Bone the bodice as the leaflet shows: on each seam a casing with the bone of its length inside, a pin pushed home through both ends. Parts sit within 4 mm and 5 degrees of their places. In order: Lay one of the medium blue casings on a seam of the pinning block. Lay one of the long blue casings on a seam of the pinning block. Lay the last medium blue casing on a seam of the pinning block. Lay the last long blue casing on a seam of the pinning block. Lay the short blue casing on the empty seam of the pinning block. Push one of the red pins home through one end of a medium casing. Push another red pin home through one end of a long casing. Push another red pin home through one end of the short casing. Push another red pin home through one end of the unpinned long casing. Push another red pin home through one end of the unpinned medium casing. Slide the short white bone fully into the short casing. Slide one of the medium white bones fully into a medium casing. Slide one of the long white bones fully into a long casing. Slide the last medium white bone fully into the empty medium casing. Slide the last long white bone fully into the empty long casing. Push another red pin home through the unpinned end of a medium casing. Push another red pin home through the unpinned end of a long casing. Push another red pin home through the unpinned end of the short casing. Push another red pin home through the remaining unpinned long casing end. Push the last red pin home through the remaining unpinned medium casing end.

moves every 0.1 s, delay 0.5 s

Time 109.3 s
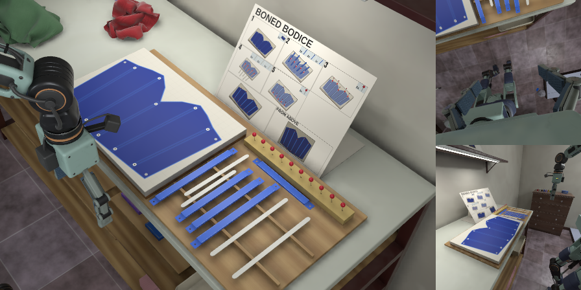C547 R441706400500600500567500425138e363598387

hold
B502498500
B506494499
B512487499
B517481498
B522475498
B527471497
B530468497
B531467497
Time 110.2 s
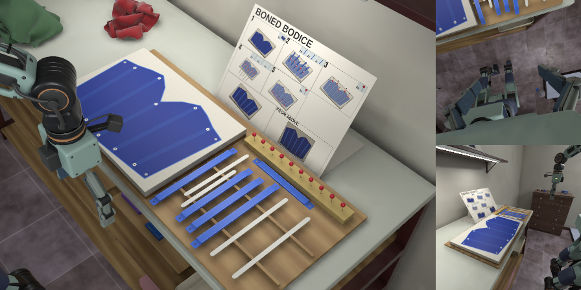C547 R446706400500600500566500425138e367598387

B532465497
B531466496
B529468496
B526471497
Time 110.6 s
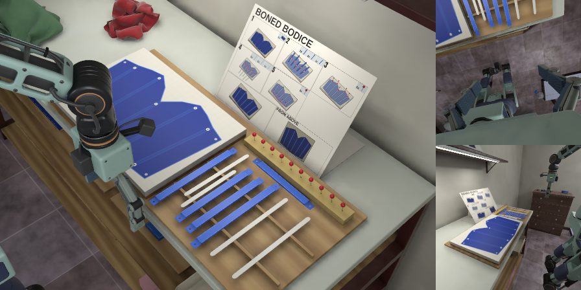C547 R462706397500600500566500425138e383598385

B523475498
B519480498
B513486499
B507492499
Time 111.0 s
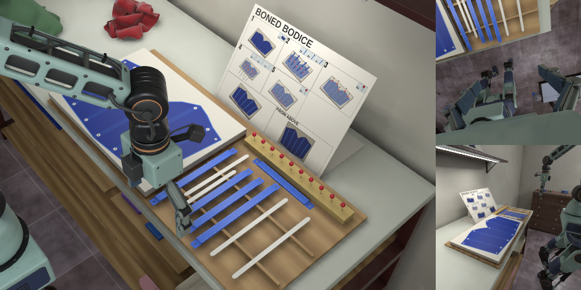C547 R482706394500600500565500424138e403598383

hold
hold
hold
hold
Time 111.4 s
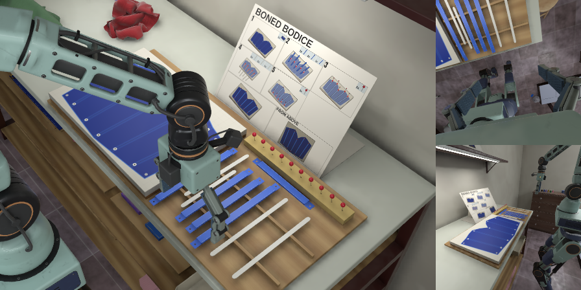C547 R495706392499600500565500424138e416598382

hold
R503509510500500500460
R505518521500500500460
R508527531500500500460
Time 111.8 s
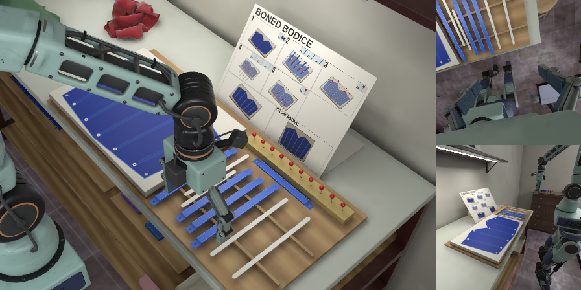C547 R495706392500600500564500424138e417598382

R510533537500500500460
R511536541500500500460
R511536541501499499460
R510536541501499499460
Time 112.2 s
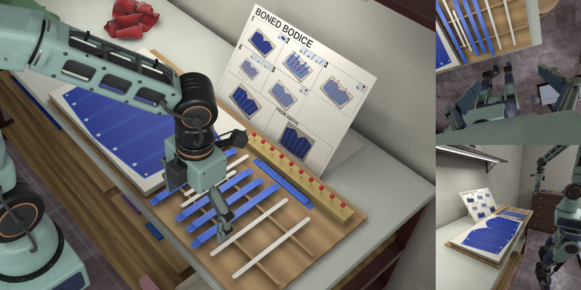C547 R496710396499600500564500424130e420598385

R510536541501500499460
R511536541501500499466
R511536540
R510536538
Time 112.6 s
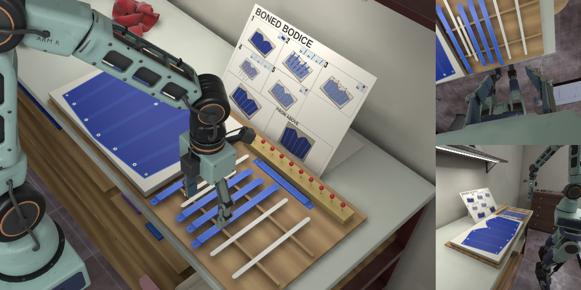C547 R501726413499600499565500424074e433601400

R509536533
R506530523
R503521512
R501511504
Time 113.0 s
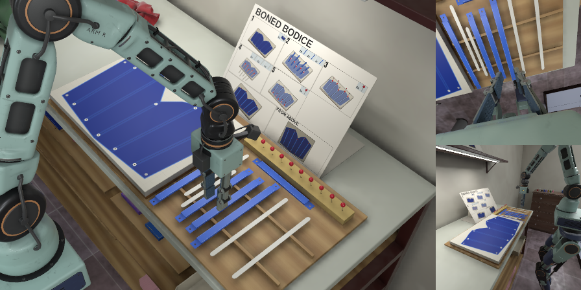C547 R505742431499600499565500424026e445609416

hold
hold
hold
hold
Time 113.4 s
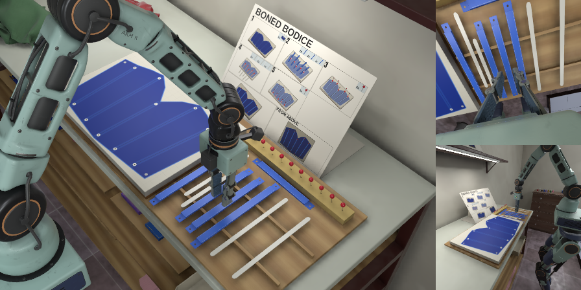C547 R508755441500600499565500424026e453618425

R502507500
R503514500
R502516501500501500500
R500513500
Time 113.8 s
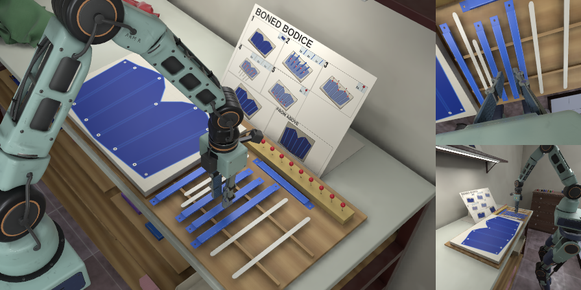C547 R508756441500600500565500424026e454618425

R500507500
hold
R500500500
R500500500500500500474
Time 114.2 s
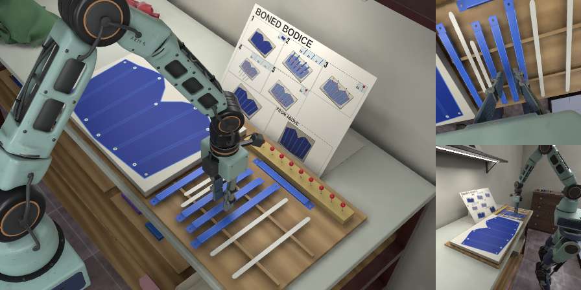C547 R509760442500600500565500424026e457621427

R500500500
hold
hold
hold
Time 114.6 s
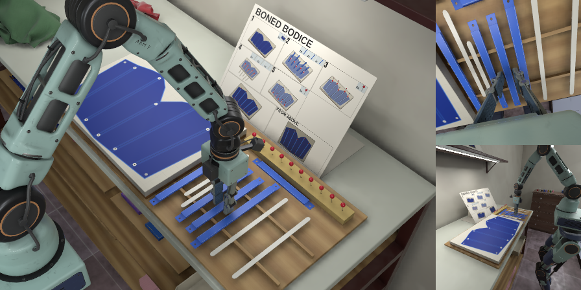C547 R509762441500600500565500424026e458622427

hold
hold
hold
R499487501
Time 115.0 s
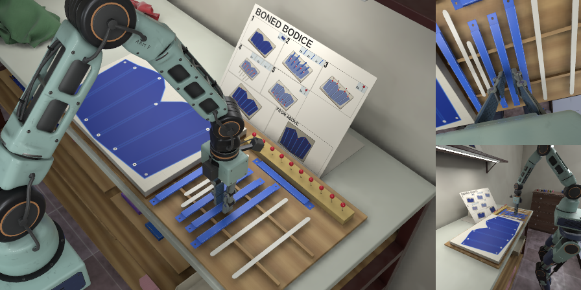C547 R509762441500600500565500424018e458622427

R496474505
R486473516500499500500
R476481528
R469490537500499500500e474495513
R465497541500498501500
R463500543
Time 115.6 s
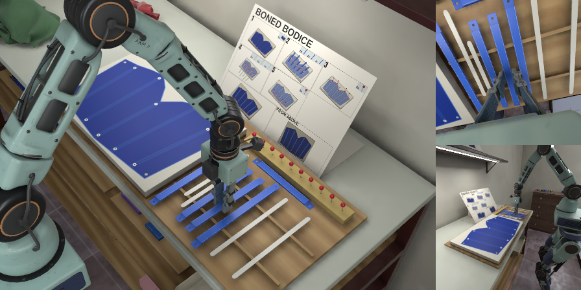C547 R509758442500600500564500424018e454619426

R464501543500499500500
R464500544
R464500544501498500500
R464500543
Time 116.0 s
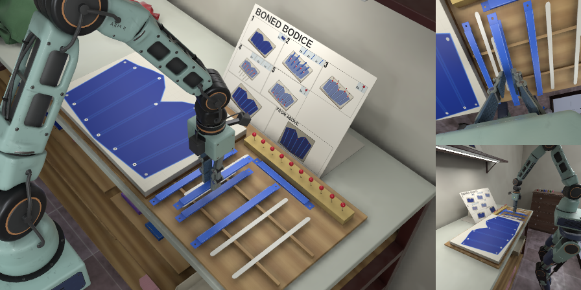C547 R498751455500600500566500425018e443616430

R464500543500498501500
R464500543
R464500543501499500500
R464500543501498500500
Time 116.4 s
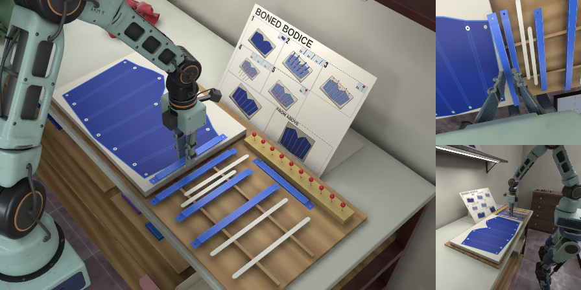C547 R482751474501600500567499426018e434617437

R464499543e480513517
R464500544e479515518
R464500543501499500500e481517518
R464500543501498500500
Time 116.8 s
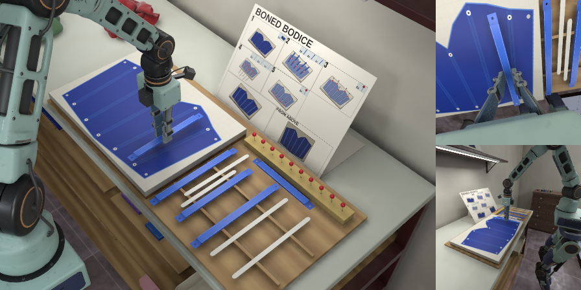C547 R464751496500600500569500428018e426621444

R464500543
R464500543501498501500
R464500543
R466502542501499500500
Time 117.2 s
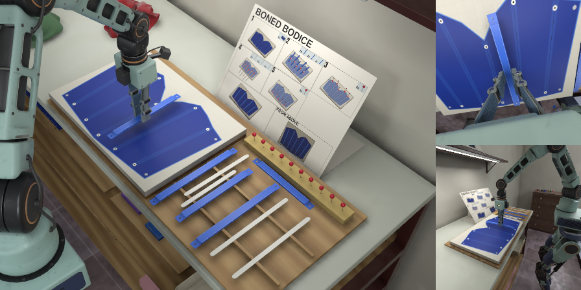C547 R451751512500600500570499429018e417627452

R468504539501499500500
R477508528
R486510517
R494506508
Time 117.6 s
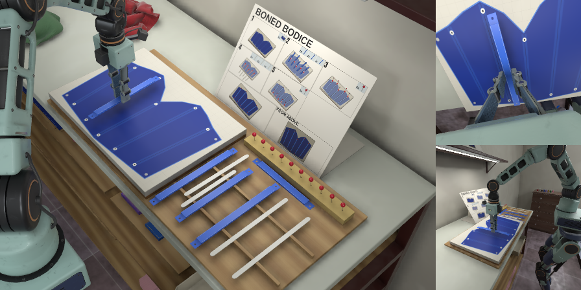C547 R435751531500600500572500431018e411638460

hold
R500500500
hold
hold
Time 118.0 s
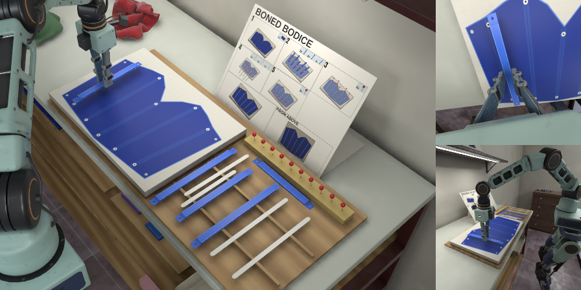C547 R423754546500600500573500432018e407649467

hold
R499504498499499500500
R498508497
R498508498
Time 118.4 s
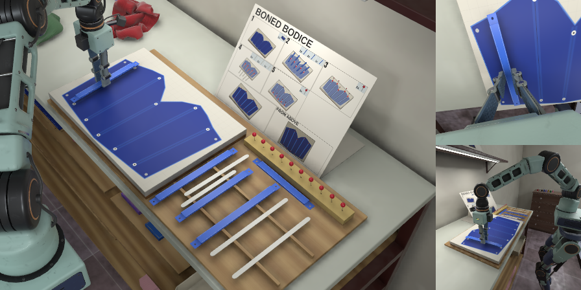C547 R422755547500600501573500432018e407650467

R499506500
hold
R500501500500500500510
R500501500500500500508
hold
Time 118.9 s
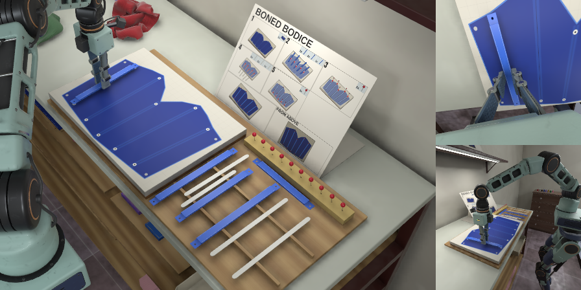C547 R421757546500600500574500432018e407651467

hold
hold
hold
R503492497
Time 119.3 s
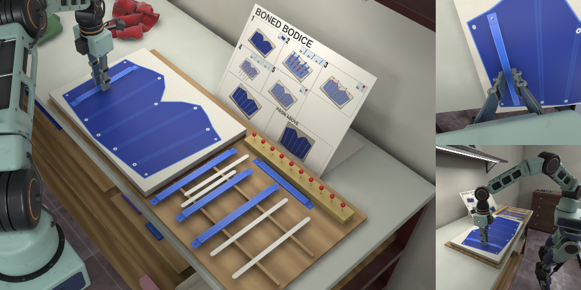C547 R421758546500600500574500432022e407651467

R507484491
R517484479500501500500
R527490466
R533495459500501500500e508469481
R534498458500501500500
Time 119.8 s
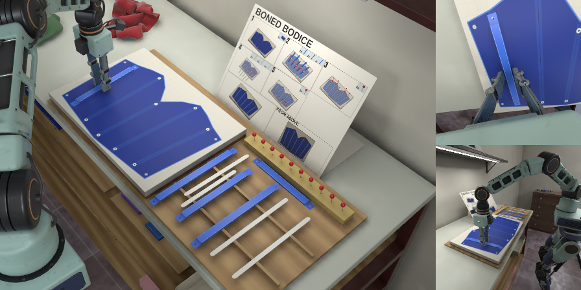C547 R421757546500600500574500432026e407650467

R533500458499501500500
R533500458499501500500
R534500458499502500500
R534499458
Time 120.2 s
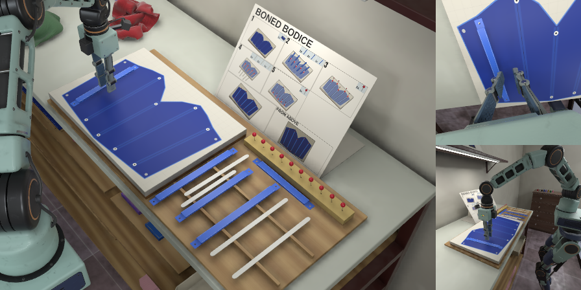C547 R430752535500600500573500431026e410637459

R534500458499501499500
R533500458499501499500
R534500457499502500500
R534499457
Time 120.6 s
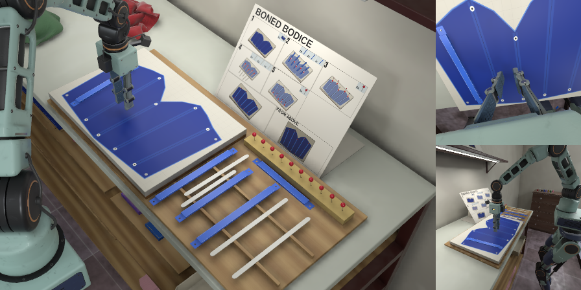C547 R445752516500600501572501430026e417627451

R534500457500501500500
R534500457e516492486
R535500458499502500500
R534500458
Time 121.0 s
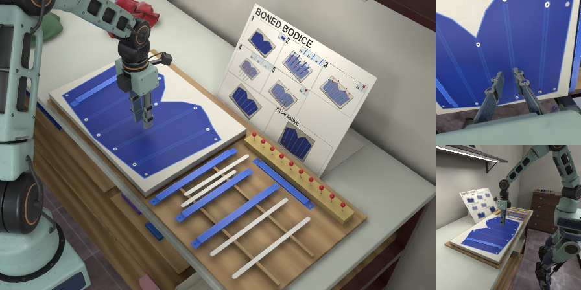C547 R460752498500600500570500429026e424620444

R534500457
R534500458500501499500
R534500457500502499500
R534500457
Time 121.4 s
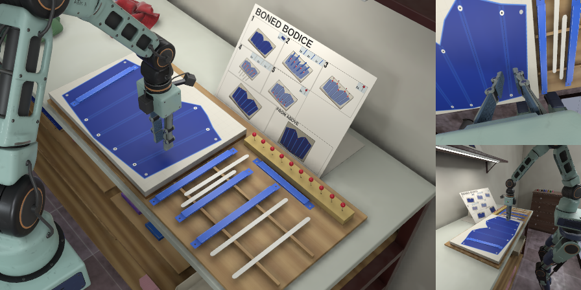C547 R476751476500600501568501427026e432616436

R534500458499501500500
R534500458499502500500
R533502460
R530505463
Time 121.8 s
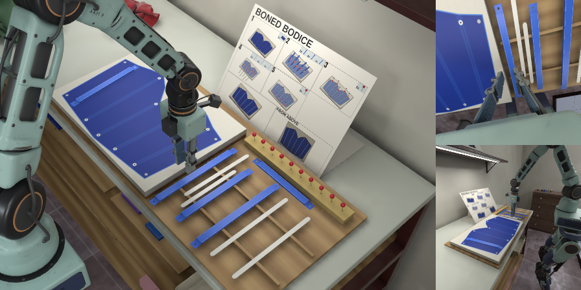C547 R489752460500600501567501426026e441614429

R522509473
R512511485499501499500
R505507494
hold
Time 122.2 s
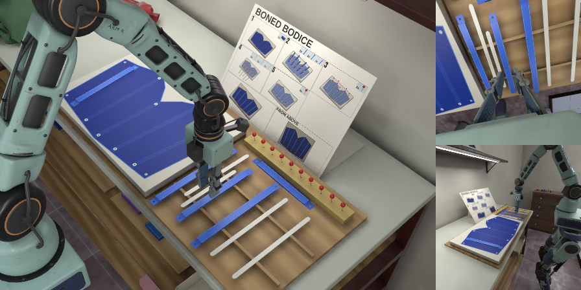C547 R504752441500600500566501424026e451615422

R500500499500500500500
hold
hold
hold
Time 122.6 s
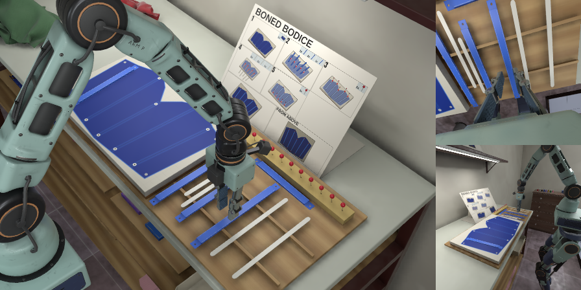C547 R512756431500600500565500424026e457617421

R500507500
R500515500
R500517500
R500513500
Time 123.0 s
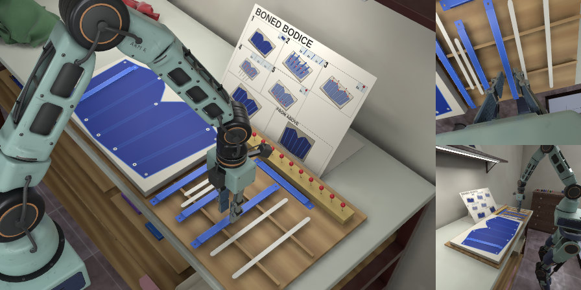C547 R512756431500600500565500424026e457617420

R499507500
hold
hold
R500500500500500500474
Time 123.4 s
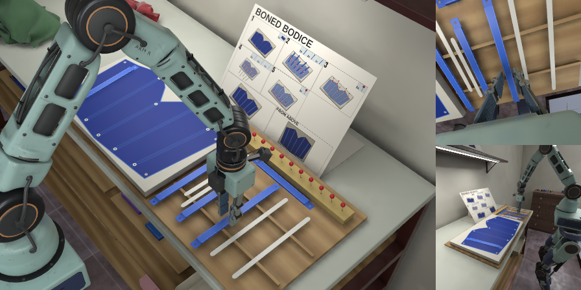C547 R512761431500600500565500424026e460620422

hold
hold
hold
hold
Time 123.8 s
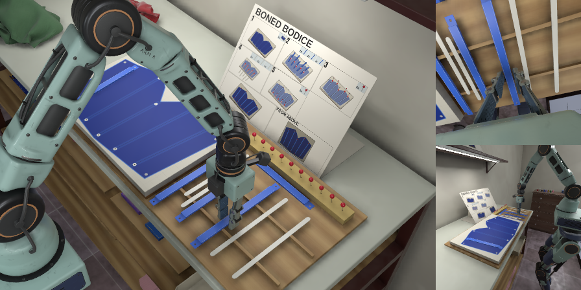C547 R512762431500600500565500424026e461621422

hold
hold
hold
R499488501
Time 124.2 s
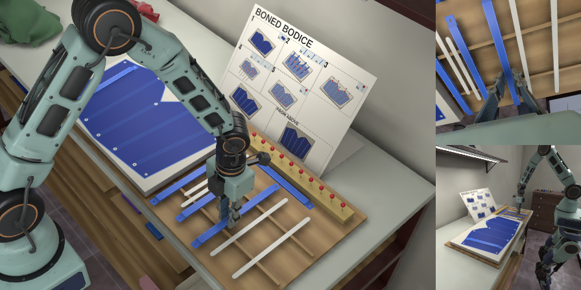C547 R512762431500600500565500424018e461621422

R497477504e483488499
R489474513
R480478525
R473487534500499500500
R469497538
R467501541
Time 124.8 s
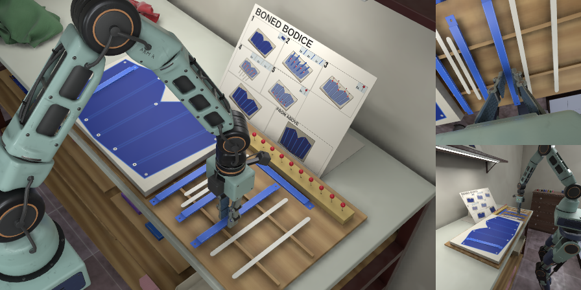C547 R512759431500600500565500424018e457618422

R467500541500499501500
R466500541
R467500541
R467500541
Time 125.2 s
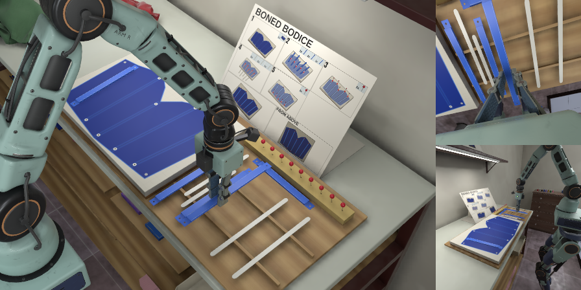C547 R502751443500600500565500424018e447614425

R467500540501499500500e478504516
R467500540e478505517
R467500540500499500500e481507516
R467500541
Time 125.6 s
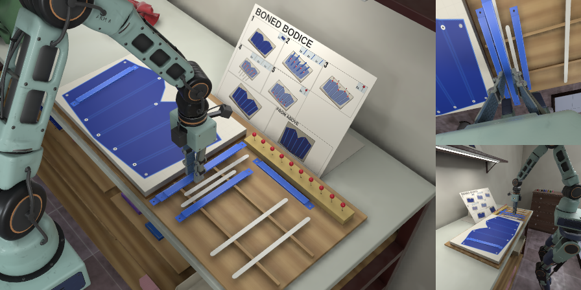C547 R488752461500600500566500425018e438615431

R467500541
R467500541501499500500
R467500540
R467500540
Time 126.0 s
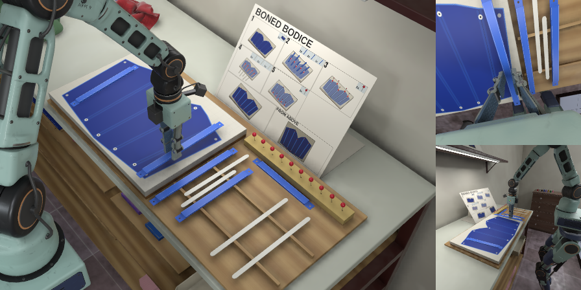C547 R473751479500600500567500426018e429617439

R467500540500499501500
R467500541
R467501541
R468503539501499500500
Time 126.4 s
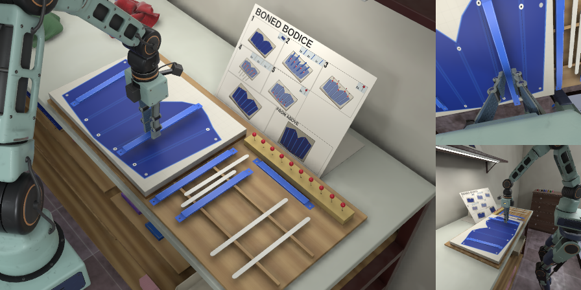C547 R457751499501600500568499426018e421621445

R472504535
R479507526
R488509515
R495506506
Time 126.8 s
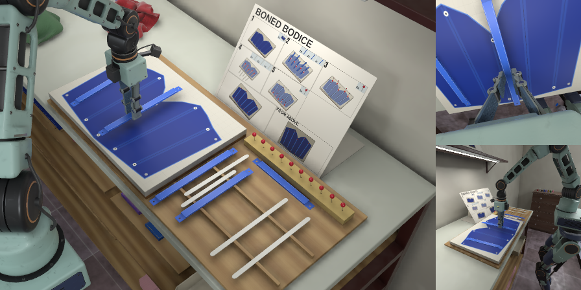C547 R445751515500600499568499427018e414628453

R499502502
hold
hold
hold
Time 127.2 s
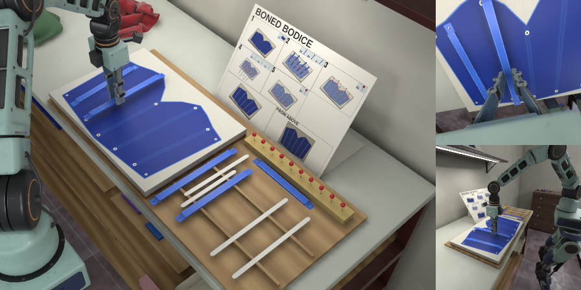C547 R434754528500600499569499428018e410636459

R500503500
R500506500
R500506500e496504502
R500504500
hold
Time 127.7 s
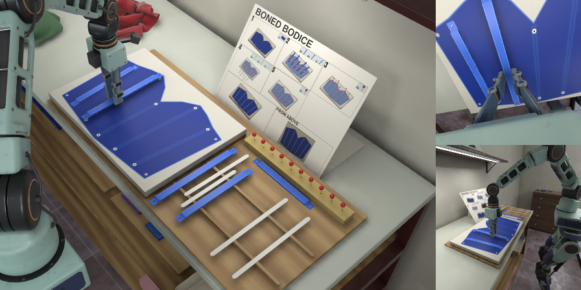C547 R433755529500600500569500428018e411636459

R500501500500500500510
R500501500500500500508
hold
hold
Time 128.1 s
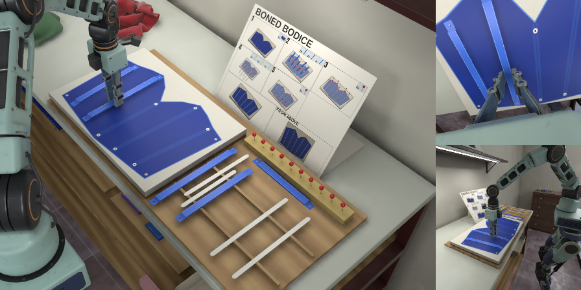C547 R433757529500600500569500427018e410638460

hold
hold
R502492497
R506484493
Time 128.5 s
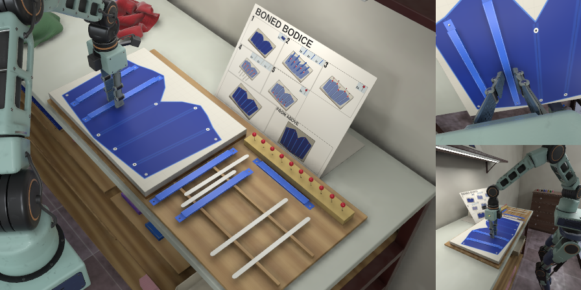C547 R433757529500600500569500427026e410638460

R517484481502500501500
R528490468502500502500
R534495462502501502500
R535498461502501502500
R534500461501501502500
R535500460501501502500
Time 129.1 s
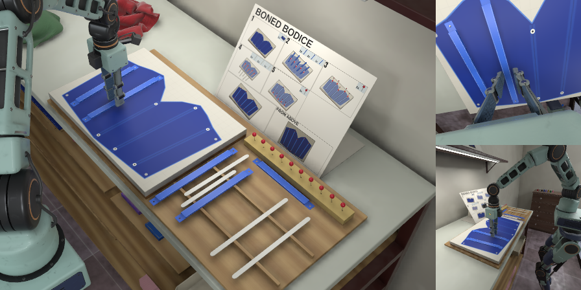C547 R435753527500600500569500428026e411633456

R535500460502500502500
R535500460502500502500
R535500461501501502500
R535500460501501502500
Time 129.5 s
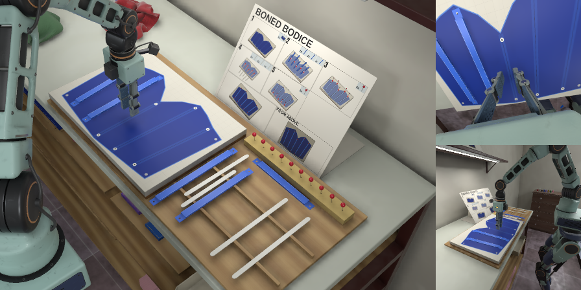C547 R450751510497600504568505427026e421623447

R534499461501501501500e520493483
R534500461502501501500e519495484
R535500460502501502500
R535500460501501502500
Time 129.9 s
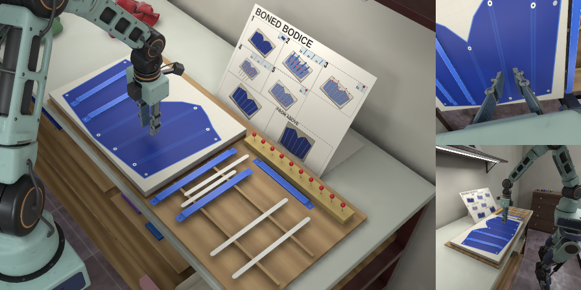C547 R465752492494600508567510427026e433618438

R535500460501501502500
R535501460502500502500
R534503462
R530505466501501501500
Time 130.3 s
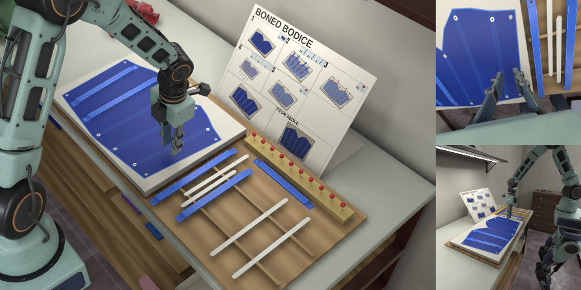C547 R480751475491599511566514426026e442615430

R520509477501501501500
R512511487
R505508494
hold
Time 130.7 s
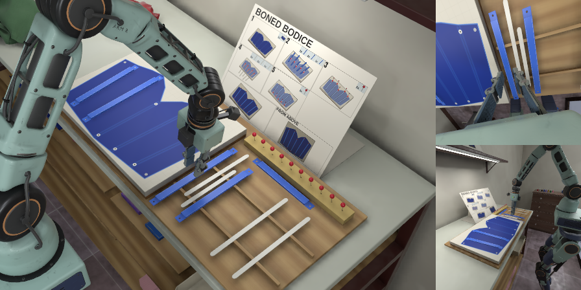C547 R495752457488598514565518426026e453616422

hold
hold
hold
R500508500
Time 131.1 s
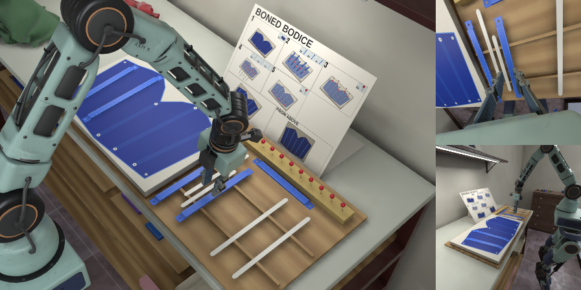C547 R503756448487598515564520426026e459619420

R500515500
R500514500
R500509500500501500500
R500507500
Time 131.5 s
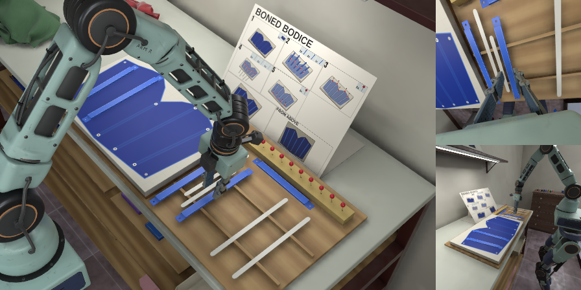C547 R503756448487598515564520426026e459618420

R501506499499500499500
R503503498497500497500
R503500497495500496500
R501500498493500495500
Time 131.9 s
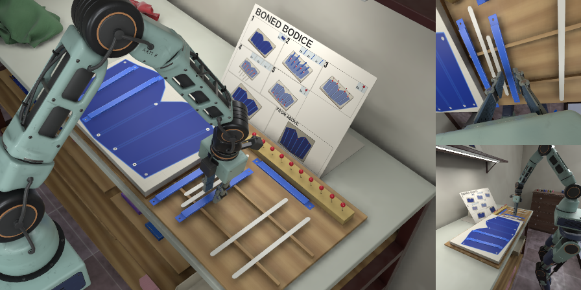C547 R503761448487598515564520426026e462621421

R500500499492500494500
R499500501493500494500
R500499501495500494500
R500499501497500497500
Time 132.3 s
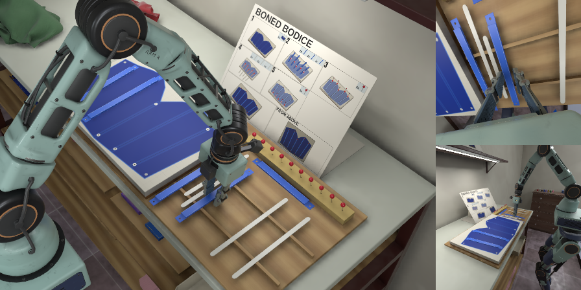C547 R504763447490599512564516425026e461622424

R500500500
hold
hold
R500500501500500499474
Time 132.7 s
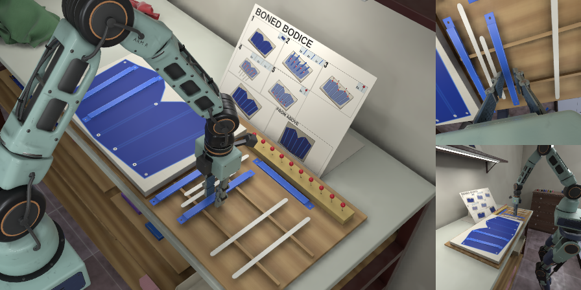C547 R504762447498600502565503424026e454621430

hold
hold
hold
hold
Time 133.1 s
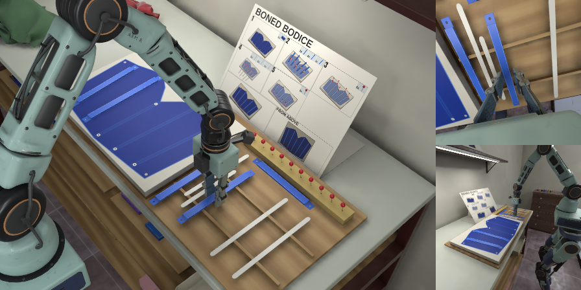C547 R504762447500600500565500424026e454622431

hold
hold
hold
R499487501
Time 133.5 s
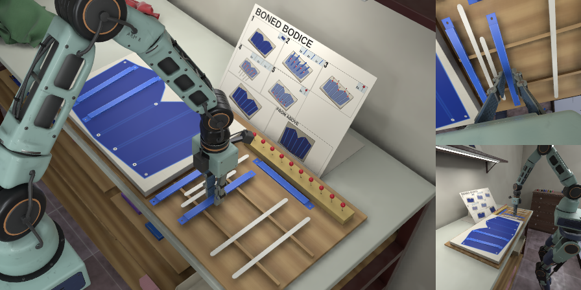C547 R504762447501600500565500424018e453622431

R496475504
R487474515500501501500
R478480528499502501500e473492508
R471489537499503500500
R466497542500503500500
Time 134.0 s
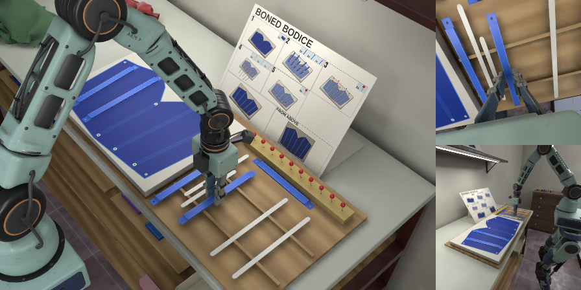C547 R504762447500600500565500424018e452620430

R466500542500503500500
R466501543500503500500
R466502542501503501500
R469504539501503501500
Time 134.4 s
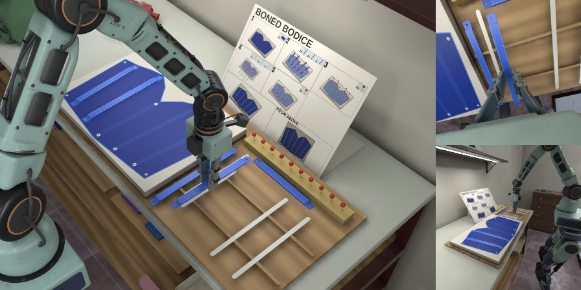C547 R495751458500600500562500422018e441616432

R478507528
R487510516500501500500
R495506507501501500500
R499502502
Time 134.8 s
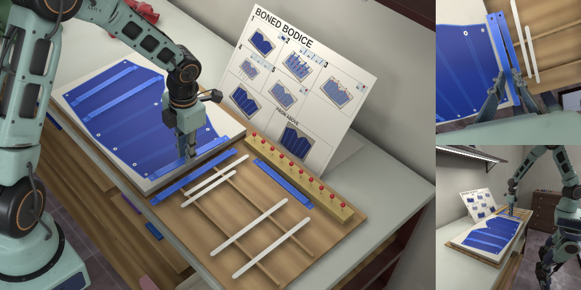C547 R482752475501600499559499420018e432618439

hold
hold
hold
R500503499
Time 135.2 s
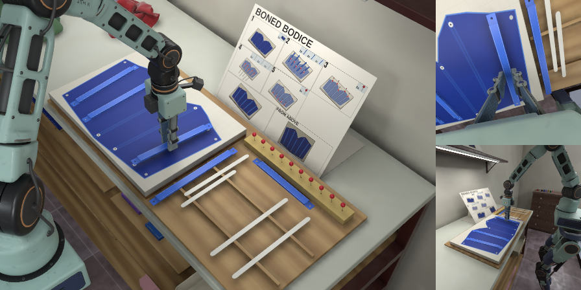C547 R474755485500600499557499418018e429621444

R500506499
R500506500
R500504500
R500502500
R500501500500500500510
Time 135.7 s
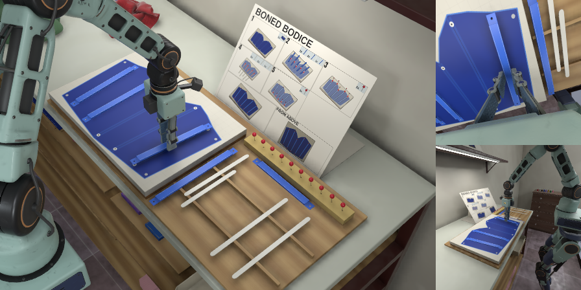C547 R474755486500600500557500418018e429621444

R500500500500500500508
R500500500
hold
hold
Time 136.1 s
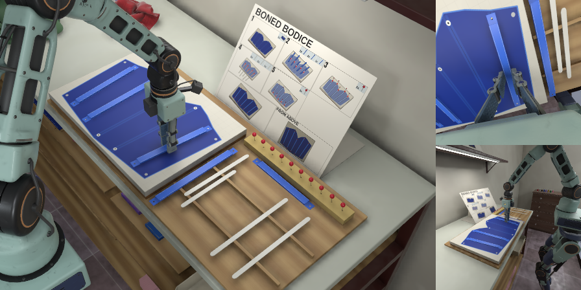C547 R474757485500600500557500418018e430622445

hold
R502492498
R505485495501499501497
R513485486504498503500e510489484
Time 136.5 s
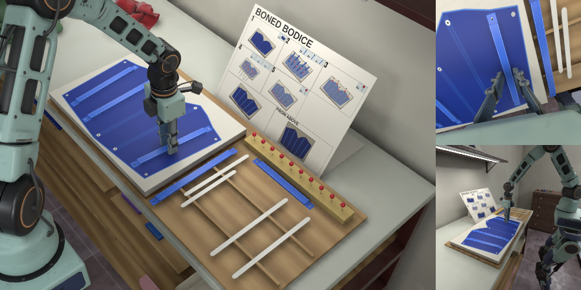C547 R474757485500600500557500418026e430622445

R522490477505497504500
R525495474505496504500
R523499476505496504500
R524502475506496505500
R525505474506496505500
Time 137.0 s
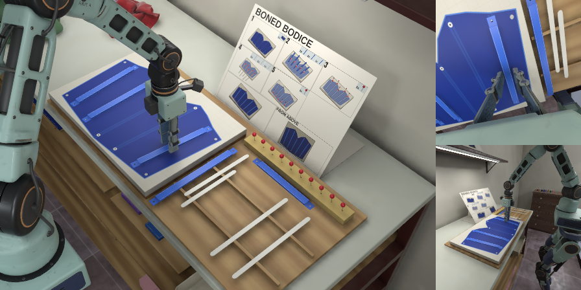C547 R475753484499600502558502418023e432619441

R520507479504497504500
R511509488502499502500
R504506495
R501502499500500500500
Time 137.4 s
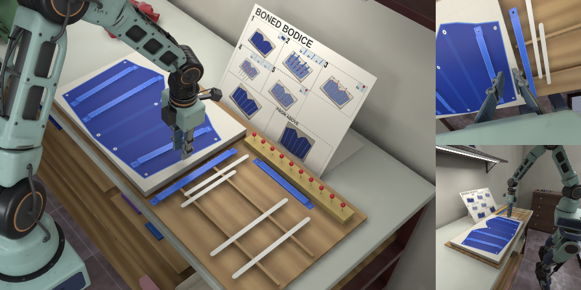C547 R485752473493599509562512422023e443617432

hold
hold
hold
R500505499
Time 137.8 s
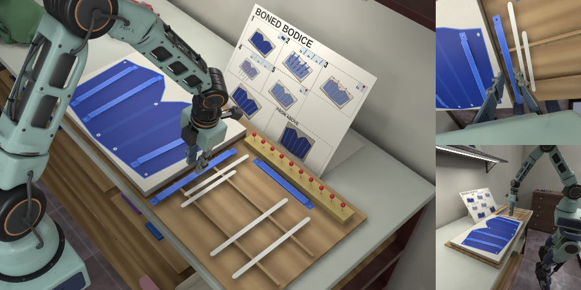C547 R493755465487598515563520425023e451619429

R500510499
R500512500
R499510500
R499508501
R499508501
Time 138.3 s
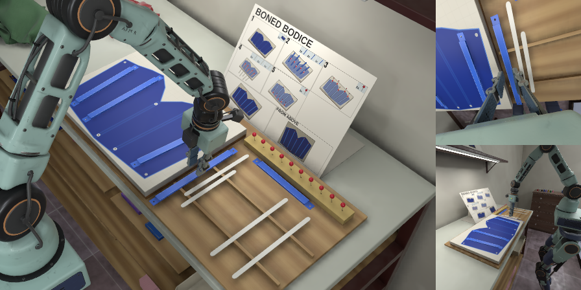C547 R493755465487598515564519425023e452619429

R500507501
R500506500
hold
R500501500
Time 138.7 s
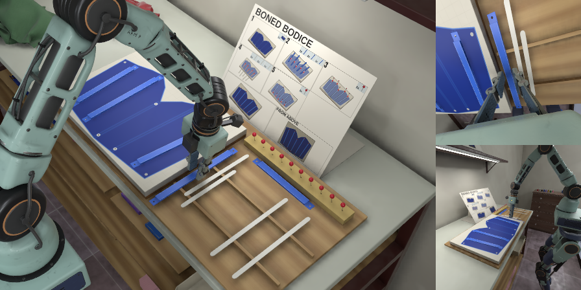C547 R492760465487598514564519425023e454621430

R500500500500500500477
hold
hold
hold
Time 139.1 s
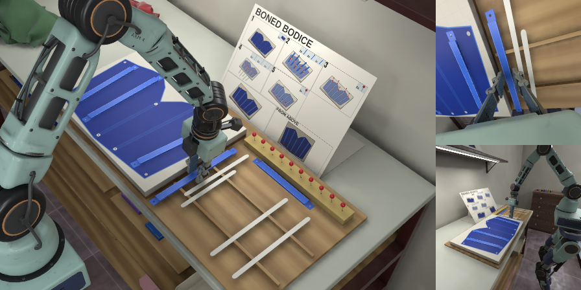C547 R492763465487598515564519425023e455623431

hold
hold
hold
hold
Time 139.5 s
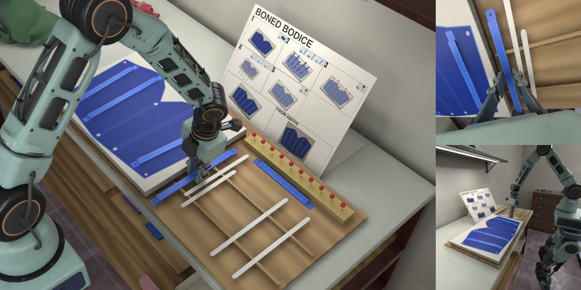C547 R492763465487598515564520425019e455623431

R502495498
R503489497
R500480500
R496474506
R486478519498500498500
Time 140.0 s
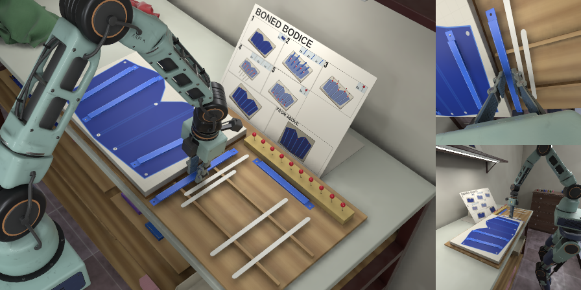C547 R492763465487598515564520425018e455623431

R476488532496501497500
R470495542495501496500
R469499543495501496500e467506527
R469500543495502496500
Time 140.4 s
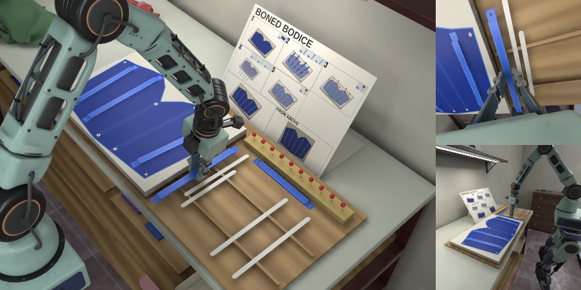C547 R493756465487598515563520425018e451618428

R468501544496502496500
R470503541496501496500
R472505538496501496500
R480507528
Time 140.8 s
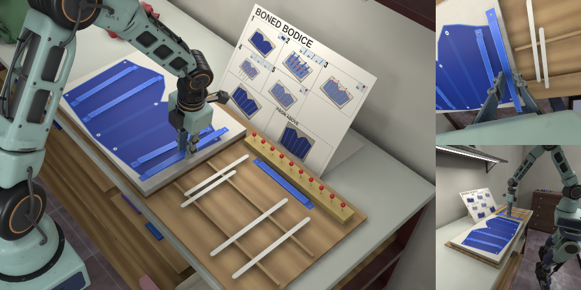C547 R482751479492599509563512424018e438619437

R487509517499501499500
R495506507
hold
hold
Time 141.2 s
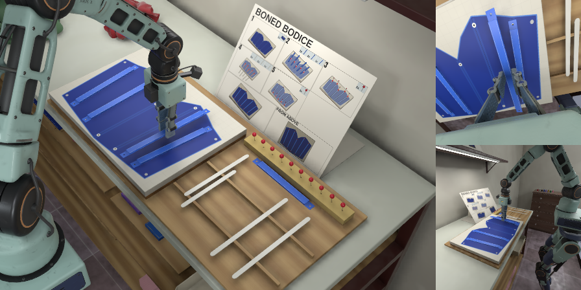C547 R469752498498600502562503422018e426624448

hold
hold
R500503500
R500506500
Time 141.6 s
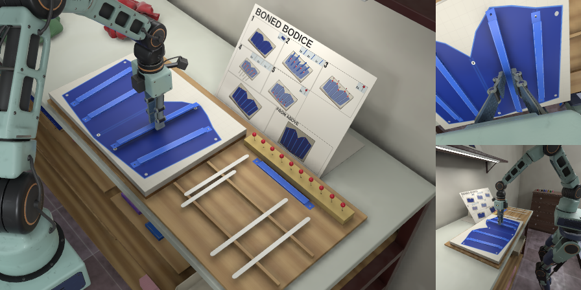C547 R464755505500600500561500421018e424628451

R500507500
R500505500
hold
R500501499500500500510
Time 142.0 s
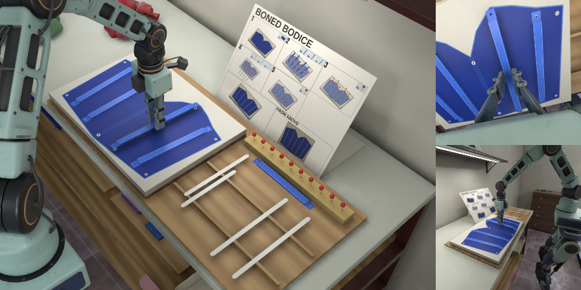C547 R464755504500600500561500421018e424628451

R500500500500500500508
hold
hold
hold
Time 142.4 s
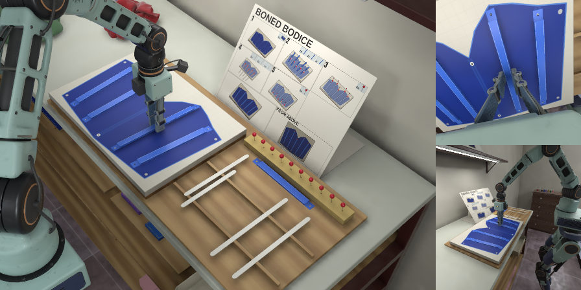C547 R464757504500600500561500421018e424629452

hold
R502488499500499500500
R504476498500497500474
R512472496500491500500
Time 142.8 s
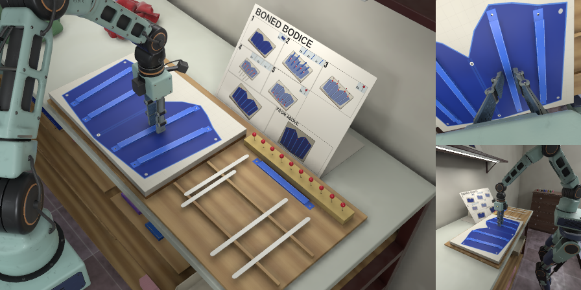C547 R464757504500600500561500421026e424629452

R520477494499485500500
R524485493499483500500
R524492492500483500500
R524497492500482500500
R523499492499482500500
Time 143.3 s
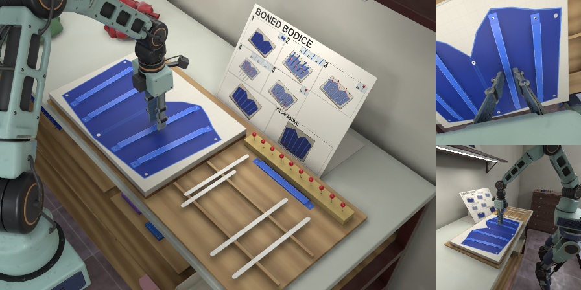C547 R466751504500600500564500423024e425625448

R524500492499483500500
R524500492500483500500
R524500492500482500500e514504498
R524500492499482500500
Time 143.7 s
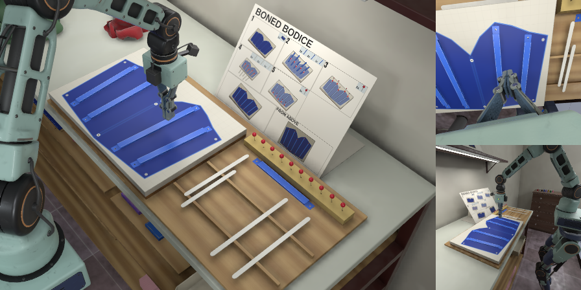C547 R476745500500600500581500442000e432623445

R523500492499483500500
R524500492500483500500
R524500492500483500500
R524500492499483500500
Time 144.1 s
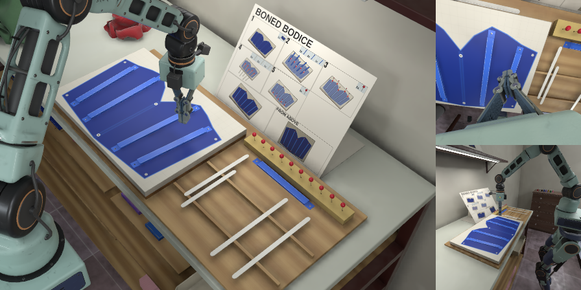C547 R486745497500600499594500466000e439625444

R524500492499483500500
R524500492500482500500
R524500491500482500500
R524500492500483499500
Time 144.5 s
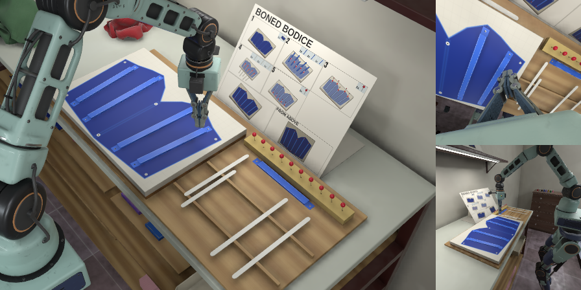C547 R497745493500600498600500492000e446626442

R524501492500483500500
R523502492499483500500
R524504492500483500500
R523508492500483500500
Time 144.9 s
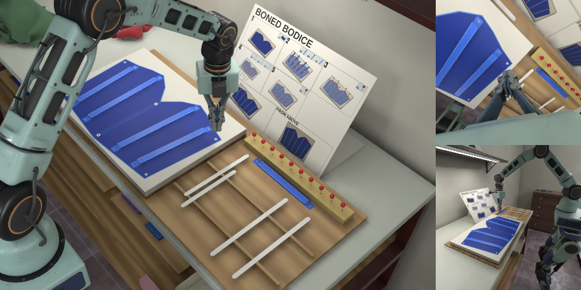C547 R507745490500600497598501519000e453629440

R523517492499484500500
R520524494500485499500
R513526496500490499500
R505520498
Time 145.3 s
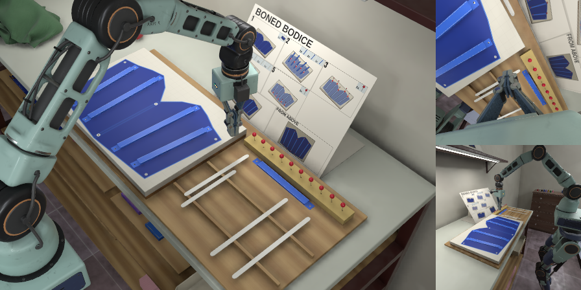C547 R518745486501600496590501544000e460632438

R501511500
R500503500
R500500500
hold
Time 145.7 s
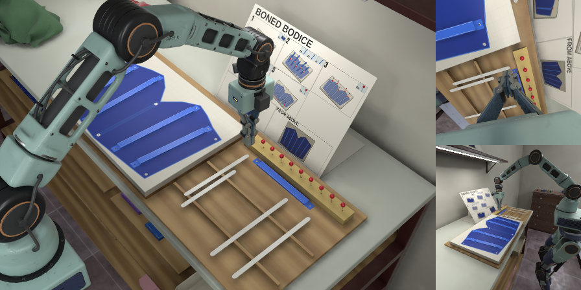C547 R527754483501600496577502564000e468639438

hold
R504504496
R506509493
R506514494
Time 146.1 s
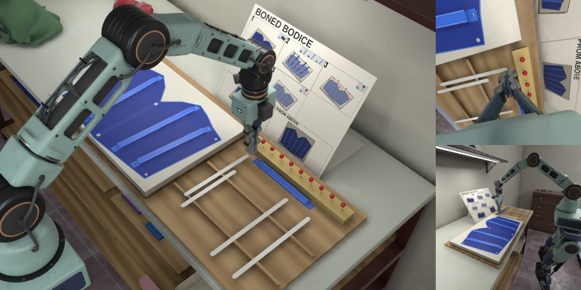C547 R527758482502600496576501565000e469641438

R503515497
R501513499
R500509499
R500504499
R501501499
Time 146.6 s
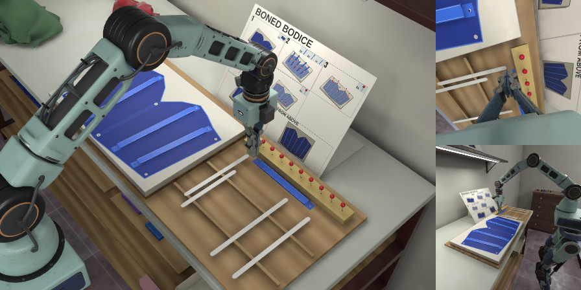C547 R529760481502600496576501565000e470643438

R505500495
R510500489
R514500483e507501494
R517500481e507501493
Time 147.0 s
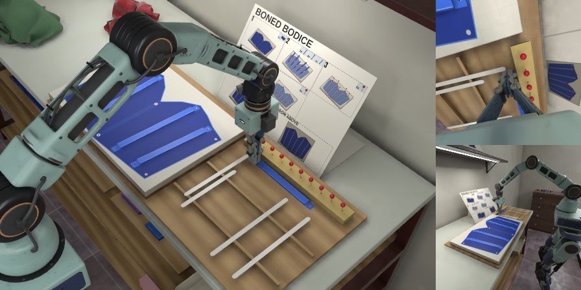C547 R530765480502600496576501565000e472645439

R519500478
R520500477
R520500476
R520500476
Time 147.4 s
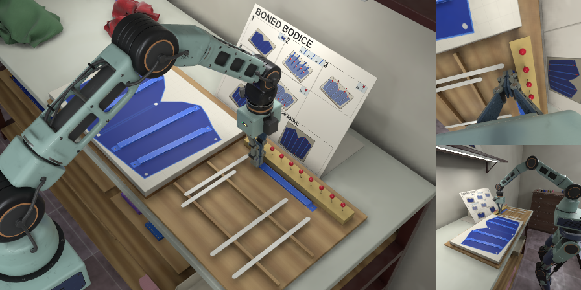C547 R533766476502600496576501565000e473645437

R520500477
R521500476
R521501476
R521500476
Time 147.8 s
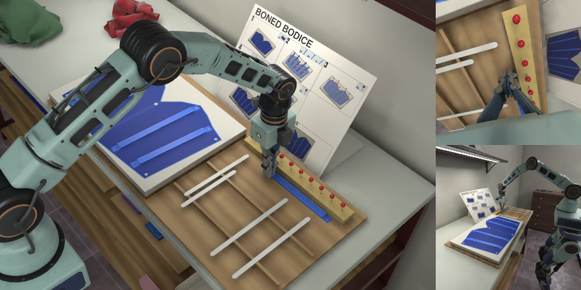C547 R541765467502600496576501565000e478646432

R520500476
R520500477
R518500479
R514500484
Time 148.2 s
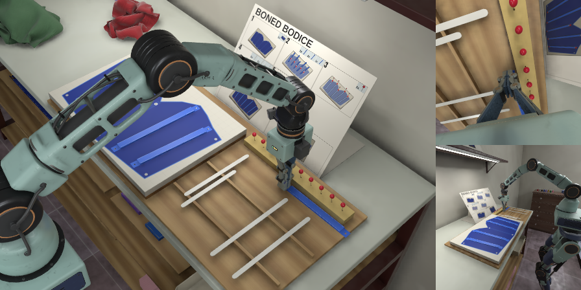C547 R550765456502600496576501565000e483648426

R508500492
hold
R500500500
hold
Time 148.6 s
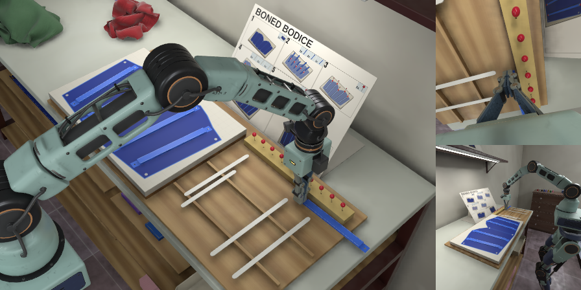C547 R559765446502600496576501565000e488651420

hold
hold
R499498501
R499494502
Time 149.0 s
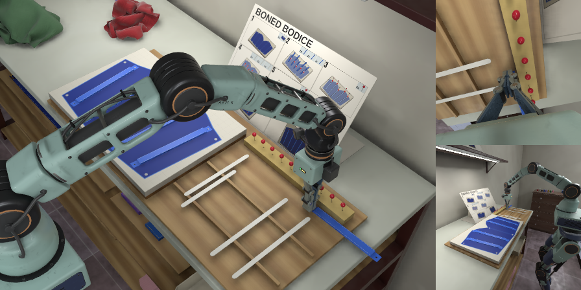C547 R561766443502600496576501565000e489652419

R499485501
R501476499500500500526
R506466494
R513462487501500501500
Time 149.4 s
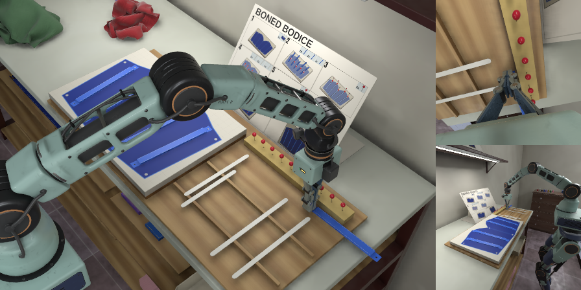C547 R561765443502600496576501565000e488651419

R521473480502499501500
R528486473502498500500
R532498469502498500500
R535503467502498500500
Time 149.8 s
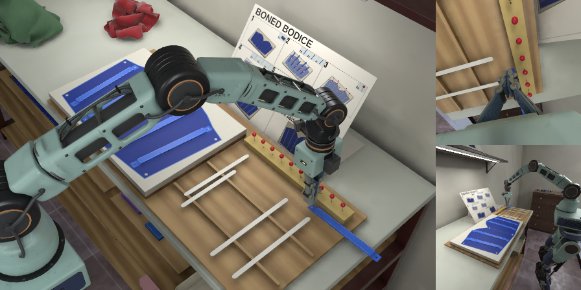C547 R562755442502600496576501565006e487646417

R532514470502499500500
R526522476502499500500
R516524485
R507519493
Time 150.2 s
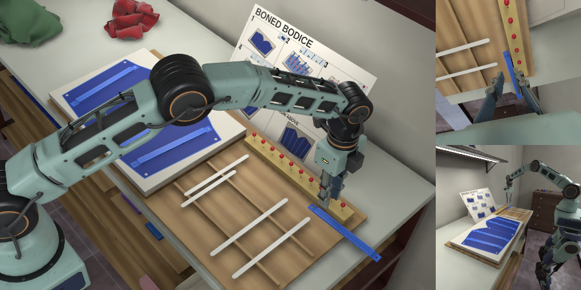C547 R573747431502600499575500566026e491650410

R502510499
hold
hold
R500500500
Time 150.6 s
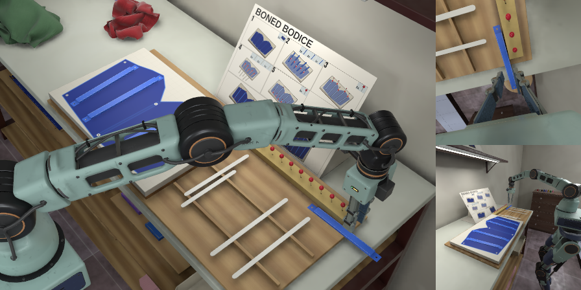C547 R584755421501600501574499568026e499667403

hold
hold
R500506500
R500512500
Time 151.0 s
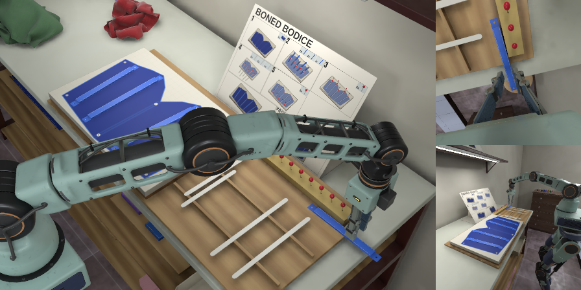C547 R585758420501600501574498568026e500668403

R501515500
R501513500
R500511500
R500509500
hold
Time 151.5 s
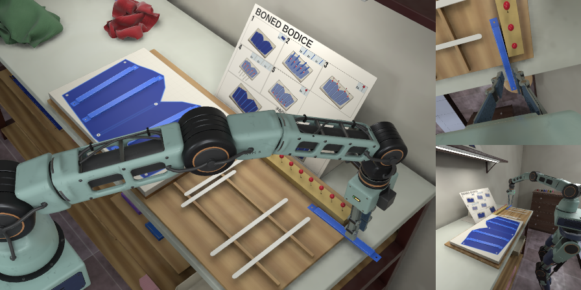C547 R585759420501600501574498568026e500670403

R500502500
hold
hold
R500500500500500500474
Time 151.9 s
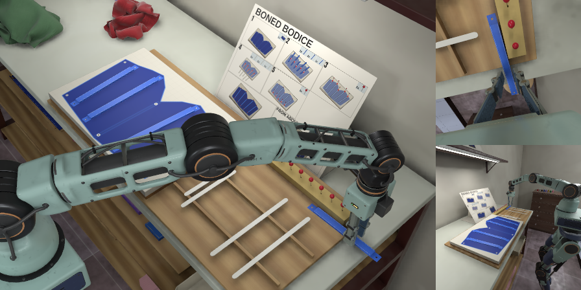C547 R585765420501600501574498568026e500673403

hold
hold
hold
hold
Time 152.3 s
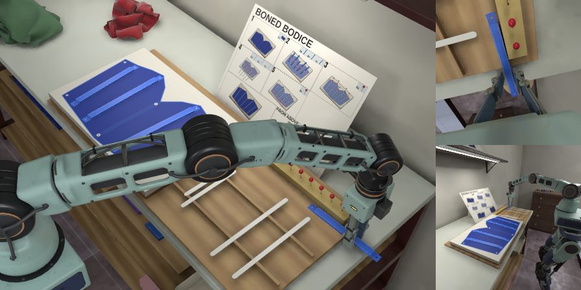C547 R585766420501600501574498568026e500673403

hold
hold
hold
R500487500
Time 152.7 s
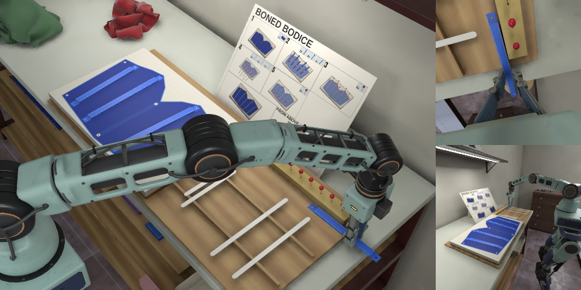C547 R585766420501600501574498568018e500673403

R499474501
R493463504500502500500
R485462509500504500500e487459508
R472473517500508500500
R460488524500513501500
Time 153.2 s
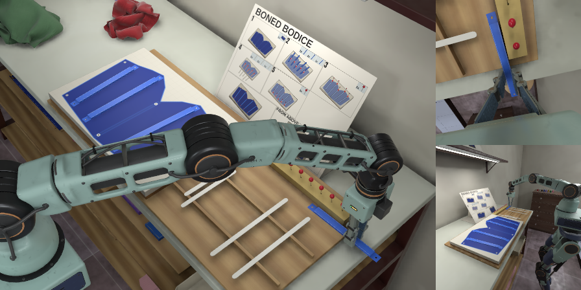C547 R585764420501600501574498568018e500672403

R454497527500514501500
R453499527500514501500
R453500527500515501500
R453500527500515502500
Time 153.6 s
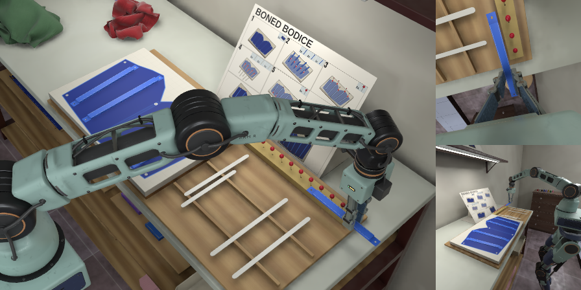C547 R578749425503600501578497563018e494654406

R453500527500514502500
R453500527500514501500
R453500528500514501500
R453500528500514501500e472485520
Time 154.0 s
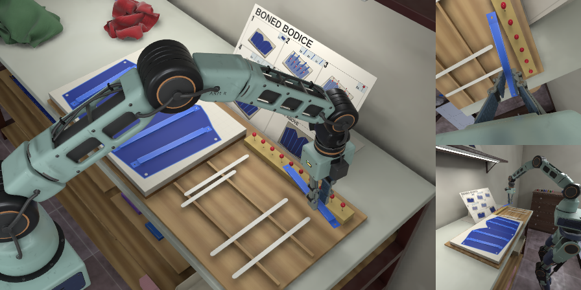C547 R558749437503600501590497543018e482637413

R454500527500515501500
R454500527500514501500
R453500527500514501500
R453500527500514501500
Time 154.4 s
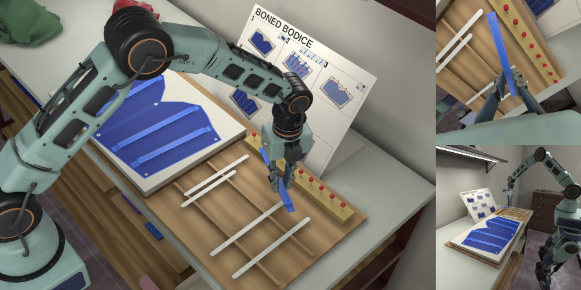C547 R538749449502600501597498523018e470627420

R453500528500515501500
R453500528500515501500
R454500527500514501500
R453500527500514501500
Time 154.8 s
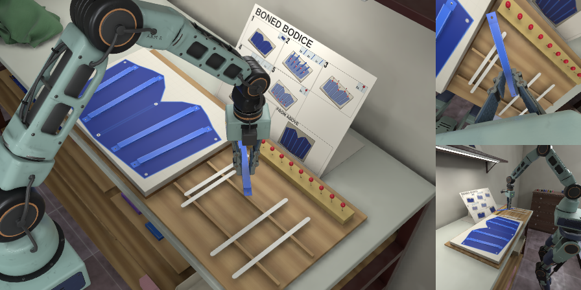C547 R517749461502600501600498501018e457621427

R454500527500514501500
R453500527500515501500
R453500527500515501500e471500512
R452500528500515501500e470501512
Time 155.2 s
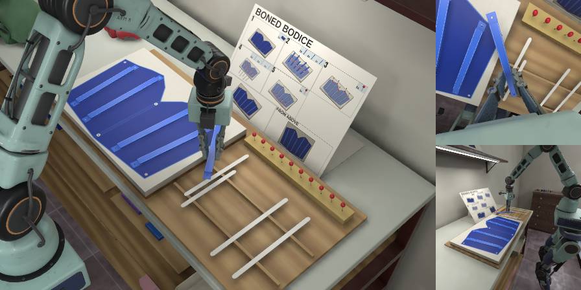C547 R497749473502600500598498478018e445618433

R453500527500514501500e472502511
R454500527500514501500
R454501527501514501500
R453502528501515501500
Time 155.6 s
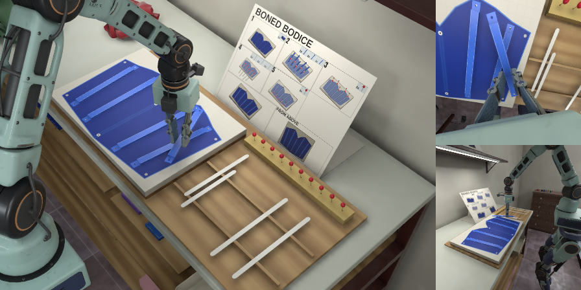C547 R476748485501600500590499457018e432617438

R456505526500514500500
R460510524500512501500
R473514515500508501500
R487515507501504500500
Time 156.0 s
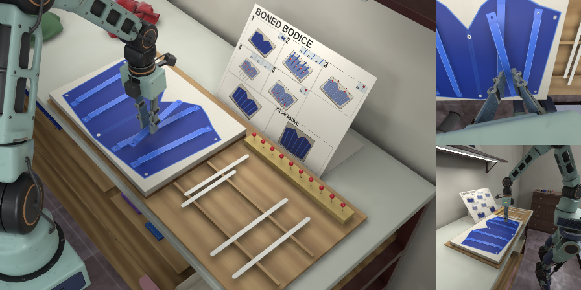C547 R456749497501600500579500439018e420619443

R495509503501502500500
hold
R500500500
hold
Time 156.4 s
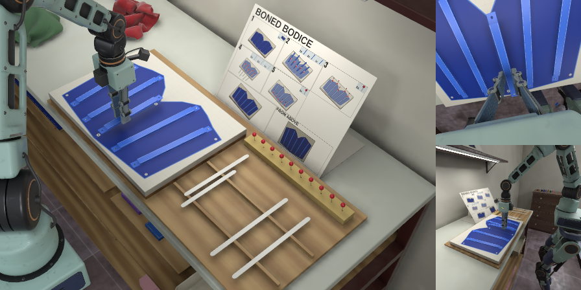C547 R439753507501600499567499426018e411623448

hold
R500503500
R500506500
R500507500
R500505500
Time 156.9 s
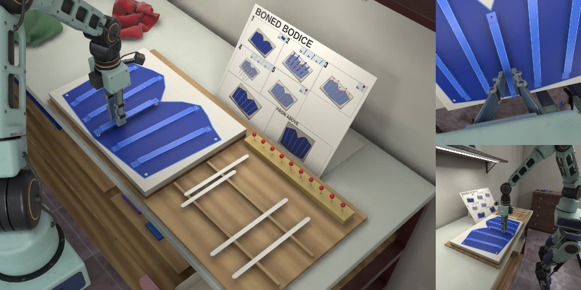C547 R438755508500600500565500424018e411624449

hold
R500500500500500500510
R500500500500500500508
hold
hold
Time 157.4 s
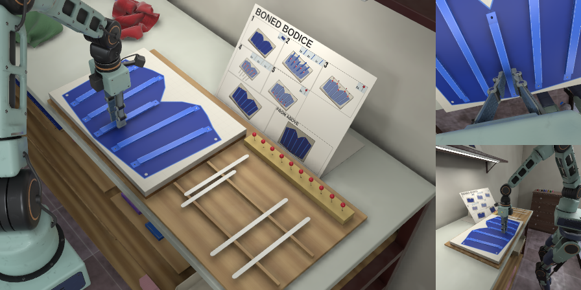C547 R438758508500600500566500425018e411626451

hold
hold
R502488499
R506476497500500500493
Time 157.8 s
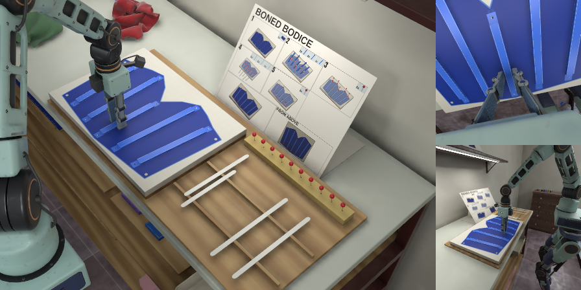C547 R438757508500600500566500425026e411626451

R518473491501500499500
R532478484502500497500
R542487478503500496500
R546495475503500496500e513491488
R547500475502500496500
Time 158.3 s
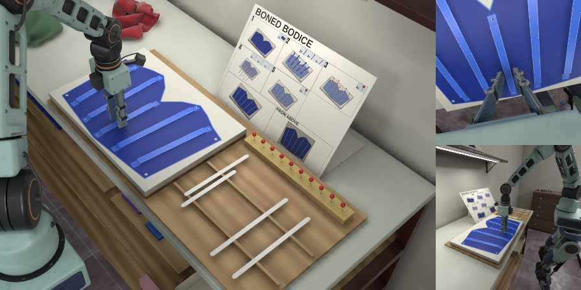C547 R439752507500600500566500425025e411623448

R548501475502500496500
R549500474502500496500
R549499474503500496500
R548500474503500495500
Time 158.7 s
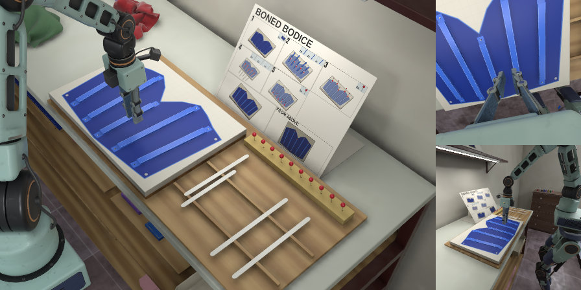C547 R456746498505600504566500425019e416617441

R548500475503500495500
R548500475502500495500
R548500475502500495500
R547500475503500496500
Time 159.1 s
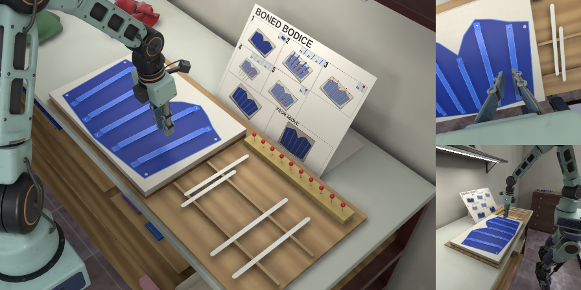C547 R477746487511599508566499425019e425615436

R548500474503500496500
R549499474503500495500
R548499475503500495500
R548500474503501496500
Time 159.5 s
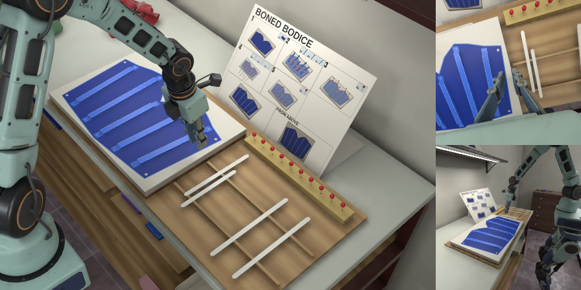C547 R498746476518598512566497425019e436614432

R548500475503501496500
R548500474502500495500
R548499475503500495500e526508483
R547499475503500496500
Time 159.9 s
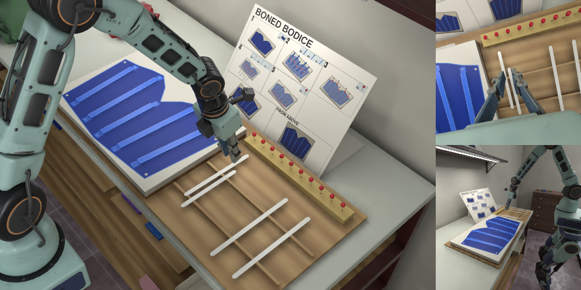C547 R519746464523596516566497425019e448615425

R548500474503500496500
R548500475503500495500
R548499475503500495500
R545501476503500495500
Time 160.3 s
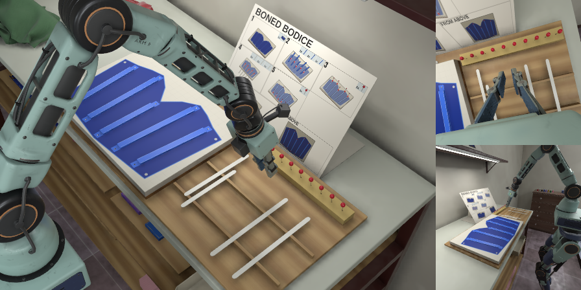C547 R542746452530593521565496424019e461618418

R542503477503500496500
R531506483502500497500
R519508490
R508506497501500498500
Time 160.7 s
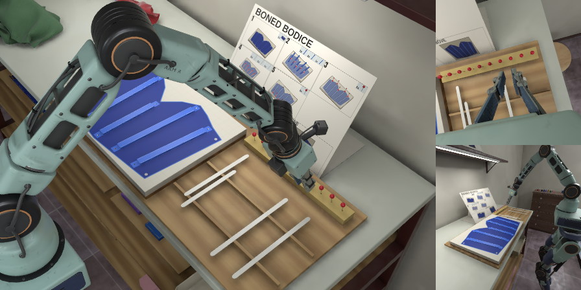C547 R561746442535591524565495424019e473624408

hold
hold
hold
hold
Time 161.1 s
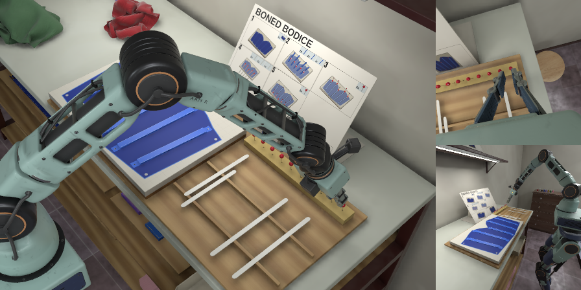C547 R574749434538589526565495424019e481631401

R503508502
R507516505
R508519506
R506515505
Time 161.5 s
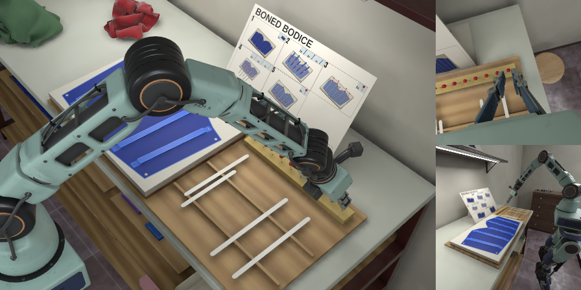C547 R575749434539588527565494424019e482631400

R503507502
hold
hold
R500500500500500500481
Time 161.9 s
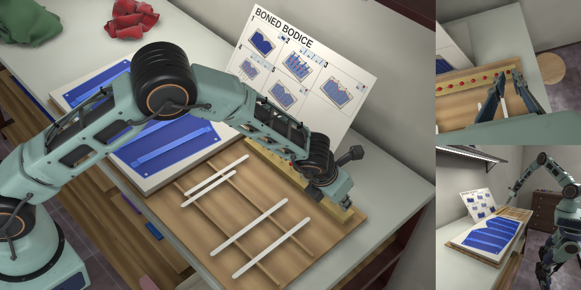C547 R577755436539588527565494424019e485635402

hold
hold
hold
hold
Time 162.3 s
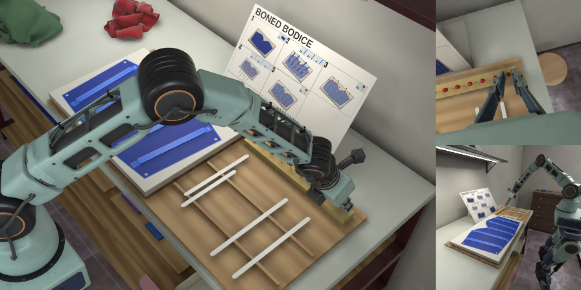C547 R578756436539588527565494424019e486637402

hold
hold
hold
R499490500
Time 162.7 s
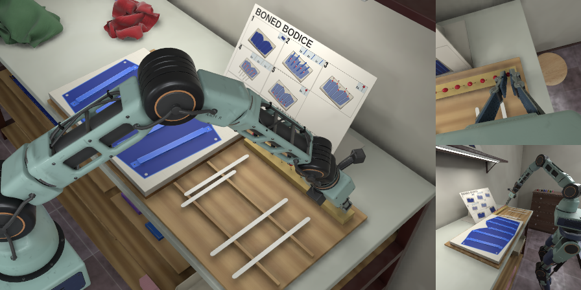C547 R578757436539588527565494424010e486637402

R498479501
R494470505
R488467511
R477476522
R466488533500500501500
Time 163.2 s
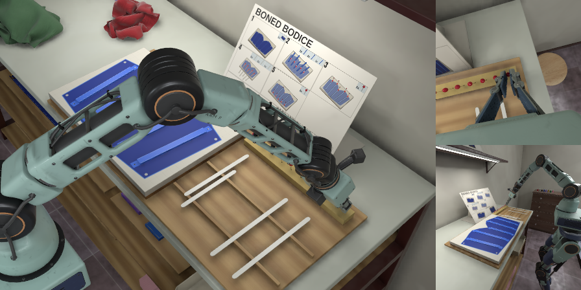C547 R578755436539588527565494424009e485636402

R461497539
R460499540500500501500
R460500540500500502500
R461500539
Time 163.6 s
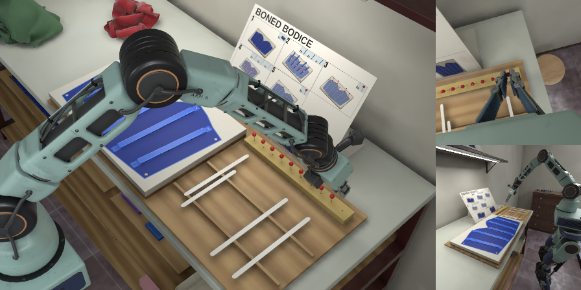C547 R572743441539588527565495424009e477627405

R461500539
R460501539500500501500
R460501540
R460500540500500501500e469498528
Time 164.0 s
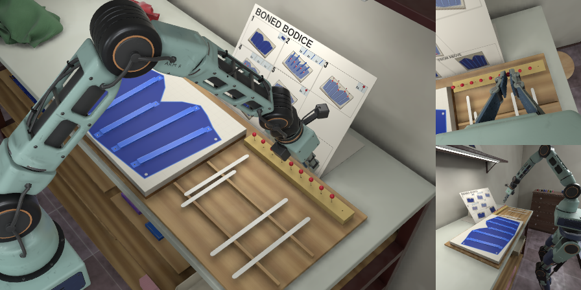C547 R555742459538588527565495424009e467622415

R459500540e468500527
R459500539500500501500e469501525
R460501539e468503524
R461501540501500501500e468505523
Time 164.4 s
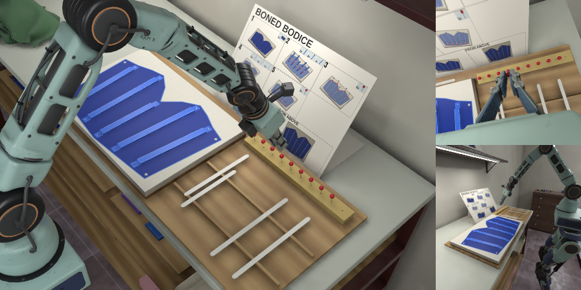C547 R538742476537589527565496424009e456619426

R460500540
R460500540500500501500
R460501540
R460500540500500501500
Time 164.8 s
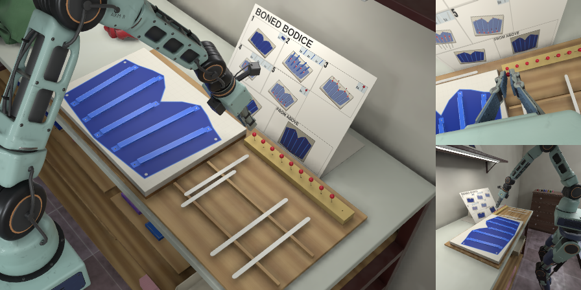C547 R520742493536589527565497424009e442620437

R460500539
R461500538501500500500
R460500540
R459501540501499501500
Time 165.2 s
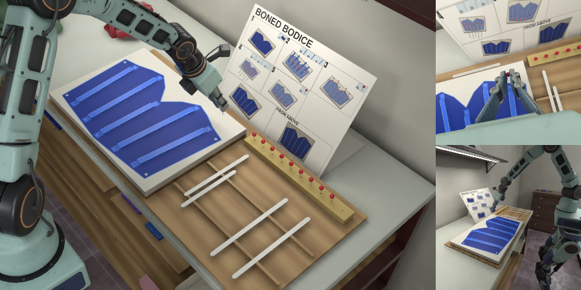C547 R503742511535590528565498424009e427623447

R460501539
R461500539501500501500
R460500540
R460500540501500501500e479525514
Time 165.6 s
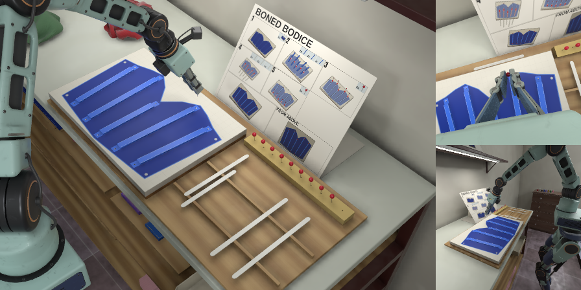C547 R485741529535589528565499424009e413629454

R461500539
R460501539501499501500
R462502538
R465504536
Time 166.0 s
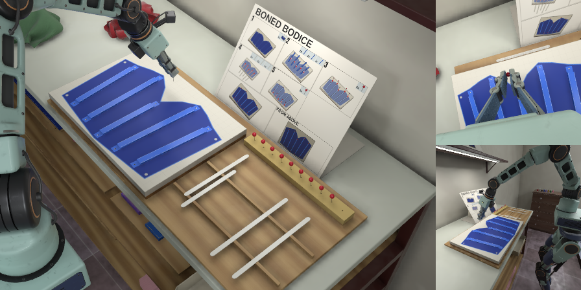C547 R468742546533590529565500424009e403638460

R474507527501500501500
R484509516
R494505507
R498501502
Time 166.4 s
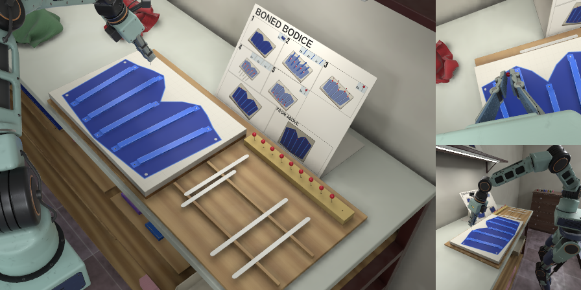C547 R450742563533590529565501424009e397650466

R500500500
hold
hold
hold
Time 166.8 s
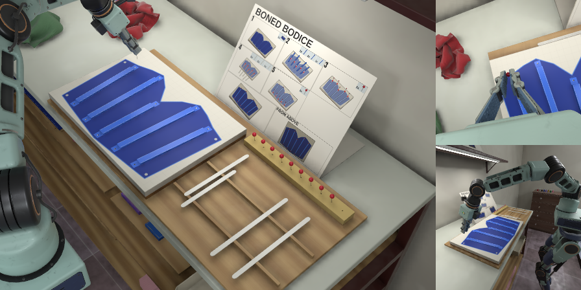C547 R442745571532590530565502424009e396659469

hold
R498506494
R496511489
R496510490500500500500
R498507494
R499506498
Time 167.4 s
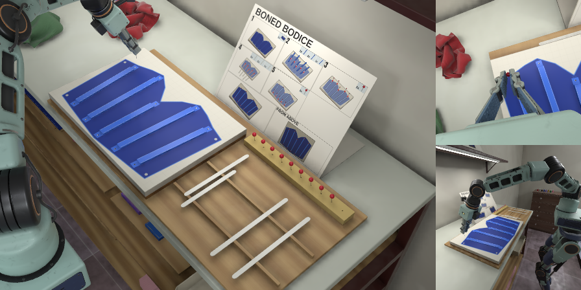C547 R442745571532590530565502424009e396659469

R500505500
R500504500
R500503500
R500502500
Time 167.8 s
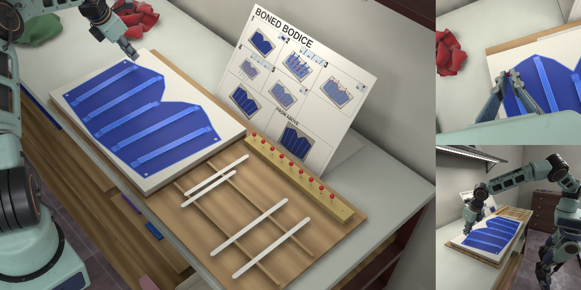C547 R441749568532590530565502424009e393657468

hold
hold
hold
R500504499
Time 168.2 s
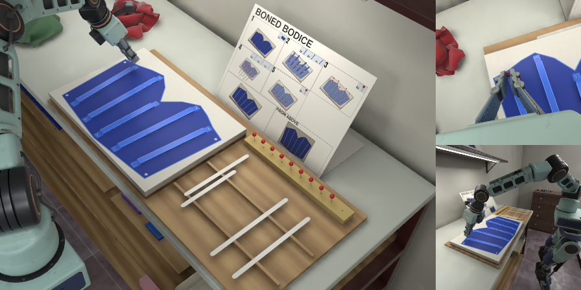C547 R441751568532590530565502424009e394658468

R500508499
R500511499
R500512499
R500509499
R500508499
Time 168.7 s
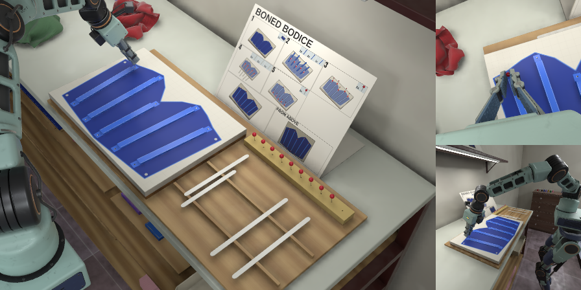C547 R441751568532590530565502424009e393658468

R500506499
hold
hold
R500502499
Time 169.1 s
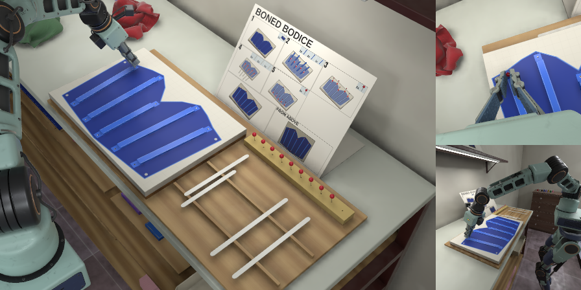C547 R441754567532590530565502424009e393659468

R500501499499500500511
R500500499
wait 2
R500498501
R500489501
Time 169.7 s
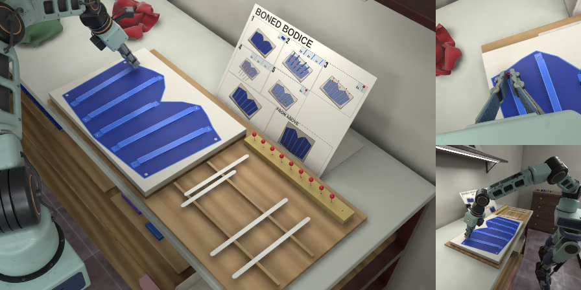C547 R441755568532590530565502424009e393659468

R501480499
R508480491
R517485483e500480492
R528492473
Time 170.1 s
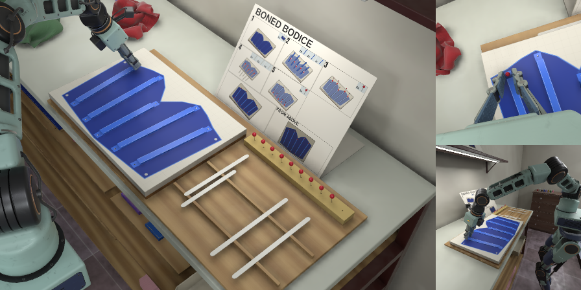C547 R441755567532590529565502424020e393660468

R536496465
R540499461499500499500
R540500461
R540500461
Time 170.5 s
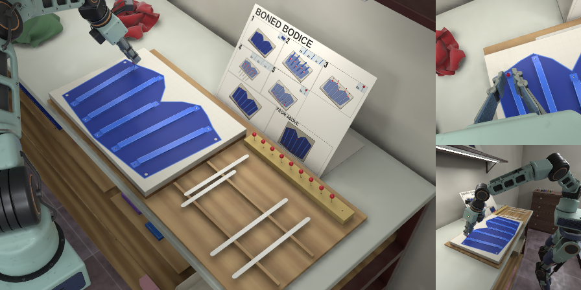C547 R443748565532590530565502424020e393653466

R540500460
R540500461499501499500
R540500461
R539500462499500499500
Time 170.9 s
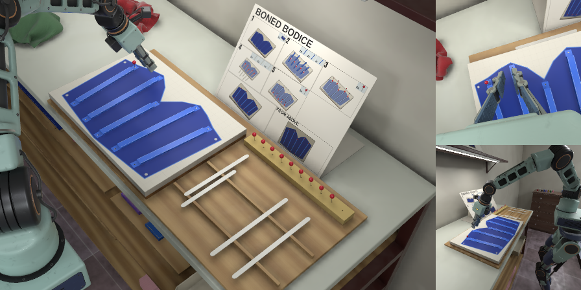C547 R461746548533590529565501424020e399640460

R540500461
R540500461
R540499461
R540500461499500499500
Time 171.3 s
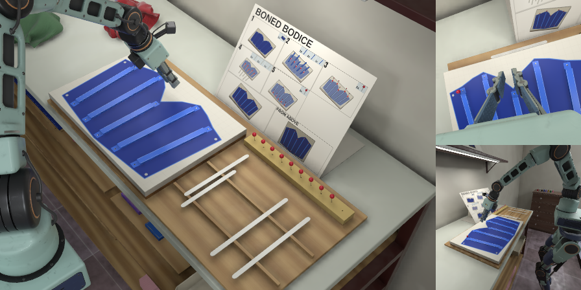C547 R477746532534590529565500424020e410631455

R540500461
R540500461
R541499460
R540500461499500499500
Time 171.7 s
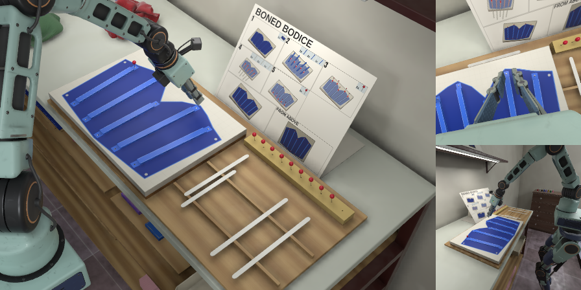C547 R494746515534590529565499424020e425624448

R540500462e528498480
R540500461
R540500461500501499500
R540499461
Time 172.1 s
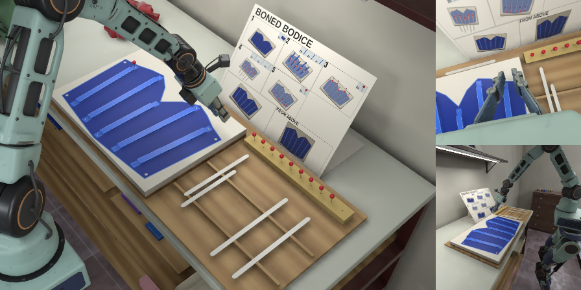C547 R512746498535589528565498424020e441620438

R540500461
R540500461
R540500461499500499500
R540499462
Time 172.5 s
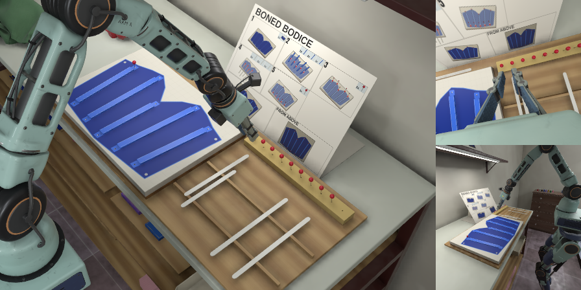C547 R529746481536589527565497424020e454620428

R539500462
R540501461500500499500
R536504465
R527507474500500499500
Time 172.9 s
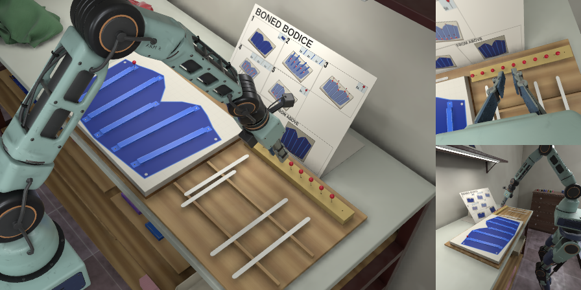C547 R547746463537589527565496424020e466622416

R516509484
R507506494
R502501498
hold
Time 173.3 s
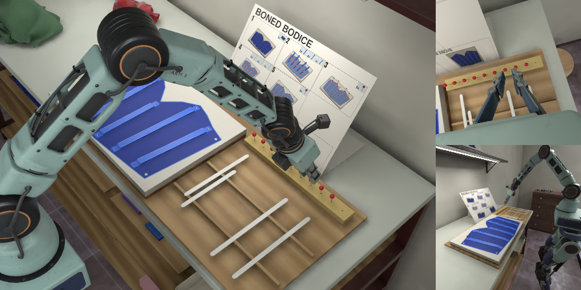C547 R563746447537589526565495424020e476627406

hold
hold
R503508503
R506516504
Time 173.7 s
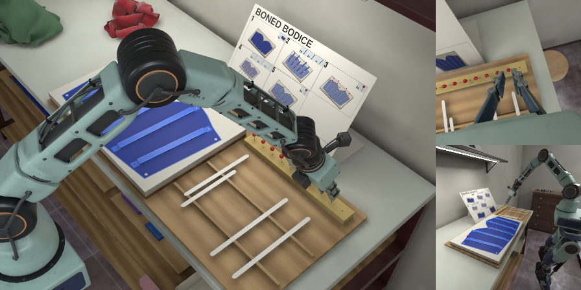C547 R570749441538589526565495424020e479629403

R507519505
R506514504
R503507503
R501502501
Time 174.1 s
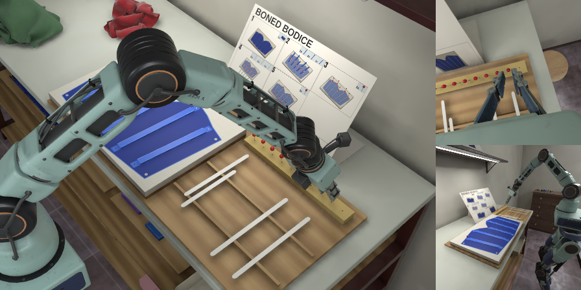C547 R570749440538589526565495424021e480630403

hold
R500500500500500500479
hold
hold
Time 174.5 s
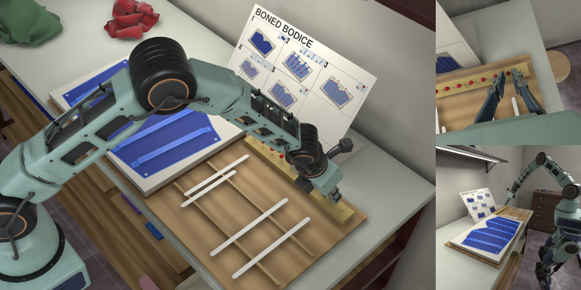C547 R572757442538589526565495424020e484635405

hold
hold
hold
hold
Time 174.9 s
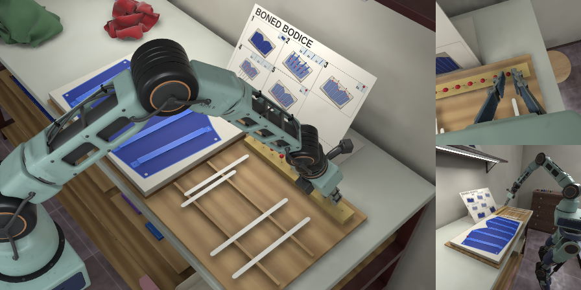C547 R572756443538589526565495424013e484635405

hold
R499491500
R497480501
R494470504
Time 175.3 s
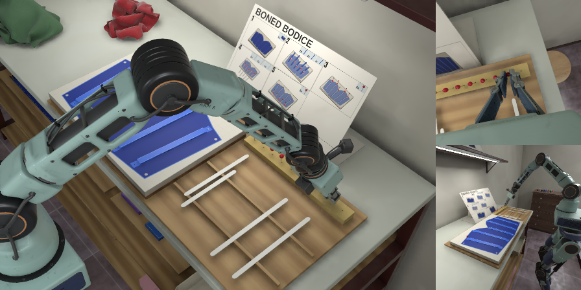C547 R573757443538589526565494424010e484635405

R490467509
R480476520
R470487532500500501500
R464496538
R463499540500500501500
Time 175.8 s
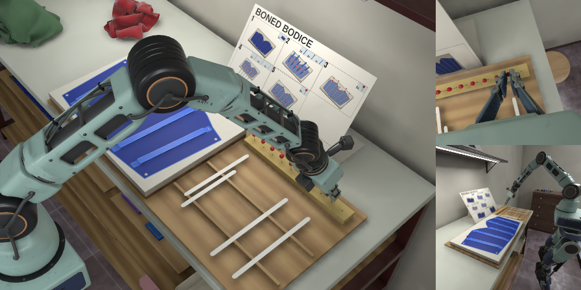C547 R572751443538589526565495424009e480630405

R463500539500500502500e476493528
R463500539
R462500541
R462500540500500501500
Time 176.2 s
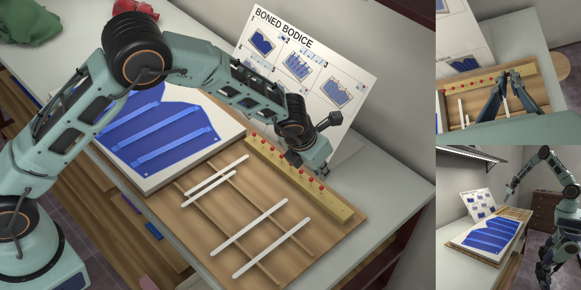C547 R562742453537589526565495424009e470623412

R463500538500500502500
R464500538
R463500540500500501500
R462501541501500501500
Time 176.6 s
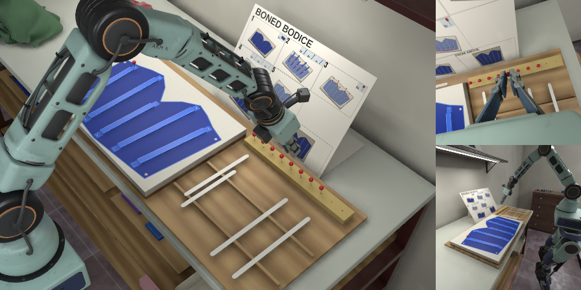C547 R545741471536589526565496424009e459621424

R462501540501500501500
R463500539
R463500539500499501500
R463500539500499502500
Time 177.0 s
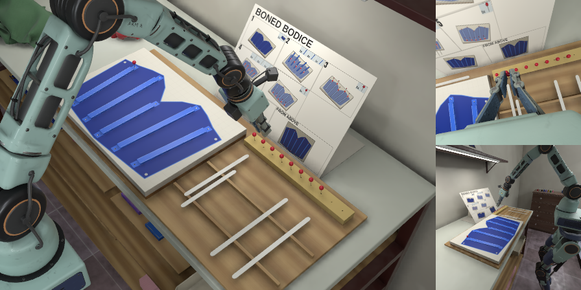C547 R529741488535590526565497424009e448621434

R463501539
R463500540501500501500
R462500540
R463500539501500501500
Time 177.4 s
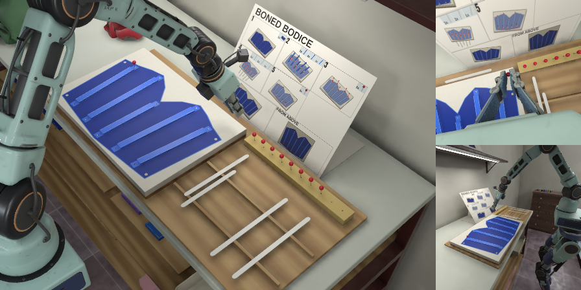C547 R513741506533590527565499424009e436623443

R462500540e474517518
R463500540
R463500540501500501500
R464501539
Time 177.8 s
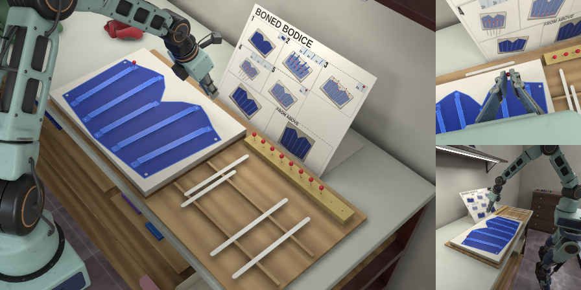C547 R495741525532591528565501424009e425628451

R465502537501500501500
R467504534
R475507526501500501500
R486509516
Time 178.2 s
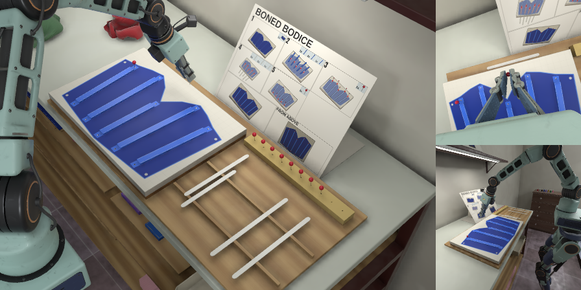C547 R480741541531591528565501424009e414635459

R495506507
hold
hold
hold
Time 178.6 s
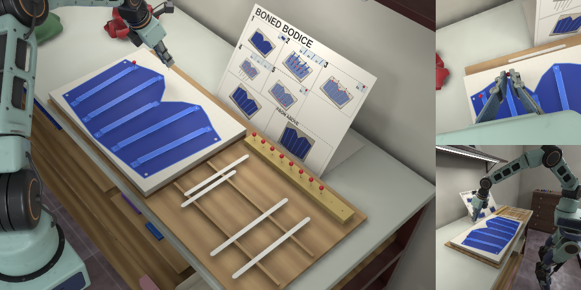C547 R465743556530591528565502424009e409645464

R500500500
hold
hold
R497506494
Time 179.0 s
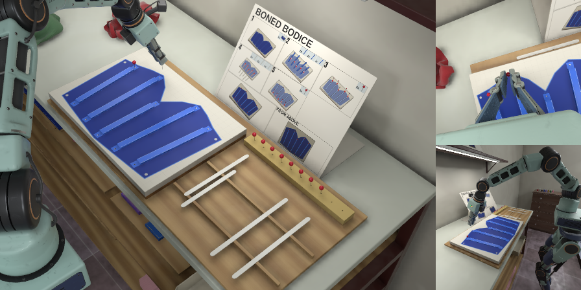C547 R463745559529591529565503424009e409647465

R494511489499500500500
R494510491
R497507494
R499506497
R499505499
R500504500
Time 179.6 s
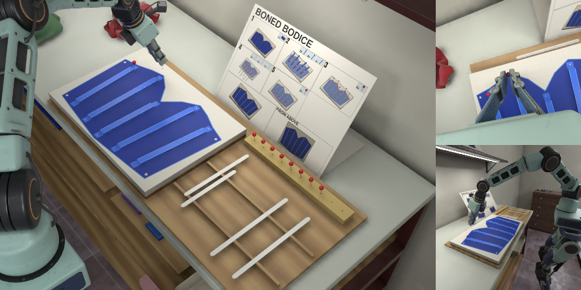C547 R462747557529591529565503424009e407646465

R500503500
R500502500
hold
hold
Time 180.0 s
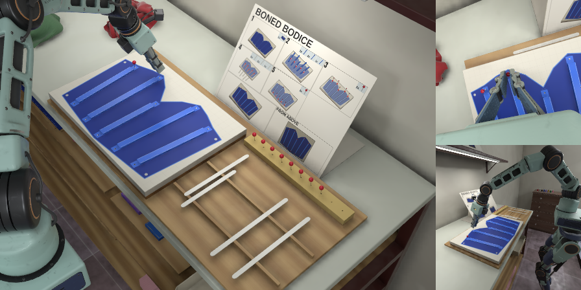C547 R461750555529591528565503424009e407646465

hold
R500504500
R500508500
R500511500
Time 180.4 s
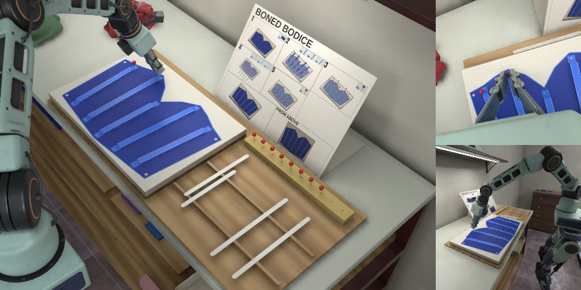C547 R461751555529591528565503424009e407646465

R500512500
R500509499
R500509499
hold
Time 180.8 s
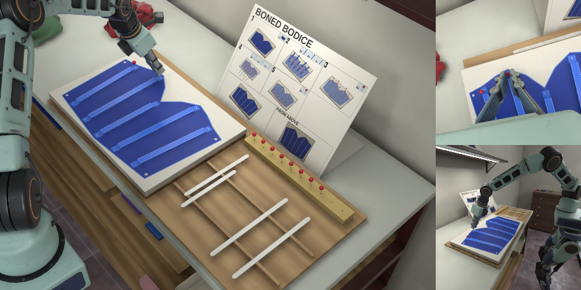C547 R461752555529591528565503424009e407647465

hold
hold
R500502499
R500501499499500501511
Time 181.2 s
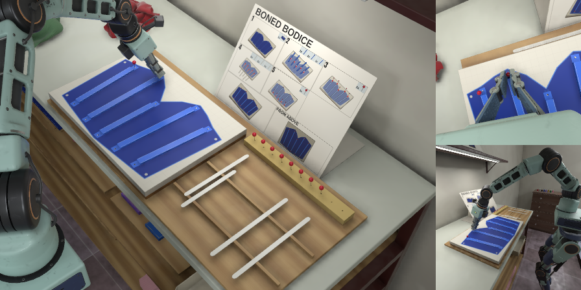C547 R461755555529591529565503424009e407648466

R500500499
R500500500
hold
R500498500
R501490500
R502481499
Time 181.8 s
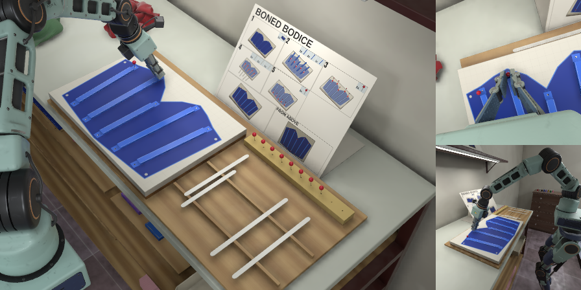C547 R461755555529592528565503424019e407648466

R507480493
R514484485
R525492474500500499500
R534497465e512479487
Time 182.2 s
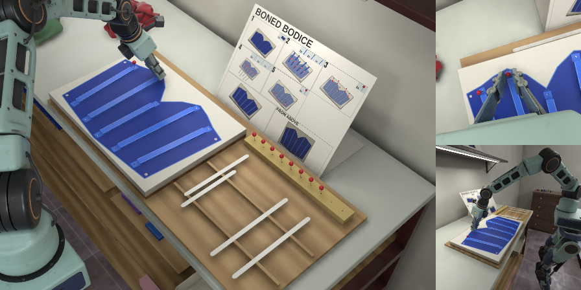C547 R461753555529592528565503424021e407647465

R537499461500500499500
R538499461
R537500462499500499500
R537500461
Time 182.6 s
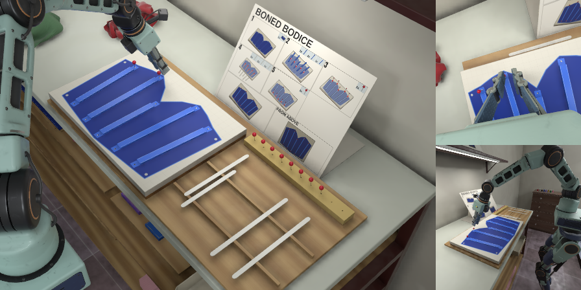C547 R467746549529591528565503424021e410640461

R537500461499500499500
R538500461499500498500
R538500461
R537500462500500499500
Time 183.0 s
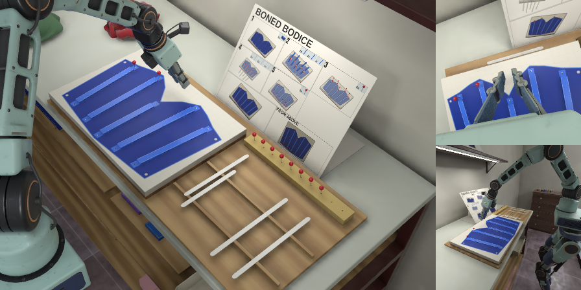C547 R484746532531591528565502424021e418631455

R538500461500500499500
R537500461
R537500461499501499500
R537500461
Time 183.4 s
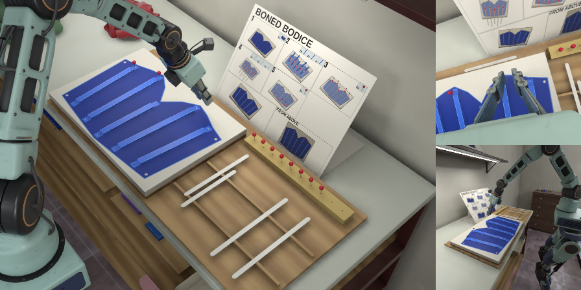C547 R500746515532591528565500424021e430625448

R537499462500500499500
R538500461500500499500
R538500461500500499500
R538500461500500498500
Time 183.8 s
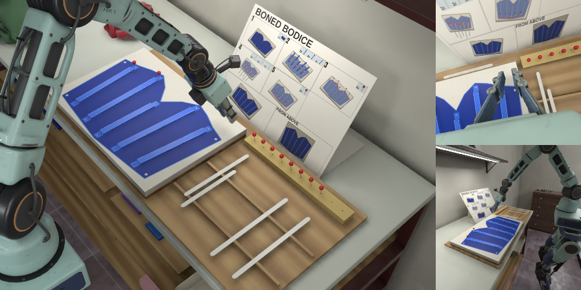C547 R516746497534590527565499424021e443622438

R537499462
R537500462499500499500
R538500461499500499500
R537501461500500499500
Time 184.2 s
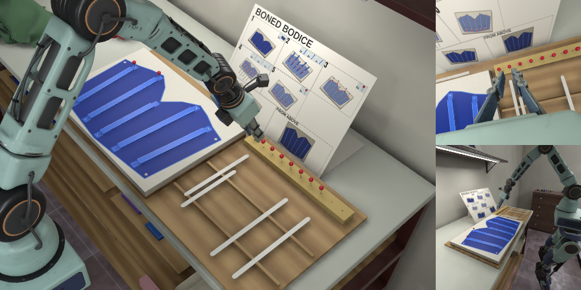C547 R535746478535590527565498424021e456621427

R536501462
R533503465500500499500
R524507475
R514509486500500499500
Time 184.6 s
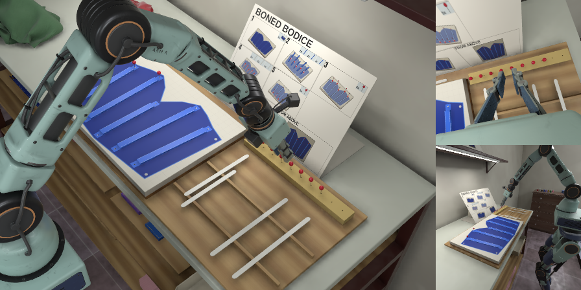C547 R549746463536589526565496424021e467622416

R507505494
hold
R499500499
hold
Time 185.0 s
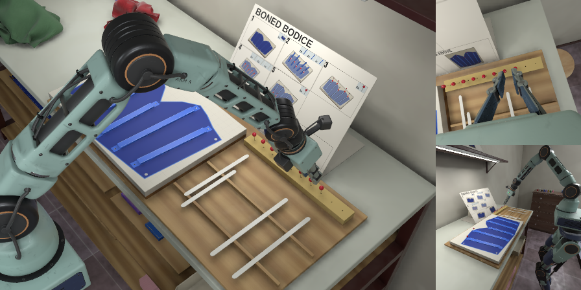C547 R562748448537589527565496424021e476626405

hold
hold
R503508502
R506516504
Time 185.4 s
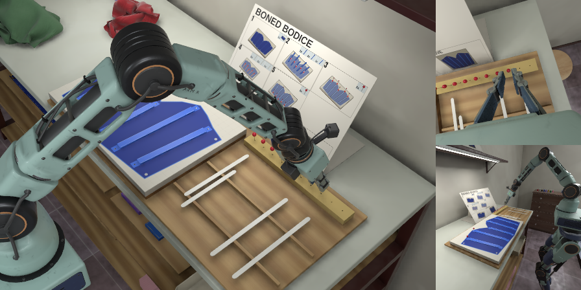C547 R564749447538589527565495424021e477627404

R507519505
R506514505
R503507503
hold
R500500500
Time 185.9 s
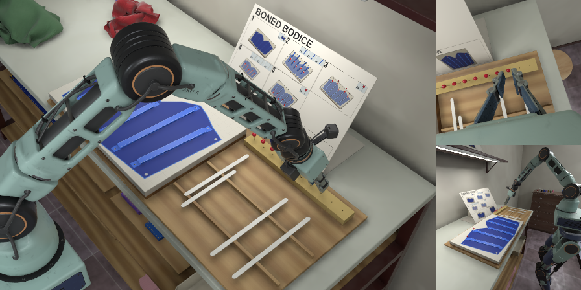C547 R565751447538589526565495424021e479630405

R500500500500500500479
hold
hold
hold
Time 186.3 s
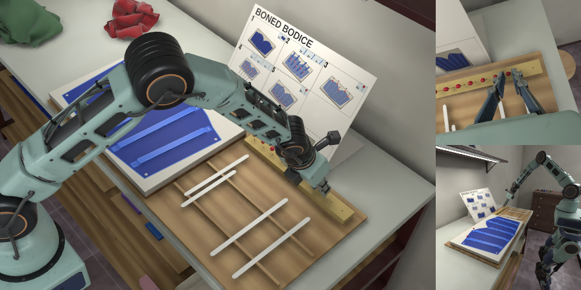C547 R567756449538589526565495424021e482633406

hold
hold
hold
hold
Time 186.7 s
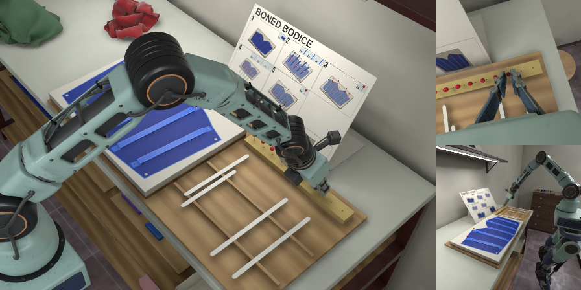C547 R567756449538589526565495424011e482633406

R499491500
R498481500e489488504
R495471503
R490468507
R478474516
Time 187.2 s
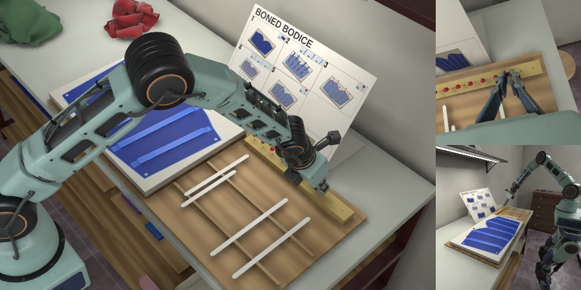C547 R567756449538589526565495424010e482633406

R467485526500500501500
R461494533
R459500533500500502500
R458501533
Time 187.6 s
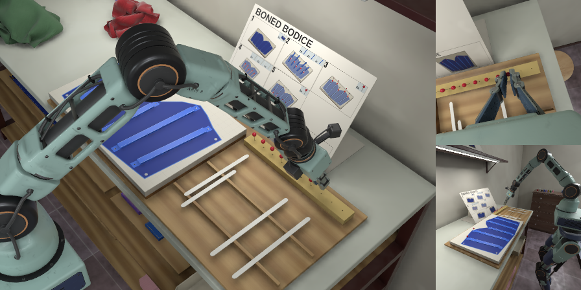C547 R565747450538589527565495424010e475626408

R459500533500500502500
R459500533
R458500533500500502500
R458500533
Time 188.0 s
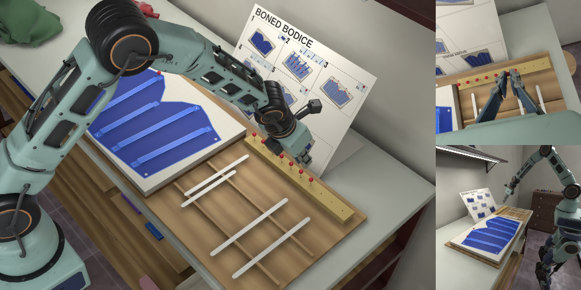C547 R551741461537589527565496424010e464620415

R459500533500500501500
R459501533500500502500
R459500533
R458500533
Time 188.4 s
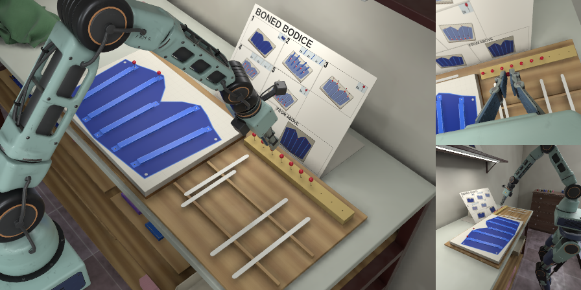C547 R533741476535589527565497424010e453617424

R458500533500500501500
R459500533
R460501532501500501500
R458501533501500502500
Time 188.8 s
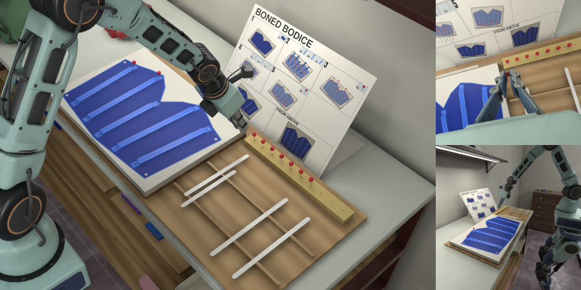C547 R515741490533590527565499424010e440616433

R458500533
R459500533500499501500
R459501533501499501500
R461502531501500502500
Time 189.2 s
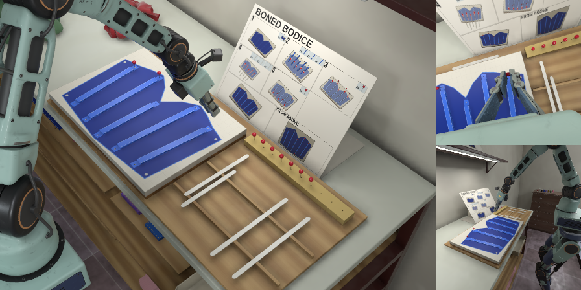C547 R497741505532591527565500424010e427618441

R464504529e475514513
R474507521
R484508513
R493505506
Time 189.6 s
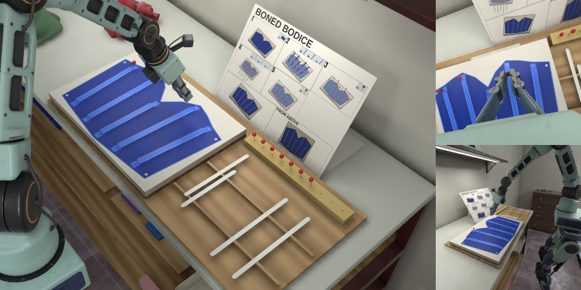C547 R479741519531591528565501424010e415622447

hold
hold
hold
hold
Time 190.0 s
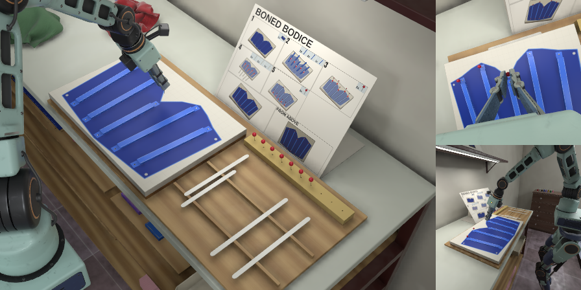C547 R465744530530591528565503424010e406627451

hold
hold
R495506493
R490512488
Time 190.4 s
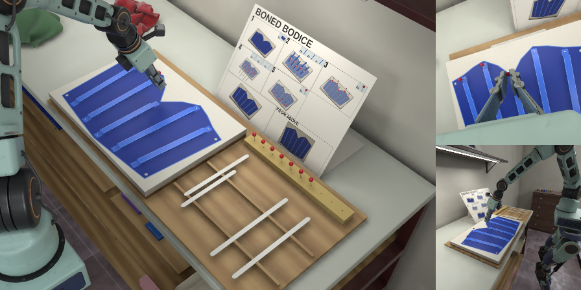C547 R464744531529591529565503424010e406627451

R491511489500500500500
R495507493
R498506497
R499505499
R500505500
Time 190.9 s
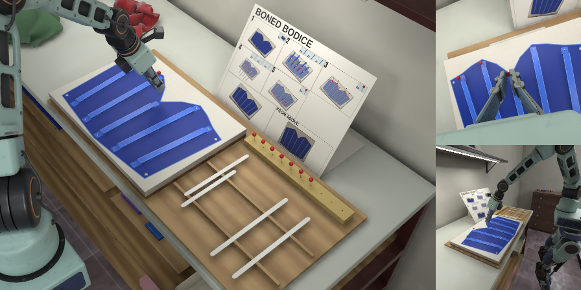C547 R462747529529591529565503424010e405627451

R501503500
hold
R500500500
hold
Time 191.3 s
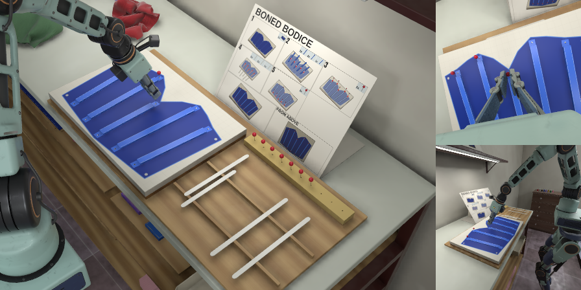C547 R460750527529591529565503424010e405627451

hold
R500505500
R500509499
R500511499
R500511499
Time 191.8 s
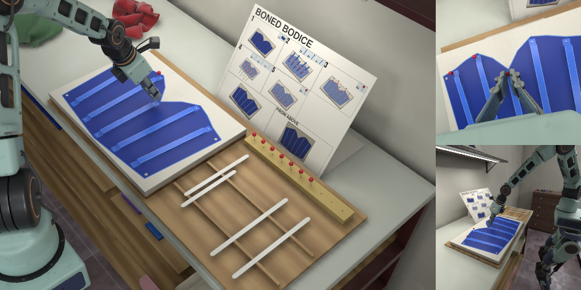C547 R461751527529591529565503424010e405627452

R499509499
R499508499
hold
hold
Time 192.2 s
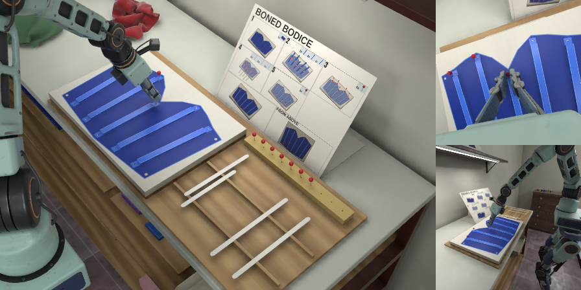C547 R461753527530591529565503424010e405629453

hold
R500502499
R500500500499500501511
hold
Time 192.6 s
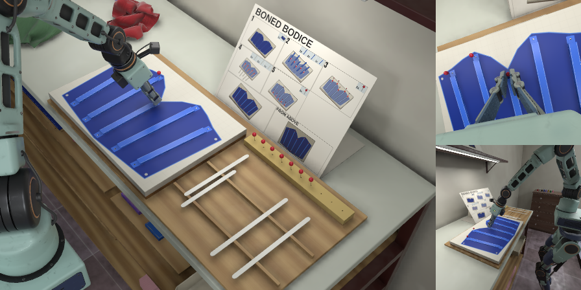C547 R461754527530591529565503424010e405629453

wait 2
R500498500
R500490500
R501482499
R507480494500500499500
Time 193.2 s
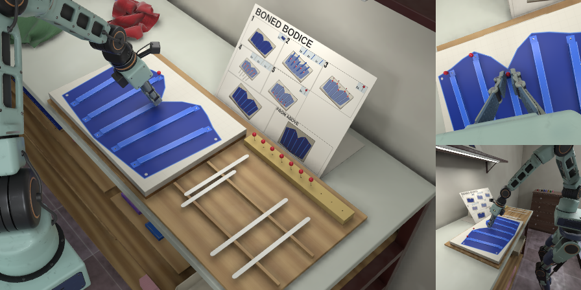C547 R461754527529591529565503424021e406629453

R515485488
R528492480
R539496473500500499500
R543499469
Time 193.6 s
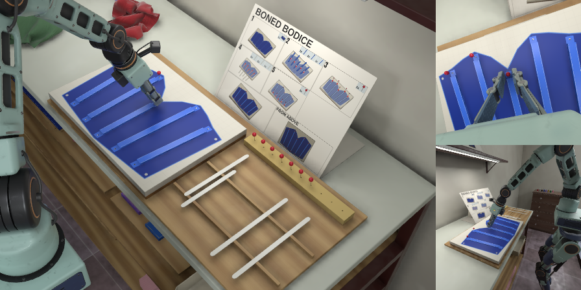C547 R461752527529591529565503424021e406627451

R541500469500500499500
R542500468499500498500
R542499469499500498500
R542500469
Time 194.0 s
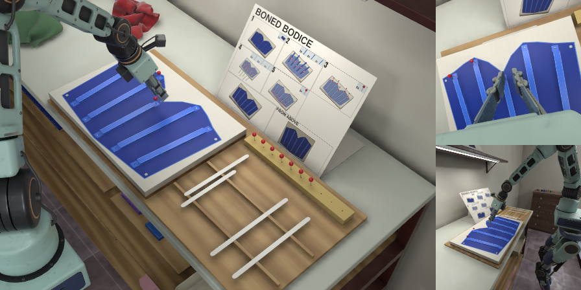C547 R470746520530591528565502424021e413622446

R543500469500500499500
R543500468500500498500
R542500469
R542500469500500499500
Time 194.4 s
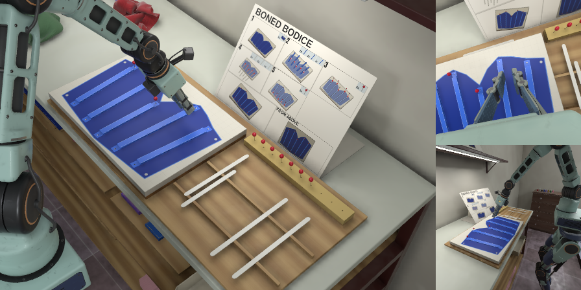C547 R488746506532591528565501424021e426618441

R543499469500500498500
R542499469
R542500469500500499500
R543500468500501499500
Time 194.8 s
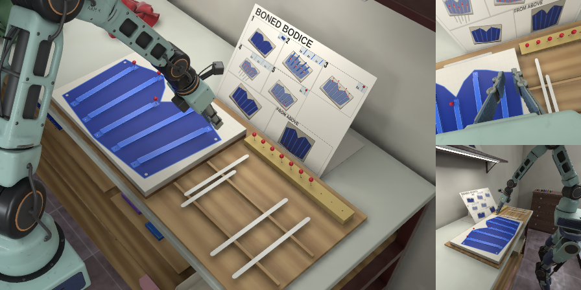C547 R507746492534590528565499424021e441617433

R543500468500500498500
R542500468499500498500
R542500468
R540502470500500499500
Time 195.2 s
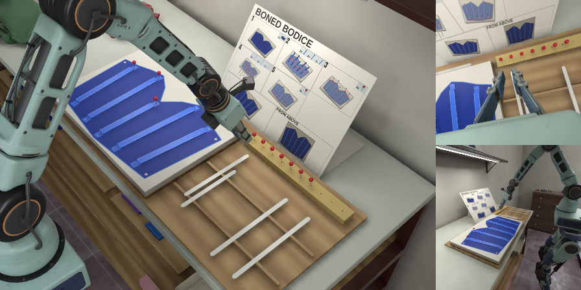C547 R525746478535589528565498424021e455618423

R537504473500500498500
R528507480
R516508489
R507505495
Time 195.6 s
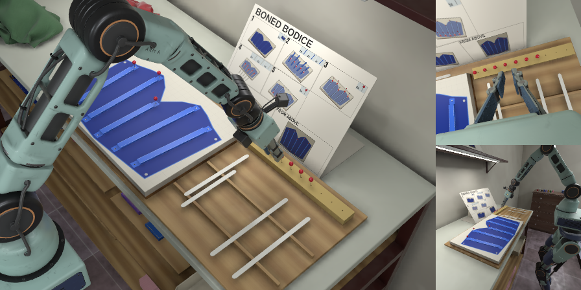C547 R544746464537589527565496424021e466621413

hold
hold
hold
hold
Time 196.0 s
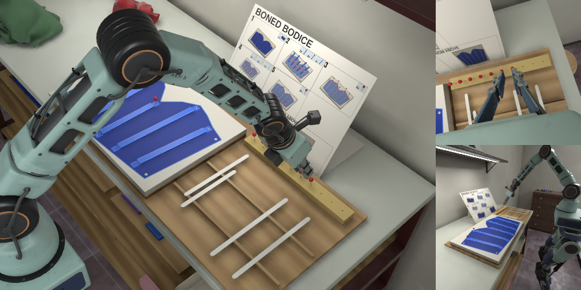C547 R558749453538588527565495424021e475625407

R503508503
R507516505
R508518506
R506515505
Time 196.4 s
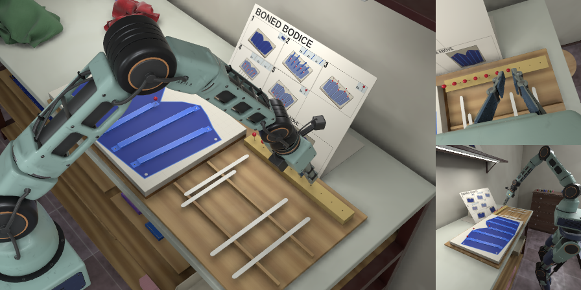C547 R558749453538588527565495424021e475626406

R503508503
hold
hold
R500500500501500499479
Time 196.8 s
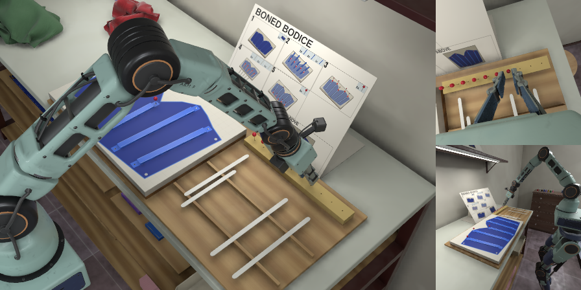C547 R560754454538588527565495424021e478630408

hold
R500500499500500500500
hold
hold
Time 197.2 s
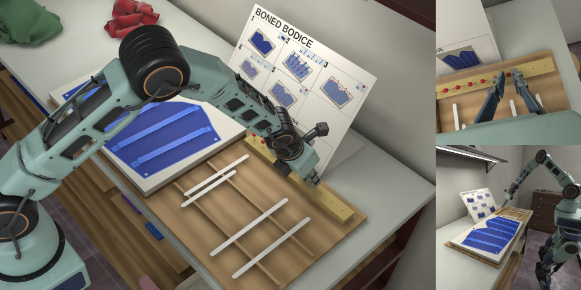C547 R562757455538588527565495424021e480632409

hold
hold
hold
hold
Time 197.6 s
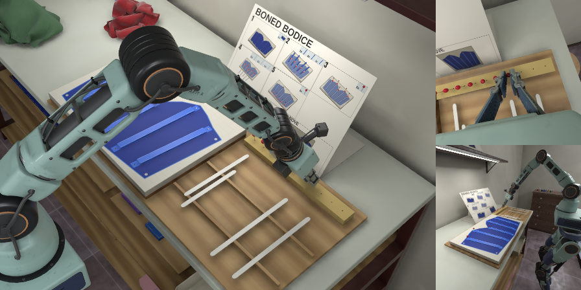C547 R562757456539588527565495424010e480632408

hold
hold
R499500499
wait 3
R498491500
R497480500
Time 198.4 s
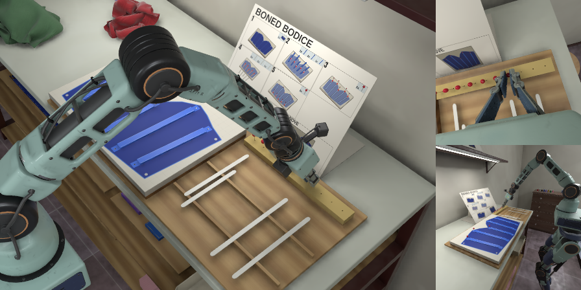C547 R562756455539588527565495424009e480632408

R495469503
R491466509500500501500
R480475521
R469487531499500502500
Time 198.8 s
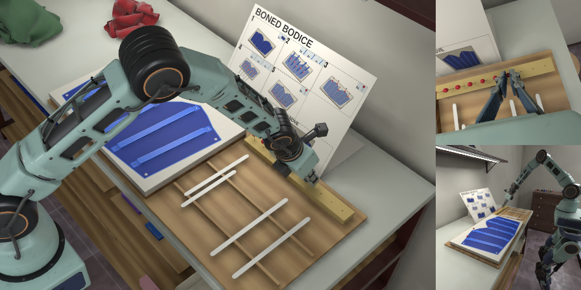C547 R562756455539588527565495424009e479631408

R464495537
R463498538500500502500
R462500538500500502500
R462501539500500502500
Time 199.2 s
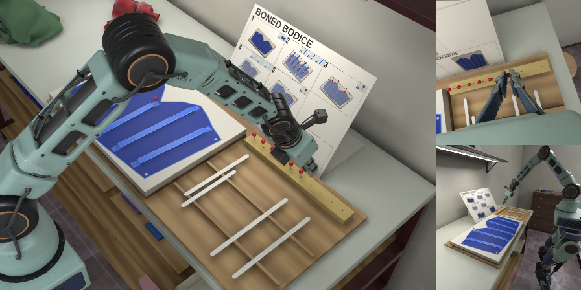C547 R558743458539588527565495424009e471623410

R462500539e473499529
R462500538500500502500e472500528
R462500539500500502500e473502525
R463501539500500502500
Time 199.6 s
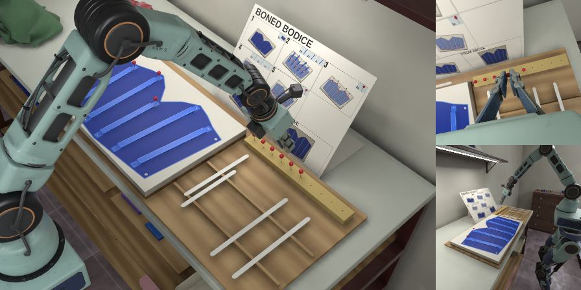C547 R543741474536589527565497424009e460620421

R463500539
R462500538500500501500
R461500538500500502500
R462501539
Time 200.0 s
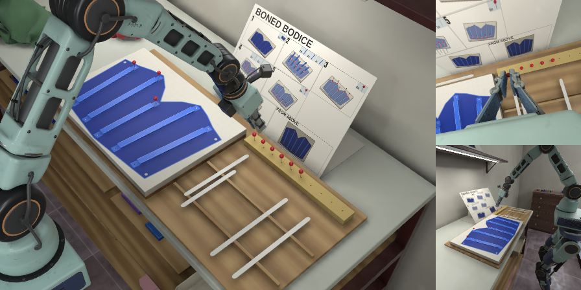C547 R526741491534590527565498424009e449620433

R465502537500500502500
R468504533
R475507525
R485509515500499501500
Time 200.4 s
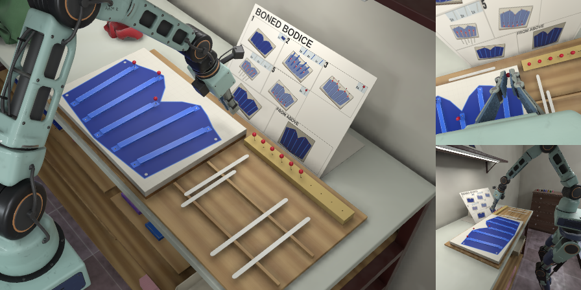C547 R509741508532591527565500424009e437622442

R493506507
hold
hold
hold
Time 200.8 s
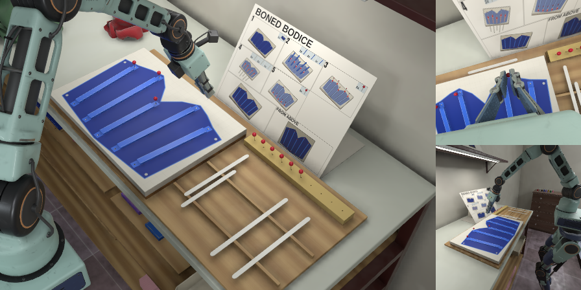C547 R494743524530592526565501424009e429627450

hold
hold
hold
R497505496498500503500
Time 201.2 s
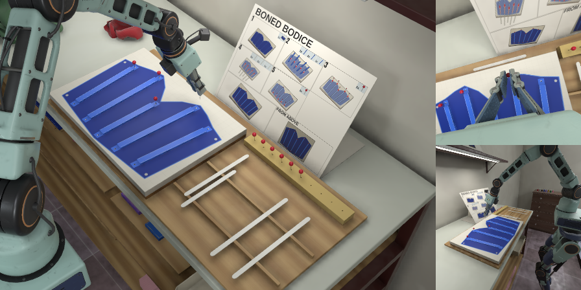C547 R492745526529592527565501424009e429628451

R494510492495500506500
R495511493496500505500
R496508496
R498506497
R499504499
R500503500
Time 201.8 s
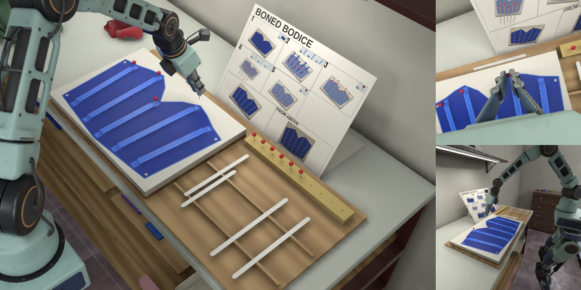C547 R491746525526593525565502424009e431629451

hold
hold
R499500500
R499502500
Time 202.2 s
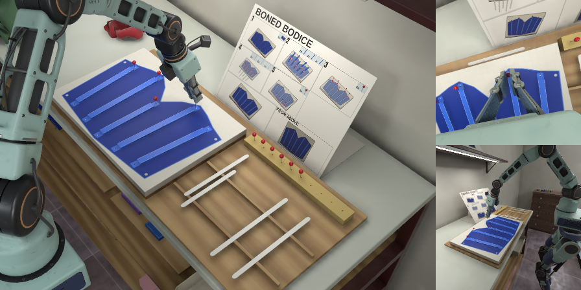C547 R490749523523595522565502424009e431630451

hold
R500502500
hold
hold
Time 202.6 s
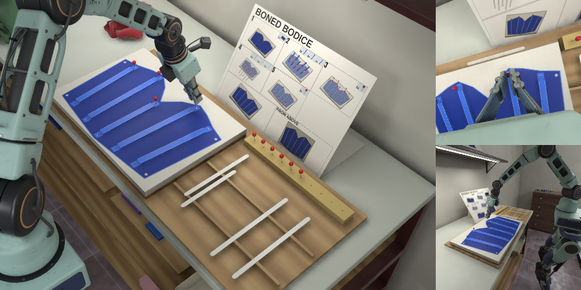C547 R490750523523595522565502424009e431630451

hold
hold
hold
R500499501
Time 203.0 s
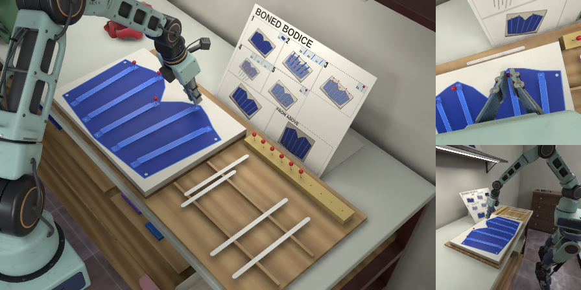C547 R489751523523595522565502424009e432630452

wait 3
R501505499
R501509499
R500510499
R500511500
R500508499
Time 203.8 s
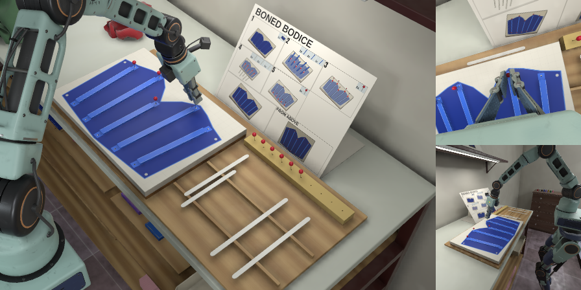C547 R489750523523595522565502424009e432630452

R500508499
hold
hold
hold
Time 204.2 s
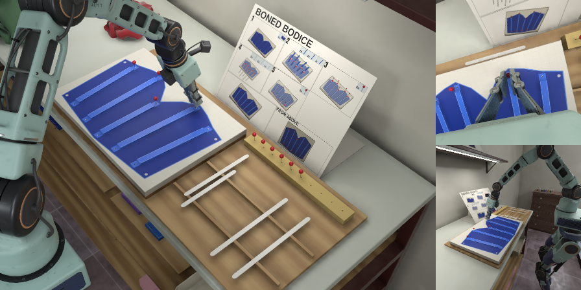C547 R490753523524594523565502424009e432631453

R500501499
R500500499500500500511
hold
hold
hold
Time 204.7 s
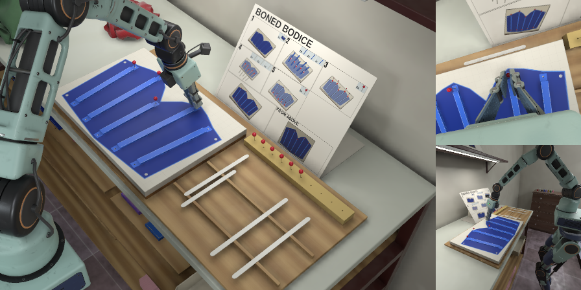C547 R490754523524594523565502424009e433632453

R500498501
R500489501
R501481499
R506481493
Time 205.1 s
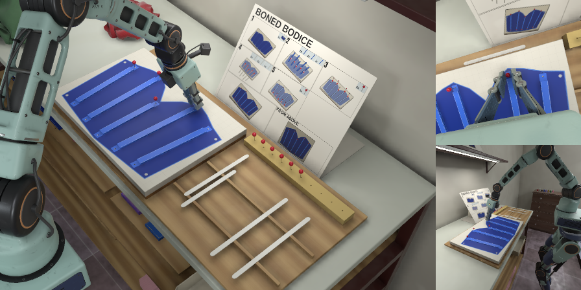C547 R490754523524594523565502424020e433632453

R514486486500500499500
R526492476500500498500
R534496467501500498500
R538499462501500497500
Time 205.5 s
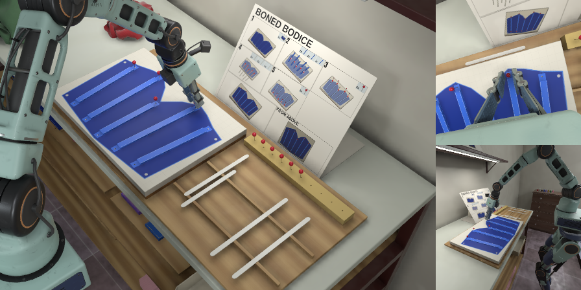C547 R490750523524594523565502424020e432629451

R539499461501501497500
R537500463500500497500
R538500462500500497500
R539500462501500497500
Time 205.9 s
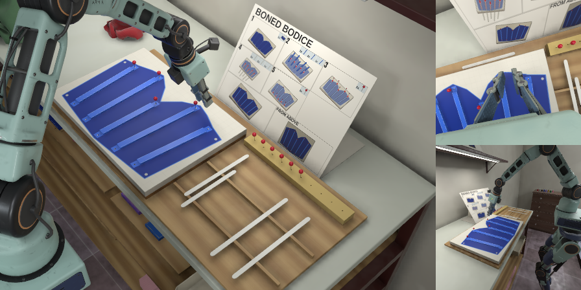C547 R500746513526594524565501424020e437625445

R539500462501500497500
R538500462500500497500
R538500463501500497500
R538500462501500497500
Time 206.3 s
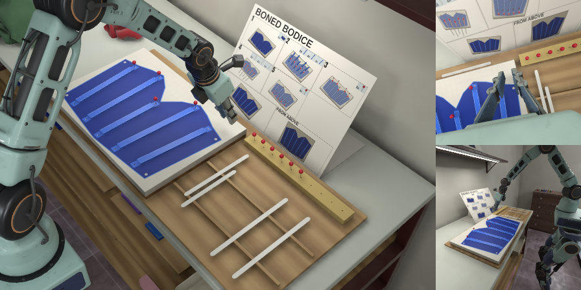C547 R516746496530592524565499424020e446622436

R538500461501501497500
R536501465501500497500
R534503467501500497500
R525507475
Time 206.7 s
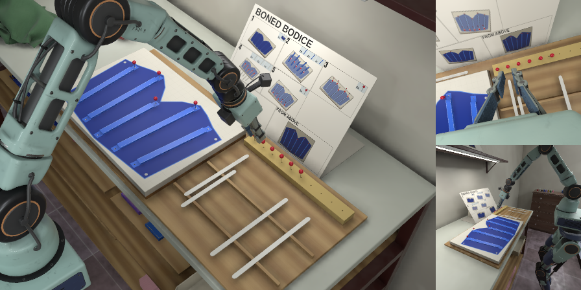C547 R533746480534590526565497424020e458621426

R514509486500500499500
R506506494
hold
hold
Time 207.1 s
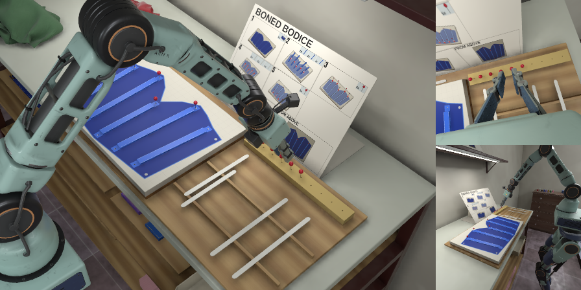C547 R549747464538588527565495424020e468622414

hold
hold
R504508503
R507516505
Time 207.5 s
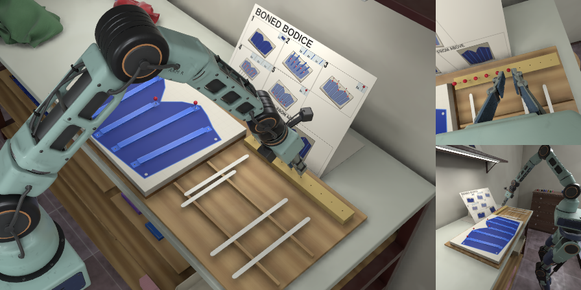C547 R553749459539588527565495424020e472624411

R508519506
R507514505
R503507503
R501502501
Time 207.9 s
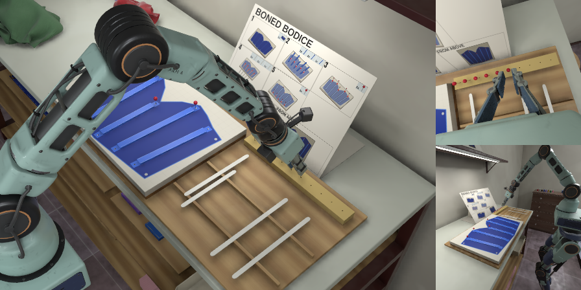C547 R554751460539588527565495424021e472625412

hold
R500500499500500500479
hold
hold
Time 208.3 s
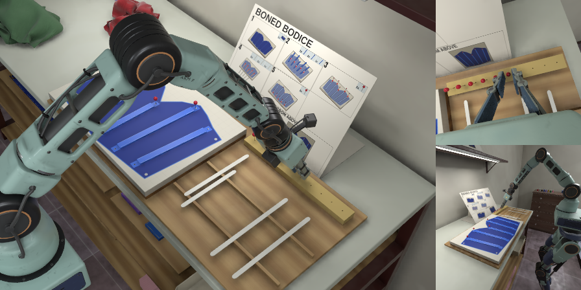C547 R556756462539588527565495424020e476630414

hold
hold
hold
hold
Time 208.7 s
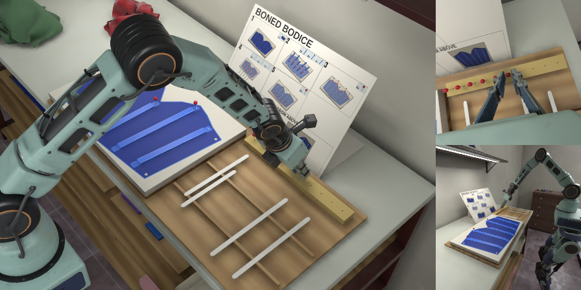C547 R556756462539588527565495424011e476630414

hold
R499491501
R498481501
R496472502
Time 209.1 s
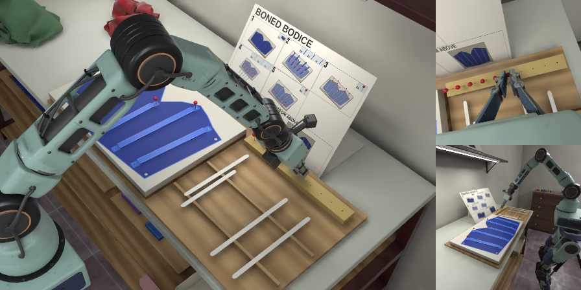C547 R556756462539588527565495424009e476630414

R492469505
R481474513500500501500
R469484524
R462494530500500501500
R460499531500500502500
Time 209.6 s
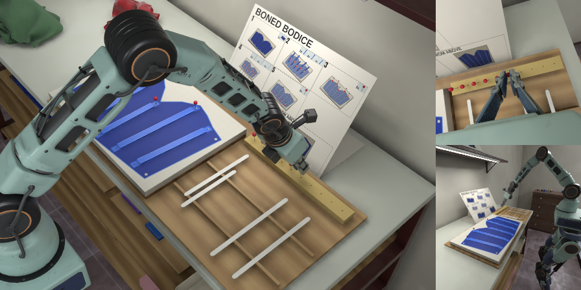C547 R555749462539588527565495424009e472626413

R460500530
R460500530500500501500
R459500531500500502500
R459500531
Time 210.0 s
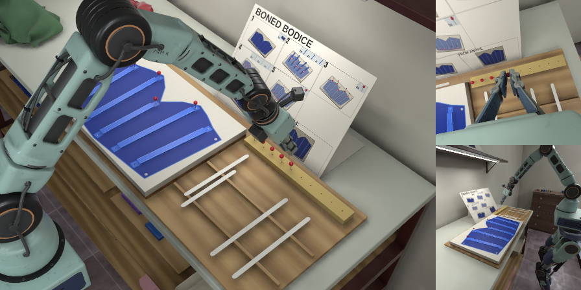C547 R543741471538588527565496424009e462620418

R459500531
R459501532499500501500
R461503530499500502500
R465505526500500502500
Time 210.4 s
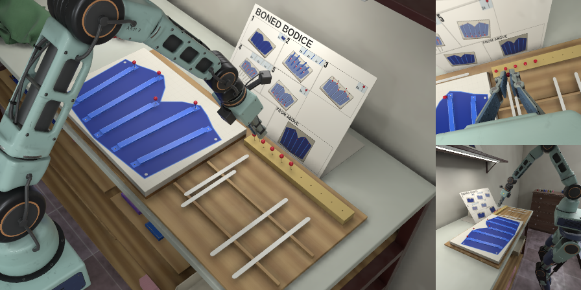C547 R526741485536589528565497424009e450617427

R475507519
R484508512
R494505506
hold
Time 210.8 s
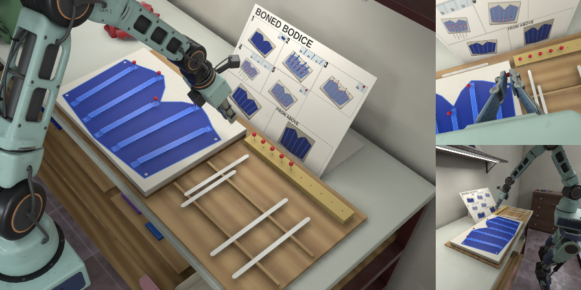C547 R508742499534590527565498424009e438618436

R500500500
hold
hold
hold
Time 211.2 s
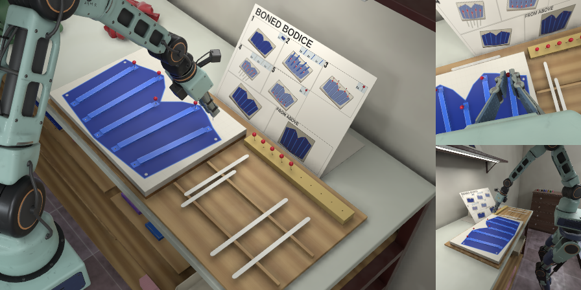C547 R501744504534590527565498424009e433620440

hold
R496506496
R492512493
R492511494
R495507496
R498506498
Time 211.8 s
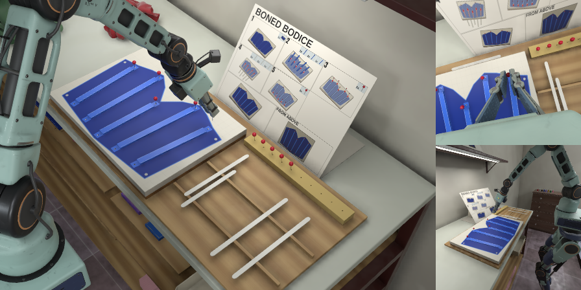C547 R501744504534590527565499424009e433619440

R500505500
R500504500
R500503500
hold
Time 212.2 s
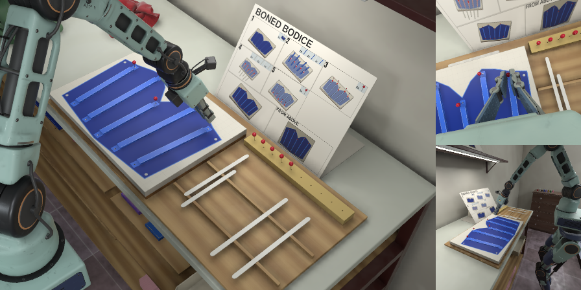C547 R498749502534590527565499424009e433620441

R500501500
hold
hold
hold
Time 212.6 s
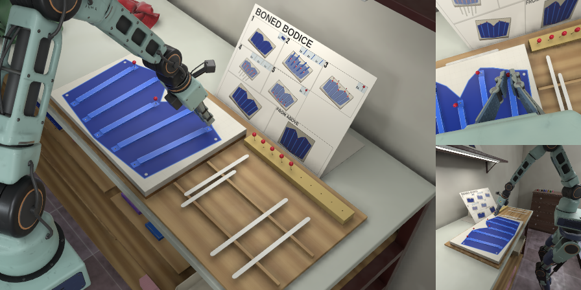C547 R498751502534590527565499424009e433621442

R500504499
R501508499
R501510499
R501511499
R500508499
R500507499
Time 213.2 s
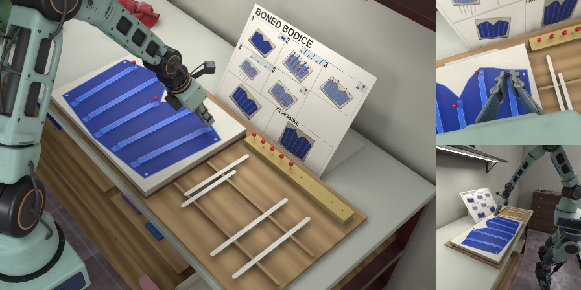C547 R498751502534590527565499424009e434621442

R500505499
hold
hold
R500501499
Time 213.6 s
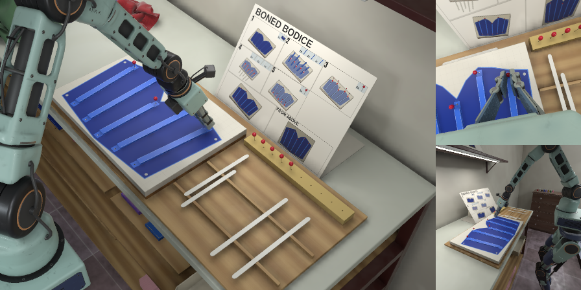C547 R498754502534590528565499424009e435623443

R500499499499500500511
hold
hold
hold
R501498501
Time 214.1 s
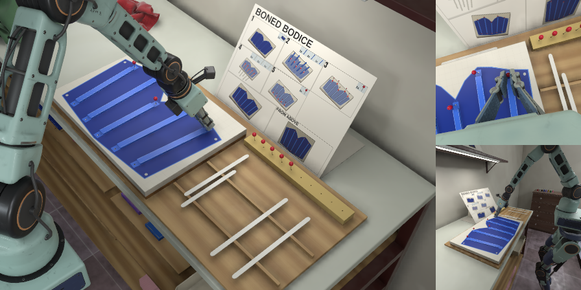C547 R498755502534590528565499424009e435623443

R500490500
R500483499
R498483493499500502500
R497488485498500503497
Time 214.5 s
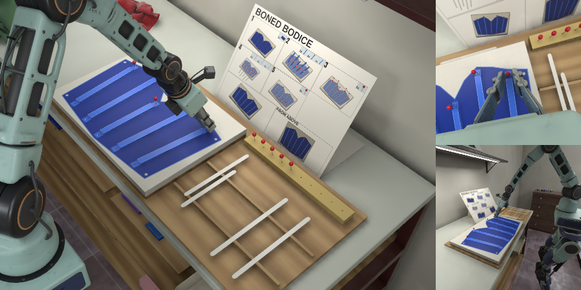C547 R498754501534590527565498424021e435623444

R494493469496500505500
R491497455494500508500e505485478
R490499449493500509500e506486477
R490501447492500509500e508488476
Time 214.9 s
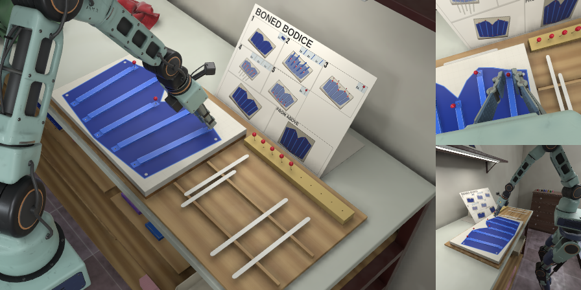C547 R498750501534590527565498424021e433619440

R490501447492500509500
R489501447492501510500
R489501447492501510500
R490503448492500509500
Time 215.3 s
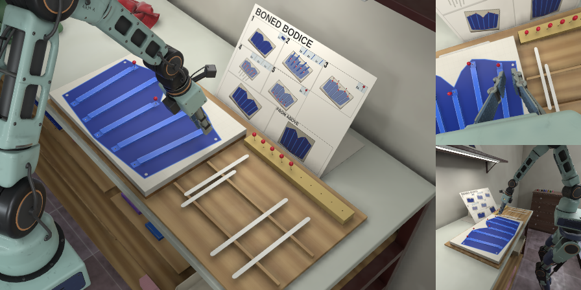C547 R495747486525594521565499424017e435613431

R491511453492500508500
R492520461493500507500
R495523475496500505500
R498519490498500502500
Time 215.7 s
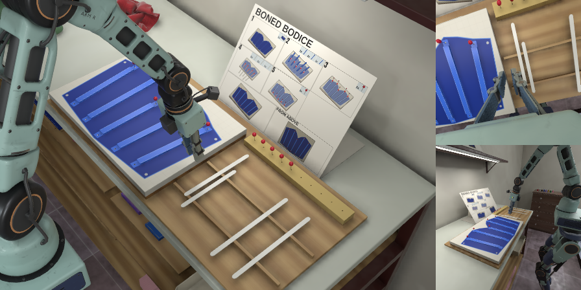C547 R490747463512599510565500424018e438609421

R499511497
hold
hold
hold
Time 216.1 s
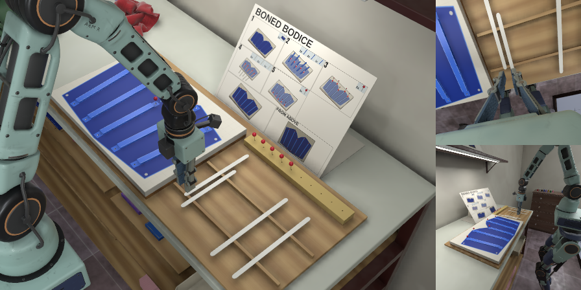C547 R486753444501600501565500424017e444610419

hold
R501507500
R501515499
R500517499
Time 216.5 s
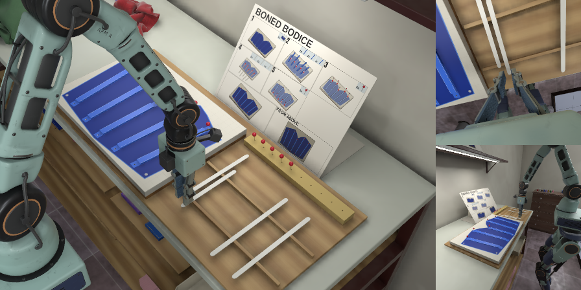C547 R486757443500600500565500424017e445612421

R500513500
R499507500
R500502500
hold
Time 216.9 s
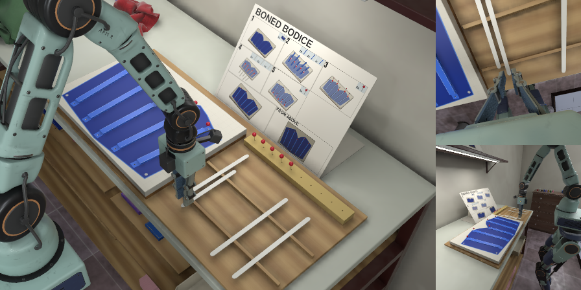C547 R486760443500600500565500424018e447613422

R500500500500500500482
hold
hold
hold
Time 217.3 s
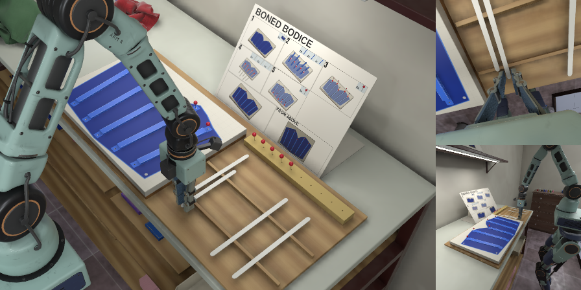C547 R486763443500600500565500424017e450615424

hold
hold
hold
hold
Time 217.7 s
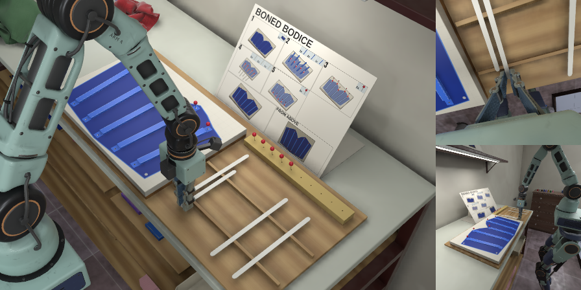C547 R486764443500600500565500424010e450615424

R500488500
R497476502
R487472507
R476476514
R466485520
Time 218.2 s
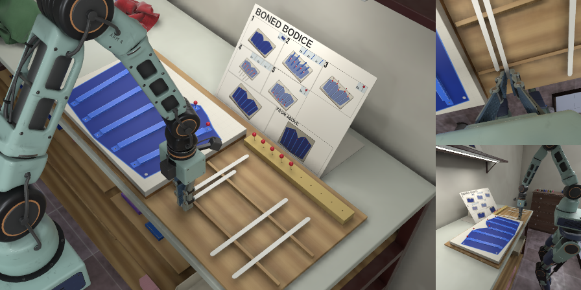C547 R486764443500600500565500424009e450615424

R457495523
R454500524
R453500523
R453500521
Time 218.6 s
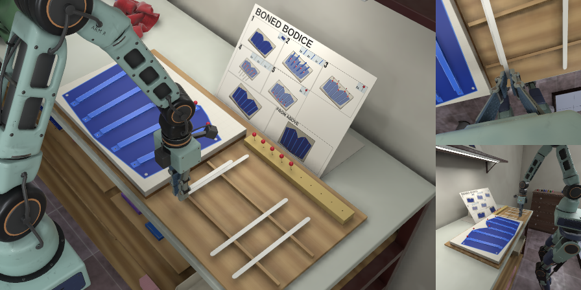C547 R480753446500600500565500424009e440609420

R453500519
R452500518
R451500516
R450500514
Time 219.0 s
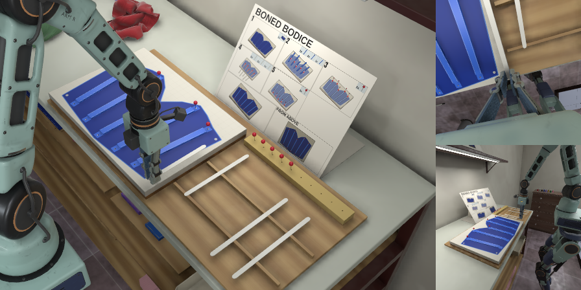C547 R461751456501600499565499424009e429607422

R449500512
R449500509
R449500507e476500500
R449500504
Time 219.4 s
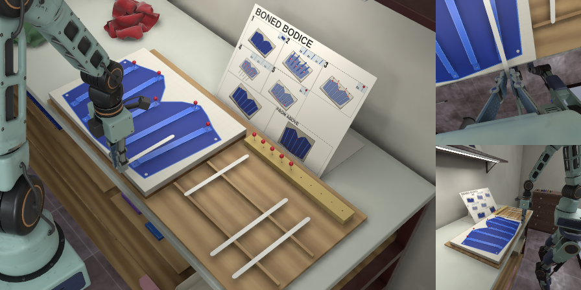C547 R440751464501600499565499424009e419606423

R449501501
R452504499
R456508499
R469512499
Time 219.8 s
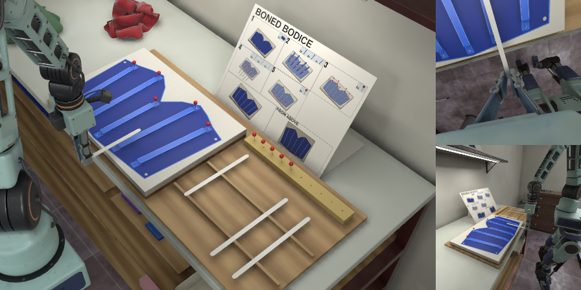C547 R418751469501600500565499424009e409606424

R484513499
R495508500
hold
hold
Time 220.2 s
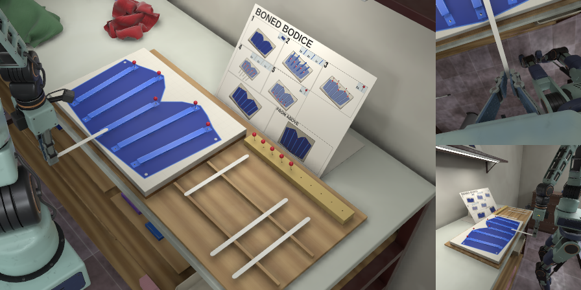C547 R397753469501600500565499424009e399608424

R500500499
hold
hold
hold
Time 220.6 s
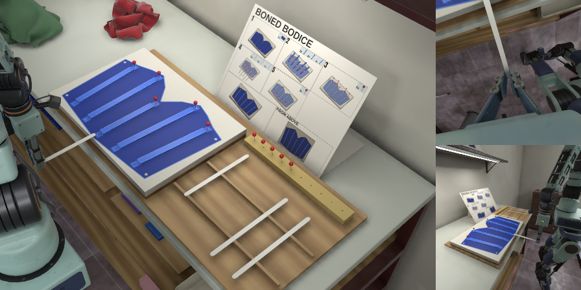C547 R393757469500600500565499424009e397610427

R503502501
R504504503
R505504504
R505502504
R505501505
R506501506
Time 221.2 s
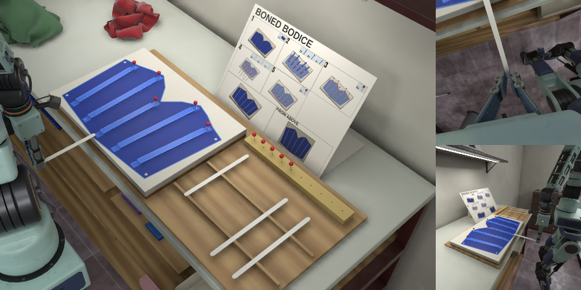C547 R393757469500600500565499424009e397610427

R507500506
R507500505
R504500503
hold
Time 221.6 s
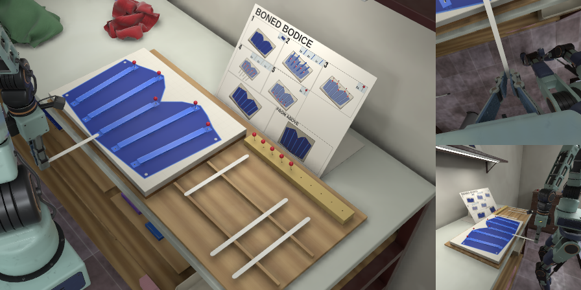C547 R395758471500600500565500424009e398611429

hold
R507500507
R515500513
R520500517
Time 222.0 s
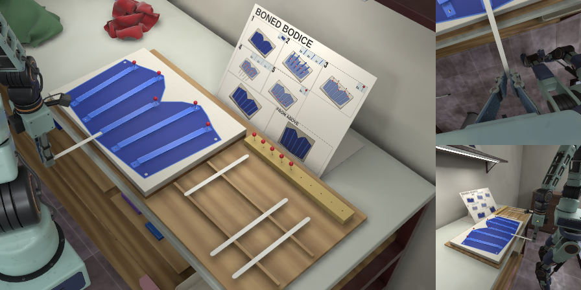C547 R398759473500600500565500424009e399611431

R522500519
R523500520
R523500520
R523500520
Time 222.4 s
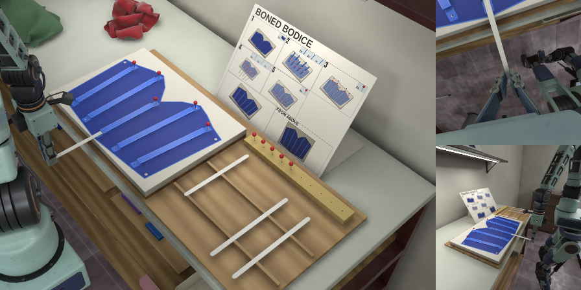C547 R401758475500600499565499424009e400612432

R522500519
R519500517
R514500513
R508500507
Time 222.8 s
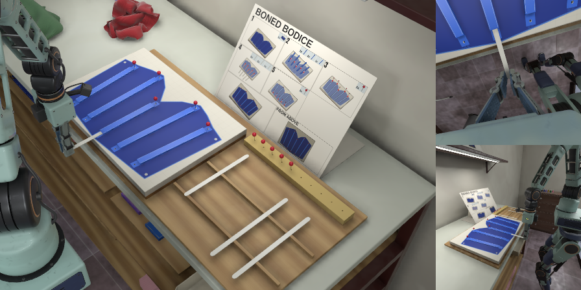C547 R411758484500600499565499424009e406614437

R503500502500499500510
hold
hold
hold
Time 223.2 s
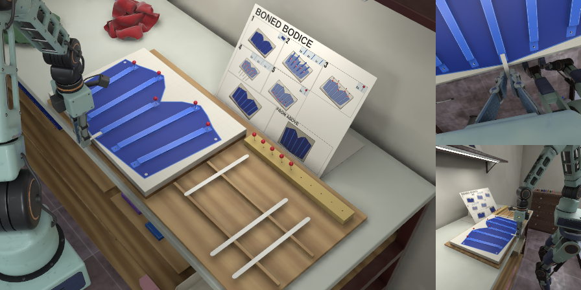C547 R419759491500600499565499424009e410617441

hold
hold
R492500493
R484499487501500500500
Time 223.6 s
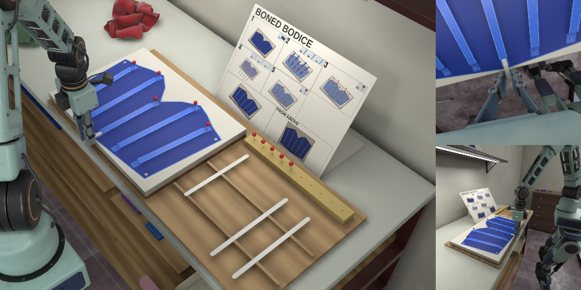C547 R420759492500600499566499425020e410617441

R480498491502501501500
R482498499503501503500
R491499505
R501499508502500501500
R505499508504500498500
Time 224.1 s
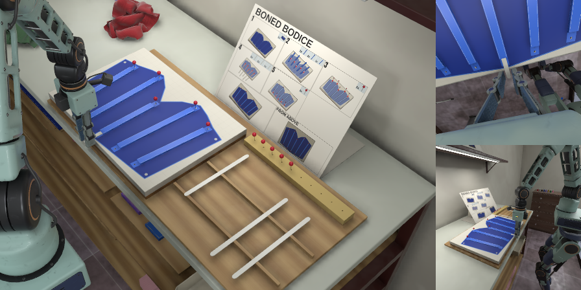C547 R417759490500600499566499424020e409616439

R505499506506500495500
R505499505505501494500
R507499506504501495500
R509500508502500497500
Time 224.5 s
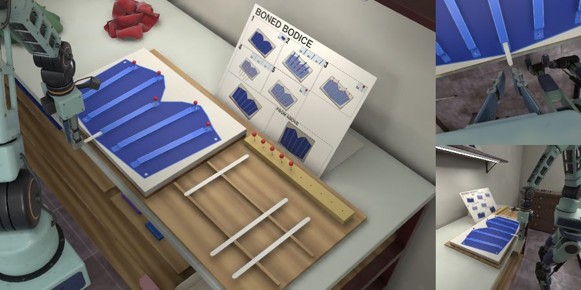C547 R412758490498600503565504424020e408615438

R510500509
R507500506
hold
hold
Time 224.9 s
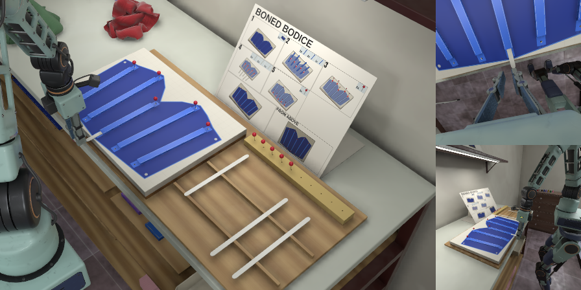C547 R414757492504599510565505424020e404614437

hold
hold
R503500502
R506500505
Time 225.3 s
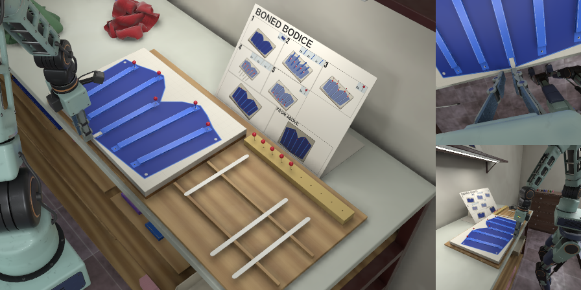C547 R418757495506599511565505424020e405615438

R506501505
R504500505499500502500
R505500505497500504500
R507500505495500505500
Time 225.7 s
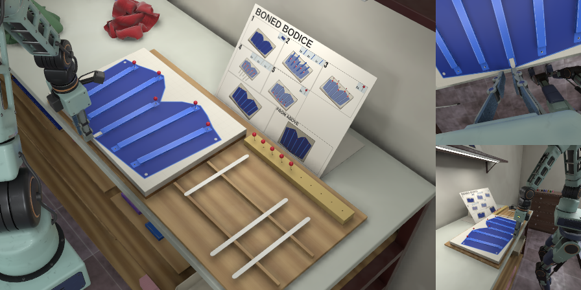C547 R418757496506599511565505424020e405615438

R506500505497500504500
R504501504498499503500
R502501502
hold
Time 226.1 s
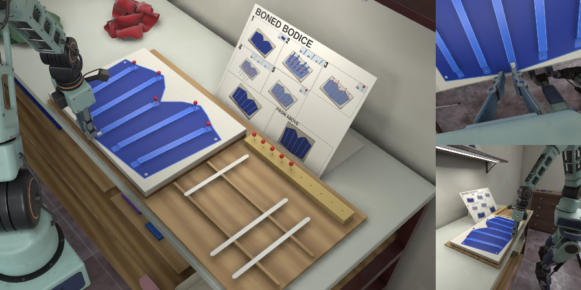C547 R420757498503600509565505424019e409616440

hold
hold
R499500499
R499498498
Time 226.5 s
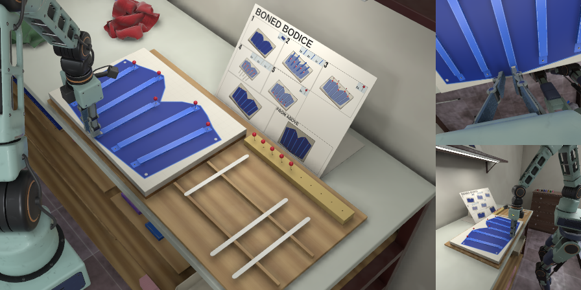C547 R422757499498600505565504424020e413618442

R503491497
R511485495
R528487489
R542493483499501500500
R550497479
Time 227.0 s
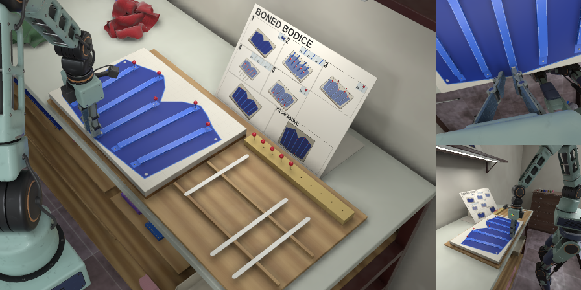C547 R422757499499600505565505424020e413618442

R551499478499500499500
R550500479499500499500
R550500479
R551500479499500499500
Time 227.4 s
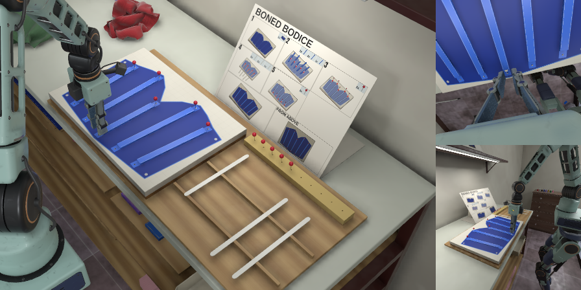C547 R433752494499600504565504424020e418614437

R551500479498500499500
R551500479e520504498
R550501478
R550500478499501499500
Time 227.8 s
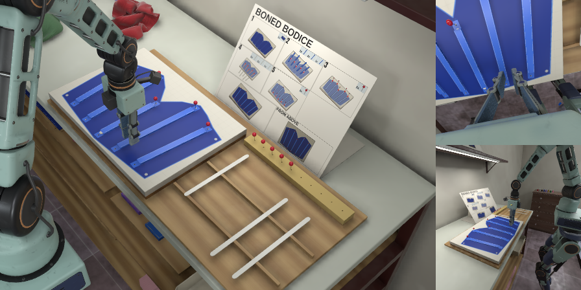C547 R455751485499600504564504424020e429613433

R551501479
R549503480499500499500
R543507482
R531511487499501499500
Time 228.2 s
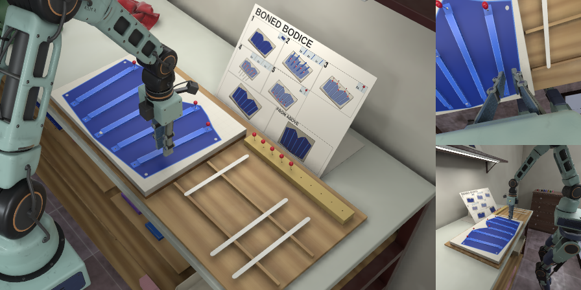C547 R477751475499600502565502424020e439615431

R517514493
R506509497
hold
R500500500
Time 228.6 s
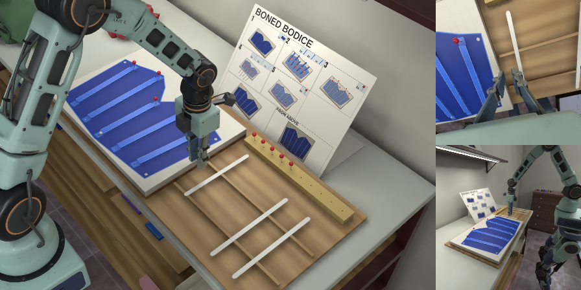C547 R498753466499600501564501423020e450618430

hold
hold
hold
R500507500
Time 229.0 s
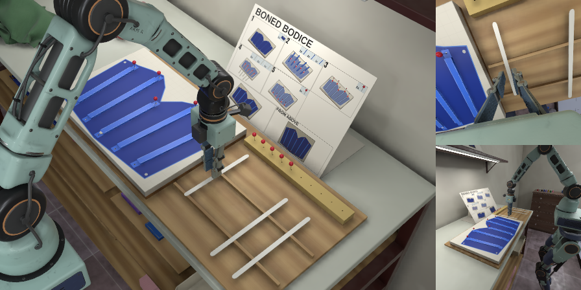C547 R502757464500600500563500423020e454621431

R500515500
R500516500
R500513500
R500507500
hold
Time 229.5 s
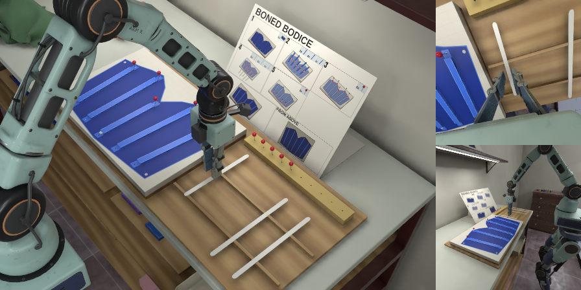C547 R502757464500600500563500423020e454622431

R500500500
R500500500500500500480
hold
hold
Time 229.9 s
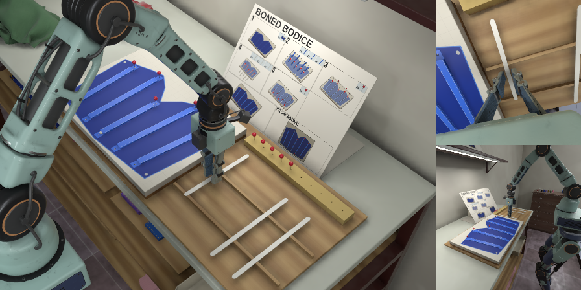C547 R502763464500600500563500423020e456625433

hold
hold
hold
hold
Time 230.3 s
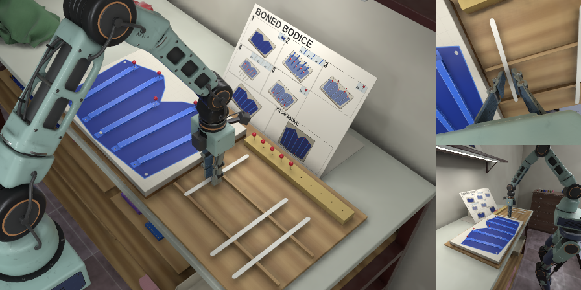C547 R502763464500600500563500423016e456625433

hold
R500488500
R497476501
R486471504500499500500
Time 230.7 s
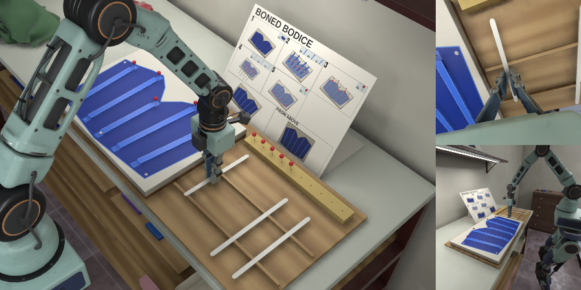C547 R502763464500600500563500423009e456625433

R473475509
R460486513499499500500
R452495516
R450500516500498501500
R449501516500498501500
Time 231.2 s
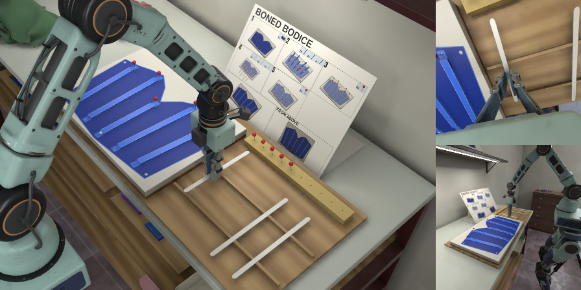C547 R501757464500600500563500423009e452620430

R449500517500498501500
R448500517
R448500516500498500500
R449500516
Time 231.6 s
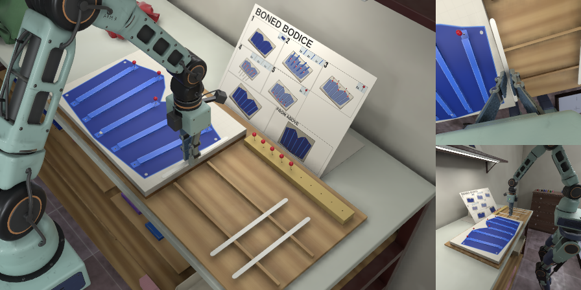C547 R483751471501600500565499424009e440614431

R448500517500498501500
R449500517
R448500516500499501500
R448500516501498501500
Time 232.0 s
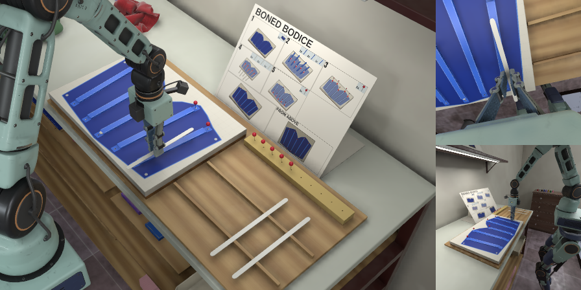C547 R461752478501600500567499425009e429612432

R448500517
R450500517500498500500
R449500516
R448500516500498501500
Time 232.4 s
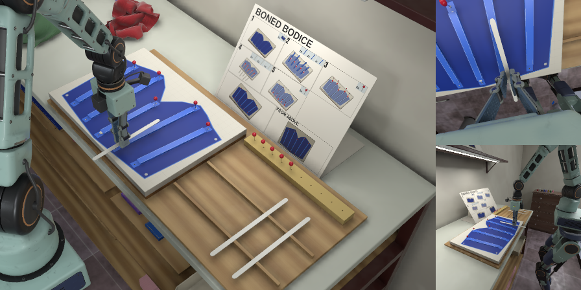C547 R439752485501600499568499427009e418612434

R449500516e474508506
R450501517501499501500e473510507
R452504516501498500500e476512508
R455507514e478513510
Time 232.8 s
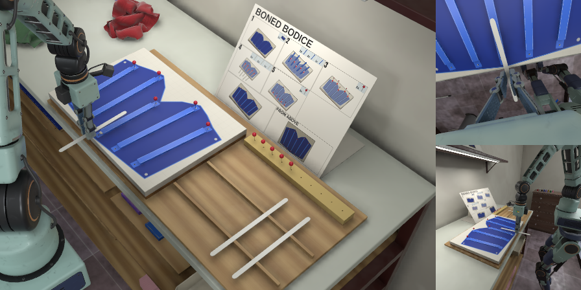C547 R416751493501600500571499429009e408614437

R469511509e485512510
R483513505
R494509502
hold
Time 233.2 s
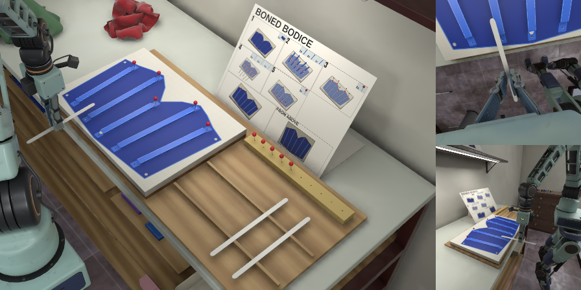C547 R394752500500600500572500431009e396618440

hold
hold
hold
hold
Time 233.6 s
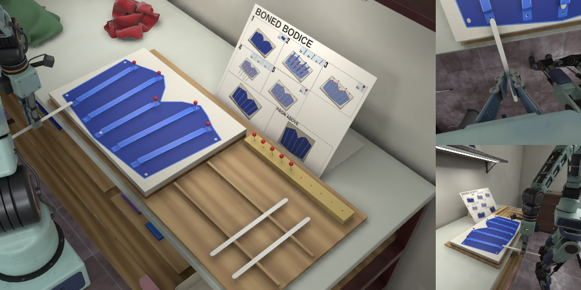C547 R382757503501600500573500431009e392623444

hold
R501502502
R502504504
R504504505
R504502505
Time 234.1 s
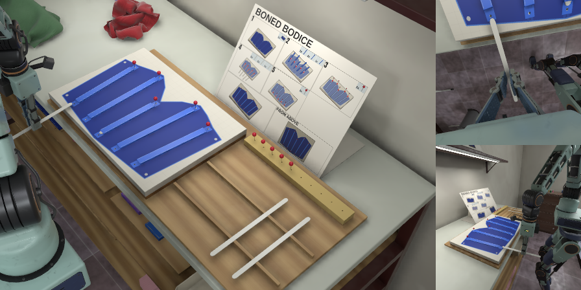C547 R382757503500600500573500431009e392623444

R505501505
R506500506
R506500506
R506500506
R503500504500499499500
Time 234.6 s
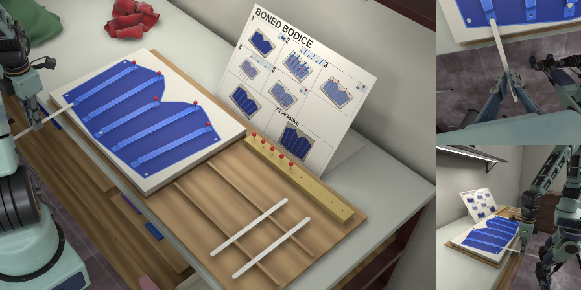C547 R383758505500600500573500431009e392624445

hold
hold
hold
hold
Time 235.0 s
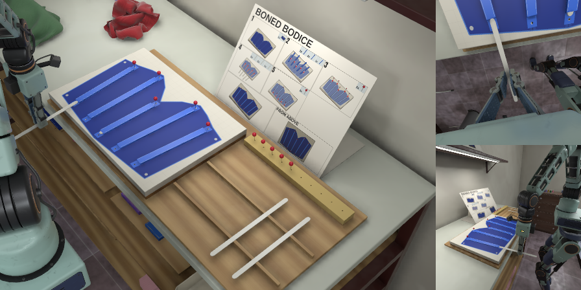C547 R386758508500600500573500431009e394625447

R506500506
R512500513
R516501518
R517500519
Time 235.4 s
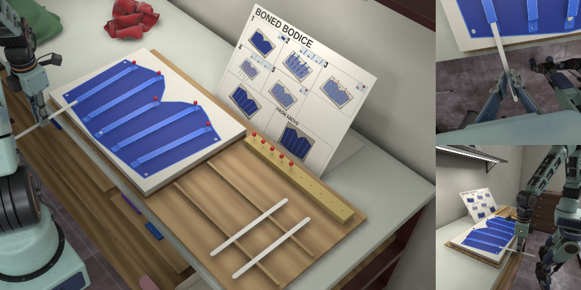C547 R386758508501600500573499432009e393625447

R515500516
R511500512
R506500507
R502500502500500500510
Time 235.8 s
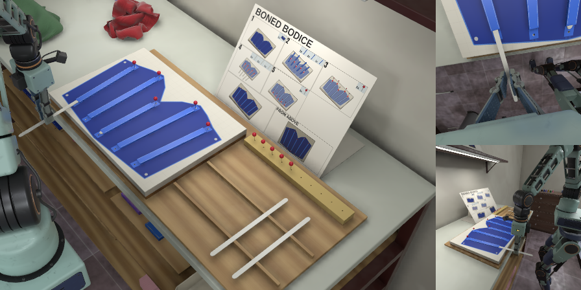C547 R391758513501600500573499432009e396627450

hold
hold
hold
hold
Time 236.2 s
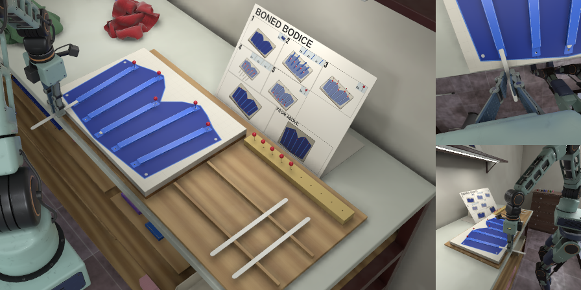C547 R396758518501600500573499432009e398630453

hold
R492500491
R483500481
R473500471
R468500466
R470500467
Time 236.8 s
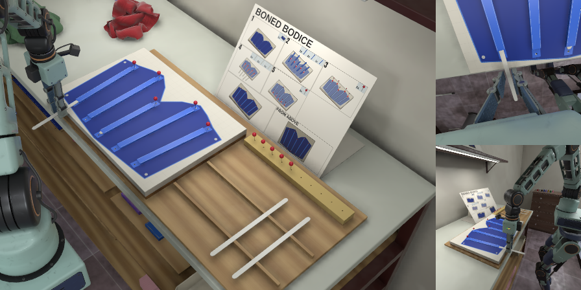C547 R396758518501600500573499432020e398630453

R474500473
R478499486501501502500
R482500497501501503500
R491500505501500502500
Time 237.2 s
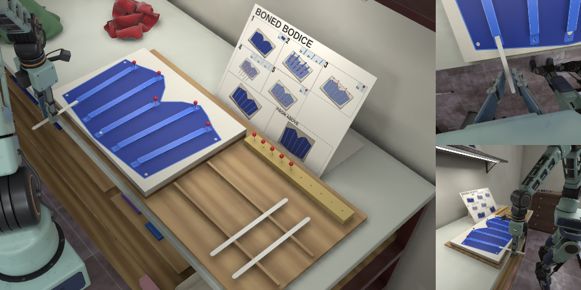C547 R387758509501600500573500432020e393625446

R500500509
R510500513
R516499518501500500500
R519499521502500499500
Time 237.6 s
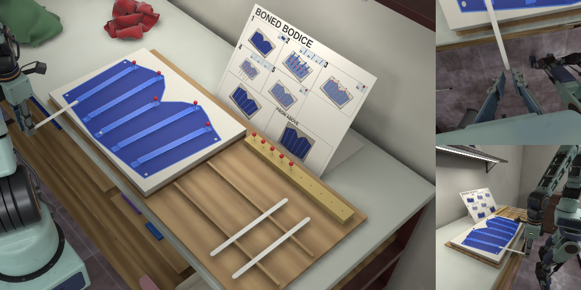C547 R376758500499600502573502431020e389622442

R521499523502500498500
R521499523502500498500
R522499523502501498500
R519499521502500499500
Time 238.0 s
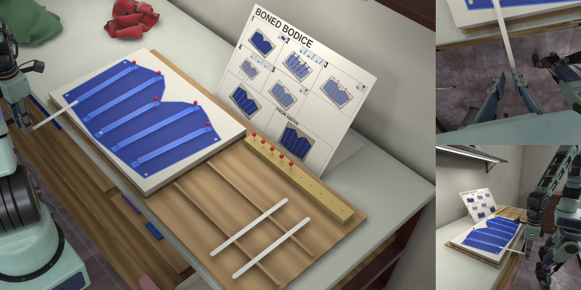C547 R377758505498600503573503432020e391624445

R516499517502500499500
R513500513
R510500511
R505500507
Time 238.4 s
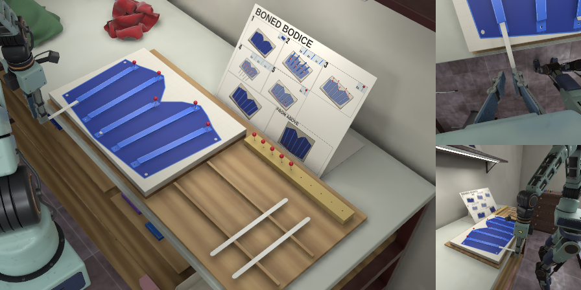C547 R386758514501600505573503431020e394627449

hold
hold
hold
hold
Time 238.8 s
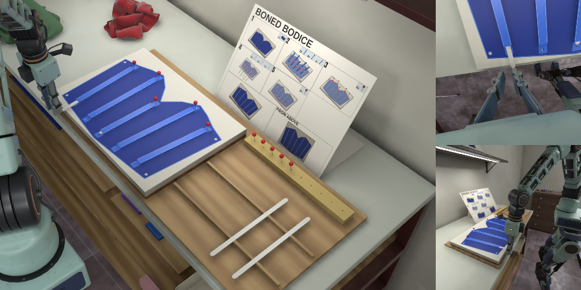C547 R393758521502600507573503431020e397629451

R504500504
R508500508
R510500510
R509500509
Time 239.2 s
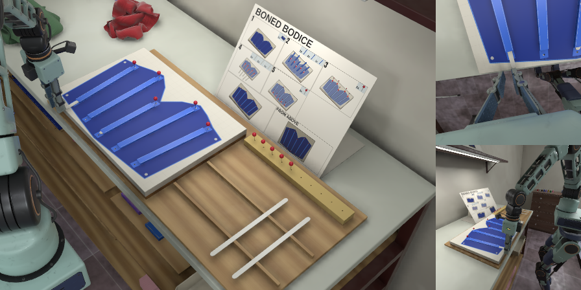C547 R394758522502600507573503431020e397629452

R506500507
R504501505
R504501505499500501500
R505501505498500502500
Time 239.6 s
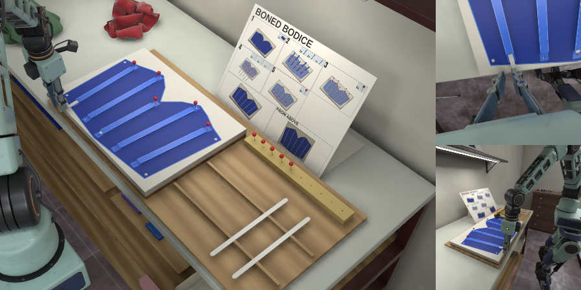C547 R396757525502600507573503431020e398630453

R505500505498500502500
R504500505
R502501503500499501500
hold
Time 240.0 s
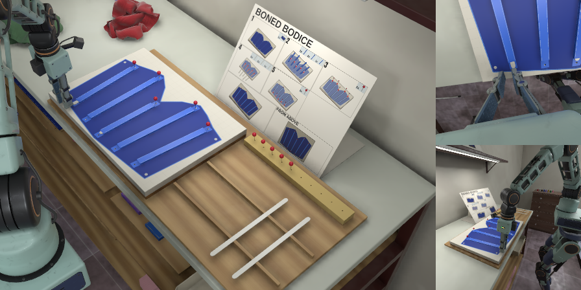C547 R398757527502600507573503431020e400632455

R500501500500500500500
hold
hold
R499500499
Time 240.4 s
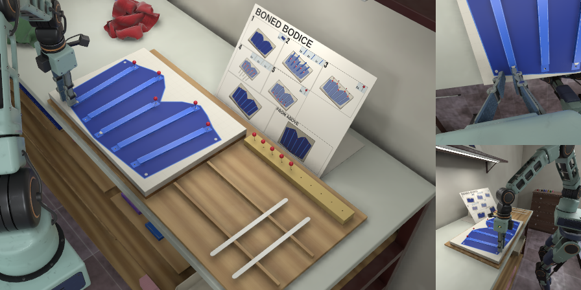C547 R400757529500600504573503431020e402634456

R499497498
R502491496
R509485492
R523487481500501500500
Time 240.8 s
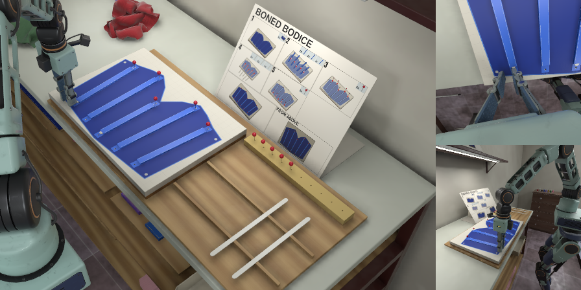C547 R400757529499600504573503431020e402634457

R536492471
R542496467499501500500
R543499465
R543500465499501500500
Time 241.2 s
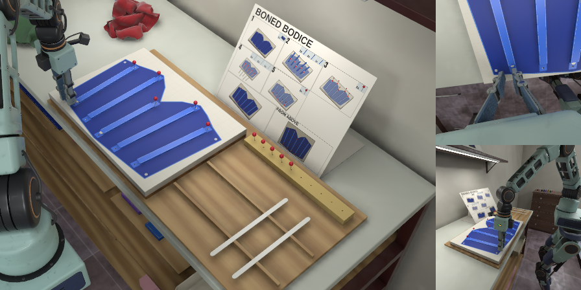C547 R402754527499600504573503432020e403630454

R543500465
R543500466499501500500
R543500465499502499500
R543500465
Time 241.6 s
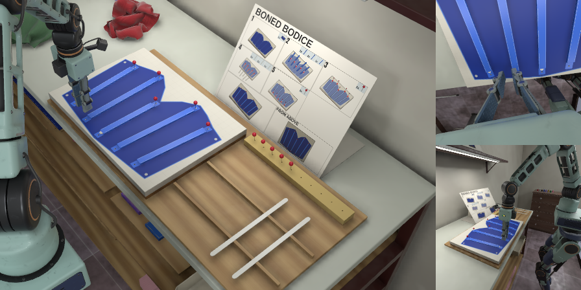C547 R418752513499600504572503430020e412622446

R542500466499501500500
R543500465498501500500
R543500466
R543500465499501499500
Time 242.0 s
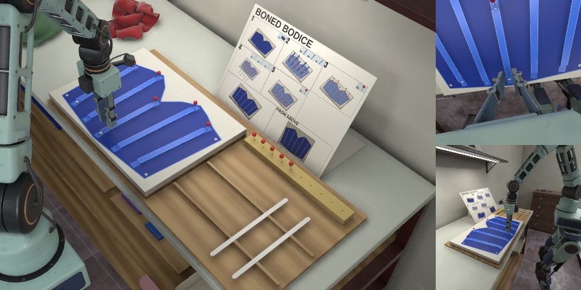C547 R437752498499600504570503429020e421616439

R543500465499502499500
R543501465e516498489
R542500466499501500500
R543500465499501500500
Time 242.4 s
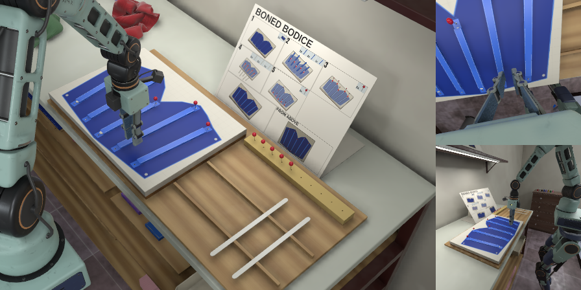C547 R456752483499600502570502428020e430613432

R543500465
R542500466499501499500
R542500466499502499500
R543500465
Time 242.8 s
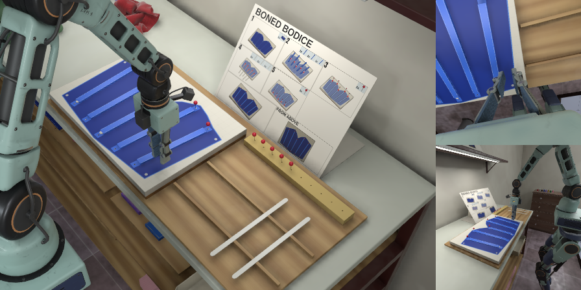C547 R474752467499600502568502427020e438612426

R543500465
R543500465499501499500
R542501466499502499500
R541503467
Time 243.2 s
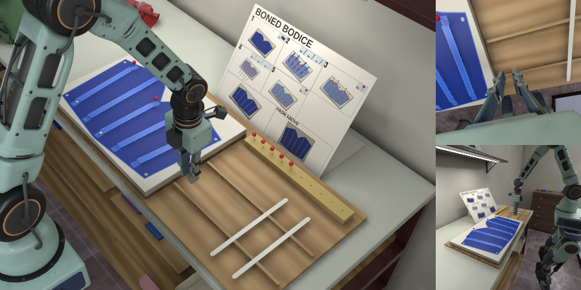C547 R493752452500600501567501426020e448613421

R538507469
R527511479499501500500
R514513489
R505509496
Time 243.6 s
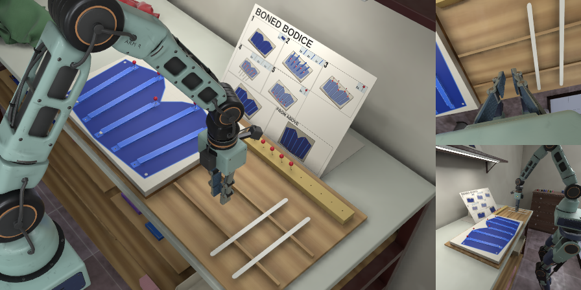C547 R512752436500600500566500424020e458615415

hold
R500500500500500499500
hold
hold
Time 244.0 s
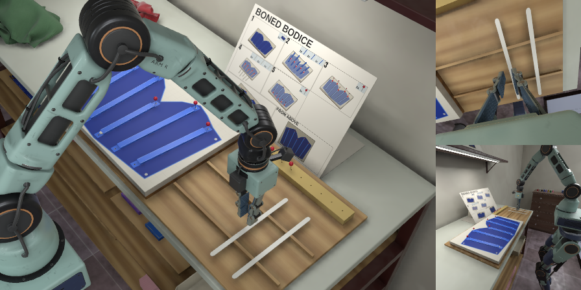C547 R524756427499600500565501424020e467621412

R500507500
R500515501
R500517501
R501513500
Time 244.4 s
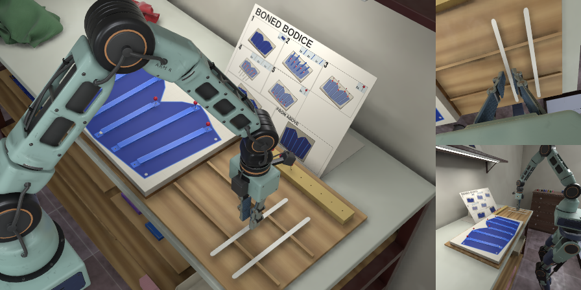C547 R524757426500600500565500424020e467621412

R500507500
hold
hold
R500500500500500500480
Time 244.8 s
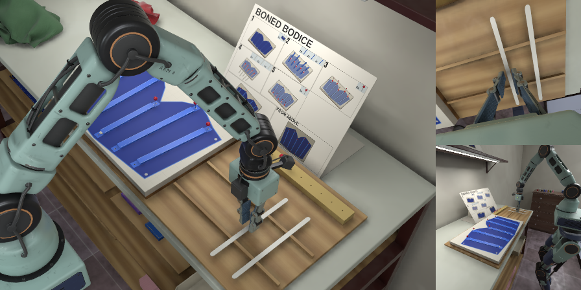C547 R524762426500600500565500424020e470624413

hold
hold
hold
hold
hold
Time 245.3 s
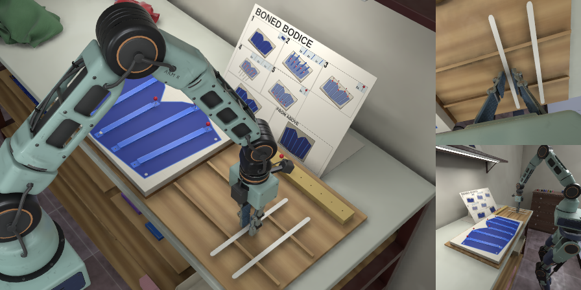C547 R524764426500600500565500424020e471625414

hold
hold
R499486500
R496474502
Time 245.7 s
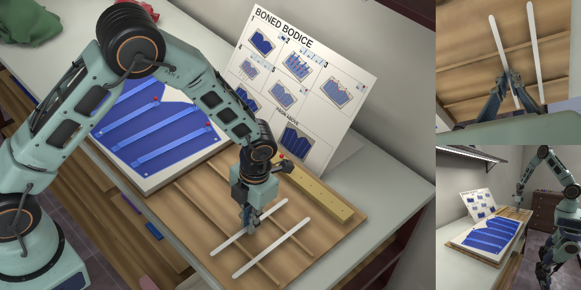C547 R524764426500600500565500424010e471625414

R482471508
R468477514
R458487519500499500500
R451496522
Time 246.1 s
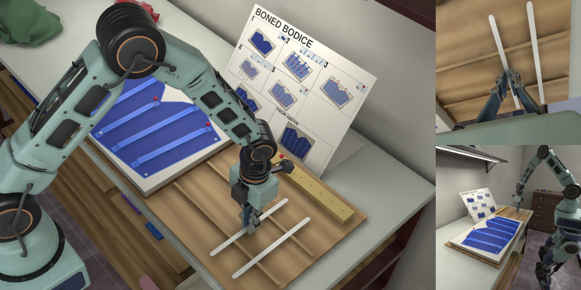C547 R524761426500600500565500424009e470623413

R449500524
R449500523
R449500523500499501500
R448500523
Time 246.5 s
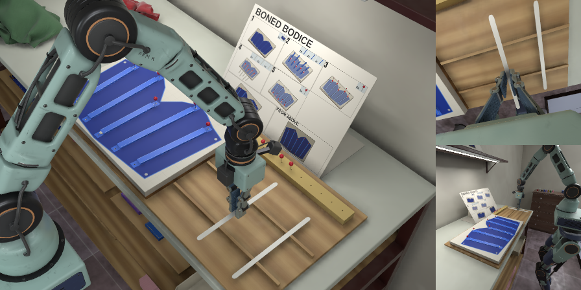C547 R509751433501600500565500424009e458614413

R449500523
R448500524500499501500
R448500524
R449500523
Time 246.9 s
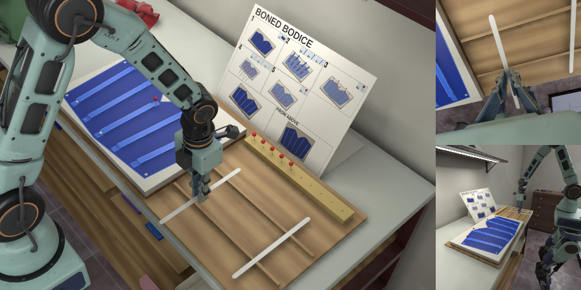C547 R489751443501600500566499425009e445610416

R449500523
R448500523500499501500
R448500524
R449500524e475501509
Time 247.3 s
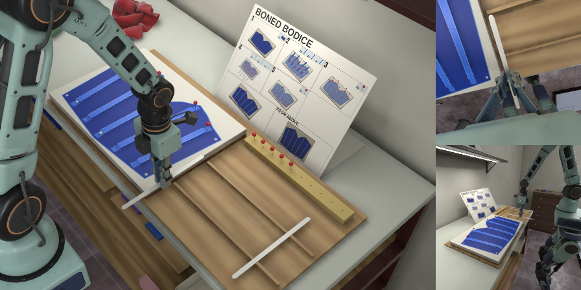C547 R467751453501600500566499425009e434607419

R450500523
R449500523
R448500523500499501500
R448500524
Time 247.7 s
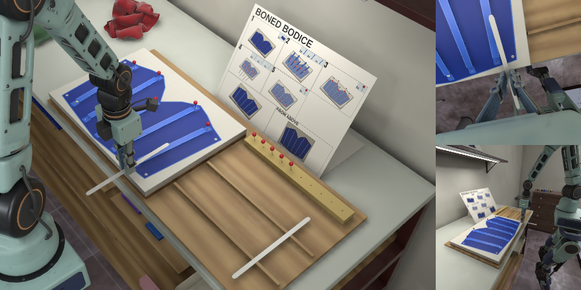C547 R444752463501600499567499426009e424606422

R448500524501499501500
R449501523
R451503522
R455507520500499501500
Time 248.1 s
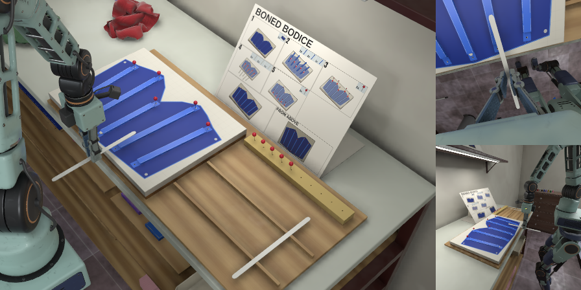C547 R422752474501600499568499426009e413608427

R468512514
R482514508
R494510503
hold
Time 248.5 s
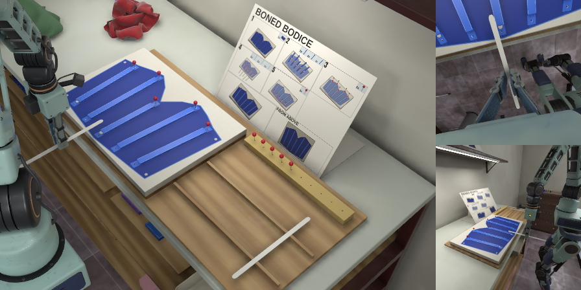C547 R400752484501600499568499427009e403611432

hold
hold
hold
hold
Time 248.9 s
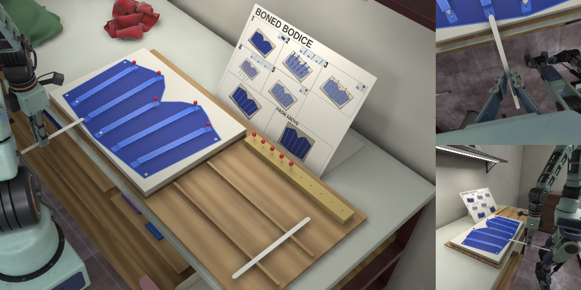C547 R390757488500600499569499427009e398616437

hold
R501501502
R503503503
R504504504
R504503504
R505501505
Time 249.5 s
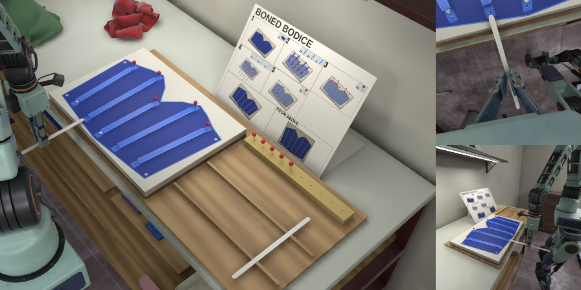C547 R391757488500600500569500427009e398616437

R506500506
R507500506
R506500506
R504500504
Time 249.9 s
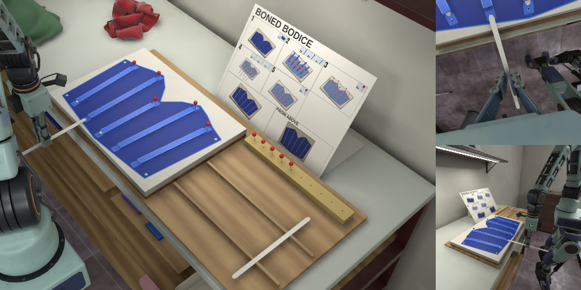C547 R392758490500600499569500427009e399617439

hold
hold
hold
R508500507
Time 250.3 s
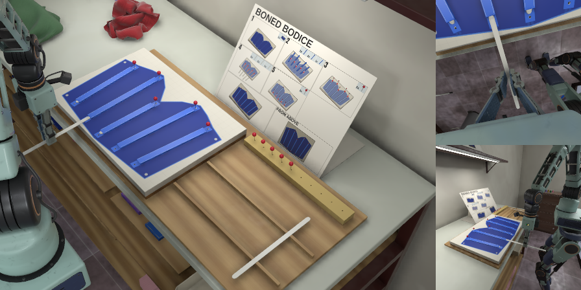C547 R395758492500600499569500427009e400618440

R516500515
R521500521
R522500521
R519500519
R515500515
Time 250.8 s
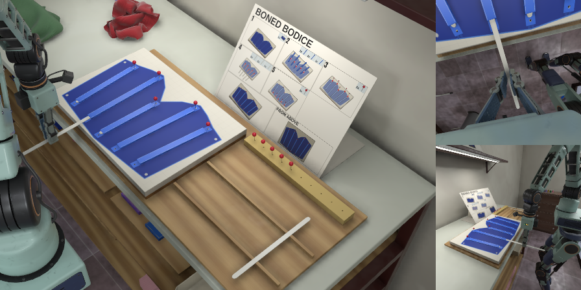C547 R395758493500600500569500427009e401618441

R509500509
R503500503501500499510
hold
R500500499500500500500
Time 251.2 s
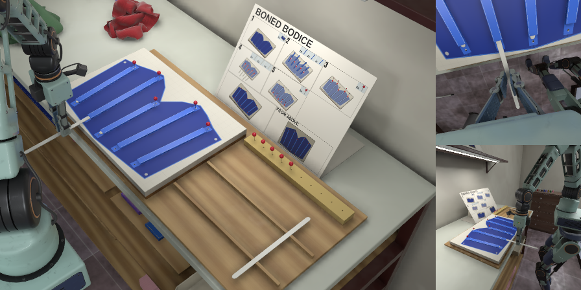C547 R405758501500600499569500427009e406621446

R501500500
hold
hold
R490500491
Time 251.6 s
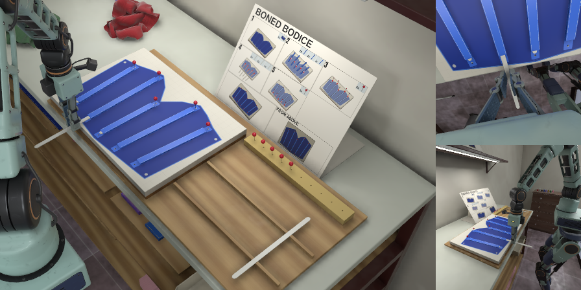C547 R408758505500600500569500427020e406622447

R480500481
R469499471
R463500464
R462500463
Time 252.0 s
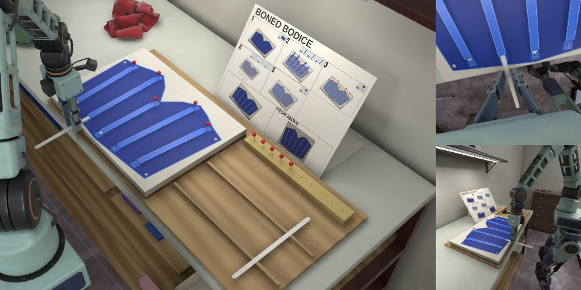C547 R408758505500600500569500427020e407622447

R464500466
R471500476
R478500487500500501500
R485500498
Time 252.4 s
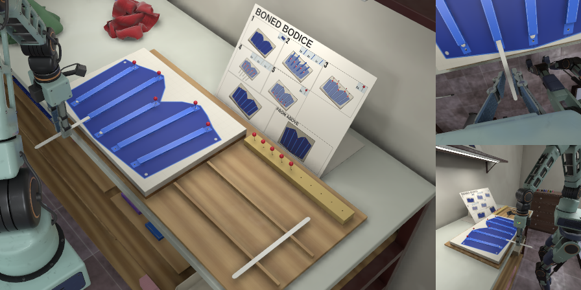C547 R398758495500600500569500427020e400618441

R491500505501500501500
R501500511
R512499515501500500500
R520499520501500499500
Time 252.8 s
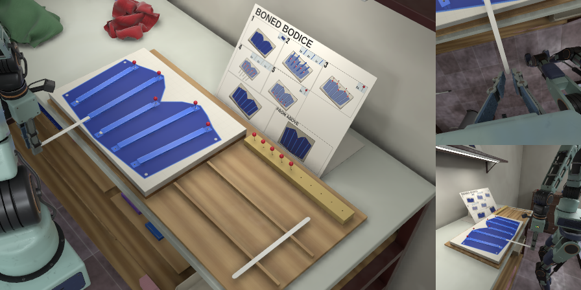C547 R384758483500600500569500427020e394615435

R523499522502500498500
R524499523502500498500
R525499523502501498500
R525499524502500498500
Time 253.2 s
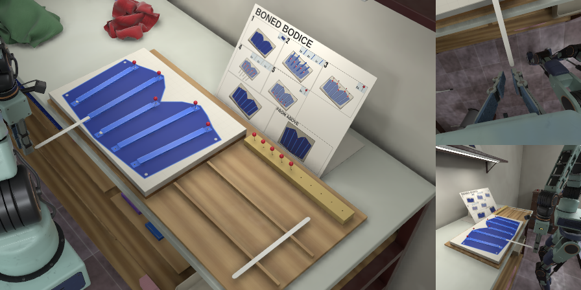C547 R382758486499600502569502427020e394616436

R524499523502500498500
R521499521502500498500
R518500518
R515500515
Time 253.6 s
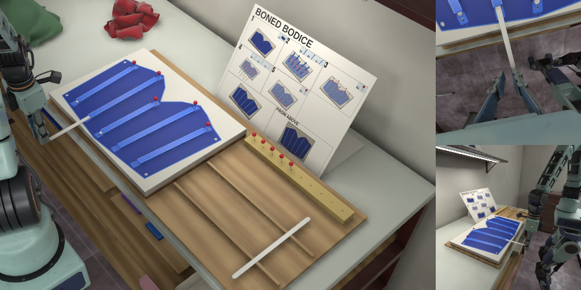C547 R392758495502600504569502427020e397618440

R512500511
R506500505
R502500502
R500500500
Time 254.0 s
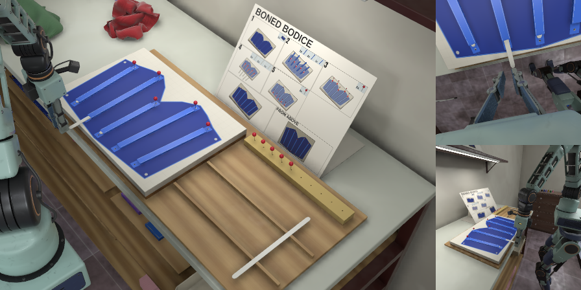C547 R402757505504600506569501427020e401621444

hold
hold
hold
R505500505
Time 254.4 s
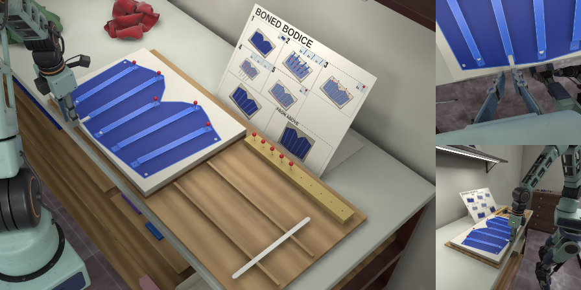C547 R406758509505600506569501427020e402622446

R509500509
R509500508
R506500506
R504501504499500502500
R505500505498500503500
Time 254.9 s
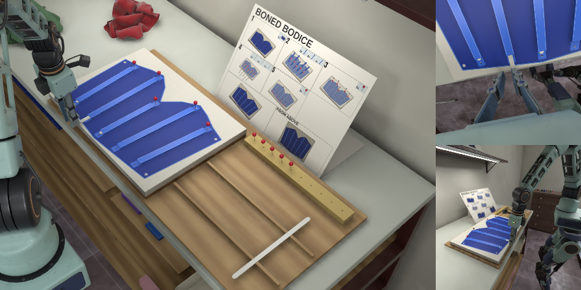C547 R407757509505600507569502427020e403622446

R505500505498500503500
R504500504498500502500
R502500502499500501500
hold
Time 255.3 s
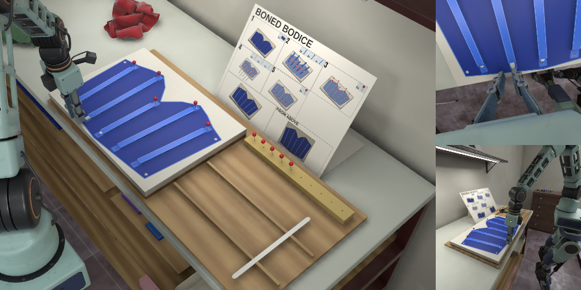C547 R409757512504600506569502427020e405623448

hold
hold
hold
hold
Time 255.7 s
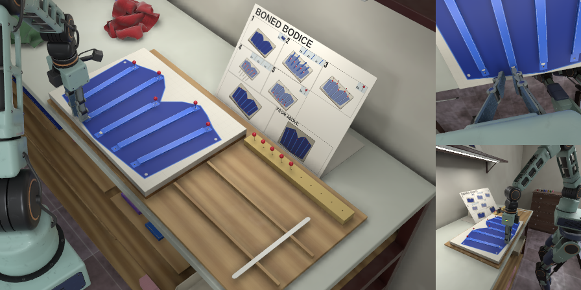C547 R411757514500600503569502427020e408625449

R499497499
R499486499
R500476500
R501475501
R501479502
R500489501
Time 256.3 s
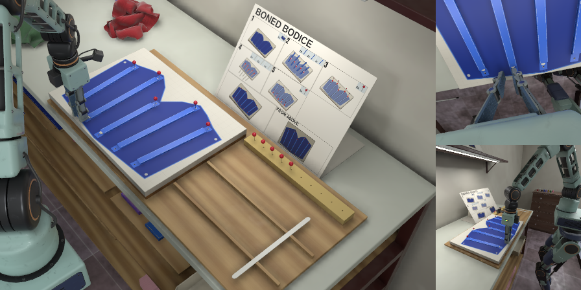C547 R411757513500600503569502427020e408624449

R500496501
hold
hold
hold
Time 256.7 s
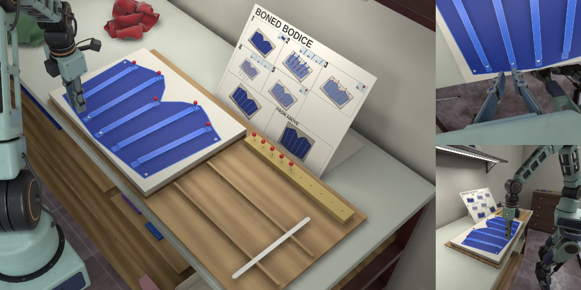C547 R411747514500600503569502427020e409620444

hold
B500501500
B500504500
B500508500
B501512500
B502515500
B502519500
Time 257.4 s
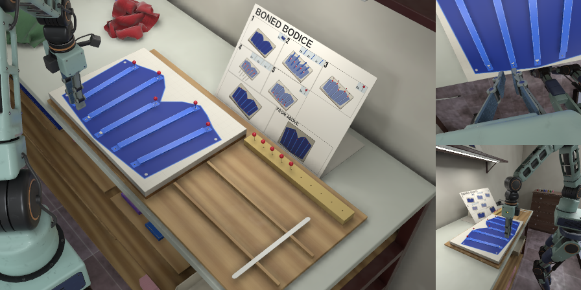C547 R411746514500600503569502427020e409620444

B502522500
B502526500
B503529500
B503531500
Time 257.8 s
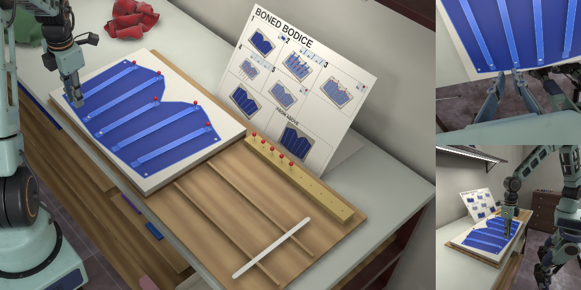C547 R409746517500600503569502427020e406620448

B503532499
B503535499
B504536500
B504538500
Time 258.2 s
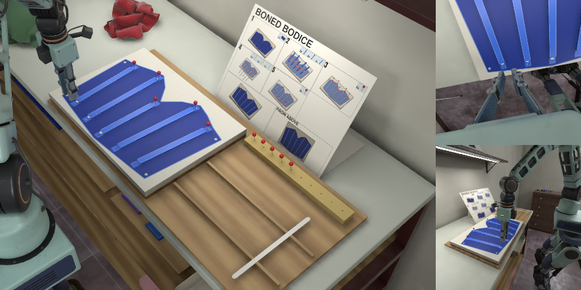C547 R403746525500600503569502427020e399620457

B504538500
B503538500
B503538500
B504538500
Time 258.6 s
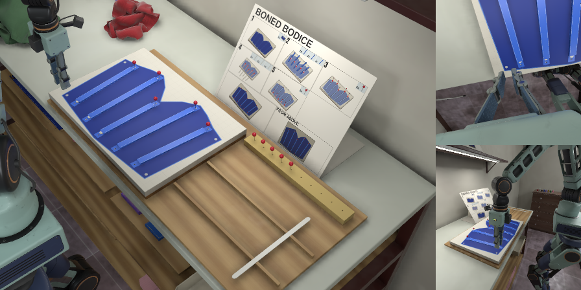C547 R395746537500600503568502427020e391620469

B504536500
B503535500
B503532499
B503530499
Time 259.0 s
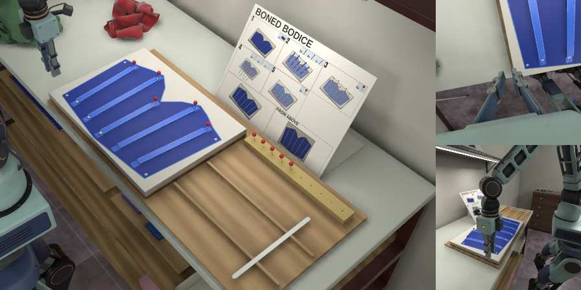C547 R385746551500600503568502427020e381620483

B503527500
B502524500
B502522500
B502518500
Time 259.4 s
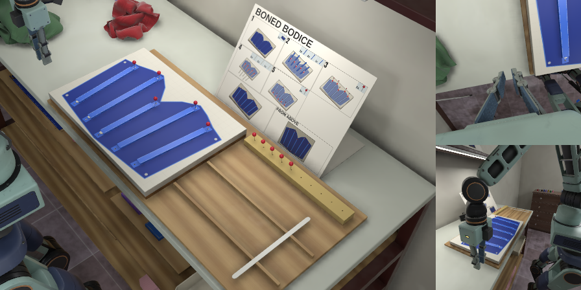C547 R376746564500600503568502427020e372620496

B502515500
B501511500
B500507500
hold
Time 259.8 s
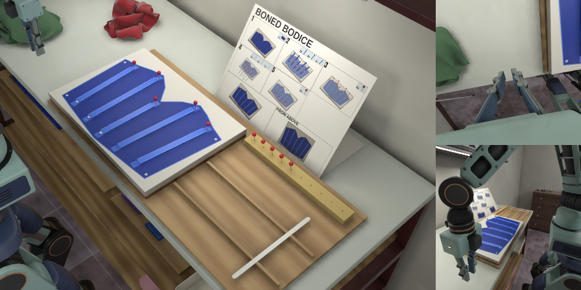C547 R369746574500600503568502427020e366620505

hold
hold
hold
hold
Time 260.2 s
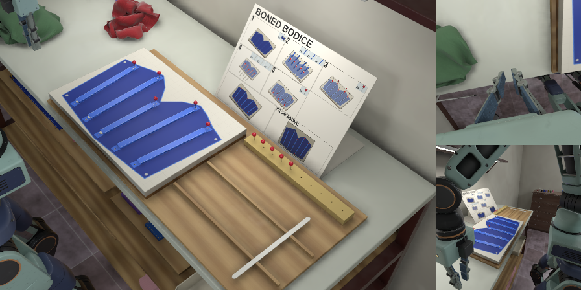C547 R366746579500600503568502427020e363620509

R512499496500504500480
R525497491500508500500
R539497485500511500500
R548499482500514500500
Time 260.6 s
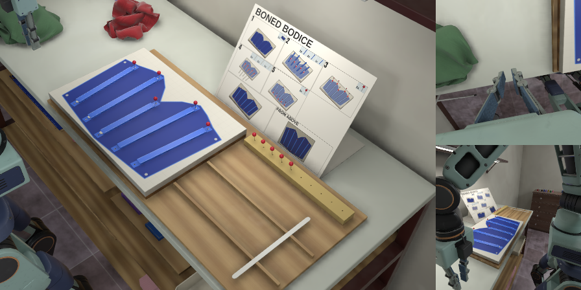C547 R366746579500600503568502427020e363620509

R551500481500515500500
R553500481500516500500
R552500481500516500500
R552501480499516500500
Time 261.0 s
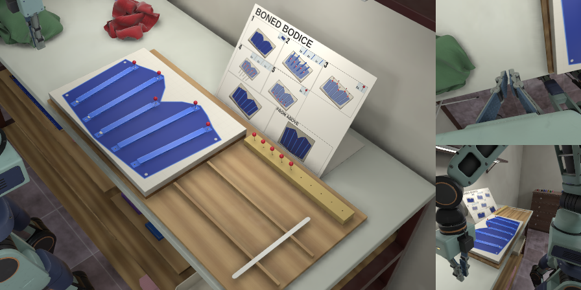C547 R376745575501600503560502420000e366618507

R552501481499516499500
R552500481500516499500
R551500481500515500500
R552500481500515500500
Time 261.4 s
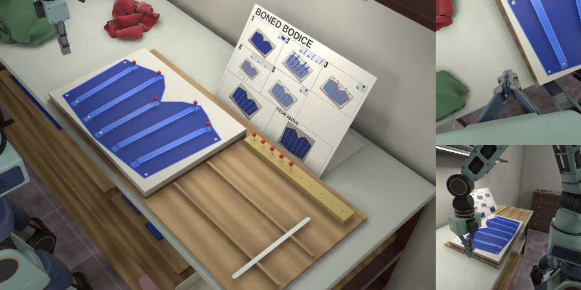C547 R398745567501600503540502408000e375616504

R552500481500516499500
R552500480499516499500
R552500481499516500500
R552501481500515499500
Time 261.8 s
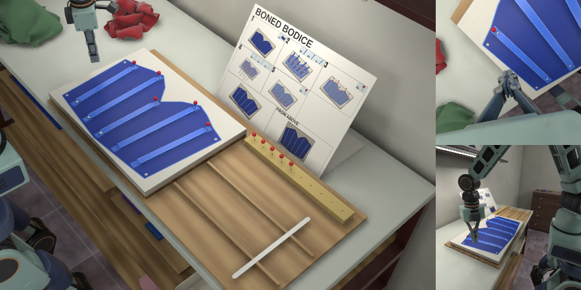C547 R421745558502600502517502401000e383616502

R551500481500515499500
R551500481500516499500
R552500481500516500500
R553500480500516500500
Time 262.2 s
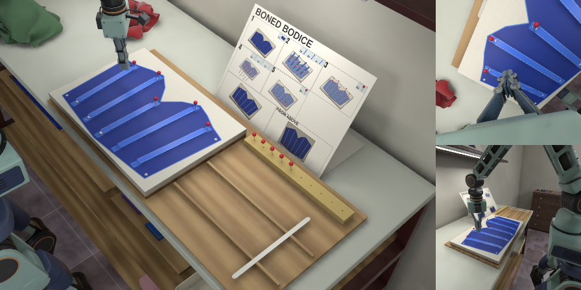C547 R444745549502600501492501400000e393619502

R552500480500516499500
R551501481500515499500
R552500481500515499500
R553500481500516499500
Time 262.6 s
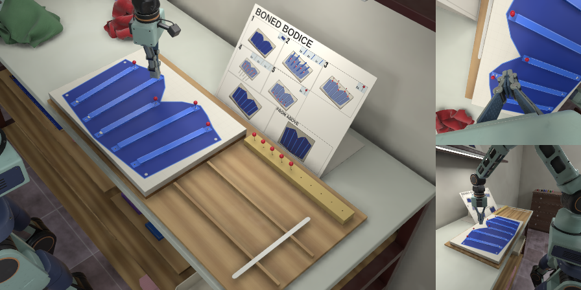C547 R466745541502600500469501405000e404624503

R553500481501516499500
R551503481501515499500
R547510482500514499500
R541517484500513499500
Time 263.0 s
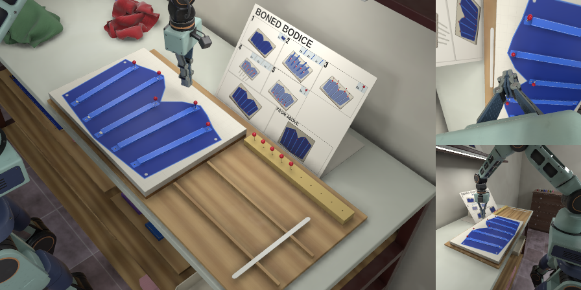C547 R492745531503600499445501417000e416633503

R527521490500508499500
R512520496500503499500
R503511500501501499500
hold
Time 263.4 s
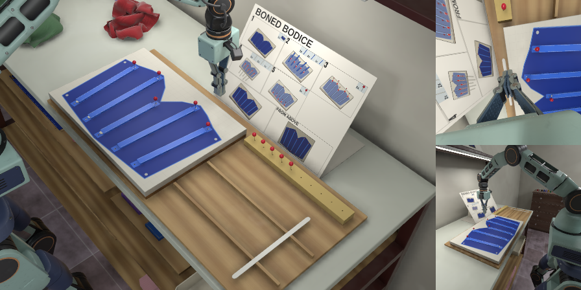C547 R511747524503600499429501429000e430647500

R500500499
hold
hold
hold
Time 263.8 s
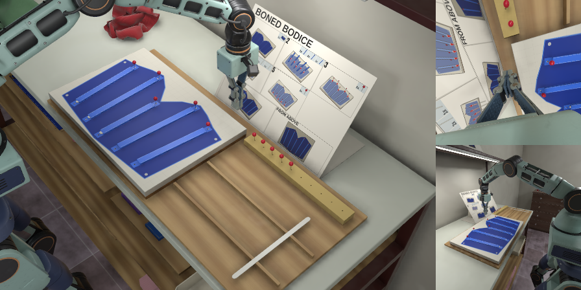C547 R519755521503600498424501435000e437656498

hold
hold
R499509501499500500500
R498518501
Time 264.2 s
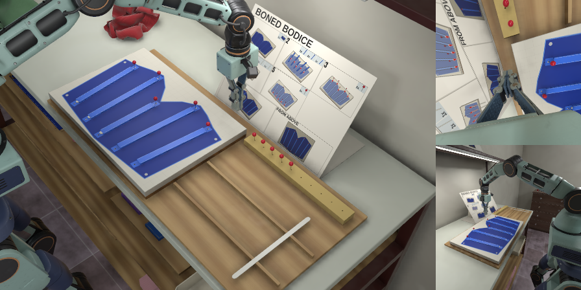C547 R518755521503600499424502435000e437655498

R499523501
R500520500
R500515500
R500510500
R500506500
hold
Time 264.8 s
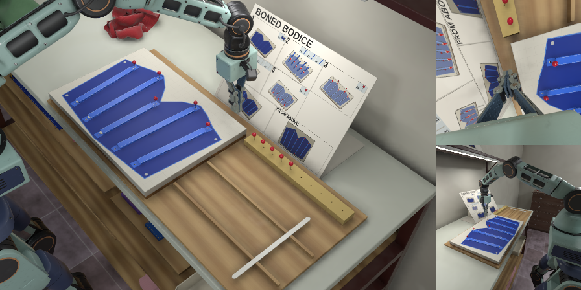C547 R518760521503600498424501435000e437659499

hold
R495501506
R490501512
R487501516
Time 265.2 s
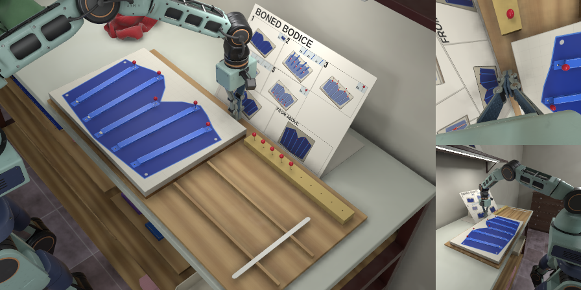C547 R518766521503600498424501435000e438661500

R486501517500499500500
R485501517
R484501517
R485501517
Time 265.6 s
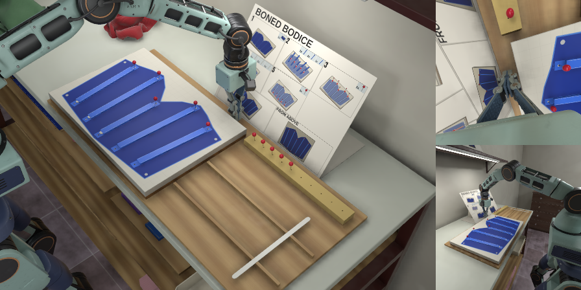C547 R516766523503600498424501435000e437660501

R485501517
R485501517
R485501518
R485501517e489500512
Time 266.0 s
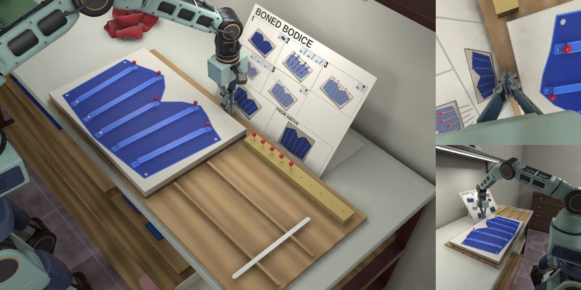C547 R511766529503600498424501435000e433658505

R485501517
R487501515
R489501513
R494501508
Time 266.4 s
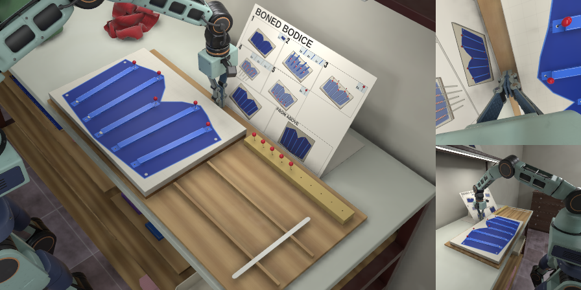C547 R505766536503600498424501435000e429657509

R498501503
hold
hold
hold
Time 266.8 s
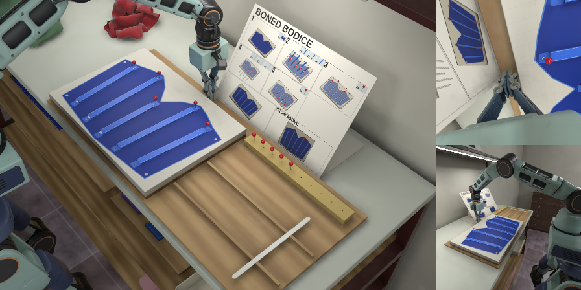C547 R499766543504600498424501435000e424656513

R495501505
R491501510
R487502514
R487502515
R486502517
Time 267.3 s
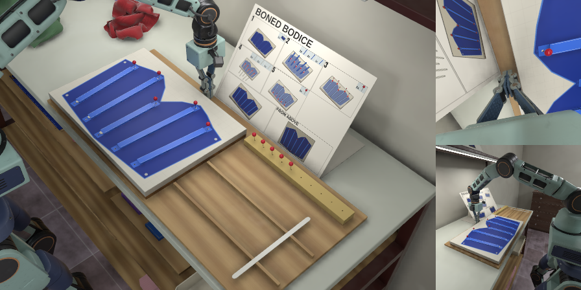C547 R498766544503600498424501435000e424656513

R485502518
R484502518
R485502517
R485502518
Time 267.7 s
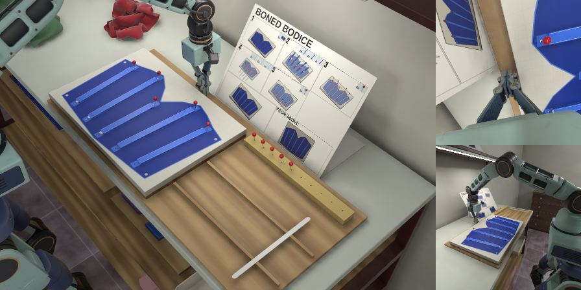C547 R494766549503600498424501435000e421656515

R485502518
R485502517
R485502517
R486502516
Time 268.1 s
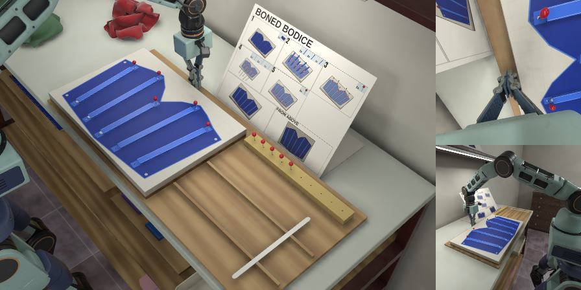C547 R487766556503600498424501435000e417656518

R488502514
R493502509
hold
hold
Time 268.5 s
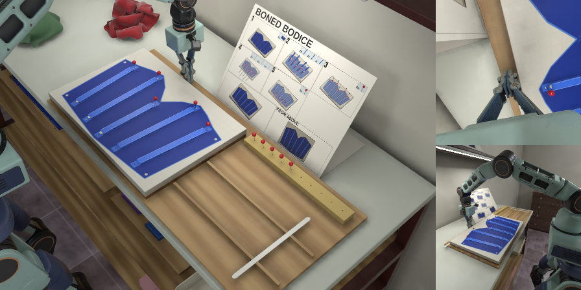C547 R481766563504600498424501435000e414656521

hold
hold
R500500500
R501496500
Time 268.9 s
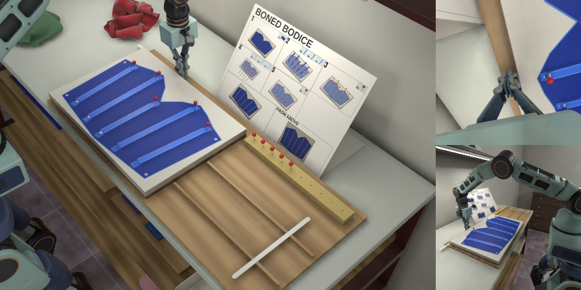C547 R478766567504600498424501435000e412657522

R501485500
R499473502500501500518
R488469513
R476471525500500501500
R467483534
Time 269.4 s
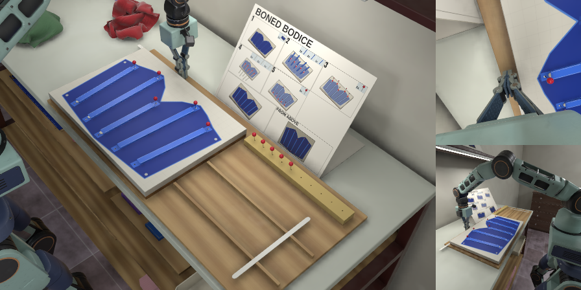C547 R478766567503600498424501435000e412656522

R464494538500500501500
R462500541
R462500540501500501500
R463502538
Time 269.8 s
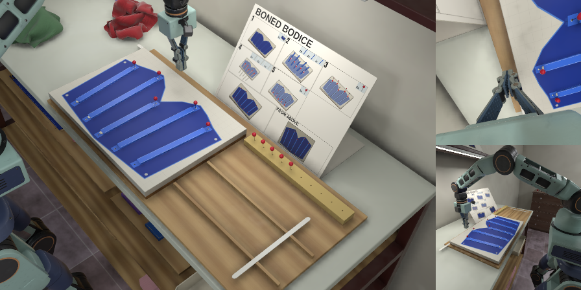C547 R475755571503600499424501435010e407651522

R465504536501500501500
R474509527
R485510516501500501500
R494507507
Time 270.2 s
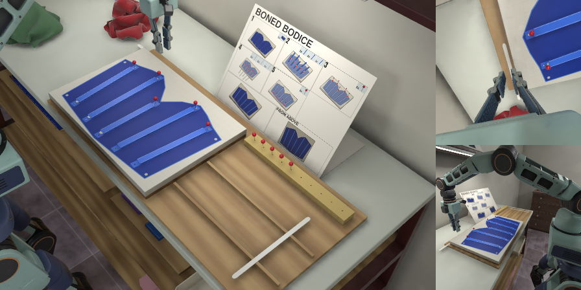C547 R459752588502600498424500435018e400655528

hold
R500500500
hold
hold
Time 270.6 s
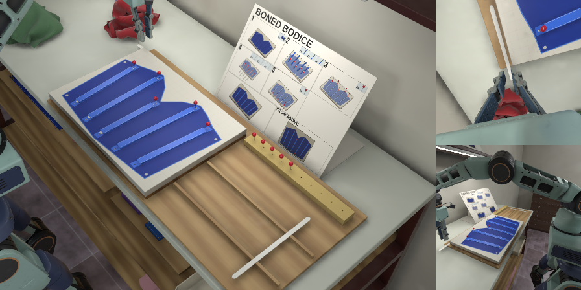C547 R446754601501600499424500435018e397663532

R500509500
R500518500
R500522500
R500519500
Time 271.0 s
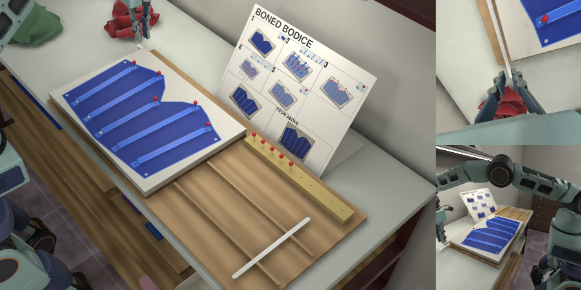C547 R445755602501600500424500435018e397663532

R499515500
R500512500
R500507500
R500502500
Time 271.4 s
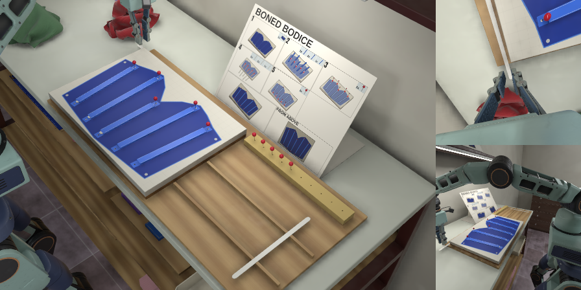C547 R445760602500600500424500435018e397666533

hold
R500500500500500500482
hold
hold
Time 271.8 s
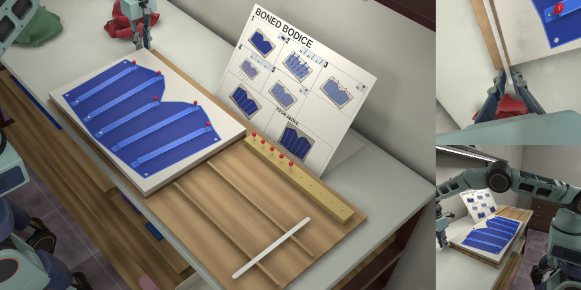C547 R445767602500600500424500435018e398669533

hold
hold
hold
hold
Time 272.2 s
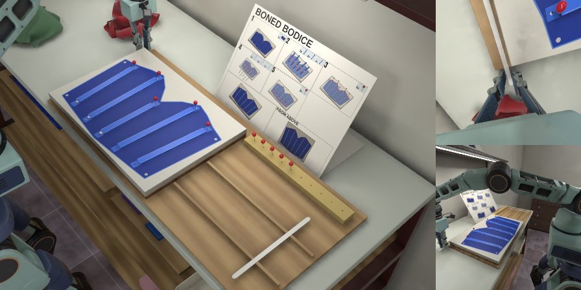C547 R445767602500600500424500435011e397669533

hold
R500488500
R500475500
R499462501
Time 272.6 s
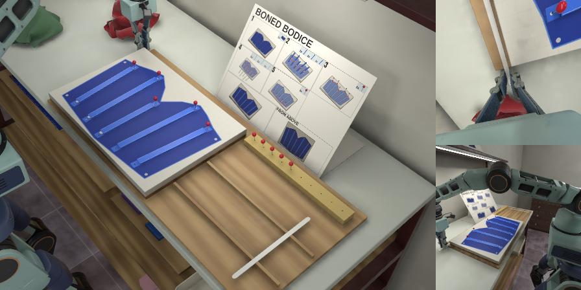C547 R445767602500600500424500435009e397669533

R499459500
R500465500
R500477500
R501489500
hold
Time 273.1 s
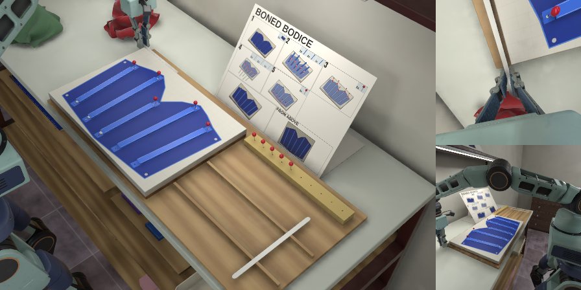C547 R445757602501600500424501435009e397663532

hold
hold
hold
hold
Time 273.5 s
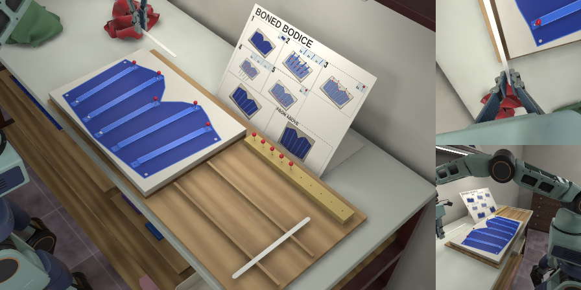C547 R444746602501600500424500435009e396659530

B499498500
B495494500
B489489500
B483483500
B478478500
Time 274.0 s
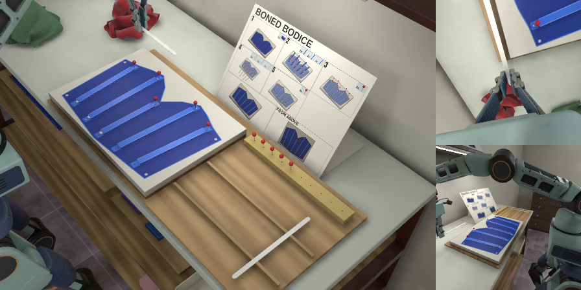C547 R445746602500600500424500435009e396659531

B474473500
B470470501
B467467501
B466465500
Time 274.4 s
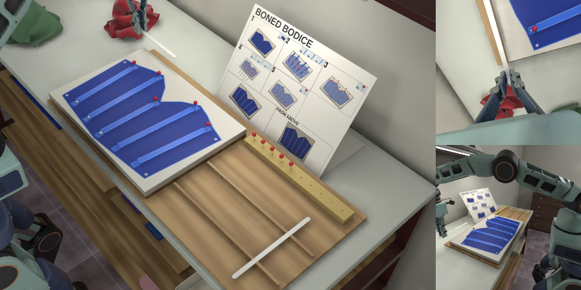C547 R444746596500600500424500435009e396659524

B465464500
B466465500
B467467501
B469468501
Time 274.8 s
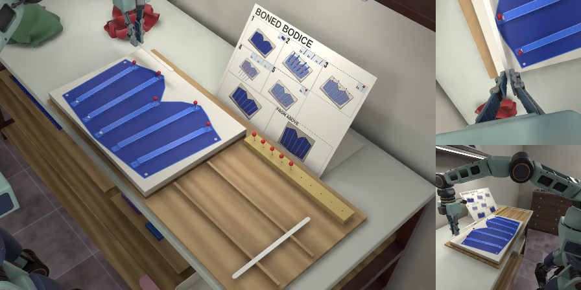C547 R443746578500600500424500435009e395659507

B472471500
B476476500
B481480500
B486485500
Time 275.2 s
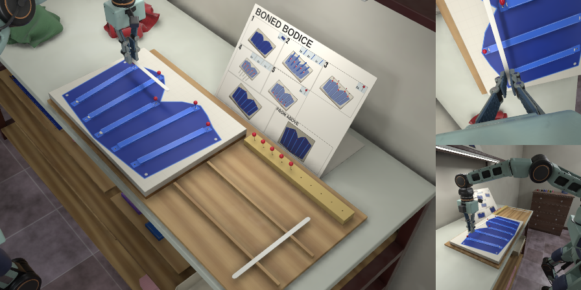C547 R441746557500600500424500435009e393659485

B491491500
hold
hold
hold
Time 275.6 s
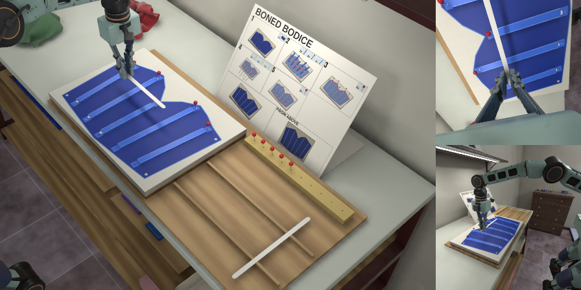C547 R440746541500600500424500435009e392659469

hold
hold
R497500490500496500500
R494500480500491500500
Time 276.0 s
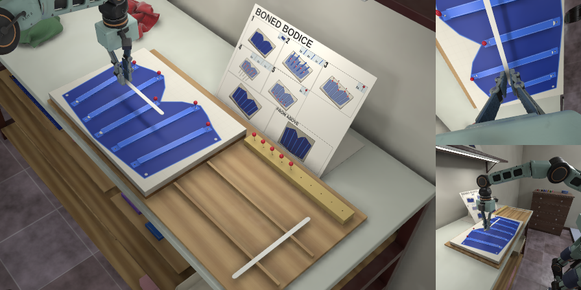C547 R440746538500600500424500435009e392659466

R491499469500486500500
R490499462500483500500
R488499459499482500500
R488500458499482500500
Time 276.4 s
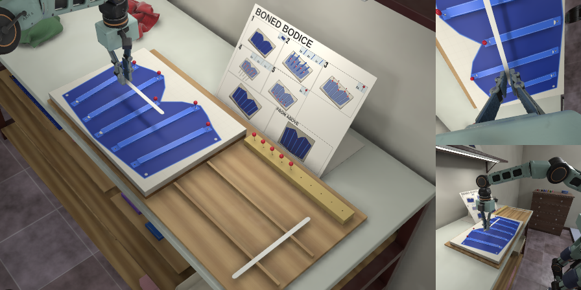C547 R439747537500600500426500433009e391656466

R488501459499482500500
R489500458499481500500
R489499458499481501500
R489500458499482501500
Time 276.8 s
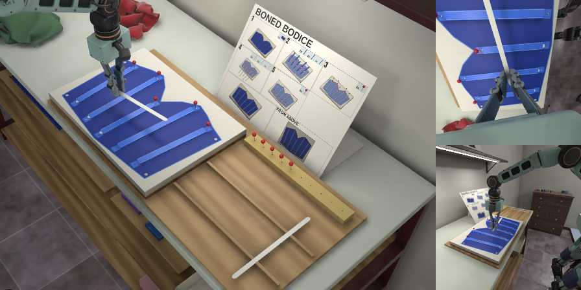C547 R435746521501600501444501417009e385639458

R489500459499482500500
R489500459499482500500
R489499459499482500500
R489500458499482500500
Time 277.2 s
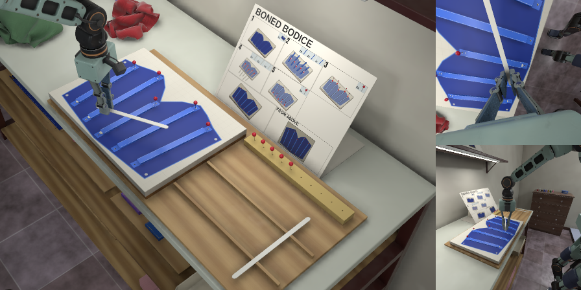C547 R430746503501600501470501405009e383625448

R489500459499482500500
R489500459499482501500
R489500459499482501500
R489500459499482500500
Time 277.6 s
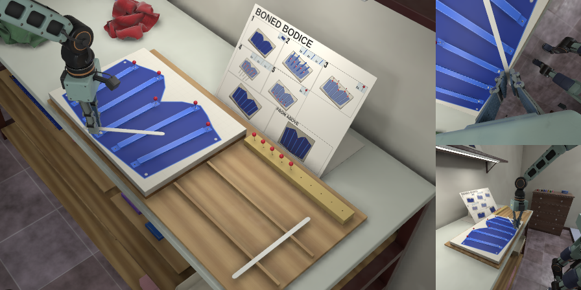C547 R425746485501600501497501400009e382616436

R489501459499482500500
R489503459499482500500
R490512461499483500500
R492521466499485500500
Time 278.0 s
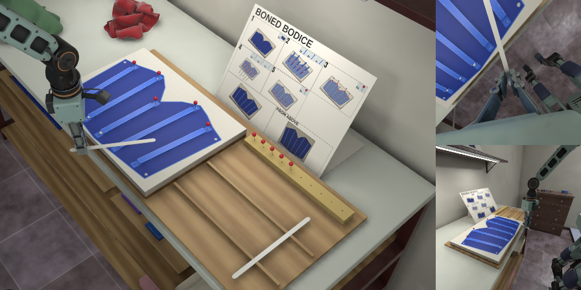C547 R420746467500600501524501403009e382609425

R495524478499490501500
R497521491500496501500
R499512497500499500500
R500504499
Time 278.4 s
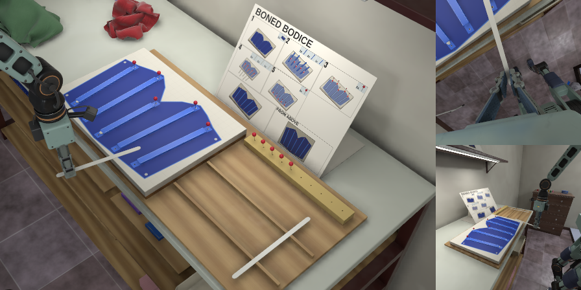C547 R415748450500600501549500413009e381605415

R500500500
hold
hold
hold
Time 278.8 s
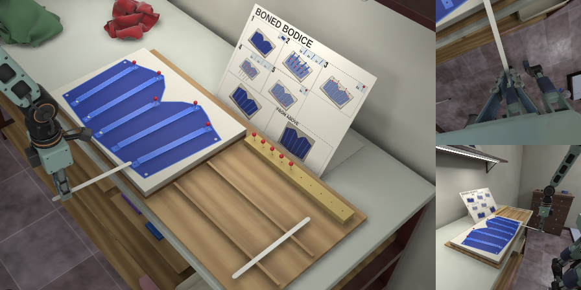C547 R414757444499600500557500418009e386607418

hold
R502502501
R504504502
R505504504
R505502504
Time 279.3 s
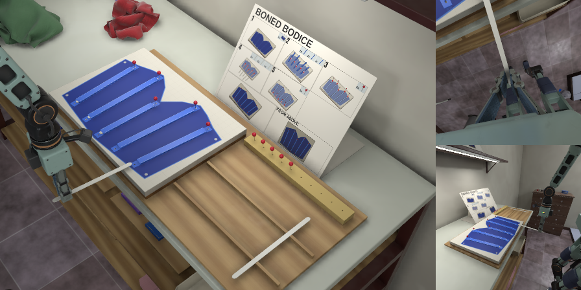C547 R414757444500600500557500418009e386607418

R506501504
R507500504
R507500505
R506500505
R505500504
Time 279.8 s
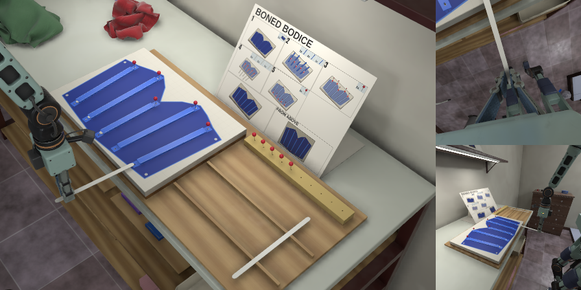C547 R416758445500600500557500418009e388608420

R502500501
hold
hold
hold
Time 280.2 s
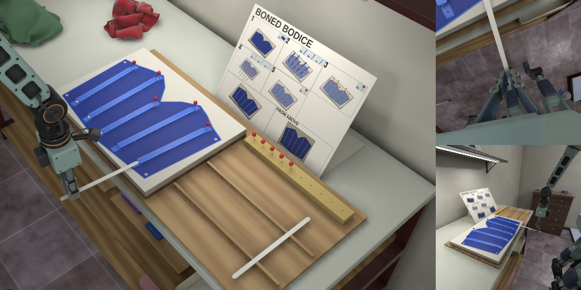C547 R418758447499600500557500418009e390609421

hold
R508500506
R516500512
R522500515499500501500
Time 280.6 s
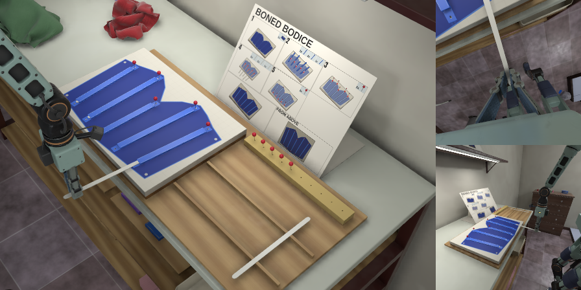C547 R419758447500600500557500418009e390609421

R524500516
R524500517
R524500517
R524500517501500499500
R523501516
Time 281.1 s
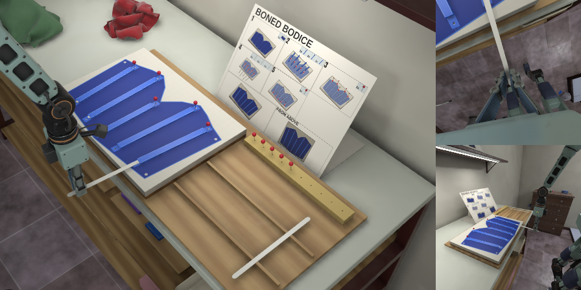C547 R424758450499600500557500418009e393612424

R520500514
R516500512
R509500507
R503500502500500500510
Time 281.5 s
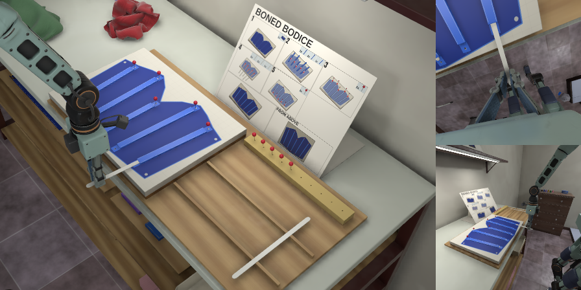C547 R434758458499600499557500418009e398616428

hold
hold
hold
hold
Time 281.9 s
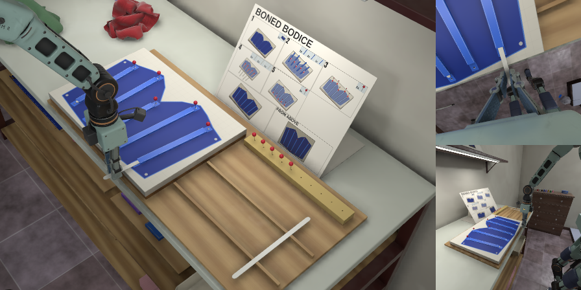C547 R442759463499600500557500418009e401619430

hold
R491500494
R482500487
R478499485
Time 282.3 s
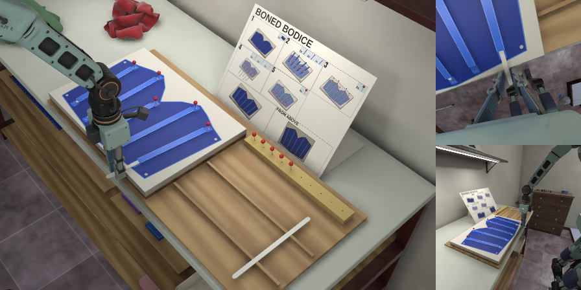C547 R443759463499600500557500418020e401619430

R478500486
R480499495501501500500
R483499504502501501500
R493499508
R504500508
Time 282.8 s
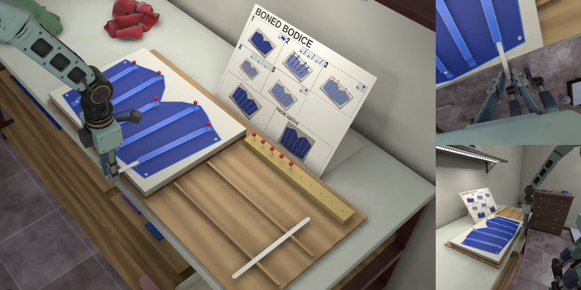C547 R436758459499600500557500418020e398616428

R513499511501500499500
R518498513503500497500
R519498513503500496500
R517498511502500497500
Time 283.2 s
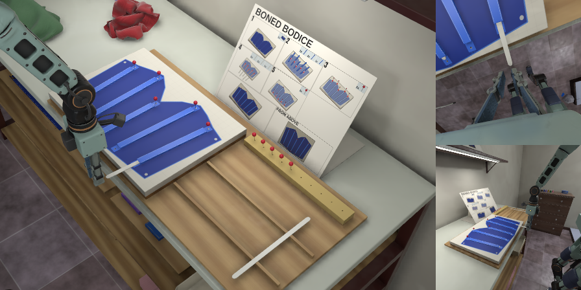C547 R430758459499600502556502418020e395614426

R514499510
R511500508
R507500505
hold
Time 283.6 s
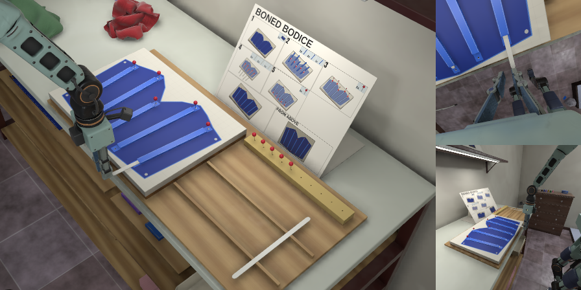C547 R437758464502600505557503418020e397615428

hold
hold
hold
R504500503
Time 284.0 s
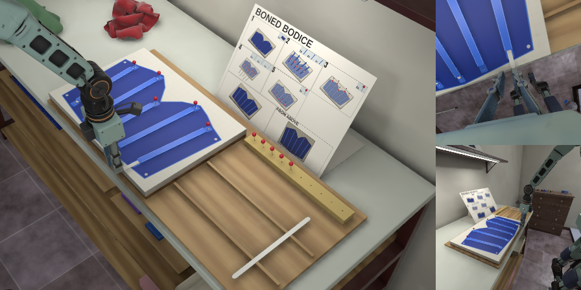C547 R441757468503600505557503418020e399617429

R509500506
R511501507
R511501508
R508501506
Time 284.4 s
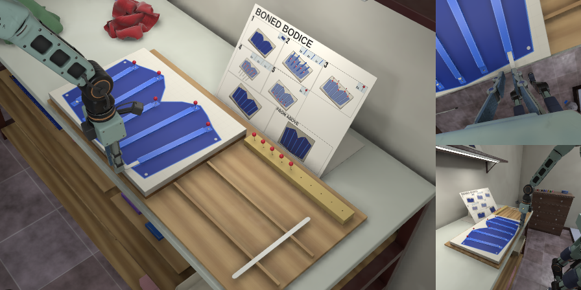C547 R441757468504600506557503418020e399617429

R505502504
R506501504500500501500
R506502505499500502500
R506502504498500502500
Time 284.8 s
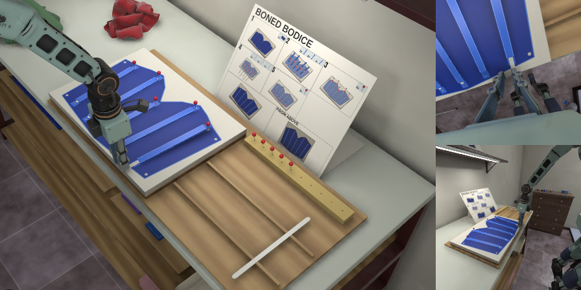C547 R446757471504600505557502418020e400619431

R505502503499500502500
hold
R501502501
R500502501500500500500
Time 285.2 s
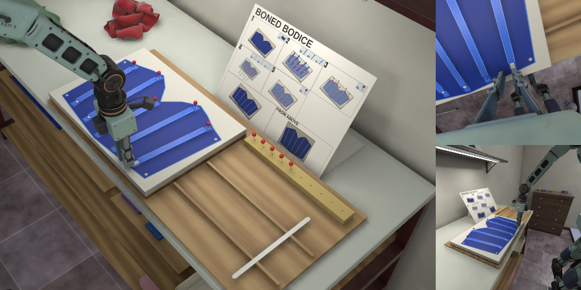C547 R448757472502600504557502418020e402621432

hold
hold
R497497498
R492494495
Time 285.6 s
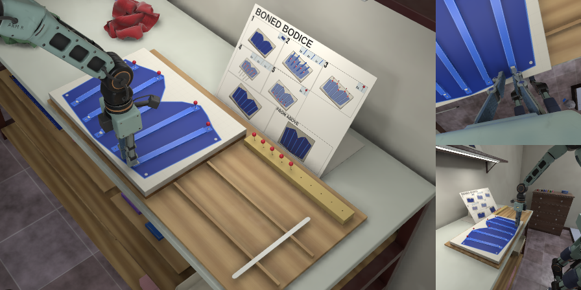C547 R449757473500600503556503417020e403622432

R482494487501500499500
R474498482502500497500
R476502484
R484505489501500499500
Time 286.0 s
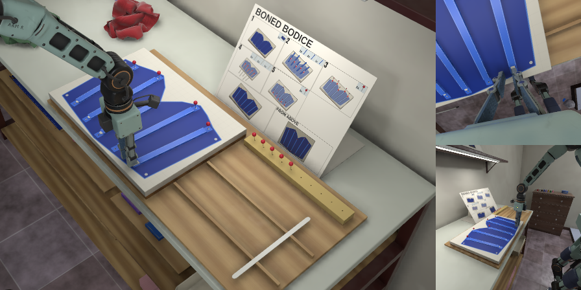C547 R449756473500600503556502417020e403621432

R496506497
R504504502
R508502506
R509501506
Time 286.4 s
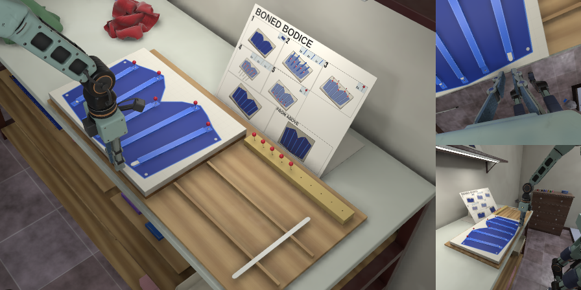C547 R439755466503600505556502418020e397616428

R506500504
hold
hold
hold
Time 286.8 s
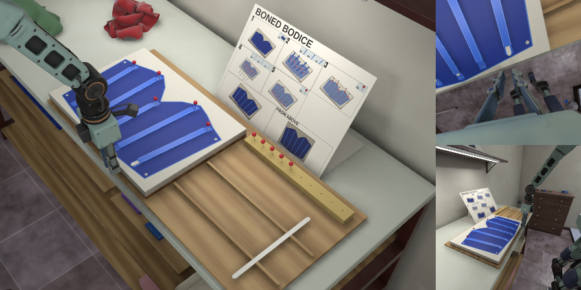C547 R440757467504600506556503417020e398616428

R504500503
R509500506
R511501507
R511500507e502505507
R508500506e500504506
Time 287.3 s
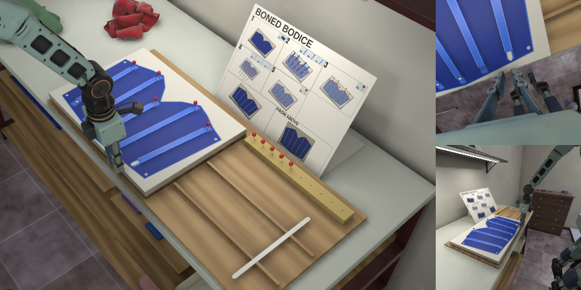C547 R441757468503600505556503417020e399617429

R505501505e502504503
R505501504500500500500
R506501504499500502500
R506501504498500502500
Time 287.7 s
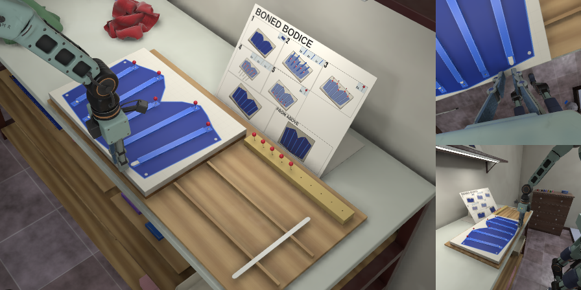C547 R445757470503600505556503417020e400619431

R505502503498500502500
hold
hold
hold
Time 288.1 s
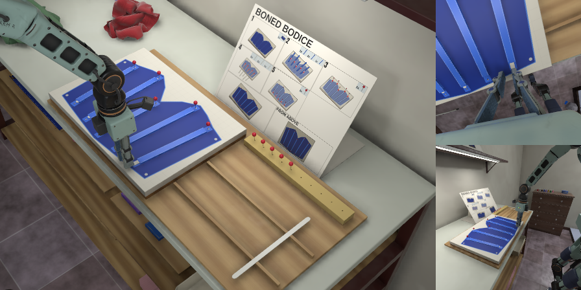C547 R447757472503600505556502417020e401621432

R497499499499499501500
R494497496497499501500
R490497494
R488499493
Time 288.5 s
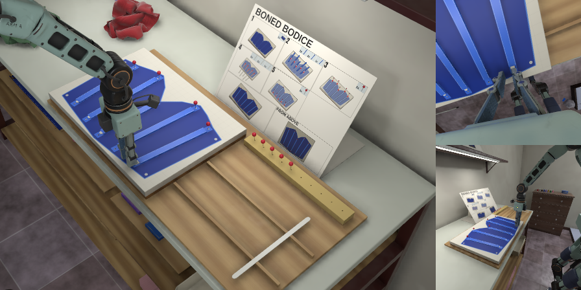C547 R449757473501600503556502417019e402622433

R492500495
hold
R500500500
hold
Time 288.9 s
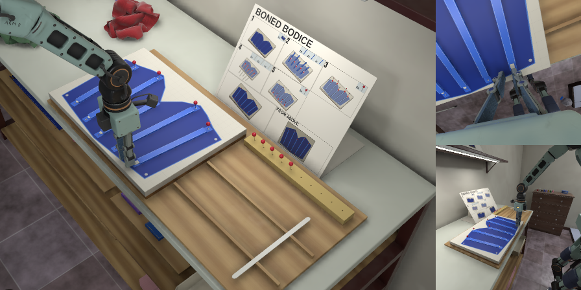C547 R447756471500600500557500418020e401621433

hold
R503500502
R505501504
R505503503
R503504501
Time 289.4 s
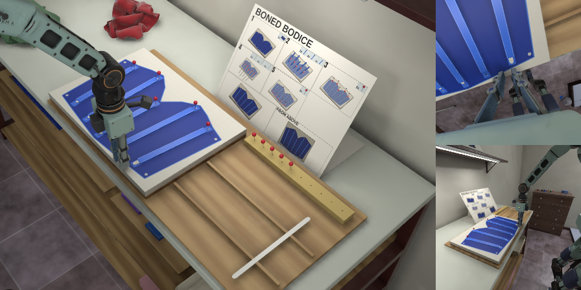C547 R445756470500600500557500418020e400620433

hold
R500501500
hold
hold
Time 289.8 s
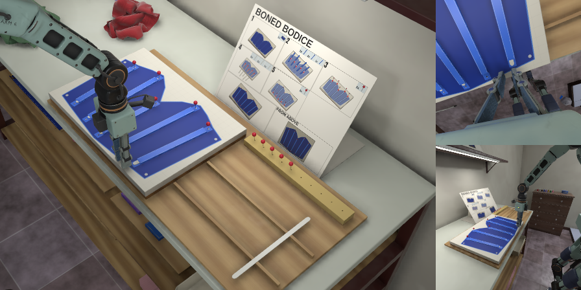C547 R446757471500600500557500418020e401621433

hold
R502500502
R503500503
R503500502
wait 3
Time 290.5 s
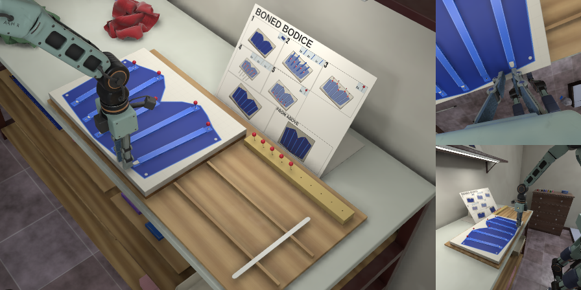C547 R447757471500600500557500418020e401622434

R501500501
R503500502
R504500503
R503500502
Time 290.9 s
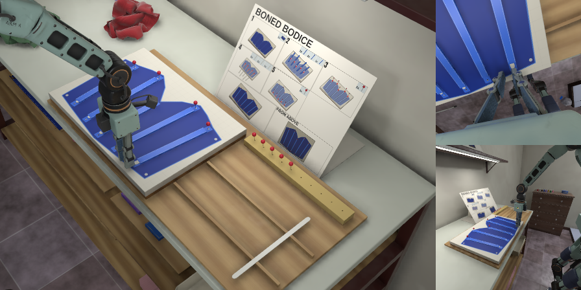C547 R448757472500600500557500418020e402622434

R502500501
hold
hold
hold
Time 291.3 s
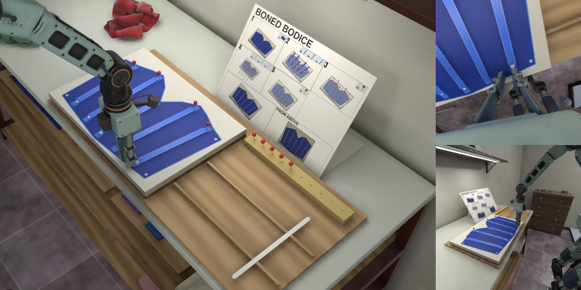C547 R449757473500600500557500418020e402623434

R499499499
R498496499
R499486500
R500477500
R501475501
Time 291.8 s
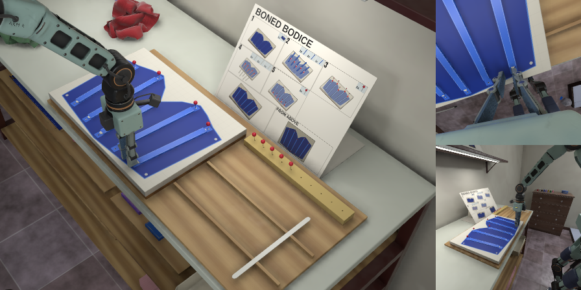C547 R449757473500600500557500418020e402623435

R501479501
R501489500500500501500
hold
R500500500
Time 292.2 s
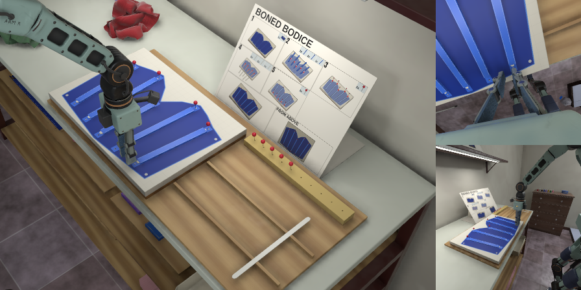C547 R449752473500600500557500418020e400620432

hold
hold
B502496500
B504491499
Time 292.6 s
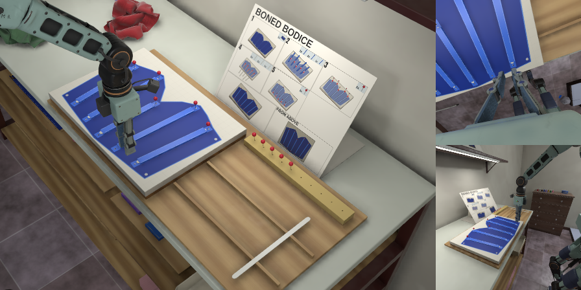C547 R449746473499600501557501418020e399618430

B504489499
hold
hold
hold
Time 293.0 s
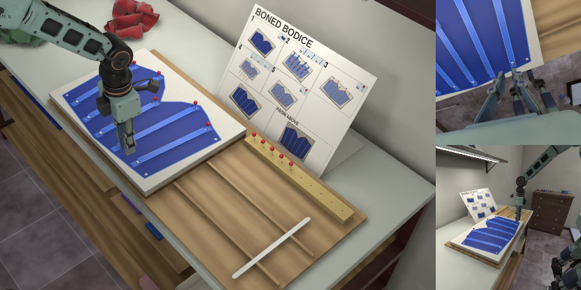C547 R449746473499600500557501418020e399618430

hold
hold
hold
R510501493
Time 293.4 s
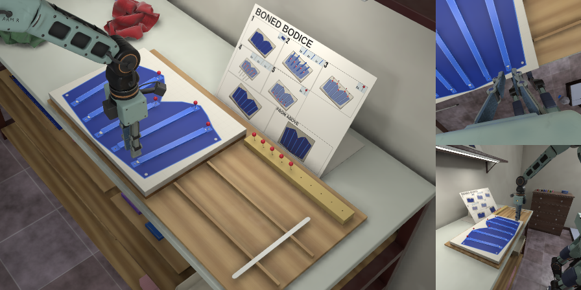C547 R452746471499600501557501418020e402618428

R522502485500499500500
R534502476
R541502471500499500500
R544503469500498500500
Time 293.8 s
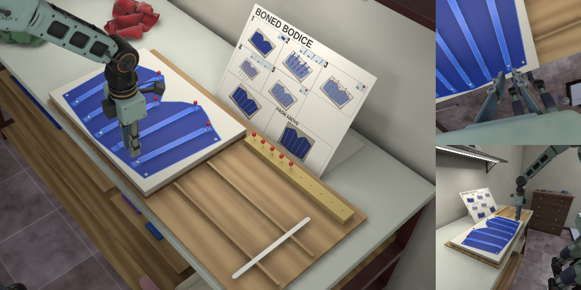C547 R452746471499600500557501418020e402618428

R544503469
R544503469500499499500
R544503470500499499500
R544503470500498499500
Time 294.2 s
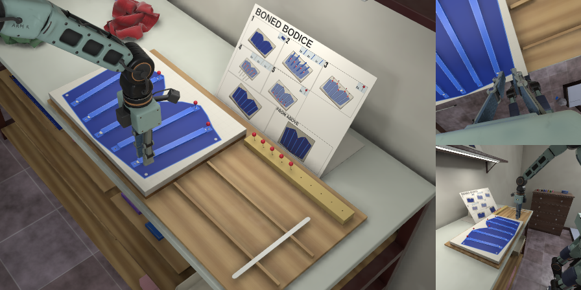C547 R466747462499600500558501418020e409620425

R544503469
R544503469499499499500
R545503469499498499500
R544503470
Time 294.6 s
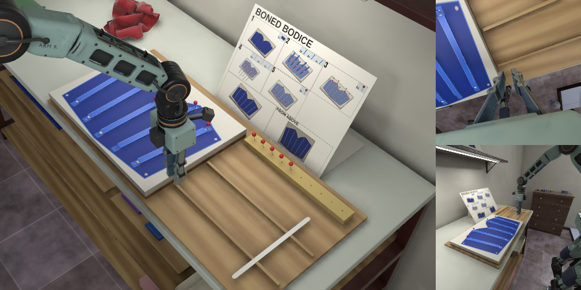C547 R485748448499600500560501420020e421626420

R544503469500499499500
R544503469500499499500
R545504469500498499500
R542507470
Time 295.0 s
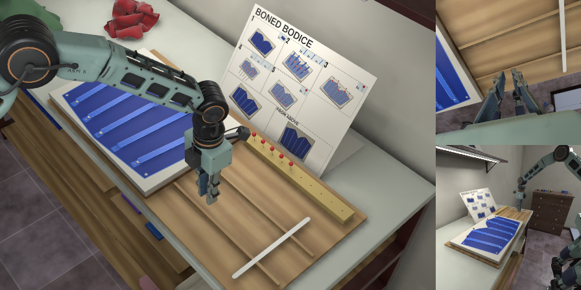C547 R504749434499600500562500421020e432634414

R539510472500499499500
R527513482
R514514491
R506509497
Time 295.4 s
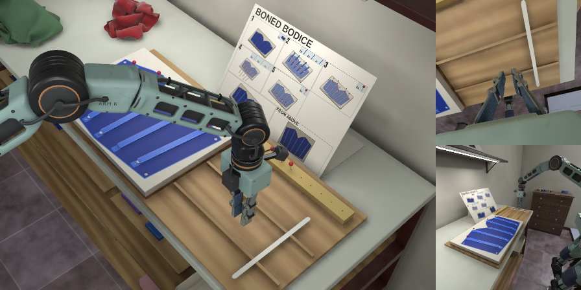C547 R524751421499600500564500423020e444648407

hold
hold
hold
hold
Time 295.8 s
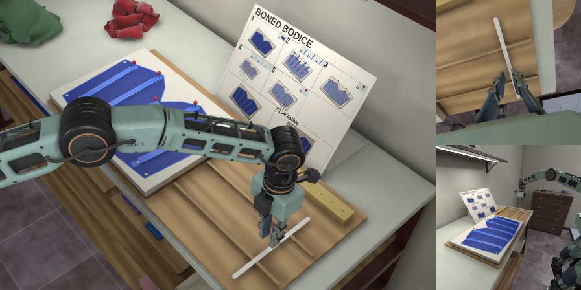C547 R535756412499600500564500424020e451664402

hold
R500507501500499500500
R501514502
R501517502
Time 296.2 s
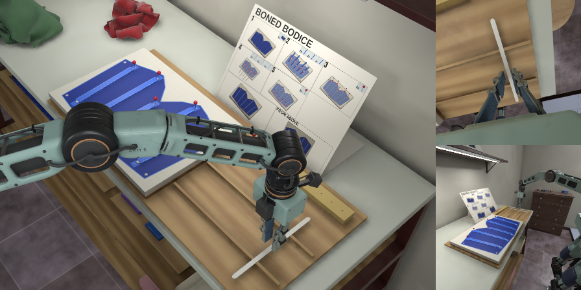C547 R536757412500600500564500423020e452665401

R500513501
R499508500
hold
hold
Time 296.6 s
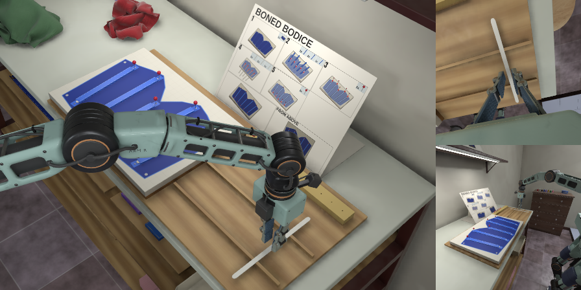C547 R536760412500600499565500424020e452667402

R500499500500500499480
hold
R501499500500500500500
hold
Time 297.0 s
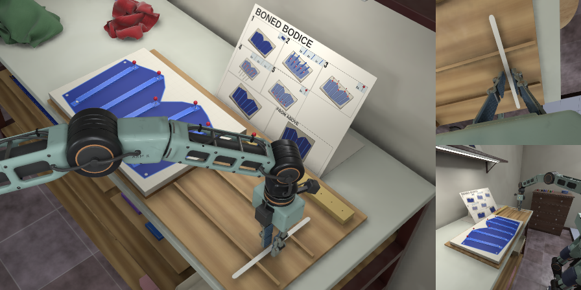C547 R536764412500600499565500424020e453669402

hold
hold
hold
hold
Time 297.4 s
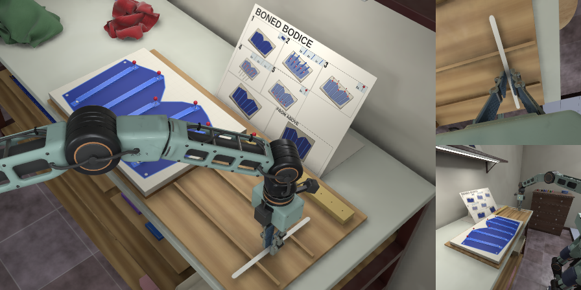C547 R536763413500600500565499424010e452668402

hold
R499487500
R495475502
R482471507
R468477513
R457485519
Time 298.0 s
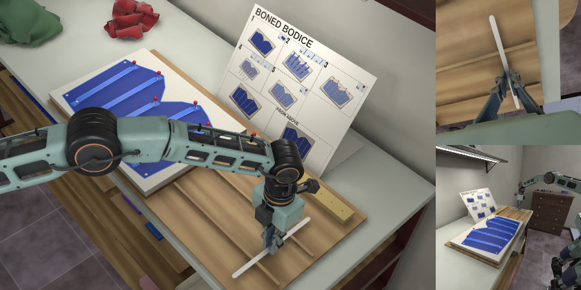C547 R536763412500600500565500424009e452668402

R449494521500501501500
R447500521
R447501521
R448501521
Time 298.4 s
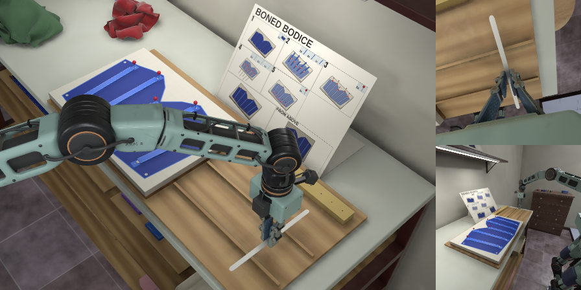C547 R531754414501600500565499424009e447652404

R446500522500501501500e470474514
R447500521
R447500521
R449500521
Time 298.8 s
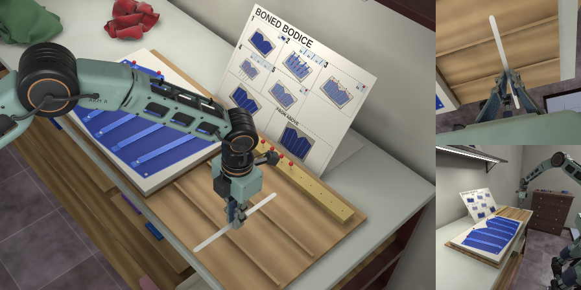C547 R510751423501600500564499423010e434634409

R448500521500501501500
R447500521
R448500521
R449500521
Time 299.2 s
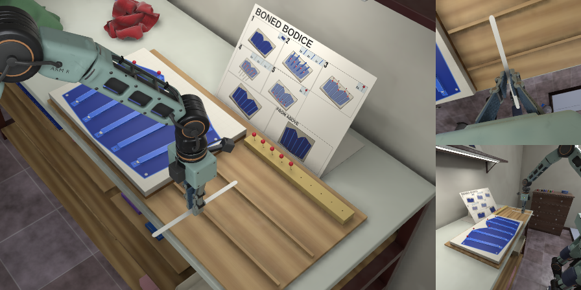C547 R487752433501600500563499423009e420623414

R448500521500501501500
R448500521
R448500521
R448500521500501501500
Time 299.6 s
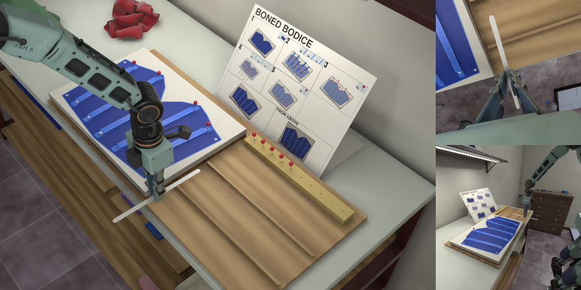C547 R464752442501600500563499422009e408615417

R449500521
R451503520
R454507518
R467511513
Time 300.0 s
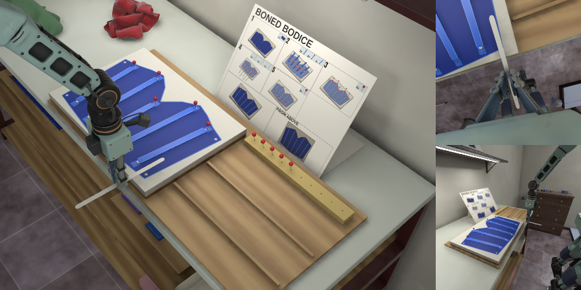C547 R441752452501600500562499421009e396611420

R481513507
R493509503500501501500
hold
R500500500
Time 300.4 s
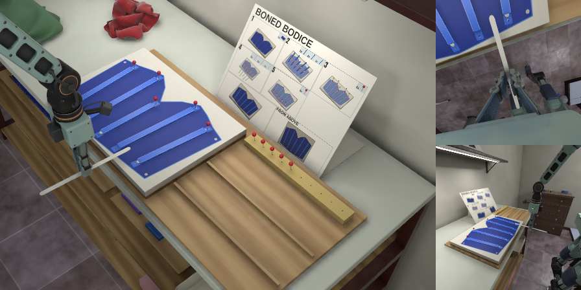C547 R419752461501600500561499421010e386609424

hold
hold
hold
hold
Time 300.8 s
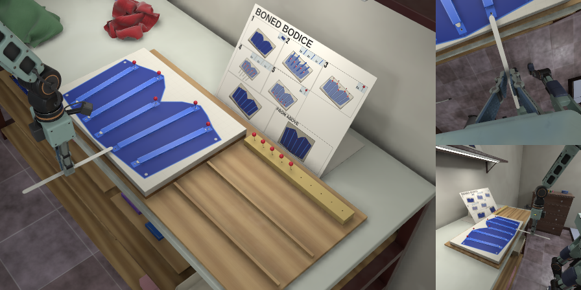C547 R412757464501600500561499420010e385611427

R502502501
R504504502
R505504503
R505503504
R505501504
R506500505
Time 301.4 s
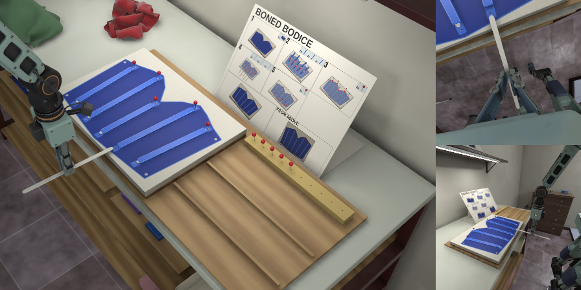C547 R412757464501600500561499420010e385611427

R507500506
R507501505
R504500503
hold
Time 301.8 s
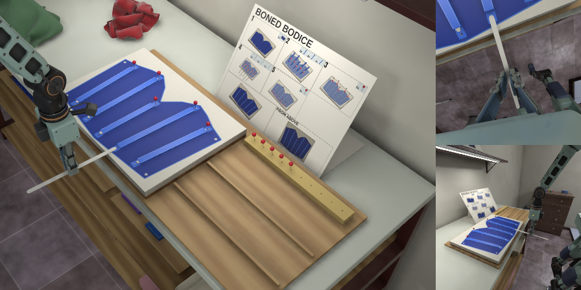C547 R414758466500600500561499420009e387613429

R500500500
hold
hold
hold
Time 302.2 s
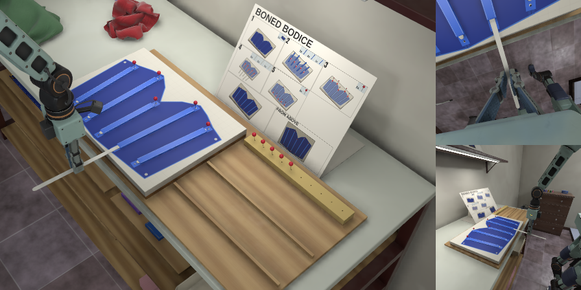C547 R417758467500600500561499420009e388614430

R509500507
R517500514
R523500518
R524500518
R521500516
R517500513
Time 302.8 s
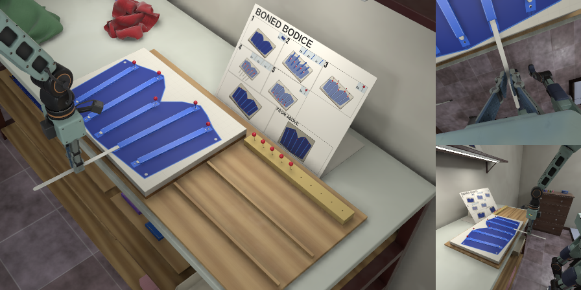C547 R417758468501600500561499420009e389614430

R510500508
R504500503501500499510
hold
R499500499500500500500
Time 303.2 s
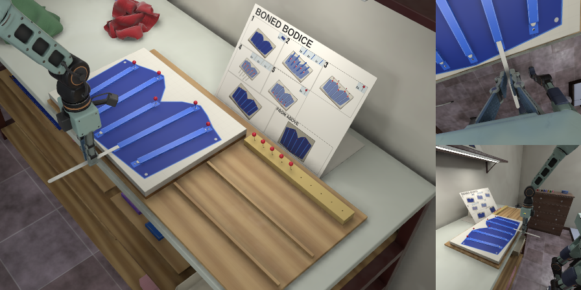C547 R428758476500600499561499420009e394619434

hold
hold
hold
R490500492
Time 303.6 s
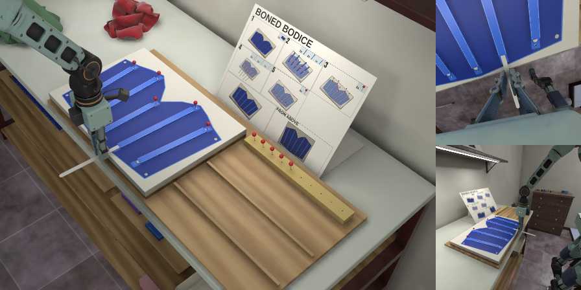C547 R431758478501600500561500420016e395620435

R478500483
R466499475
R460500469
R458500467
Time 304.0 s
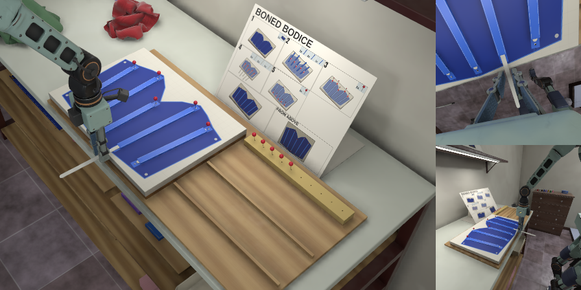C547 R430758478500600500561499420020e395620435

R460500470
R468500479
R476500489500500501500
R484500499500500502500
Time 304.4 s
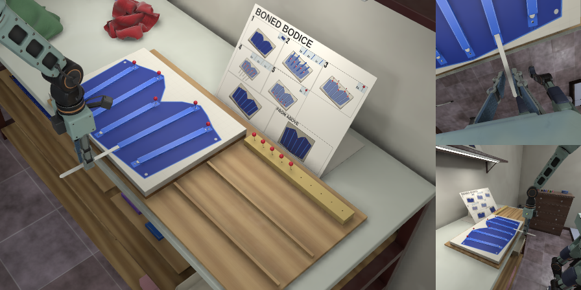C547 R415758466501600500561500420020e388614430

R491500506
R503500511500500501500
R514500514501500500500
R523500517501500499500
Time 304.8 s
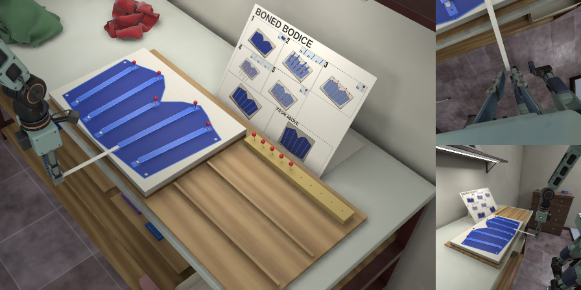C547 R403758458501600501561500420020e382609425

R526499520501500498500
R527499521502500498500
R527499521502500498500
R527499521502500498500
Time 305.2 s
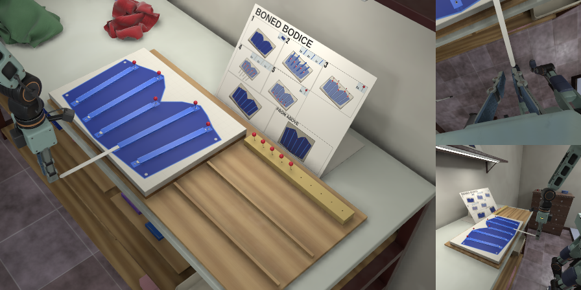C547 R403758462500600501560501420020e382610426

R526499521502500498500
R524499519
R521500515501500498500
R517500512
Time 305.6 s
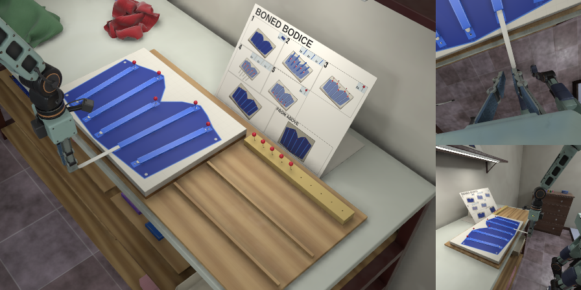C547 R415758471502600503561501420020e387613430

R513500510
R507499506
hold
hold
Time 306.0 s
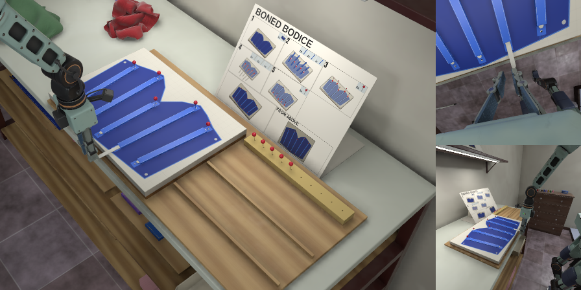C547 R426758479504600505561501420020e391617434

hold
hold
R506500504
R511500508
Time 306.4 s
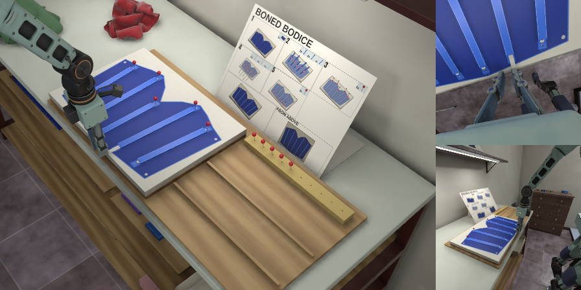C547 R429757482505600505561501420020e392618435

R510501508
R506501505
R505500504499500501500
R505500504498500503500
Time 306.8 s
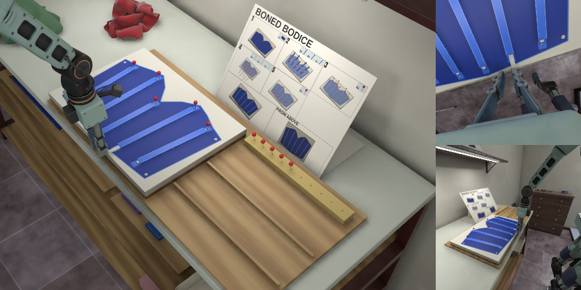C547 R430757482505600505561501420020e393619435

R505500504498500503500
R504501503499500502500
R502501502
hold
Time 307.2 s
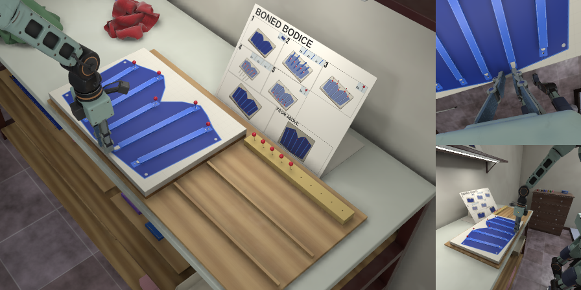C547 R433757485504600504561501420020e395621437

hold
R500500500500500501500
R499500499499500502500
R499500499
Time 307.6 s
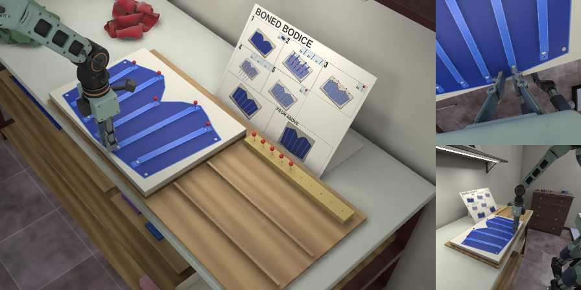C547 R434757486501600502561501420020e397623438

hold
R500500500
R502500501
R502500502
R501500501
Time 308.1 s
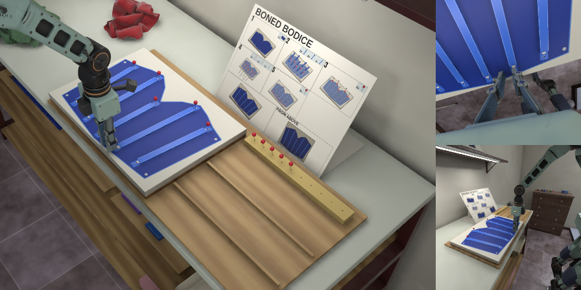C547 R434757486499600501560501420020e397623438

hold
hold
hold
R499499500
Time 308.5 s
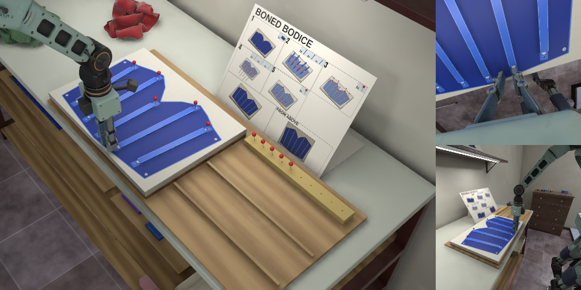C547 R435757486499600501560501420020e398623438

R499496499
R501486498
R508476498501500499500
R525475496502500497500e498491490
R541480493502499496500
R550490492503499495500
R555497491503499494500
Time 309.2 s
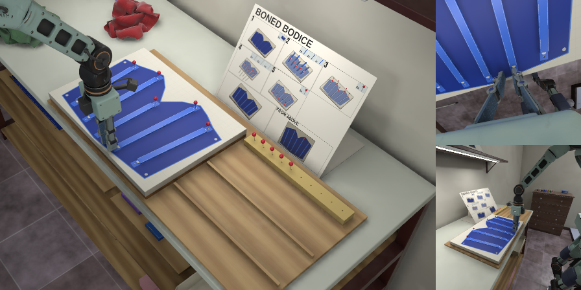C547 R435756486499600501560501420020e397622437

R556500491504499493500
R557501491504499493500
R556500490504499493500
R555500490503499493500
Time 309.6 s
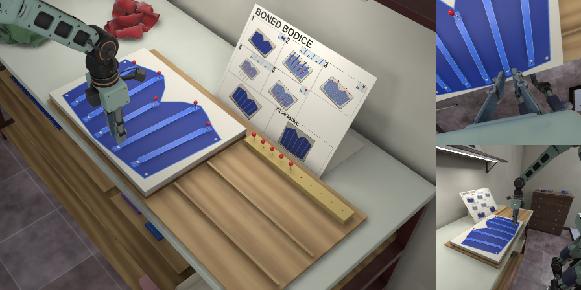C547 R447746484504600504561501421020e399619432

R556500490503499493500
R556500490504499493500
R557500490504500493500
R556500490504499493500
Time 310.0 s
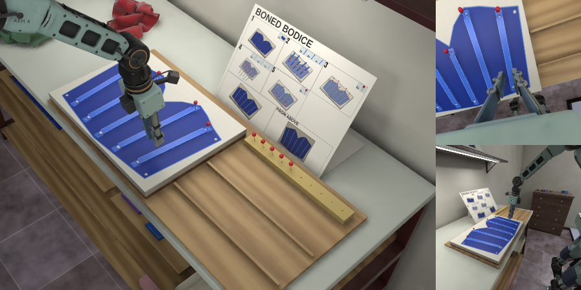C547 R472746479513599509562499422020e409623430

R555500491504499493500
R556499490504499492500
R556499491504499492500
R556500491504499493500
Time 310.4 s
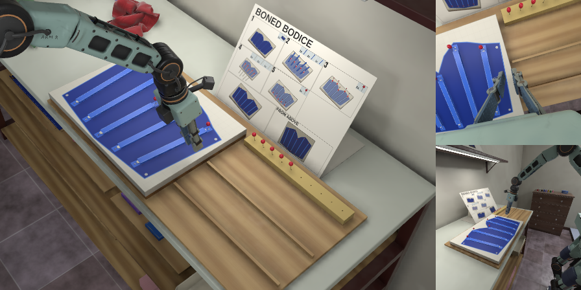C547 R496746475522597514563497423020e420630427

R554502491504499493500
R550504491504499493500
R536506494503500495500
R522508497502500497500
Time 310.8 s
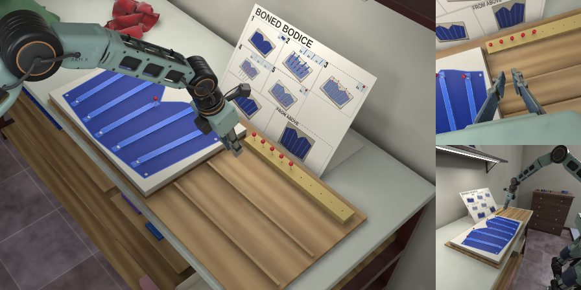C547 R521746471531593520564495424020e432639422

R510506500
hold
R500500500
R499500500500500499500
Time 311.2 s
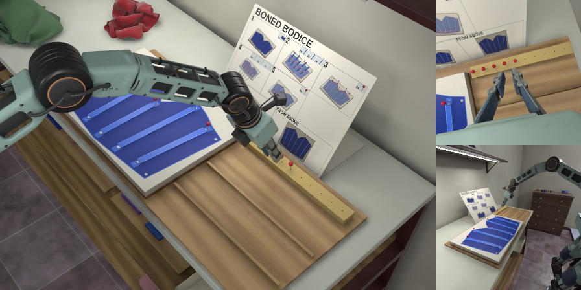C547 R543747466539589525565493424020e442652417

hold
hold
hold
R504508503
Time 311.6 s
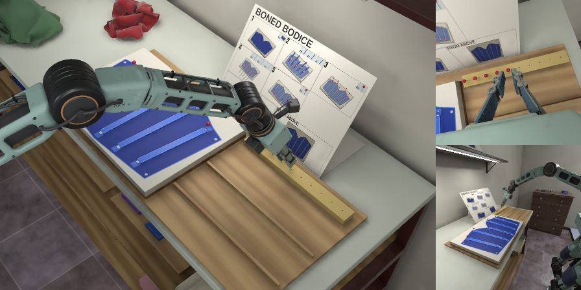C547 R547749466540588526565493424020e443655417

R508515506
R509518506
R507514504
R504508502
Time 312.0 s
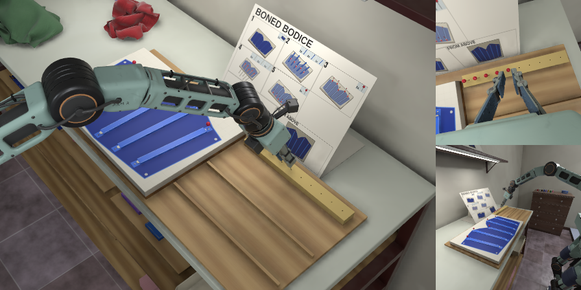C547 R547749466541588526565492424020e443654417

R501503501
hold
hold
hold
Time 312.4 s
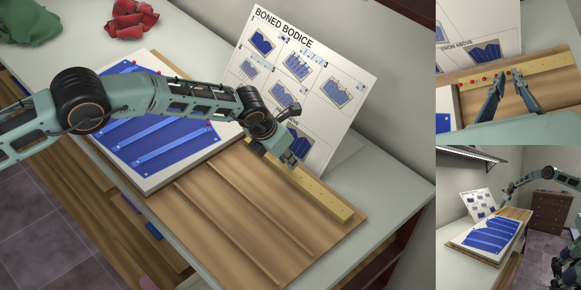C547 R550755468540588526565492424020e446663419

R500500500500500500480
hold
hold
hold
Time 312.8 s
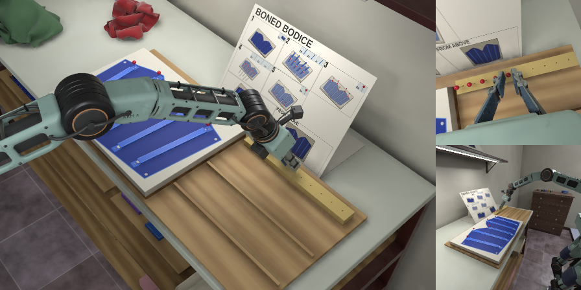C547 R550757468541588526565492424020e446664419

hold
hold
hold
hold
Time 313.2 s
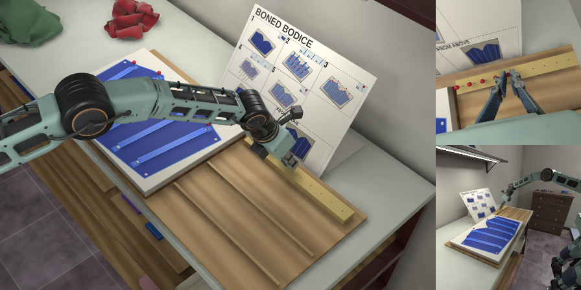C547 R550757468541588526565492424010e446664419

R499490501
R498480501
R494470502
R488468505
R473475511
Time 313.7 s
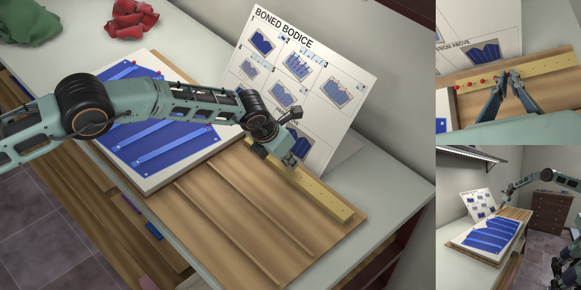C547 R550757468541588526565492424009e446664419

R459487517500500501500
R452495520500500501500
R449498521500500502500
R449500520
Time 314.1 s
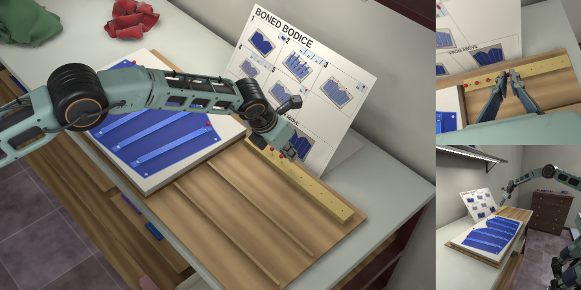C547 R548745469541587526565492424009e443655419

R451500519500500502500
R449501520
R449501520500499502500
R450500520
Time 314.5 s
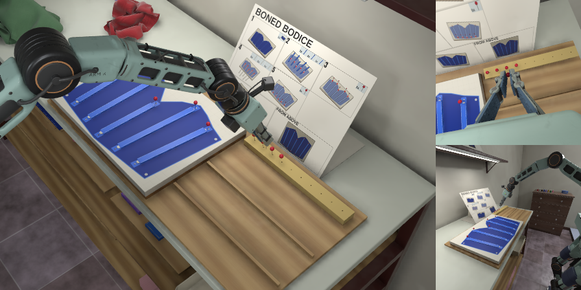C547 R528742478540588527565493424009e431639423

R450500521500500502500
R450500521
R449500521
R449501520500500501500
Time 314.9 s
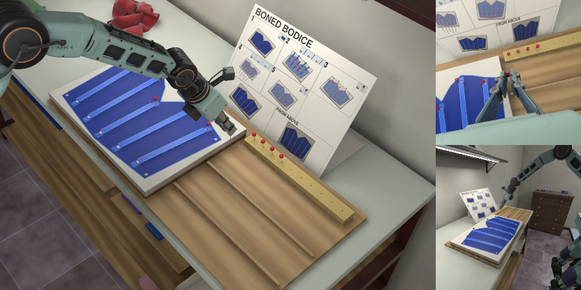C547 R506742486539588527565495424009e419629428

R451501520500500502500
R450500520
R450500519500500501500
R449500520500500501500
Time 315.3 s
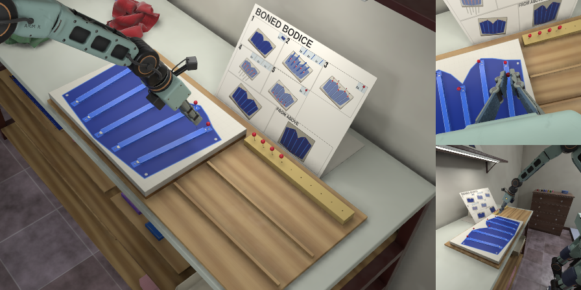C547 R484741496538588528565496424009e405623434

R450500521500500501500
R450501520500500501500
R449501520500500501500
R450500520500500501500
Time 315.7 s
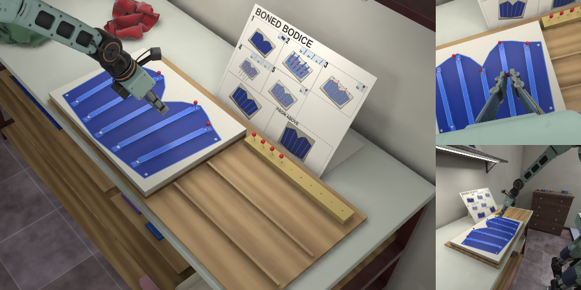C547 R462742504536589528565497424009e390620439

R450500520
R450500520500500501500
R450501520
R452503520500500501500
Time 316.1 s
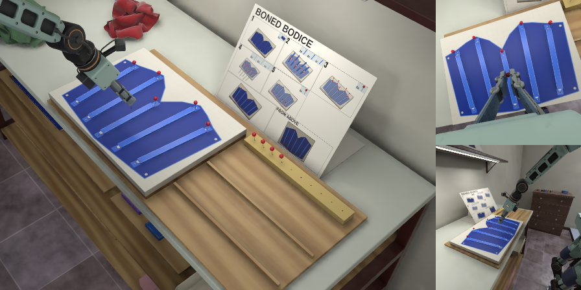C547 R440741513535589528565499424009e374620443

R455504518
R467507513501500501500e478509505
R480509508
R492506503
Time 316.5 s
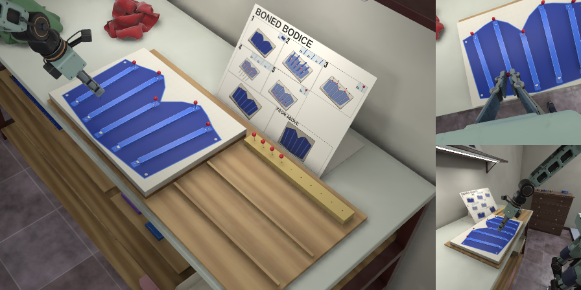C547 R418741522534590528565499424009e359622445

R498502501500499501500
hold
hold
hold
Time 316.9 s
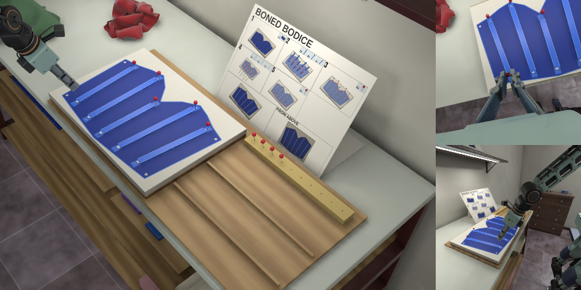C547 R403744528533590529565500424009e349626447

hold
hold
R500505497
R500510493
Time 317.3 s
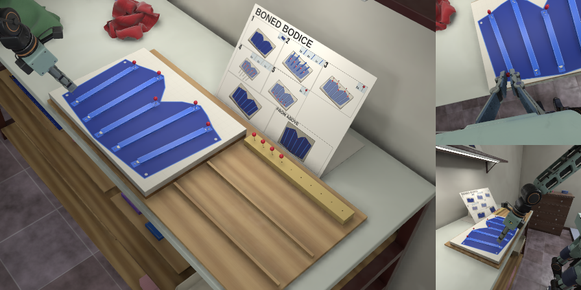C547 R403745528532590529565501424009e350625447

R500510494
R500507497
R500506498
R500505499
R499503499
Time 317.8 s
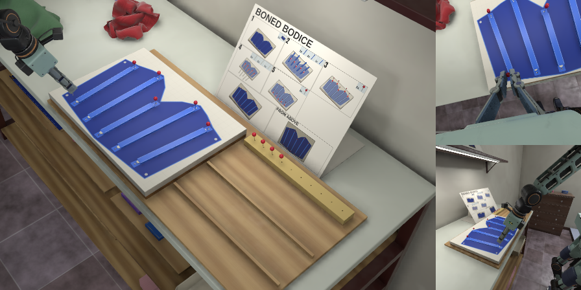C547 R403748527532590529565501424009e350626448

hold
hold
R500501500
R500502500
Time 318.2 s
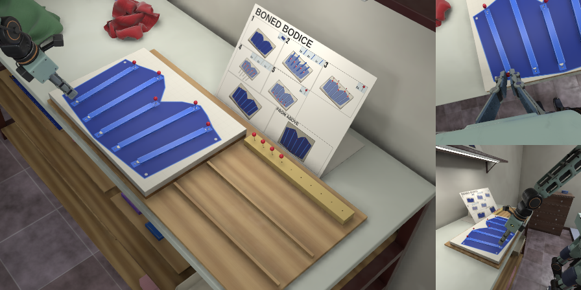C547 R403750526532590529565501424009e350627448

R500502500
hold
R500501500
hold
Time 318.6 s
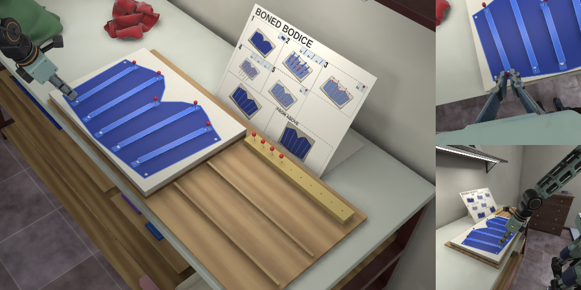C547 R402750526532590529565501424009e350627448

hold
hold
R500504500
R499508499
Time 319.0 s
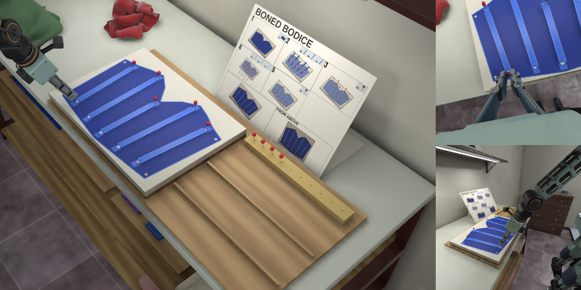C547 R402751526532590529565501424009e350627449

R499510499
R500511499
R500508499
R500508499
hold
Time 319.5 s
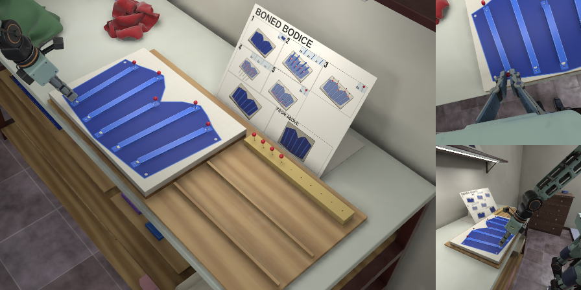C547 R402752526533590529565501424009e350628449

hold
hold
R500501499
R500500499499500500511
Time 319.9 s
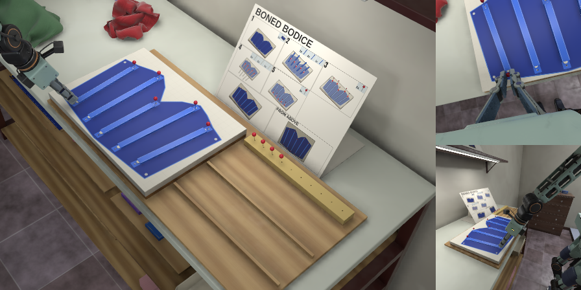C547 R402755526533590530565501424009e350629451

R500499499
hold
hold
R500498501
R500490501
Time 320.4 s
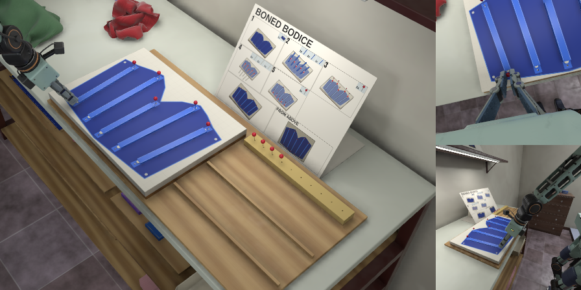C547 R402755526533590529565501424010e350629451

R502481500
R510480496
R519485492
R534492488500501499500
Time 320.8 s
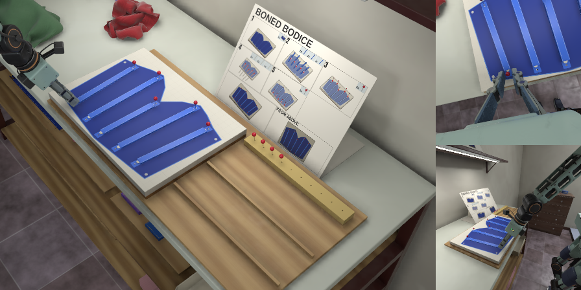C547 R402754526533590529565501424020e350629450

R545497484
R550499482500500499500
R551499481
R550500481499500499500
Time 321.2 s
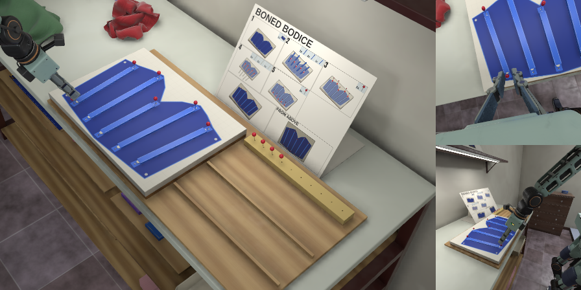C547 R407747524533590529565501424020e352624446

R551500481
R549500482500500499500
R550500481
R550500481500500499500
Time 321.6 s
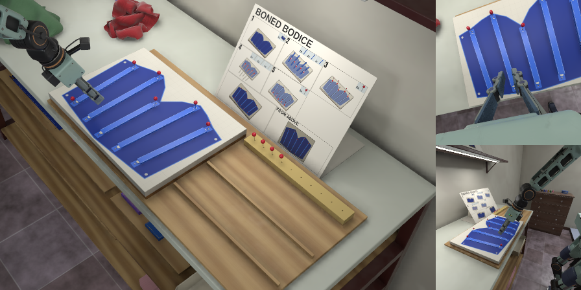C547 R427746516534590529565500424020e366621445

R551499481
R550500481500500499500
R551500481
R551500481500500499500
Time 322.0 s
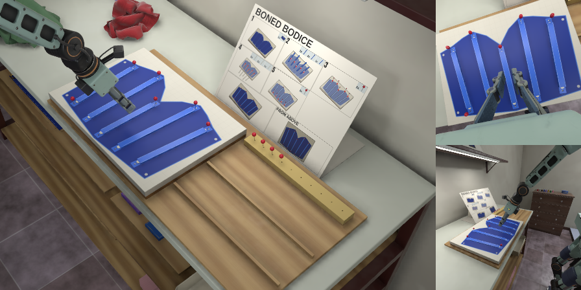C547 R449746508535589528565498424020e383621442

R550499481500500499500
R549500481500500499500
R550500481500500498500
R550500481
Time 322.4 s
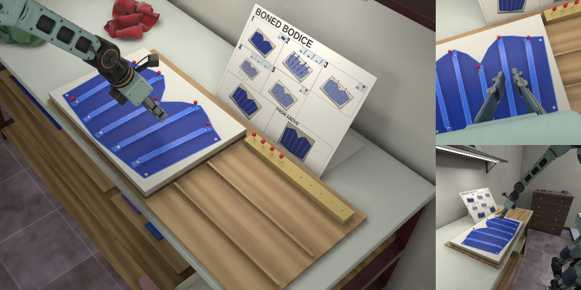C547 R471746499536589528565497424020e399623437

R551499481500500499500
R551500481500500499500
R550500481500500498500
R550500481
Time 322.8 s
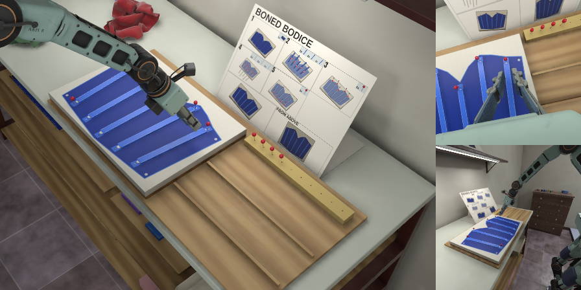C547 R493746491537589527565496424020e413627431

R550500481
R548502481500500499500
R544504484500500498500
R532507488
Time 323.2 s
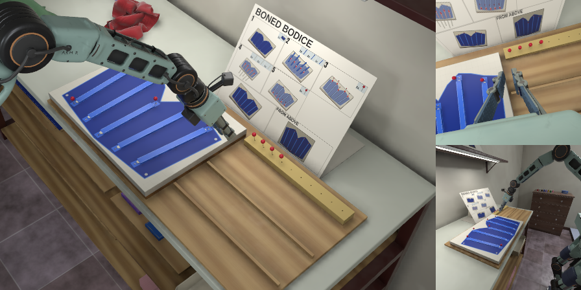C547 R518746481539588527565494424020e427635425

R519509493
R508506497
hold
hold
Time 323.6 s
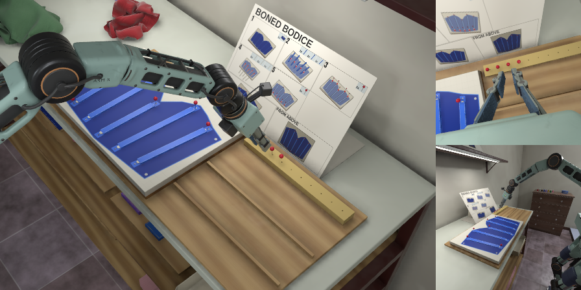C547 R536747474539588526565493424020e438647420

hold
hold
R504508503
R508515505
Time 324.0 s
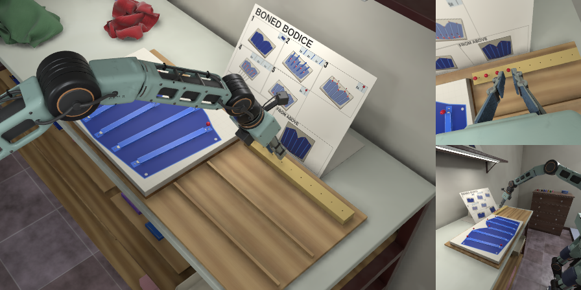C547 R541750472540588526565493424020e441652418

R509518506
R507514504
R504508502
hold
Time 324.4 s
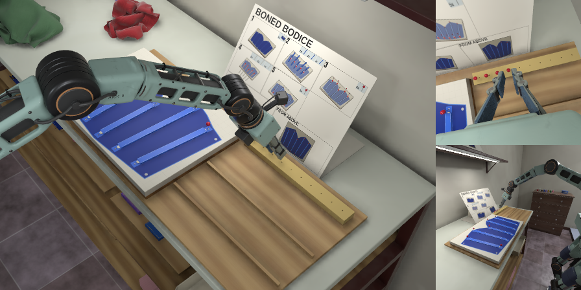C547 R542750473540588526565493424020e442653419

hold
R500499500500500500479
R500500500
hold
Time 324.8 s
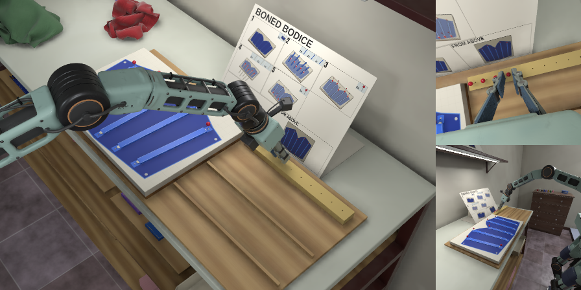C547 R545757475540588526565493424020e444661421

hold
hold
hold
hold
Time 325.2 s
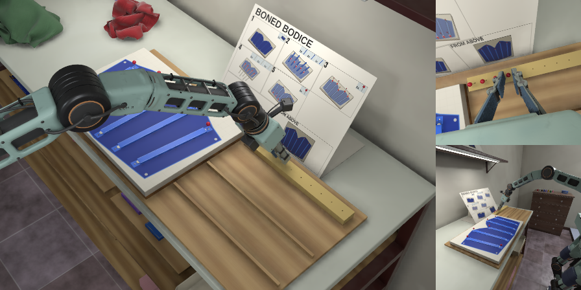C547 R545757475540588526565493424013e444661421

hold
R499491500
R497480500
R493469501
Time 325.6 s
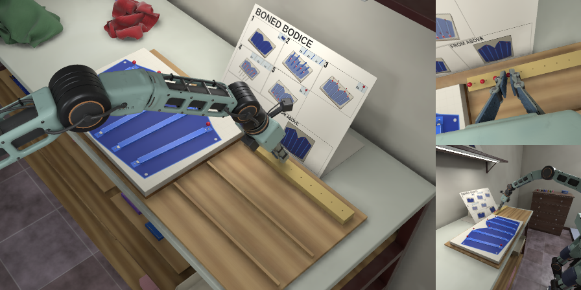C547 R545757475540588526565493424009e444661421

R487467503
R472475508
R458486513500500502500
R451495515
R448499515499500502500
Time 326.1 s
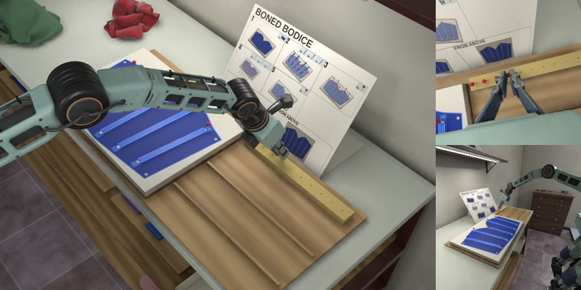C547 R544751475540588526565493424009e442655420

R448500515
R447500516499500502500
R448500515499500502500
R448500515499500502500
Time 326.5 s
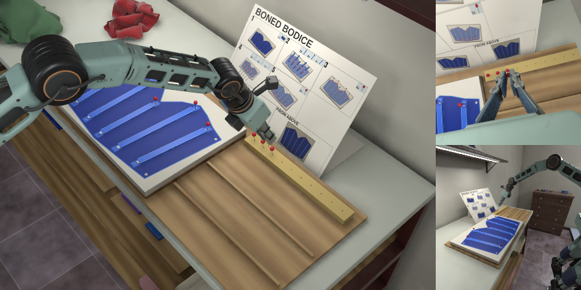C547 R530741479540588527565494424009e432639422

R449500515499500502500
R448501515499500502500
R447501516500500502500
R448500515500500502500
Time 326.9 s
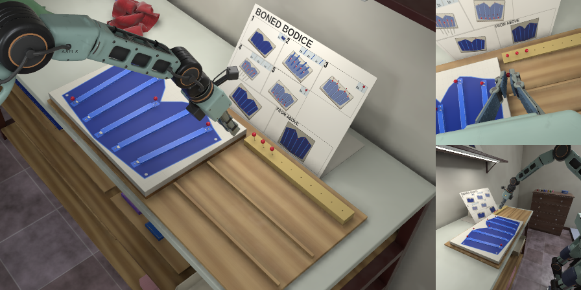C547 R507741486538589526565495424009e419628427

R448500515499500502500
R449500515499500502500
R448501516
R448501515500500502500
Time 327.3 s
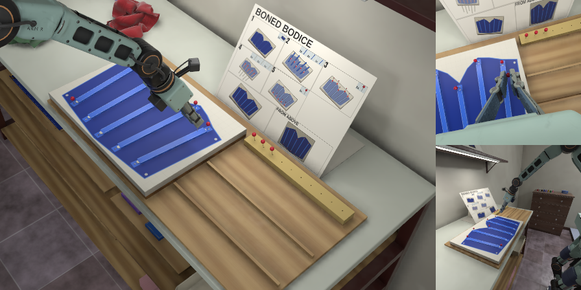C547 R485741492537589526565495424009e405622431

R448500515
R448500515499500502500
R448500516
R448501516
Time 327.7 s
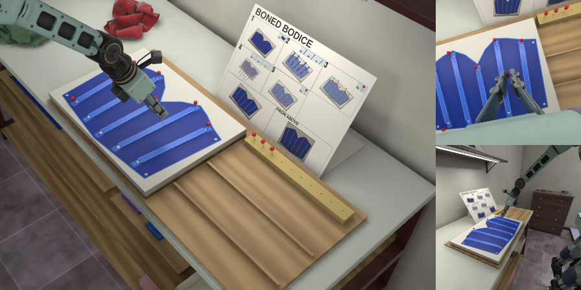C547 R462741499534590526565497424009e390618435

R450503514500500501500
R454504513500500502500
R467507510
R480509506
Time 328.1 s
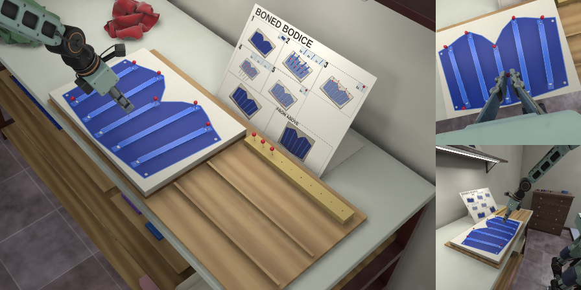C547 R439741506532591525565498424009e376616438

R491506503
hold
R500500500500500501500
hold
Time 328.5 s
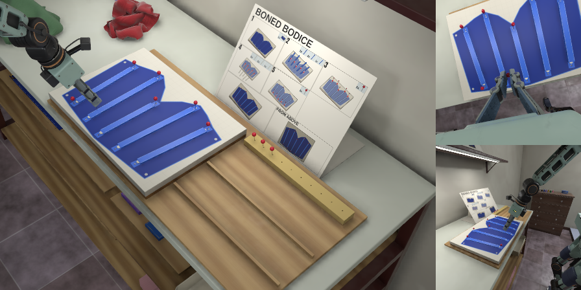C547 R418742512531592525565499424009e364617440

hold
hold
hold
R499506496
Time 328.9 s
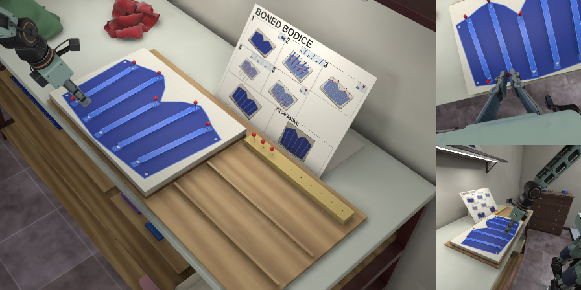C547 R415744513531592525565499424009e363618441

R498511493
R498511493
R499508495
R499505498
R500505499
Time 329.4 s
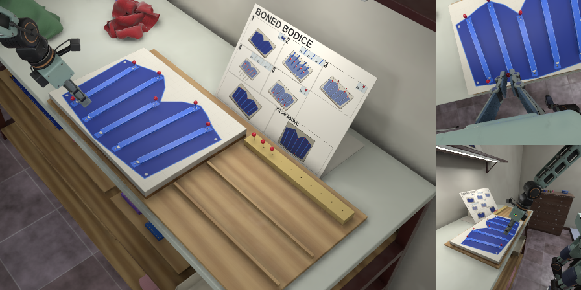C547 R415745513530592525565499424009e363618441

hold
R500501500
R499500500
hold
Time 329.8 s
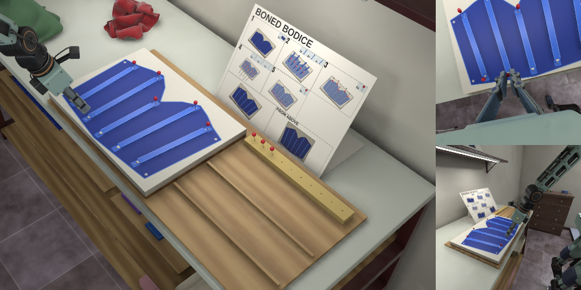C547 R414749511530592525565499424009e363619442

R500502500
hold
R500501500
hold
hold
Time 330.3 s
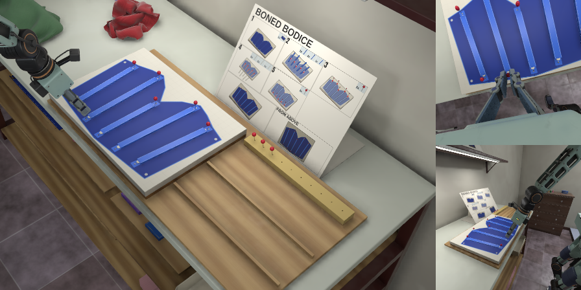C547 R414750510530592525565499424009e363620443

hold
R500505499
R500509499
R500511499
R500511499
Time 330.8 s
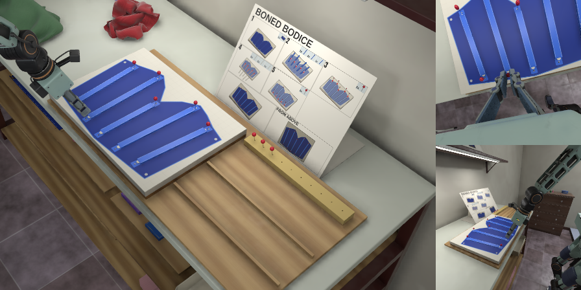C547 R414751510530592525565499424009e363620443

R499508499
R500508499499500500500
hold
R500504499
hold
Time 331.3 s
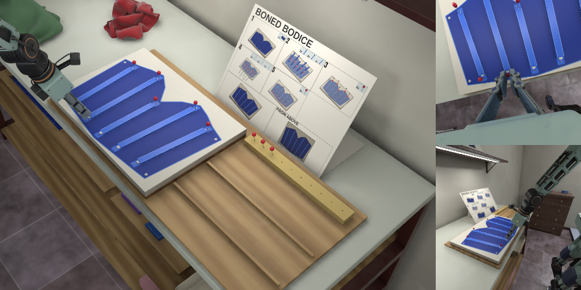C547 R414753510531592526565500424009e363621445

hold
R500502499
R500500499499500500511
hold
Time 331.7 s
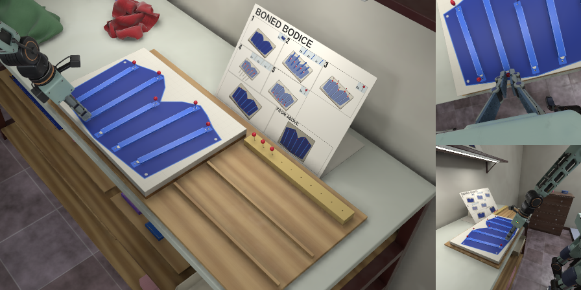C547 R414754510531592526565499424009e362622446

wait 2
R500498500
R500490500
R501481500
R509480498
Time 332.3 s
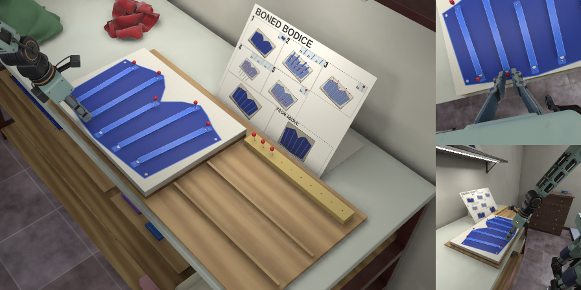C547 R414754510531592525565499424020e362622445

R521485495
R536492492500500499500
R547496489
R552499487500500499500
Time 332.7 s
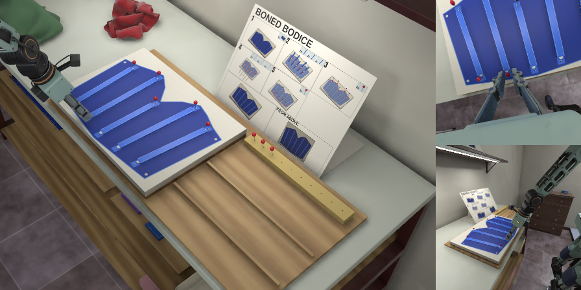C547 R414752510531592525565499424020e362620443

R553500487501500498500
R553500487
R552500487500500499500
R553500487500500498500
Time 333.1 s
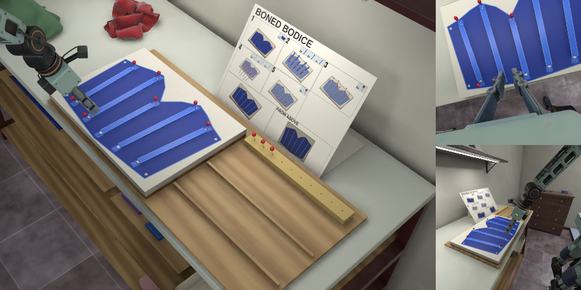C547 R425746507532592525565498424020e371617440

R552500487
R552500487501500498500
R553499486
R553499487
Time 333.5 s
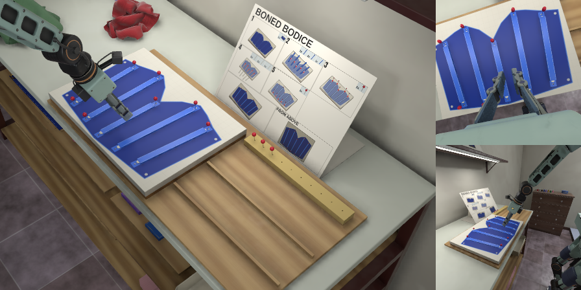C547 R451746501533591525565497424020e387619438

R553500487500500498500
R551500487
R552499487501500498500
R553500486501500498500
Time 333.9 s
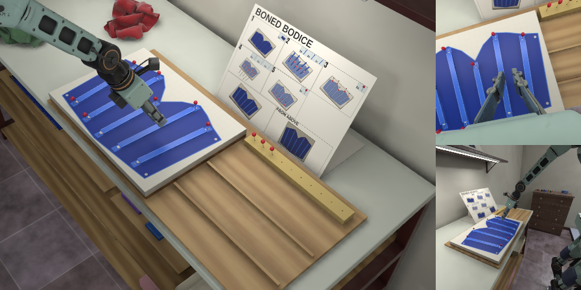C547 R471746495535590525565496424020e403622434

R552501487501500498500
R551500488
R552500487501500498500
R550501487
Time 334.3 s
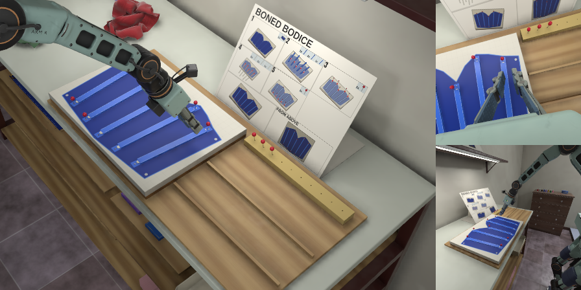C547 R494746490537590525565495424020e417628429

R546504488501500498500
R534507491
R520509495
R508505499
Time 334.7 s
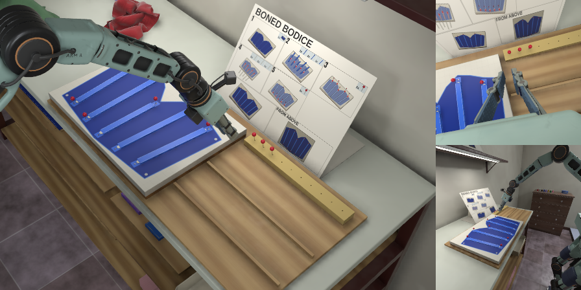C547 R517746484538589526565494424020e430638424

R502502499
hold
R500500500
hold
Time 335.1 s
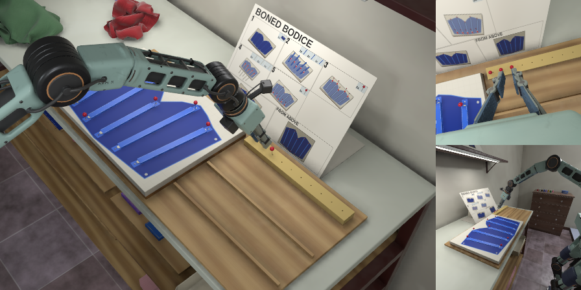C547 R535749479539588527565494424020e439649421

hold
hold
R504508503
R507515505
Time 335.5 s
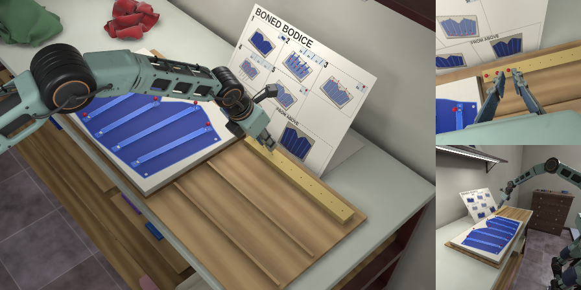C547 R536749479540588527565494424020e439649421

R508519505
R507514504
R503508502
R501503501
hold
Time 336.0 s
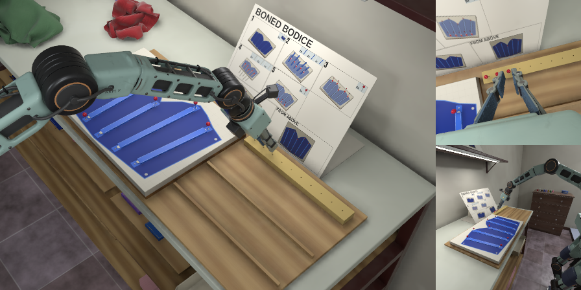C547 R537753480540588527565494424020e441653422

R500499500500500500479
hold
hold
hold
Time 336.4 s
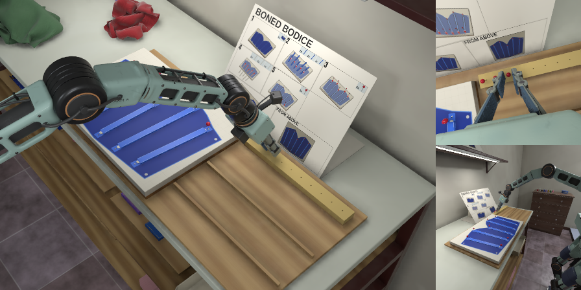C547 R539757481540588527565494424020e442658423

hold
hold
hold
hold
R499491500
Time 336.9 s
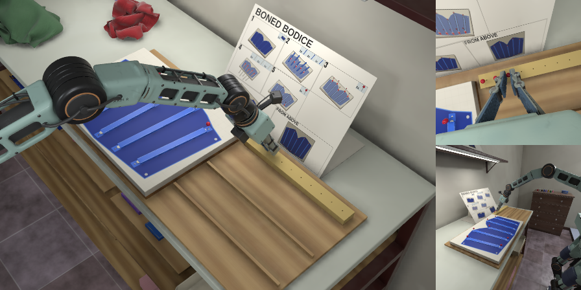C547 R539757481540588527565494424010e442658423

R497480500
R492469501
R486466502
R471474505
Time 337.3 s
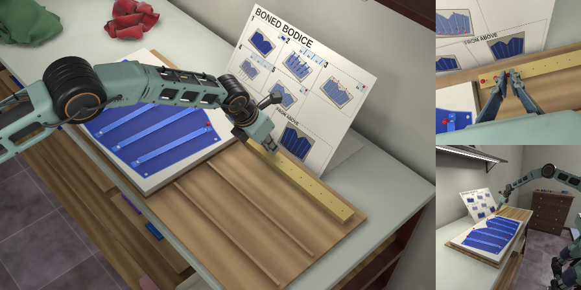C547 R539757481540588527565494424009e442658423

R455487507499500502500
R447495508
R445498508500500502500
R445500508500500503500
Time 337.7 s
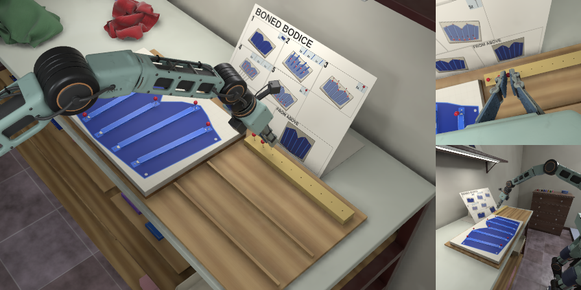C547 R536745482540587527565494424009e438648422

R445501508
R445501508499500503500
R445500508
R445500507500500503500
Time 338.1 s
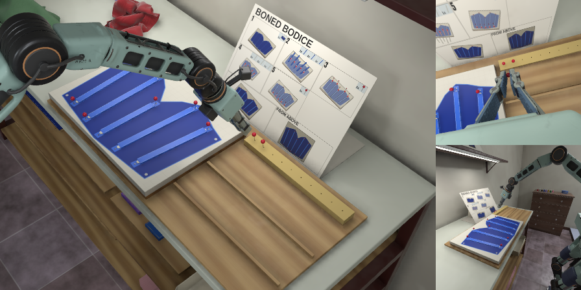C547 R515741485539588527565495424009e426633423

R445501508500500503500
R446501508
R445501508499500502500
R446500508500500502500
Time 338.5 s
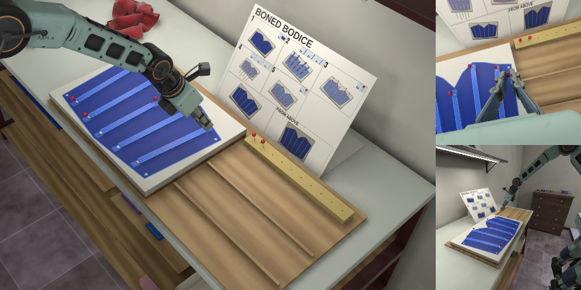C547 R491741488537589527565496424009e412623426

R445500508500500503500
R445500508
R445501508499500502500
R448502507500500502500
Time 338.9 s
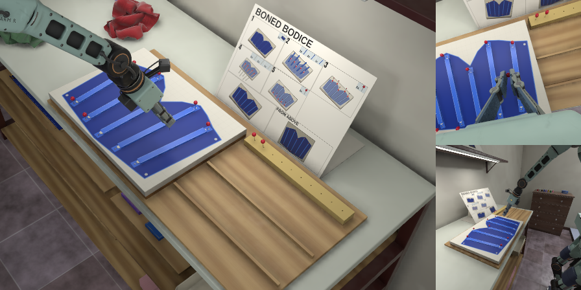C547 R467741492534590527565498424009e398616429

R452504506500500502500
R464507505
R478509504499500501500
R491507502
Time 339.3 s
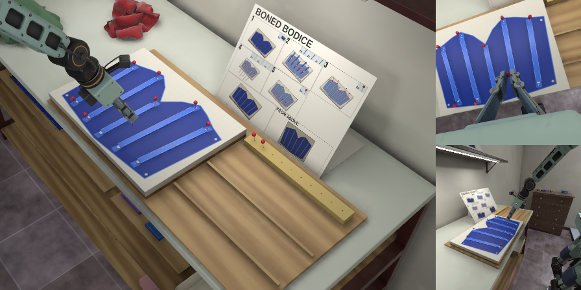C547 R443741495532591528565500424009e383612430

R498502500500500501500
R500500500
hold
hold
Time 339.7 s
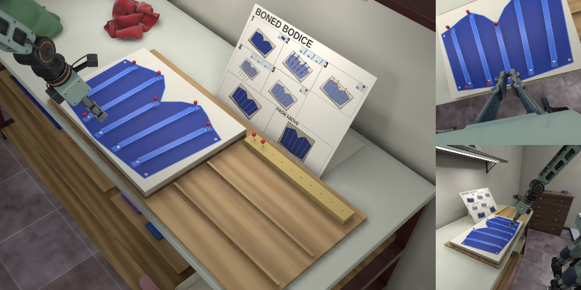C547 R427744498530591527565501424009e373612433

hold
hold
R498506496
R495511493
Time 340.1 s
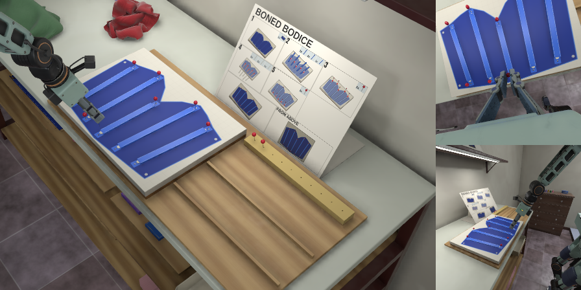C547 R426744498529592527565502424009e373612433

R495511494
R498507497
R499506498
R500505500
R500504500
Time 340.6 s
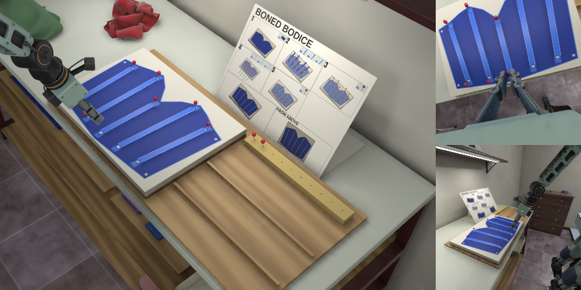C547 R425747496529592527565502424009e373613434

R500503500
hold
R500501500
hold
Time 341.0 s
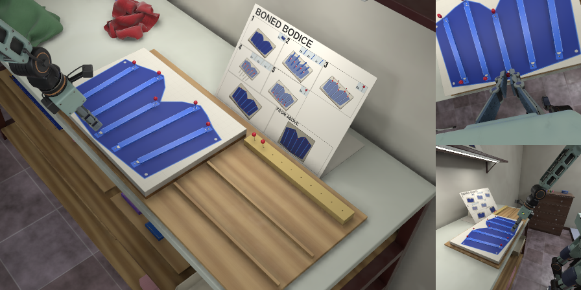C547 R424750496530592527565502424009e373614435

hold
hold
R500504499
R501508499
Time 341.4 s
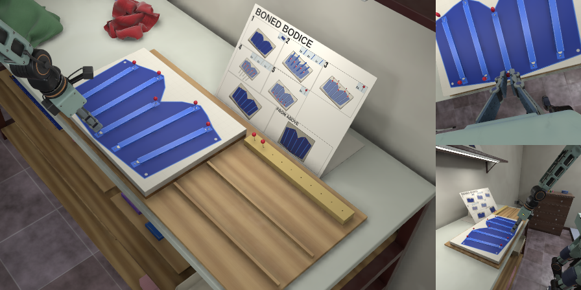C547 R424751495529592527565502424009e373614436

R501510499
R501510499
R500508498
R500508499
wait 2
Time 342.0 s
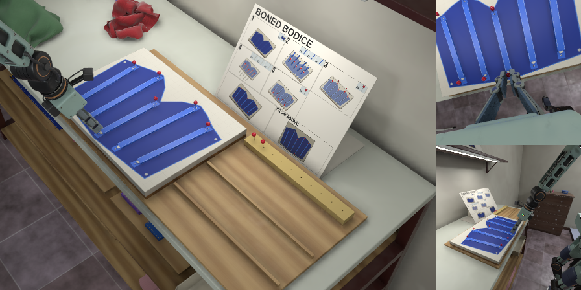C547 R424753495529591528565502424009e374616437

hold
R500501499
R500500499499500500511
hold
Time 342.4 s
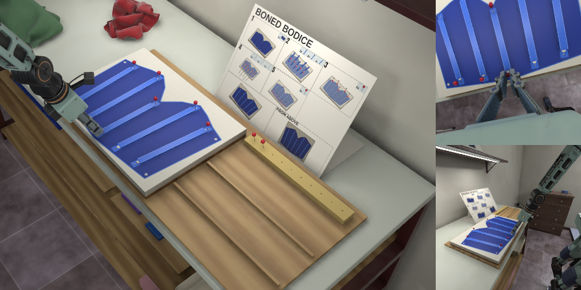C547 R425754495530591528565502424009e374617439

R500499500
hold
R500498500
R500490500
R502481500
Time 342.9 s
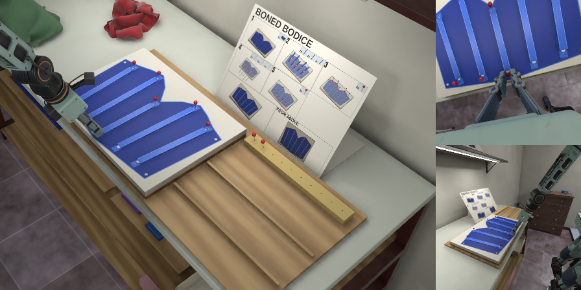C547 R425755495530592527565502424021e374617439

R512480499
R524485498500500499500
R540492497
R550497496500500498500
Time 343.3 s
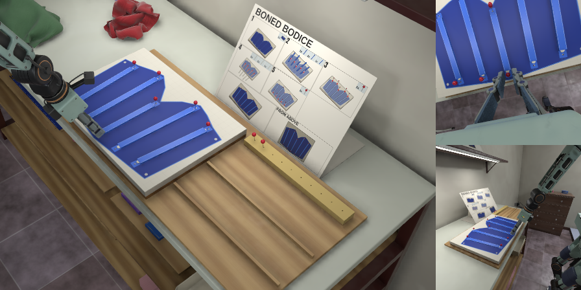C547 R425751495530592527565502424020e373615437

R556500495
R556500496500500498500
R556500495500500498500
R555500495500500498500
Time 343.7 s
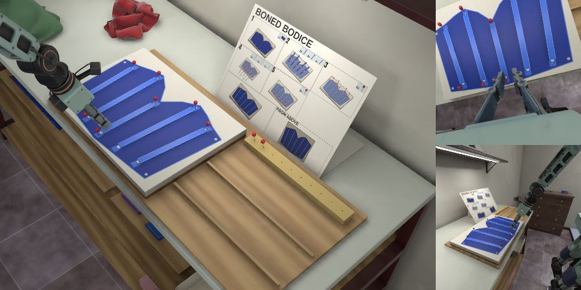C547 R434746494531591527565501424020e379613433

R556499495500500498500
R556500495500500498500
R555500495501500497500
R555500495
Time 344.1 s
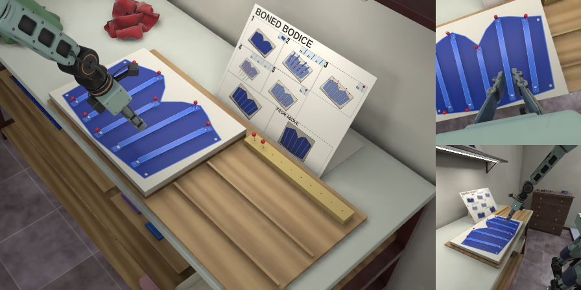C547 R459746492533591527565499424020e395617431

R555499495500500498500
R555499495500500497500
R554500496
R554500496501500498500
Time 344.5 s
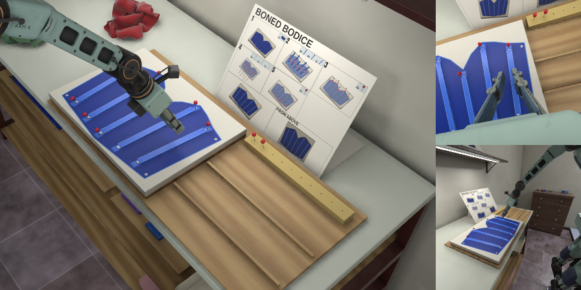C547 R483746490535590526565497424020e410623429

R554502495501500497500
R550504495
R536507497500500498500
R522508498
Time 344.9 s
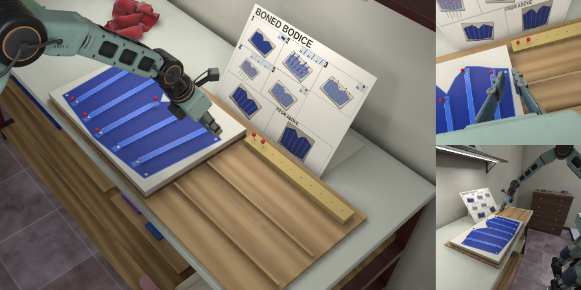C547 R507746488537589526565495424020e424633426

R509506500
hold
hold
hold
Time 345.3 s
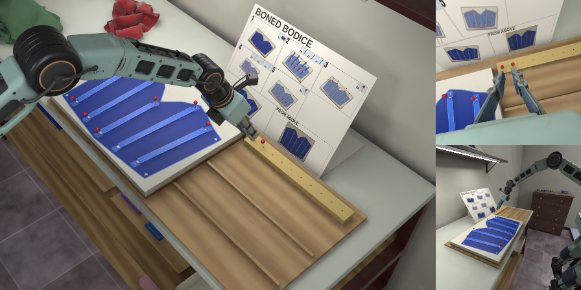C547 R528748485539588526565494424020e435646424

hold
R504508502
R507516505
R507519506
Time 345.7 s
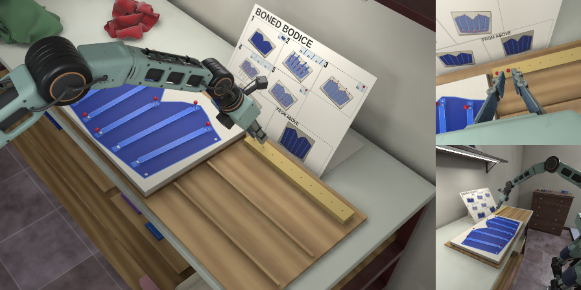C547 R530749485540588526565493424020e437648424

R506514505
R504507502
hold
hold
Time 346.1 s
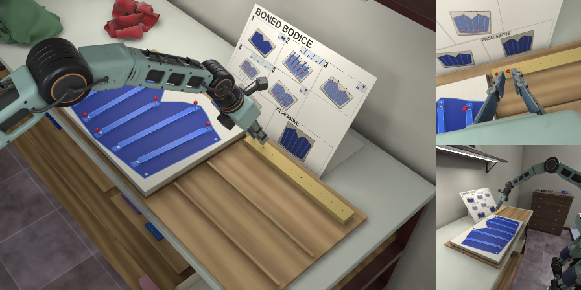C547 R532753486540588526565493424020e438652425

R499500500500500500479
hold
R500500500
hold
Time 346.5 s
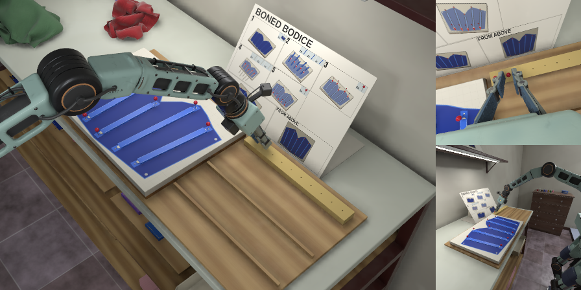C547 R534757487540588526565493424020e439656426

hold
hold
hold
hold
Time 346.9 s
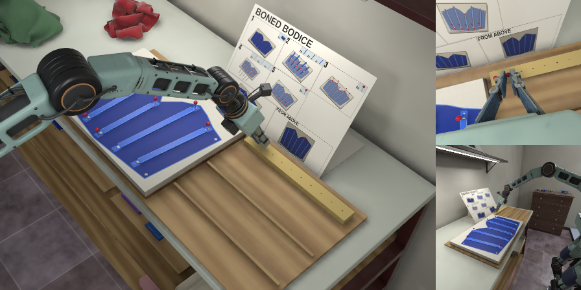C547 R534757487540588526565493424010e439656426

R499491500
R498481500
R495471500
R489467500
R474474500500500501500
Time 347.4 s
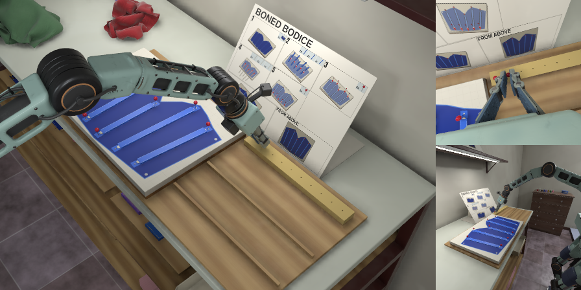C547 R534757487540588526565493424009e439656426

R459484499
R451493498500500502500
R449498498
R449501498500500502500
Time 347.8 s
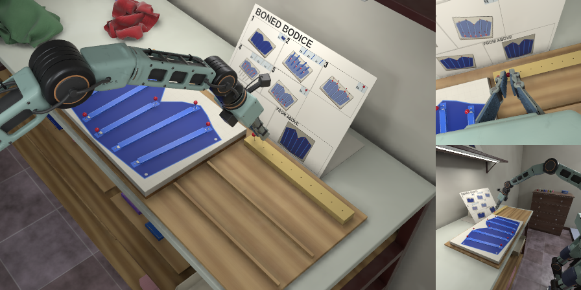C547 R531746487540588526565493424009e436648425

R447501499500500502500
R447500499499500503500
R447500498
R447501498499500502500
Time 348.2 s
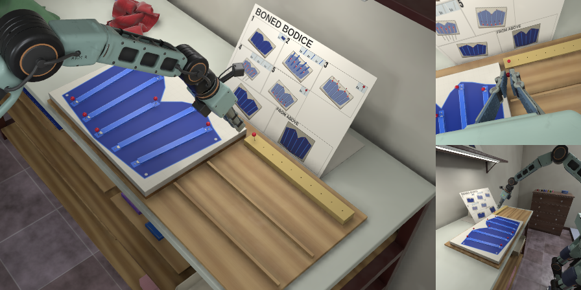C547 R512741487539588527565495424009e425632424

R448501498500500502500
R449500498500500502500
R448500498500500502500
R448501498499500502500
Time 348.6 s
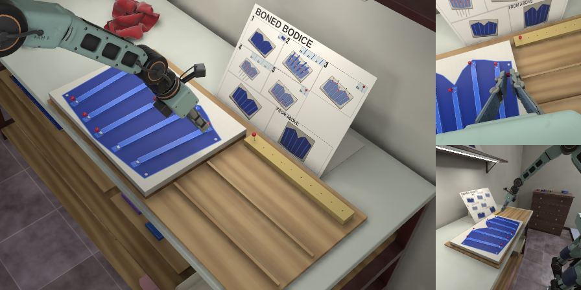C547 R485741486537589527565496424009e411621425

R448501498499500502500
R450502499500500502500
R454504499500500502500
R467507499
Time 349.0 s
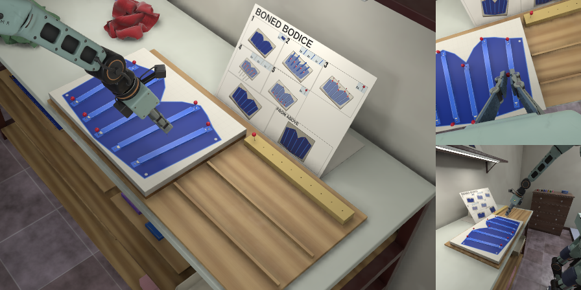C547 R465741485535589528565498424009e397614425

R480509499
R492507499
hold
R500500500500500501500
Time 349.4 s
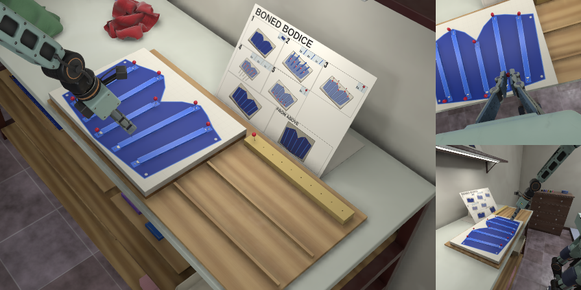C547 R444742485533590528565499424009e383610425

hold
hold
hold
hold
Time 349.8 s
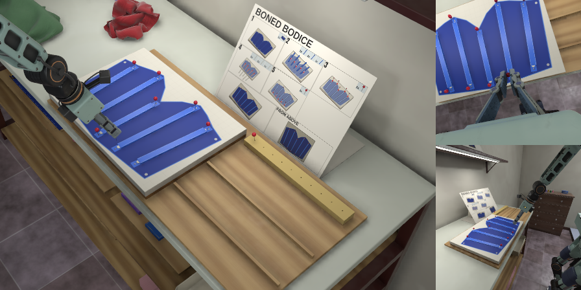C547 R438745484533590527565499424009e380610427

R498506498
R496511496
R496511496
R498507497
R499506498
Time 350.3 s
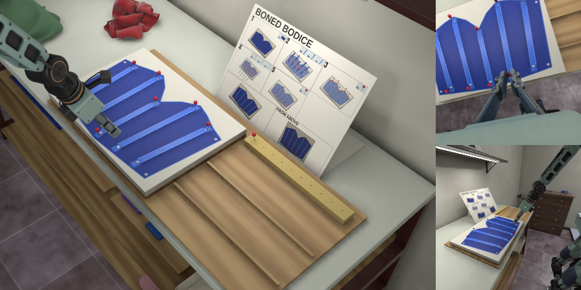C547 R439744484532591527565500424009e381610427

R500505499
hold
R499500500
R499500500
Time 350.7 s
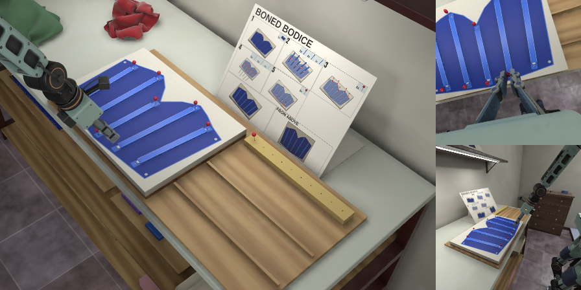C547 R437749483532591527565500424009e381611429

R500501500
R500502500
R500502500
hold
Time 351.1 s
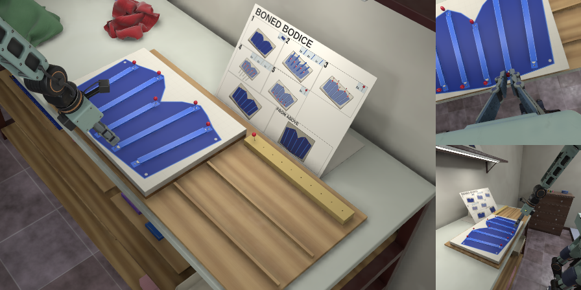C547 R437750483532591527565500424009e381612430

hold
hold
R500505499
R500509499
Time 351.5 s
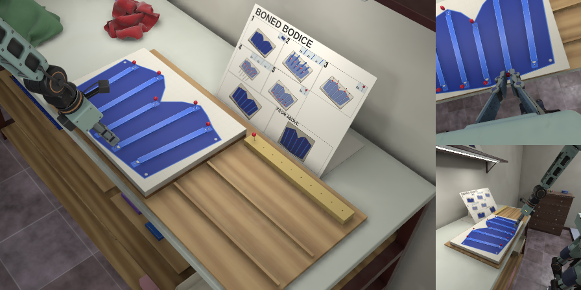C547 R437750483532591527565500424009e381612431

R500510499
R500510499
R500508499
R500507499
R500505499
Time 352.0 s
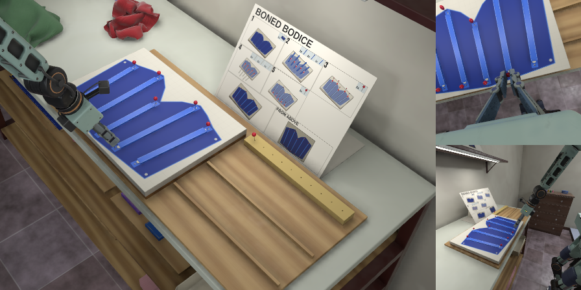C547 R437752483532591527565500424009e382613432

R500503499
hold
hold
R500501499
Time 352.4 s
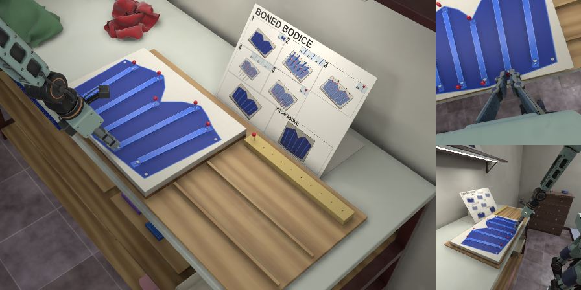C547 R437754483533590528565500424009e383614434

R500499499499500500511
hold
hold
hold
R500498501
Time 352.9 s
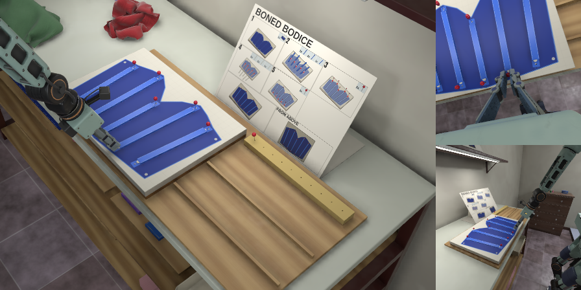C547 R437755483532590528565500424009e383614434

R500490500
R502482500
R510480501
R521485503
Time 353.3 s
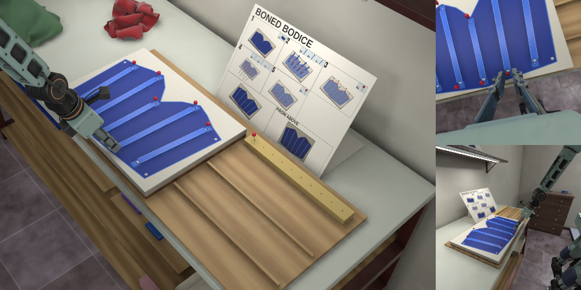C547 R437754482533591527565500424020e382614433

R536492505500500499500
R547497505500500498500
R553499506
R553499506500500498500
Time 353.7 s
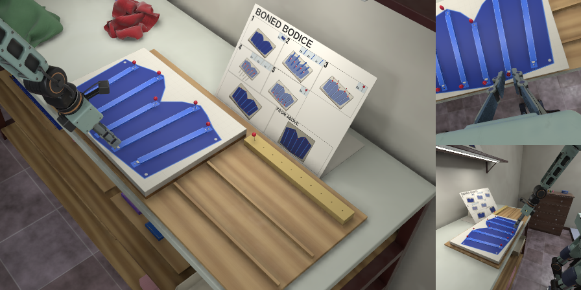C547 R439748482533591527565499424020e382611429

R553499505
R552500506500500498500
R553500506
R551500506501500498500
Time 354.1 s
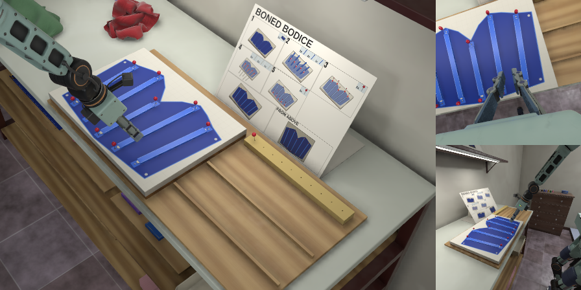C547 R457746485534590527565498424020e394614427

R552499506501500498500
R553500506501500498500
R553500506500500498500
R552501506500500497500
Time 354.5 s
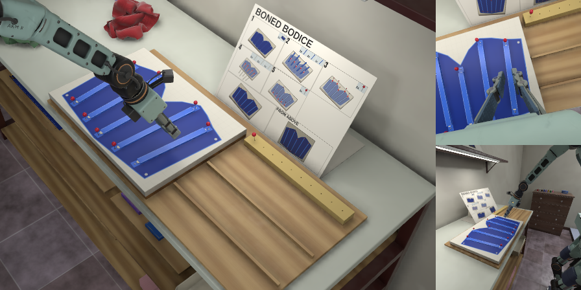C547 R481746487536590526565496424020e409621427

R551501506
R545504505501500498500
R533507503
R519509503
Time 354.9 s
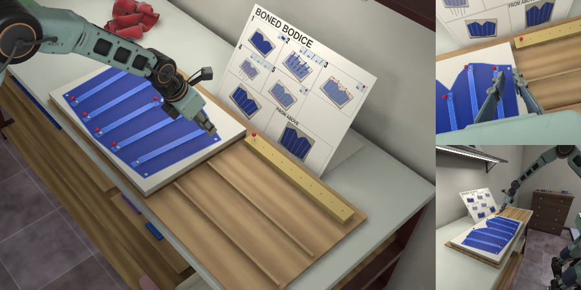C547 R504746489537589526565495424020e422631427

R508506502
hold
R500499500500500499500
hold
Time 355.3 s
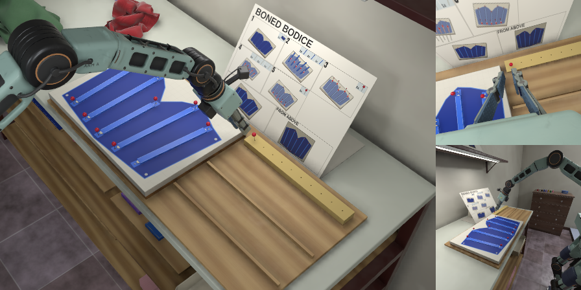C547 R523748491539588526565494424020e433645427

R500500500
hold
hold
hold
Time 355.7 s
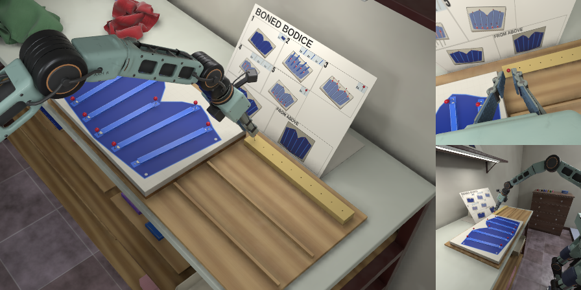C547 R525749492540588526565493424020e434647427

R503508503
R507516505
R508519505
R507514504
R503507502
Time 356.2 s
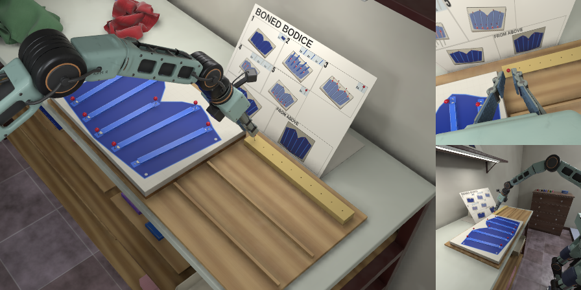C547 R525749492540588526565493424020e434647427

hold
R500500500
hold
R500500500500500500479
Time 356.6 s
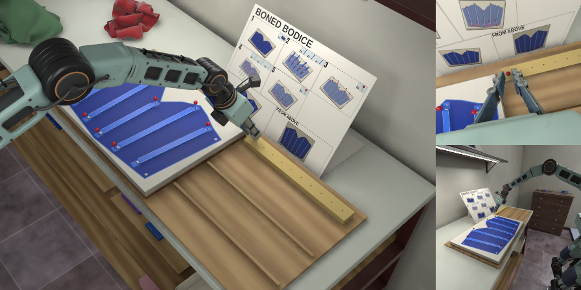C547 R528756494540588526565493424020e437654429

hold
hold
hold
hold
hold
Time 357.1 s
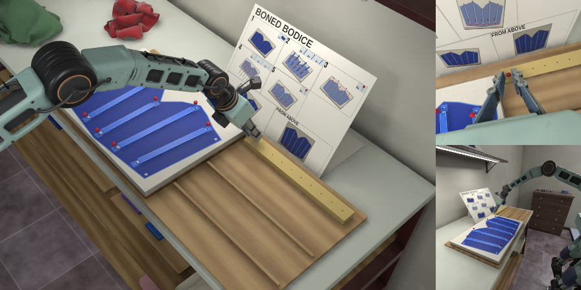C547 R528757494540588526565493424020e437655430

hold
hold
R499490500
R497480500
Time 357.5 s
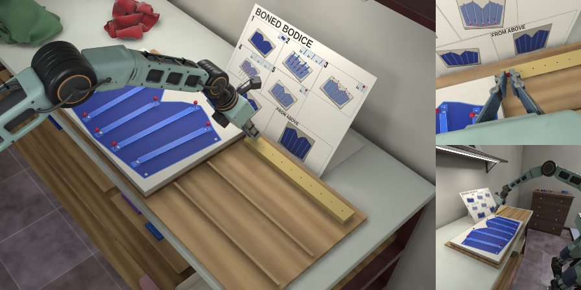C547 R528757494540588526565493424010e437655430

R493469499
R487467497
R471475491500500501500
R456487486500500502500
R449495484500500503500
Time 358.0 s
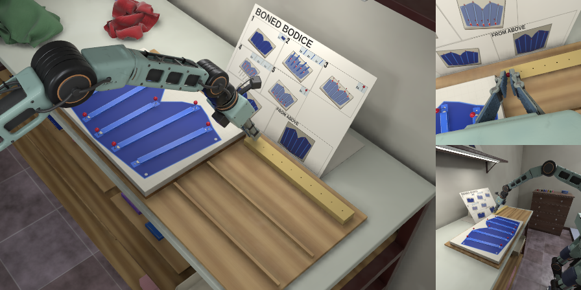C547 R528752494540588526565493424009e436652429

R447498484500500504500
R447501484
R446501484499500503500
R446501483499500503500
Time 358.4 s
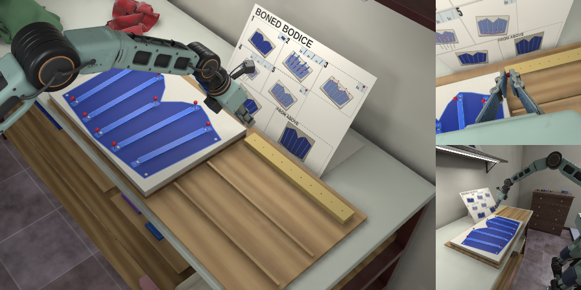C547 R516742490540588527565494424009e427636425

R448500483500500503500
R447501483500500503500
R447501484499500504500
R449502484
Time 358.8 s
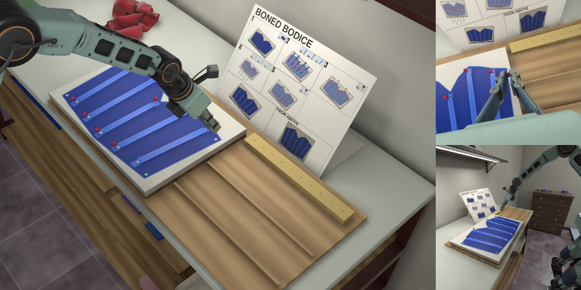C547 R495741484537589528565497424009e415622421

R453504485500500503500
R465508489
R479509494
R491506498
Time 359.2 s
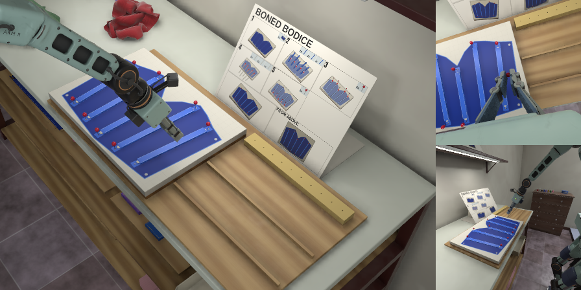C547 R472741477534590528565499424009e402612417

hold
R500501500
hold
R500500500
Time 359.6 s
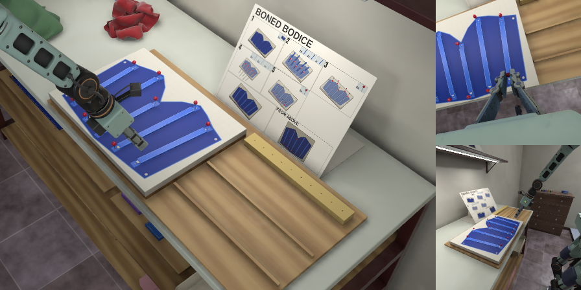C547 R454744471531591528565501424009e395609416

hold
hold
hold
R497506498
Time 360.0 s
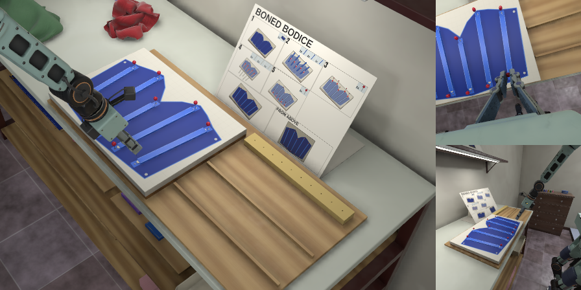C547 R453745471531591528565501424009e395609416

R495511497
R495511497
R497508498
R499506499
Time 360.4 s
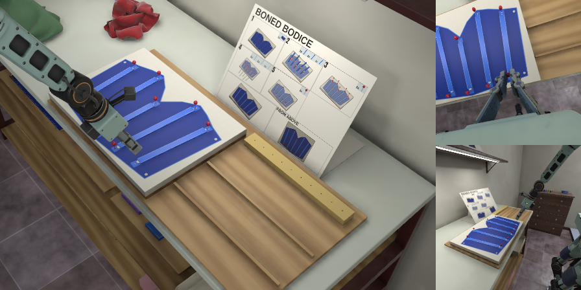C547 R453745471531591528565501424009e395609416

R500504499
R500502499
hold
hold
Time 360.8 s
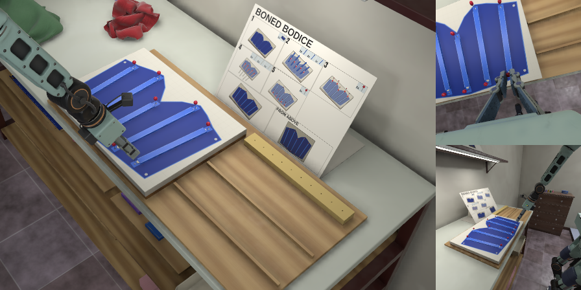C547 R451749470531591528565501424009e395610419

R500501499
R500502499
R500502500
hold
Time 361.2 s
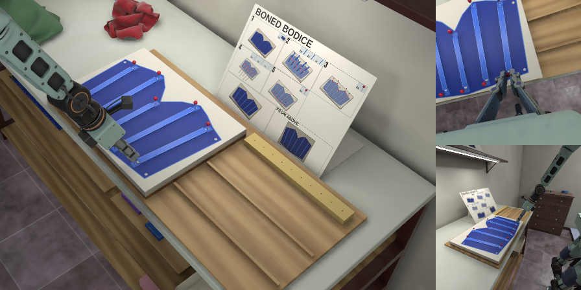C547 R451750469531591528565501424009e396611419

R500501500
hold
hold
hold
R500504499
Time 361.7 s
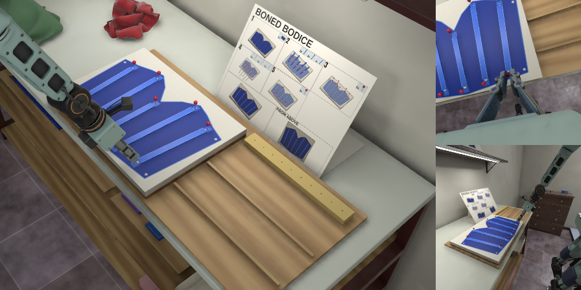C547 R451751469531591528565501424009e396611420

R500508499
R500510499
R500510499
R500508499
R500507499499500501500
hold
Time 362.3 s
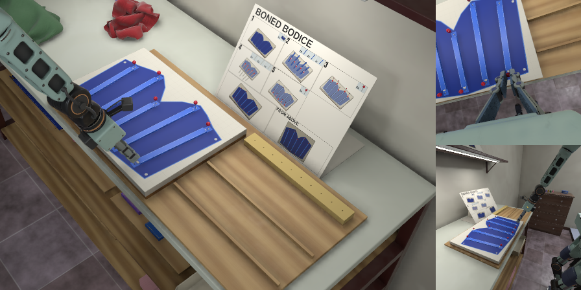C547 R451752469531591528565501424009e397612421

R500503499
hold
hold
R500501499
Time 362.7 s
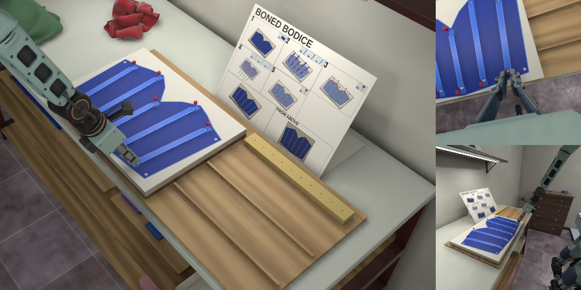C547 R451755469531591528565501424009e399613422

R500499499499500500511
hold
R500499499500500500500
R500499500
R500498500
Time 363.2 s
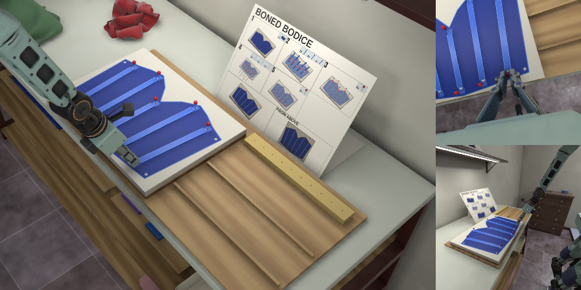C547 R451755469531591528565501424009e399613422

R500490501
R499481500
R497468500
R492461500500500500540
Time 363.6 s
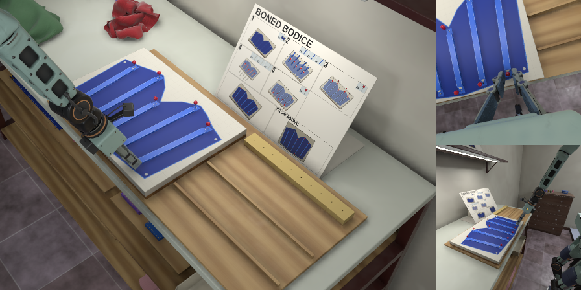C547 R451755469531591528565501424020e399613422

R482461500500500500540
R473467498500500500540
R469474498500500500540
R469481498500500500540
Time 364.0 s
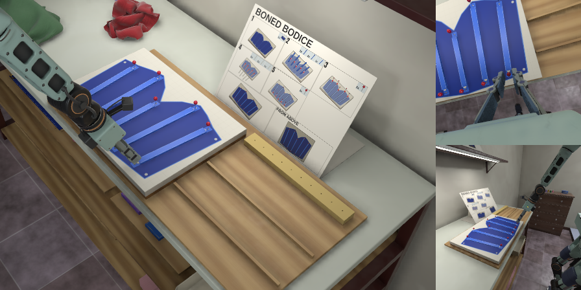C547 R451746469531591528565501424020e394609416

R476488499499500501533
R484492500
R492496500
R497499500500500500500
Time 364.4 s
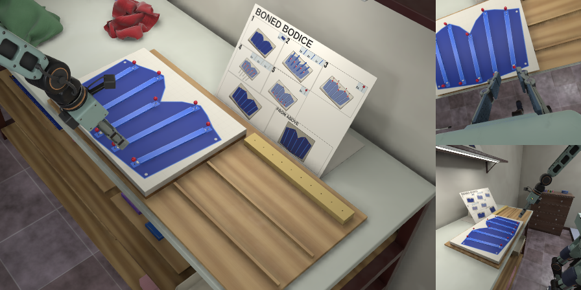C547 R440731468531591528565502424057e380601405

hold
hold
hold
hold
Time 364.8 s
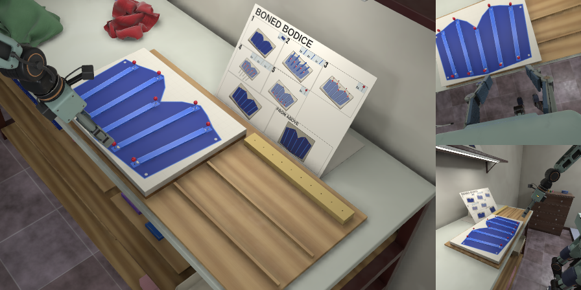C547 R433727468531591528565501424090e374600400

hold
hold
hold
hold
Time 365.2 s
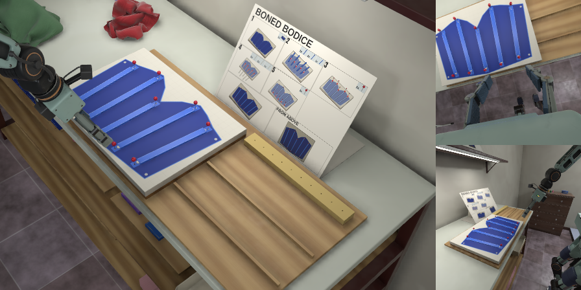C547 R432727468531591528565501424090e374600400

hold
hold
hold
hold
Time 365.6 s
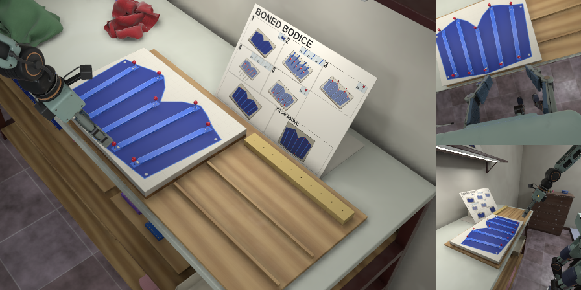C547 R432727468531591528565501424090e374600400

hold
hold
hold
hold
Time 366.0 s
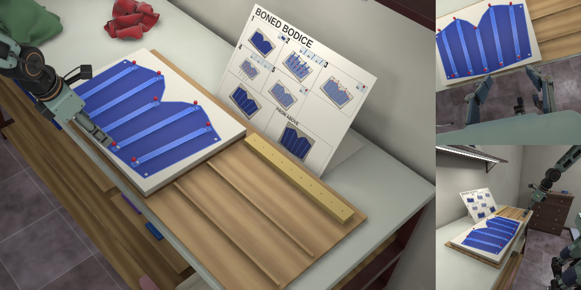C547 R432727468531591528565501424090e374600400

done
